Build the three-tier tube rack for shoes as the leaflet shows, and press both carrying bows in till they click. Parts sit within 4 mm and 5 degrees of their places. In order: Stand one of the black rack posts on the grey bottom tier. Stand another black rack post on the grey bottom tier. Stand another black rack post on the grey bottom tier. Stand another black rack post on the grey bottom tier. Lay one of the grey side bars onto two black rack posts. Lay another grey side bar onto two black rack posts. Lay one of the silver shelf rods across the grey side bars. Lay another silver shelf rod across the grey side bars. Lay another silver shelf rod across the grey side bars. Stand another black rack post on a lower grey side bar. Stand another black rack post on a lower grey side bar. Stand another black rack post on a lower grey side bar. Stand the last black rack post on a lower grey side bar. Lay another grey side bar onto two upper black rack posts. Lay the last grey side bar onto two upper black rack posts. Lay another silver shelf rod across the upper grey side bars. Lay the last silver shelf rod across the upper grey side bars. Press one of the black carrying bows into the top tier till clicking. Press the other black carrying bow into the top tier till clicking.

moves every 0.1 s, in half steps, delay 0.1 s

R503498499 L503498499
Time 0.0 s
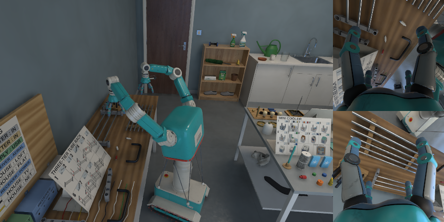C528 R456678678500600500462500408126t500427623i572500623m500572623r428500623e522645702 L414672572500600501539499592126t500573623i573500623m500427623r427500623e458646521

R503494499 L503494499
R503488499e499496502 L503488499e492500497
R504480498e498488503 L503480499e487496494
R503472499e501480503 L504472498e488490492
R503466499e500474500 L504466498e491482496
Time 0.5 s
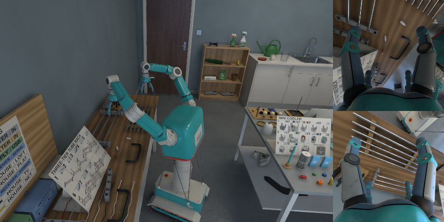C528 R457674678500600500461500408126t500427623i572500623m500572623r428500623e522643703 L415668572500600501539499592126t500573623i573500623m500427623r427500623e456645520

R504460498e501468498 L503460499e494474498
R502454497502500501500e499464497 L501454498501500503500e496468500
R503448499e499462494 L503448499e495466504
R503448499e499462494 L503446499500500500500e494468506
R501450498e499462494 L503450499e494466506
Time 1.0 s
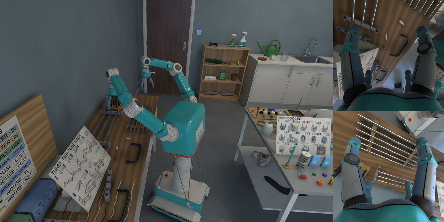C528 R457662678500600501461501408126t500427623i572500623m500572623r428500623e522633701 L415655572500600501539499592126t500573623i573500623m500427623r427500623e455637521

R500452500e500462496 L501454498e498464503
R503454499e502460497 L501454498e501462503
R503456499e501460498 L503454499e501462503
R500456500e499462497 L502456501e501460503
R500454500e500460496 L500456500e503458502
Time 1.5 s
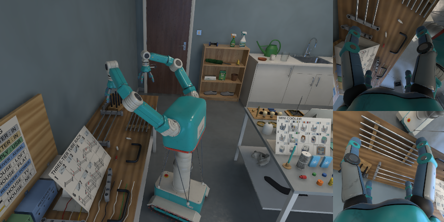C528 R457650678500600501461501408126t500427623i572500623m500572623r428500623e521622700 L415644572500600501539499592126t500573623i573500623m500427623r427500623e454626522

R501456498e501460498 L501456498e502460501
R503456499e501460498 L503456499e502460501
R503452499e502460497 L503452499e505456503
R502456501e501462498 L502456501e503458502
R501458498e501462498 L502458501e502460501
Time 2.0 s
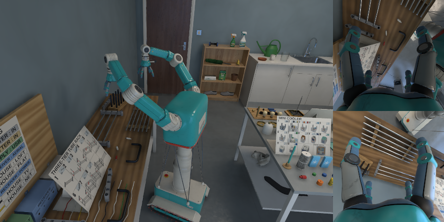C528 R457638678500600501462501408126t500427623i572500623m500572623r428500623e521611699 L415632572500600501539499592126t500573623i573500623m500427623r427500623e455615523

R500456500e499462497 L501456498e503458502
R500456500e499462497 L501454498e503458502
R503458499e501462498 L503458499e502460501
R503458499e500462500 L503460499e500462500
R501456498e498462499 L501456498e501460503
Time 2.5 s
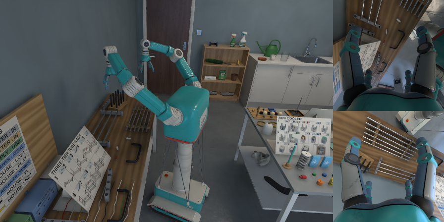C528 R457627678500600501462501408126t500427623i572500623m500572623r428500623e521601699 L415621572500600501539499592126t500573623i573500623m500427623r427500623e456604523

R501458498e500460500 L500456500e501460503
R503456499e501460498 L500456500e501458503
R502454501e498460499 L501456498e503458502
R500458500e500462500 L503458499e500460500
R501456498e500460500 L503456499e502458501
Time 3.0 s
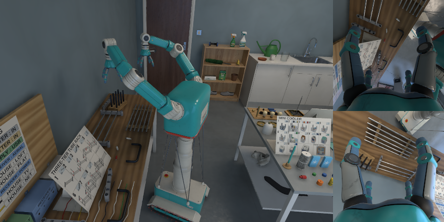C528 R457616678500600501461501408126t500427623i572500623m500572623r428500623e521590698 L415610572500600501539499592126t500573623i573500623m500427623r427500623e456593524

R501456498e500462500 L501456498e502458501
R503458499e499462502 L501458498500500500500e500460500
R503458499e499462502 L503458499e499460502
R501458498e499462502 L502458501e499460502
R501456498e497462501 L500456500e501458503
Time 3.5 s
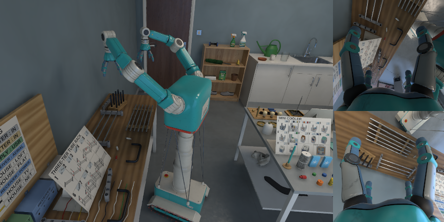C528 R457605678500600501461501408126t500427623i572500623m500572623r428500623e521580698 L415599572500600501539499592126t500573623i573500623m500427623r427500623e456582524

R500454500e497462501 L501454498e502458501
R502456501e497462501 L503456499e500460500
R503462499498500499500e500462504 L503462499e499462497
R503470499e500464507 L503468499e499464494
R503476499500500500500e500474507 L501474498e499472494
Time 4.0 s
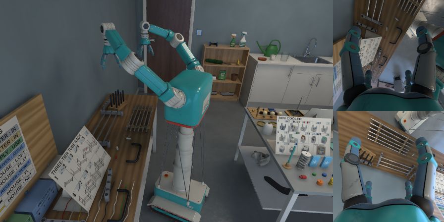C528 R457595678500600500461500408126t500427623i572500623m500572623r428500623e520570699 L414589572500600501539499592126t500573623i573500623m500427623r427500623e457571524

R501482498e498486506 L501482498e499482497
R501490498
hold
hold
hold
R523508512t500502500i498500500m500498500r502500500
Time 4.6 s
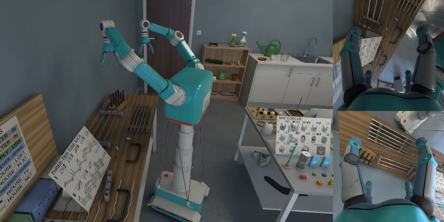C528 R456594678500600500461500408126t500427623i572500623m500572623r428500623e520568699 L414587572500600501539499592126t500573623i573500623m500427623r427500623e456569523

R544522528500502500500t500511500i489500500m500489500r511500500
R565534547500504500500t500512500i488500500m500488500r512500500
R582546557500506500500t500510499i489500499m500489499r511500499
R592554564500506500500t500507499i490500499m500490499r510500499
R599556568498508499500t500506500i489500500m500489500r511500500
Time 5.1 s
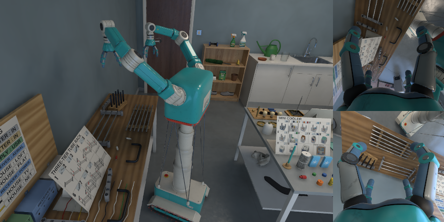C528 R471603689500600501459501409105t500440623i559500623m500559623r441500623e538572718 L414587572500600501539499592126t500573623i573500623m500427623r427500623e456569523

R601558572498508499500t500505500i488500500m500488500r512500500
R598558573500508500500t500506500i488500500m500488500r512500500
R597560574501508498500t500507500i488500500m500488500r512500500
R597558574499510497500t500508500i488500500m500488500r512500500
R596558576498510499500t500509500i488500500m500488500r512500500
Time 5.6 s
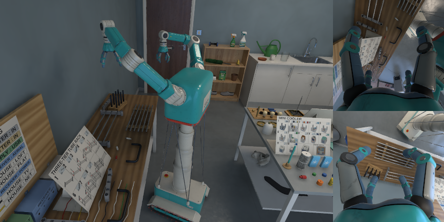C528 R497620709500600500452500413079t500450623i543500623m500543623r457500623e567585733 L414587572500600501539499592126t500573623i573500623m500427623r427500623e456569523

R593558577500510500500t500509500i488500500m500488500r512500500
R592558578501512498500t500510500i488500500m500488500r512500500
R592558578501514498500t500512500i489500500m500489500r511500500
R594558579500514500500t500512500i495500500m500495500r505500500
R595558578500512500500t500512500i496500500m500496500r504500500e592562476
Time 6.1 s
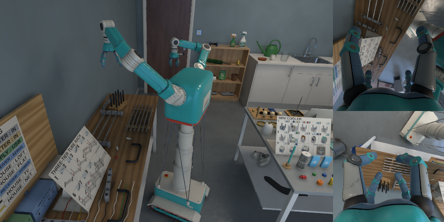C528 R522636731500600500442500419048t500465623i526500623m500526623r474500623e595603734 L414587572500600501539499592126t500573623i573500623m500427623r427500623e456569523

R596558576500512500500t500503500i496500499m500496499r504500499e584560469
R597560572501512498500t500509497i483500494m500483494r517500494e576554463
R601560569501512498500t500503500i499500500m500499500r501500500e572536454
R602558563500512500500t500509497i490500496m500490496r510500496e567518448
R608558557503510499500t500500502i507500503m500507503r493500503e563508443
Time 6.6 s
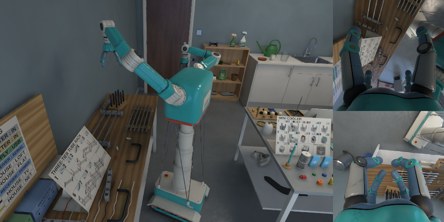C528 R548653751500600499433499426027t500476622i517500621m500517621r483500621e616614722 L414587572500600501539499592126t500573623i573500623m500427623r427500623e456569523

R610558551503510499500t500500501i506500502m500506502r494500502e555506445
R613558542500510500500e547498445
R618558535500508500500e540486445
R619558529503508499500e531470448
R615560524503508499500e516452460
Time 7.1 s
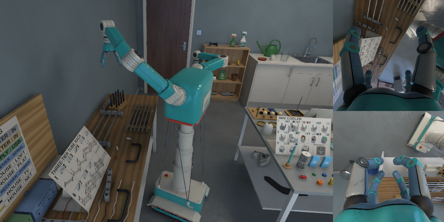C528 R579670763500600499427499432032t500477623i523500623m500523623r477500623e628612708 L414587572500600501539499592126t500573623i573500623m500427623r427500623e456569523

R603562521500506500500e501452479
R586560517500506500500e491460496
R557554511e486472507
R532542506501502498500e485482512
R513524501501502498500e491492511
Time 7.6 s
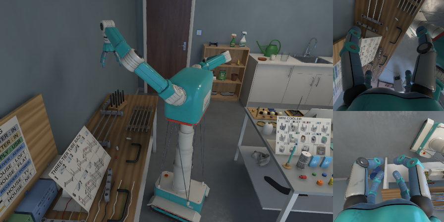C528 R601686768499600500424499436033t500477623i523500623m500523623r477500623e626603707 L415587572500600501539499592126t500573623i573500623m500427623r427500623e456569523

hold
hold
hold
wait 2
R500496500
hold
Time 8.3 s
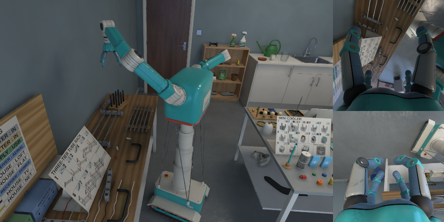C528 R602688768500600500423500436033t500477623i523500623m500523623r477500623e626602707 L414587572500600501539499592126t500573623i573500623m500427623r427500623e456568523

hold
hold
B500500502
B499500506
B498500514
B498500523
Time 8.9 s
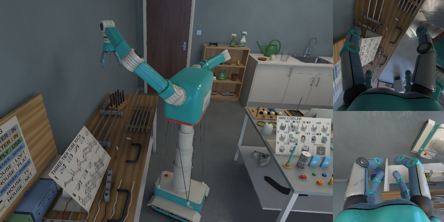C528 R601688768500600500423500436033t500477623i523500623m500523623r477500623e625602708 L415587571500600501539499592126t500573623i573500623m500427623r427500623e458568522

B497501531
R499498502 B496501538
R497498501 B495502545
L499498497 B495502552
B494503557
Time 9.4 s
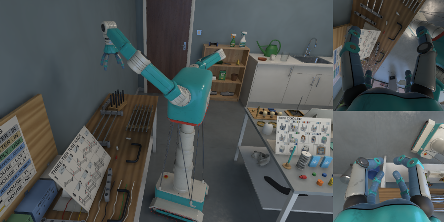C528 R581688774500600500432500427033t500477623i523500623m500523623r477500623e611602718 L421587555500600501527499596126t500573623i573500623m500427623r427500623e471568511

R500498500 B493504564
B492505571
R498498499 L501498498 B492506578
L501498498 B492507583
R497498501 B491508589
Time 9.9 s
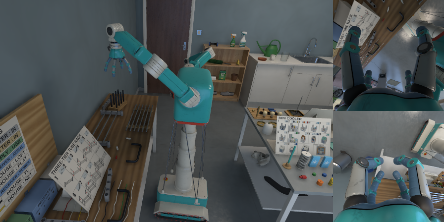C528 R546688778500600500449500414033t500477623i523500623m500523623r477500623e586602730 L438587529500600501505499600126t500573623i573500623m500427623r427500623e497568496

L500498500500498500500 B490510592
B490511595
L503498499 B490513598
R498496499500498500500 B490515601
B490516603
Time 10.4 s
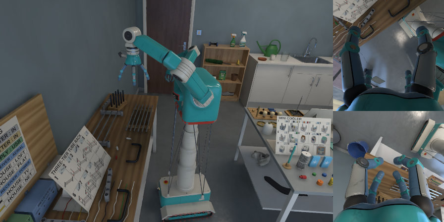C528 R500688771500600500476500403033t500477623i523500623m500523623r477500623e552602737 L466587502499600501476499597126t500573623i573500623m500427623r427500623e533568487

L502496501 B491517605
B493519606
R501498498 B494520605
B495521602
B495522598
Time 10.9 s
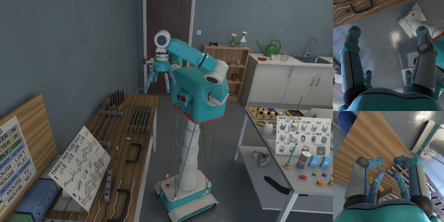C528 R456688750500600500506500400033t500477623i523500623m500523623r477500623e515602733 L503587483499600501449499586126t500573623i573500623m500427623r427500623e571568489

B496523590
B496525582
B495526576
R502498501 B495527570
L498498503 B496528565
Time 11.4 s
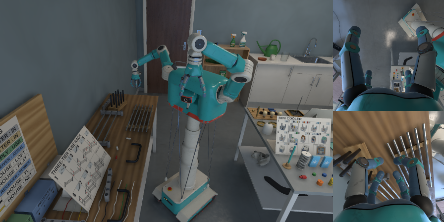C528 R422688721500600500532500405033t500477623i523500623m500523623r477500623e485602720 L537587475499600500428499570126t500573623i573500623m500427623r427500623e600568498

B497530558
R501498498 B497530545
L498498499 B496531537
L500494504500502500500 B497532530
R501498506499502502500 B497533526
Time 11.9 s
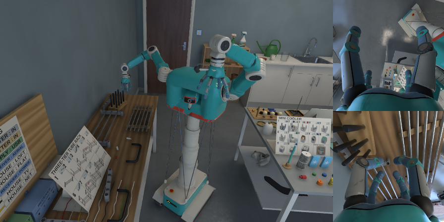C528 R406688699500600500546500411033t500477623i523500623m500523623r477500623e468602709 L557587474499600500418499558126t500573623i573500623m500427623r427500623e615568506

R501496498 B498533513
L498500499
hold
R501498506
hold
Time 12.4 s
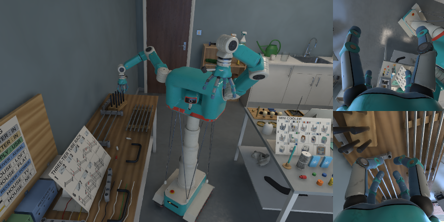C528 R401688692500600500550500413033t500477623i523500623m500523623r477500623e466602706 L563587474499600500416499554126t500573623i573500623m500427623r427500623e618568507

hold
hold
hold
L501498503
hold
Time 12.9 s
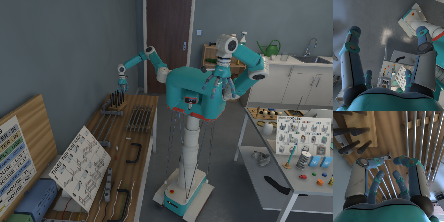C528 R402688693500600500549500413033t500477623i523500623m500523623r477500623e466602706 L562587474499600500416499555126t500573623i573500623m500427623r427500623e617568507

R502498501
R496498502500494500500 B500500500
R485498505500482500500e485492490
R475498510500468500500e473488483
R464498508500452500500e462492478 L503498502
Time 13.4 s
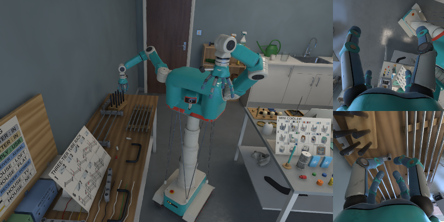C528 R400688695500600500556500417033t500477623i523500623m500523623r477500623e464601705 L561587474499600500417499555126t500573623i573500623m500427623r427500623e616569506

R462498507500442500500 L508496505
R464500508500434500500 L506496502500498500500
R467500510500430500500
R471498512502430501500 L499498502500500500500
R474498514502432501500e483518496
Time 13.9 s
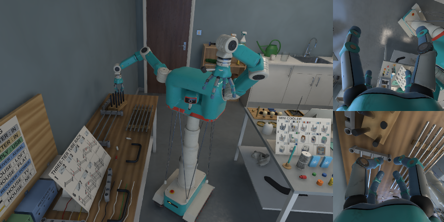C528 R390688696500600500593500462033t500477623i523500623m500523623r477500623e455603701 L563587474499600500416499554126t500573623i573500623m500427623r427500623e618569507

R474498514500432500500e483520496 L499498502
R475502513500436500500e481518493
R478506512500444500500 L497498501
R483512508500450500500
R488520507500452500500
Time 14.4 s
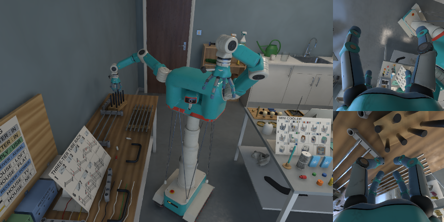C528 R384689699500600500598500519033t500477623i523500623m500523623r477500623e450608699 L562587474499600500416499554126t500573623i573500623m500427623r427500623e617569507

R492526505500454500500
R496526502500462500500
R499520502500472500500
R500510500500486500500
hold
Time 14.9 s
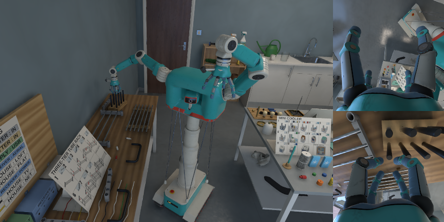C528 R382696700500600500586500551033t500477623i523500623m500523623r477500623e447610697 L562587474499600500416499554126t500573623i573500623m500427623r427500623e617569507

hold
hold
R500516504
R498534506499502502500e477500480
R495536504e460484458
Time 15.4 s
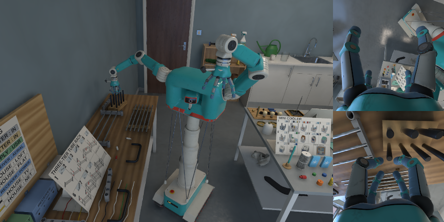C528 R382699700500600500586500551033t500477623i523500623m500523623r477500623e444610695 L562587474499600500416499554126t500573623i573500623m500427623r427500623e617569507

R498534503502502501500e454480449
R501534503e456494453
R501534503
R501528503t500505500i495500500m500495500r505500500
R500514500
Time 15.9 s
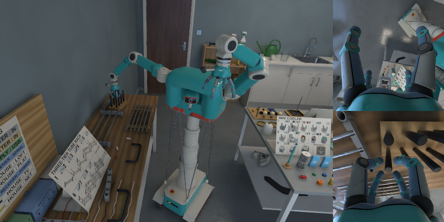C528 R381709700500600500586500550032t500477623i523500623m500523623r477500623e434609683 L562587474499600500416499554126t500573623i573500623m500427623r427500623e617568507

R500502500t500505500i495500500m500495500r505500500
R502498501t500505500i495500500m500495500r505500500
Rt500505500i495500500m500495500r505500500
Rt500505500i495500500m500495500r505500500
Rt500505500i494500500m500494500r506500500
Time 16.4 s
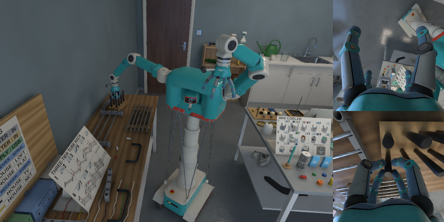C528 R381710700500600500586500550017t500485623i516500623m500516623r484500623e433609683 L562587474499600500416499554126t500573623i573500623m500427623r427500623e617568507

Rt500505500i494500500m500494500r506500500
Rt500499500i494500500m500499500r502500500
Rt500508495i488500493m500487493r513500493
Rt500516490i477500484m500476484r524500484
R500486500t500522485i470500475m500468475r532500475
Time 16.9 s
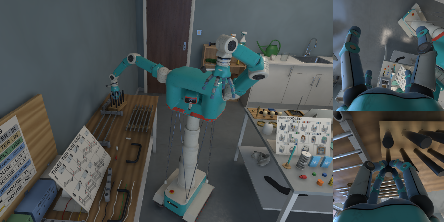C528 R381710700500600500586500550011t500488623i512500624m500513624r487500624e433609683 L562587474499600500416499554126t500573623i573500623m500427623r427500623e617568507

R502462501i471500477m500469476r531500476
R502444494500496500500t500520487i472500478m500470477e534474532
R503438485500490500500e533470526
R502446463500482500500t500519487
R502458437500474500500
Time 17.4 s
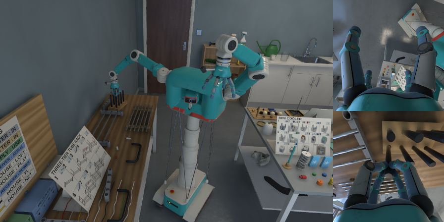C528 R382699698500600500584500555009t500490622i510500622m500512623r488500623e441603690 L562587474499600500416499554126t500573623i573500623m500427623r427500623e617568507

R505472411500466500500
R506482390500458500500
R509488375500448500500
R508492369498440499500
R509494371498434499500
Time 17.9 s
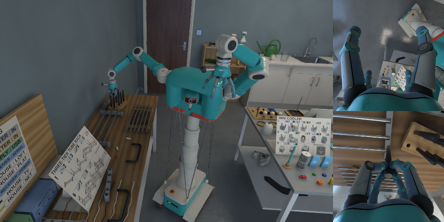C528 R383693670499600500556500583009t500490622i510500622m500512623r488500623e442601689 L562587474499600500416499554126t500573623i573500623m500427623r427500623e617568507

R509494375498430499500
R507492381500428500500
R507492386501428498500
R507494388501428498500
R507494393498426499500
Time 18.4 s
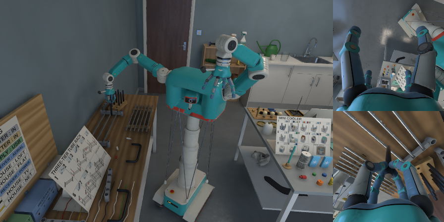C528 R386692638500600501493499600009t500490622i510500622m500512623r488500623e432605679 L562587474499600500416499554126t500573623i573500623m500427623r427500623e617568507

R509494394498426499500
R507492393500428500500t500519488i473500480m499469477r531500476
R506492387500428500500m499469477e463518429
R506492383500428500500m499469477
R508490377500430500500m499469477
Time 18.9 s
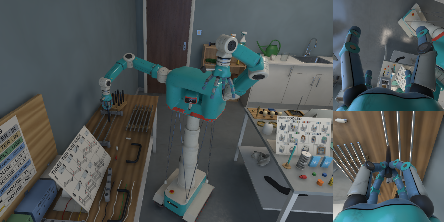C528 R387691607500600500431500573009t500490622i510500622m500512623r488500623e423610662 L562587474499600500416499554126t500573623i573500623m500427623r427500623e617569507

R509492375500432500500m499469477
R509492371500436500500m499469477
R508494372500444500500m498469477
R507500381498452499500m498469477r531501475
R507510400498462499500m498469477r531501475
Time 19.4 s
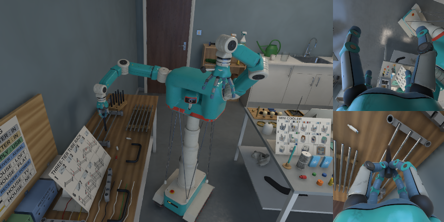C528 R390689573500600501403500523009t500490622i510500622m500512623r488500623e418618635 L562587474499600500416499554126t500573623i573500623m500427623r427500623e617569507

R506520428499472502500i473501480m498469477
R504530457499480502500i473501480m498469477r531501476
R501526479500486500500i473501480m498469477r531501476
R502512494i473501480m498469477r531501476
Rt499518488i473501480m498469477
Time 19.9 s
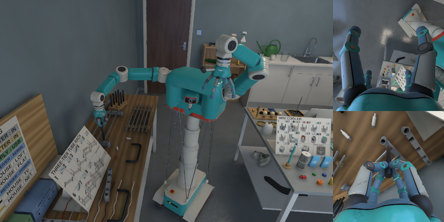C528 R391696558501600501400501501009t500490622i510500622m500512623r488500623e419623623 L562587474499600500416499554126t500573623i573500623m500427623r427500623e617569507

R501498503499500502500t499518488m498469476r531501475
Rt499518488i473501480m498469476r531501475
Rt499518488i473501480m498469476r531501475
R502496501t499518488i473501480m498469476r531501475
Rt499518488i473501480m498469476r531501475e501494498
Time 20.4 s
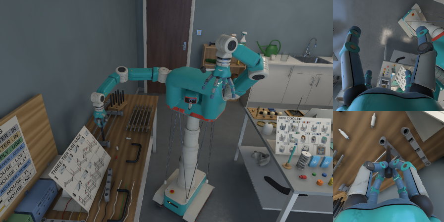C528 R391696558500600500400500501009t500490622i510500622m500512623r488500623e419623623 L562587474499600500416499554126t500573623i573500623m500427623r427500623e617569507

R503494502t499518488i473501480m498469476r531501475
Rt499518488i473501480m498469476r531501475
Rt499518488i473501480m498469476r531501475
Rt499518488i473501480m497469476r531501475
Rt499518488i473501480m497469476r531501475
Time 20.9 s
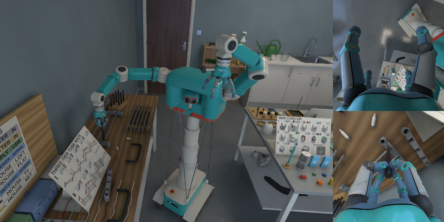C528 R391696558500600500400500501009t500490622i510500622m500512623r488500623e419622623 L562587474499600500416499554126t500573623i573500623m500427623r427500623e617569507

Rt499518488i473501480m497469476r531501475
R506498502t499518488i473501480m497469476r531501475
R511498502t499518488i473501480m497469476r531501475
R512500503t499518488i473501480m497469476r531501475
R512500503502500501500t499518488i473501480m497469476r531501475
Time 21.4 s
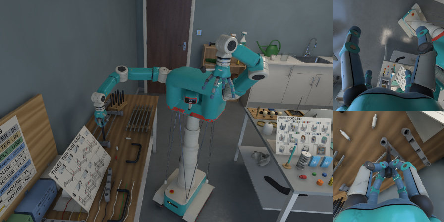C528 R392696558500600500400500501009t500490622i510500622m500512623r488500623e419622624 L562587474499600500416499554126t500573623i573500623m500427623r427500623e617569507

R512500503t499518489i473501480m497469476r531501475
R511498502t499518489i473501480m497469476r531501475
R511500502t499518489i473501480m497469476r531501475
R512500503t499518488i473501480m497469476r531501474
R512500503502500501500t499518488i473501480m497469476r531501474
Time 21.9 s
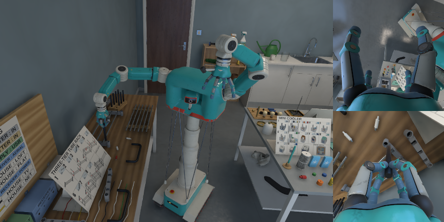C528 R395697559499600501400499501009t500489622i510500622m500512623r488500623e418622624 L562587474499600500416499554126t500573623i573500623m500427623r427500623e617569507

R512500503t499518489i473501481m497469476r531501475
R511502502t499518489i473501481m497469476r531501475
R511504502501500503500t499518489i474501481m497469476r531501475
R511504502t499518488i473501480m497469476r531501475
R509504501t499518488i473501480m497469476r531501475
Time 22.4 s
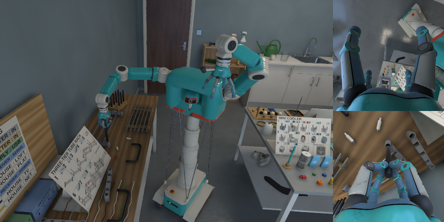C528 R398698559498600502400498501009t500489622i511500623m500512623r488500623e418622625 L562587474499600500416499554126t500573623i573500623m500427623r427500623e617569507

R506506502t499518489i473501481m497469476r531501475
R503508502t499518489i474501481m497469476r531501475
R501508503t499518489i474501481m497469476r531501475
R499508502t499518489i474501481m497469476r531501475
R502508501t499518489i474501481m497469476r531501475
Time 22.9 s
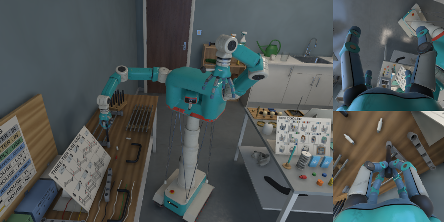C528 R399701559498600502400498501009t500489622i511500623m500512623r488500623e418623624 L562587474499600500416499554126t500573623i573500623m500427623r427500623e617569507

R502508501t499518489i474501481m497469476r531501475
R501508503502500501500t499518489i474501481m497469476r531501475
R501508503t499518489i474501481m497469476r531501475
R501508503t499518489i474501481m497469476r531501475
R499508502t499518489i474501481m497469476r531501475
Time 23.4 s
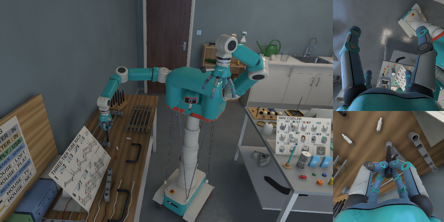C528 R399704559497600503400497501009t500489622i511500623m500512623r488500623e418624624 L562587474499600500416499554126t500573623i573500623m500427623r427500623e617569507

R500506500t499518489i474501481m497469476r531501475
R502504501t499518489i474501481m497469476r531501475
R502504501t499518489i474501481m496469476r531501475
R501506503t499518489i474501481m496469476r531501475
R501496503t499518489i474501481m496469476r531501475
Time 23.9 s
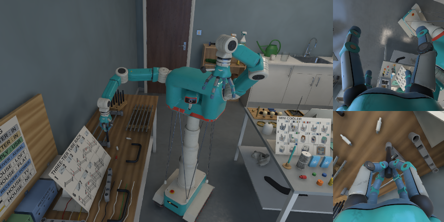C528 R399705559497600503400497501009t500490622i511500623m500512623r488500623e419625623 L562587474499600500416499554126t500573623i573500623m500427623r427500623e617569507

Rt499518488i474501481m496469476r532501474
Rt499518488i474501481m496469476r532501474
R502498501t499518489i474501482m496469476r532501475
Rt499518489i474501482m496469476r532501475
Rt499518489i474501482m496469476r532501475
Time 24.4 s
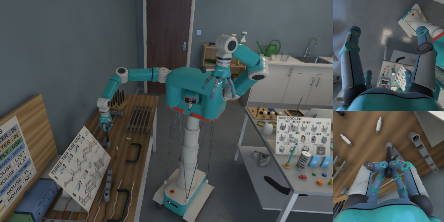C528 R399705559497600503400497501009t500490622i511500623m500512623r488500623e419625623 L562587474499600500416499554126t500573623i573500623m500427623r427500623e617569507

Rt499510494i485501491m498481489r520501488
R502496501t500501499i498500499m500498499r502500499
Rt500499500i501500500m500501500r499500500
Rt500498500i502500500m500502500r498500500
Rt500497500i503500500m500503500r497500500
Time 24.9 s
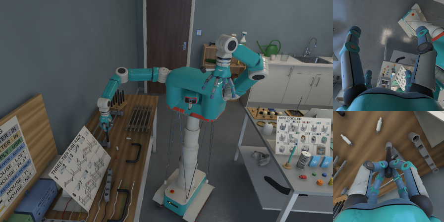C528 R399705559497600503400497501013t500488623i512500623m500514624r486500624e419625623 L562587474499600500416499554126t500573623i573500623m500427623r427500623e617569507

Rt500493500i508500500m500506500r494500500
Rt500492500i509500500m500507499r493500499
Ri507500500
Rm500503500r497500500
hold
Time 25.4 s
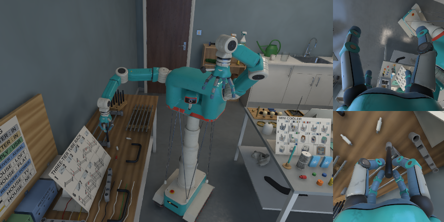C528 R399705559497600503400497501028t500479623i521500623m500521623r479500623e419625623 L562587474499600500416499554126t500573623i573500623m500427623r427500623e617569507

hold
R499472502
R500448504t500498501i502500500m500501500r499500500
R500438512498506499500
R500440526498514499500t500498500i501500500
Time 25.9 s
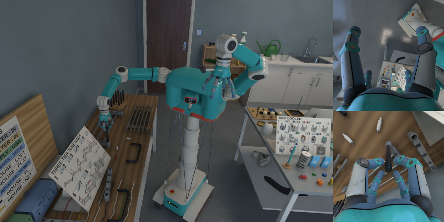C528 R398698560497600503400497501031t500478623i522500623m500522623r478500623e418621626 L562587474499600501416499554126t500573623i573500623m500427623r427500623e617569507

R496452554500522500500
R494466584500528500500
R491480613499538502500
R490490631497548501500
R489494636498554499500
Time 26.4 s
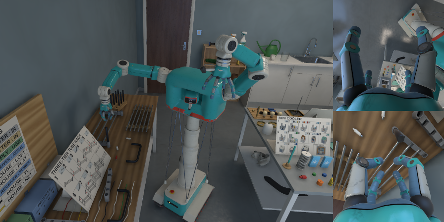C528 R396689580497600502404497528033t500476623i523500623m500523623r477500623e419613649 L562587474499600501416499554126t500573623i573500623m500427623r427500623e617569507

R489496636498560499500
R489498636499566502500
R490498634499570502500
R490496631498574499500
R491496625498574499500
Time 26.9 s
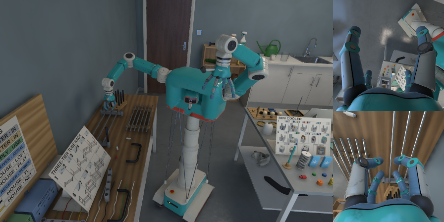C528 R393689617498600501437498578033t500476623i523500623m500523623r477500623e430606675 L562587474499600501416499554126t500573623i573500623m500427623r427500623e617569507

R490498622500574500500
R490498619500574500500
R490496619497574501500e545484548
R489496624497576501500e546486544
R490498627500574500500e539488535
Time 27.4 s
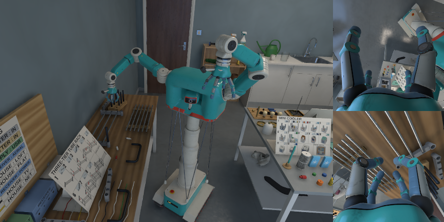C528 R390689649499600500503500600033t500476623i523500623m500523623r477500623e442601690 L562587474499600500416499554126t500573623i573500623m500427623r427500623e617569507

R488498633500572500500
R487496632500568500500
R489496636500564500500
R489498636500558500500
R490502634500552500500e501512506
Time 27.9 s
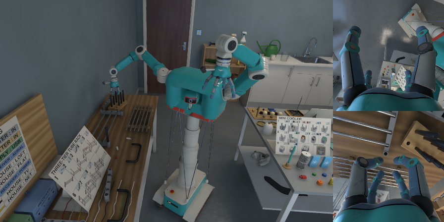C528 R387689685500600500563500578033t500476623i523500623m500523623r477500623e449599695 L562587474499600500416499554126t500573623i573500623m500427623r427500623e617569507

R489510621500542500500e488522500
R491520603500534500500
R495528571502526501500
R496532540502518501500e467516477
R498520518
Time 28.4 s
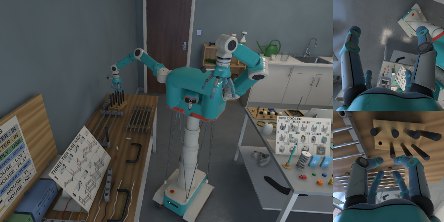C528 R384694711500600499585500553033t500476623i523500623m500523623r477500623e443604692 L562587474499600500416499554126t500573623i573500623m500427623r427500623e617569507

hold
R502498501500502500500
R502498501
hold
R500502500
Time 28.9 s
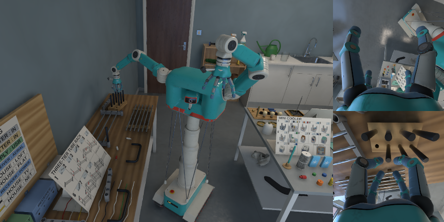C528 R384696713500600499587500550033t500476623i523500623m500523623r477500623e442605691 L562587474499600500416499554126t500573623i573500623m500427623r427500623e617569507

R501516498
R504534498502500501500e478508479
R504542498e469512471
R502542501
R499538502
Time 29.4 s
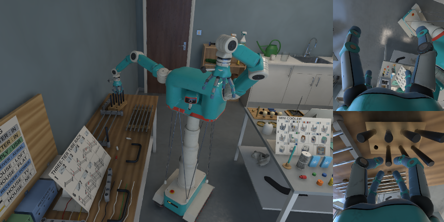C528 R385704712500600500587500550033t500476623i523500623m500523623r477500623e436608685 L562587474499600500416499554126t500573623i573500623m500427623r427500623e617569507

R499532502502500501500t500504500i496500500m500495500r505500500
R502520501i495500500
R502508501t500504500i495500500m500495500r506500500
Rt500504500i495500500m500494500r506500500
Rt500504500i495500500m500494500r506500500
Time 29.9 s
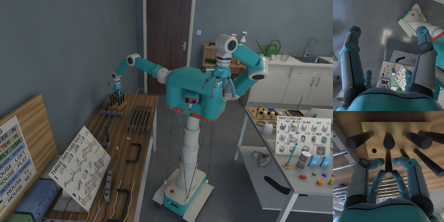C528 R384711712500600501587500550024t500481623i519500623m500518623r482500624e432611682 L562587474499600500416499554126t500573623i573500623m500427623r427500623e617569507

Rt500504500i495500500m500494500r506500500
Rt500504501i495500500m500494500r506500500
Rt500504501i495500500m500494500r506500500
Rt500505500i499500499m500498499r502500499
Rt500505497i492500496m500492495r509500495
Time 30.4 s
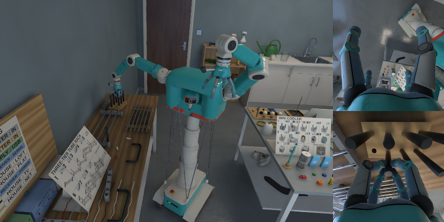C528 R384710712500600501587500550013t500486624i514500624m500512625r488500625e432611682 L562587474499600500416499554126t500573623i573500623m500427623r427500623e617569507

Rt500513492i480500488m500480487r521500487
Rt500520486i470500479m500470478r530500478
R502498501t500521485i469500477m500470477r531500476
R502486501r530500477
R502464501t500520486m500471478
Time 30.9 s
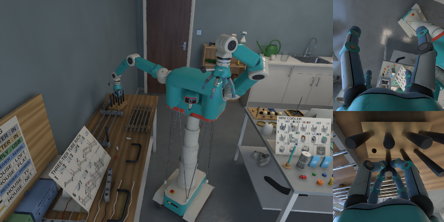C528 R384710712500600501586500550009t500487622i513500623m500510623r490500623e433610683 L562587474499600500416499554126t500573623i573500623m500427623r427500623e617569507

R500448500498496499500e528470523
R501444498500486500500e526466519
R503450495500476500500
R502456482498468499500
R506464473498462499500
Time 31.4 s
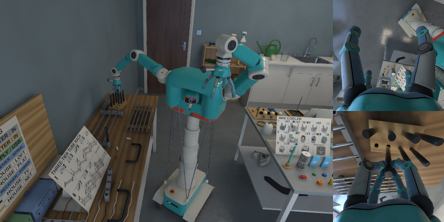C528 R385697711500600500577500563009t500487622i513500623m500510622r490500623e440602688 L562587474499600500416499554126t500573623i573500623m500427623r427500623e617569507

R508476465500458500500
R508484458500452500500
R510488452498442499500
R511488450498434499500
R511488450498432499500
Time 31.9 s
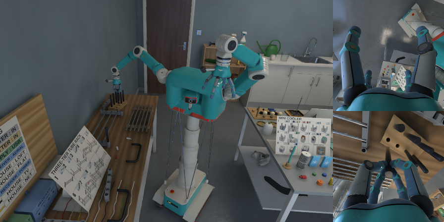C528 R387693699500600500537500593009t500487622i513500623m500510623r490500623e446597691 L562587474499600500416499554126t500573623i573500623m500427623r427500623e617569507

R510488452498430499500
R510490452498430499500
R510490452500430500500
R511488450500430500500i469500477m501472479r529500478e511500509
R511488450498438499500
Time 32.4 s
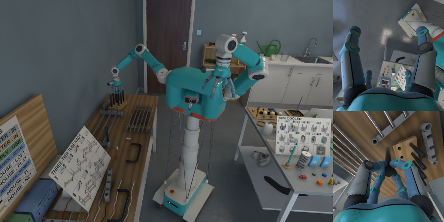C528 R390690686500600500473500596009t500487622i513500623m500510623r490500623e449595692 L562587474499600500416499554126t500573623i573500623m500427623r427500623e617569507

R510490452498446499500m501472479
R510498459500456500500m501472479
R507510467500464500500m501472479
R505522477500468500500m501472479
R503532488498472499500m501472479
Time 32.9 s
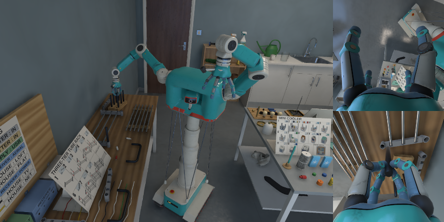C528 R392692675500600500437500577009t500487622i513500623m500510623r490500623e448595692 L562587474499600500416499554126t500573623i573500623m500427623r427500623e617569507

R502526494500480500500m502472479
R501512498499490502500m502472479
Rm502472479
R502496501500500500500m502472479
Rm502472479
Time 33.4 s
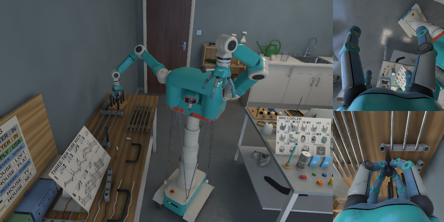C528 R392695674500600499429500571009t500487622i513500623m500510623r490500623e447596691 L562587474499600500416499554126t500573623i573500623m500427623r427500623e617569507

Rm502472479
Rm502472479
Rm502472479
R505498503m502472479
R508500505m502472479
R510500506t501520487m502472479
R511500505t501520487m502472479
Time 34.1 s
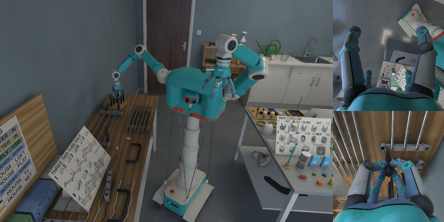C528 R393696675500600499429500571009t500487622i513500623m500510623r490500623e447596692 L562587474499600500416499554126t500573623i573500623m500427623r427500623e617569507

R511500505t501520487i469499476m502472479
R511500505t501520487m502472479
R511500505t501520487m502472479
R511500505t501520487m503472480r529499478
R511500505t501520487m503472480r529499478
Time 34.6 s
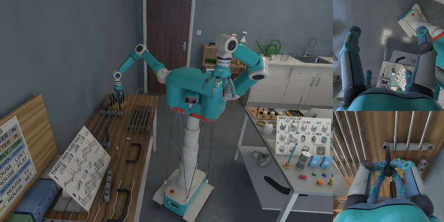C528 R396696676500600500429500571009t500487622i513500623m500510623r490500623e449595692 L562587474499600500416499554126t500573623i573500623m500427623r427500623e617569507

R509502504t501520487m503472480r529499478
R509502504t501520487m503472479r529499478
R509504504t501520487m503472479r529499478
R505506503t501520486i469499476m503472479r529499478
R502508501t501520486i469499476m503472479r529499478
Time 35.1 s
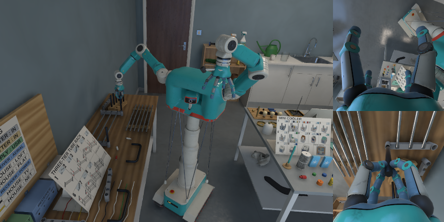C528 R398698677500600500430500571009t500487622i513500623m500510623r490500623e449595693 L562587474499600500416499554126t500573623i573500623m500427623r427500623e617569507

R500508500t501520487m503472480r529499478
R502508501t501520487i469499477m503472479r529499478
R502508501t501520487i469499477m503472479r529499478
R502510501t501520487i469499476m503472479r529499478
R500510500t501520487i469499476m503472479r529499478
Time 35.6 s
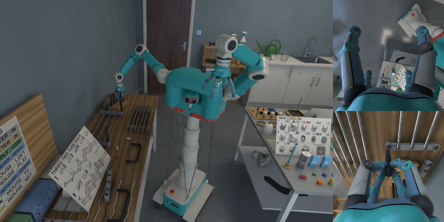C528 R398701677500600499429500571009t500487622i513500623m500510623r490500623e448596692 L562587474499600500416499554126t500573623i573500623m500427623r427500623e617569507

R500508500i469499476m503472479r529499478
R500508500t501520487i469499477m503472479r529499478
R502508501t501520486m503472479r529499478
R501506503t501520486i469499476m503472479r529499478
R501506503t501520486i469499476m503472479r529499478
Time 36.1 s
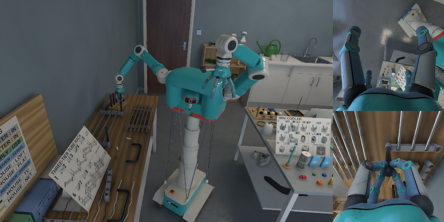C528 R398704677500600499429500571009t500487622i513500623m500510623r490500623e446597691 L562587474499600500416499554126t500573623i573500623m500427623r427500623e617569507

R500504500t501520486i469499476m503472479r529499478
R501504498t501520487i469499477m503472480
R500504500t501520487i469499477m503472480
R502506501t501520487i469499477m503472480r528499479
R502504501t501520487i469499477m503472480r528499479
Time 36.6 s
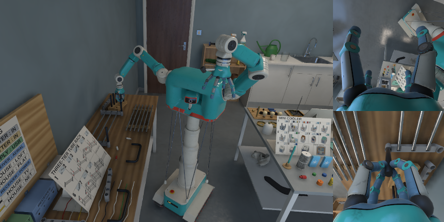C528 R398705677500600499429500571009t500487622i513500623m500510623r490500623e445598690 L562587474499600500416499554126t500573623i573500623m500427623r427500623e617569507

R500498500t501520487i469499477m503472480r528499479
Rt501520487i469499477m503472480r528499479
R500498500t501520487i469499477m504472480r528499479
Rt501520487i469499477m504472480r528499479
Rt501520487i469499477m504472480r528499479
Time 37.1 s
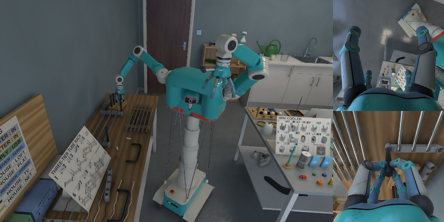C528 R398706677500600499429500571009t500487622i513500623m500510623r490500623e445598690 L562587474499600500416499554126t500573623i573500623m500427623r427500623e617569507

Rt501520486i469499476m504472479r528499478
Rt501520488i470499478m502473481r527499480
Rt500510495i484499491m502486492r514499492
R502496501t500499500i500500501m500500501r500500501
Rt500498500i501500500m500502500r499500500
Rt500498500i502500500m500503500r498500500
Rt500497499i503500499m500503499r497500499
Rt500493500i507500499m500510499r490500499
Rm500509500
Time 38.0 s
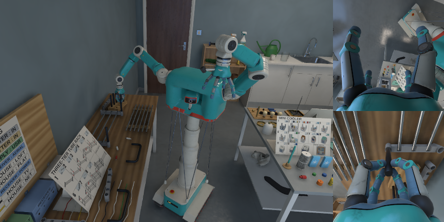C528 R398705677500600499429500571017t500483622i516500623m500513623r487500623e445597691 L562587474499600500416499554126t500573623i573500623m500427623r427500623e617569507

R500484500t500497501
R499462502
R500450504498502499500t500499500i502500500m500503500r497500500
R502452508498506499500m500502500
R503460525500516500500
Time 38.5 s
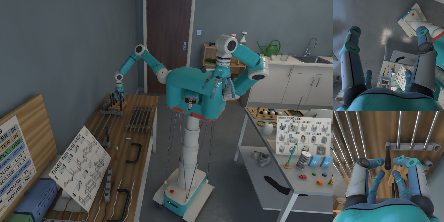C528 R398698677500600499430501572030t500478623i522500623m500522623r478500623e450594693 L562587474499600500416499554126t500573623i573500623m500427623r427500623e617569507

R506466549500526500500t500499500
R510470570500540500500
R513470584500556500500
R513470587501564498500
R511470586503564499500
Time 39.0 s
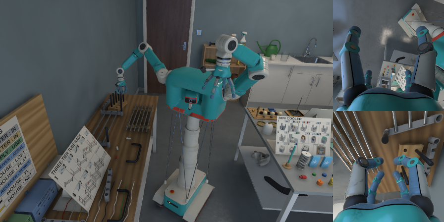C528 R400690694500600499461501592033t500477623i523500623m500523623r477500623e457590696 L562587474499600500416499554126t500573623i573500623m500427623r427500623e617569507

R511476576502554501500e520496510
R509482563500538500500
R507498545500526500500
R503516528500518500500
R501520513500512500500
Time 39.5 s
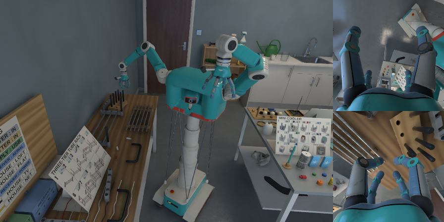C528 R403686710500600499499501600033t500477623i523500623m500523623r477500623e459590697 L562587474499600500416499554126t500573623i573500623m500427623r427500623e617569507

R501510506
hold
hold
hold
B499500502
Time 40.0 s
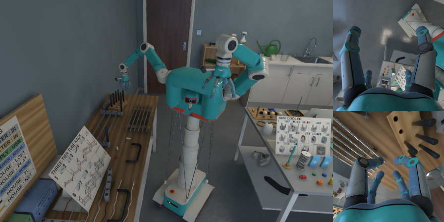C528 R403689711500600499502501600033t500477623i523500623m500523623r477500623e459591697 L562587474499600500416499554126t500573623i573500623m500427623r427500623e617569507

B497500509
B494500520
R500498500 B490500533
L506496506 B486500544
R502498501 B483501554
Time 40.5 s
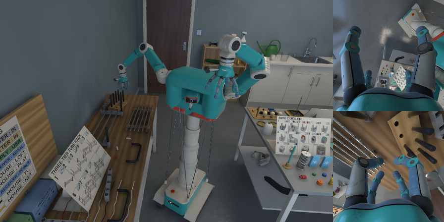C528 R399689706500600499497501600033t500477623i523500623m500523623r477500623e455591694 L570587478499600500413499550126t500573623i573500623m500427623r427500623e625569515

R501498498 L503498499 B480501565
R499498497 B478501577
R498498499500498500500 B476502587
L502496501 B473502593
B471503601
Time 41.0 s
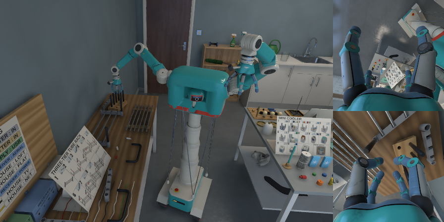C528 R387689684500600499478501597033t500477623i523500623m500523623r477500623e443591682 L599587492499600500405499533126t500573623i573500623m500427623r427500623e647569541

R500500500 L502496504 B471504607
R501498498 B470505611
L501500498500498500500 B470505613
B471506611
B472507607
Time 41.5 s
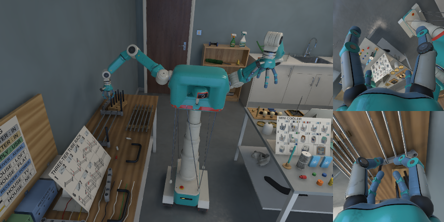C528 R378689646501600499451501587033t500477623i523500623m500523623r477500623e433591660 L635587522499600500400499504126t500573623i573500623m500427623r427500623e668569582

B473509603
B476510598
B478510591
B482511582
B486512573
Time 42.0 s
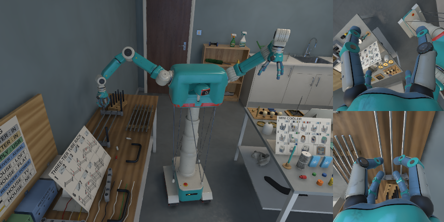C528 R379689614501600500432501573033t500477623i523500623m500523623r477500623e429591641 L658587554499600499402499480126t500573623i573500623m500427623r427500623e676569619

R500498500 L499498497 B489513562
B493513547
R498500503 L497498498500502500500 B497514533
R499498502 B497514515
R500496504502502501500 L499500494 B489515494
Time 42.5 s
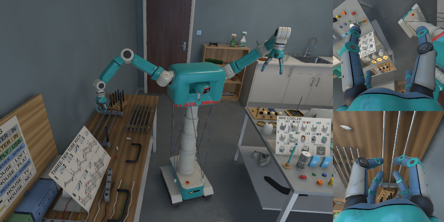C528 R383689596501600500423501564033t500477623i523500623m500523623r477500623e429591632 L667587571499600499405499469126t500573623i573500623m500427623r427500623e677569634

B478515478
B467513473
B458510467
R500498504 L502498501 B452508459
B451507453
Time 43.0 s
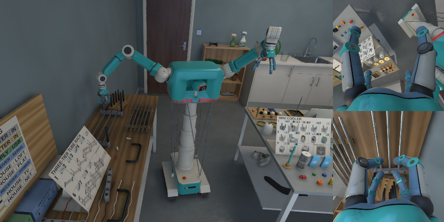C528 R374689646500600500436500577033t500477623i523500623m500523623r477500623e425591678 L649587573499600499401499486126t500573623i573500623m500427623r427500623e668569633

B452506450
B457504455
B465503463
B476503474
B488504493
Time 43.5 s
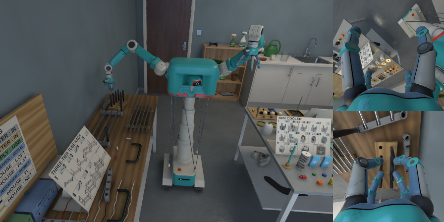C528 R371689708500600500453500588033t500477623i523500623m500523623r477500623e427591723 L627587580499600500400499506126t500573623i573500623m500427623r427500623e658569636

R502496489 L506500494
hold
hold
hold
hold
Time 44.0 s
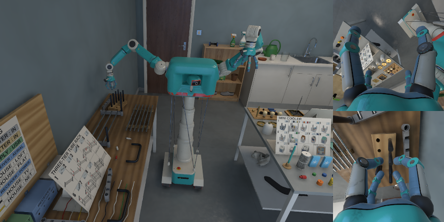C528 R371689707500600500452500588033t500477623i523500623m500523623r477500623e427591723 L627587581499600500400499505126t500573623i573500623m500427623r427500623e659569637

hold
hold
hold
hold
R491504492 B500500500
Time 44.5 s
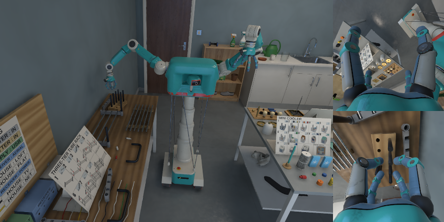C528 R371689707500600500452500588033t500477623i523500623m500523623r477500623e427591723 L627587581499600500400499505126t500573623i573500623m500427623r427500623e659569637

R484512480500498500500
R486518481
R490518489499498502500
R495522497499498502500
R498524499
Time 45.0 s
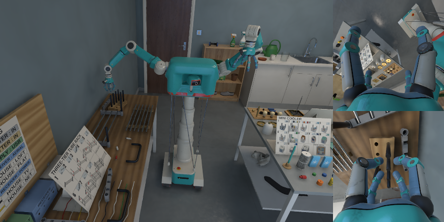C528 R368693704500600500451500587033t500477623i523500623m500523623r477500623e423594719 L627587581499600500400499505126t500573623i573500623m500427623r427500623e659569637

R500516500500498500500
hold
hold
hold
R502518501
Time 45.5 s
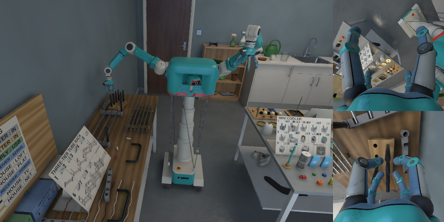C528 R368696704500600500450500587033t500477623i523500623m500523623r477500623e422595718 L628587582499600500400499505126t500573623i573500623m500427623r427500623e659569637

R503538499
R501544498
R500542500
R501540503e482520469
R501536503t500504500i497500500m500496500r503500500e484516466
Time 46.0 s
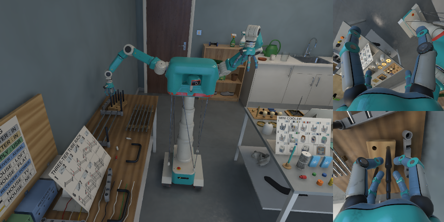C528 R369706704500600500450500587033t500477623i523500623m500523623r477500623e418601713 L627587582499600500400499505126t500573623i573500623m500427623r427500623e659569637

R499522502i496500500m500495500r504500500e491510477
Rt500505500e494504487
R501500503t500505500i496500500m500495500r504500500
Rt500504500i496500500m500495500r504500500
Rt500505500i496500500m500495500r504500500
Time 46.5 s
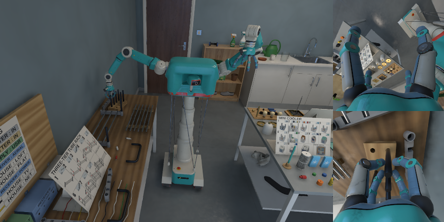C528 R369711704500600500450500587021t500483623i519500623m500518623r481500623e416602709 L628587582499600500400499505126t500573623i573500623m500427623r427500623e659569637

Rt500505500i496500500m500495500r504500500
Rt500505500i496500500m500495500r504500500
Rt500503500i496500500m500497500r505500500
Rt500499500i496500500m500500499r505500500
R500498500i495500500r505500500
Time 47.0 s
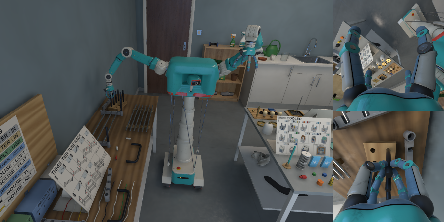C528 R369711704500600500450500587013t500487624i514500623m500514624r486500623e416602709 L628587582499600500400499505126t500573623i573500623m500427623r427500623e659569637

R500494500t500507496i493500496m500489495r507500496
R502476501t500516492i481500489m500477488r519500488
R500456500t500522486i472500478m500469478r529500478
R498448496t500522486i471500478m500468477r529500478e516470512
R498456489500496500500m500468476
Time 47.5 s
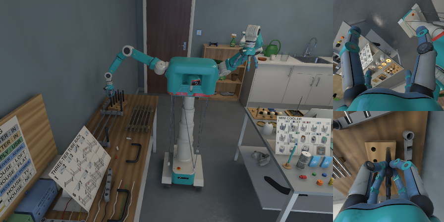C528 R368705704500600500450500587010t500490622i512500622m500513623r489500622e418598712 L627587582499600500400499505126t500573623i573500623m500427623r427500623e659569637

R491468470500492500500i472500479
R482476450500490500500
R473478428500482500500
R467476410500474500500
R469476411500476500500
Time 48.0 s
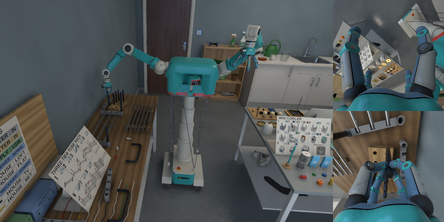C528 R364697691500600500440500580009t500490622i512500622m500513623r489500622e417598708 L628587582499600500400499505126t500573623i573500623m500427623r427500623e659569637

R473480423500480500500
R479494444500486500500
R487504465500492500500r527500480
R494506484
hold
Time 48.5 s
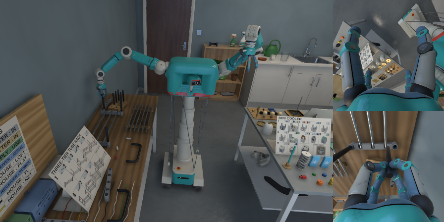C528 R358695675500600500430500571009t500490622i512500622m500513623r489500622e414603701 L627587581499600500400499505126t500573623i573500623m500427623r427500623e659569637

hold
hold
R499498502
R493498503
R491500503
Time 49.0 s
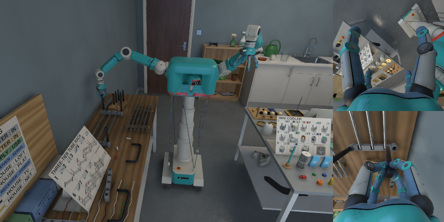C528 R358696674500600500430500571009t500490622i512500622m500513623r489500622e414604701 L627587582499600500400499505126t500573623i573500623m500427623r427500623e659569637

R490502505i473501480m500467475r527501480
R491502506
R492500505
R491500503
R491502503502500501500i473501480r527501481
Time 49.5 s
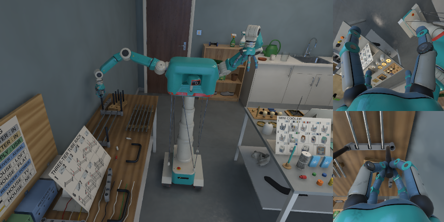C528 R356696675500600500430500571009t500490622i512500622m500513623r489500622e413605699 L627587582499600500400499505126t500573623i573500623m500427623r427500623e659569637

R491502503i473501480r527501481
R492502505i473501480m500467474r526501480
R492504505i473501480r526501481
R492504505501498503500i473501480r526501481
R492506505i473501480r526501481
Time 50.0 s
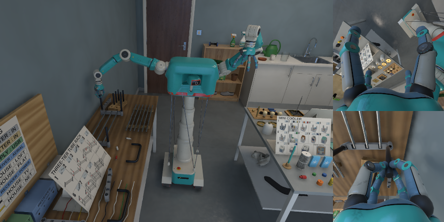C528 R353698676500600501430499571009t500490622i512500622m500513623r489500622e412607697 L627587582499600500400499505126t500573623i573500623m500427623r427500623e659569637

R495506504i473502480r526502481
R497508501i473502480r526502481
R497508501i473502480r526502481
R499508502i473502480r526502481
R502508501i473502480r526502481
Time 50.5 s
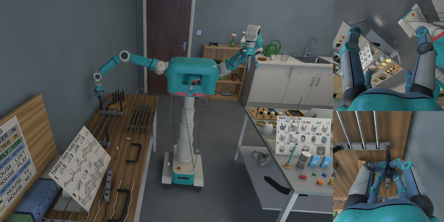C528 R352701677499600501429498571009t500490622i512500622m500513623r489500622e412609696 L627587581499600500400499505126t500573623i573500623m500427623r427500623e659569637

R502508501i473502480r526502481
R500508500i473502480m501467473r526502481
R499508502i473502480m501467473r526502481
R501508503i473502480m501467473r526502481
R502508501i473502480m501467473r526502481
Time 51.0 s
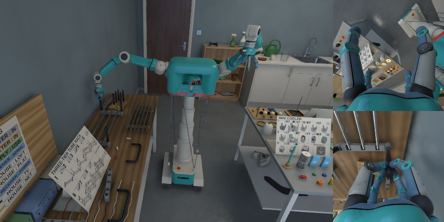C528 R352704677499600501429498571009t500490622i512500622m500512623r489500622e411611695 L627587581499600500400499505126t500573623i573500623m500427623r427500623e659569637

R500508500i473502480m501467473r526502482
R499508502i473502480m501467473r526502482
R499506502i473502481m501467473r526502482
R500504500i473502481m501467473r526502482
R502504501i473502481m501467473r526502482
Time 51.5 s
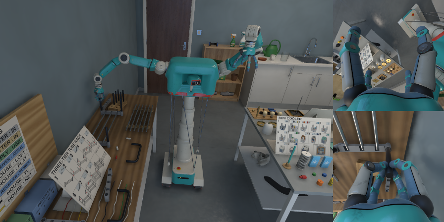C528 R352706677499600501429498571009t500490622i512500622m500512623r489500622e411612694 L627587581499600500400499505126t500573623i573500623m500427623r427500623e659569637

R502506501i473502481m501467473r525502482
R500498500i473502481m501467473r525502482
Ri473502481m501467473r525502482
Ri473502481m501466473r525503482
Ri473502481m501466473r525503482
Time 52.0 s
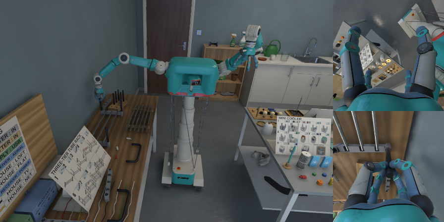C528 R352706677499600501429498571009t500490622i512500622m500512623r489500622e411612694 L627587581499600500400499505126t500573623i573500623m500427623r427500623e659569637

Ri473503481m501466473r525503483
Ri473503481m501466473r525503483
Rt500516490i479502487m501473481r520502488
R502498501t500506497i492501496m500490495r507501496
R502496501t500499500i501500500m500501500r499500500
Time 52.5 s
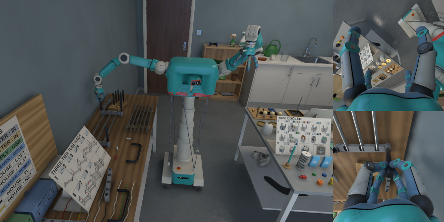C528 R352706677499600501429498571010t500489622i512500622m500513623r489500623e411612694 L628587581499600500400499505126t500573623i573500623m500427623r427500623e659569637

Rt500498500i502500500m500502500r498500500
Rt500497500i503500500m500503500r497500500
Rt500496499i504500499m500503499r497500499
Rt500492500i508500500m500507500r493500500
R499496502i506500500m500506500
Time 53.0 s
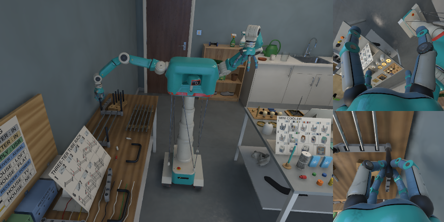C528 R352706677499600501429498571018t500485622i516500622m500517623r485500622e411612694 L627587581499600500400499505126t500573623i573500623m500427623r427500623e659569637

R499476502
R499452502t500496500i503500500m500503500r496500500
R502440504500502500500r497500500
R505442508500504500500
R509454515500504500500
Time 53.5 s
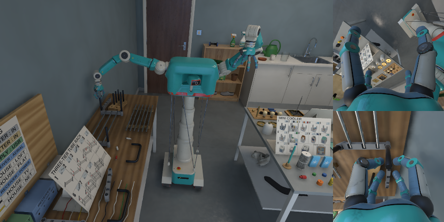C528 R352696677498600501430498571032t500477623i522500623m500523623r478500623e413606699 L628587581499600500400499505126t500573623i573500623m500427623r427500623e659569637

R513470525500506500500
R522486543500508500500
R530500560498510499500
R541508584498516499500
R551512602499522497500
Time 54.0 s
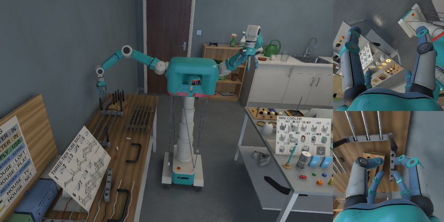C528 R358692688499600501436498576033t500477623i523500623m500523623r477500623e417597708 L627587581499600500400499505126t500573623i573500623m500427623r427500623e659569637

R555514607499522497500
R553514603498520499500e526478545
R543510585498514499500
R532508561498508499500
R517504532500504500500
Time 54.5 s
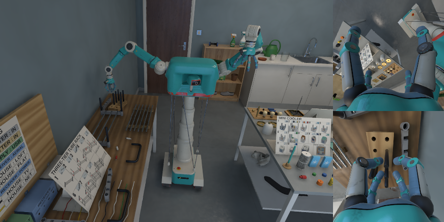C528 R371696713500600500449500586033t500477623i523500623m500523623r477500623e424592718 L628587582499600500400499505126t500573623i573500623m500427623r427500623e659569637

R505500510
hold
hold
hold
hold
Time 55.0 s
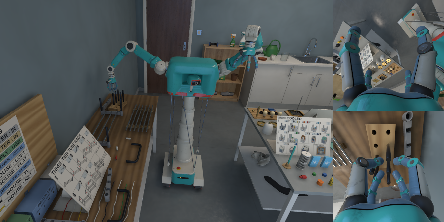C528 R372696716500600500450500587033t500477623i523500623m500523623r477500623e424591718 L627587582499600500400499505126t500573623i573500623m500427623r427500623e659569637

hold
R498498499
hold
hold
hold
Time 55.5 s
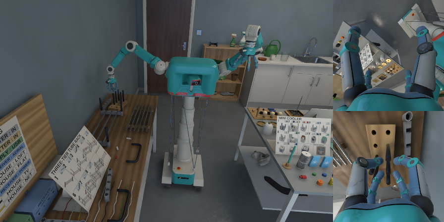C528 R372696716500600500450500587033t500477623i523500623m500523623r477500623e424592718 L627587582499600500400499505126t500573623i573500623m500427623r427500623e659569637

R502518501
R502538501
R501546498
R500544500
R500540500
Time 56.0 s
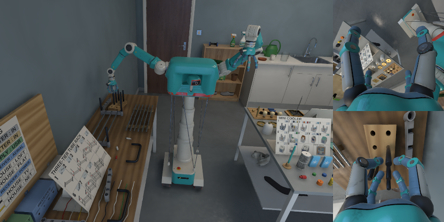C528 R372704716500600500450500587033t500477623i523500623m500523623r477500623e420597715 L627587582499600500400499505126t500573623i573500623m500427623r427500623e659569637

R499534502t500503500i497500500m500496500r504500500e481522474
R501520503t500504500i496500500m500495500e486514477
R501508503m500495500r505500500e494506487
Rt500504500i496500500m500495500r505500500
Rt500504500i496500500m500495500r505500500
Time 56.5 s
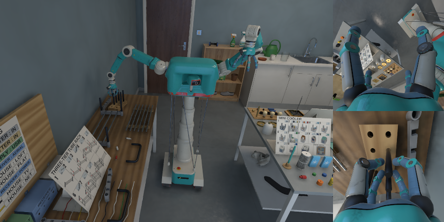C528 R372711716500600500450500587025t500480623i519500623m500519623r481500623e417600711 L627587581499600500400499505126t500573623i573500623m500427623r427500623e659569637

Rt500504500i496500500m500495500r505500500
Rt500504500i496500500m500495500r505500500
Rt500504500i496500500m500495500r505500500
Rt500504501i496500501m500494500r505500500
Rt500499500i496500500m500499499r501500499
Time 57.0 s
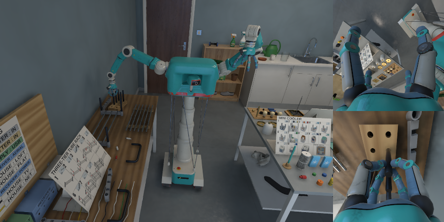C528 R372711716500600500450500587014t500486623i515500623m500513624r487500624e417600711 L627587581499600500400499505126t500573623i573500623m500427623r427500623e659569637

Rt500507496i489500494m500487493r512500493
R500494500t500516490i478500485m500477484r523500485
R500472500t500519488i475500482m500473481r526500482
R499446502t500515491i480500487m500479486r521500487e516466508
R493426503m500480487e524456511
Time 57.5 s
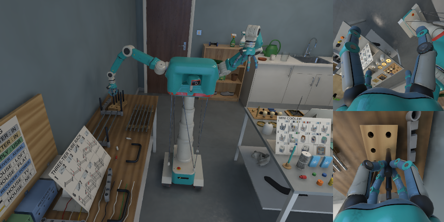C528 R372707716500600500450500587010t500487622i513500622m500510622r490500622e419596713 L627587581499600500400499505126t500573623i573500623m500427623r427500623e659569637

R483418504e525460516
R466412509i479500487
R453412515
R451418514t500516491i478500486m500479486r521500486
R459426509i478499485m500478486r522499486
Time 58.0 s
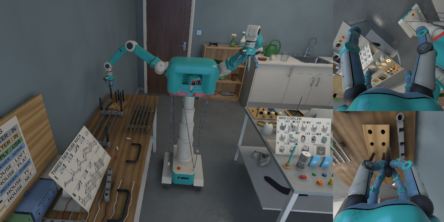C528 R364685718500600500450500587010t500487622i513500622m500510622r489500622e424590715 L627587582499600500400499505126t500573623i573500623m500427623r427500623e659568637

R468426501t500517490i477499484m500478485r522499485
R478420493m500477485r523499485
R490416486t500517489i476499483m500477484r523499484
R501414479
R512402470
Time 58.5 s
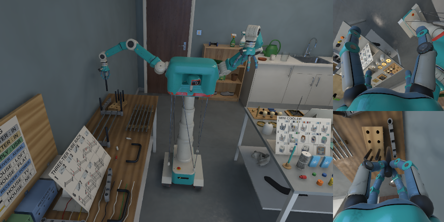C528 R358664716500600500450500587010t500487622i513500622m500510622r490500622e427585715 L627587582499600500400499505126t500573623i573500623m500427623r427500623e659568637

R520390461
R523380457
R521376456
R513380461t500519488i474499481m500474482r526499482
R508392469t500520487i472499479m500473480r527499480
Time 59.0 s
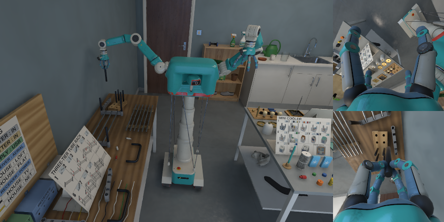C528 R363634706500600500450500587009t500487622i513500622m500510622r490500622e435574713 L628587582499600500400499505126t500573623i573500623m500427623r427500623e659568637

R502414478i472499479r527499480
R503440485i472499479r527499480
R500470493i472499479r527499480
R500488500i472499479r527499480
Ri472499479r527499480
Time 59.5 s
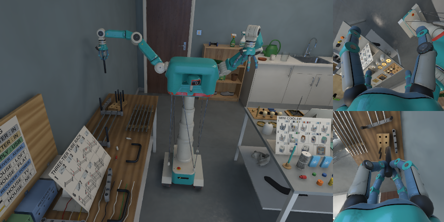C528 R363617701500600500450500587009t500487622i512500622m500510622r490500622e435574710 L627587581499600500400499505126t500573623i573500623m500427623r427500623e659568637

Ri472499479r527498480
R500498500i472498478r527498480 B501500499
Ri472498478r527498480 B505500490
Ri472498478r527498480 B513500474
R500498500i472498479r527498480 L498500496 B522499456
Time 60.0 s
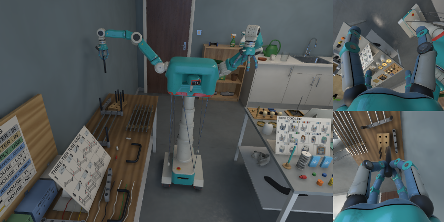C528 R364617705500600500453500588009t500487622i512500622m500510622r490500622e435574710 L624587578499600499400499508126t500573623i573500623m500427623r427500623e657568632

R498500499i472498479r527498480 L495500492 B529499442
Rt500521486i472498479r527498480 B532499435
Ri472498479r527498481 B532498434
Ri472498479r527498481 B529496443
Ri472498478m501473480r527498480 B522495463
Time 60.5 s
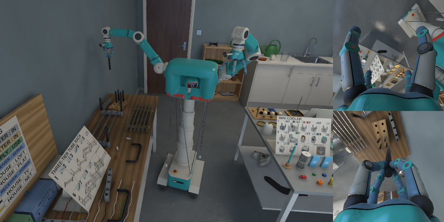C528 R370617733500600500474500597009t500487622i512500622m500510622r490500622e441574723 L594587549499600500405499531126t500573623i573500623m500427623r427500623e639568594

Ri472498478m501473480r527498480 B513494488
R500498500i472498478m501473480r527498480 L506496506 B507493505
Ri472498479m501473481r527498481 B509493517
Ri472498479m501473481r527498481 B517493530
R497498493i472498478m501473480r527498480 L498500496 B525494549
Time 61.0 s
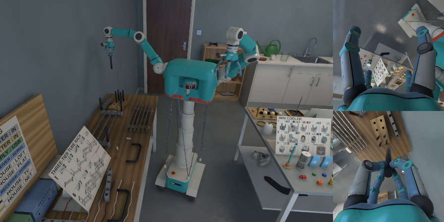C528 R369617731500600499476500597009t500487622i512500622m500510622r490500622e439574718 L590586543499600500405499533126t500573623i573500623m500427623r427500623e635568586

R495498482i472498478m501473480r527498480 L497504486 B533495571
R500496486i472498478m501473480r527497480 L504502491 B540496587
R501496498500498500500i472498479m501473481r527497481 B546498598
R497498501i472497479m501473481r527497481 L501496503 B549501601
R500498496i472497479m501473481r527497481 B551504599
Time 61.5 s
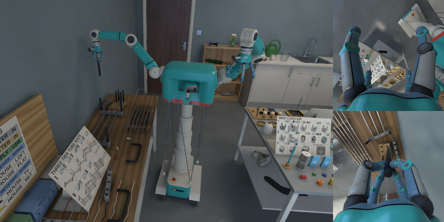C528 R354617667500600500455500589009t500487622i512500622m500510622r490500622e426574671 L611587533499600500401499511126t500573623i573500623m500427623r427500623e647568586

Ri472497479m501473481r527497481 B550504596
Ri472497479m501473481r527497481 B547505589
Ri472497479m501473481r527497481 B543507573
R498498506i472497479m501473481r527497481 B538509552
R501494506i472497479m501473481r527497481 B530510531
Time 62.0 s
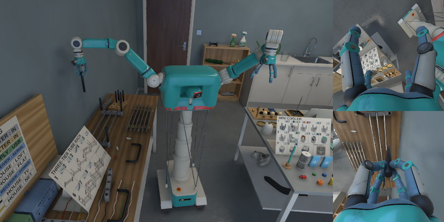C528 R357617582500600500429500571009t500487622i512500622m500510622r490500622e424574609 L643587533499600500402499480126t500573623i573500623m500427623r427500623e660568595

R500496507i472497479m501473481r527497481 L502498501 B521511512
R497498512500502500500i472497479m501473481r527497481 L492496505 B511512494
R495498516i472497479m501474481r527497481
Ri472497479m501474481r527497481 L497492512
Ri472497479m501474481r527497481
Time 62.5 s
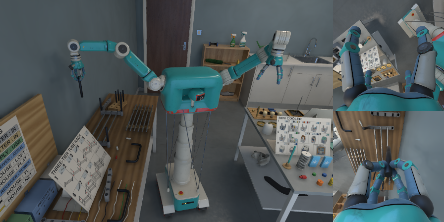C528 R359617573500600500428500570009t500487622i512500622m500510622r490500622e426574601 L646587531499600499403499478126t500573623i573500623m500427623r427500623e661568593

Ri472497478m501474481r526497481 L502500497
Ri472497478m501474481r526497481
Ri472497478m501474481r526497481
Ri472497478m501474481r526497481
Ri472497478m501474481r526497481
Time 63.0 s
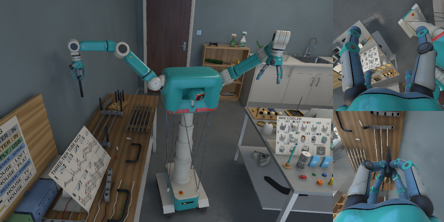C528 R359617573500600500428500570009t500487622i512500622m500510622r490500622e425574601 L646587531499600499403499478126t500573623i573500623m500427623r427500623e661568593

Ri472497478m501474481r526497480
Ri471497478m501474481r526497480 B500500500
R499514497500504500500i471497478m501474481r526496481
R498538496500508500500t500521485i471497478m501474481r526496481
R497570486500514500500i471497478m501474481r526496481
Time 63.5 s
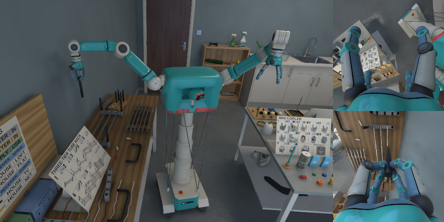C528 R359621573500600500430500572009t500487622i512500622m500510622r490500622e425574602 L646587532499600499403499478126t500573623i573500623m500427623r427500623e661568593

R496596476500522500500t500521486i471497478m501474481r526496481
R496614473499532502500i471497478m501474481r526496481
R495622475499540502500i471497478m501474481r526496481
R496624476499546502500i471497478m501474482r526496481
R496628473499548502500i471497478m501474482r526496481
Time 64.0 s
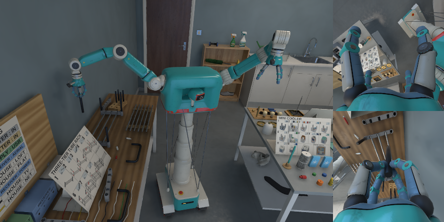C528 R358652566500600500456500590009t500487622i512500622m500510623r490500622e421579597 L646587531499600499403499478126t500573623i573500623m500427623r427500623e661568593

R495628471500548500500i471496478m501474482r526496481
R497626472498546499500i471496477m501474481r526496481
R496620476499540502500i471496477m501474481r526496481
R496612481499530502500i471496478m501474482r526496481
R497592486499522502500i471496478m501474482r526496481
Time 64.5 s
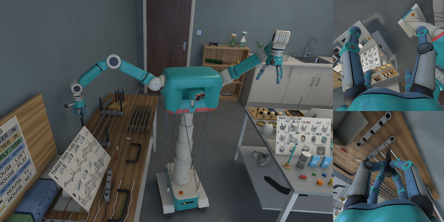C528 R357686559500600500493500600009t500487622i512500622m500510623r490500622e412594588 L646587531499600499403499478126t500573623i573500623m500427623r427500623e661568593

R499568494499514502500i471496478m501474482r526496481
R501540498499508502500i471496478m501474482r526496482
Ri471496478m501474482r526496482
Ri471496477m501474482r526496481
Ri471496477m501474482r526496481
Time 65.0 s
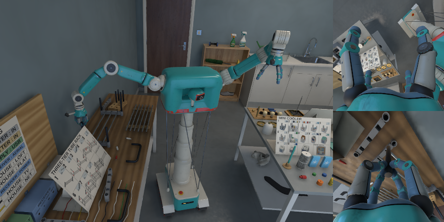C528 R357696558499600500501500600009t500487622i512500622m500510623r490500622e409599586 L646587531499600499403499478126t500573623i573500623m500427623r427500623e661568593

Ri471496477m501474482r526496481
R496498502i471496477m501475482r526496481
R493500503i471496477m501475482r526496481
R491502503501500498500i471496477m501475482r526496481
R490502505i471496477m501475482r526496481
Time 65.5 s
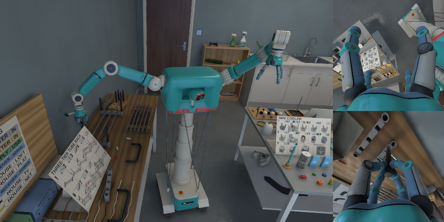C528 R356696558500600500501500600009t500487622i512500622m500510623r490500622e409601586 L646587531499600499403499478126t500573623i573500623m500427623r427500623e661568593

R490502505i471496477m501475482r526496481
R490502505i471496477m501475482r526496481
R490502505i471496477m501475482r526496481
R490502505501500498500i471496477m501475482r526496481
R491504503i471496477m502475482r526496481
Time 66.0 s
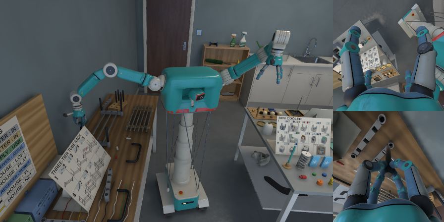C528 R353697559501600501501499600009t500487622i512500622m500510623r490500622e408604585 L646587531499600499403499478126t500573623i573500623m500427623r427500623e661568593

R491504503i471496477m502475482r526496481
R492504505502500501500i471496477m502475482r526496481
R495506504503500499500i471496477m502475482r526496481
R496508502i471496477m502475482r526496481
R496510502i471496477m502475482r526496481
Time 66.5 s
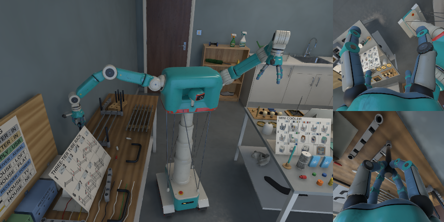C528 R352700560501600502501498600009t500487622i512500622m500510623r490500622e407607584 L646587531499600499403499478126t500573623i573500623m500427623r427500623e661568593

R499508502i471496477m502475482r526496481
R500508500i471496477m502475482r526496481
R500510500i471496477m502475483r526495482
R499510502i471496477m502475483r526495482
R499508502i471496477m502475483r526495482
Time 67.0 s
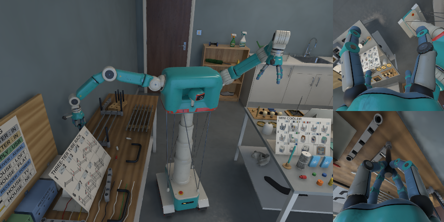C528 R351703560501600502501498600009t500487622i512500622m500510623r490500622e406609583 L646587531499600500403499478126t500573623i573500623m500427623r427500623e661568593

R500508500i471496477m502475483r526495482
R500508500i471496477m502475483r526495482
R500510500i471496477m502475483r526495482
R499508502i471496477m502475483r526495482
R499506502i471496477m502475483r526495482
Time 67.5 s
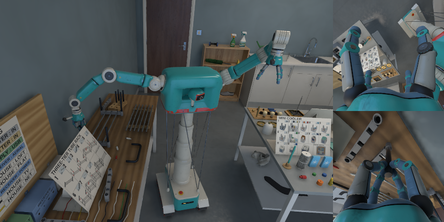C528 R351706560501600502501498600009t500487622i512500622m500510623r490500622e406612583 L646587531499600499403499478126t500573623i573500623m500427623r427500623e661568593

R500504500i471496477m502475483r526495482
R502504501i471496477m502475483r526495482
R500504500i471496477m502475483r526495482
R499506502i471496478m502475483r526495482
R499498502i471496478m502475483r526495482
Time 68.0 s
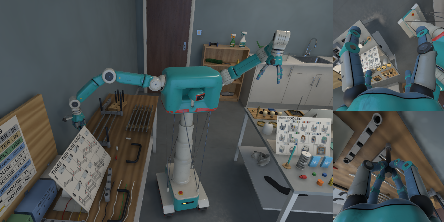C528 R351707560501600502501498600009t500487622i512500622m500510623r490500622e406612583 L646587531499600499403499478126t500573623i573500623m500427623r427500623e661568593

R502498501i471496477m502475483r526495481
Ri471496477m502476483r526495482
Ri471496477m502476483r526495482
Ri471495477m502476483r526495482
Ri471495477m502476483r526495482
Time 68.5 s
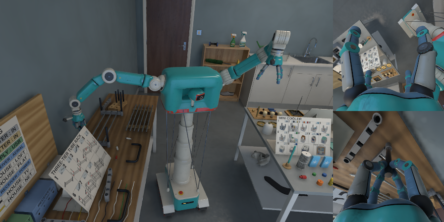C528 R351707560501600502501498600009t500487622i512500622m500510623r490500622e406612583 L646587531499600499403499478126t500573623i573500623m500427623r427500623e661568593

Rt500519488i473498480m502478485r523498484
R500498500t500509495i487498492m501489494r511498494
Rt500499500i500500501m500501500r500500501
Rt500498500i501500500m500502500r498500500
R500498500t500497500i502500500m500503500r497500500
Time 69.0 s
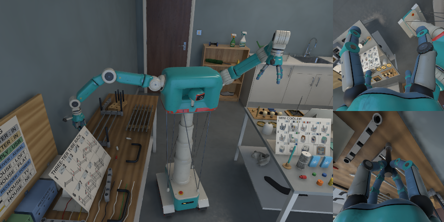C528 R351706560501600502501498600013t500485622i514500623m500512623r488500623e406612583 L646587531499600499403499478126t500573623i573500623m500427623r427500623e661568593

Rt500497500i503500499m500503500r497500499
Rt500494500i507500500m500509500r491500500
hold
R501482503
R500460504
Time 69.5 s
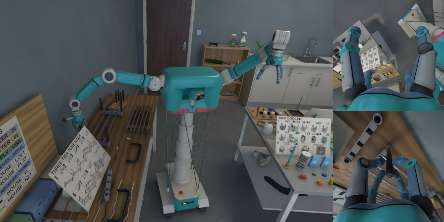C528 R352705560501600502501498600028t500479622i521500623m500520623r480500623e406611583 L646587531499600500403499478126t500573623i573500623m500427623r427500623e661568593

R501450503500504500500t500491500i509500500m500510500r491500500
R503456502498510499500t500488500i512500500m500513500r488500500
R511464505497520501500r489500500
R525468509497536501500
R537468509494550501500
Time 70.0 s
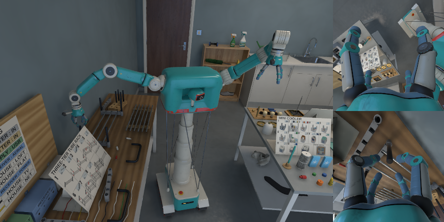C528 R354695561501600500516499599052t500467622i532500623m500533623r468500623e409601586 L646587531499600500403499478126t500573623i573500623m500427623r427500623e661568593

R542468508493562500500t500499501
R542470501494570498500
R538474493494570498500
R532476487493572496500
R528476487493572496500
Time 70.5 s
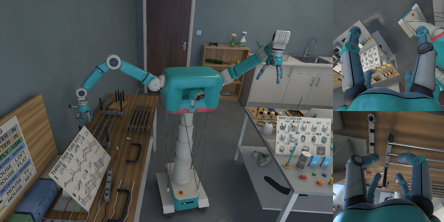C528 R365688560501600494571504570054t500466623i533500623m500534623r467500623e415588588 L646587531499600500403499478126t500573623i573500623m500427623r427500623e661568593

R527476484493572496500
R527478484493572496500
R527484484493572493500
R530488483491572492500
R530496483493568493500
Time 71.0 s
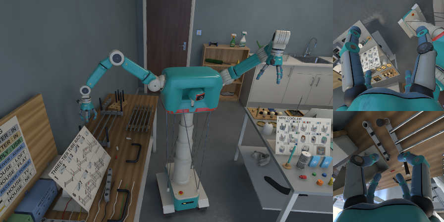C528 R372683555500599488600501510054t500466623i533500623m500534623r467500623e421581586 L646587531499600499403499478126t500573623i573500623m500427623r427500623e661568593

R530506486494566491500
R526520488492566490500
R520532491492566490500
R514542497492564490500
R509548497492560490500
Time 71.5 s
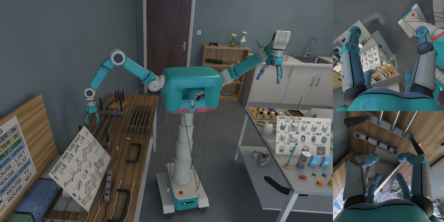C528 R379690552499598482587491451054t500466623i533500623m500534623r467500623e421582583 L646587531499600499403499478126t500573623i573500623m500427623r427500623e661568593

R506544499494550491500
R502536501497538493500
R501522503498522496500
hold
hold
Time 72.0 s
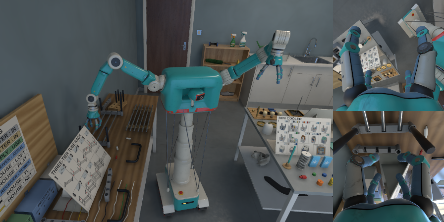C528 R379698552499598479568485428054t500466623i533500623m500534623r467500623e418586582 L646587531499600499403499478126t500573623i573500623m500427623r427500623e661568593

R500498500500500500500
hold
B498500500
B489500501
B477500502
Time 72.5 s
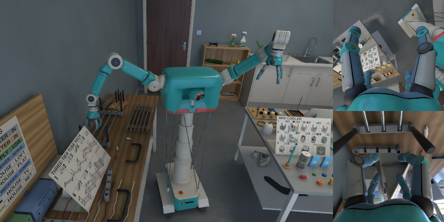C528 R379698552499598479568486428054t500466623i533500623m500534623r467500623e417586584 L646588531499600500403499478126t500573623i573500623m500427623r427500623e661568595

B471500502
B474500503
hold
hold
hold
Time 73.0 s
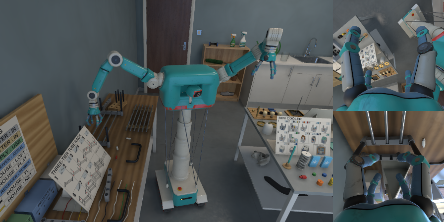C528 R377698562499598479568485428054t500466623i533500623m500534623r467500623e416586592 L644587543499600499403499477126t500573623i573500623m500427623r427500623e659568605

hold
hold
hold
hold
hold
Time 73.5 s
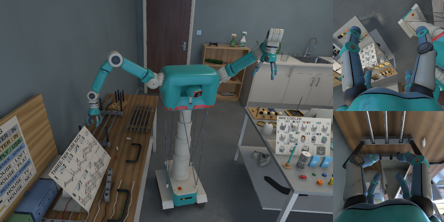C528 R377698562499598479568485428054t500466623i533500623m500534623r467500623e416586592 L644587543499600499403499477126t500573623i573500623m500427623r427500623e659568605

hold
hold
R495516490 B500500500
R491536470
R487556454
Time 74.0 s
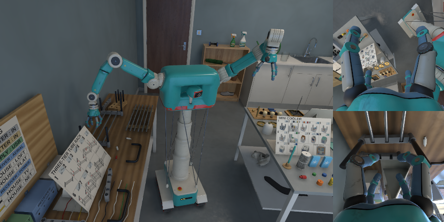C528 R376702558499598479568485428054t500466623i533500623m500534623r467500623e413590591 L644587543499600499403499477126t500573623i573500623m500427623r427500623e659568605

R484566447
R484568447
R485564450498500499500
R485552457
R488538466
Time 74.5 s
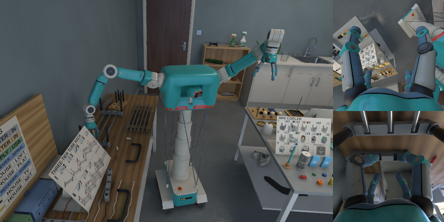C528 R372719545500598479568485428054t500466623i533500623m500534623r467500623e403613594 L644587543499600499403499477126t500573623i573500623m500427623r427500623e659568605

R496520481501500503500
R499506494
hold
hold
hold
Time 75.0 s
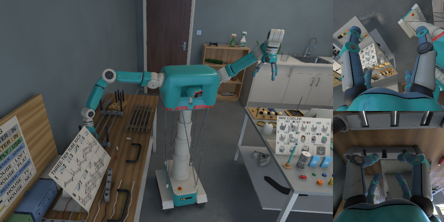C528 R372722543499598479568486428054t500466623i533500623m500534623r467500623e402618595 L644587543499600499403499477126t500573623i573500623m500427623r427500623e659568605

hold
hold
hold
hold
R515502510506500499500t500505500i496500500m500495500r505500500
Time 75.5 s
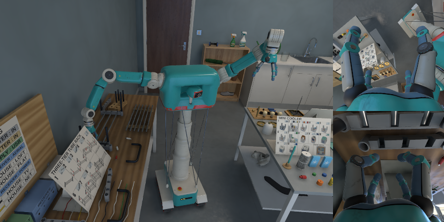C528 R372722543499598479568486428054t500466623i533500623m500534623r467500623e402618595 L644587543499600499403499477126t500573623i573500623m500427623r427500623e659568605

R529510518513498499500
R535514520517498499500
R535516520520498499500t500506498i492500498m500493498r508500498
R528518516522498500500t500501500i499500500m500499500r501500500
R521518511522498500500
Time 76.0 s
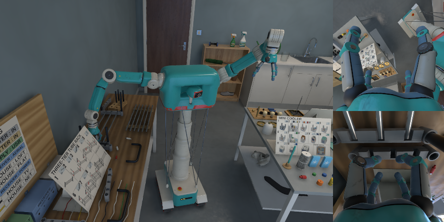C528 R380727548500600495569497428040t500473622i526500622m500527622r474500622e402619593 L644587543499600499403499477126t500573623i573500623m500427623r427500623e659568605

R512516508518498497500i502500501r497500501
R505512503514498500500t500499500
R503508502509498501500
hold
hold
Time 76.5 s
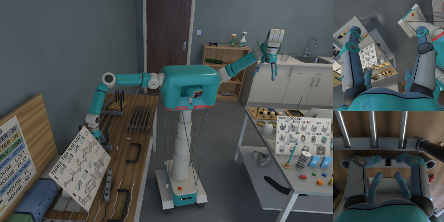C528 R382730549500600507570505429043t500472623i529500623m500528623r471500623e402625592 L644587543499600499403499477126t500573623i573500623m500427623r427500623e659568605

hold
R500500500
R500504500
R499508502501500498500
R499510502
R500510500e502508494
R500508500
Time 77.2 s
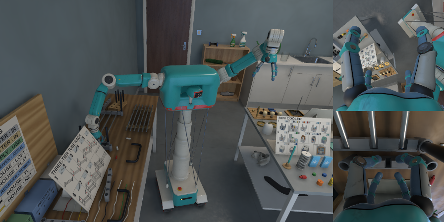C528 R382732549501600507570504429043t500472623i529500623m500528623r471500623e402627592 L644587543499600499403499477126t500573623i573500623m500427623r427500623e659568605

R498508499
R499510502
R499510502
R500508500
R500506500
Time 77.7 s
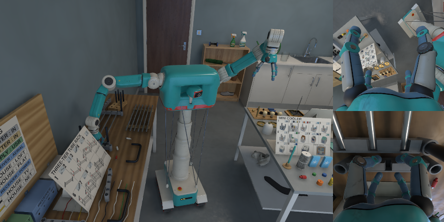C528 R381735549501600507571504429043t500472623i529500623m500528623r471500623e402630591 L644587543499600499403499477126t500573623i573500623m500427623r427500623e659568605

hold
hold
hold
Rt500505500i496500500m500496500r505500500
hold
Rt500505500i496500500m500496500r505500500
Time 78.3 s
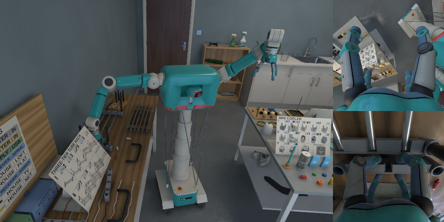C528 R382736549501600507571504429040t500474623i527500623m500527623r473500623e402630591 L644587543499600499403499477126t500573623i573500623m500427623r427500623e659568605

Rt500505500i496500500m500495500r505500500
Rt500505500i496500500r505500500
Rt500499500i495500500m500495500r500500499
Rt500505498i494500498m500494498r507500497
Rt500515493i481500491m500481491r521500490
Rt500524487i471500482m500470482r532500482
Rt500524486i468500480m500468479r533500479
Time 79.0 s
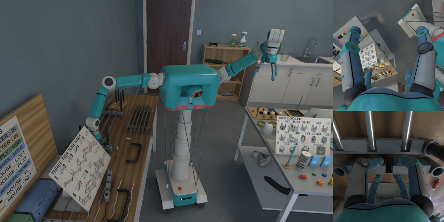C528 R382736549501600507571504429029t500479623i521500622m500522623r478500623e402630591 L644587543499600499403499477126t500573623i573500623m500427623r427500623e659568605

hold
Ri470500481
hold
hold
R499480502
R497462501
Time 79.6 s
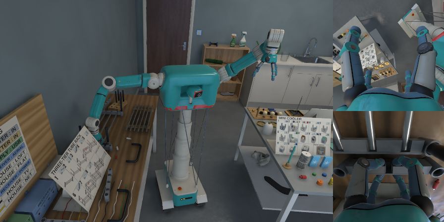C528 R382736549501600507571504429028t500480622i521500622m500521623r479500622e402629591 L644587543499600499403499477126t500573623i573500623m500427623r427500623e659568605

R494440501
R494420501
R492394502
R490376501
R490370501
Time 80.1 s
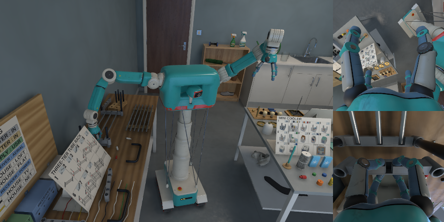C528 R380715549500600507571504429028t500480622i521500622m500521623r479500622e405608591 L644587543499600500403499477126t500573623i573500623m500427623r427500623e659568605

R492376502
R493398503
R494424506
R491458521500502500500t500522488m499468479
R489482536
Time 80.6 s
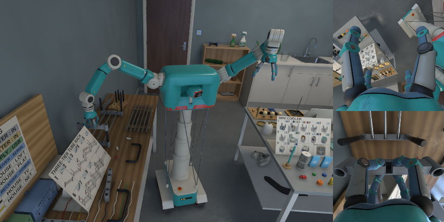C528 R378688550500600507571504429028t500480622i521500622m500521623r479500622e414589591 L644587543499600500403499477126t500573623i573500623m500427623r427500623e659568605

R486496548
R486500551
R490500534
hold
R499498502
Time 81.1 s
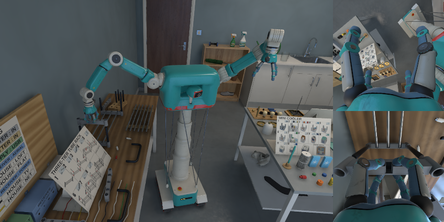C528 R375688560501600507570504429028t500480622i521500622m500521623r479500622e415586593 L644587543499600499403499477126t500573623i573500623m500427623r427500623e659568605

hold
Rm499468478
R501502503497502501500
R500506504m499468478
R498506503494500501500m499468478
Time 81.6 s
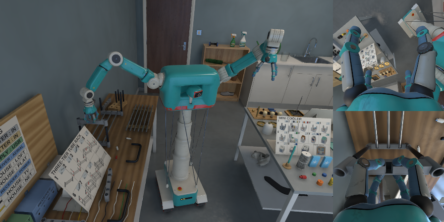C528 R375689560500600506570504428028t500480622i521500622m500521622r479500622e415587593 L644587543499600499403499477126t500573623i573500623m500427623r427500623e659568605

R498508503494500501500m499468478
R499508502m499468478
R501508503497500501500m499468478
R501508503m498468478
R501508503m498468478
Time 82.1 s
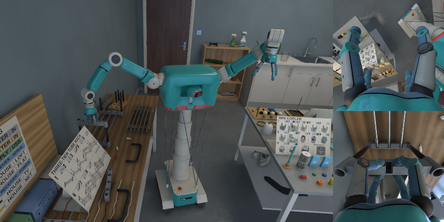C528 R375692560499600502570502428028t500480622i521500622m500521622r479500622e414587593 L644587543499600499403499477126t500573623i573500623m500427623r427500623e659568605

R499508502m498468478
R500508500m498468478
R500508500m498468478
R500508500m498468478
R499506502m498468478
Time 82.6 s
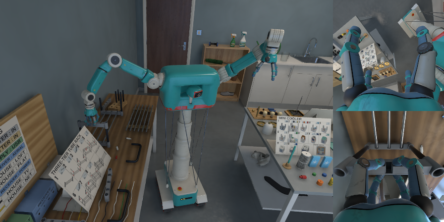C528 R375695560499600502570502428028t500480622i521500622m500521622r479500622e413589593 L644587543499600499403499477126t500573623i573500623m500427623r427500623e659568605

R501508503m498468478
R501508503m498468478
R502508501m498468478
R500506500i471500482m498468478
R500504500m498468478
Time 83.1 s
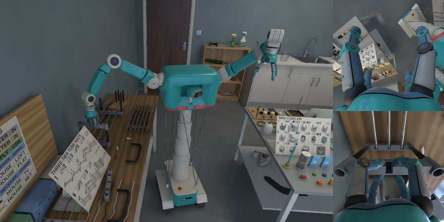C528 R375697560500600502570502428028t500480622i521500622m500521622r479500622e412591593 L644587543499600499403499477126t500573623i573500623m500427623r427500623e659568605

R499504502m498468478
R499504502m498468478
R501506503m498468478
R501510503m498468478
R499498502m498468478
Rm498468478
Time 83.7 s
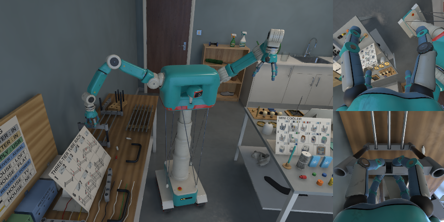C528 R375698560499600502570502428028t500480622i521500622m500521622r479500622e412591593 L644587543499600499403499477126t500573623i573500623m500427623r427500623e659568605

Rm498468478
Rm498468478
Rm498468478
Rm498468478
Rt500511495i484500493m498482491r518500492
R502496501t500501500i499500500m500499500r501500500
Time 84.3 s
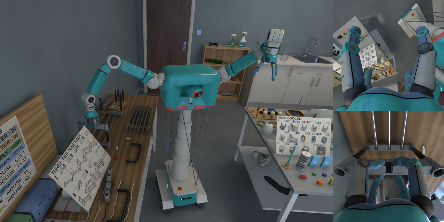C528 R375698560500600502570502428028t500480622i521500622m500521622r479500622e412591592 L644587543499600499403499477126t500573623i573500623m500427623r427500623e659568605

Rt500499500i501500500m500501500r499500500
Rt500498500i502500500m500503500r497500500
R499498502t500497499i503500499m500503499r497500499
Rt500493500i507500500m500507500r493500500
Rt500492500i509500500m500507500r493500500
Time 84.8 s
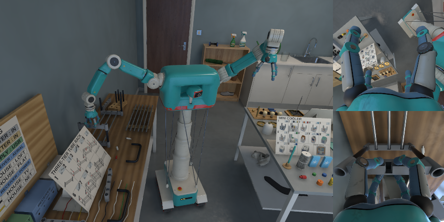C528 R375698560500600502570502428037t500475622i525500622m500526622r474500623e412591592 L644587543499600499403499477126t500573623i573500623m500427623r427500623e659568605

R500486500i506500501
R500462500r498500500
R502444497500496500500t500497500i503500500m500504500r496500500
R511440490498488499500i503500500r497500500
R525450480499482497500
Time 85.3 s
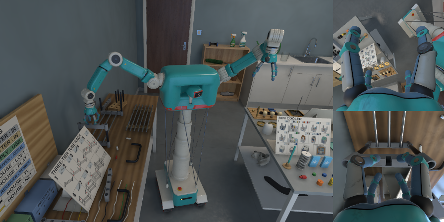C528 R376688559500600502572501431052t500467623i532500623m500533623r467500623e416585594 L644587543499600499403499477126t500573623i573500623m500427623r427500623e659568605

R542466465501476498500
R557484449501466498500
R572498437500456500500
R580514430498448499500
R585528426499438497500
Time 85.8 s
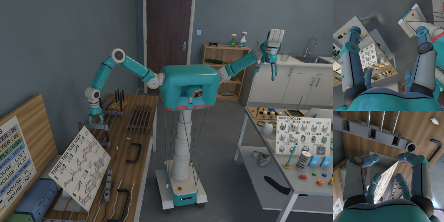C528 R392685545500600502592501460053t500467623i533500623m500534623r466500623e418583591 L644587543499600499403499477126t500573623i573500623m500427623r427500623e659568605

R583540427499430497500
R579546432499426497500
R575548439499426497500
R566546442498430499500e431654515
R558544442497432501500e447670509
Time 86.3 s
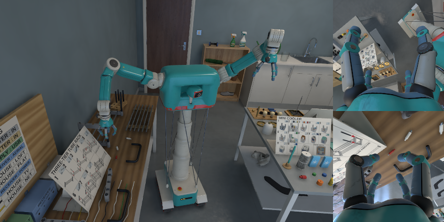C528 R412697528500600502597499525054t500467623i534500623m500534623r466500623e406608589 L644587543499600499403499477126t500573623i573500623m500427623r427500623e659568605

R568548434496428500500
R575554434498428499500
R587558427500428500500
R589560424500432500500
R584556428498442499500
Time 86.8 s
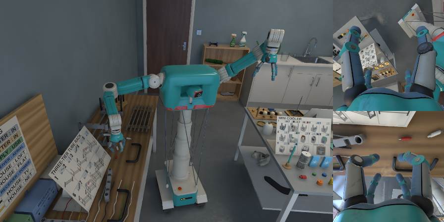C528 R433712508500600501561499579054t500467623i534500623m500534623r466500623e409644575 L644587543499600499403499477126t500573623i573500623m500427623r427500623e659568605

R574550436497452501500
R557536451497466501500
R540524467498478499500
R520510484
R504502498
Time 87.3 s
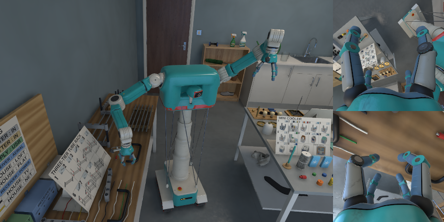C528 R447722496500600500536499593054t500467623i534500623m500534623r466500623e421654563 L644587543499600499403499477126t500573623i573500623m500427623r427500623e659568605

R499498502
hold
B501500499
B508500495
B519500487
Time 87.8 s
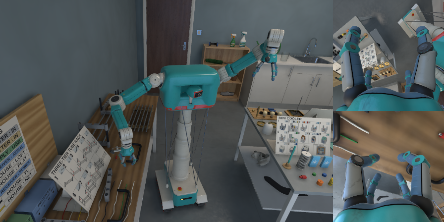C528 R447721496501600500537500593054t500467623i534500623m500534623r466500623e421655562 L644587542499600499403499477126t500573623i573500623m500427623r427500623e659568604

B532499477
R499502494 L500502488 B543499469
B552499465
B558498461
B562496460
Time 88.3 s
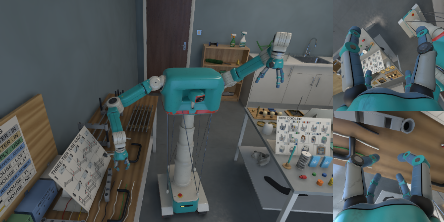C528 R437721484500600500547500588054t500467623i534500623m500534623r466500623e418654553 L638587507499600499401499488126t500573623i573500623m500427623r427500623e660568567

L498498496 B563496462
B561495468
B554495475
B546494485
R502496504 L501494510 B535493496
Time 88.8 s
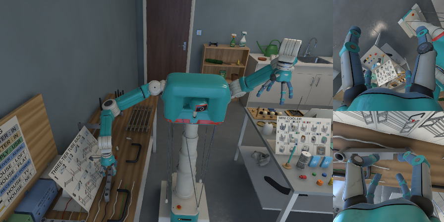C528 R421722474500600500561500579054t500467623i534500623m500534623r466500623e414654546 L623588462499600500400499505126t500573623i573500623m500427623r427500623e655568519

B522492508
R501494506
L503494514
hold
L497498501
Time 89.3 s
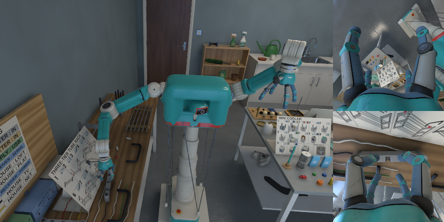C528 R422721467500600500560500580054t500467623i534500623m500534623r466500623e414654538 L625587460499600499400499503126t500573623i573500623m500427623r427500623e655568516

hold
hold
hold
hold
hold
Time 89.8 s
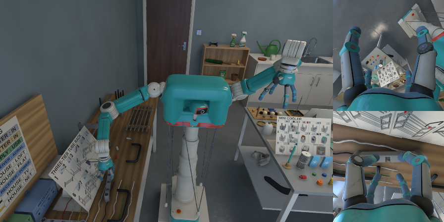C528 R422722467500600500560500580054t500467623i534500623m500534623r466500623e414654538 L624587460499600500400499503126t500573623i573500623m500427623r427500623e655568516

hold
R504518500 B500500500
R509538501500498500500
R506548502
R503548499
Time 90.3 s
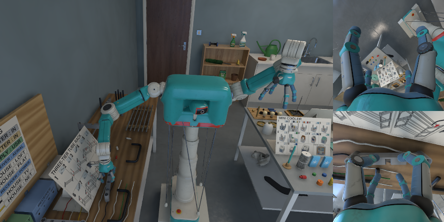C528 R423729466501600500559499581054t500467623i534500623m500534623r466500623e416658537 L624587459499600500400499503126t500573623i573500623m500427623r427500623e655568516

R500544500
R502536501t500503500i497500500m500497500r504500500
R501522503499500502500t500504500i496500500m500496500r505500500
R499508502
Rt500504500i496500500m500496500r505500500
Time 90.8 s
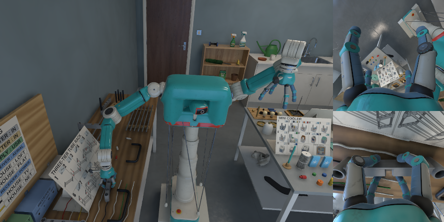C528 R423737466500600500559500581047t500470623i531500623m500531623r470500623e418662536 L624587459499600500400499503126t500573623i573500623m500427623r427500623e655568516

Rt500504500i496500500m500496500r505500500
Rt500504500i496500500m500496500r505500500
Rt500504500i496500500m500496500r505500500
Rt500504500i496500500m500496500r505500500
Rt500504500i496500500m500496500r505500500
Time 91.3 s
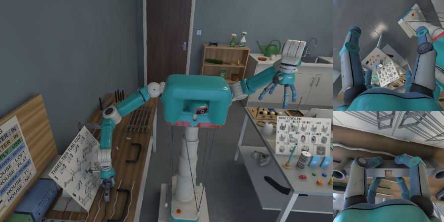C528 R423737466500600500559500581036t500476623i525500623m500526623r476500623e418662536 L624587459499600500400499503126t500573623i573500623m500427623r427500623e655568516

Rt500499500i496500500m500496500r501500500
Ri496500500m500496500r499500499
R501494503t500501500i499500500m500499500r503500499
R501476503t500511496i487500494m500487494r517500493
R502454501t500520491i474500486m500475486r528500485
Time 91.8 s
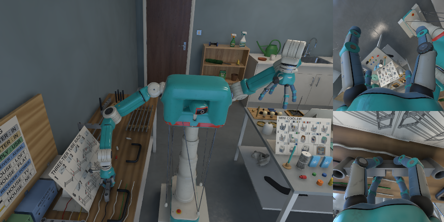C528 R423735466500600500559500581032t500477623i523500623m500523623r478500623e418661536 L624587459499600500400499503126t500573623i573500623m500427623r427500623e655568516

R502440504t500524487i467500479m500467479r534500479
R501440510i469500480m500470481r532500479
R501448520m500470481
R504456531
R506460547
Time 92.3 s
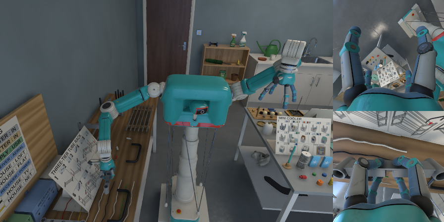C528 R424722470500600500559500581028t500479622i521500622m500521622r480500622e412654541 L624587459499600500400499503126t500573623i573500623m500427623r427500623e655568516

R506458561
R509452579
R510444592501500498500
R511444595
R510448587
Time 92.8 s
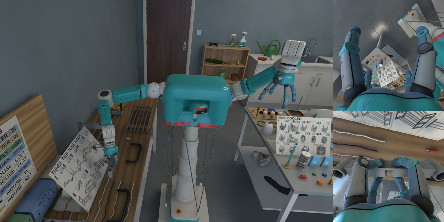C528 R426709491500600500559500581028t500479622i521500622m500521622r480500622e404637558 L624587459499600500400499503126t500573623i573500623m500427623r427500623e655568516

R508458569
R504470550
R503484525
R502492508
hold
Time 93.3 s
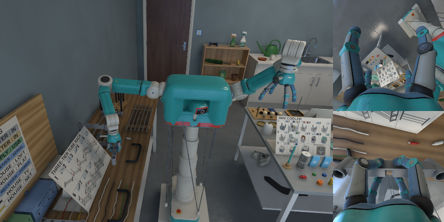C528 R427703502500600500559500581028t500479622i521500622m500521622r480500622e404621565 L624587459499600500400499503126t500573623i573500623m500427623r427500623e655568516

hold
B499500500
Ri470501481m501470482r532501479 B492500498
B480500494
B467500488
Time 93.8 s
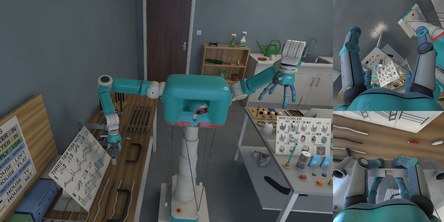C528 R427703505500600501559499581028t500479622i521500622m500521622r480500622e404621569 L624588462499600500400499503126t500573623i573500623m500427623r427500623e655568520

R500494512i470501481m501470481r532501478 B456501482
B446501478
R500496504 B440501476
Ri470501481m501470481r532501478 B439501475
Ri470501481m501470481r532501478 B442501475
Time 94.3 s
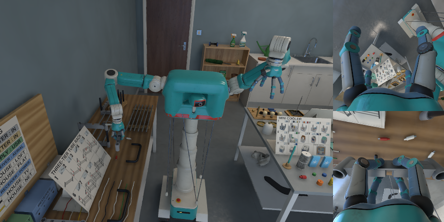C528 R426703541500600500563500578028t500479622i521500622m500521622r480500622e406620605 L621587489499600500400499508126t500573623i573500623m500427623r427500623e655568543

Ri470501481m501470481r532501478 L498498499 B448500476
Ri470501481m501470481r533501478 B457500478
Ri470502481m501470481r533501478 B470500480
R499500494i470502481m501470481r533502478 B485500484
Ri470502481m501470481r533502478 L501502491 B495501486
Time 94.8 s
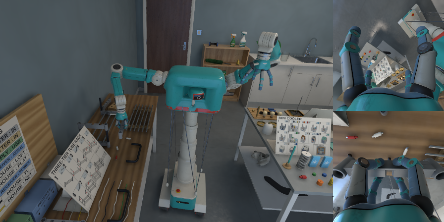C528 R425702567500600499567500575028t500479622i521500622m500521622r480500622e408621631 L617587506499600499401499513126t500573623i573500623m500427623r427500623e653568558

R500500493i470502481m501470481r533502478 L501502491 B499501483
R501498498i470502481m501470481r533502478 B500501473
R500496507i470502481m501470481r533502478 L500494507 B501500462
Ri470502481m502470481r533502478 B501499453
Rt500522487i470502481m502470481r533502477 B500498443
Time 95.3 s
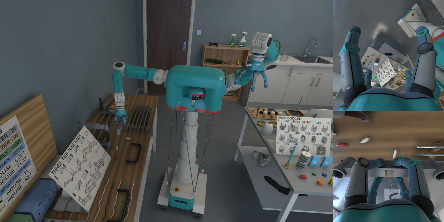C528 R420703582500600500574500567028t500479622i521500622m500521622r480500622e411621648 L605587499499600500403499524126t500573623i573500623m500427623r427500623e646568547

R498498499i470502481m502470481r533502477 L498500496 B500497433
Ri470502481m502470481r533502477 L499498502 B501496426
Ri470502482m502470482r533502478 B501493426
Ri470502482m502470482r533502478 B501491425
Ri470502482m502470482r533502478 B501489424
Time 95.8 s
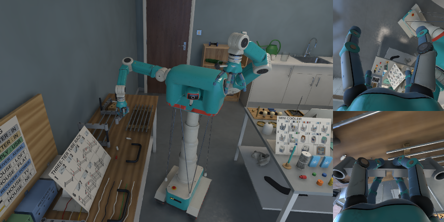C528 R416703618500600500589500545028t500479622i521500622m500521622r480500622e425620685 L572587489499600500413499549126t500573623i573500623m500427623r427500623e625568526

R501498503i470502481m502470481r533502477 B501487427
Ri470502481m502470481r533502477 B502485432
Ri470502481m502470481r533502477 B503482437
Ri470502481m502470481r533502477 B503481449
Ri470503481m502470481r533502477 B502480459
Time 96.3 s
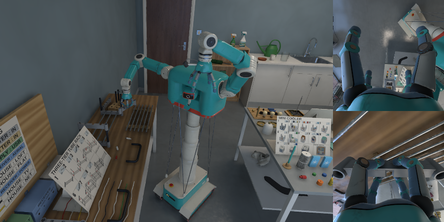C528 R420703652500600500598500521028t500479622i521500622m500521622r480500622e445620714 L539587489499600501427499569126t500573623i573500623m500427623r427500623e600568511

R503496499i470503481m502470481r533502477 L506498502 B502478470
R501496498i470503481m502470481r533502477 B502477479
Ri470503481m502470481r533503477
Ri470503481m502470481r533503477 L500498500
Ri470503481m502470481r533503477 L506496502
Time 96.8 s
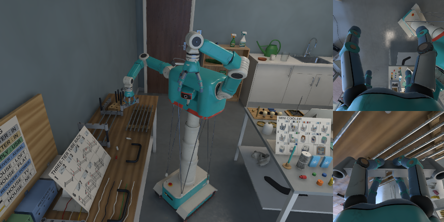C528 R422703660500600500599500515028t500479622i521500622m500521622r480500622e451621720 L530587489499600501432499573126t500573623i573500623m500427623r427500623e593568507

Ri470503481m502470481r533503477
R500498500i470503481m502470481r533503477
Ri470503481m502470481r533503477
Ri470503481m502470481r533503477
Ri470503481m502470481r533503477
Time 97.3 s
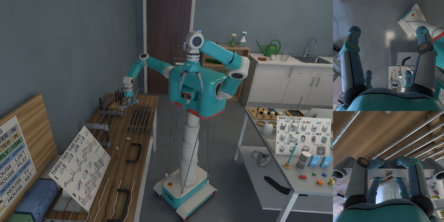C528 R422703660500600500599500515028t500479622i521500622m500521622r480500622e451621720 L531587489499600501432499573126t500573623i573500623m500427623r427500623e593568507

R502496501i470503481m502470481r533503477
Ri470503481m502470481r533503477
R499496502i470503481m502470481r533503477 B500500500
R486482507500508500500t500521488i470503481m502470481r533503477
R470464514500516500500i470503481m502470481r533503477
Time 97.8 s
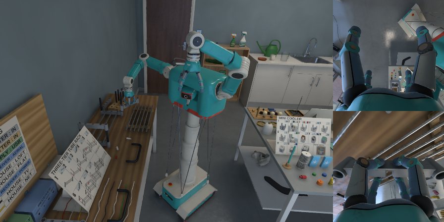C528 R421702660500600500599500513028t500479622i521500622m500521622r480500622e451620720 L531587489499600501432499573126t500573623i573500623m500427623r427500623e593568507

R459454516500524500500i470503481m502470481r533503477
R451452516500530500500i470503481m502470481r533503477
R449460520500534500500i470503481m502470481r533503477
R447468520502534501500i470503481m502470481r533503477
R445478522502538501500i470503481m502470481r533503477
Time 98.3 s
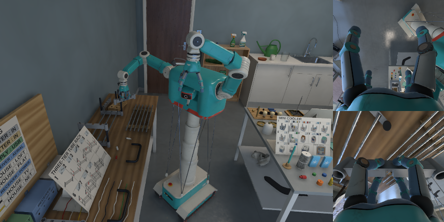C528 R408691665500600500599500486028t500479622i521500622m500521622r480500622e451616719 L531587489499600501432499573126t500573623i573500623m500427623r427500623e593568507

R442486524499542502500i470503481m502470481r533503477
R432496528499548502500i470503481m503470481r533503477
R421500530502552501500i470503481m503470481r533503477
R412500534502552501500i470503481m503470481r533503477
R409498534501548503500i470503481m503470480r533503477
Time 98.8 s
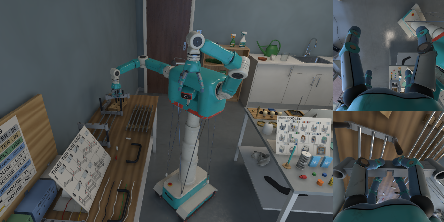C528 R388690672500600500583500444028t500479622i521500622m500521622r480500622e446627715 L531587489499600501432499573126t500573623i573500623m500427623r427500623e593568507

R424496530501536503500i470503481m503470480r533503477
R445494522502522501500i470503481m503470480r533503477
R471494512502510501500i470503481m503470480r533503477
R490496505i470504481m503469480r533503477
Ri470504481m503469480r533503477
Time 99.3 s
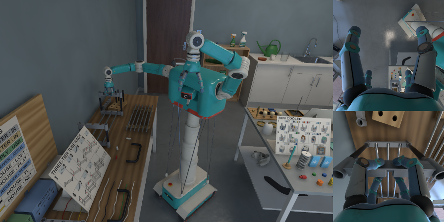C528 R376690677500600501570500429028t500479622i521500622m500521622r480500622e441633708 L531587489499600501432499573126t500573623i573500623m500427623r427500623e593568507

R502498501499500502500i470504481m503469480r533503477
Ri470504481m503469480r533503477
R502496501i470504481m503469480r533503477
Ri470504481m503469480r533503477
Ri470504481m503469480r533503477
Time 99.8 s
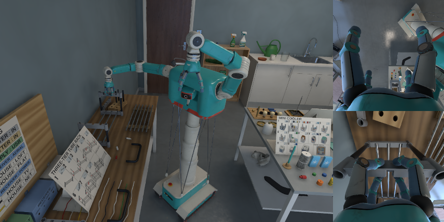C528 R376690677499600500570500429028t500479622i521500622m500521622r480500622e442633708 L531587489499600501432499573126t500573623i573500623m500427623r427500623e593568507

Ri470504481m503469480r533504477
R503496502i470504481m503469480r533504477
Ri469504481m503469480r533504477
Ri469504481m503469480r533504477
Ri469504481m503469480r533504477
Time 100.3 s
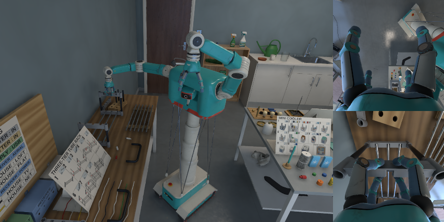C528 R376690677499600500570501429028t500479622i521500622m500521622r480500622e442632709 L531587489499600501432499573126t500573623i573500623m500427623r427500623e593568507

Ri469504481m503469480r533504477
R500500500i469504481m503469480r533504477
R497502501i469504481m503469480r533504477
R496506502i469504481m503469480r533504477
R496506502498500499500i469504481m503469480r533504477
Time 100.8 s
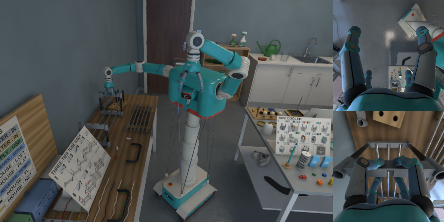C528 R375691677499600500570500429028t500479622i521500622m500521622r480500622e441633708 L531587489499600501432499573126t500573623i573500623m500427623r427500623e593568507

R496508502497500501500i469504481m503469480r533504477
R499508502i469504481m503469480r533504477
R502508501i469504481m503469480r533504477
R502508501i469504481m503469480r532504477
R502510501i469504481m503469480r532504477
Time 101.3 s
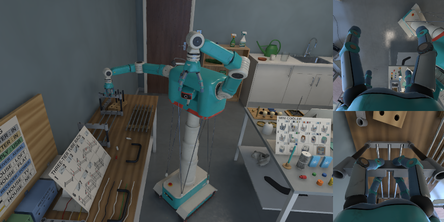C528 R375694677499600499570500429028t500479622i521500622m500521622r480500622e441635708 L531587489499600501432499573126t500573623i573500623m500427623r427500623e593568507

R502508501i469504481m503469480r532504477
R500508500i469504481m503469480r532504477
R500508500i469504481m503469480r532504477
R502508501t501520489i469504481m503469480r532504477
R502508501i469504481m503469480r532504477
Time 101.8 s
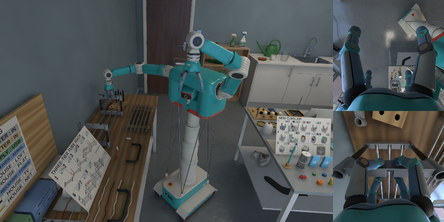C528 R375697677499600499570500429028t500479622i521500622m500521622r480500622e441636707 L531587489499600501432499573126t500573623i573500623m500427623r427500623e593568507

R502508501i469504481m503469480r532504477
R502506501i469504481m503469480r532504477
R502504501i469504481m503469480r532504477
R502504501i469504481m503469480r532504477
R502504501i470504481m503469480r532504477
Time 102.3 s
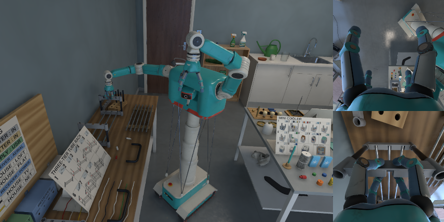C528 R375699677499600499570500429028t500479622i521500622m500521622r480500622e441637707 L531587489499600501432499573126t500573623i573500623m500427623r427500623e593568507

R502508501i470505482m503470481r532504477
R499498502i470505482m503470481r532504477
R501498503i470505482m503469480r532504477
Ri469505481m503469480r532504478
Ri469505481m503469480r532504478
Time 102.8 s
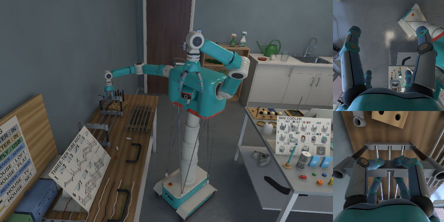C528 R375699677499600499570500429028t500479622i521500622m500521622r480500622e441637707 L531587489499600501432499573126t500573623i573500623m500427623r427500623e593568507

Rt501520489i470505481m503469480r532504477
Rt501520489i470505482m504469481r532504478
Rt500516493i476502488m502476487r526502485
R502496501t500505498i491501497m501491497r510501496
Rt500499500i501500500m500501500r499500500
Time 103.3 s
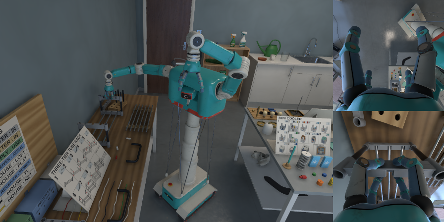C528 R375699677499600499570500429029t500478622i521500622m500521622r480500622e441637707 L531587489499600501432499573126t500573623i573500623m500427623r427500623e593568507

Rt500498500i502500500m500502500r498500500
Rt500497500i503500500m500503500r497500500
Rt500497500i504500500m500504500r497500500
Rt500493500i507500500m500507500r492500500
Rt500493500i507500500m500507500r492500500
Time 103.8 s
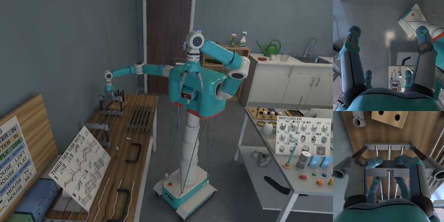C528 R375699677499600499570500429039t500473623i526500623m500526623r475500623e441637707 L531587489499600501432499573126t500573623i573500623m500427623r427500623e593568507

Rt500496500i504500500m500505500r494500500
Rr498500500
R500498500
hold
hold
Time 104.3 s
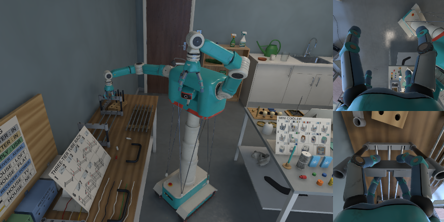C528 R375699677499600499570500429048t500469623i530500623m500531623r469500623e441637707 L531587489499600501432499573126t500573623i573500623m500427623r427500623e593568507

hold
R502474501
R502452501500498500500t500503500i497500500m500497500r503500500
R502448501500492500500t500509500i496500500m500491500r504500500
R502456501500482500500t500504500r504500500
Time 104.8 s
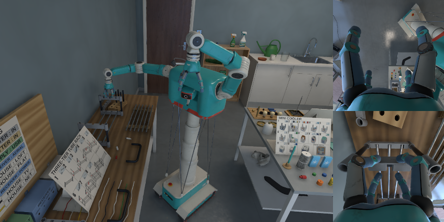C528 R375692677499600499572500431043t500472623i529500623m500529623r471500623e441634708 L531587489499600501432499573126t500573623i573500623m500427623r427500623e593568507

R504456500500466500500t500504500i496500500m500496500r504500500
R507450500500452500500t500503500i496500500m500497500r504500500
R514446500500442500500i496500500r504500500
R523450498500436500500t500499500i500500501m500499500r501500500
R531466496500438500500t500505498i492500497m500491497r508500497
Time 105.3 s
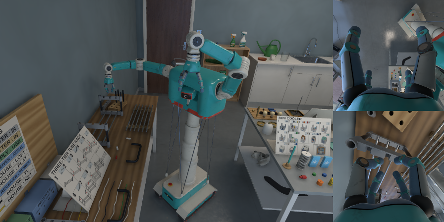C528 R378679677499600499595500469032t500477623i524500623m500523623r476500623e443627711 L531587489499600501432499573126t500573623i573500623m500427623r427500623e593568507

R537484495500440500500t500501500i498500500m500499500r502500500
R542500494501436498500t500504499i493500498m500494498r506500498
R546508491500430500500t500508497i487500495m500488495r512500495
R546512491500426500500t500501500i499500500m500499500r501500500
R544510495500426500500t500497502i505500503m500506503r496500503
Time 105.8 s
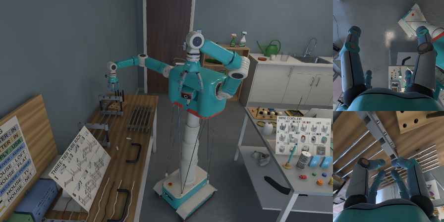C528 R389679675499600499595501531015t500484620i513500619m500512619r486500619e448619717 L531587489499600501432499573126t500573623i573500623m500427623r427500623e593568507

R541510495500426500500i508500504r492500504
R539510494500426500500i505500502m500506502
R538508493501426498500
R535508494501426498500
R535508494500426500500
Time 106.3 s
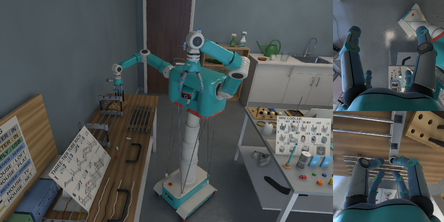C528 R399683673500600500553500585029t500479623i521500623m500521623r479500623e453610719 L531587489499600501432499573126t500573623i573500623m500427623r427500623e593568507

R537508495500426500500
R535508497500426500500
R534508496500426500500
R534508496500426500500
R535508494501428498500
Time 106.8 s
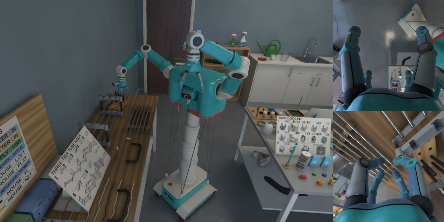C528 R408686672499600500487500599029t500479623i521500623m500521623r478500623e456599717 L531587489499600501432499573126t500573623i573500623m500427623r427500623e593568507

R537508495501426498500
R535508494498426499500
R537508495498426499500
R537510495500426500500
R532516494500426500500
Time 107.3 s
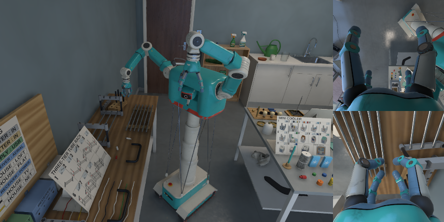C528 R417689670500600500427500568029t500479623i521500623m500521623r478500623e458594715 L531587489499600501432499573126t500573623i573500623m500427623r427500623e593568507

R528526497500426500500
R521534497500426500500
R517540499501426498500
R514544500501426498500
R512548500500426500500
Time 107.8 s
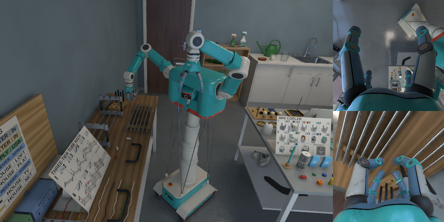C528 R423699669500600500400500505029t500479623i521500623m500521623r478500623e455602718 L531587489499600501432499573126t500573623i573500623m500427623r427500623e593568507

R508552498500426500500
R506556499500428500500
R504556500500434500500
R504552500500440500500
R503540499500454500500
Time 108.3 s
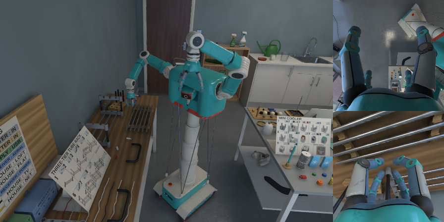C528 R424714669500600500417500444029t500479623i521500623m500521623r478500623e453618721 L531587489499600501432499573126t500573623i573500623m500427623r427500623e593568507

R502528501500468500500
R502514501500484500500
R502504501500494500500
hold
hold
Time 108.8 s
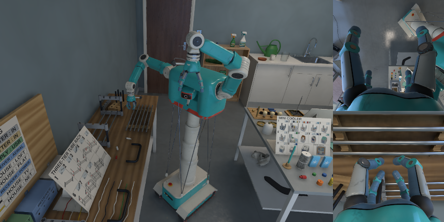C528 R424718669500600500427500432029t500479623i521500623m500521623r478500623e452623721 L531587489499600501432499573126t500573623i573500623m500427623r427500623e593568507

R498522496
R495546492
R498564492
R497568493
R499560497
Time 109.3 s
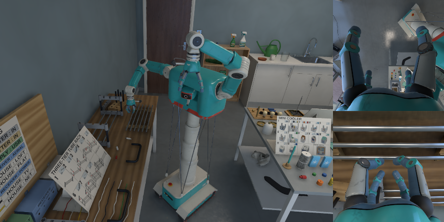C528 R424731667500600500426500432029t500479623i521500623m500521623r478500623e451637721 L531587489499600501432499573126t500573623i573500623m500427623r427500623e593568507

R500546500t500505500i496500500m500496500r504500500
R502526501i495500500m500495500r505500500
R502510501t500505500i495500500r505500500
Rt500505500i494500500m500495500r505500500
Rt500502500i494500500m500495500r505500500
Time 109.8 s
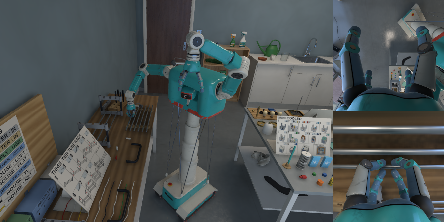C528 R424738667500600500426500432019t500484624i517500623m500517623r483500623e452643720 L531587489499600501432499573126t500573623i573500623m500427623r427500623e593568507

Rt500500499i494500500m500495500r505500500
Rt500502499i497500499m500498499r502500499
Rt500508496i490500494m500492495r509500495
Rt500513494i483500490m500485491r515500491
Rt500514493i479500487m500482489r519500489
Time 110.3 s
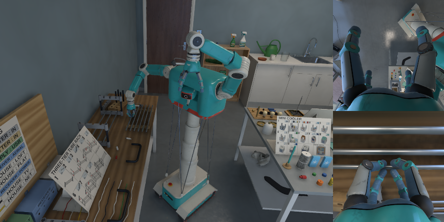C528 R424738667500600500426500432012t500488622i513500623m500513622r487500622e452643720 L531587489499600501432499573126t500573623i573500623m500427623r427500623e593568507

Rt500509496i484500491m500485492r515500492
R500494500t500507497i487500492m500488493r512500493
R500472500500504500500
R497448498500510500500
R490432489502526501500r513500493
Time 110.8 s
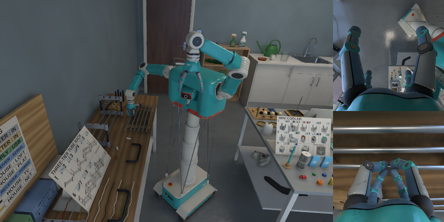C528 R423733667500600500424500435011t500488622i513500623m500513622r487500623e451638720 L531587489499600501432499573126t500573623i573500623m500427623r427500623e593568507

R481426478500542500500i486500492m500487493
R465426466500556500500t500509496i484500491m500485492r515500491
R454430456500566500500t500510495i482500490m500483491r517500490e486506484
R452436453499572502500t500510494i481500489m500482490r518500489
R454442454499574502500t500511493
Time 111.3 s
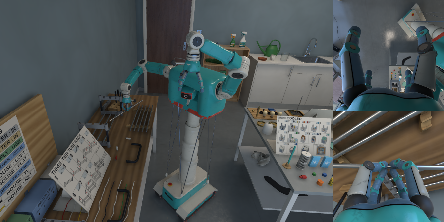C528 R414714657500600500402500483011t500489622i513500623m500513622r487500623e448636717 L531587489499600501432499573126t500573623i573500623m500427623r427500623e593568507

R457446456500576500500
R459448457500578500500
R461452461501576503500
R463454465501576503500
R465456466499576502500
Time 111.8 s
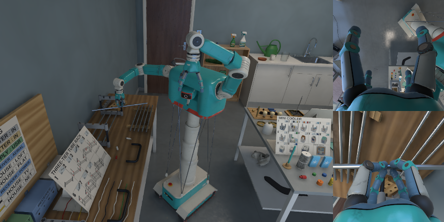C528 R403701646500600500414499551011t500488622i513500623m500513623r487500623e442639707 L531587489499600501432499573126t500573623i573500623m500427623r427500623e593568507

R465456466499576502500
R463456465499576502500
R465456466500576500500
R465454466500576500500
R463452462501578503500
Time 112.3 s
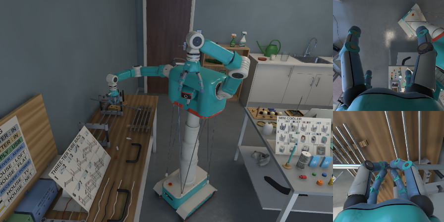C528 R393690636500600500468500595011t500488622i513500623m500513623r487500623e436641695 L531587489499600501432499573126t500573623i573500623m500427623r427500623e593568507

R461450461501578503500
R458448459499576502500
R458446459499572502500
R459448457499566502500
R459460460501554503500
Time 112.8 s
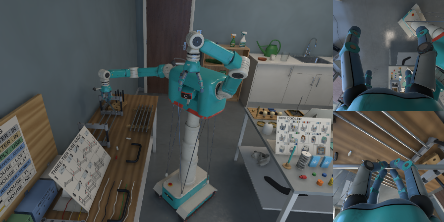C528 R381677625500600500536500593011t500488622i513500623m500513623r487500623e430637677 L531587489499600501432499573126t500573623i573500623m500427623r427500623e593568507

R465480466501542503500
R472506473499536502500
R480530483499534502500
R488544492499532502500
R497546498500528500500
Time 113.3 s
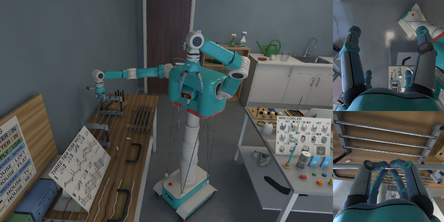C528 R375681618500600500566500575011t500489622i513500623m500513623r487500623e429638665 L531587489499600501432499573126t500573623i573500623m500427623r427500623e593568507

R500528500500516500500
hold
hold
hold
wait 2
R502498501500502500500
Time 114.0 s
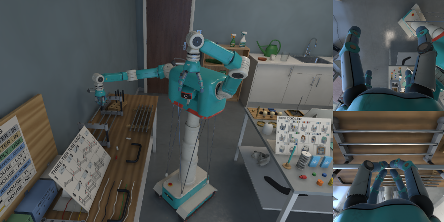C528 R374685618500600500571500570011t500489622i513500623m500513623r487500623e429640665 L531587489499600501432499573126t500573623i573500623m500427623r427500623e593568507

R503502502
R503504502502500501500
R502504504
R502506504
R502506504
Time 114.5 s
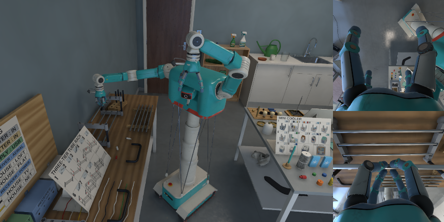C528 R375686618499600501572500570011t500489622i513500623m500513623r487500623e430641666 L531587489499600501432499573126t500573623i573500623m500427623r427500623e593568507

R502506504
R502506504501500498500
R503506502
R503504502
R503504502
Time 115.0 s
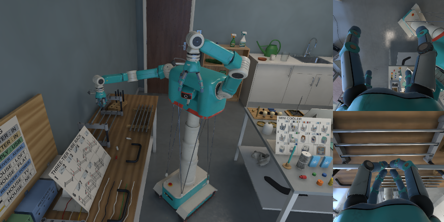C528 R375689619500600502572499570011t500489622i513500623m500513623r487500623e430642666 L531587489499600501432499573126t500573623i573500623m500427623r427500623e593568507

R502504504
R502506501
R502506501
R502504501
R502504501e500512496
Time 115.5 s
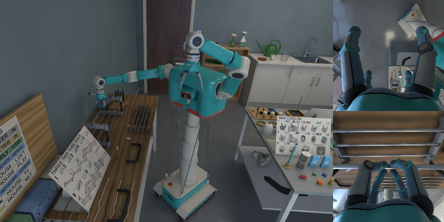C528 R375691619500600502572499570011t500489622i513500623m500513623r487500623e430643666 L531587489499600501432499573126t500573623i573500623m500427623r427500623e593568507

R503504499
R502502497502500501500
R500498493
R501498491
R502500494
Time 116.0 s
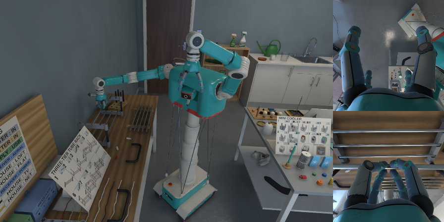C528 R375692618500600502572499570011t500489622i513500623m500513623r487500623e430644664 L531587489499600501432499573126t500573623i573500623m500427623r427500623e593568507

R501502498497500501500
R502504501
R502506504497500501500
R502504504497500501500
R502502504497500501500
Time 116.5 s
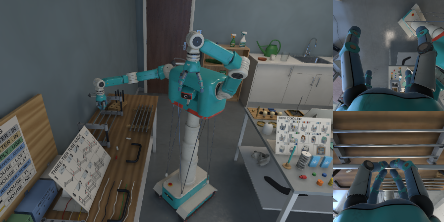C528 R375694617499600500572500570011t500489622i513500623m500513623r487500623e431645665 L531587489499600501432499573126t500573623i573500623m500427623r427500623e593568507

R500502504496500500500
R501502506
R501502506
R502504504
R502504501
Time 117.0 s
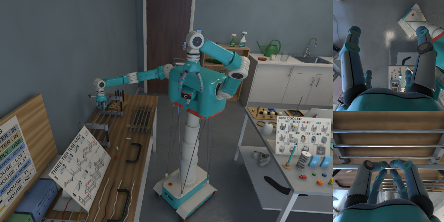C528 R375696618500600498572501570011t500489622i513500623m500513623r487500623e431646666 L531587489499600501432499573126t500573623i573500623m500427623r427500623e593568507

R502504501
R502496501
hold
hold
hold
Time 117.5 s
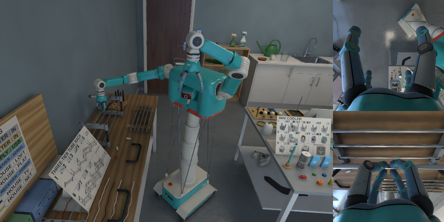C528 R375696618500600498572501570011t500489622i513500623m500513623r487500623e431646666 L531587489499600501432499573126t500573623i573500623m500427623r427500623e593568507

hold
hold
Rt500511494i482500489
R500496500t500506496i488500493m500489493r511500493
Rt500496500i501500498m500501498r499500498
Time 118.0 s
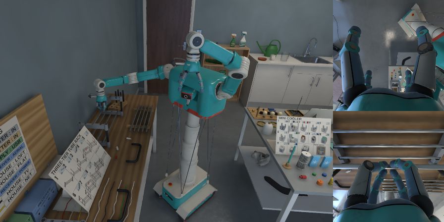C528 R375696618500600498572501570011t500488622i513500623m500513623r487500623e431646666 L531587489499600501432499573126t500573623i573500623m500427623r427500623e593568507

Rt500489501i510500500m500509500r491500500
R502496501t500487502i511500501m500511501r489500501
Ri511500502m500510502r489500502
R502494501t500498501i503500501m500503501r497500501
R503476502t500502500
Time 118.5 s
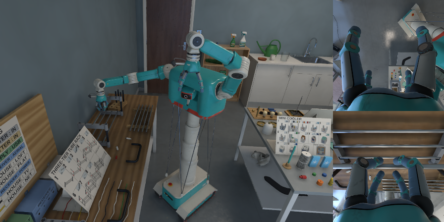C528 R375696618500600498572501570034t500476623i524500623m500523623r476500623e431646666 L531587489499600501432499573126t500573623i573500623m500427623r427500623e593568507

R504456505i498500500
R509450508
R517456514
R529474526
R539494535
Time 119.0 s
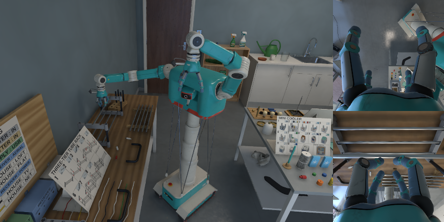C528 R378686621499600498572502570030t500478623i522500623m500522623r478500623e430643673 L531587489499600501432499573126t500573623i573500623m500427623r427500623e593568507

R556512546
R570526557
R581536566501502498500
R588540573e543510606
R592540576
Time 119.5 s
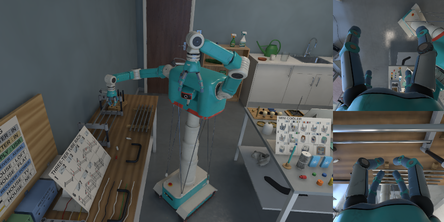C528 R397694637499600499572501569030t500478623i522500623m500522623r478500623e438646698 L531587489499600501432499573126t500573623i573500623m500427623r427500623e593568507

R593540577
R593540577501502498500
R592542576
R585540571e553458570
R576538563
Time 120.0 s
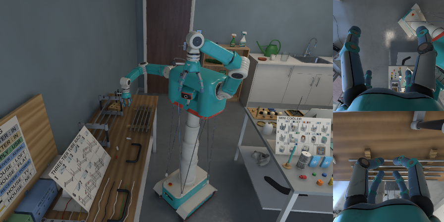C528 R421705657499600499573501568030t500478623i522500623m500522623r478500623e452637721 L531587489499600501432499573126t500573623i573500623m500427623r427500623e593568507

R562538552
R546540539501500498500
R530544527
R516542515
R507528507
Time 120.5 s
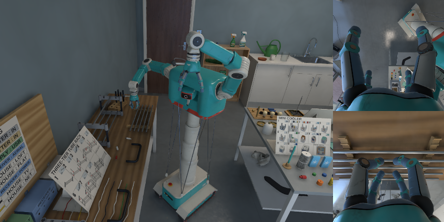C528 R432717666500600500573500568030t500478623i522500623m500522623r478500623e459635728 L531587489499600501432499573126t500573623i573500623m500427623r427500623e593568507

hold
hold
hold
R501522503
R501548503
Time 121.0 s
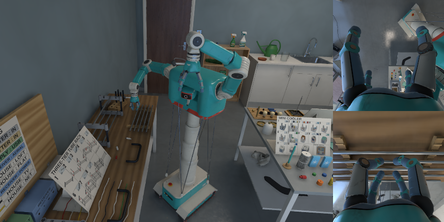C528 R432720667500600500573500568030t500478623i522500623m500522623r478500623e459638728 L531587489499600501432499573126t500573623i573500623m500427623r427500623e593568507

R501564503500502500500
R501568503
R502560501
R502546501500500500500t500504500i496500500m500496500r504500500
R502524501t500505500i495500500m500495500r505500500
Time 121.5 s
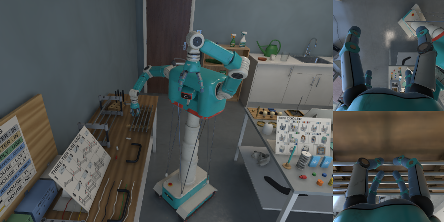C528 R432737667500600500574500567029t500479623i521500623m500522623r478500623e461652726 L531587489499600501432499573126t500573623i573500623m500427623r427500623e593568507

R502508501t500505500i495500500
R500500500t500505500i495500500m500495500r505500500
Rt500505500i495500500m500495500r505500500
Rt500505500i495500500m500495500r505500500
Rt500501499i498500499m500498499r502500499
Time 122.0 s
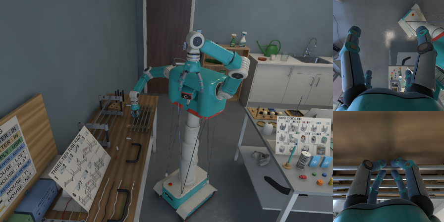C528 R432738667500600500574500567017t500485624i515500624m500516624r484500624e461653726 L531587489499600501432499573126t500573623i573500623m500427623r427500623e593568507

Rt500506496i491500495m500491495r509500495
Rt500511493i484500491m500484491r516500491
Rt500514492i481500489m500481489r519500489
hold
R500494500t500511494
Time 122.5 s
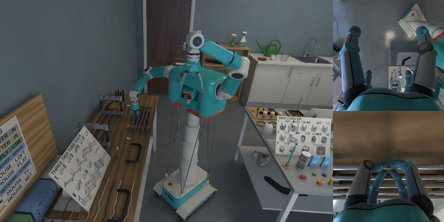C528 R432738667500600500574500567011t500489621i513500622m500513622r487500622e461653726 L531587489499600501432499573126t500573623i573500623m500427623r427500623e593568507

R500472500t500510495
R498446499
R490424489
R482410476
R465402461
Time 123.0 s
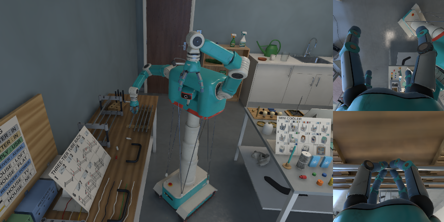C528 R430723664500600500574500567011t500489622i513500622m500513622r487500622e458643726 L531587489499600501432499573126t500573623i573500623m500427623r427500623e593568507

R454398449500498500500
R445398438
R437400431500498500500
R433406426
R431412422500498500500
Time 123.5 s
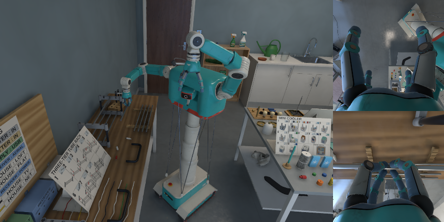C528 R415697647500600500573500569011t500489622i513500622m500513622r487500622e446641713 L531587489499600501432499573126t500573623i573500623m500427623r427500623e593568507

R428420420
R427426417
R431438422e454488401
R437456428499498502500e462480407
R445478438
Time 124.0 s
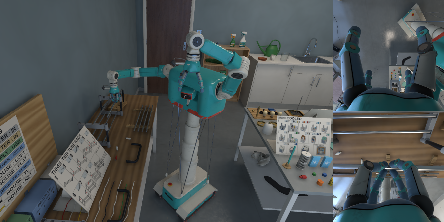C528 R396680626501600500572499570011t500489622i513500622m500513622r487500622e433640687 L531587489499600501432499573126t500573623i573500623m500427623r427500623e593568507

R456498450
R470520469
R485532483
R494522494
Rt500509496i483501490
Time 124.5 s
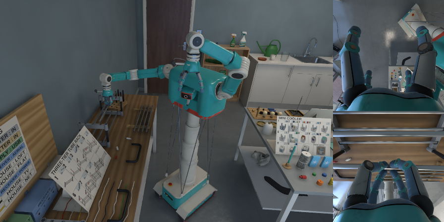C528 R389685618501600500572500570011t500489622i513500622m500513622r487500622e431642676 L531587489499600501432499573126t500573623i573500623m500427623r427500623e593568507

Ri483501490
Ri483501489r518501489
R502498501
R502502504
R502506504
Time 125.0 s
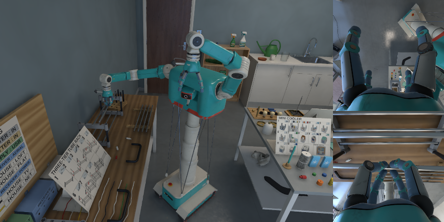C528 R389685618500600500572500570011t500489622i513500622m500513622r487500622e431643677 L531587489499600501432499573126t500573623i573500623m500427623r427500623e593568507

R501506506
R502508504502498501500t500509495i483501490r518501489
R501508503
R501508503
R501508506i483501490r518501489
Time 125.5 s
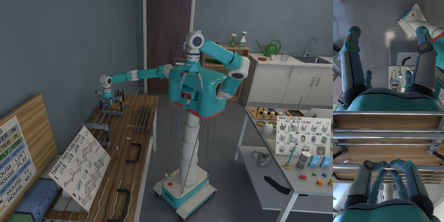C528 R389688619500600501571500570011t500489622i513500622m500513622r487500622e431644677 L531587489499600501432499573126t500573623i573500623m500427623r427500623e593568507

R502506504i483501490r518501489
R502506504i483501490m499482490r518501489
R502506501i483501490m499482490r518501489
R502506501i483501490m499482490r518501489
R502506501i483501490r518501489
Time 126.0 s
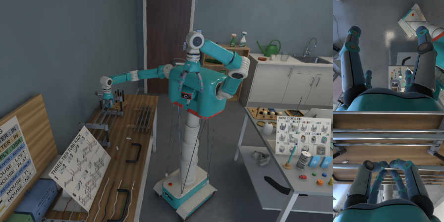C528 R389691619500600501571500570011t500489622i513500622m500513622r487500622e431645678 L531587489499600501432499573126t500573623i573500623m500427623r427500623e593568507

R502506501i483501490r518501489
R502504501i483502490r518501489
R501502498i483502490r518502489
R502500494i483502490r518502489
R501498491i483502490r518502489
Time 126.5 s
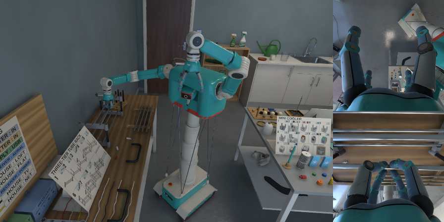C528 R389693618500600500571500570011t500489622i513500622m500513622r487500622e432646677 L531587489499600501432499573126t500573623i573500623m500427623r427500623e593568507

R502498494i483502490r518502489
R501502498497500501500i483502490r518502489
R500504500i483502490r518502489
R502504501497500501500i483502490r518502489
R502504501497500501500i483502489m499482489r518502488
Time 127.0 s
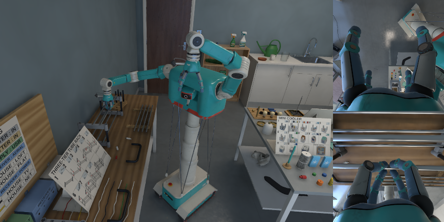C528 R389694617500600499571501570011t500489622i513500622m500513622r487500622e432646677 L531587489499600501432499573126t500573623i573500623m500427623r427500623e593568507

R501504503i483502490m499482489r518502489
R501502506497500501500t500508496i483502490m499482489r518502489
R501502506i483502490m499482489r518502489
R501502506498500499500i483502489m499482489r518502488
R502504504498500499500i483502489m499482489r518502488
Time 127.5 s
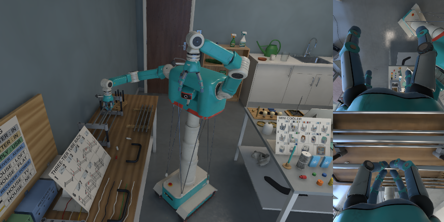C528 R389696618500600497571502570011t500489622i513500622m500513622r487500622e432647678 L531587489499600501432499573126t500573623i573500623m500427623r427500623e593568507

R502504501i483502489m499482489r518502488
R502502501i483502490m499482489r518502489
R502504501i483502490m499482489r518502489
R502498501i483502490m499482489r518502489
Ri483502490m499482490r518502489
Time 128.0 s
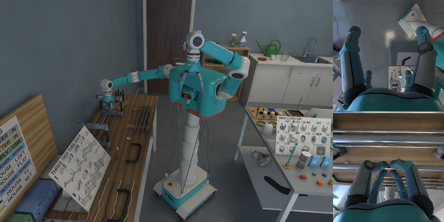C528 R389696618500600496571503570011t500489622i513500622m500513622r487500622e432647678 L531587489499600501432499573126t500573623i573500623m500427623r427500623e593568507

Ri482502490m499482490r518502489
Ri482502490m499482490r518502489
Ri482502490m499482489r518502489
Ri482502489m499482489r519502489
Ri483502490m499483490r518502489
Rt500504499i492501496m500491496r509501496
R501496503t500499500i501500500m500501500r499500500
Rt500498500i502500500m500502500r498500500
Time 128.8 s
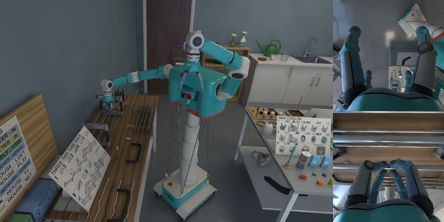C528 R389696618500600497571502570012t500488623i513500623m500514623r486500623e432647678 L531587489499600501432499573126t500573623i573500623m500427623r427500623e593568507

Rt500497500i503500500m500503500r497500500
R502498501t500496500i504500500m500504500r496500500
Rt500491500i509500500m500509500r491500500
Rt500490500i509500500m500509500
R502484501t500496501i504500501m500504501r497500501
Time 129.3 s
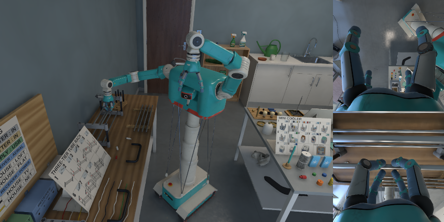C528 R389696618500600497571502570029t500479622i521500622m500521622r479500622e432647679 L531587489499600501432499573126t500573623i573500623m500427623r427500623e593568507

R502460501
R506448506r501500501
R516452515
R529470528
R543494540
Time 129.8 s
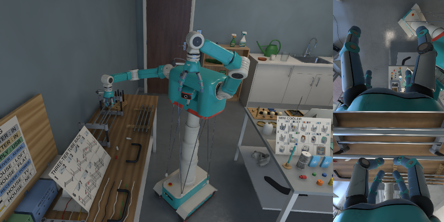C528 R392686621500600497571503570030t500479623i522500623m500522623r479500623e432643683 L531587489499600501432499573126t500573623i573500623m500427623r427500623e593568507

R558516554
R574532569501502498500
R587540579503502499500
R594544584503502499500t500499500
R597546586501502498500e553462591
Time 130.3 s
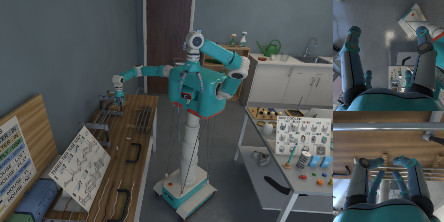C528 R412695640499600498572502569030t500479623i521500623m500522623r479500623e442639708 L531587489499600501432499573126t500573623i573500623m500427623r427500623e593568507

R597548586501502498500e556448583
R592546583503502499500
R585542578
R574542566501502498500
R559542552
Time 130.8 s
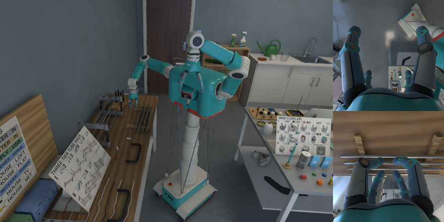C528 R435708661499600499573501568031t500478623i521500623m500522623r479500623e454621723 L531587489499600501432499573126t500573623i573500623m500427623r427500623e593568507

R541544536
R524548522501500498500
R511538512
hold
R502500501
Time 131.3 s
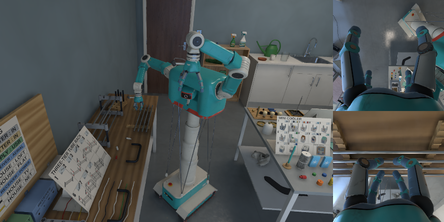C528 R441718666500600500574500568031t500478623i521500623m500522623r479500623e456625726 L531587489499600501432499573126t500573623i573500623m500427623r427500623e593568507

hold
R500498500
R499512502
R500534500
R500554500
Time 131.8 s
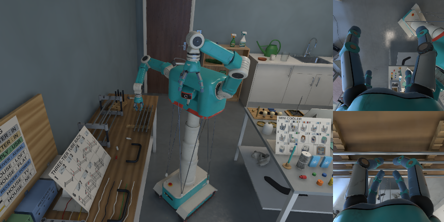C528 R441722666500600500574500568031t500478623i521500623m500522623r479500623e457630726 L531587489499600501432499573126t500573623i573500623m500427623r427500623e593568507

R500568500
R502566501
R502554501
R500536500t500506500i494500500m500494500r506500500
R500516500
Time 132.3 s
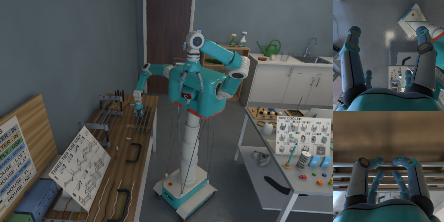C528 R441737666500600500574500568029t500479623i521500624m500521624r479500624e459646726 L531587489499600501432499573126t500573623i573500623m500427623r427500623e593568507

R502504501t500506500i494500500m500494500r506500500
Rt500506500i494500500m500494500r506500500
Rt500504500i494500500m500494500r506500500
Rt500502499i497500499m500497499r503500499
Rt500506496i490500494m500490494r511500494
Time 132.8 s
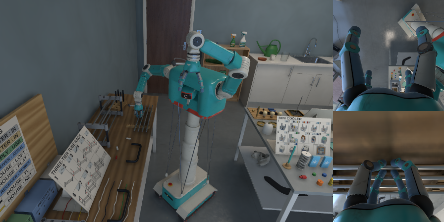C528 R441738666500600500574500568017t500485624i515500625m500516625r485500625e459647726 L531587489499600501432499573126t500573623i573500623m500427623r427500623e593568507

Rt500512493i483500489m500483489r518500489
Rt500514492i479500487m500480488r521500487
Ri481500489m500482490r519500488
Rr518500489
R500488500
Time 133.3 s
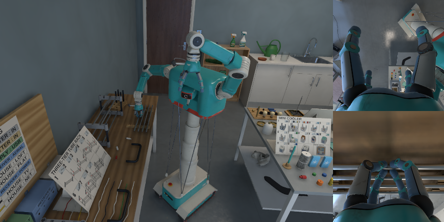C528 R441738666500600500574500568012t500487622i513500622m500513622r487500622e459647726 L531587489499600501432499573126t500573623i573500623m500427623r427500623e593568507

R500468500m500483490
R497450501500502500500
R494442501500506500500t500509495i484500491m500486492r515500492
R486438500500510500500t500511494i483500490m500484491r517500490
R474438500500514500500i482500489m500483490
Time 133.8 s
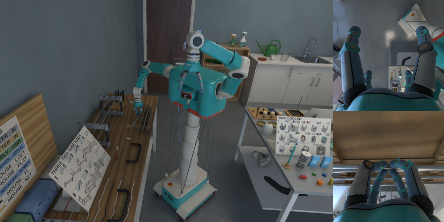C528 R439726666500600500576500565012t500487622i513500622m500513622r488500622e457635726 L531587489499600501432499573126t500573623i573500623m500427623r427500623e593568507

R463438502500516500500
R453440503500518500500
R450444501500518500500
R450446501500514500500
R457460504500510500500
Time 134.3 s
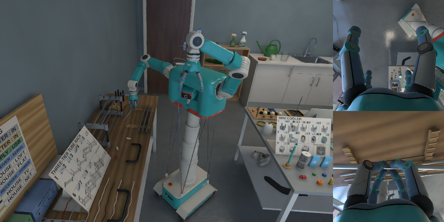C528 R427711667500600500585500552012t500487622i513500622m500513622r488500622e455622724 L531587489499600501432499573126t500573623i573500623m500427623r427500623e593568507

R467480503500508500500
R482494503
R494498501
hold
hold
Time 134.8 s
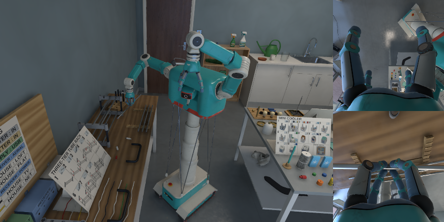C528 R422709667500600500587500549012t500487622i513500622m500513622r488500622e454622723 L531587489499600501432499573126t500573623i573500623m500427623r427500623e593568507

B500500501
B500500510
B500500527
R501496498 L504498500 B500500545
B500501556
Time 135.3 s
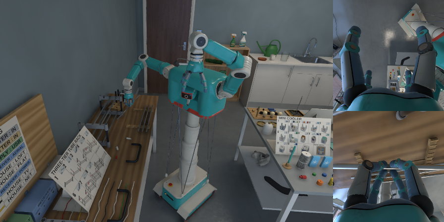C528 R419709658500600500583500555012t500487622i513500622m500513622r488500622e447623716 L540587488499600501427499568126t500573623i573500623m500427623r427500623e600568510

R499498497 B500503560
L500498500 B500504558
B499506549
B499507533
R501496503 B500509516
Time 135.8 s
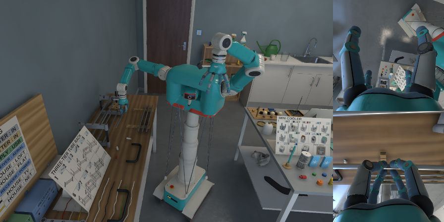C528 R413709632500600500572500569012t500487622i513500622m500513622r488500622e430623695 L563587488499600500416499554126t500573623i573500623m500427623r427500623e618568520

R500496504 L497498501
L497498498
hold
hold
hold
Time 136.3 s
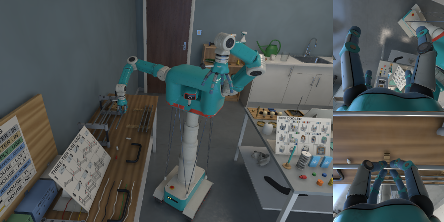C528 R413709631500600500571500570012t500487622i513500622m500513622r488500622e429622694 L563587487499600500415499553126t500573623i573500623m500427623r427500623e619568520

hold
R500498500
hold
hold
B500500500
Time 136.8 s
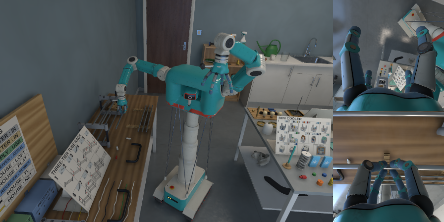C528 R413709631500600500572500570012t500487622i513500622m500513622r488500622e429622694 L563587487499600500416499554126t500573623i573500623m500427623r427500623e618568520

Re497488491
Re496476488
Re495476485
R502496504
R501490503e500476493
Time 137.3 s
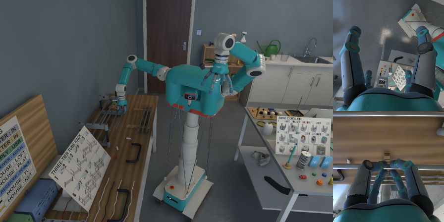C528 R413709631500600500572500570012t500487622i513500622m500513622r488500622e428618691 L563587487499600500416499554126t500573623i573500623m500427623r427500623e618568519

R500470500e501460487
R497444498
R496424500
R494414501 L503498502
R489416498
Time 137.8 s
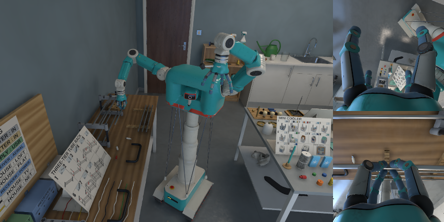C528 R412694631500600500571500570012t500487622i513500622m500513622r488500622e432600689 L563587487499600500416499554126t500573623i573500623m500427623r427500623e619568520

R484430495
R477448495
R470464495
R462480492
R448494488i482499490m501483490r517499490
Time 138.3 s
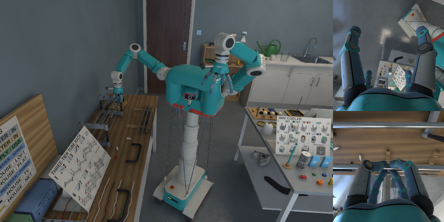C528 R405682629500600500571500570012t500487622i513500622m500513622r488500622e434596688 L563587487499600500416499554126t500573623i573500623m500427623r427500623e619568520

R425502483i482499490m501483490r517499490
R404504479i482499490m501483490r517499490
R389504474499500502500i482499489m501483489r517499489e458622466
R385504471i482499489m501483489r517499489
R390504472i482499490m501483490r517499490
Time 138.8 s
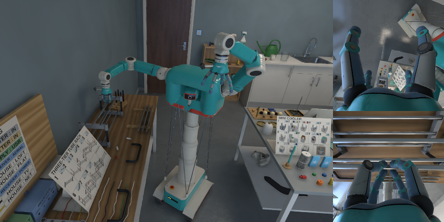C528 R379683623501600499571500570012t500487622i513500622m500513622r488500622e423626681 L563587487499600500416499554126t500573623i573500623m500427623r427500623e618568520

R403504478i482499490m501483490r517499490
R424502485i482499490m501483490r517499490
R447498490i482499489m501483490r517499490
R473496494i482499489m501483490r517499490
Ri482499489m501483490r517499490
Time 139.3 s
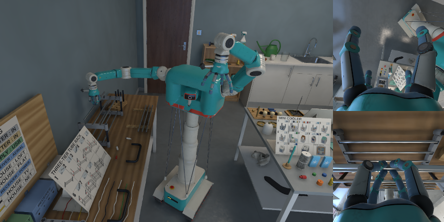C528 R361684618501600499571500570012t500487622i513500622m500513622r488500622e418634664 L563587487499600500416499554126t500573623i573500623m500427623r427500623e618568520

Ri482499490m501483490r517499490
Ri482499490m502483490r517499490
Ri482499490m502483490r517499490
Ri482499489m502483489r517499490
R501500503502500501500i482499489m502483489r517498490
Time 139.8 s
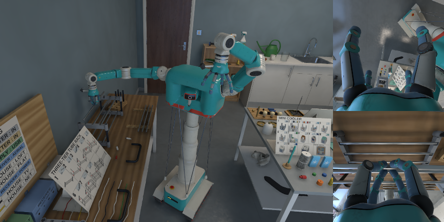C528 R361684618500600499571500570012t500487622i513500622m500513622r488500622e418634664 L563587487499600500416499554126t500573623i573500623m500427623r427500623e618568520

R501504503i482498489m502483489r517498490
R501506503i482498490m502483490r517498490
R501506503i482498490m502483490r517498490
R501508503i482498490m502483490r517498490
R502508504i482498489m502483489r517498490
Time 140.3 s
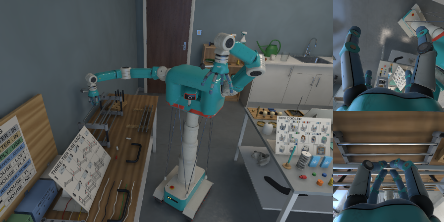C528 R361687619500600500571500570012t500487622i513500622m500513622r488500622e418635664 L563587487499600500416499554126t500573623i573500623m500427623r427500623e618568520

R502506504502500501500i482498489m502483490r517498490
R501506503i482498489m502483490r517498490
R501508503i482498489m502483489r517498490
R501508503i482498489m502483489r517498490
R501506503i482498489m502483489r517498490
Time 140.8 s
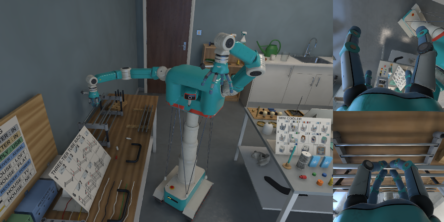C528 R361689619499600501571500570012t500487622i513500622m500513622r488500622e418636664 L563587487499600500416499554126t500573623i573500623m500427623r427500623e618568520

R501504503i482498490m502483490r517498490
R502504501i482498490m502483490r517498490
R502506501i482498489m502483489r517498490
R501506503i482498489m502483490r517498490
R501506503i482498489m502483490r517498490
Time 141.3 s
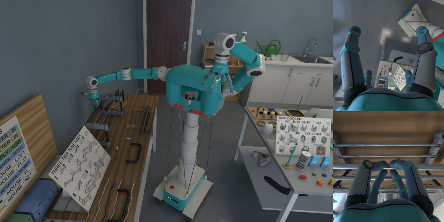C528 R361692619499600501571500570012t500487622i513500622m500513622r488500622e418637665 L563587487499600500416499554126t500573623i573500623m500427623r427500623e618568520

R502504501i482498489m502483489r517498490
R502500497i482498489m502483489r517498490
R502498494i482498489m502483489r517498490
R501500491i482498489m502483490r517498490
R500502493i482498489m502483490r517498490
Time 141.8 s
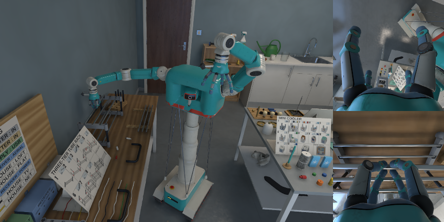C528 R361693618499600501571500570012t500487622i513500622m500513622r488500622e418637663 L563587487499600500416499554126t500573623i573500623m500427623r427500623e618568520

R501502498i482498489m502483490r517498490
R502504501497500501500i482498489m502483490r517498490
R501504503i482498489m502483490r517498490
R501504503497500501500i482498489m502483490r517498490
R501504503i482498489m502483490r517498490
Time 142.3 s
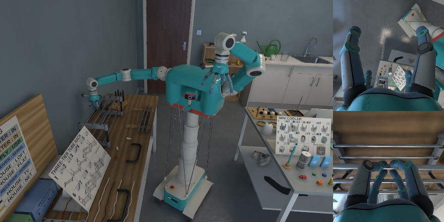C528 R361695618499600499571501570012t500487622i513500622m500513622r488500622e418638664 L563587487499600500416499554126t500573623i573500623m500427623r427500623e618568520

R501502506497500501500i482498489m502483490r517498490
R500502507i482498489m502483490r517498490
R501502506498500499500i482498489m502483490r517498490
R501504503i482498489m502483490r517498490
R502504501i482498489m502483490r517498490
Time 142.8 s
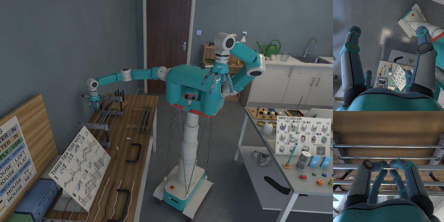C528 R361696619500600498571502570012t500487622i513500622m500513622r488500622e419639665 L563587487499600500416499554126t500573623i573500623m500427623r427500623e618568520

R502504501i482498489m502483490r517498490
R502496501i482498489m502483490r517498490
Ri482498489m502483490r517498490
Ri482498489m502483490r517498490
Ri482498489m502483490r517498490
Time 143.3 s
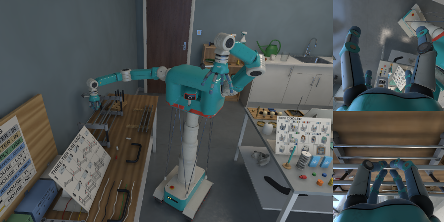C528 R361697618500600498571502570012t500487622i513500622m500513622r488500622e419639665 L563587487499600500416499554126t500573623i573500623m500427623r427500623e618568520

Ri482498489m502483490r517498490
Ri482498489m502483490r517498490
Rt500507497i488499494m502488494r512499494
Rt500502499i497500499m500497499r503500499
Rt500499500i501500500m500501500r499500500
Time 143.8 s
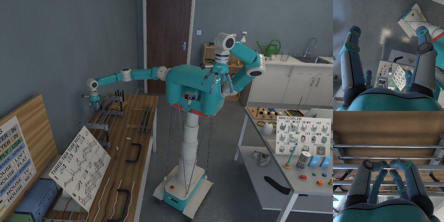C528 R361696618500600498571502570013t500487622i513500623m500513622r487500623e419639665 L563587487499600500416499554126t500573623i573500623m500427623r427500623e618568520

Rt500498500i502500500m500503500r498500500
Rt500497500i503500500m500504500r496500500
Rt500494500i506500500m500506500r493500500
Rt500490500i510500500m500509500r490500500
R501492503t500494500i506500500m500505500r494500500
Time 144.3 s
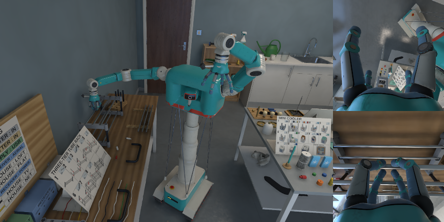C528 R361696618500600498571502570025t500480622i519500623m500519623r481500623e419639665 L563587487499600500416499554126t500573623i573500623m500427623r427500623e618568520

R501472503i504500500m500504500r496500500
R501452506t500500501m500502501
R506446516500502500500
R510452533
R515468557500504500500
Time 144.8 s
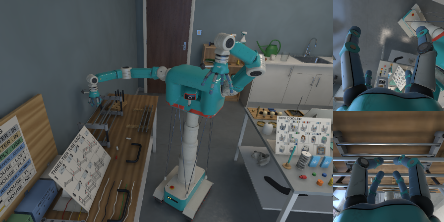C528 R362686622499600498572502570033t500477623i523500623m500523623r477500623e419633669 L563587487499600501416499554126t500573623i573500623m500427623r427500623e618568520

R522480581498504499500
R527490603498506499500
R531494615500506500500
R533496619501508498500
R535496620501508498500
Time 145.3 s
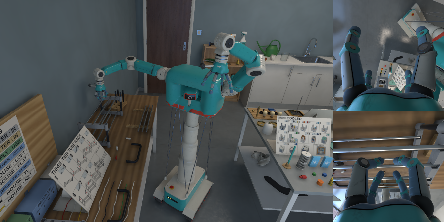C528 R369684649499600498576502565033t500477623i523500623m500524623r477500623e428614690 L563587487499600500416499554126t500573623i573500623m500427623r427500623e618568520

R535496623501510498500e543364485
R533492626501512498500
R532494632500514500500
R535500634502512501500
R537506628501510498500
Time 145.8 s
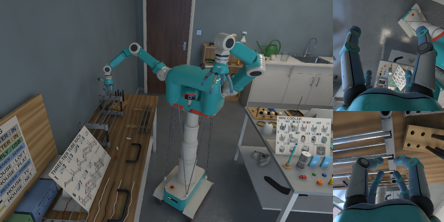C528 R378684682499600499582501558033t500477623i523500623m500524623r477500623e438589687 L563587487499600500416499554126t500573623i573500623m500427623r427500623e618568520

R534512624501510498500
R531524618501510498500
R528532608501508498500
R528536601
R525536590502504501500
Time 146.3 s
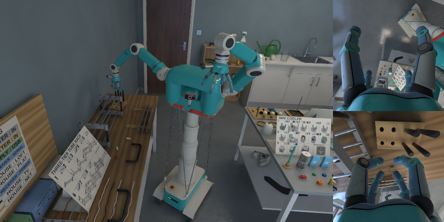C528 R386691713500600499586500552033t500477623i523500623m500524623r477500623e438592692 L563587487499600500416499554126t500573623i573500623m500427623r427500623e618568520

R520530572502504501500
R514522552
R509510527
R503502509
hold
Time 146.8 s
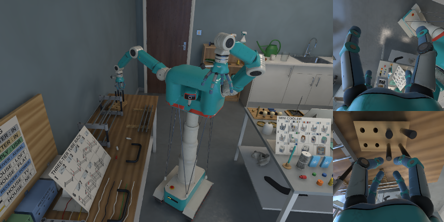C528 R389697724500600499587501550033t500477623i523500623m500524623r477500623e437598694 L563587487499600500416499554126t500573623i573500623m500427623r427500623e618568520

hold
R498518499
R497538501501502498500
R497546501
R499544502
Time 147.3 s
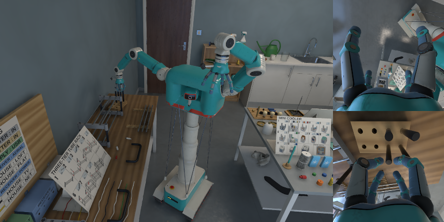C528 R388703724501600500587499549033t500477623i523500623m500524623r477500623e435603695 L563587487499600500416499554126t500573623i573500623m500427623r427500623e618568520

R500540500
R502534501t500505500i497500501m500495500r503500501
R500522500t500506500i496500501m500494500r504500501
R499508502t500506500i495500500r504500500
R500500500t500506500i494500500m500494500r506500500
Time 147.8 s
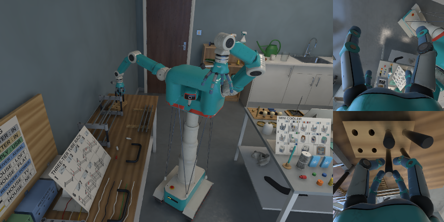C528 R388711724501600500587500549023t500483623i520500624m500519624r480500624e433608695 L563587487499600500416499554126t500573623i573500623m500427623r427500623e618568520

Rt500506500i494500500m500494500r506500500
Rt500506500i494500500m500494500r505500500
Rt500506500i494500500m500494500r506500500
Rt500501499i494500499m500498499r506500499
Rt500500499i499500499r506500500
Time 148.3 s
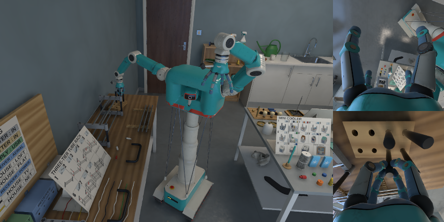C528 R388711724500600500587500549013t500488624i514500624m500515625r487500624e433608695 L563587487499600500416499554126t500573623i573500623m500427623r427500623e618568520

Rt500502498i497500498m500496498r503500499
Rt500512495i485500492m500484492r512500493
R502494501t500519490i475500485m500474485r522500485
R502472501i474500484m500474484r522500485
R500444500502498501500
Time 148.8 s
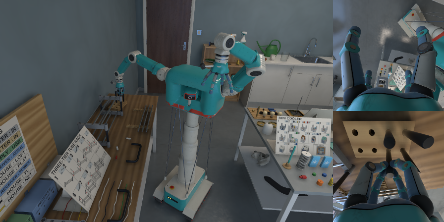C528 R388709724501600500587500549010t500490623i513500623m500513624r490500623e433607695 L563587487499600500416499554126t500573623i573500623m500427623r427500623e618568520

R500414496502490501500
R502394489500480500500
R505386477498472499500
R506386466498470499500
R505392448498468499500
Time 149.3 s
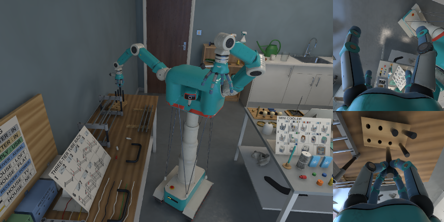C528 R389682720500600500576500565009t500490623i513500623m500513624r490500623e442587691 L563587487499600500416499554126t500573623i573500623m500427623r427500623e618568520

R507398433500464500500m501474484
R510408418500460500500m501474484e543434463
R511416405499458497500m501474484
R511430398499454497500t500517489i474500483m501473482r522500485
R513442394498452499500t500518489i473500482m501472482r523500484e541464488
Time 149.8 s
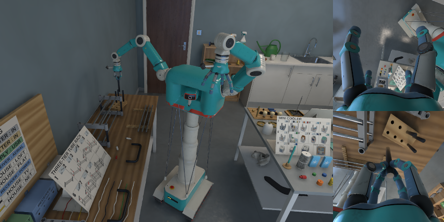C528 R391659697500600501546499589009t500490623i513500623m500513624r490500623e454570682 L563587487499600500416499554126t500573623i573500623m500427623r427500623e618568520

R517452385498448499500t500516490i475500484m501474484r520500486e543484525
R519458377498442499500m501474484e533500540
R520468373498436499500m501474484e512514541
R522478369498434499500m501474484r520501487e489532543
R524488366500434500500m501474484e465552544
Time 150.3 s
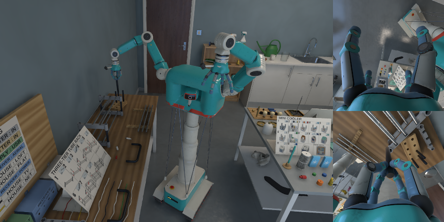C528 R397649663500600500492500600009t500490623i513500623m500513624r490500622e459571691 L563587487499600500416499554126t500573623i573500623m500427623r427500623e618568520

R525494364500432500500i475501484m501474484r520501487e443558525
R524500366500432500500i475501484m502474484r520501487e428556497
R526504367499434497500i475501484m502474484r520501487e416568479
R522506381499444497500i475501484m502474484r520501487
R514504404498454499500i475501484m502474484r520501487
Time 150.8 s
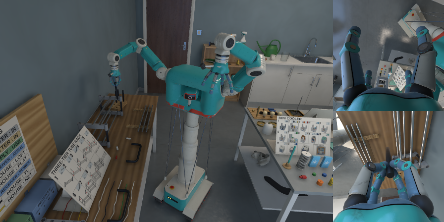C528 R403649628500600501437499577009t500490623i513500623m500513624r490500622e439590690 L563587487499600500416499553126t500573623i573500623m500427623r427500623e618568520

R510502418498462499500i475501484m502474484r520501487e409636461
R506502413498462499500t501516491i475501484m502474484r520501487e414640430
R503502392499458502500t501517490i474501483m502473483r521501486
R498504377500454500500t501516490i474501483m502473483r521501486e448574374
R492502369500454500500t501516490i475501484m502474484r520501487e467530367
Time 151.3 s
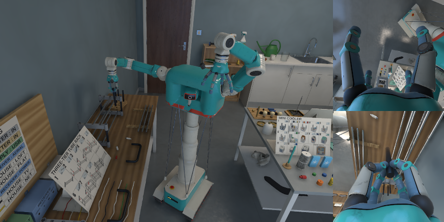C528 R404651601500600500412500548009t500490623i513500623m500513624r490500622e419620668 L563587487499600500416499554126t500573623i573500623m500427623r427500623e618568520

R482498369500456500500t501516490i474501483m502474483r521501486e483496370
R469500371500458500500t501518488i472501480m502471480r523501484e498476370
R461504375499462502500t501520486i469501477m502468477r526501481e509478371
R459510386499466502500t501522485i468501475m502467475r528501479e519488377
R465520406497472501500t501521486i468501476m502467475r527501479e523504394
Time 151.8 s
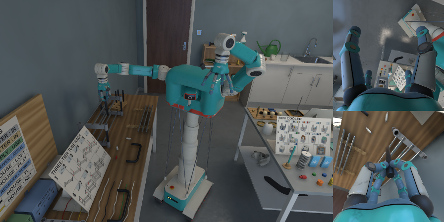C528 R396652567500600502401500512009t500491623i513500623m500513624r490500622e419617633 L563587487499600500416499554126t500573623i573500623m500427623r427500623e618568520

R475530439497480501500t501521486i468501476m502467475r527501480e519514429
R486532470497488501500t501521486i468501476m502467476r527501480e510514466
R494518491497494501500t501521486i468501476m503467476r526501480
R498504499499498502500t501515491i475501484m503474484r519501488
Rt501515491i475501484m503475484r519502488
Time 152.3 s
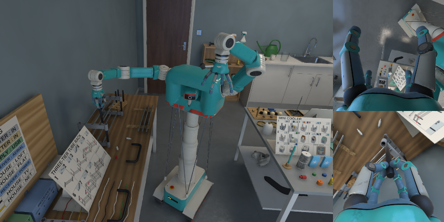C528 R393658558500600501400500501009t500491623i513500623m500513624r490500622e422619622 L563587487499600500416499554126t500573623i573500623m500427623r427500623e618568520

Rt501515491i475502484m503474484r519502488
R502498504t501515491i475502484m503474483r520502487
R506500506t501515491i475502484m503474483r520502487
R510500506497500501500t501515491i475502484m503474484r520502488
R511498505t501515491i475502483m503474483r519502487
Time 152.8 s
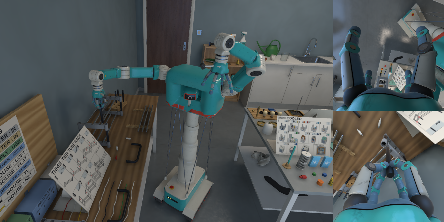C528 R394658558499600500400499501009t500491623i513500623m500513624r490500622e421620624 L563587487499600501416499554126t500573623i573500623m500427623r427500623e618568520

R511498505t501515491i474502483m503474483r519502487
R511500505t501515491i474502483m503474483r520502487
R510500506497500501500t501515491i474502483m503474483r519502487
R510500506t501515491i474502483m503474483r519502488
R513502506t501515491i474502483m503474483r519502488
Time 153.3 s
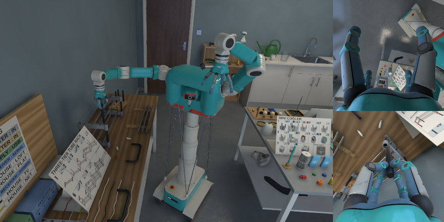C528 R396659559499600499400499501009t500491623i513500623m500513624r490500622e420620627 L563587487499600500416499554126t500573623i573500623m500427623r427500623e618568520

R512502503497500501500t501515491i474502483m503473483r519502488
R509502504t501515491i474502483m504473483r519502488
R508504505497502501500t501515491i474502483m504473483r519502488
R508506505t501515491i474502483m504473483r519502488
R505506503497500501500t501515491i474502483m504473483r519502488
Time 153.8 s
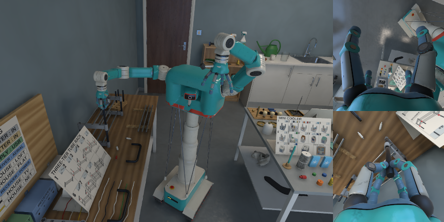C528 R399661560498600497400498502009t500491623i513500623m500513624r490500622e419622630 L563587487499600500416499554126t500573623i573500623m500427623r427500623e618568520

R502506501t501515491i474502483m504473483r519502488
R501508503t501515491i474502483m504473483r519502488
R501508503t501515491i474502482m504473482r519502488
R501508503t501515491i474502482m504473482r519502488
R502508501t501515491i474502482m504473482r519502488
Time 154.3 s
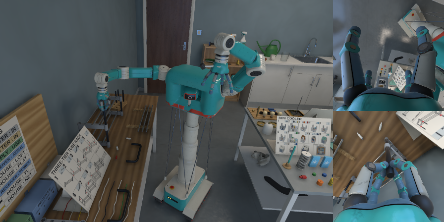C528 R399663560498600496400498502009t500491623i513500623m500513624r490500622e419623631 L563587487499600500416499554126t500573623i573500623m500427623r427500623e618568520

R502508501t501515491i474502482m504473482r519502488
R502508501t501515491i474502482m504473482r519502488
R502508501t501515491i474502482m504473482r519502488
R501508503t501515491i473502482m504473482r519502488
R501506503t501515491i473502482m504473482r518502488
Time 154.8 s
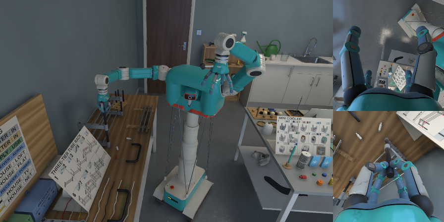C528 R399666560498600496400498502009t500491623i513500623m500513624r490500622e419624631 L563587487499600500416499554126t500573623i573500623m500427623r427500623e618568520

R501504503t501515491i473502482m504473482r518502488
R502504501t501515491i473502482m504473482r518502488
R502508501t501516490i471502480m504471480r521502487
R499498502t501519488i468502476m504468476r524502483
R499496502t501519489i468502477m504468477r524502484
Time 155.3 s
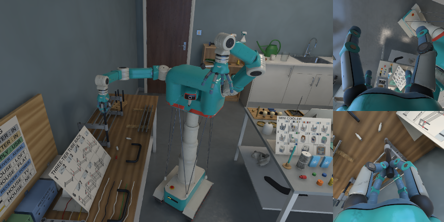C528 R399667560498600496400498502009t500491623i513500623m500513624r490500622e419625631 L563587487499600500416499554126t500573623i573500623m500427623r427500623e618568520

Rt501519488i469502476m504468476r524502483
Rt501519488i469502476m504469477r524502484
Rt501519488i469502476m504469477r523502484
Rt501519488i468502476m504468477r523502484
Rt501512493i479502487m502479488r515502491
Rt500502499i496500499m501496499r503500499
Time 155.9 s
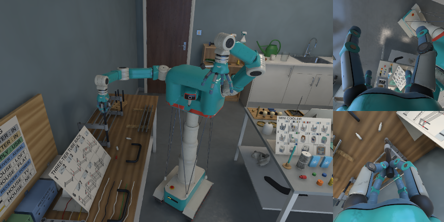C528 R399667560498600496400498502010t500490623i513500623m500513624r490500622e419625631 L563587487499600500416499554126t500573623i573500623m500427623r427500623e618568520

R501496503t500499500i501500500m500501500r499500500
Rt500498500i502500500m500502500r498500500
Rt500497499i503500499m500503499r497500499
Rt500493499i505500499m500505499r494500499
Rt500489500i509500499m500508499r490500500
R502488501t500492500i506500500m500505500r493500501
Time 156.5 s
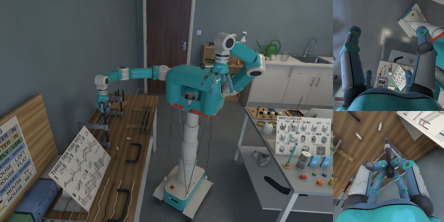C528 R398667560498600496400498502020t500484623i517500623m500518623r485500622e419624631 L563587487499600500416499554126t500573623i573500623m500427623r427500623e618568520

R502466501i503500500m500503500r495500501
R502446504500502500500t500498500i502500500m500502500r497500501
R500440512500506500500
R494448527500514500500r498500500
R489466555500522500500
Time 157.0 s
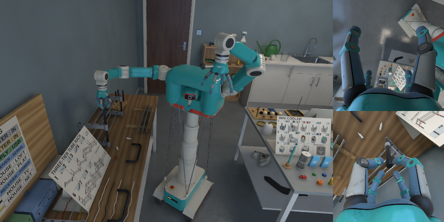C528 R398656561498600496400498505032t500477623i523500623m500523623r478500623e419619633 L563587487499600500416499554126t500573623i573500623m500427623r427500623e618568520

R481490581501528498500
R474508607501538498500
R471518624499546497500
R471524631499556497500
R471526631499562497500
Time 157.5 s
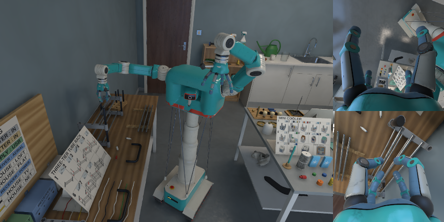C528 R392657587498600497408499539033t500477623i523500623m500523623r477500623e418617659 L563587487499600501416499554126t500573623i573500623m500427623r427500623e618568520

R470526628499568497500
R471526626499574497500
R471526624501576498500
R472524622501576498500
R472522618501576498500
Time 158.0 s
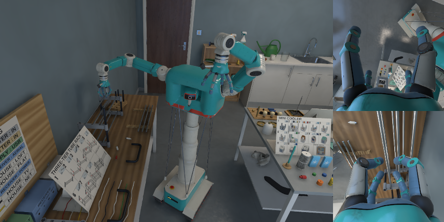C528 R383665621498600498452501588033t500477623i523500623m500523623r477500623e426608684 L563587487499600501416499554126t500573623i573500623m500427623r427500623e618568520

R472522618501576498500
R470526621501574498500
R469526625500574500500
R470526628500570500500
R469526630500564500500
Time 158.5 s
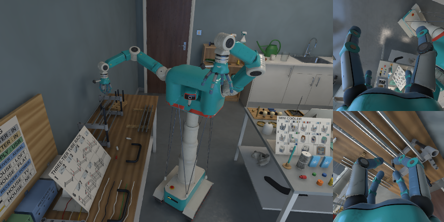C528 R375673653499600499521501598033t500477623i523500623m500523623r477500623e435598692 L563587487499600500416499554126t500573623i573500623m500427623r427500623e618568520

R469526630501558498500
R471530624503552499500
R475536610502542501500
R480540587502532501500
R488542556502524501500
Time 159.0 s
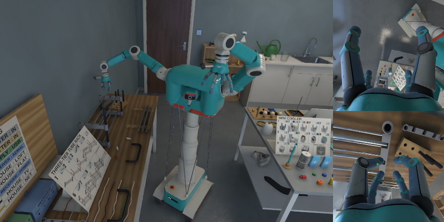C528 R367682685500600500564500577033t500477623i523500623m500523623r477500623e434601692 L563587487499600500416499554126t500573623i573500623m500427623r427500623e618568520

R493538529502516501500
R498522511500508500500
hold
R502498501
hold
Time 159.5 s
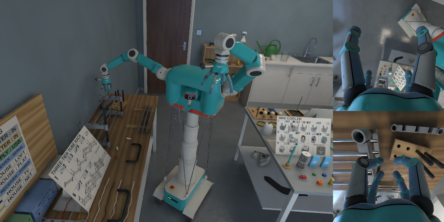C528 R366689691500600500571500570033t500477623i523500623m500523623r477500623e432605692 L563587487499600500416499554126t500573623i573500623m500427623r427500623e618568520

B500500498
B499500487
B499500469
R503498507 L500496504 B498500452
B497498443
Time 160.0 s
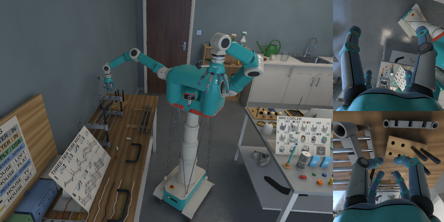C528 R373689706500600500576500565033t500477623i523500623m500523623r477500623e439605701 L554587487499600501420499560126t500573623i573500623m500427623r427500623e611568516

R501498503 B498497440
B498496442
B498495453
B499493469
R498498499
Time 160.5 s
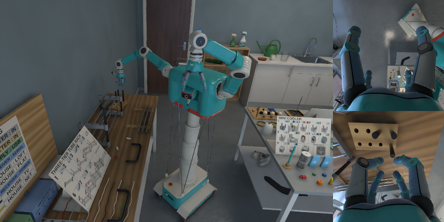C528 R392689737500600500586500550033t500477623i523500623m500523623r477500623e456604721 L532587490499600501431499573126t500573623i573500623m500427623r427500623e594568508

R496498495 L501500498
hold
hold
L503496502
hold
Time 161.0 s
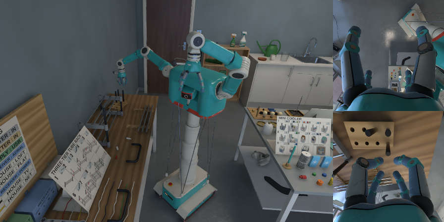C528 R392689737500600500587500550033t500477623i523500623m500523623r477500623e456605721 L532587490499600501432499573126t500573623i573500623m500427623r427500623e594568508

hold
hold
hold
R500512500 B500500500
R498528499
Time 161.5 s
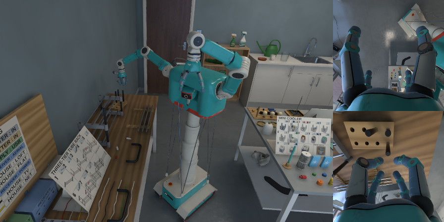C528 R392690737500600500587500550033t500477623i523500623m500523623r477500623e456605721 L532587490499600501432499573126t500573623i573500623m500427623r427500623e594568508

R498536499
R500536500
R502520501
R502506501
hold
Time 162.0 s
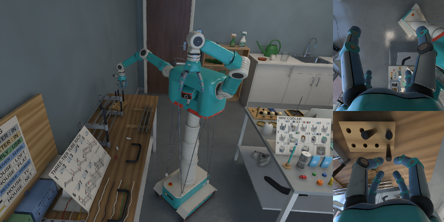C528 R392697736500600500587500550033t500477623i523500623m500523623r477500623e454609721 L532587490499600501432499573126t500573623i573500623m500427623r427500623e594568508

hold
R502516501
R501536503
R499544502
R500544500
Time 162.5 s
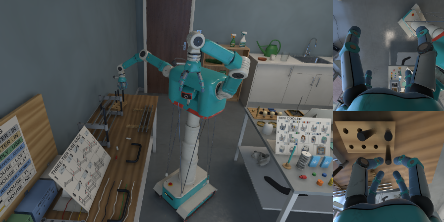C528 R392703737500600500587500550033t500477623i523500623m500523623r477500623e453613720 L532587490499600501432499573126t500573623i573500623m500427623r427500623e594568508

R502540501
R502534501t500504500i496500500m500495500r504500500
R500520500t500505500i495500500
R500506500t500505500m500495500r505500500
Rt500505500i495500500m500494500r505500500
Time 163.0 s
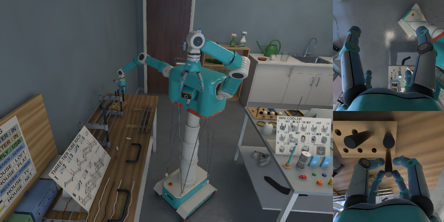C528 R392711736500600500587500550024t500481623i520500623m500519623r480500623e451618720 L532587490499600501432499573126t500573623i573500623m500427623r427500623e594568508

Rt500505500i495500500m500494500r505500500
Rt500505500i495500500m500494500r505500500
Rt500505500i495500500m500494500r505500500
Rt500505500i495500500m500494500r505500500
Rt500500499i499500500m500499499r505500500
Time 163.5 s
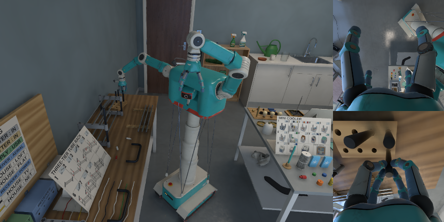C528 R392711736500600500587500550013t500487624i514500624m500514625r487500623e451618720 L532587490499600501432499573126t500573623i573500623m500427623r427500623e594568508

Rt500500499
Rt500510495i486500493m500485492r512500494
R500496500t500519490i475500484m500474484r522500485
R502476501t500518490i474500483m500474484r522500484
R502452501i476500485m500476485r520500486
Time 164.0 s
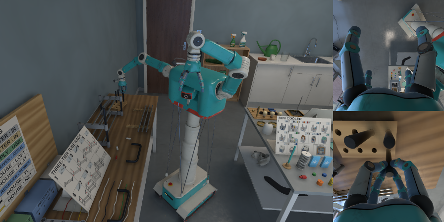C528 R392709736500600500587500550009t500489623i513500623m500512623r490500623e451617720 L532587490499600501432499573126t500573623i573500623m500427623r427500623e594568508

R500436496500498500500t500515491i476500485m500475485
R500430488498496499500
R502432475498492499500
R504434457500490500500
R506434439500486500500
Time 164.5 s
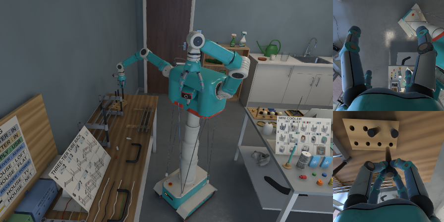C528 R392692731500600500584500554009t500489623i514500623m500512624r490500622e456605721 L532587490499600501432499573126t500573623i573500623m500427623r427500623e594568508

R506430423500482500500
R508426410498476499500
R507424404498472499500
R507424404498472499500i475500484m501476484
R505424403500472500500m501476484
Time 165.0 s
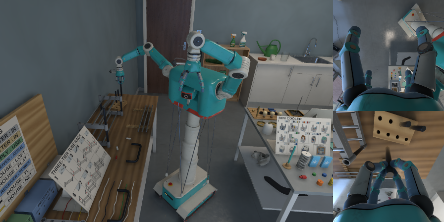C528 R394673707500600500570500572009t500489623i513500623m500512624r490500622e461596721 L532587490499600501432499573126t500573623i573500623m500427623r427500623e594568508

R505422403500474500500m501476484
R507424404498476499500m502476485
R507430412498482499500m502476485
R506440423500486500500m502476485
R503452443500490500500m502476485
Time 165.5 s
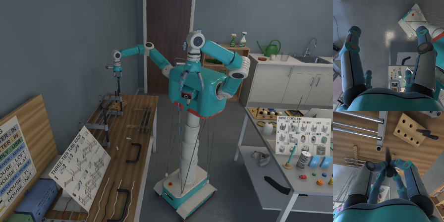C528 R395654683500600500554500584009t500489623i513500623m500512624r490500622e458597719 L532587490499600501432499573126t500573623i573500623m500427623r427500623e594568508

R503464459498492499500m502476485
R502480478t501515491m502476485
Rt501515491m502476485r519500487
Rt501515491m502476485
Rt501515491m502476485
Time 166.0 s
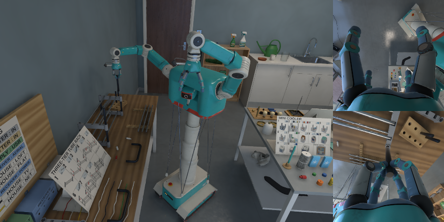C528 R396649677500600499551500586009t500489623i513500623m500512624r490500622e456600718 L532587490499600501432499573126t500573623i573500623m500427623r427500623e594568508

Rt501515491m503476485 B500500501
Rt501515491m503476485 B503500507
Rt501515491m503476485 B507500520
R499498497t501515491m503476485 B512501537
R499498494t501515491m503476485 L502500497 B516501552
Rt501515491m503476485 B520502562
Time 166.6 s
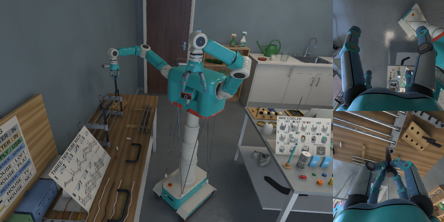C528 R389649664500600499545501589009t500489623i513500623m500512623r490500622e444600706 L538587486499600500427499568126t500573623i573500623m500427623r427500623e599568508

Rt501515491m503476485 B523504570
R501498498t501515491m503476485 L502496501 B526505574
Rt501515491m503476485 B526507570
Rt501515491m504476485 B526509561
Rt501515491m504476485 B525511550
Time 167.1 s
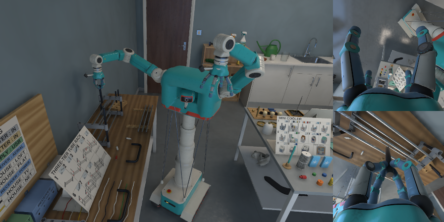C528 R374649603501600500518500598009t500489623i513500623m500512624r490500622e413600658 L567587476499600500410499544126t500573623i573500623m500427623r427500623e621568515

Rt501516490i473500482m504475483r521500486 L499498502 B521513537
R500498504t501516490m504475483 B517514528
Rt501516490m504475483 B512516517
R500496507t501516491m504474484 L499496502 B506517502
R500496507t501517490i473500481m504474483
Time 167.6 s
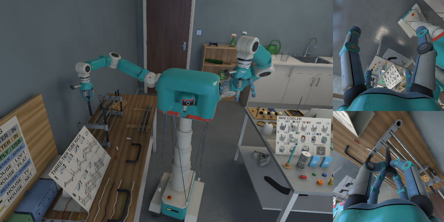C528 R371649563501600500500500600009t500489623i513500623m500512623r490500622e402600629 L585587471499600500404499528126t500573623i573500623m500427623r427500623e628568518

Rt501517490i472500480m504473482r522501485
Rt501517489m504473481
Rt501518489i471501479m504472481r523501484
Rt501518488m504471480
Rt501518489i470501478m504471480r524501483
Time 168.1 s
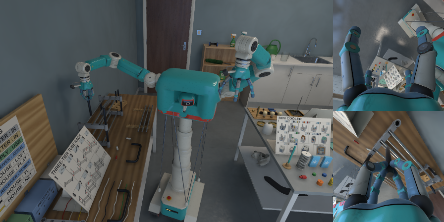C528 R371649567500600500502500600009t500489623i513500623m500512624r490500622e403600632 L582587470499600500405499530126t500573623i573500623m500427623r427500623e626568516

Rt501519488i469501477m504470479
Rt501519488i469501476m504470478r524501482
Rt501519488i468501476m504469478r525501482
Rt501520487i468501475m504469477r525501481
R495498497t501520487m504469477r526501481 B500500500
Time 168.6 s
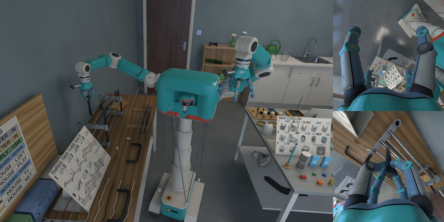C528 R371649567501600500502500600009t500489623i513500623m500512624r490500622e403600632 L581587470499600500405499530126t500573623i573500623m500427623r427500623e626568516

R479500489t501520487i467501474m504468476r526501480
R460506474t501520487i467501474m504468476
R450508468500498500500t501520487i467501474m504468477r526501481 L502498504
R450506468499496502500t501520487i467501474m504468477r526501481
R462510471t501520487i467501474m504468477r526501481 L505496503
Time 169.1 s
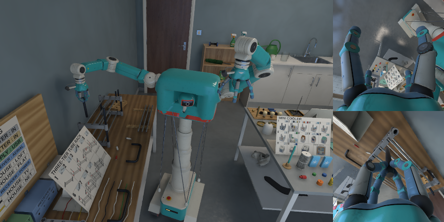C528 R362650562501600499502501600009t500490623i513500623m500512624r490500622e398611622 L581587470499600500405499531126t500573623i573500623m500427623r427500623e626568515

R475516479501498503500t501520487i467501474m504468477r526501481 L503498499
R487522491t501520487i467501474m504468476r526501481
R494524501t501520487i467501474m504468476r526501481
R497514508t501520487i467501474m504468476r526501481 L498496506
R500504507t501520487i467501474m504468476r525501481
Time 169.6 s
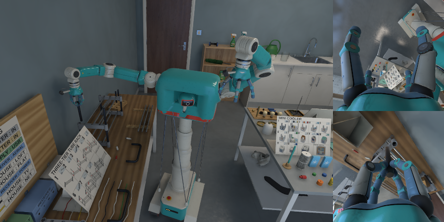C528 R357656558500600500500500600009t500490623i513500623m500512624r490500622e396615618 L582587471499600500405499530126t500573623i573500623m500427623r427500623e627568516

R500498504t501520487i467501474m504468476r525501481 L497498498
Rt501520487i467501474m504468476r525501481
Rt501520487i467501474m504468476r525501481
Rt501520487i467501474m504468476r525501481
R496498502t502520487i467501474m504468476r525501481
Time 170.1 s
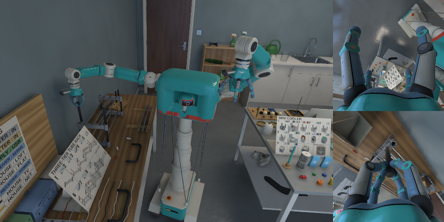C528 R356657558500600500500500600009t500490623i513500623m500512624r490500622e397614618 L581587470499600500405499530126t500573623i573500623m500427623r427500623e626568516

R493500503502500501500t502520487i467501474m505468477r525501482 L502498501
R491502503t502520487i467501473m505468476r525501481
R491502503502500501500t502520487i467501473m505468476r525501481
R491502503t502520487i467501474m505468476r525501482
R492502505502502501500t502520487i468501475m505468476r525501482
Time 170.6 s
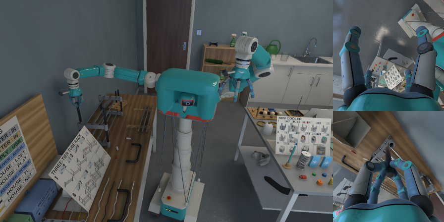C528 R354657559499600501500499600009t500490623i513500623m500512623r490500622e396615617 L581587470499600500405499530126t500573623i573500623m500427623r427500623e626568516

R492502505t502520487i468501474m505468476r525501482
R492502505502500501500t502520487i467501474m505468476r525501482
R492504505t502520487i467501474m505468476r525501482
R492504505503500502500t502520487i467501474m505468476r525501482
R493506503t502520487i468501474m505468476r525501482
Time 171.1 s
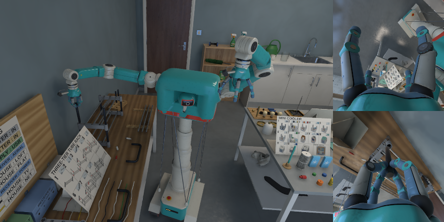C528 R352659559498600502501498600009t500490623i513500623m500512624r490500622e396616616 L581587470499600500405499530126t500573623i573500623m500427623r427500623e626568516

R496506502501500503500t502520487i468501474m505468476r525501482
R498508503t502520487i467501474m505468476r525501482
R501508503t502520487i468501474m505468476r524501482
R502508501t502520487i468501474m505468476r524501482
R500508500t502520487i468501474m505468476r524501482
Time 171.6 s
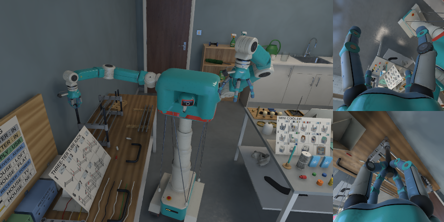C528 R351662560497600503501497600009t500490623i513500623m500512624r490500622e396617616 L581587470499600500405499530126t500573623i573500623m500427623r427500623e626568516

R500508500t502520487i468501474m505468476r524501482
R501508503t502520487i468501474m505468476r524501482
R501508503t502520487i468501474m505468476r524501482
R501508503t502520487i468501474m505468476r524501482
R502508501t502519487i468501474m505468476r524501482
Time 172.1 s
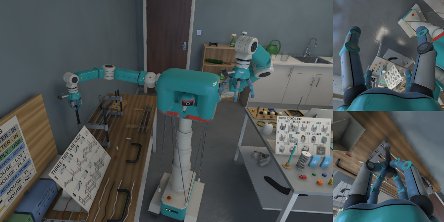C528 R351665560497600503501497600009t500490623i513500623m500512624r490500622e396618616 L581587470499600500405499530126t500573623i573500623m500427623r427500623e626568516

R500506500t502519487i468501474m505468476r524501482
R500506500t502519488i468501474m505468476r524501483
R502504501t502519488i468501474m505468476r524501483
R502504501t502519488i468501474m505468476r524501483
R501504503t502519488i468501474m505468476r524501483
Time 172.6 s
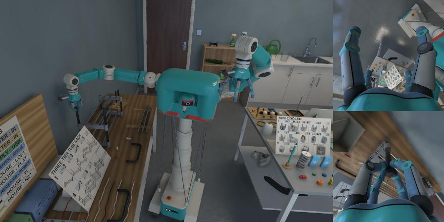C528 R351667559497600503501497600009t500490623i513500623m500512624r490500622e396618616 L581587470499600500405499530126t500573623i573500623m500427623r427500623e626568516

R501506503t502519488i468501474m505468476r524502483
R500498500t502519488i468501474m506468476r524502483
Rt502519488i468501474m506468476r524502483
R499498502t502519488i468501474m506468476r524502483
Rt502519488i468501474m506468476r524502483
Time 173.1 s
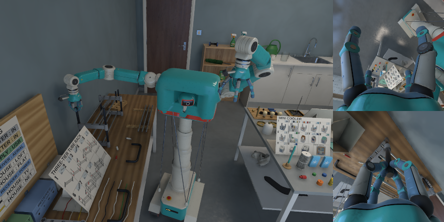C528 R351667559497600503501497600009t500490623i513500623m500512623r490500622e396618616 L581587470499600500405499530126t500573623i573500623m500427623r427500623e626568516

Rt502519488i468501474m506468476r524502483
Rt502519488i468501474m506468476r524502483
Rt501515491i474501482m505474483r518501488
Rt500505498i490501496m502491496r507501497
R502496501t500499500i501500500m500501500r499500500
Rt500498500i502500500m500502500r498500500
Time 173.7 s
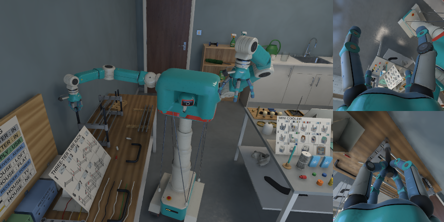C528 R351667560497600503501497600011t500488623i514500624m500513624r489500623e396618617 L581587470499600500405499530126t500573623i573500623m500427623r427500623e626568516

Rt500497499i503500499m500503499r497500499
Rt500496499i503500499m500503499r496500499
Rt500492500i508500499m500509499r491500500
R499496502i506500500m500507500r492500501
R499476502i504500500m500505500
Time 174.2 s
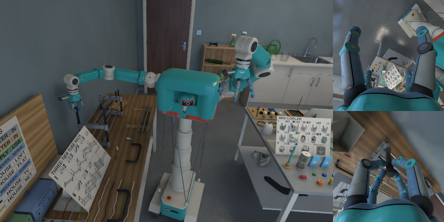C528 R351667560497600503501497600026t500480623i521500623m500520623r481500622e396618616 L581587470499600500405499530126t500573623i573500623m500427623r427500623e626568516

R501452503t500497500m500503500r496500500
R503440507500504500500t500498500i501500500r497500500
R504442512500508500500t500498500
R510456528500510500500
R517476547500514500500
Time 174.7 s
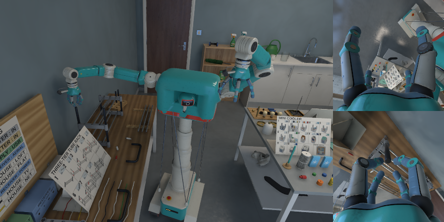C528 R352654562497600503506497600032t500477623i523500623m500523623r477500623e397613618 L581587470499600500405499530126t500573623i573500623m500427623r427500623e626568516

R528498571498520499500
R538514589498526499500
R552522600497538501500
R564528608497548501500e583384567
R566528609497552498500
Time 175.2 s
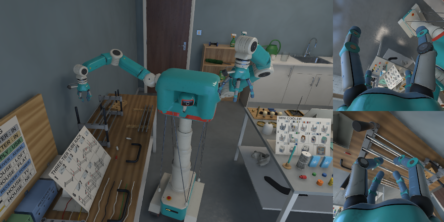C528 R364659586497600503535498594033t500477623i523500623m500523623r477500623e411589638 L581587470499600500405499530126t500573623i573500623m500427623r427500623e626568516

R561526601497552498500
R548522592498548499500
R534518581498540499500
R517516573498532499500
R502516570498528499500
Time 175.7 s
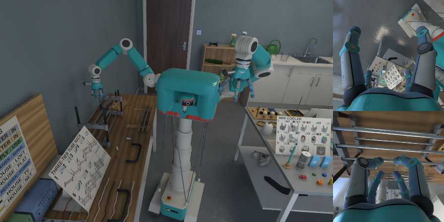C528 R375665609499600501569500572033t500477623i523500623m500523623r477500623e426576646 L582587470499600500405499530126t500573623i573500623m500427623r427500623e626568516

R486518574498526499500
R474518578500526500500
R466524575500524500500
R467532567500522500500
R474538548500518500500
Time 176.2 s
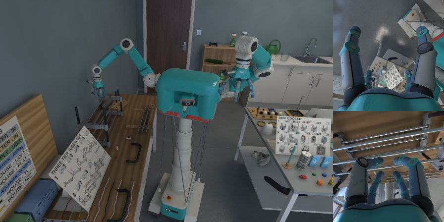C528 R368672629500600500584500554033t500477623i523500623m500523623r477500623e425578649 L581587470499600500405499530126t500573623i573500623m500427623r427500623e626568516

R485542531500514500500
R494528513
R500510504
hold
hold
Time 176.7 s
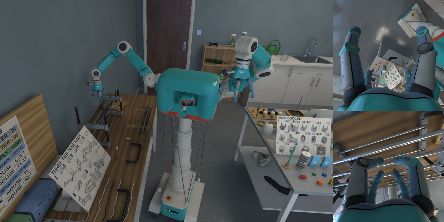C528 R366679633500600500588500548033t500477623i523500623m500523623r477500623e422581648 L581587470499600500405499530126t500573623i573500623m500427623r427500623e626568516

hold
B495500506
B485500519
R501496506500500500500 B474499537
R503496507 L507492514 B463499554
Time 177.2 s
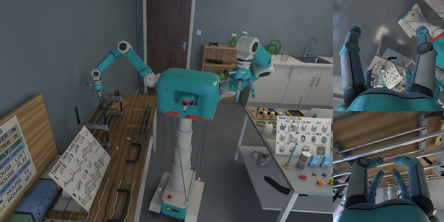C528 R366679631500600501585500552033t500477623i523500623m500523623r477500623e422581649 L588588477499600501404499526126t500573623i573500623m500427623r427500623e631568526

B454499565
R500498500 B448499577
L502500501 B445499586
B446499589
R498500499 B448500589
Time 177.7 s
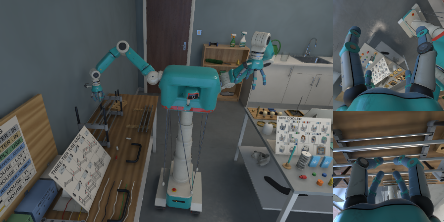C528 R368678620500600500573500568033t500477623i523500623m500523623r477500623e418581650 L617587517499600500400499506126t500573623i573500623m500427623r427500623e649568573

R498500499 B454501582
B462502573
L502500494 B473502559
R501498498 B484502542
R498500499 L497498493 B490502519
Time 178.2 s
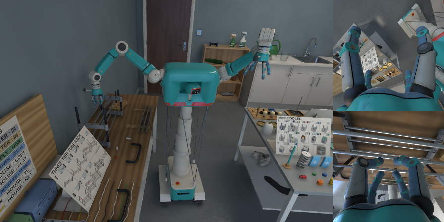C528 R372678607500600500560500580033t500477623i523500623m500523623r477500623e417581644 L636587548499600499401499488126t500573623i573500623m500427623r427500623e658568608

R497498501 L495498492 B485501495
R497498505 B473502475
R498496518 B462502461
L497490519 B453500452
R500496507 B447499440
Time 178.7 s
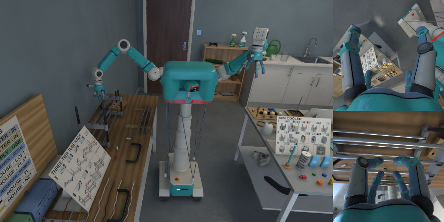C528 R369678643500600500568500573033t500477623i523500623m500523623r477500623e418581675 L624587556499600500400499499126t500573623i573500623m500427623r427500623e652568613

R498500499500502500500 L499500494 B445499429
B446500423
L502498501 B449499427
B457497435
B467496443
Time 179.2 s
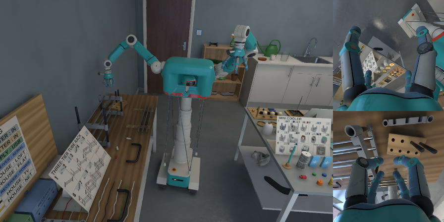C528 R372678708500600500582500557033t500477623i523500623m500523623r477500623e425581728 L603587570499600500402499519126t500573623i573500623m500427623r427500623e642568619

L495502492 B479497457
R500498493
L505500496
R500498493 L503500495
R499498497500498500500
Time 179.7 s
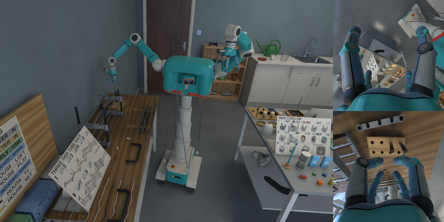C528 R373679725500600500586500551033t500477623i523500623m500523623r477500623e429581742 L594587570499600500404499527126t500573623i573500623m500427623r427500623e638568618

hold
R501496506500500500500
R500498500
hold
hold
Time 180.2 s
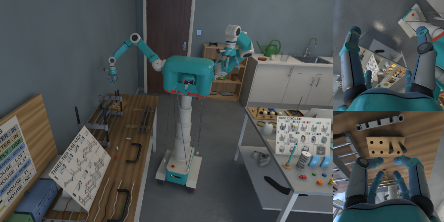C528 R374679725500600501586500551033t500477623i523500623m500523623r477500623e429581743 L594587571499600500404499527126t500573623i573500623m500427623r427500623e638568618

hold
R503522509 B500500500
R507548514
R509554513500502500500
R505550510
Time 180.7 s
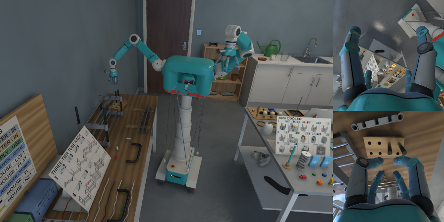C528 R375687728500600501586500551033t500477623i523500623m500523623r477500623e426584742 L594587571499600500404499527126t500573623i573500623m500427623r427500623e638568618

R503550507
R502548504
R502530501
hold
hold
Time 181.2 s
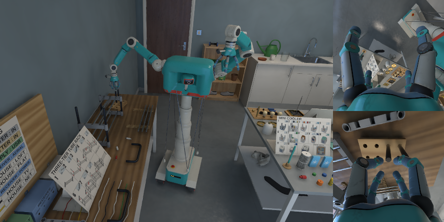C528 R375697728500600501586499550033t500477623i523500623m500523623r477500623e422588740 L594587571499600500404499527126t500573623i573500623m500427623r427500623e638568618

hold
R500518500497502501500
R500538500
R500544500
R500542500
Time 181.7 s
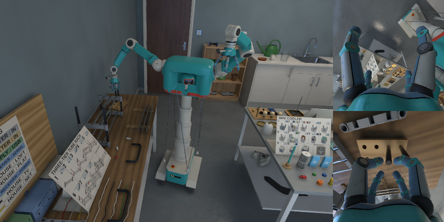C528 R375703728500600499587500549033t500477623i523500623m500523623r477500623e419592739 L594587571499600500404499527126t500573623i573500623m500427623r427500623e638568618

R502540501
R501534503t500504500i497500500m500496500r503500500
R499520502t500505500i496500500r504500500
R500508500m500495500
Rt500505500i496500500m500495500r504500500
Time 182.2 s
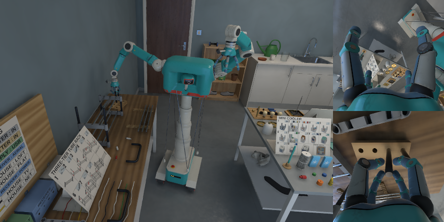C528 R375711728500600499587500549025t500481623i520500623m500520623r480500623e415597737 L594587571499600500404499527126t500573623i573500623m500427623r427500623e638568618

Rt500505500i496500500m500495500r504500500
Ri496500500m500495500r504500500
Rt500505500i496500500m500495500r504500500
Rt500505500i495500500m500495500r504500500
Rt500505500m500495500r504500500
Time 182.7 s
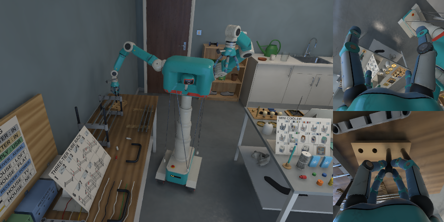C528 R375711728500600499587500549013t500487623i515500623m500514624r485500623e415597737 L595587571499600500404499527126t500573623i573500623m500427623r427500623e638568618

Rt500499499i495500500m500499499r505500500
Rt500499499i500500499r505500500
R500494500t500506497i494500497m500492496r505500497
R500474500t500515493i482500489m500480489r516500489
R500450500500498500500t500522488i471500481m500470480r526500481
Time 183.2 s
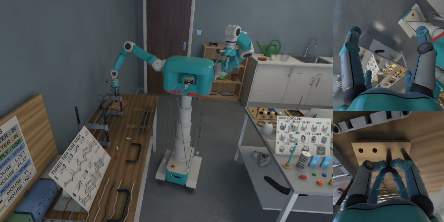C528 R375709728500600499587500549011t500489623i514500623m500513623r489500622e416596737 L594587571499600500404499527126t500573623i573500623m500427623r427500623e638568618

R500432496500492500500t500522485i469500477m500467476r528500478
R498428489500488500500r527500480
R490428472500482500500t500521486
R484430454500474500500r526500481e519482512
R478428434500466500500
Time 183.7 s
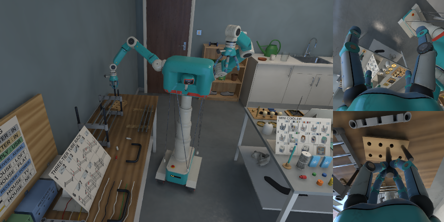C528 R373691722500600500579500561009t500490622i513500623m500513623r490500622e423587741 L594587571499600500404499527126t500573623i573500623m500427623r427500623e638568618

R472424418500456500500
R468420408501446498500
R468416406501438498500
R467414403500436500500
R469416404498440499500i469501477r525501482
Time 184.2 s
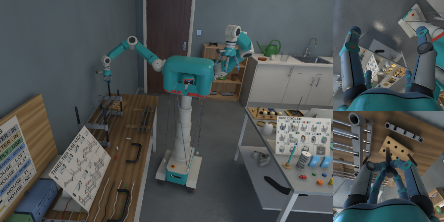C528 R365669698500600500539500592009t500490622i513500623m500513623r490500622e420589738 L594587571499600500404499527126t500573623i573500623m500427623r427500623e638568618

R472422411498450499500
R474430419500460500500
R477450435500472500500
R482474450500482500500
R490502467500488500500i469501477r525501482
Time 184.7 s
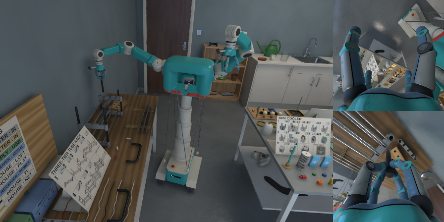C528 R359654678500600500506500600009t500490622i513500623m500513623r490500622e411600728 L594587571499600500404499527126t500573623i573500623m500427623r427500623e638568618

R495520482500490500500i469501477r525501482
R499518494i469501478r525501483
R500506500i469501477m501467475r525502483
Ri469502477r525502483
Rt500521485i469502477r525502482
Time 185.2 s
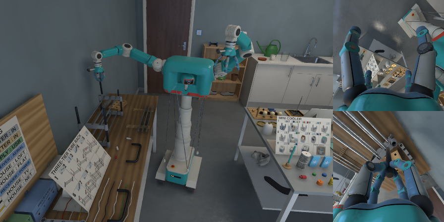C528 R358657675501600500501500600009t500490622i513500623m500513623r490500622e410602726 L595587571499600500404499527126t500573623i573500623m500427623r427500623e638568618

Ri469502477r525502482
R496498502i469502477r525502483
R492500505501500503500i469502477m501467475r524502483
R491500506i469502477m501467475r524502483
R491502506i469502477m501467475r524502483
R491502503i469502477m501467475r524502483
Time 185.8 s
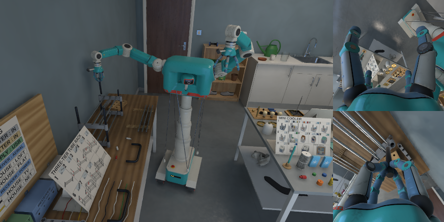C528 R356658676499600500501500600009t500490622i513500623m500513623r490500622e410603726 L594587571499600500404499527126t500573623i573500623m500427623r427500623e638568618

R491502503502500501500i469502477m501467475r524502483
R491502503i469502477m501467475r524503484
R492502505501500503500i469502477m501467475r524503484
R492502505501500503500i469503477m501467475r524503484
R492504505501500503500i469503477m501467475r524503484
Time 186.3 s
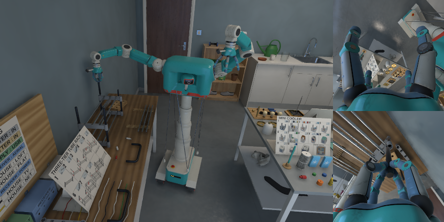C528 R354659677498600501501499600009t500490622i513500623m500513623r490500622e409604725 L594587571499600500404499527126t500573623i573500623m500427623r427500623e638568618

R493506503501500503500i469503477m501467475r524503484
R496506502i469503477m501467475r524503484
R499506502502500501500i469503477r524503484
R501508503i469503477m501467474r524503484
R502510501i469503477m501467474r524503484
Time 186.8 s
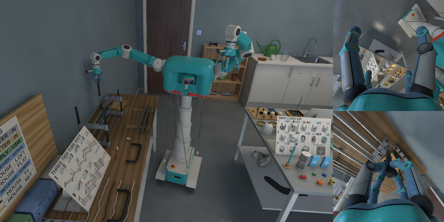C528 R352661677496600502501498600009t500490622i513500623m500513623r490500622e409604724 L594587571499600500404499527126t500573623i573500623m500427623r427500623e638568618

R500508500i469503477m501467474r524503484
R499508502i469503476m501467474r523504484
R501508503i469503476m501467474r523504484
R502508501i469503476m501467474r523504484
R502508501i469503476m501467474r523504484
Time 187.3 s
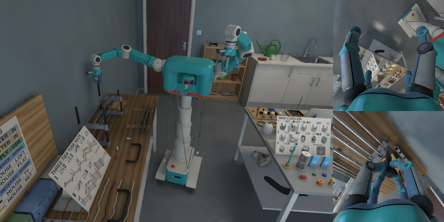C528 R352664677496600502502498600009t500490622i513500623m500513623r490500622e408605724 L594587571499600500404499527126t500573623i573500623m500427623r427500623e638568618

R502508501i469503476m501467474r523504484
R499508502i469503477m501466474r523504485
R499506502i469503477m501466474r523504485
R500504500i469504477m501466474r523504485
R502504501i469504477m501466474r523504485
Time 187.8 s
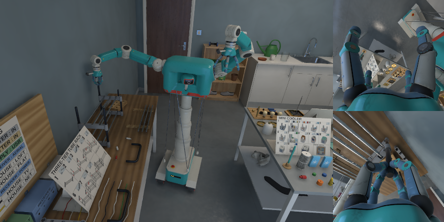C528 R352667677497600502501498600009t500490622i513500623m500513623r490500622e408606724 L594587571499600500404499527126t500573623i573500623m500427623r427500623e638568618

R501504503i469504476m501466473r523504485
R501506503i469504476m501466473r523504485
R502508501i469504476m501466473r523504485
R500498500i469504476m501466473r522504485
R499498502i469504476m501466473r522504485
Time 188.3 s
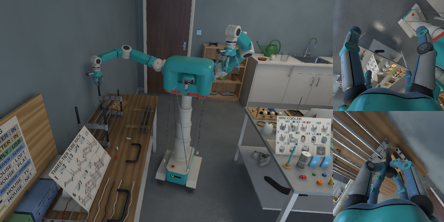C528 R353667677496600502502498600009t500490622i513500623m500513623r490500622e408606724 L595587571499600500404499527126t500573623i573500623m500427623r427500623e638568618

Ri469504476m501466473r522504485
Ri469504476m501466473r522504485
Ri469504476m501466473r522504485
Ri469504476m501466473r522505486
Rt500514491i478502486m501476484r515502491
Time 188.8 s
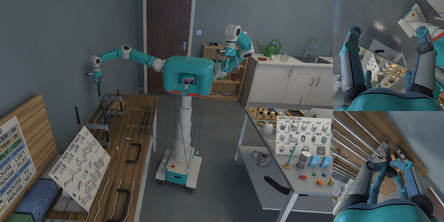C528 R352667677496600502501498600009t500490622i513500623m500513623r490500622e408606724 L595587571499600500404499527126t500573623i573500623m500427623r427500623e638568618

R500498500t500504498i494501497m500494497r504501498
R502496501t500499500i501500500m500501500r499500500
Rt500498500i502500500m500502500r498500500
Rt500497500i503500500m500503500r497500500
Rt500495500i504500500m500504500r495500500
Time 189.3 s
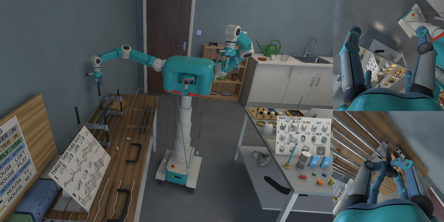C528 R353667677497600502501498600015t500487623i516500623m500516624r487500622e408605724 L594587571499600500404499527126t500573623i573500623m500427623r427500623e638568618

Rt500491500i508500499m500507499r492500500
R499492502i505500500
R499472502m500504500r495500501
R499452502t500497500i503500500m500503500r495500500
R501444506499498502500i502500500r497500500
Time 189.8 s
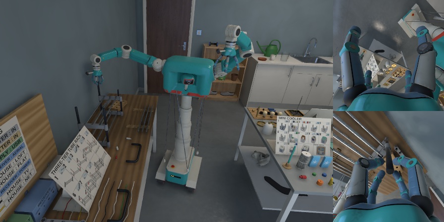C528 R352662677497600502501498600030t500478623i522500623m500522623r479500623e409605724 L594587571499600500404499527126t500573623i573500623m500427623r427500623e638568618

R504448512500496500500r498500500
R513466525500494500500
R517488540500494500500
R524514558501492498500
R529532573499488497500
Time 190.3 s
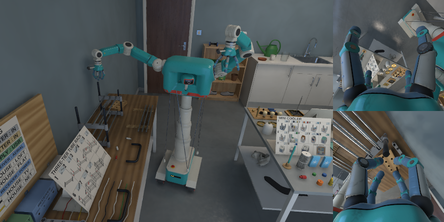C528 R356656685496600502496498600032t500477623i523500623m500523623r477500623e413596731 L594587571499600500404499527126t500573623i573500623m500427623r427500623e638568618

R535546589499482497500
R542554598499476497500
R545558605499472497500
R543558606499470497500
R543558604499472497500e532488539
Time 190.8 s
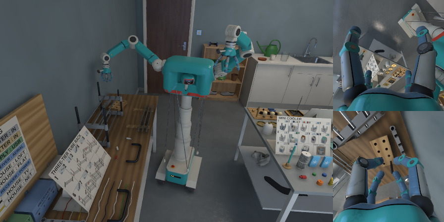C528 R366672711498600501474499596032t500477623i523500623m500523623r477500623e425585741 L595587571499600500404499527126t500573623i573500623m500427623r427500623e638568618

R542558601499472497500
R542558601499474497500
R538554593499480497500
R532554573498484499500
R521552552500488500500
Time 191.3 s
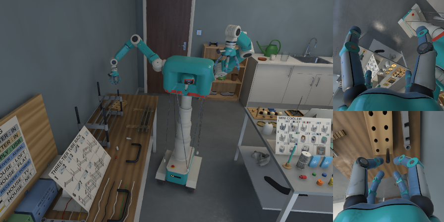C528 R377688736499600499454500589032t500477623i523500623m500523623r477500623e430586749 L595587571499600500404499527126t500573623i573500623m500427623r427500623e638568618

R514548530501492498500
R506542516501494498500
R503524507
hold
hold
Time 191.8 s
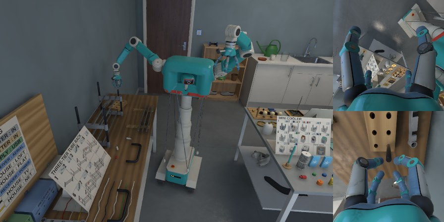C528 R378696740500600500450500587032t500477623i523500623m500523623r477500623e427589749 L594587571499600500404499527126t500573623i573500623m500427623r427500623e638568618

hold
R500518500
R499538502502500501500
R497544501
R499542502
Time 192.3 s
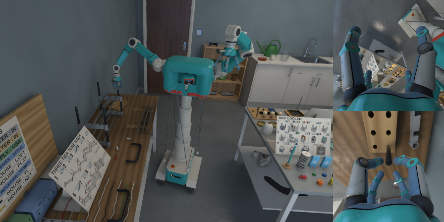C528 R378703740500600500450500587032t500477623i523500623m500523623r477500623e423592747 L594587571499600500404499527126t500573623i573500623m500427623r427500623e638568618

R502540501
R502534501t500504500i496500500m500497500r503500500
R500520500m500496500r504500500
R500508500t500504500i495500500m500496500r504500500
Rt500504500i495500500m500496500r504500500
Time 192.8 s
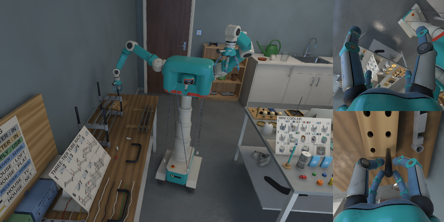C528 R378711740500600500450500587026t500481623i520500623m500520623r480500623e419597744 L594587571499600500404499527126t500573623i573500623m500427623r427500623e638568618

Rt500504500i495500500m500496500r504500500
Rt500504500i495500500m500496500r504500500
Rt500504500i495500500m500495500r505500500
Rt500504500i495500500m500495500r505500500
Rt500504500i495500500m500495500r505500500
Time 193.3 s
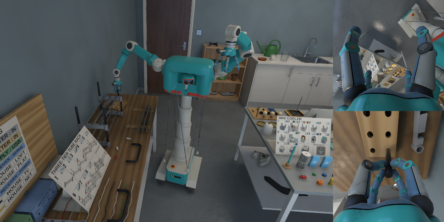C528 R378711740500600500450500587015t500487623i513500623m500515623r486500623e419597744 L595587571499600500404499527126t500573623i573500623m500427623r427500623e638568618

Ri499500500m500497500r501500500
Rt500507496i488500493m500488494r512500494
R500496500t500515490i476500484m500477485r523500485
R500476500t500521485i470500476m500470476r531500476
R500452500i471500478m500471477r530500477
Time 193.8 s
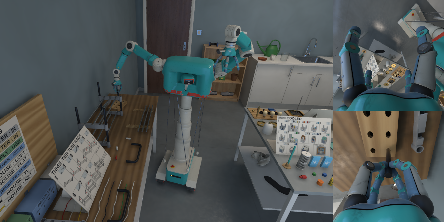C528 R378709740500600500450500586010t500489622i511500622m500513623r487500623e420596745 L594587571499600500404499527126t500573623i573500623m500427623r427500623e638568618

R502436497500496500500t500518487i472500479m500471478r529500478
R505430489500490500500t500518488
R507432474500484500500
R509436456500480500500e531472515
R515438436498474499500
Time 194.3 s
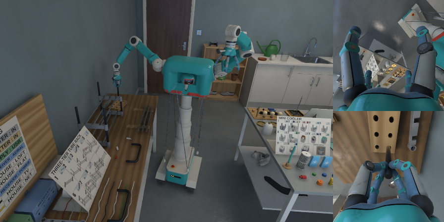C528 R380692734499600501441499581009t500490622i510500622m500512622r488500622e429586749 L594587571499600500404499527126t500573623i573500623m500427623r427500623e638568618

R517436421498468499500
R522432410500458500500
R523428401500450500500
R523428398500446500500
R523426398498444499500
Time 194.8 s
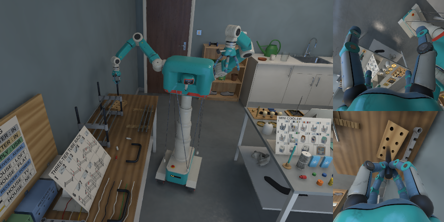C528 R385674710499600500414499551009t500490622i510500622m500512622r488500622e434581749 L595587571499600500404499527126t500573623i573500623m500427623r427500623e638568618

R525426397499446497500
R524428399501452498500
R522434407500460500500
R518442416498468499500
R515460431498476499500i473501480m499471478
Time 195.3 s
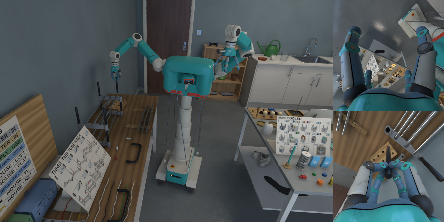C528 R392656684499600500401499511009t500490622i510500622m500512622r488500622e428584745 L595587571499600500404499527126t500573623i573500623m500427623r427500623e638568618

R513482447500484500500
R510506466500490500500
R506520483500492500500
R503516492
R500504500498498499500
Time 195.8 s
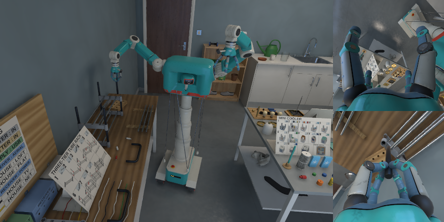C528 R394657675499600500400499501009t500490622i510500622m500512622r488500622e423587740 L594587571499600500404499527126t500573623i573500623m500427623r427500623e638568618

hold
Ri473501481m499471478r530501478
R502498501
R506500502
R509500504502500501500
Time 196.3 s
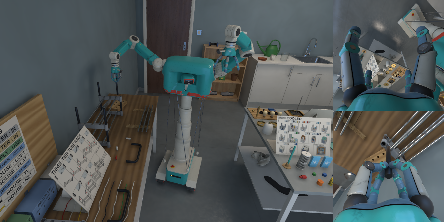C528 R394657675500600500400500501009t500490622i510500622m500512622r488500622e423587741 L594587571499600500404499527126t500573623i573500623m500427623r427500623e638568618

R511500505t500517489i473501481m499471478r530501478
R509502504i473501481m499471478r530501478
R509502504i473501481m499471478r530501478
R511502505501500503500i473501480m499471477r530501477
R511502505i473501480m498471477r530501477
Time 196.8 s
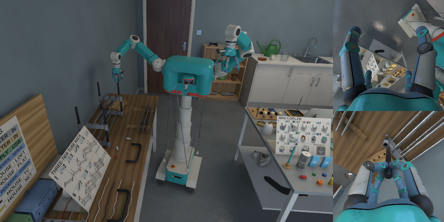C528 R397658676498600501400498501009t500490622i510500622m500512622r488500622e424586741 L594587571499600500404499527126t500573623i573500623m500427623r427500623e638568618

R509502504i473501481m498471478r530501477
R508504503i473501481m498471478r530501477
R508506503502500501500i473501481m498471478r530501477
R508506503i473501481m498471478r530501477
R508506503i473501481m498471478r530501477
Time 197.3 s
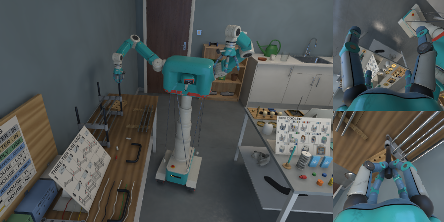C528 R399660677497600501400497500009t500490622i510500622m500512622r488500622e425585742 L594587571499600500404499527126t500573623i573500623m500427623r427500623e638568618

R503508502i473501481m498471478r530501477
R501508503i473501481m498471478r530501477
R501508503i473501481m498471478r530501477
R500508500t499517489i474502481m498471478r530501477
R500508500t499517489i474502481m498471478r530501477
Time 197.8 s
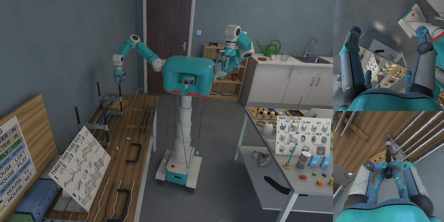C528 R400663677497600501400497500009t500490622i510500622m500512622r488500622e424586741 L595587571499600500404499527126t500573623i573500623m500427623r427500623e638568618

R500508500t499517489i474502481m498471478r530502477
R502510501t499517489i474502481m498471478r530502477
R502510501t499517489i474502481m498471478r530502477
R501508503t499517489i474502481m498471478r530502477
R499508502t499517489i474502481m498471478r530502477
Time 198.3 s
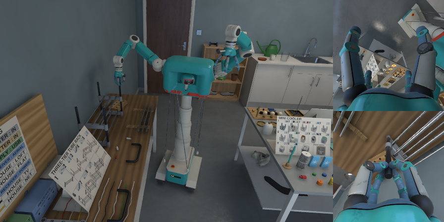C528 R400666677497600501400497501009t500490622i510500622m500512622r488500622e424586741 L595587571499600500404499527126t500573623i573500623m500427623r427500623e638568618

R499506502t499517489i474502481m498471478r530502477
R500504500t499517489i474502481m498471478r530502477
R502504501t499517489i474502481m498471477r530502477
R502504501t499517489i474502481m498471477r530502477
R501504503t499517489i474502481m498471477r530502476
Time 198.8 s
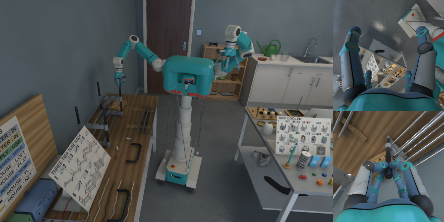C528 R400667677497600501400497501009t500490622i510500622m500512622r488500622e423586740 L595587571499600500404499527126t500573623i573500623m500427623r427500623e638568618

R499498502t499517489i474502481m498471478r530502477
Rt499517489i474502481m498471478r530502477
R500498500t499517489i474502481m498471478r530502477
Rt499517489i474502481m497471477r530502477
Rt499517489i474502481m497471477r530502477
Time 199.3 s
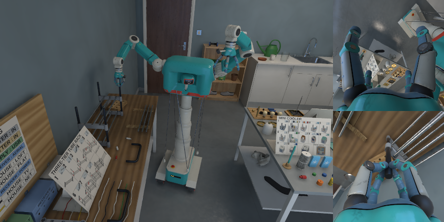C528 R400667677497600501400497501009t500490622i510500622m500512622r488500622e423586740 L595587571499600500404499527126t500573623i573500623m500427623r427500623e638568618

Rt499517489i474502482m497471478r530502477
Rt500511494i483501490m498481488r520501488
R499496502t500502499i497500498m500496498r504500498
Rt500499500i501500500m500501500r499500500
Rt500498500i502500500m500502500r498500500
R502496501502502501500t500497500i503500500m500503500r497500500
Rt500494500i507500500m500506500r494500500
R502498501500500500500t500492500i508500500m500506500r494500500
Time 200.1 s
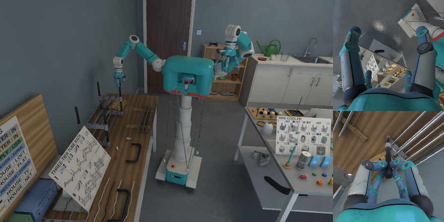C528 R400667677497600502400497501016t500486622i514500623m500516623r484500623e423586740 L595587571499600500404499527126t500573623i573500623m500427623r427500623e638568618

R499492502
R500470500498498499500
R502452501498500499500t500494500i507500500m500506500r494500500
R502450501499508502500t500487501i513500500m500513500r487500500
R499452502499522502500
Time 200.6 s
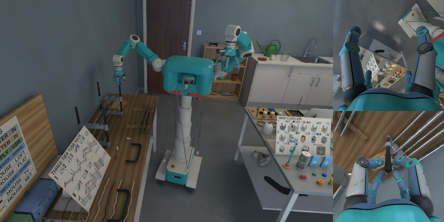C528 R400660677497600501400497502033t500477622i523500623m500523623r477500623e425585742 L595587571499600500404499527126t500573623i573500623m500427623r427500623e638568618

R497448505498538499500
R492446509498550499500
R485452516499556502500
R475466524499558502500
R467490529497558501500
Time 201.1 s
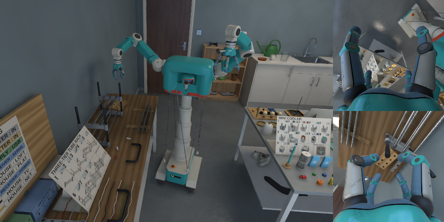C528 R397648679497600501409497542054t500466623i533500623m500534623r466500623e430581744 L595587571499600500404499527126t500573623i573500623m500427623r427500623e638568618

R464512534498562499500
R464526534500570500500
R466532531499574502500
R470534528498574503500
R473532528497576501500
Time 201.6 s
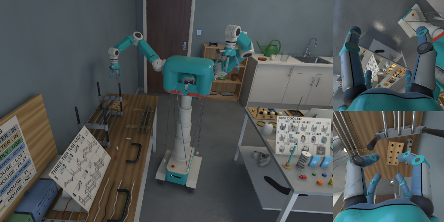C528 R388653687498600501451498587054t500466623i533500623m500534623r466500623e431578742 L595587571499600500404499527126t500573623i573500623m500427623r427500623e638568618

R477532525497576501500
R476532523499576502500
R478532519499574502500
R480532520497576501500
R481530519497576501500
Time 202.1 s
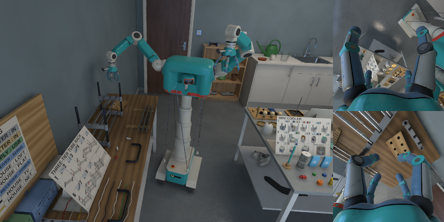C528 R381663693498600501520499598054t500466623i533500623m500534623r466500623e429578738 L595587571499600500404499527126t500573623i573500623m500427623r427500623e638568618

R481528519499576502500
R482528517499574502500
R482528517499574502500e488510490
R482530517497576501500
R482530517497576501500
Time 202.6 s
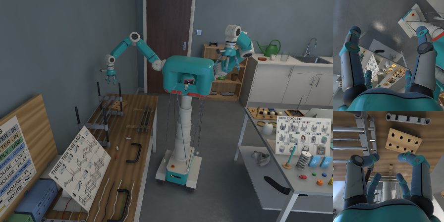C528 R376671698499600501579501561054t500466623i533500623m500534623r466500623e426580734 L595587571499600500404499527126t500573623i573500623m500427623r427500623e638568618

R484528518499574502500
R485528516499576502500
R483528515499576502500
R482530517500576500500
R482530517498576499500
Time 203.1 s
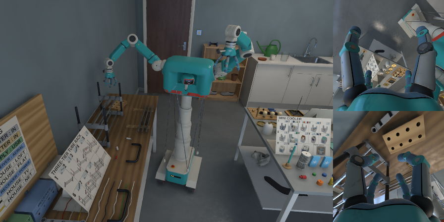C528 R371680702499600501600501495054t500466623i533500623m500534623r466500623e422583730 L595587571499600500404499527126t500573623i573500623m500427623r427500623e638568618

R482530517497576501500
R482530517499574502500
R481530519499574502500
R481532519499576502500
R481534519499576502500
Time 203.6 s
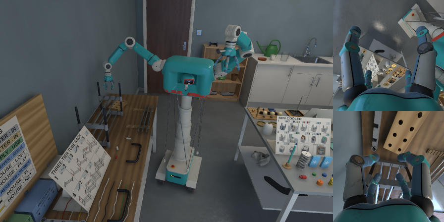C528 R366689707499600500573501431054t500466623i533500623m500534623r466500623e417588727 L595587571499600500404499527126t500573623i573500623m500427623r427500623e638568618

R480534520500576500500
R479536522498576499500
R477538521497576501500
R476540523499574502500
R474542526500576500500
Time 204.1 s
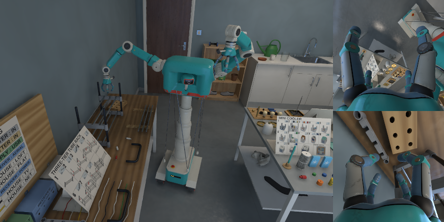C528 R360699712499600500510500400054t500466623i533500623m500534623r466500623e412598728 L595587571499600500404499527126t500573623i573500623m500427623r427500623e638568618

R472546525500576500500
R472552525499576502500
R475556524499572502500
R480556520499566502500
R484552514500558500500
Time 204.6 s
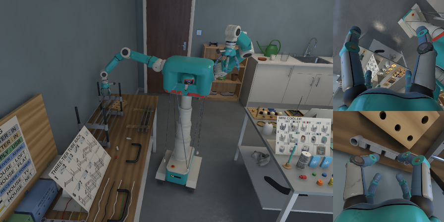C528 R353714718500600500444500417054t500466623i533500623m500534623r466500623e408615731 L595587571499600500404499527126t500573623i573500623m500427623r427500623e638568618

R489542510500546500500
R495528504499530502500
R501512503499514502500
hold
hold
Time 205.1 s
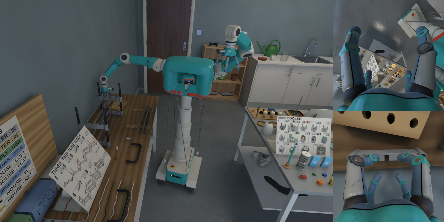C528 R352722720500600499422499438054t500466623i533500623m500534623r466500623e407622732 L595587571499600500404499527126t500573623i573500623m500427623r427500623e638568618

hold
R500518504502496501500
R502540508503494499500
R503550507501494498500
R500548504e498546492
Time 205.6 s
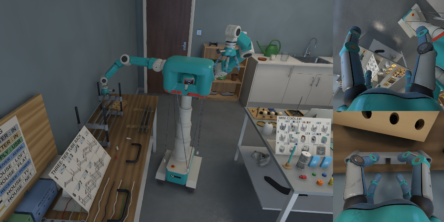C528 R352729721500600501424501435054t500466623i533500623m500534623r466500623e406629732 L594587571499600500404499527126t500573623i573500623m500427623r427500623e638568618

R499544502
R500536500t500505500i497500500m500496500r504500500
R502524501i496500500r505500500
R500508500t500505500m500496500
Rt500505500i496500500m500496500r505500500
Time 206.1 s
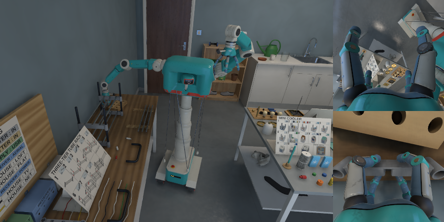C528 R352738721500600500424500435046t500471623i530500623m500531623r470500623e406637730 L594587571499600500404499527126t500573623i573500623m500427623r427500623e638568618

Rt500505500i496500500m500496500r505500500
R501498503t500505500m500496500r505500500
Rt500505500i496500500m500496500r505500500
Rt500505500i496500500m500496500r505500500
Rt500501500m500496500r502500500
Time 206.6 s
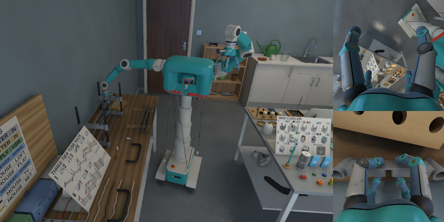C528 R352738721500600500424500435034t500478624i525500623m500525623r476500623e406637730 L595587571499600500404499527126t500573623i573500623m500427623r427500623e638568618

Ri496500501m500496501r499500500
Ri496500500m500501500
R500494500i496500500
R500472500t500507497i493500497m500491496r510500497
R500444500500496500500t500516493i480500490m500477490r523500490
R504414498500484500500t500524487i470500481m500467481r533500481
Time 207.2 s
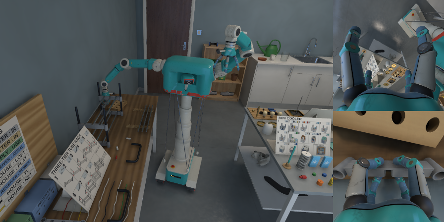C528 R352732721500600501425500434030t500479623i521500623m500523623r477500623e406631731 L594587571499600500404499527126t500573623i573500623m500427623r427500623e638568618

R507394493500472500500t500524486i469500479m500467479r533500479
R511384483500462500500
R513380475498456499500t500522487
R518380464499446497500
R525378454501438498500
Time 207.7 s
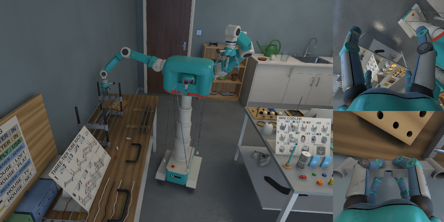C528 R355702716500600500454500411027t500481622i520500622m500522622r478500623e410603729 L594587571499600500404499527126t500573623i573500623m500427623r427500623e638568618

R529380447501432498500
R530384446501428498500
R531388444498424499500
R533392441498426499500
R537392436501430498500
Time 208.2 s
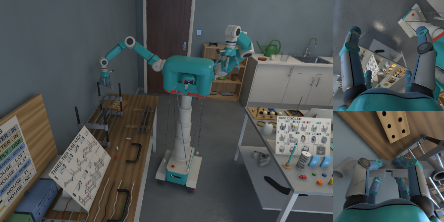C528 R363671700499600500520500402027t500481622i520500622m500522622r478500623e421582726 L594587571499600500404499527126t500573623i573500623m500427623r427500623e638568618

R539392432501436498500
R538400429500444500500
R537414431500454500500e517482504
R533444438499466497500e501502510
R528472449498478499500e490512508
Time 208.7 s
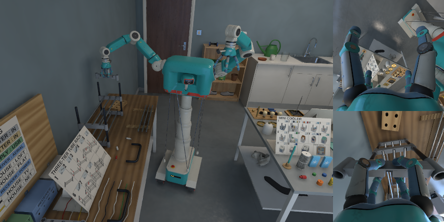C528 R373648682499600500563501423027t500481622i520500622m500522622r478500623e427575726 L595587571499600500404499527126t500573623i573500623m500427623r427500623e638568618

R516502468500484500500
R510522485500488500500
R504520493
R501508498498498499500i470500480m501468479
Rm501468479
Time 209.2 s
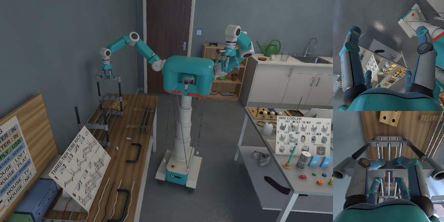C528 R375651677500600500570500429027t500481622i520500622m500522622r478500623e425577726 L594587571499600500404499527126t500573623i573500623m500427623r427500623e638568618

R501496503500500500500m501468479
Rm501468479
R502500504m501468479
R501506506499500502500m502468479
R501508506m502468479
R501506506501500503500m502468479r532500478
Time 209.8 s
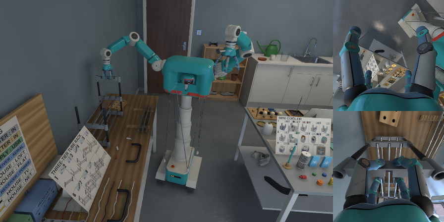C528 R376652678499600499570500429027t500481622i520500622m500522622r478500623e426577727 L594587571499600500404499527126t500573623i573500623m500427623r427500623e638568618

R500506504m502468479
R501508503499502502500m502468479
R502510501m502468479
R502508501m502468479
R499508502m502468479
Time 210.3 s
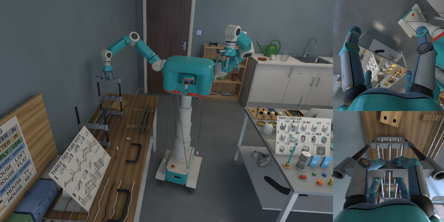C528 R376655678498600499570501428027t500481622i520500622m500522622r478500623e426577727 L594587571499600500404499527126t500573623i573500623m500427623r427500623e638568618

R499508502m502468479
R502508501m502468479
R502508501m502468479
R502506501m502468479
R499506502m502468479
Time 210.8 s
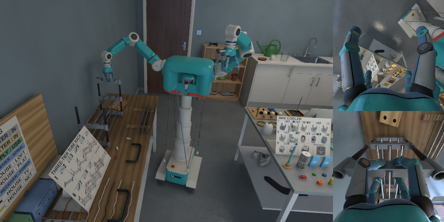C528 R376658678498600499570501428027t500481622i520500622m500522622r478500623e425578727 L595587571499600500404499527126t500573623i573500623m500427623r427500623e638568618

R499508502m502468479
R502508501m502468479
R502506501m503468479
R501504503m503468479
R499504502m503468479
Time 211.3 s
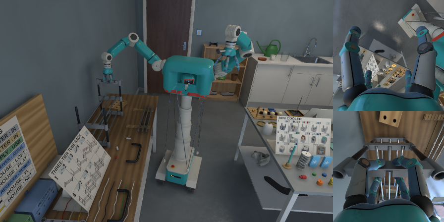C528 R376660678498600499570501428027t500481622i520500622m500522622r478500623e424579726 L595587571499600500404499527126t500573623i573500623m500427623r427500623e638568618

R500504500m503468479
R502506501i470500481m503468480
R499498502m503468480
Rm503468480
R500498500m503468480
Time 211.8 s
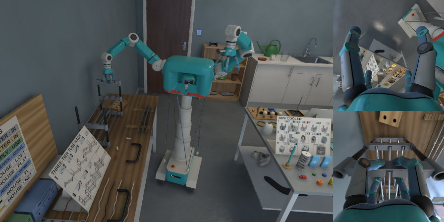C528 R375661678498600499570501428027t500481622i520500622m500522622r478500622e424579726 L594587571499600500404499527126t500573623i573500623m500427623r427500623e638568618

Rm503468480
Rt501522487m503468479
Rm503468480
Rt501521488i471500482m502469481r531500480
Rt500510495i485500493m502484492r517500492
R501496503t500499500i500500501m500500501r500500501
Rt500498500i502500500m500502500r498500500
Rt500498500i503500500m500503500r498500500
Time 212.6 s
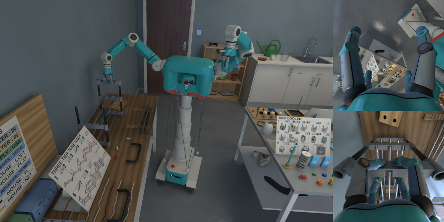C528 R376660678498600499570501428031t500479623i521500623m500523623r477500623e424579726 L595587571499600500404499527126t500573623i573500623m500427623r427500623e638568618

Rt500497499i503500499m500503499r497500499
Rt500492500i507500500m500507500r493500500
Rt500491500i509500500m500508500r492500500
R502484501t500494501i506500501m500505501r495500500
R503462499r498500500
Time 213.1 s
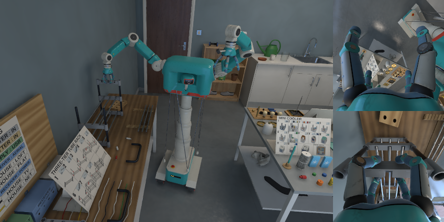C528 R376659678498600499570501428048t500469623i530500623m500531623r469500623e424578726 L594587571499600500404499527126t500573623i573500623m500427623r427500623e638568618

R500446500t500497500i504500500m500503500r497500500
R494444501i503500500m500502500
R484442502t500498500r498500500
R471436505
R465434506
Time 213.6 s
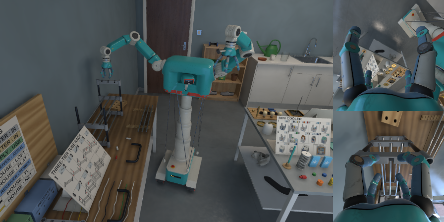C528 R372644678497600499570501428053t500467623i533500623m500533623r467500623e426576727 L595587571499600500404499527126t500573623i573500623m500427623r427500623e638568618

R468440506
R478456505
R491480503
hold
R500498500
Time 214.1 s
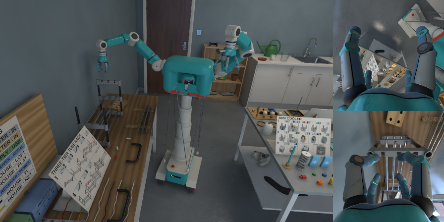C528 R368636679498600499570501428053t500467623i533500623m500533623r467500623e425577725 L595587571499600500404499527126t500573623i573500623m500427623r427500623e638568618

hold
hold
B501500501
B505500502
B512500505
B518500508
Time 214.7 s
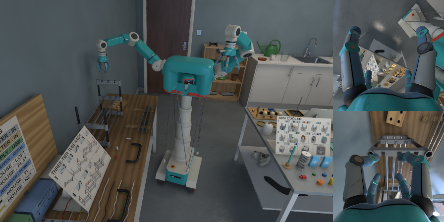C528 R367635678498600499570501428053t500467623i533500623m500533623r467500623e424577722 L594587570499600500404499527126t500573623i573500623m500427623r427500623e637568616

B523500512
B529500514
B535501516
B540502517
B546502516
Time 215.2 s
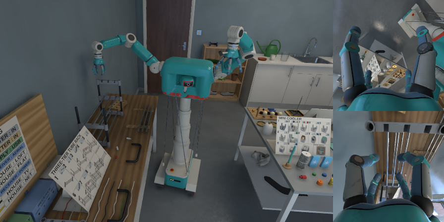C528 R364635654498600499573501432053t500467623i533500623m500533623r467500623e418577699 L596587557499600500402499522126t500573623i573500623m500427623r427500623e637568605

B551502516
B555502519
B560503520
L502498501 B563503519
B566504519
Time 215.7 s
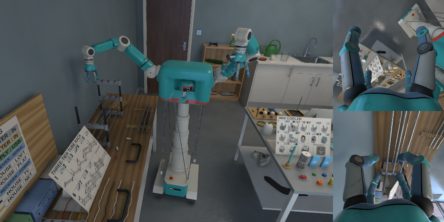C528 R361635610498600499579501438053t500467623i533500623m500533623r467500623e411577658 L600587533499600500401499514126t500573623i573500623m500427623r427500623e637568583

B569504521
B571504520
B572504518
B573504516
B573504515
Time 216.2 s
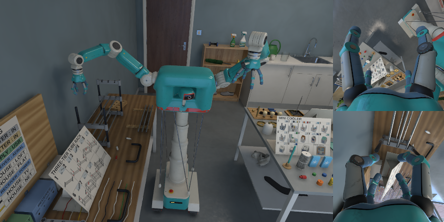C528 R363636551498600499585501448053t500467623i533500623m500533623r467500623e407577605 L610587502499600500400499502126t500573623i573500623m500427623r427500623e641568556

B574505515
B573505515
B572505513
B570505512
B568505510
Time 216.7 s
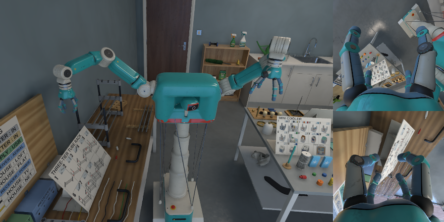C528 R371636492498600499590501457053t500467623i533500623m500533623r467500623e409577551 L622587471499600500400499491126t500573623i573500623m500427623r427500623e646568528

B566505509
B564505507
B561505506
B556505505
L500496504 B552505503
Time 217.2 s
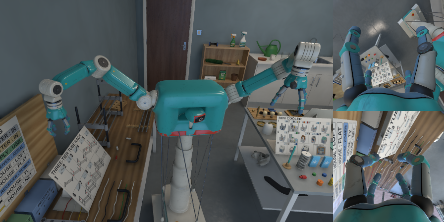C528 R383636443498600499594501466053t500467623i533500623m500533623r467500623e415577506 L634587445499600500402499482126t500573623i573500623m500427623r427500623e653568505

B548506500
B542506498
B537506494
B532506491
B525506488
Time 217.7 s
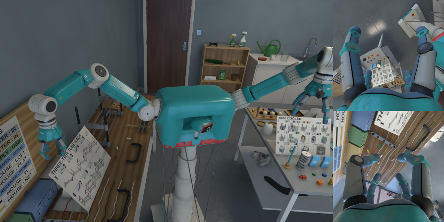C528 R394636410498600498596501472053t500467623i533500623m500533623r467500623e421577477 L644587429499600500403499475126t500573623i573500623m500427623r427500623e659568491

B520507486
B514507487
B508507487
hold
hold
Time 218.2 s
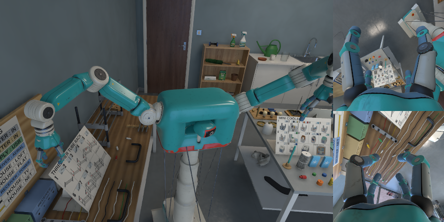C528 R394636404498600499596501471053t500467623i533500623m500533623r467500623e422577474 L645587420499600500403499476126t500573623i573500623m500427623r427500623e660568483

hold
hold
hold
R497522498500486500500 L500498500 B500500500
R493550500500468500500
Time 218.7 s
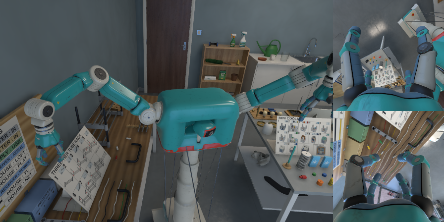C528 R393636406498600498596501472053t500467623i533500623m500533623r467500623e421578474 L645587420499600500403499477126t500573623i573500623m500427623r427500623e660568483

R489572502502452501500
R491584496502442501500
R493588493503432499500 L501498498
R492584495503428499500
R491576499502426501500
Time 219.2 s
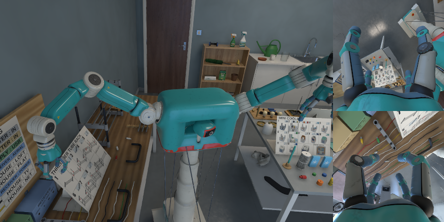C528 R391657405499600499597501523053t500467623i533500623m500533623r467500623e414588472 L645587420499600500403499477126t500573623i573500623m500427623r427500623e660568483

R491568499500426500500
R492564497500426500500 L501498503
R492562497502426501500
R491562499502426501500
R491560499500426500500
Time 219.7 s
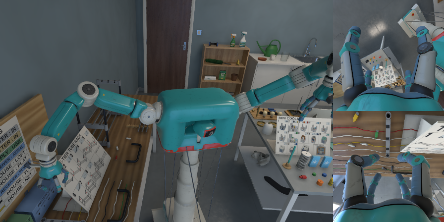C528 R389676404499600499560501580053t500467623i533500623m500533623r467500623e409599470 L645587421499600499403499477126t500573623i573500623m500427623r427500623e660568483

R493560500502426501500
R494562498502426501500
R492564497501426498500
R491568496501426498500
R489574498502426501500
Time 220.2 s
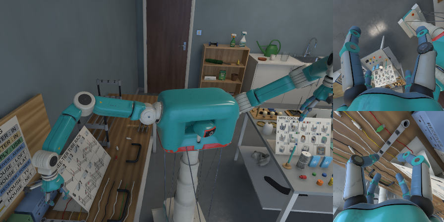C528 R387694403500600500495500600053t500467623i533500623m500533623r467500623e406612466 L645587421499600499403499477126t500573623i573500623m500427623r427500623e660568483

R491580499500426500500
R492584497500432500500
R492586497500438500500
R496572500500452500500
R496554502500466500500
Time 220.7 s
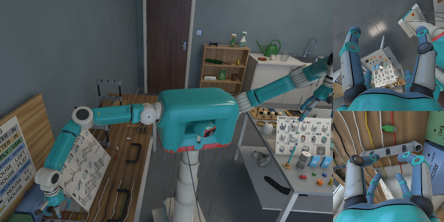C528 R385717402500600500438500578053t500467623i533500623m500533623r467500623e405630463 L645587421499600499403499477126t500573623i573500623m500427623r427500623e660568483

R498526503499482502500
L499498502
hold
hold
R501518503501502498500
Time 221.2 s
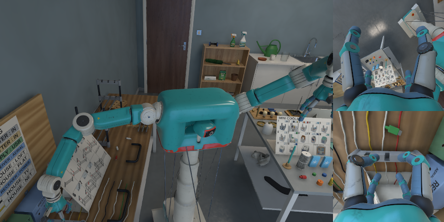C528 R385722402500600500429500571053t500467623i533500623m500533623r467500623e405632462 L645587421499600499403499477126t500573623i573500623m500427623r427500623e660568483

R504540505501504498500
R504550505
R501548503500502500500
R502542501500502500500
R500536500t500504500i496500500m500496500r504500500
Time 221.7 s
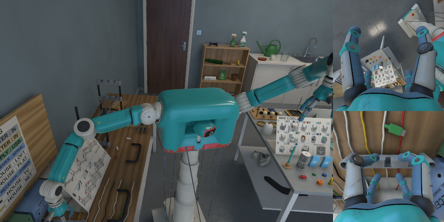C528 R385733403501600501431500572053t500467623i533500623m500533623r467500623e407642460 L645587421499600500403499477126t500573623i573500623m500427623r427500623e660568483

R499522502t500505500m500495500r505500500
R499508502t500505500i496500500
R499500502t500505500i496500500m500495500r505500500
Rt500505500i496500500m500495500r505500500
Rt500505500i496500500m500495500r505500500
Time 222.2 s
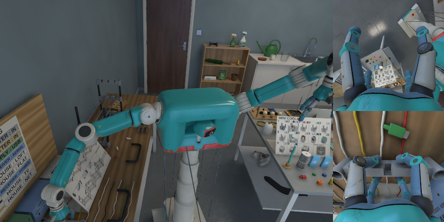C528 R385738403500600500431500573041t500473623i528500623m500528623r472500623e408645459 L645587421499600499403499477126t500573623i573500623m500427623r427500623e660568483

Rt500505500i496500500m500495500r505500500
Rt500505500i496500500m500495500r505500500
Rt500499500i496500500m500498500r505500500
Rt500499500i496500500m500500499r500500499
Rt500502499i499500500m500498499r502500499
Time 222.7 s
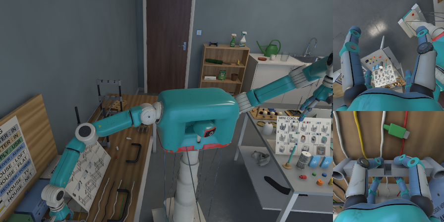C528 R385737403500600500431500573034t500477624i524500623m500524624r477500624e408644459 L645587421499600499403499477126t500573623i573500623m500427623r427500623e660568483

R500494500t500512496i487500495m500485494r515500494
R502472501t500521490i475500486m500473486r528500485
R502444501500506500500t500525486i467500479m500466479r535500478
R507412497500524500500i469500480
R516392489500544500500
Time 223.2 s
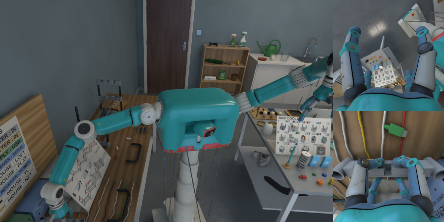C528 R386730403500600501434500575027t500480623i521500622m500521622r479500623e405636461 L645587421499600500403499477126t500573623i573500623m500427623r427500623e660568483

R528382482500562500500
R536384478498572499500
R534394477498574499500
R533402478500576500500
R530410479500576500500
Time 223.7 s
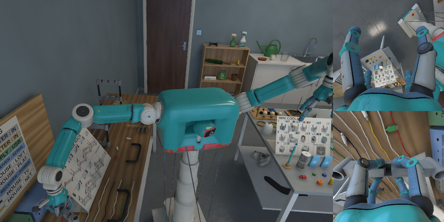C528 R393700397500600500488500599027t500480622i521500622m500521622r479500623e406617463 L645587421499600500403499477126t500573623i573500623m500427623r427500623e660568483

R529416481500576500500
R528420482500576500500
R525420483500576500500
R526418481498576499500
R528416482498576499500
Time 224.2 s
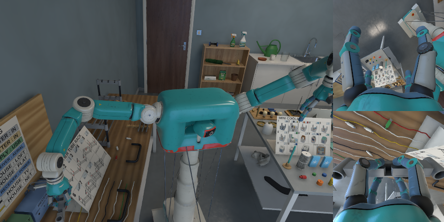C528 R401678392500600500556500583027t500480622i521500622m500521622r479500623e407610463 L645587421499600500403499477126t500573623i573500623m500427623r427500623e660568483

R529410481500578500500
R533406478500576500500
R535400475500572500500
R535398475500566500500
R533408478498554499500
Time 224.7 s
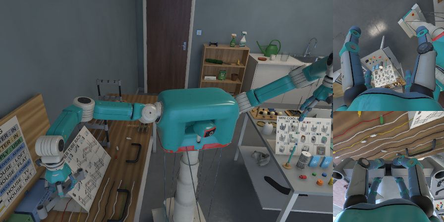C528 R410653386500600499596500529027t500480622i521500622m500521622r479500623e409611457 L645587421499600499403499477126t500573623i573500623m500427623r427500623e660568483

R528432482500540500500
R519472489500526500500
R513502491500518500500
R507510497500510500500 L499496502
hold
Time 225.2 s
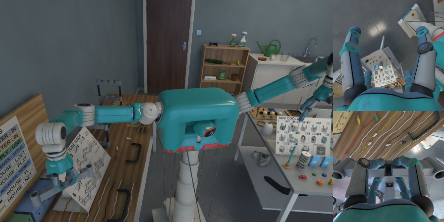C528 R415643382500600499600500499027t500480622i521500622m500521622r479500623e411613451 L645587421499600499403499477126t500573623i573500623m500427623r427500623e660568483

hold
hold
B499500497
B495500490
B490500478
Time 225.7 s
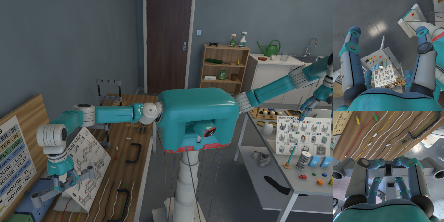C528 R415644382500600499600500499027t500480622i521500622m500521622r479500623e411613453 L644587420499600500403499477126t500573623i573500623m500427623r427500623e660568483

R496496509 B486500466
B481499456
R497496505 L498496503 B477498446
L498498499 B473498434
R498496503 B470497422
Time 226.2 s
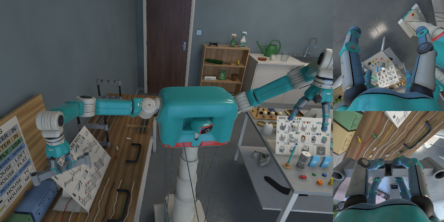C528 R399644411500600499599500486027t500480622i521500622m500521622r479500623e404612484 L632587419499600500401499490126t500573623i573500623m500427623r427500623e654568478

L499498502 B467496413
R500496504 L501498503 B466495402
L499498502 B465494395
L497498498500502500500 B465493392
R499498502500502500500 B465492391
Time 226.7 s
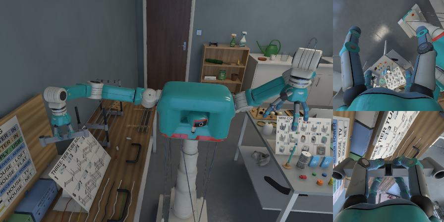C528 R380644467500600499593500463027t500480622i521500622m500521622r479500623e402612539 L607587418499600500401499514126t500573623i573500623m500427623r427500623e642568470

B466490396
B468488401
B472486407
R499498497i469499480r532499479 B476485413
Ri469499480r532499479 B481484420
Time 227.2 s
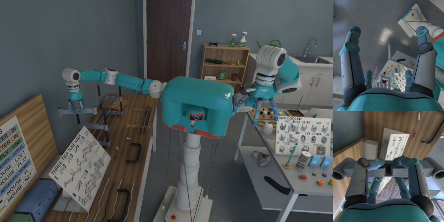C528 R374644527500600499580500440027t500480622i521500622m500521622r479500623e413612589 L581587423499600500408499539126t500573623i573500623m500427623r427500623e629568464

R501496498i469499480m499469481r532499479 L503498499 B486483432
R500498496 B491482443
L502500497 B496481454
R499498497500498500500 L500498500500498500500
R499498497
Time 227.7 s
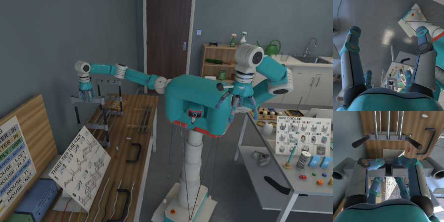C528 R375644559499600499570500429027t500480622i521500622m500521622r479500623e421612612 L566587426499600500415499552126t500573623i573500623m500427623r427500623e620568459

L504498498
R503496499
hold
hold
R501498498
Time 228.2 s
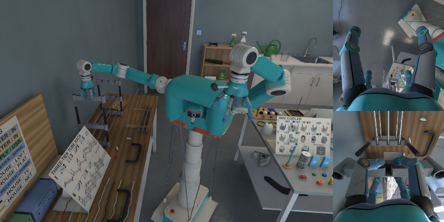C528 R375644560499600499570500428027t500480622i521500622m500521622r479500623e421612612 L564587425499600500415499553126t500573623i573500623m500427623r427500623e619568458

hold
R502496501
hold
R501504503 B500500500
R500514500
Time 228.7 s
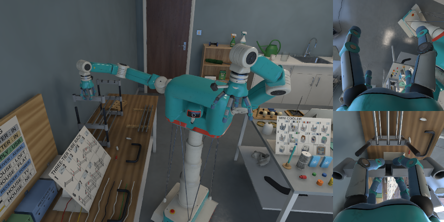C528 R375644560499600499570500429027t500480622i521500622m500521622r479500623e422613613 L564587425499600500415499553126t500573623i573500623m500427623r427500623e620568459

R501524506
R501530503
R498528499i469499480m499469481r533499479
Ri469499480m499469481r533499479
Ri469499480m499469481r533499479
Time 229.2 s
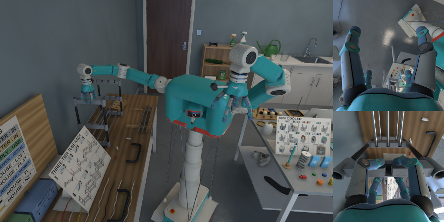C528 R375651560499600500570500428027t500480622i521500622m500521622r479500623e422614614 L564587425499600500415499553126t500573623i573500623m500427623r427500623e619568458

R502496504i469499480m499469481r533499479
Ri469499480m499469481r533499479
Ri469499480m499469481r533499479
R500498500i469499479m499469480r533499478
R498502499i469499479m499469480r533499478
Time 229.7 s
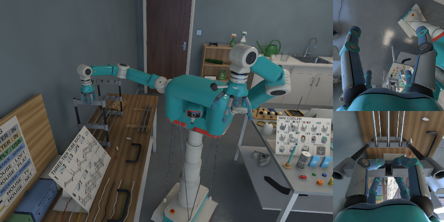C528 R375651560499600499570500428027t500480622i521500622m500521622r479500623e422614614 L564587425499600500415499553126t500573623i573500623m500427623r427500623e619568458

R498506499i469499480m499469481r533499479
R498508499498500499500i469499480m499469481r532499479
R498508499i469499480m499469481r533499479
R500508500i469499480m499469481r533499479
R501508503i469499480m499469481r533499479
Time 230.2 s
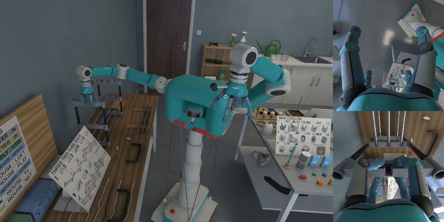C528 R374654559500600499570499428027t500480622i521500622m500521622r479500623e421615614 L564587425499600500415499553126t500573623i573500623m500427623r427500623e619568458

R501508503i469499479m499469480r533499478
R502508501i469499479m499469480r533499478
R502508501i469499479m499469481r533499479
R502508501i469499479m499469481r533499479
R502508501i469499479m499469481r533499479
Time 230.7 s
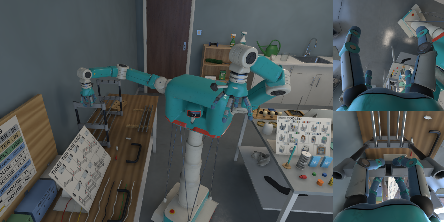C528 R374657560500600499570499428027t500480622i521500622m500521622r479500623e422615614 L564587425499600500415499553126t500573623i573500623m500427623r427500623e619568458

R502508501i469499479m499469481r533499478
R502508501i469499479m499469481r533499478
R502508501i469499479m499469481r533499479
R501506503i469499479m499469481r533499479
R501504503i469499479m499469481r533499479
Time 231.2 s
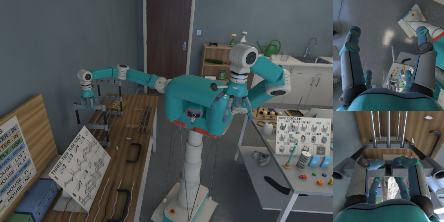C528 R374660559500600499570499428027t500480622i521500622m500521622r479500623e422616615 L564587425499600500415499553126t500573623i573500623m500427623r427500623e619568458

R502504501i469499479m498469481r533499478
R500504500i469499479m498469481r533499478
R500506500i469499479m498469481r533499478
R500498500i469499479m498469481r533498478
Ri469498479m498469481r533498478
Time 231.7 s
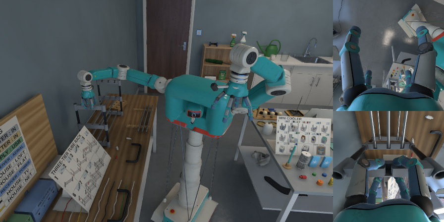C528 R374660559500600499570499428027t500480622i521500622m500521622r479500623e422616615 L564587425499600500415499553126t500573623i573500623m500427623r427500623e619568458

Ri469498479m498469481r533498478
Ri469498479m498469481r533498478
Ri469498479m498469481r533498478
R501498503i469498479m498469481r533498478
Ri469498479m498469481r533498478
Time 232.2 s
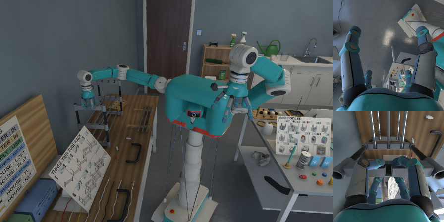C528 R374660559500600499570499428027t500480622i521500622m500521622r479500623e422616615 L564587425499600500415499553126t500573623i573500623m500427623r427500623e619568458

Ri469498479m498469481r533498478
Rt500520489i473499483m498473484r529499482
Rt500509496i487499494m499488495r513499494
R500496500t500499500i501500500m500501500r499500500
Rt500498500i502500500m500502500r498500500
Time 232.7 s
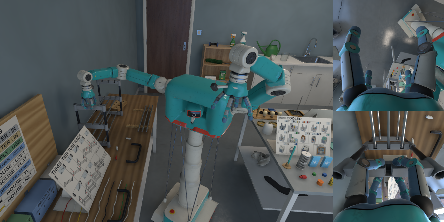C528 R374660559500600499570499428028t500479623i521500622m500521623r479500623e422616615 L564587425499600500415499553126t500573623i573500623m500427623r427500623e619568458

Rt500497500i503500500m500503500r498500500
Rt500497500i503500500m500503500r497500500
Rt500493500i508500500m500507500r493500500
Rt500492500i509500501m500508500r492500500
R502480501t500495500i505500501m500505500r495500500
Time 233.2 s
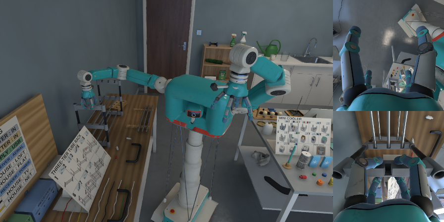C528 R374660559500600499570499428041t500473623i528500622m500527623r473500623e422616614 L564587425499600500415499553126t500573623i573500623m500427623r427500623e619568458

R503456502t500501500i500500501m500499500r502500500
R507440504500492500500t500504500i495500500m500496500r505500500
R513436509500484500500t500504500
R531450515500476500500t500504500i495500500m500496500r505500500
R550474522500472500500t500504500i495500500m500496500r505500500
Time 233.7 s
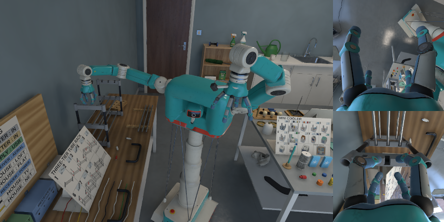C528 R376648560500600499575499434040t500473623i527500623m500527623r474500623e423611616 L564587425499600500415499553126t500573623i573500623m500427623r427500623e619568458

R572488532500464500500t500504500i495500500m500496500
R592492538500452500500t500501500i497500499r503500499
R597494538501448498500t500507497i488500495m500489496r511500495
R586498536501450498500t500500501i499500500m500499500r501500500
R569510530498452499500t500505499i493500498m500493498r507500498
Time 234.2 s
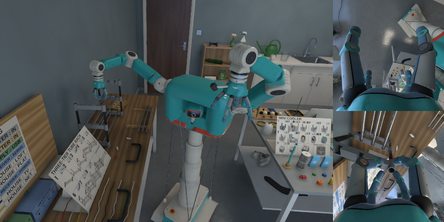C528 R397646569500600500595500469026t500479622i518500621m500519621r482500621e441589630 L564587425499600500415499553126t500573623i573500623m500427623r427500623e619568458

R559524526498450499500t500497501i504500502m500504502r495500502
R551540524501446498500t500499501m500503502
R548554521501440498500t500498501m500504502r495500502
R541568517500436500500
R534576514500432500500
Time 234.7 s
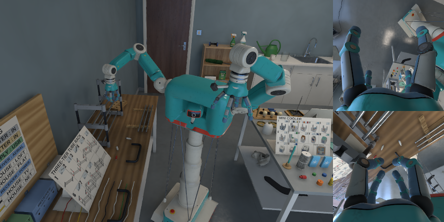C528 R412657575500600500598500520030t500478623i521500623m500521623r479500623e450583635 L564587425499600500415499553126t500573623i573500623m500427623r427500623e619568458

R527582513500428500500
R522586510500428500500
R519592507500428500500
R515596507500428500500
R512606508500430500500
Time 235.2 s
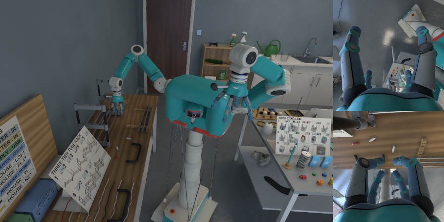C528 R419681578500600500565500576030t500478623i521500623m500522623r478500623e443589633 L564587425499600500415499553126t500573623i573500623m500427623r427500623e619568458

R510618506500430500500
R507616504500438500500
R505606503500450500500
R503584502500462500500
R502560501500474500500
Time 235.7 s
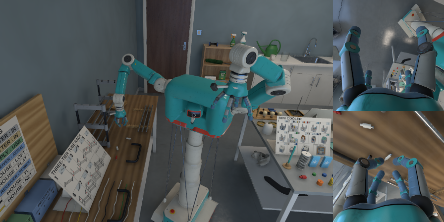C528 R421711579501600500514500599030t500478623i521500623m500522623r478500623e430606627 L564587425499600500415499553126t500573623i573500623m500427623r427500623e619568458

R502534501499486502500
R501512503499494502500
hold
hold
hold
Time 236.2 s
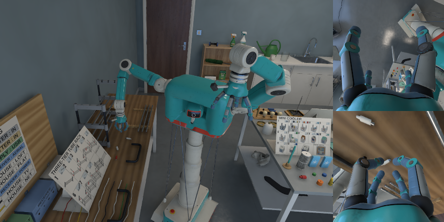C528 R420718579500600500504500600030t500478623i521500623m500522623r478500623e428610627 L564587425499600500415499553126t500573623i573500623m500427623r427500623e619568458

B501500496
B502500488
B503500475
B504499462
R502498504 L498496503 B506498453
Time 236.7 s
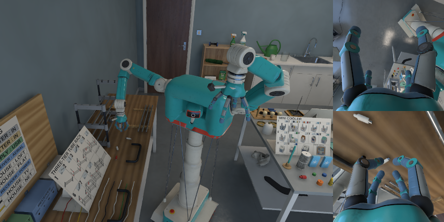C528 R421718584500600500509500600030t500478623i521500623m500522623r478500623e433610633 L558587424499600500417499556126t500573623i573500623m500427623r427500623e613568453

R501500503 B507497445
B508496439
L500498500 B510495433
R502496501500502500500 B511492433
R497498501 B511491433
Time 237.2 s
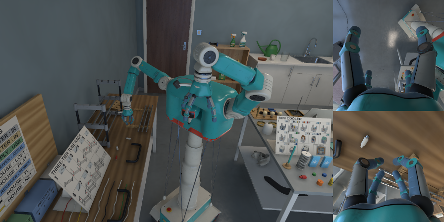C528 R430718611500600500532500595030t500478623i521500623m500522623r478500623e454610657 L525587423499600501433499574126t500573623i573500623m500427623r427500623e583568438

B511489432
B511487434
B511484440
B510483444
B509481451
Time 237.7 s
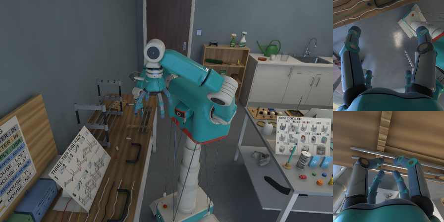C528 R448718640500600500559500580030t500478623i521500623m500522623r478500623e484609677 L483587433499600501458499591126t500573623i573500623m500427623r427500623e543568430

R501498498 B508479459
L503498499 B506477468
B504476477
R500498500500498500500 L503498499 B503475485
R500496500 B501474492
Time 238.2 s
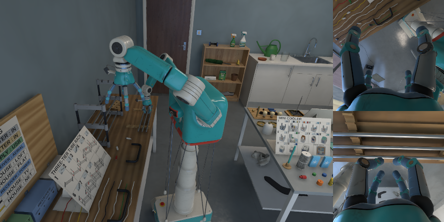C528 R462718654500600500573500568030t500478623i521500623m500522623r478500623e503610683 L458587444499600501476499597126t500573623i573500623m500427623r427500623e519568430

B498473503
L504496500
hold
hold
hold
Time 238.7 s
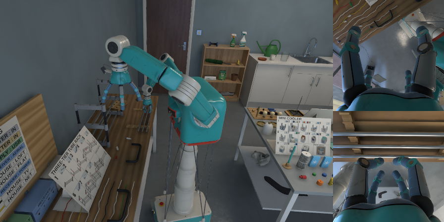C528 R462718654500600500573500568030t500478623i521500623m500522623r478500623e501610683 L458587444499600501476499597126t500573623i573500623m500427623r427500623e520568429

hold
hold
hold
R483494520 B500500500
R462492537
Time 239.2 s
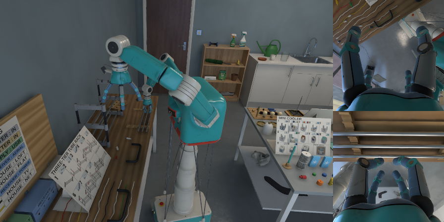C528 R462718655500600500573500569030t500478623i521500623m500522623r478500623e499610682 L457587444499600501476499597126t500573623i573500623m500427623r427500623e520568429

R446490544500502500500
R458492547 L500498504
R476498541501502503500
R484508525
R487508509
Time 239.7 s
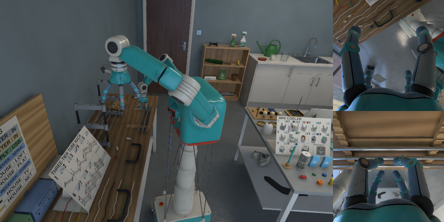C528 R451717665500600500574500568030t500478623i521500623m500522623r478500623e499612683 L458587444499600501476499597126t500573623i573500623m500427623r427500623e520568429

hold
L503498499
R503496499 L507496500
R499502497500498500500 L506496499
R495522497
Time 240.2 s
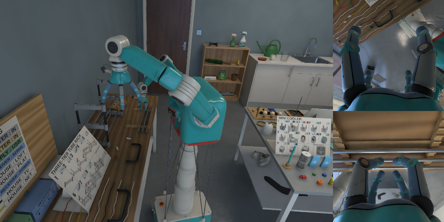C528 R450718666499600500574500567030t500478623i521500623m500522623r478500623e499613683 L457587444499600501476499597126t500573623i573500623m500427623r427500623e520568429

R496546500 L501498498
R500564500500498500500
R501570498
R503560499
R500546500t500504500i497500501m500495500r504500500
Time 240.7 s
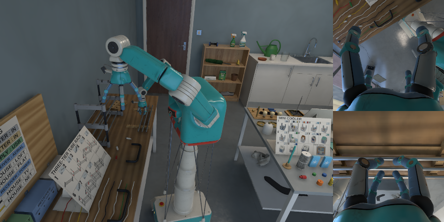C528 R449733665500600500573500568030t500478623i521500623m500522623r478500623e494626683 L457587444499600501476499597126t500573623i573500623m500427623r427500623e520568429

R500526500t500505500i496500501m500494500r505500500
R502510501t500505500i495500500r505500500
Rt500505500i494500500m500494500r506500500
Rt500505500i494500500m500494500r505500500
Rt500501500i494500500m500496500r506500500
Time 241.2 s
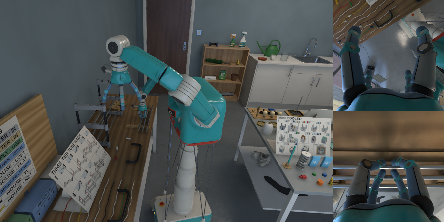C528 R449738666500600500573500568018t500484624i516500624m500516624r484500624e494629683 L457587444499600501476499597126t500573623i573500623m500427623r427500623e520568429

Rt500503499i496500498m500495498r504500498
Rt500508496i489500494m500488493r511500494
Rt500513493i482500489m500481489r517500490
Rt500514492i480500488m500480488r518500489
Rm500482489
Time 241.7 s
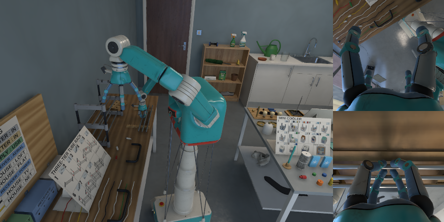C528 R449738666500600500573500568012t500487623i513500623m500512623r488500622e494629683 L457587444499600501476499597126t500573623i573500623m500427623r427500623e520568429

R500494500
R500472500
R497446498t500511494
R488422490t500508496i484500491m500484491r514500492
R477406480t500507497i486500492m500486493r513500493
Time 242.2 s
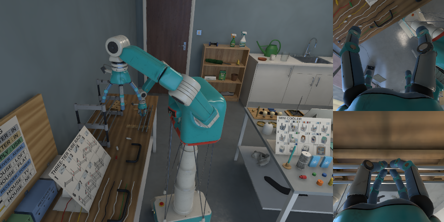C528 R448731665500600500573500568011t500488622i513500623m500512623r488500622e495622683 L457587444499600501476499597126t500573623i573500623m500427623r427500623e520568429

R460394470t500508496i484500491m500484491r515500492
R449390460t500510495i482500490m500483490r516500491
R444388457t500511494i481500489m500482489r517500490
R444390454r517500489
R444390454498498499500
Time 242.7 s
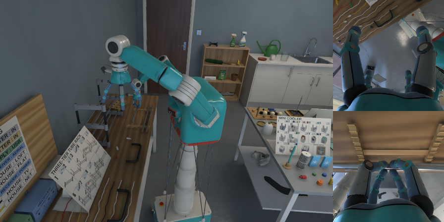C528 R436702656500600500573500569011t500488622i513500623m500512623r488500623e495613681 L457587444499600501476499597126t500573623i573500623m500427623r427500623e520568429

R443390456
R443388456
R443388456e450504478
R444388457502498501500e445500472
R443388456
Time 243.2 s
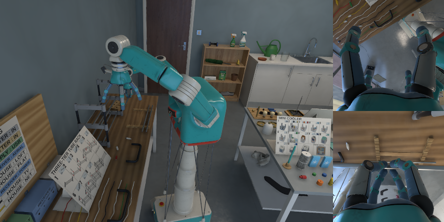C528 R421672644500600499572500569011t500488622i513500623m500512623r488500623e484614677 L457587444499600501476499597126t500573623i573500623m500427623r427500623e520568429

R442392453
R439394451
R437406450
R439422451500498500500e431476430
R440444452e443468430
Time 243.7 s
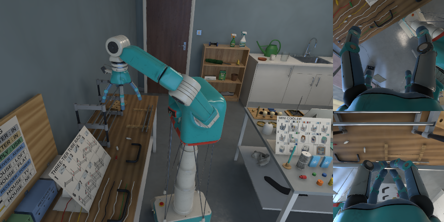C528 R404646631500600500571500570011t500488622i513500623m500512623r488500623e465612661 L457587444499600501476499597126t500573623i573500623m500427623r427500623e520568429

R443464456e453466432
R446490458
R449508460
R463526472
R481532485
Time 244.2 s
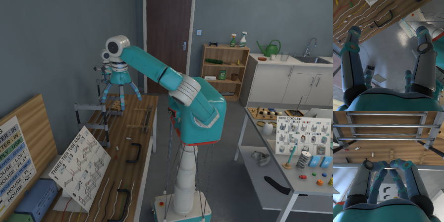C528 R389642619501600500571500571011t500488622i513500623m500512623r488500623e454609645 L457587444499600501476499597126t500573623i573500623m500427623r427500623e520568429

R493522496t500510495i481500488m501482489r518500489
R500506500
R503498499
hold
hold
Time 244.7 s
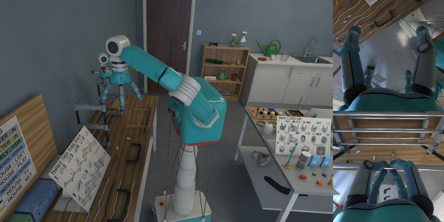C528 R387646618500600500571500571011t500488622i513500623m500512623r488500623e453610644 L457587444499600501476499597126t500573623i573500623m500427623r427500623e520568429

R503500502
R505504503
R505508503
R503508502
R503506502
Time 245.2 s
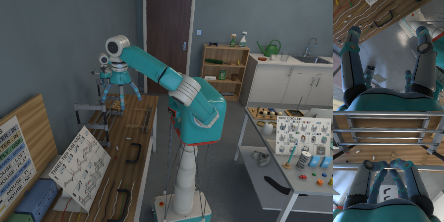C528 R388648618500600500571500571011t500488622i513500623m500512623r488500623e453611646 L457587444499600501476499597126t500573623i573500623m500427623r427500623e520568429

R505506503
R505508503
R505508503500498500500
R504506500
R503504499
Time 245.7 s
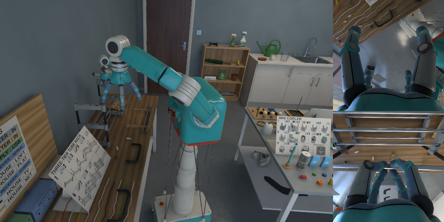C528 R388651619500600500570500571011t500488622i513500623m500512623r488500623e454613647 L457587444499600501476499597126t500573623i573500623m500427623r427500623e520568429

R503504499
R502506501
R502506501
R503504499
R502502497
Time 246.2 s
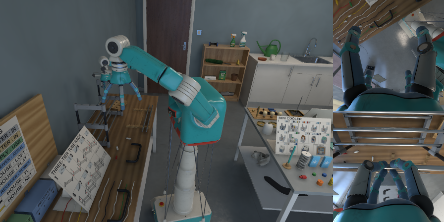C528 R388653619500600500570500571011t500488622i513500623m500512623r488500623e454614647 L457587444499600501476499597126t500573623i573500623m500427623r427500623e520568429

R502500494
R503500492
R503498492
R503500495t500509495i481501488m501482489r518501488
R501502498499500502500i481501488m501482489r518501488
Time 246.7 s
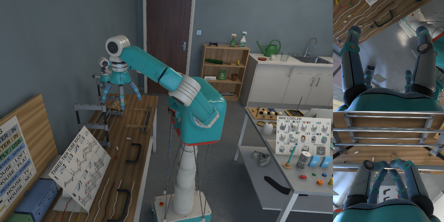C528 R388654617500600500570500571011t500488622i513500623m500512623r488500623e454614647 L457587444499600501476499597126t500573623i573500623m500427623r427500623e520568429

R502506501497500501500i481501488m501482489r518501488
R503504502i481501488m501482489r518501488
R502504504497500501500i481501488m501482489r518501488
R502502504497500501500i481501488m501482489r518501488
R502502504497500501500i481501488m501482489r518501488
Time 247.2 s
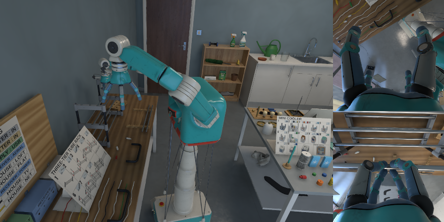C528 R388656617500600498570502571011t500488622i513500623m500512623r488500623e454615648 L457587444499600501476499597126t500573623i573500623m500427623r427500623e520568429

R502502504i481501488m501482489r518501488
R502504504i481501488m501482489r518501488
R502504501i481501488m502482489r518501488
R502502501t500509496i481501488m502482489r518501488
R502502501i481501488m502482489r518501488
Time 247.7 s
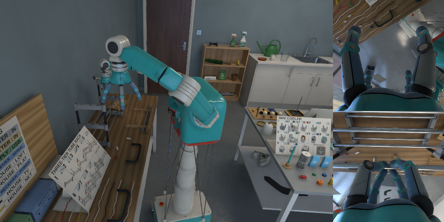C528 R388658618500600497570503571011t500488622i513500623m500512623r488500622e455616649 L457587444499600501476499597126t500573623i573500623m500427623r427500623e520568429

R502506501i481501488m502482489r518501488
R502496501i481501488m502482489r518501488 B500500500
Ri481501488m502482489r518501488
Ri481501488m502482489r518501488
Ri481501488m502482489r518501488
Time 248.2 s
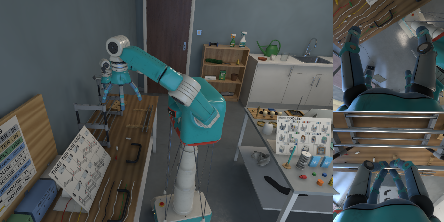C528 R388658618500600497570503571011t500488622i513500623m500512623r488500622e455616649 L457587444499600501476499597126t500573623i573500623m500427623r427500623e520568429

Ri481501488m502482489r518501488
Ri481501488m502482489r518501488
Rt500507497i485501492m501486493r514501492
Rt500502499i495500498m500495498r505500498
Rt500499500i501500500m500501500r499500500
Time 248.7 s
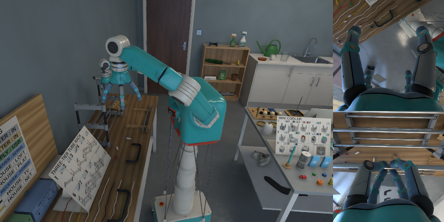C528 R388658618500600497570503571011t500488622i513500623m500512623r488500622e455616649 L457587444499600501476499597126t500573623i573500623m500427623r427500623e520568429

Rt500498500i502500500m500502500r498500500
Rt500497500i503500500m500503500r496500500
R502498501t500495500i504500500m500504500r495500500
Rt500490500i509500500m500510500r491500500
R503494499t500495500i504500500m500506500r496500500
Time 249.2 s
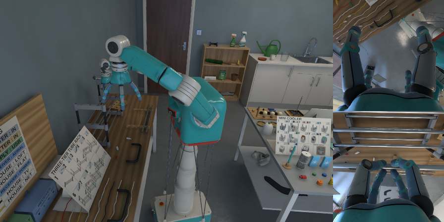C528 R388657618500600497570502571019t500483622i517500623m500516623r483500623e455616649 L457587444499600501476499597126t500573623i573500623m500427623r427500623e520568429

R503476499498500499500t500497500i504500500m500505500r496500500
R505454503i501500500m500501500
R515448510t500500501
R526458519r499500501
R544480531
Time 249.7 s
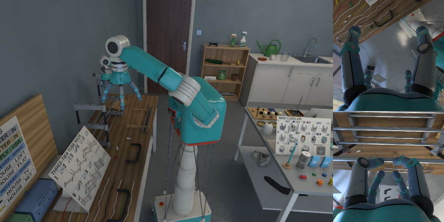C528 R390649619500600496570503571030t500478623i522500623m500522623r479500623e456612650 L457587444499600501476499597126t500573623i573500623m500427623r427500623e520568429

R561504542500502500500
R575528550
R582546553
R588562556501500498500
R586572558501502498500
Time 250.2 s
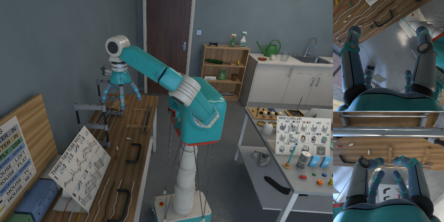C528 R408656631499600497571503571030t500479623i522500623m500522623r478500624e474612670 L457587444499600501476499597126t500573623i573500623m500427623r427500623e520568429

R586582555
R584586554501502498500
R581586552
R580588554500502500500
R581588555502502501500
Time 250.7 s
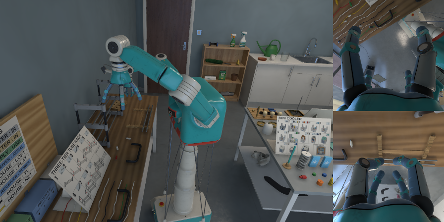C528 R430679646500600498572501569030t500479623i522500623m500522623r478500624e495608680 L457587444499600501476499597126t500573623i573500623m500427623r427500623e520568429

R581588555
R581586552501502498500
R581586552
R570584547
R557580537
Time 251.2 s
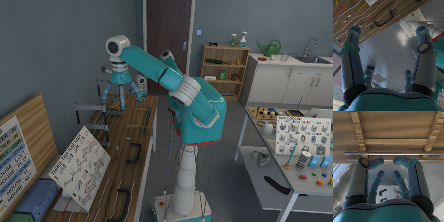C528 R452704660501600499573500568030t500479623i522500623m500522623r478500624e504604682 L457587444499600501476499597126t500573623i573500623m500427623r427500623e520568429

R537568524
R520552513
R507528504
R503508502
hold
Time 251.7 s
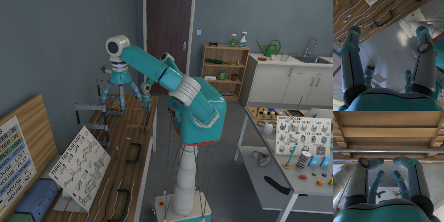C528 R458718665501600499573500568030t500479623i522500623m500522623r478500624e502609683 L457587444499600501476499597126t500573623i573500623m500427623r427500623e520568429

hold
R497522501502502501500
R496548502
R498566503502500501500
R498568503
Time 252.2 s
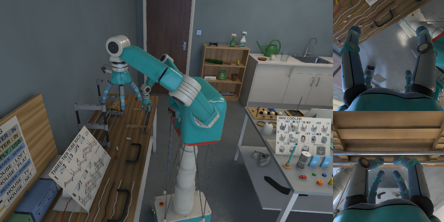C528 R458725665500600500574500568030t500479623i522500623m500522623r478500624e498616683 L457587444499600501476499597126t500573623i573500623m500427623r427500623e520568429

R499560502e472546496
R502546501t500505500i496500500m500496500r505500500
R500526500r506500500
Rt500505500i495500500m500495500r506500500
R500500500t500505500i495500500m500495500r506500500
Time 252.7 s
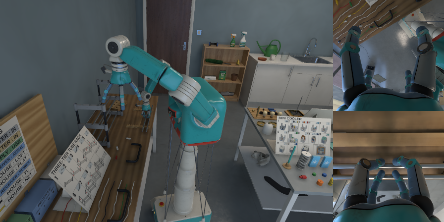C528 R457738666500600500574500568023t500483623i519500623m500519623r482500624e494623682 L457587444499600501476499597126t500573623i573500623m500427623r427500623e520568429

Rt500500499i495500500m500495500r506500500
Ri495500500m500495500r502500499
Rt500501500i499500500m500499500r503500499
Rt500507498i492500496m500493496r510500495
Rt500512495i485500492m500486492r517500491
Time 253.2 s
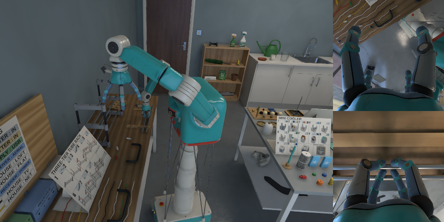C528 R457738666500600500574500568017t500484623i515500624m500515624r485500624e494624682 L457587444499600501476499597126t500573623i573500623m500427623r427500623e520568429

Rt500513493i483500490m500484490r519500489
Rt500509495i488500493m500488494r514500492
Rt500507497
hold
R502484501
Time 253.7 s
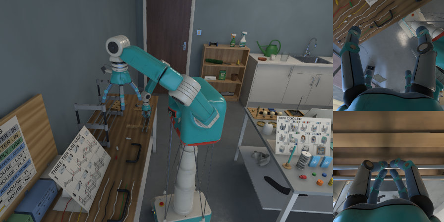C528 R457738666500600500574500568012t500488622i513500622m500513622r487500623e494624682 L457587444499600501476499597126t500573623i573500623m500427623r427500623e520568429

R502458501
R500428507500506500500
R503404518500512500500i488501493r514501492
R503388533500518500500t500508495i486501492m500486492r516501491
R500380548500522500500t500510495i484501491m500484491r518501490
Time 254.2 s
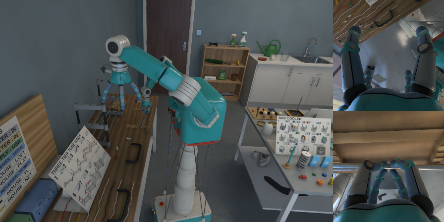C528 R458721668500600500577500563012t500488622i513500622m500513622r487500623e502608683 L457587444499600501476499597126t500573623i573500623m500427623r427500623e520568429

R502378556500526500500t500511494i482501490m500483490r519501489
R503376559500530500500
R502378560500532500500
R502378560500534500500
R502378560500536500500e549468486
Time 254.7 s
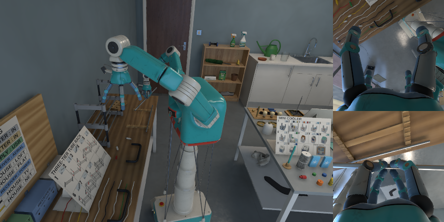C528 R458689684500600501591500541012t500488622i513500622m500513622r488500623e518590678 L457587444499600501476499597126t500573623i573500623m500427623r427500623e520568429

R502378560500536500500
R502378560500534500500
R502378560500530500500
R502384556500524500500
R501392553501520498500
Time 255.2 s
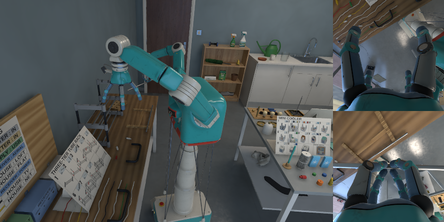C528 R458656700499600500599500511012t500488622i513500622m500513622r488500623e525585675 L457587444499600501476499597126t500573623i573500623m500427623r427500623e520568429

R502410544501514498500
R503432533500510500500
R501458520500506500500
R501480510
hold
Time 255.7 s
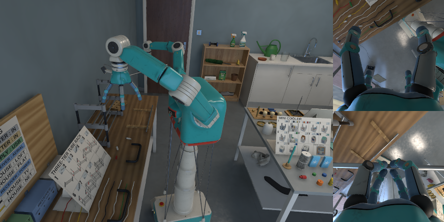C528 R458638709500600500600500500012t500488622i513500622m500513622r488500623e523585675 L457587444499600501476499597126t500573623i573500623m500427623r427500623e520568429

hold
hold
B500500502
B498500510
B496500522
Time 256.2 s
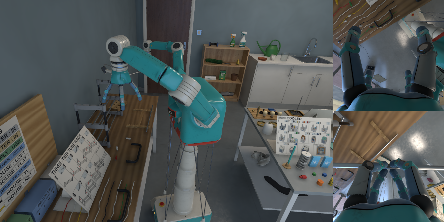C528 R458638709500600500600500501012t500488622i513500622m500513622r488500623e522585675 L457587444499600501476499597126t500573623i573500623m500427623r427500623e521568429

R503498499 B495500535
R501496498 L506496499 B493501545
L502498497 B491502554
B490502563
R500498500 B489503572
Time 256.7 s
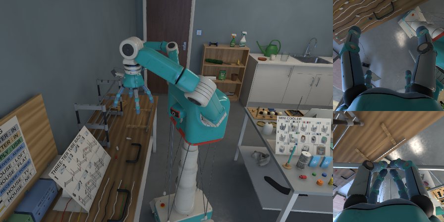C528 R438638697500600500599500515012t500488622i513500622m500513622r488500623e505585672 L476587434499600501462499593126t500573623i573500623m500427623r427500623e543568429

B488505578
L503498499 B487506585
R499498497 L503498499 B487507592
B487509597
B488511598
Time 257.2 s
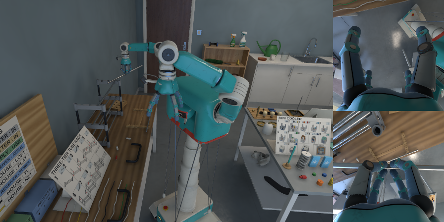C528 R410638670500600500592500538012t500488622i513500622m500513622r488500623e480585662 L510587424499600501441499581126t500573623i573500623m500427623r427500623e577568435

B489512597
B490513593
B490515585
B491516575
B493518565
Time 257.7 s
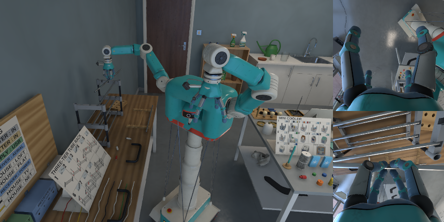C528 R387638633500600501580500561012t500488622i513500622m500513622r488500623e456585644 L546587422499600501422499563126t500573623i573500623m500427623r427500623e607568449

R502498501 B494519554
R500496500 L498500496 B495520537
B497521525
R501498506 L498496503
hold
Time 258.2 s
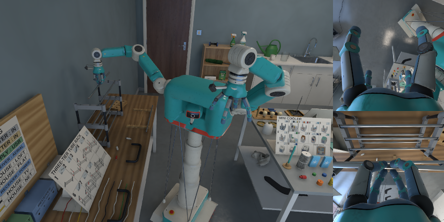C528 R377638612500600500571500571012t500488622i513500622m500513622r488500623e447585633 L564587423498600500415499552126t500573623i573500623m500427623r427500623e619568456

hold
R502498504
L501496503
hold
hold
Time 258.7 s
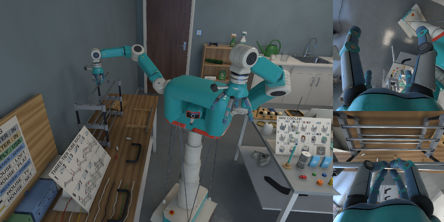C528 R378638612500600500571500571012t500488622i513500622m500513622r488500623e447585633 L564587423499600500415499552126t500573623i573500623m500427623r427500623e618568456

hold
hold
R482504510 B500500500
R463510517
R445514519500502500500
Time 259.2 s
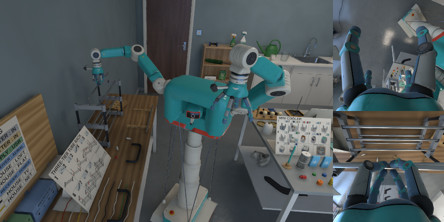C528 R375639613500600500571500571012t500488622i513500622m500513622r488500623e444587632 L563587422498600500415499552126t500573623i573500623m500427623r427500623e618568456

R442514524
R450512523 L506496506
R461512516
R474514507
R485516505
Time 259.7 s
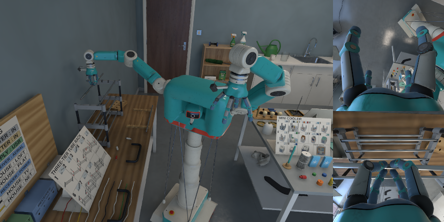C528 R362643618500600500571500570012t500488622i513500622m500513622r488500623e434597627 L563587423499600500415499552126t500573623i573500623m500427623r427500623e618568456

R494510506
R500502504
hold
R502496501
R502496504 L500498500
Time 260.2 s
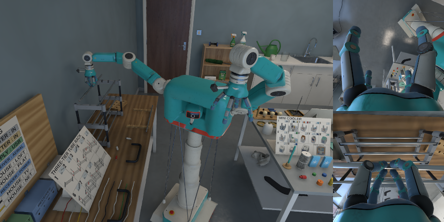C528 R361646618500600500571500570012t500488622i513500622m500513622r488500623e433597626 L564587423499600500415499552126t500573623i573500623m500427623r427500623e618568456

hold
R502500504 L499496502
R502504504
R501506506
R500506504 L502498501
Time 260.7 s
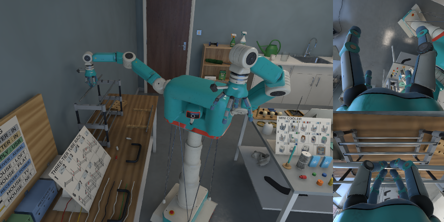C528 R361646619500600500571500570012t500488622i513500622m500513622r488500623e433597626 L563587423499600500415499552126t500573623i573500623m500427623r427500623e618568456

R502508504497500501500
R502508504
R502506504
R501508503
R501508503
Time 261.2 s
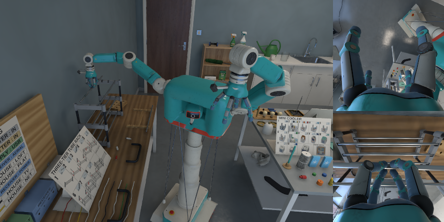C528 R361649619499600499571501570012t500488622i513500622m500513622r488500623e434597627 L564587423499600500415499552126t500573623i573500623m500427623r427500623e618568456

R502508504
R502506504
R501506503
R502506501
R502506501
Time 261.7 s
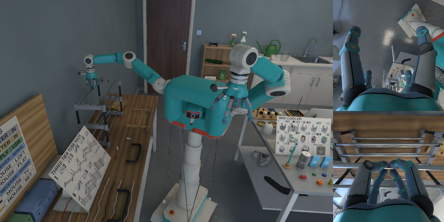C528 R361652620499600499571501570012t500488622i513500622m500513622r488500623e434597627 L564587423499600500415499552126t500573623i573500623m500427623r427500623e618568456

R502506501
R501506503
R500504500
R500502496
R501500491
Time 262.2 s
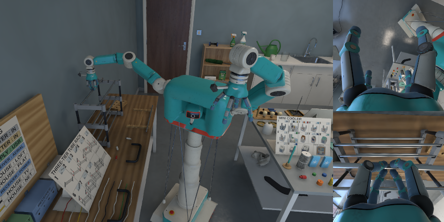C528 R361654620500600499571501570012t500488622i513500622m500513622r488500623e434597627 L564587423499600500415499552126t500573623i573500623m500427623r427500623e618568456

R501500491
R500502496498500499500
R500504500497500501500
R500504500497500501500
R502504501497500501500
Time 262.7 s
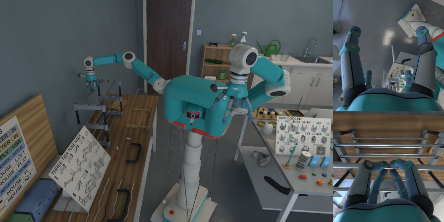C528 R361655618499600498571502570012t500488622i513500622m500513622r488500623e434597627 L563587423499600500415499552126t500573623i573500623m500427623r427500623e618568456

R502504501
R500504504497502501500
R501504506
R501502506497500501500
R501502506
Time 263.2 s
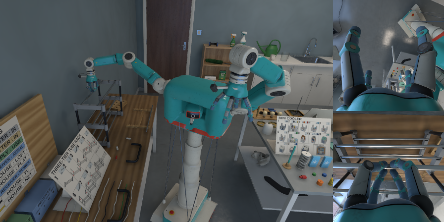C528 R361657619499600495571504570012t500488622i513500622m500513622r488500623e434597627 L563587423499600500415499552126t500573623i573500623m500427623r427500623e618568456

R501502503498500499500
R502504501
R500506500
R502506501
R502498501
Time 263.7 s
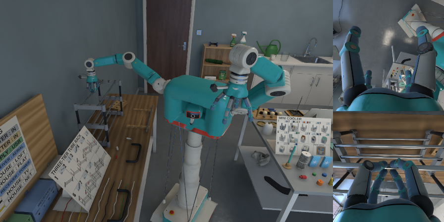C528 R361658619499600495571504570011t500488622i513500622m500513622r488500623e434597627 L564587423499600500415499552126t500573623i573500623m500427623r427500623e618568456

hold
hold
hold
hold
hold
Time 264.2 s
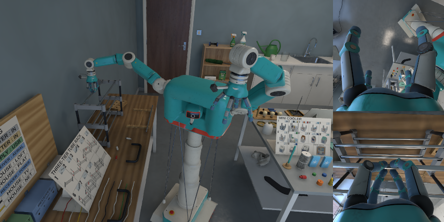C528 R361658619500600495571504570011t500488622i513500622m500513622r488500623e434597627 L564587423499600500415499552126t500573623i573500623m500427623r427500623e618568456

R499496502t500510494i484500490m500484490r518500489
Rt500503497i492500495m500493495r509500494
Rt500493500i504500499m500505499r495500498
Rt500489501i510500501m500510501r489500500
R502496501t500488502i511500501m500512502r488500501
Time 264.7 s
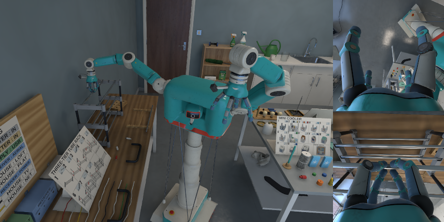C528 R361658619500600494571504570016t500485621i515500622m500514621r486500622e433597627 L564587423499600500415499552126t500573623i573500623m500427623r427500623e618568456

Rt500493502m500509502
R502494501t500500501i502500501m500502501r498500501
R502478501t500502500
R503456502i498500500m500498500r502500500
R509444497502498501500
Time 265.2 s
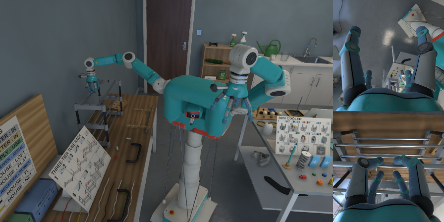C528 R361655619500600494571504570031t500478623i523500623m500523623r477500623e434597627 L563587423499600500415499552126t500573623i573500623m500427623r427500623e618568456

R518444490
R532454480500496500500
R546464470500496500500
R558478458501494498500
R568488449501494498500
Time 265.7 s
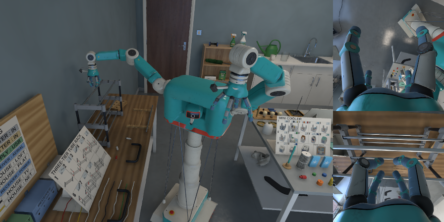C528 R369643614499600496569504572030t500478623i522500623m500522623r478500623e442588630 L563587423499600500415499552126t500573623i573500623m500427623r427500623e618568456

R578500441500492500500
R584512435500490500500
R591524432503488499500e542476515
R593534429503488499500
R589542431501488498500
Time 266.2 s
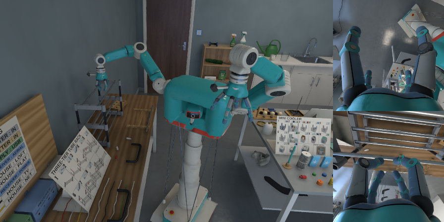C528 R391646597499600498562502578030t500478623i522500623m500522623r478500623e454579634 L564587423499600500415499552126t500573623i573500623m500427623r427500623e618568456

R584548435501488498500
R577554443501490498500
R568560449501492498500
R555564459500494500500
R541562469500494500500
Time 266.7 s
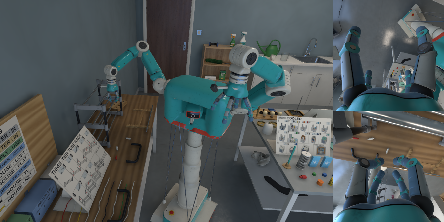C528 R412661581500600500555500584030t500478623i522500623m500522623r478500623e454578632 L564587423499600500415499552126t500573623i573500623m500427623r427500623e618568456

R527554480
R515546491500498500500
R507528497500498500500
hold
R502498501
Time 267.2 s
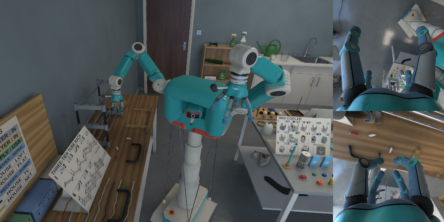C528 R417673577500600500552500585030t500478623i522500623m500522623r478500623e448581630 L563587423499600500415499552126t500573623i573500623m500427623r427500623e618568456

hold
hold
B492500500
B478500501
B464500502
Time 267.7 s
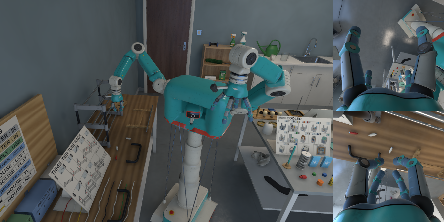C528 R418674579500600501553500585030t500478623i522500623m500522623r478500623e451581634 L564588423499600501415499552126t500573623i573500623m500427623r427500623e620568460

B453499504
B448499505
B450499505
B459499504
B472499503
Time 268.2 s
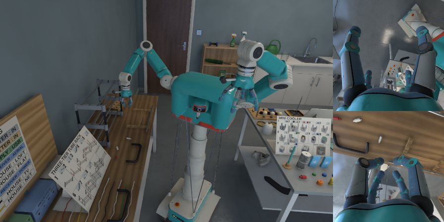C528 R432673601499600500552500585030t500478623i522500623m500522623r478500623e464581654 L579587447498600500414499552126t500573623i573500623m500427623r427500623e634568481

B485499500
B487499489
B477500472
R505496510 L503494509 B465500452
B456500441
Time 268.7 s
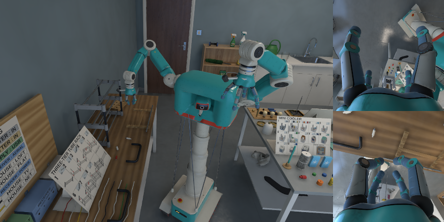C528 R438674614500600501556499583030t500478623i522500623m500522623r478500623e476580670 L578588453499600501417499555126t500573623i573500623m500427623r427500623e635568488

R507496512 B451499432
L495502497 B452498428
B460499432
L498500496 B470500443
B484498461
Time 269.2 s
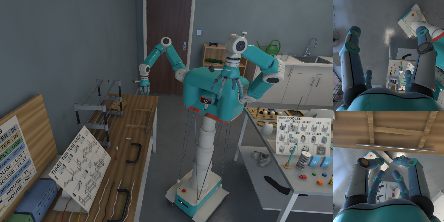C528 R461674659500600500569500572030t500478623i522500623m500522623r478500623e505580704 L570587476499600500428499569126t500573623i573500623m500427623r427500623e630568497

R497498493
L490502494
R494498494 L497500493
hold
hold
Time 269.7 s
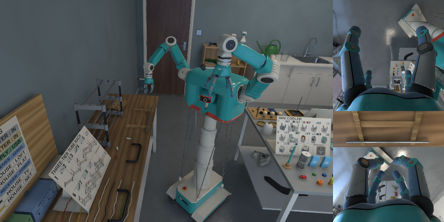C528 R465673666500600500573500568030t500478623i522500623m500522623r478500623e510580709 L564587478499600501432499573126t500573623i573500623m500427623r427500623e627568497

hold
hold
hold
L503498502
L504496505 B500500500
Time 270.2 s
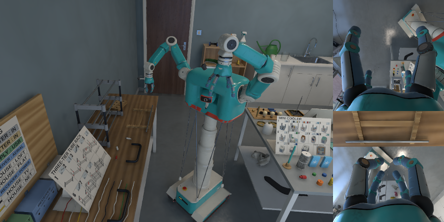C528 R465673667500600500573500568030t500478623i522500623m500522623r478500623e510580709 L565587478499600501432499573126t500573623i573500623m500427623r427500623e627568497

R502514501
R501538498
R502566497
R503586499 L500498500
R503600499
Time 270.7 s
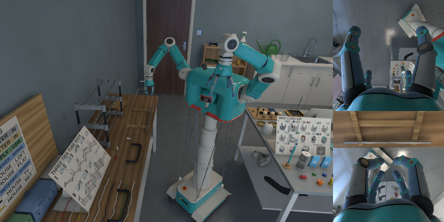C528 R466684666500600500573500568030t500478623i522500623m500522623r478500623e502586709 L565587479499600501432499573126t500573623i573500623m500427623r427500623e627568497

R504610498
R505606496
R504598498
R503576499
R502558501500500500500
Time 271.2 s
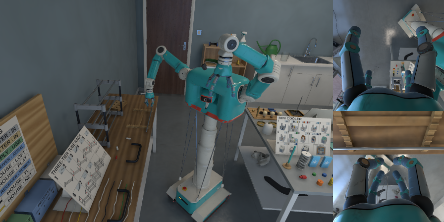C528 R466712665500600500573500568030t500478623i522500623m500522623r478500623e488606709 L565587479499600501432499573126t500573623i573500623m500427623r427500623e627568497

R502532501
hold
hold
hold
hold
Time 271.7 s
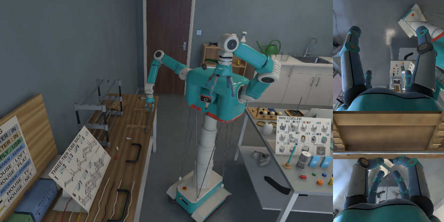C528 R466718665500600500573500568030t500478623i522500623m500522623r478500623e487610709 L565587479499600501432499573126t500573623i573500623m500427623r427500623e627568497

R500522500
R501548498500498500500
R501566498
R500568500
R503560499
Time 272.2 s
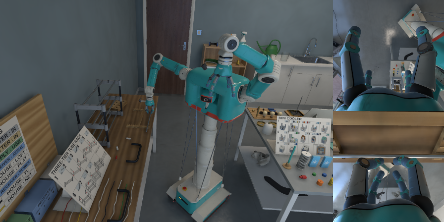C528 R466729665500600500573500568030t500478623i522500623m500522623r478500623e484622709 L565587479499600501432499573126t500573623i573500623m500427623r427500623e627568497

R503546499t500504500i496500500m500496500r504500500
R502526501t500505500i495500500m500495500r505500500
R501510503t500505500m500495500r505500500
Rt500505500i495500500m500495500r505500500
Rt500499500i495500500m500495500r505500500
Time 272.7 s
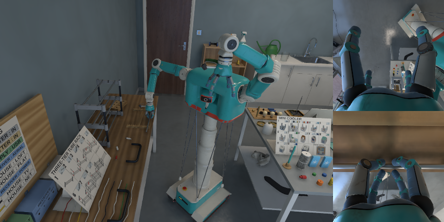C528 R467738665500600500573500568021t500483623i518500623m500518623r482500623e483628708 L565587479499600501432499573126t500573623i573500623m500427623r427500623e627568497

Rt500499500i495500500m500495500r505500500
Rt500501499i499500499m500499499r502500499
Rt500508498i492500496m500492496r508500496
R500498500t500513494i485500491m500485491r515500491
Rt500514493i480500489m500480489r519500489
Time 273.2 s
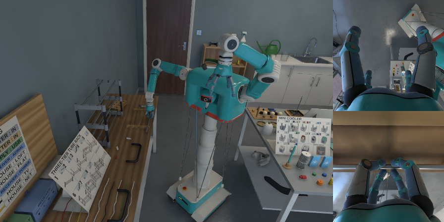C528 R467738665500600500573500568015t500485623i515500623m500514623r486500623e483628708 L565587479499600501432499573126t500573623i573500623m500427623r427500623e627568497

Ri482500490m500482490
R500494500
R500474500500502500500t500510495
R500448500500506500500m500482489
R500424500500518500500
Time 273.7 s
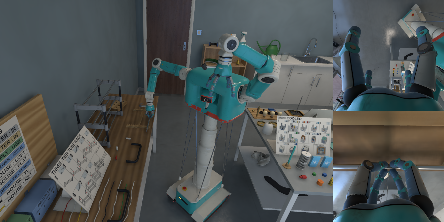C528 R466735665500600500574500568011t500488622i513500622m500513622r487500622e484624709 L565587479499600501432499573126t500573623i573500623m500427623r427500623e627568497

R501412498500530500500
R503420499500530500500
R502438501500522500500
R500466500500512500500
Ri482501489r518501489
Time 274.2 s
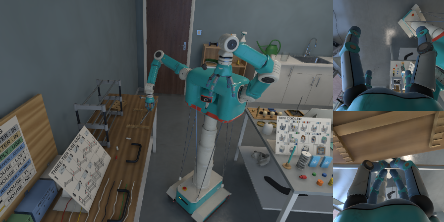C528 R466716665500600500586500550011t500488622i513500622m500513622r487500622e488608709 L565587479499600501432499573126t500573623i573500623m500427623r427500623e627568497

Ri482501490r518501489
Ri482501490r518501489
Ri482502490r518502489 B501500501
Ri482502489r518502489 B509500510
Ri482502489r518502489 B522501527
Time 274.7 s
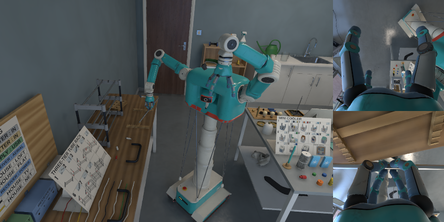C528 R466716665500600500587500550011t500488622i513500622m500513622r487500622e486608708 L565587479499600501432499573126t500573623i573500623m500427623r427500623e626568495

R496498495i482502489r518502489 L494500494 B536502548
R495498490501498498500i482502489r518502489 L494504487 B546502561
Ri482502489r518502489 L500502493 B551502568
Ri482502489r518502489 B548503568
Ri482502489r518502489 B542505553
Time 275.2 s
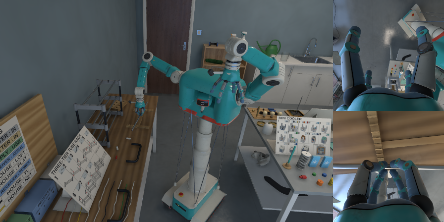C528 R443716625500600500576500565011t500488622i513500622m500513622r487500622e452608668 L573587459499600501420499560126t500573623i573500623m500427623r427500623e632568488

Ri482503489r518503489 B529507530
Ri482503489r518503489 B514508505
R504496512i482503489r518503489 L503492514
Ri482503489r518503489
Ri482503489r518503489 L502496504
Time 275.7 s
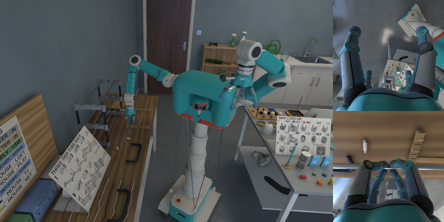C528 R434716606500600500571500571011t500488622i513500622m500513622r487500622e443608654 L578587452499600500415499553126t500573623i573500623m500427623r427500623e633568485

Ri482503489r518503489
Ri482503489r518503489
Rt500509495i482503489r518503489
Ri482503489r518503489
Ri482503489r518503489
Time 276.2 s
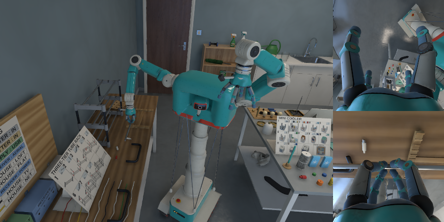C528 R434716606500600500571500571011t500488622i513500622m500513622r487500622e443608654 L577587451499600500415499553126t500573623i573500623m500427623r427500623e632568484

Ri482504489r518504489
R498494499i482504489r518504489 B500500500
R502472501i482504489r518504489
R500444500i482504489r518504489
R499414502i482504489r518504489
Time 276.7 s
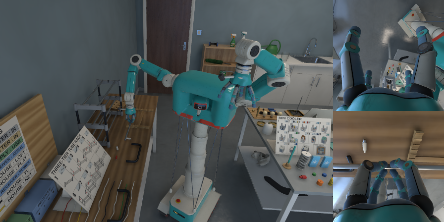C528 R434712606500600500571500571011t500488622i513500622m500513622r487500622e445603654 L576587451499600500415499553126t500573623i573500623m500427623r427500623e632568484

R498394503i482504489r518504489
R492378502i482504489r518504489
R487374501i482504489r518504488
R483376504i482504489r518504488
R480388506i482504490r518504489
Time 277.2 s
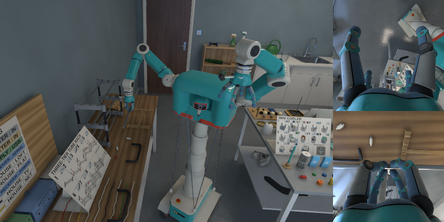C528 R432682606500600500571500571011t500488622i513500622m500513622r487500622e461582657 L577587451499600500415499553126t500573623i573500623m500427623r427500623e632568484

R472408506i482504489r517504489
R464422508i482504489r518504489e519494515
R447426511t500508496i482504489r518504489
R431426515i482504489r518504489
R413424518i482504489r518504488
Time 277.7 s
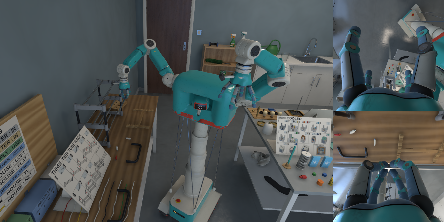C528 R421659609500600500571500571011t500488622i513500622m500513622r487500622e466579660 L577587451499600500415499553126t500573623i573500623m500427623r427500623e632568484

R400424519i482505489r518505489
R392432521i482505490m499482489r518505489
R388440523501500503500i482505489m499482489r518505489
R391454522i482505489m499482489r518505489
R398470522i482505489m499482489r518505489
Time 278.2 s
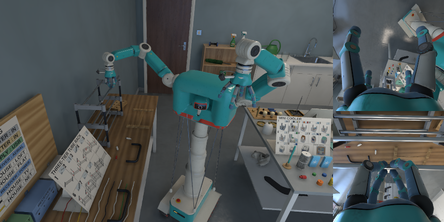C528 R393641614500600500570500571011t500488622i513500622m500513622r488500622e451592655 L577587451499600500415499553126t500573623i573500623m500427623r427500623e632568484

R413496520i482505490m499482489r518505489
R430516517i482505490r518505489
R454530509i482505489m499482489r518505489
R476534504i482505489m499482489r518505489
R492522505i482505489m499482489r518505489
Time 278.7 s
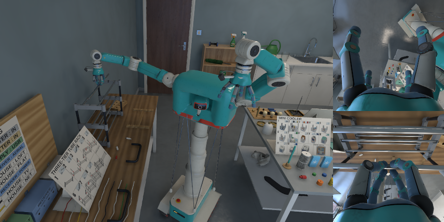C528 R375644618501600499571500571011t500488622i513500622m500513622r488500622e439610647 L577587451499600500415499553126t500573623i573500623m500427623r427500623e632568484

R498506503i482505489m499482489r518505489
Ri482505489m499482489r518505489
Ri482505489m499482489r518505488
Ri482505489m499482489r518505488
Ri482505489m499482489r518505488
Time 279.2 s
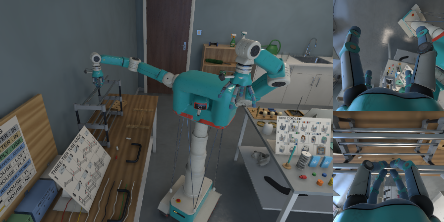C528 R374646618500600500571500571011t500488622i513500622m500513622r488500622e439611647 L577587451499600500415499553126t500573623i573500623m500427623r427500623e632568484

R501498503i482505489m499482489r518505489
R501502503t500507496i482506489m499482489r518505489
R502506504i482506489m499482489r518506488
R502506504i482506489m499482489r518506488
R502506504i482506490m499482489r518506489
R502506504501500498500i482506490m499482489r518506489
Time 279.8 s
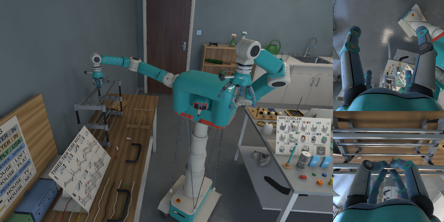C528 R374648619500600500571500571012t500488622i513500622m500513622r488500622e439610648 L577587451499600500415499553126t500573623i573500623m500427623r427500623e632568484

R502506504i482506490m499482489r518506489
R501506503i482506489m499481488r518506488
R502506504i482506489m499481489r518506489
R502506504i482506489m499482489r518506489
R502506504t500507497i482506489m499482489r518506489
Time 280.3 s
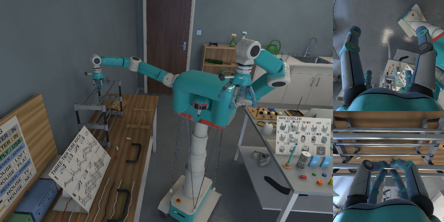C528 R375651619500600501571499571012t500488622i513500622m500513622r488500622e440610649 L577587451499600500415499553126t500573623i573500623m500427623r427500623e632568484

R501506503i482506489m499482489r518506489
R502504501i482506489m499482489r518506489
R502504501i482506489m499482489r518506488
R502506501i482506489m499482489r518506488
R502506501i482506489m499482489r518506488
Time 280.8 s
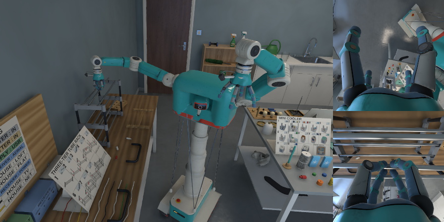C528 R375653619500600501571499571012t500487622i513500622m500513622r488500622e440610649 L577587451499600500415499553126t500573623i573500623m500427623r427500623e632568484

R500504500i482506489m499482489r518506488
R500500496i482506489m499482489r518506489
R500500493i482506489m499482489r518506489
R500500493i482506489m499482489r518506489
R502502494i482507489m499482489r518506489
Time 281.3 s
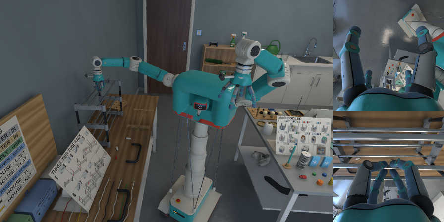C528 R375654618500600501571499571012t500487622i513500622m500513622r488500622e439611649 L577587451499600500415499553126t500573623i573500623m500427623r427500623e632568484

R501504498i482507489m499482489r517507489
R502504501497502501500i482507489m499482489r518507489
R502504501i482507489m499482489r518507489
R501504503497500501500i482507489m499482489r517507490
R500504504497500501500i482507489m499482489r517507490
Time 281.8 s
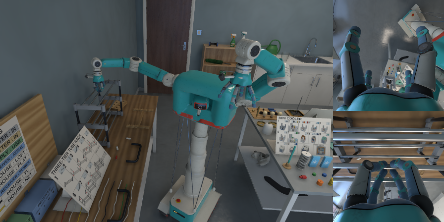C528 R375656618500600499571501570012t500487622i513500622m500513622r488500622e440611649 L577587451499600500415499553126t500573623i573500623m500427623r427500623e632568484

R501502506497500501500i482507489m499482489r518507489
R501502506i482507489m499482489r517507489
R502504504i482507489m499482489r517507489
R501504503i482507489m499482489r518507489
R499504502i482507489m499482489r517507489
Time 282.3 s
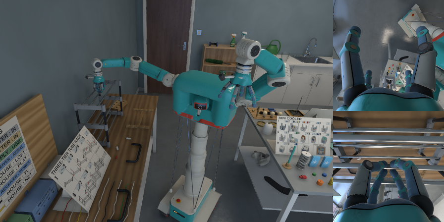C528 R375658618500600498571502571012t500487622i513500622m500513622r488500622e441610650 L577587451499600500415499553126t500573623i573500623m500427623r427500623e632568484

R502504501i482507489m499482489r517507489
R502506501i482507489m499482489r517507490
R502498501i482507489m499482489r517507490
R499498502i482507489m499482489r517507490
Ri482507489m499482489r517507489
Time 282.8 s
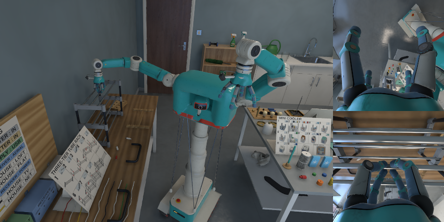C528 R375658618500600497571502571012t500487622i513500622m500513622r488500622e441610650 L577587451499600500415499553126t500573623i573500623m500427623r427500623e632568484

Ri482507489m499482489r517507490
Ri482507489m499482489r517507489
Ri482507489m499482489r517507489
Ri483505490m499483490r517505490
Rt500503499i492503496m500492496r508503496
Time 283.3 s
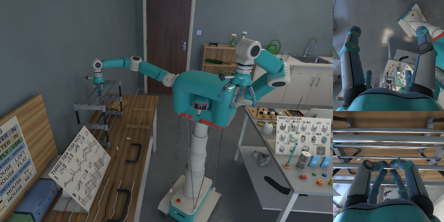C528 R375658618500600497571502571012t500488622i513500622m500513622r488500622e441610650 L577587451499600500415499553126t500573623i573500623m500427623r427500623e632568484

R502496501t500499500i501500500m500501500r499500500
Rt500498500i502500500m500502500r498500500
Rt500497500i503500500m500503500r497500500
Rt500496500i504500500m500504500r496500500
Rt500492500i508500500m500509500r491500500
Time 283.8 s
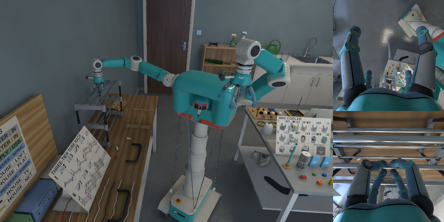C528 R375658618500600498571502570016t500485622i515500622m500515622r485500622e441610650 L577587451499600500415499553126t500573623i573500623m500427623r427500623e632568484

Rt500492501r492500501
R500484500498498499500t500493501i508500501m500508501r492500501
R499458502497496501500
R504436500499490502500t500497500
R513424494501478503500r498500500
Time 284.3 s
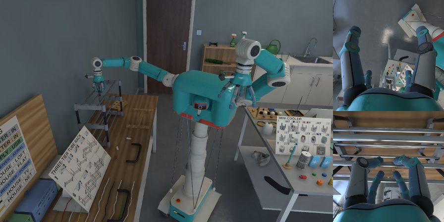C528 R375652618500600496569503572035t500475623i525500623m500524623r476500623e441609650 L577587451499600500415499553126t500573623i573500623m500427623r427500623e632568484

R524434482502472501500t500499500m500501500
R537454469502470501500
R550480456501466503500
R564506441501458503500
R576530430501448503500
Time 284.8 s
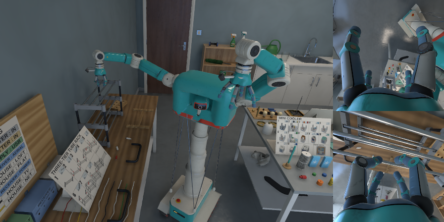C528 R384641610498600498546503589038t500474623i525500623m500526623r474500623e445600652 L577587451499600500415499553126t500573623i573500623m500427623r427500623e632568484

R582548424501436503500
R582558424502428504500
R576560430502426504500
R570558436502424504500
R564558441502424504500
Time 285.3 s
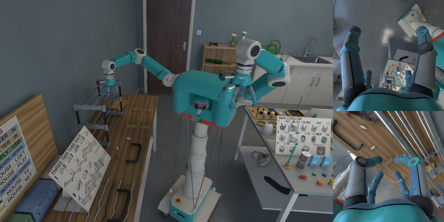C528 R405655590495600498485501599038t500474623i526500623m500526623r474500623e446598652 L577587451499600500415499553126t500573623i573500623m500427623r427500623e632568484

R560558443503424502500
R558556447505426503500
R557558449505426503500
R555558447505426503500
R558558447505424503500
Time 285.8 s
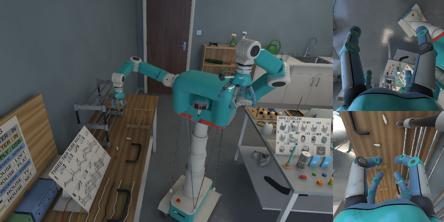C528 R421671576493600499424495565038t500474623i526500623m500526623r474500623e437617647 L577587451499600500415499553126t500573623i573500623m500427623r427500623e632568484

R559558445507424504500
R562560445507426504500e479574444
R564564441508426503500e483570434
R568568439508426503500
R574572433508426503500
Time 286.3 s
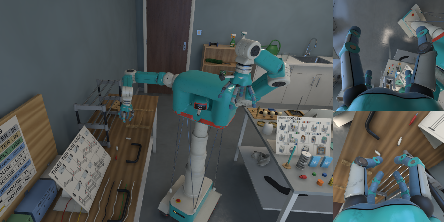C528 R437689560490599499401490499038t500474623i526500623m500526623r474500623e432638630 L577587451499600500415499553126t500573623i573500623m500427623r427500623e632568484

R570576436507432504500
R564582441507440504500
R550584456508450503500
R537588469506456502500
R525580480503464502500
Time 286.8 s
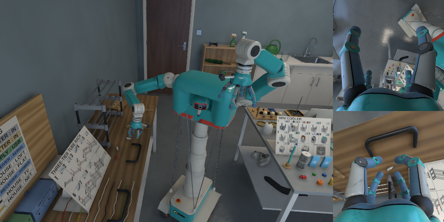C528 R453711544487599500417489445038t500474623i526500623m500526623r474500623e435655611 L577587451499600500415499553126t500573623i573500623m500427623r427500623e632568484

R513564491502472501500
R506542499502482501500
R502516501
hold
hold
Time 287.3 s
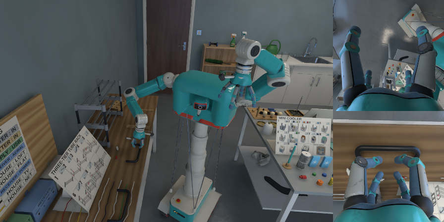C528 R456724542486599500429489431038t500474623i526500623m500526623r474500623e437659609 L577587451499600500415499553126t500573623i573500623m500427623r427500623e632568484

R511516502
R518538502501502498500
R516552501
R509556501500502500500
R501552503
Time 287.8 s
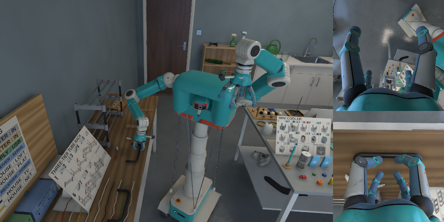C528 R458733542486599501428490432038t500474623i526500623m500526623r474500623e440665608 L577587451499600500415499553126t500573623i573500623m500427623r427500623e632568484

R496542502t500504500i495500500m500496500r504500500
R497522501t500505500m500495500r505500500
R500508500t500505500i494500500m500495500r505500500
Rt500505500i494500500m500495500r505500500
Rt500505500i494500500m500495500r505500500
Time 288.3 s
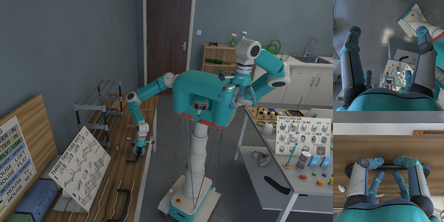C528 R458741542486599500427490432029t500479623i521500623m500521623r479500623e441668608 L577587451499600500415499553126t500573623i573500623m500427623r427500623e632568484

Rt500505500i494500500m500495500r505500500
Rt500505500i499500500m500499500r501500500
Rt500505498i491500496m500492496r508500496
Rt500513493i479500488m500480489r520500489
R499498502t500520487i470500479m500470480r530500480
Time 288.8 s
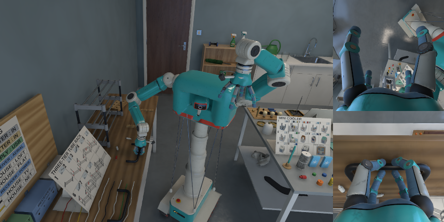C528 R458741542486599500427490432021t500484624i516500623m500518623r482500623e441668608 L577587451499600500415499553126t500573623i573500623m500427623r427500623e632568484

Rt500520487i471500479m500470480r529500480
Rt500518488r529500480
Rt500517489i471500479
R502484501498502499500
R502458501496504500500
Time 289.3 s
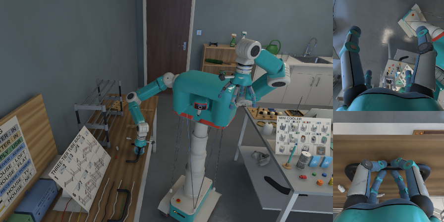C528 R458740542486599500427490432017t500486622i515500623m500517623r483500623e441667608 L577587451499600500415499553126t500573623i573500623m500427623r427500623e632568484

R499426502488510500500e485474524
R494398501481518497500e480462539
R490384505473524497500
R480378506469528497500
R470380507467530493500
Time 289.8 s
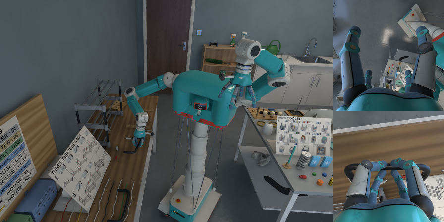C528 R456717543487598486418481446017t500486621i515500623m500517623r483500623e435656619 L577587451499600500415499553126t500573623i573500623m500427623r427500623e632568484

R460386507463532491500
R449394510458534487500
R435396508454538482500
R427396506450540478500e516420593
R425398502449540472500e523420586
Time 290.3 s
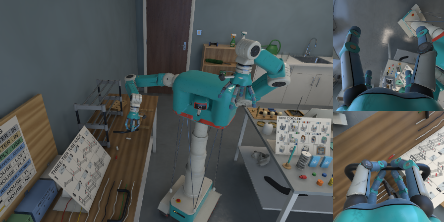C528 R442687544489588454403479484017t500486621i515500623m500517623r483500623e435635642 L577587451499600500415499553126t500573623i573500623m500427623r427500623e632568484

R426402500448536467500e528420571
R427400496447534464500e529424554
R426400493448532462500e523460538
R424396492448528459500e516516531
R423398498450524459500e507564523
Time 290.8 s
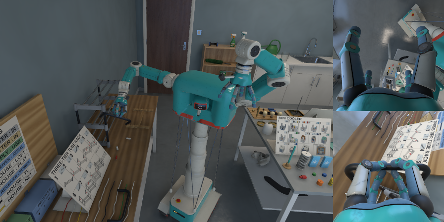C528 R422660542493560421403514519017t500486621i515500623m500517623r483500622e441623656 L577587451499600500415499553126t500573623i573500623m500427623r427500623e632568484

R426404507457518460500e504578512
R434414517465514466500
R442426527471510472500
R449434539475506477500
R456446550479504477500
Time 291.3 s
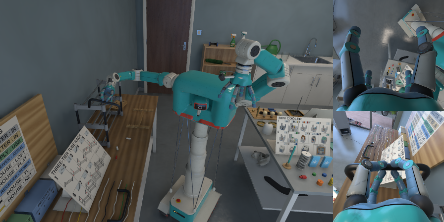C528 R404637546496531405417552520017t500486621i515500623m500517623r483500623e442639657 L577587451499600500415499553126t500573623i573500623m500427623r427500623e632569484

R459460557481502478500
R460472562481502481500
R470492554485502486500
R482514536489502488500
R491520518493500493500
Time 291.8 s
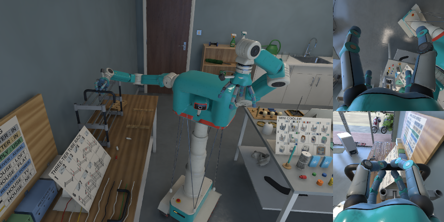C528 R394630561498516401428568512017t500486621i515500623m500517623r483500622e445648659 L577587451499600500415499553126t500573623i573500623m500427623r427500623e632569484

hold
hold
R503498499500500500500
R502498501
R489498502
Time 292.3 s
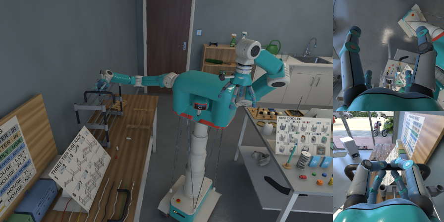C528 R393632562499513401429570510017t500486621i515500623m500517623r483500622e446650659 L577587451499600500415499553126t500573623i573500623m500427623r427500623e632569484

R467498503
R446500503503500499500
R427502503504500500500
R429502504504500500500
R443506504504500500500
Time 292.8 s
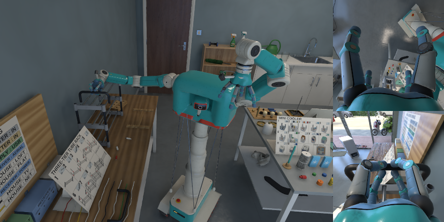C528 R380634562499515401429570511017t500486621i515500623m500517623r483500622e439647648 L577587451499600500415499553126t500573623i573500623m500427623r427500623e632569484

R465504503
R486500503
R498498503
hold
hold
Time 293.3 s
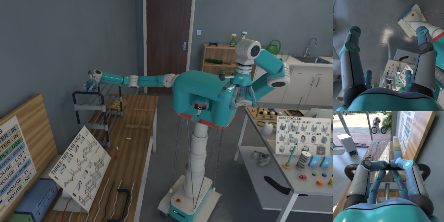C528 R373635563499517401429570513017t500486621i515500623m500517623r483500622e437645644 L577587451499600500415499553126t500573623i573500623m500427623r427500623e632569484

R500498500
R500504500502500501500
R500508500
R501508503
R501508503
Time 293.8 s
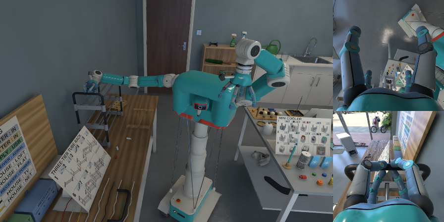C528 R373637563499518402429569513017t500486621i515500623m500517623r483500622e437646644 L577587451499600500415499553126t500573623i573500623m500427623r427500623e632569484

R502508501
R502508501
R502510501
R501508503
R501508503
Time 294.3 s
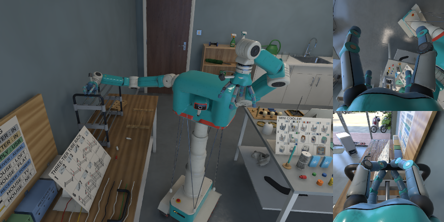C528 R373640563499518402429569513017t500486621i515500623m500517623r483500622e438648644 L577587451499600500415499553126t500573623i573500623m500427623r427500623e632569484

R502508501
R502506501
R501504503
R501504503
R500504500
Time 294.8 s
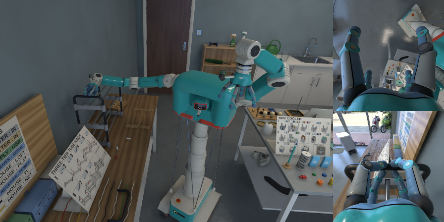C528 R373642563499518402429569513017t500486621i515500623m500517623r483500622e438649644 L577587451499600500415499553126t500573623i573500623m500427623r427500623e632569484

R500504500
R502506501
R501510503
R499498502
hold
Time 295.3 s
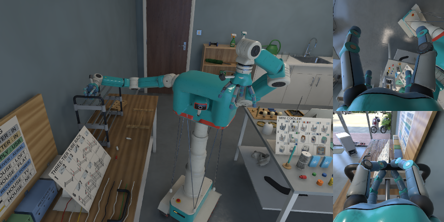C528 R373642563499517402429569513017t500486621i515500623m500517623r483500622e438649644 L577587451499600500415499553126t500573623i573500623m500427623r427500623e632569484

hold
hold
hold
hold
hold
R501502503
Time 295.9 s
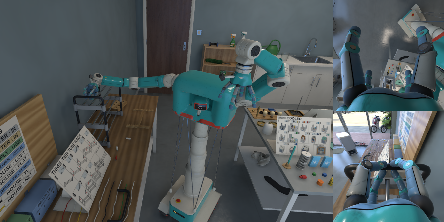C528 R373642563499518402429569513017t500486621i515500623m500517623r483500622e438649644 L577587451499600500415499553126t500573623i573500623m500427623r427500623e632569484

R501506503
R502508501
R500510500
R499514502
R499516502
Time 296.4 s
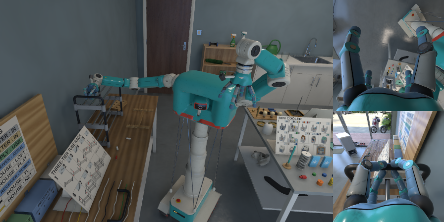C528 R373642563499517401429569512017t500486621i515500623m500517623r483500622e438649644 L577587451499600500415499553126t500573623i573500623m500427623r427500623e632569484

R499520502
R497522501
R497524501
R498526499
R497528501
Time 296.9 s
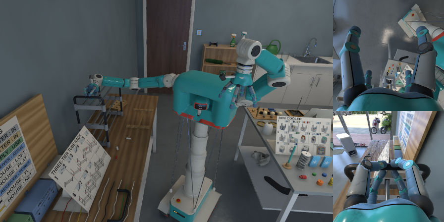C528 R374643563499516401429569512017t500486621i515500623m500517623r484500622e438650644 L577587451498600500415499553126t500573623i573500623m500427623r427500623e632569484

R497530501
R496500500503500499500
R496500500
hold
hold
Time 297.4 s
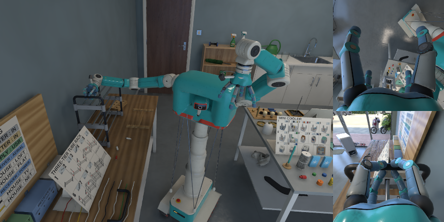C528 R373642563499516401429569512017t500486621i515500623m500517623r484500622e438650644 L577587451499600500415499553126t500573623i573500623m500427623r427500623e632569484

hold
hold
hold
hold
R501502503503500499500i472500481m500472481r528500482
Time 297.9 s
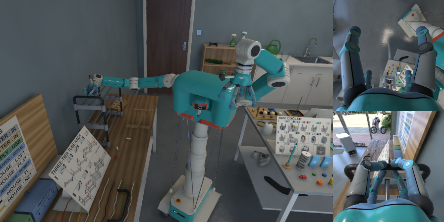C528 R373642563499517401429569512017t500486621i515500623m500517623r484500622e438650644 L577587451499600500415499553126t500573623i573500623m500427623r427500623e632569484

Rt500508495i483500489m500482489r517500490
R501502503t500494500i501500498m500500498r500500498
Rt500487502i512500501m500510501r489500501
Rt500486502i513500501m500512501r487500501
Rt500487502i513500501m500512501
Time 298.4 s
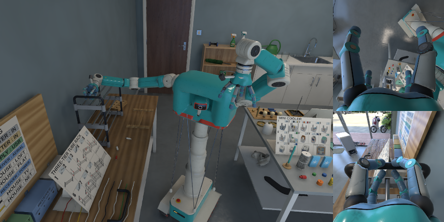C528 R373643563499518402429569513033t500476623i523500623m500523623r477500623e438649644 L577587451499600500415499553126t500573623i573500623m500427623r427500623e632569484

R501496503t500496500i507500500m500506500r495500500
R501490520i502500500m500502500r499500500
R501482539497500501500t500504500i497500500m500498500r502500500
R504474543500498500500t500505499i492500498m500493498r507500498
R508464536506494499500t500502500i498500500m500498500r502500500
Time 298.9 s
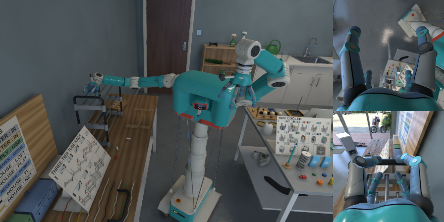C528 R373640569500517402429569513039t500474623i527500623m500526623r474500623e439648648 L577587451499600500415499553126t500573623i573500623m500427623r427500623e632569484

R519456529511490498500t500505499i492500498m500492498r508500498
R534454529513488499500t500500501i501500501m500501501r498500501
R554470523513488499500r498500501
R570492514516486498500
R587514501520482499500t500499500
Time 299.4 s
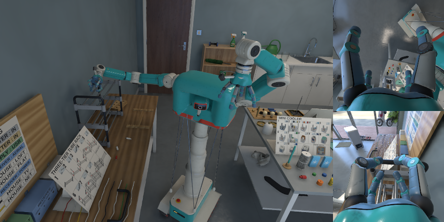C528 R385633576510529405429569514036t500475623i525500623m500524623r475500623e441640656 L577587451499600500415499553126t500573623i573500623m500427623r427500623e632569484

R599532490523476501500
R604550479527470503500m500501500
R604560472530466505500
R602568463535460508500
R597574456536456514500
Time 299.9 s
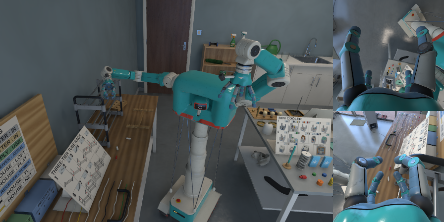C528 R412648570533554422422562510037t500475623i525500623m500526623r475500623e444638660 L577587451499600500415499553126t500573623i573500623m500427623r427500623e632569484

R593576451536454518500
R588580447535452523500
R585582445534450529500
R582582443531450534500
R582584439527452536500
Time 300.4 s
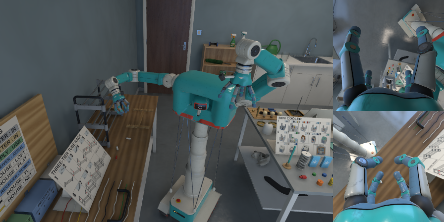C528 R437671555542583463410541489038t500474623i525500623m500526623r475500623e436635644 L577587451499600500415499553126t500573623i573500623m500427623r427500623e632569484

R581582433523454538500
R580584428520456539500
R576582425517458540500
R571580422514462537500
R566578416511466535500
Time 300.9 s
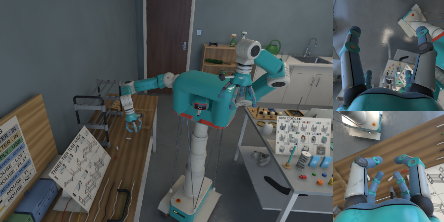C528 R457695536518598493411513457038t500474623i525500623m500526623r475500623e433650611 L577587451499600500415499553126t500573623i573500623m500427623r427500623e632569484

R559580412507470533500
R556580410507472530500
R548578421504476527500
R539576435502480523500
R525564457501486517500
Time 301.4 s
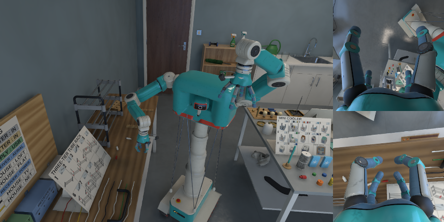C528 R470717514492600501423494437038t500474623i525500623m500526623r475500623e446660581 L577587451499600500415499553126t500573623i573500623m500427623r427500623e632569484

R514550478500490512500
R507528493500494507500
hold
hold
hold
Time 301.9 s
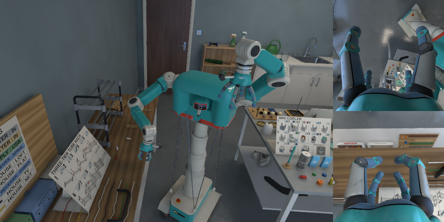C528 R472724511486599501427490433038t500474623i525500623m500526623r475500623e450663576 L577587451499600500415499553126t500573623i573500623m500427623r427500623e632569484

B501500502
B502500510
B505500523
R502498501 L503498502 B508501537
R503498499 B510502548
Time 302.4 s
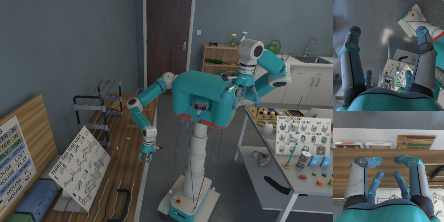C528 R475724504486599500431490429038t500474623i525500623m500526623r475500623e449663568 L583587451499600500412499548126t500573623i573500623m500427623r427500623e636569486

L503498499 B512504556
R501498498 L503498499 B515505561
B517508563
B518510562
B518512558
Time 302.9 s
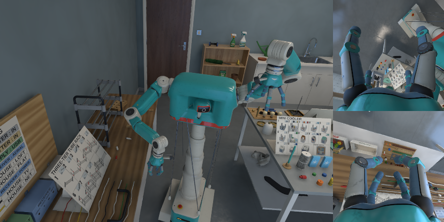C528 R495724474486599496453490412038t500474623i525500623m500526623r475500623e452663528 L614587452499600500403499522126t500573623i573500623m500427623r427500623e655569501

R500498500 B517515555
B516517552
B514519547
B512522541
B510524532
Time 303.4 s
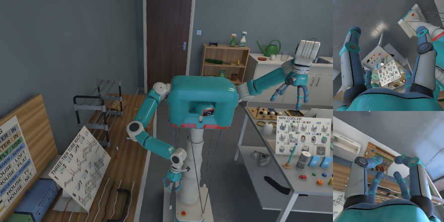C528 R520724448488599493477490403038t500474623i525500623m500526623r475500623e465663490 L641587459499600500400499496126t500573623i573500623m500427623r427500623e667569517

B508526522
R499498502 L499498502 B506528512
B504529501
R497496505 B503529497
L498494506 B505529492
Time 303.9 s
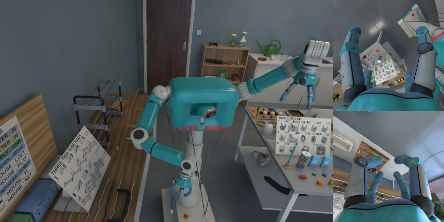C528 R528724442488599492484490402038t500474623i525500623m500526623r475500623e469663480 L647587461499600500401499489126t500573623i573500623m500427623r427500623e670569521

L501496503 B511529482
B519529466
R498500496 L500500493 B527528443
L495500492 B533526423
R496500500 B538524411
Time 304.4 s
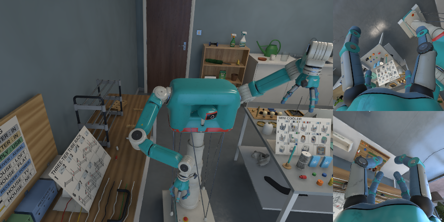C528 R520724436488599493477490403038t500474623i525500623m500526623r475500623e465663477 L641587446499600499400499496126t500573623i573500623m500427623r427500623e667569504

L497498501 B542521403
B544518398
R497498501 L497498498 B546514394
B547511393
L497498501500502500500 B545508396
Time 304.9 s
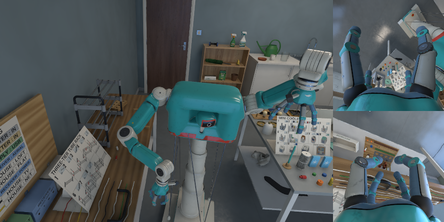C528 R491724429486599496452490413038t500474623i525500623m500526623r475500623e448663484 L609587406499600500403499523126t500573623i573500623m500427623r427500623e651569455

R500498500 B542505401
B539502409
B534499423
B528497439
R503496502 L506494506 B522494457
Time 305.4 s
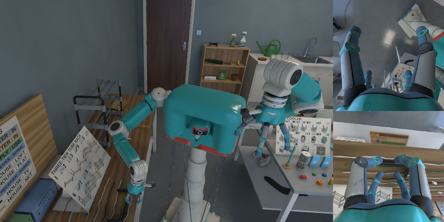C528 R462724434486599500430490429038t500474623i525500623m500526623r475500623e436663498 L569587379499600501413499549126t500573623i573500623m500427623r427500623e623569415

B515492478
L507496504500498500500 B508490496
R506494502
hold
hold
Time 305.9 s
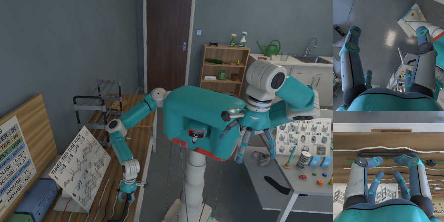C528 R458724433486599501427490432038t500474623i525500623m500526623r475500623e434663499 L563587375499600501415499552126t500573623i573500623m500427623r427500623e618569409

hold
hold
hold
R500498500 L502498501
hold
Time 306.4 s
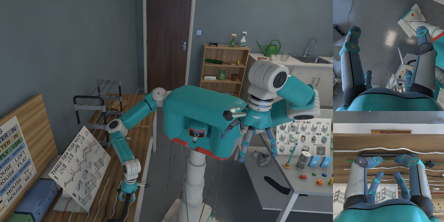C528 R458724433486599501428490432038t500474623i525500623m500526623r475500623e435663499 L564587375499600501414499552126t500573623i573500623m500427623r427500623e618569409

hold
R495518504 B500500500
R488538507
R486552507
R489556502
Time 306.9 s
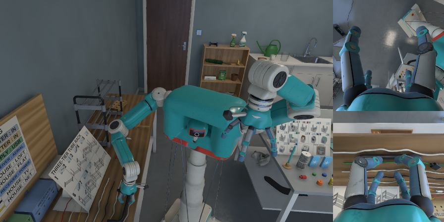C528 R456731435486599501427490432038t500474623i525500623m500526623r475500623e436665500 L564587376499600501415499552126t500573623i573500623m500427623r427500623e618569409

R491552499
R496538500t500504500i496500500m500496500r504500500
R499520502t500505500i495500500r505500500 L504496505
R501508503t500505500i495500500m500495500r505500500
Rt500505500i495500500m500495500r505500500
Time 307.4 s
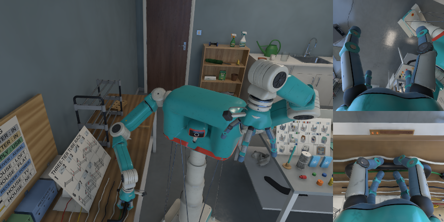C528 R454741434486599501427490432030t500479623i521500623m500522623r478500623e438669500 L564587376499600501415499552126t500573623i573500623m500427623r427500623e618569409

Rt500505500i495500500m500495500r505500500
Rt500505500i495500500m500495500r505500500
Rt500500499i497500500m500497500r501500500
Rt500508496i488500494m500488494r513500494
Rt500516491i477500486m500477487r524500486
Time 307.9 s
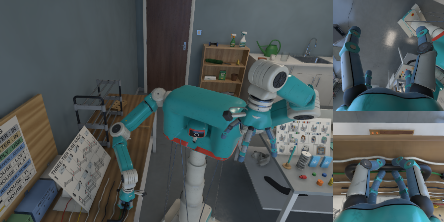C528 R454741434486599501427490432023t500482623i518500624m500518623r482500624e438669500 L564587375499600501415499552126t500573623i573500623m500427623r427500623e618569409

Rt500522487i470500479m500470480r531500479
Rm500472481r529500480
R502492501i472500481r528500481
R502468501
R499438502
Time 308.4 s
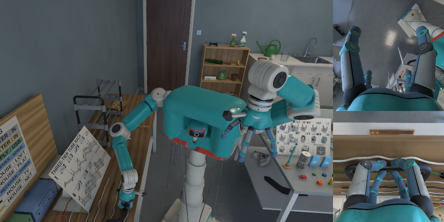C528 R454738434486599501427490432018t500485622i516500622m500516622r484500622e437668500 L564587375499600501415499552126t500573623i573500623m500427623r427500623e618569409

R500406504e474466507
R498384506e470458507
R497370512500502500500e467446507
R495364518e466440509
R492364528
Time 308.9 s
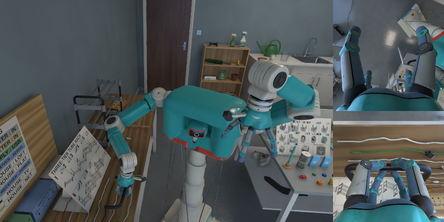C528 R453708436486599500427490432018t500485622i515500622m500516622r484500622e429655502 L564587375499600501415499552126t500573623i573500623m500427623r427500623e618569409

R488366537e460416522 L501498503
R483372549e458390528
R479380558e461390546
R475390572e465404566
R472404584501500498500e471424579
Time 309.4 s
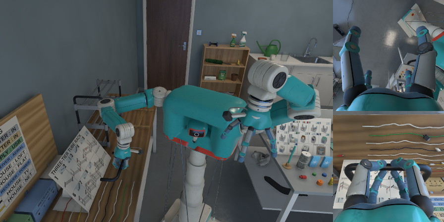C528 R448675450485599500427489432018t500485622i515500622m500516622r484500622e419629513 L564587375499600501415499552126t500573623i573500623m500427623r427500623e619568409

R467420600t500518489
R460432610
R457444619
R456452621
R453454622
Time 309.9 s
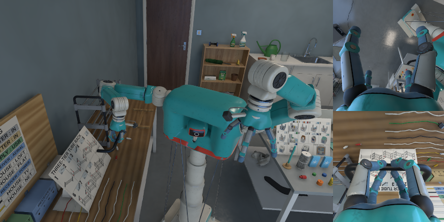C528 R437659480486599500428490432018t500485622i515500622m500516622r484500622e416614546 L564587375499600501414499552126t500573623i573500623m500427623r427500623e619568409

R449454620501502498500
R448452619503506499500
R448452619503514499500e596424624
R445452615506534502500
R443450615509554504500
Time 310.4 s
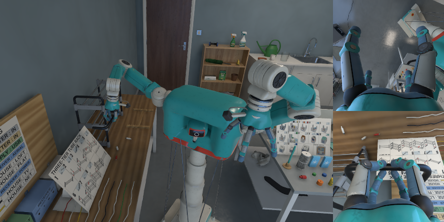C528 R423647512486599504419491441018t500485622i515500622m500516622r484500622e437595582 L564587376499600501415499552126t500573623i573500623m500427623r427500623e618569409

R441450614512566508500
R442452613513570509500
R445454607512572510500
R447458601512572515500
R448460595514572519500
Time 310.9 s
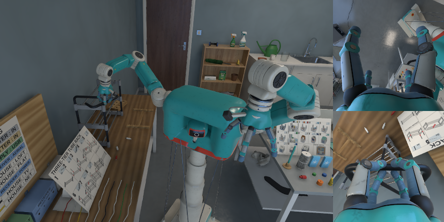C528 R408635541487597523401487501018t500485622i515500622m500516622r484500622e453585591 L564587376499600501415499552126t500573623i573500623m500427623r427500623e618569409

R452460590515572521500
R456464583515572524500
R459466578516570527500
R463468576515568529500e503490492
R466470575516566531500
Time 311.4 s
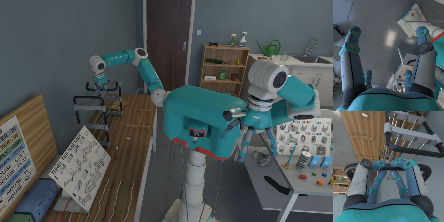C528 R396626564489589543427463558018t500485622i515500622m500516622r484500622e456581589 L564587376499600501414499552126t500573623i573500623m500427623r427500623e618569409

R469474575516564534500
R470474573516564539500
R472476573516562541500
R477478573516560541500
R479478574517558544500
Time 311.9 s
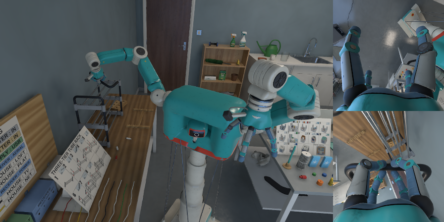C528 R388620585491578562488438577018t500485622i515500622m500516622r484500622e457577586 L564587376499600501414499552126t500573623i573500623m500427623r427500623e618569409

R481480574516556549500e498500499
R483482575517554551500e498506506
R486484577517552551500
R490484579519550552500
R491486580519548555500
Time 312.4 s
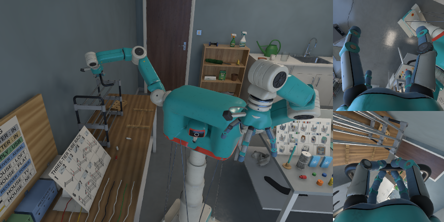C528 R383615606494563577554437556018t500485622i515500622m500516622r484500622e456577586 L564587376499600501415499552126t500573623i573500623m500427623r427500623e618569409

R495488582518544557500
R499490587519542560500t500517490m500472481r528500480
R505494591518540561500
R511496595519538562500e507508514
R517500599520536565500
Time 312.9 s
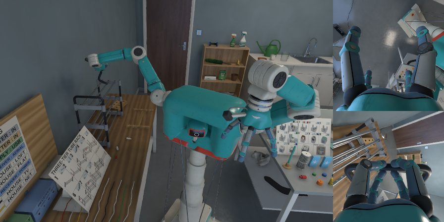C528 R383613630496546589595474517018t500485622i515500622m500516622r484500622e457578587 L564587376499600501414499552126t500573623i573500623m500427623r427500623e618569409

R521506604520534565500
R527512610520530565500
R531518615521526568500
R533528619522522566500
R533540616519520562500
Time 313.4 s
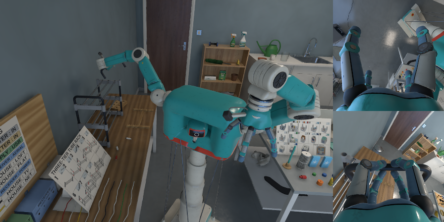C528 R390617660499527596593535491018t500485622i515500622m500516622r484500622e458581591 L564587376499600501414499552126t500573623i573500623m500427623r427500623e618569409

R527554596517516556500
R518562571516512546500
R512558541512506534500
R505544518507504523500
R504524505
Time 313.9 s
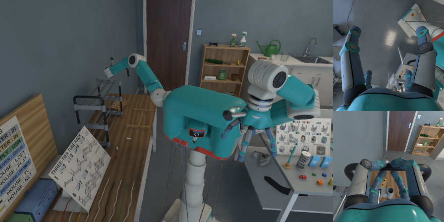C528 R395632677501514599572568489018t500485622i515500622m500516622r484500622e451590593 L564587376499600501414499552126t500573623i573500623m500427623r427500623e618569409

hold
R500500500499500502500
R500498500
R500498500500500500500
R497498501
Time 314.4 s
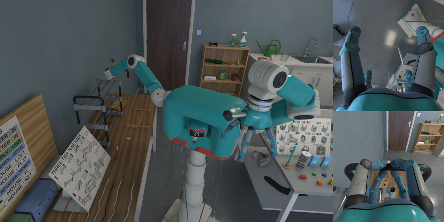C528 R395633677501515599571570489018t500485622i515500622m500516622r484500622e451591593 L564587376499600501414499552126t500573623i573500623m500427623r427500623e618569409

R478498500
R454500497
R432506495
R421506494
R428506494500498500500
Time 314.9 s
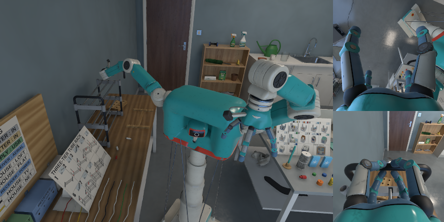C528 R382634676501515599571569489018t500485622i515500622m500516622r484500622e439600588 L564587376499600501414499552126t500573623i573500623m500427623r427500623e618569409

R448506495
R475502498
hold
R501498503
R502498501
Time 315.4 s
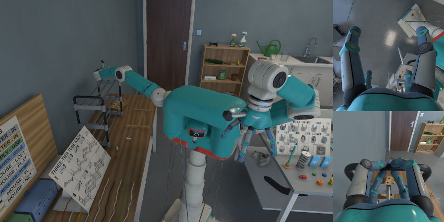C528 R375636676500515599571569489018t500485622i515500622m500516622r484500622e431608583 L564587376499600501414499552126t500573623i573500623m500427623r427500623e618569409

hold
R502502501499498502500
R502506501
R502506501
R500508500
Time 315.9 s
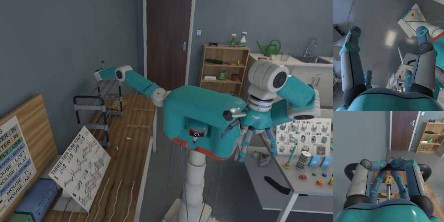C528 R375637675499515599571570490018t500485622i515500622m500516622r484500622e432607583 L564587376499600501414499552126t500573623i573500623m500427623r427500623e618569409

R500508500
R500508500
R502506501
R501506503
R502508501
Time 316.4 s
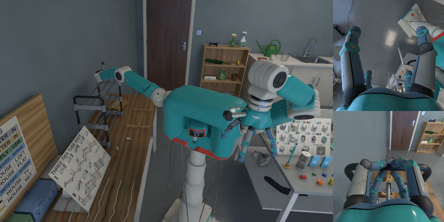C528 R375640676499515599571570490018t500485622i515500622m500516622r484500622e430609582 L564587376499600501415499552126t500573623i573500623m500427623r427500623e618569409

R500508500
R500508500t500517491m500472480r529500479
R500506500
R500506500e501504503
R502506501e501504506
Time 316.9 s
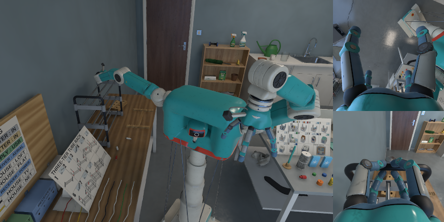C528 R374643675499516599571570489018t500485622i515500622m500516622r484500622e429610581 L564587376499600501414499552126t500573623i573500623m500427623r427500623e618569409

R501502503
R500504500
R500506500
R502504501
R500506500
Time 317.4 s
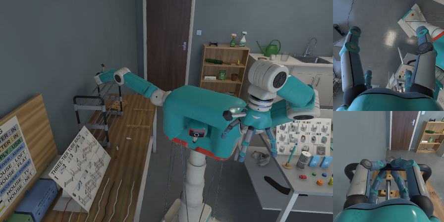C528 R375644676500515599571570490018t500485622i516500622m500516622r484500622e429612581 L564587376499600501415499552126t500573623i573500623m500427623r427500623e618569409

R500508500
R499498502
hold
hold
hold
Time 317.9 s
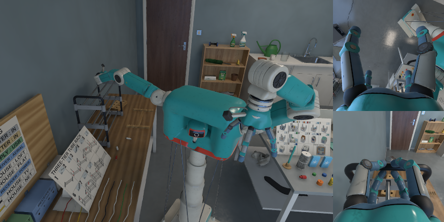C528 R374644676500515599571570489018t500485622i516500622m500516622r484500622e429612581 L564587376499600501415499552126t500573623i573500623m500427623r427500623e618569409

hold
hold
R500500500
R500502500
R500504500
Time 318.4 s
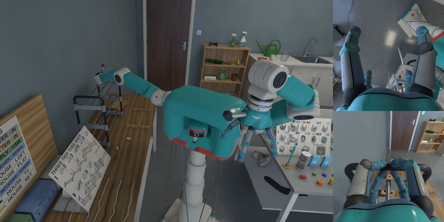C528 R375644676500515599571570490018t500485622i516500622m500516622r484500622e429612581 L564587376499600501415499552126t500573623i573500623m500427623r427500623e618569409

R500508500
R500510500
R500512500
R497516501
R497518501
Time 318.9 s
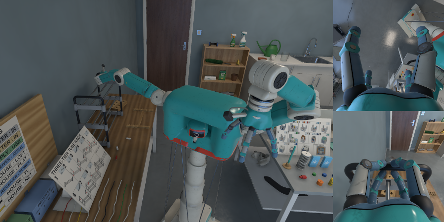C528 R375644676500514599571570490018t500484622i516500622m500516622r485500622e429612581 L564587375499600501415499552126t500573623i573500623m500427623r427500623e618569409

R496520500
R497524498
R496526500
R496528500
R496530500
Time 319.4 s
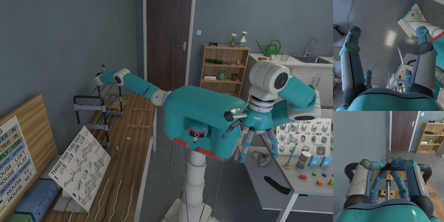C528 R375644676500513599571570491018t500484622i516500622m500516622r485500622e428613581 L564587375499600501415498552126t500573623i573500623m500427623r427500623e618569409

R496532500t500520488m500473482r527500481
R497504505500500500500
hold
hold
hold
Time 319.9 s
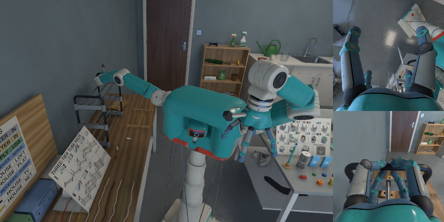C528 R375644677500512599571570491018t500484622i516500622m500516622r485500622e429613581 L564587376499600501415499552126t500573623i573500623m500427623r427500623e618569409

hold
hold
R499504502t500519489i473500482m500474483r526500482
R500504500t500509495i486500493m500487493r514500493
Rt500499500i500500501m500500501r500500501
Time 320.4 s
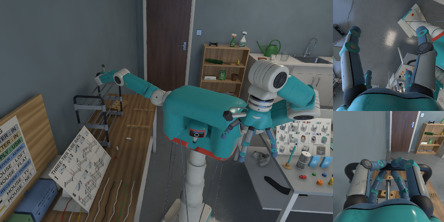C528 R375644676500513599571570491018t500484622i516500622m500516622r485500622e429613581 L564587375499600501415499552126t500573623i573500623m500427623r427500623e618569409

R498504499t500498500i502500500m500502500r498500500
Rt500498500i502500500m500503500r497500500
Rt500497500i503500499m500504499r496500499
Rt500492500i508500499m500509500r490500500
R501502498t500490500i510500500m500508501
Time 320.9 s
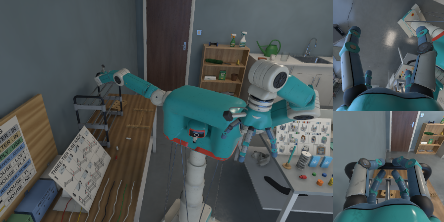C528 R375645676500513599571570491028t500479623i521500623m500521622r480500622e429613581 L564587376499600501415499552126t500573623i573500623m500427623r427500623e618569409

R503498485t500490500i510500500m500507501
R504492467t500495500i506500500r496500500
R503482462t500491500i509500500m500511500r489500500
R501470465
R499452464
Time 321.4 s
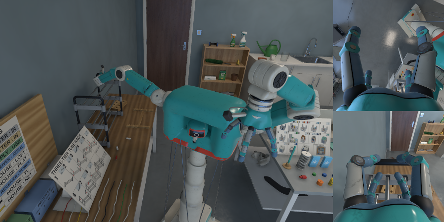C528 R375641668500513599571570491054t500465623i534500623m500533623r467500623e433604583 L564587376499600501414499552126t500573623i573500623m500427623r427500623e618569409

R500434460t500498500m500504500e532448509
R501422453
R502420452
R501432458
R501450469
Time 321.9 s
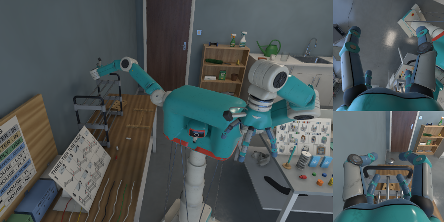C528 R375623656500513599571570491060t500463623i536500623m500536623r463500623e442592585 L564587376499600501415499552126t500573623i573500623m500427623r427500623e618569409

R500472486
R500490496
hold
hold
hold
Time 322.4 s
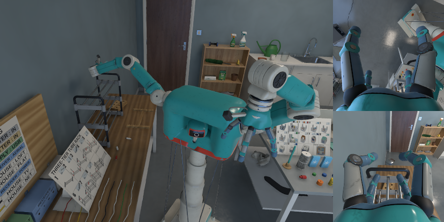C528 R375619654500513599571570491060t500463623i536500623m500536623r463500623e443590585 L564587376499600501415499552126t500573623i573500623m500427623r427500623e618569409

hold
R499500502
hold
hold
hold
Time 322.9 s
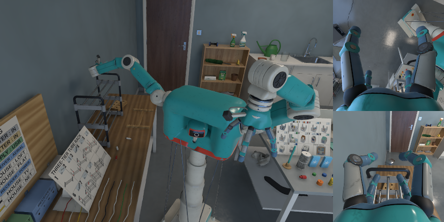C528 R375620654500513599571570491060t500463623i536500623m500536623r463500623e443590585 L564587376499600501415499552126t500573623i573500623m500427623r427500623e618569409

hold
hold
hold
hold
hold
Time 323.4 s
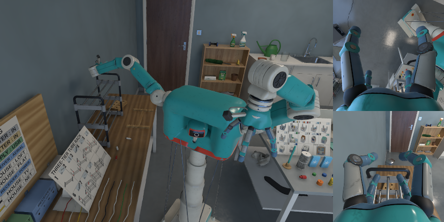C528 R375620654500513599571570491060t500463623i536500623m500536623r463500623e443590585 L564587376499600501415499552126t500573623i573500623m500427623r427500623e618569409

hold
hold
hold
hold
hold
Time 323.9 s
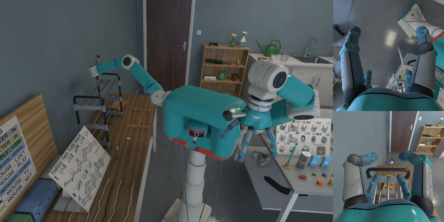C528 R375620654500513599571570491060t500463623i536500623m500536623r463500623e443590585 L564587376499600501415499552126t500573623i573500623m500427623r427500623e618569409

hold
hold
hold
hold
hold
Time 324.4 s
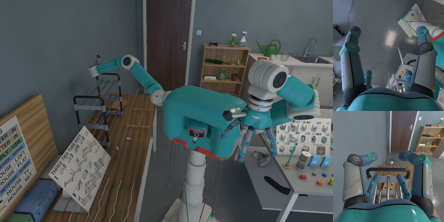C528 R375620654500513599571570491060t500463623i536500623m500536623r463500623e443590585 L564587376499600501415499552126t500573623i573500623m500427623r427500623e618569409

done
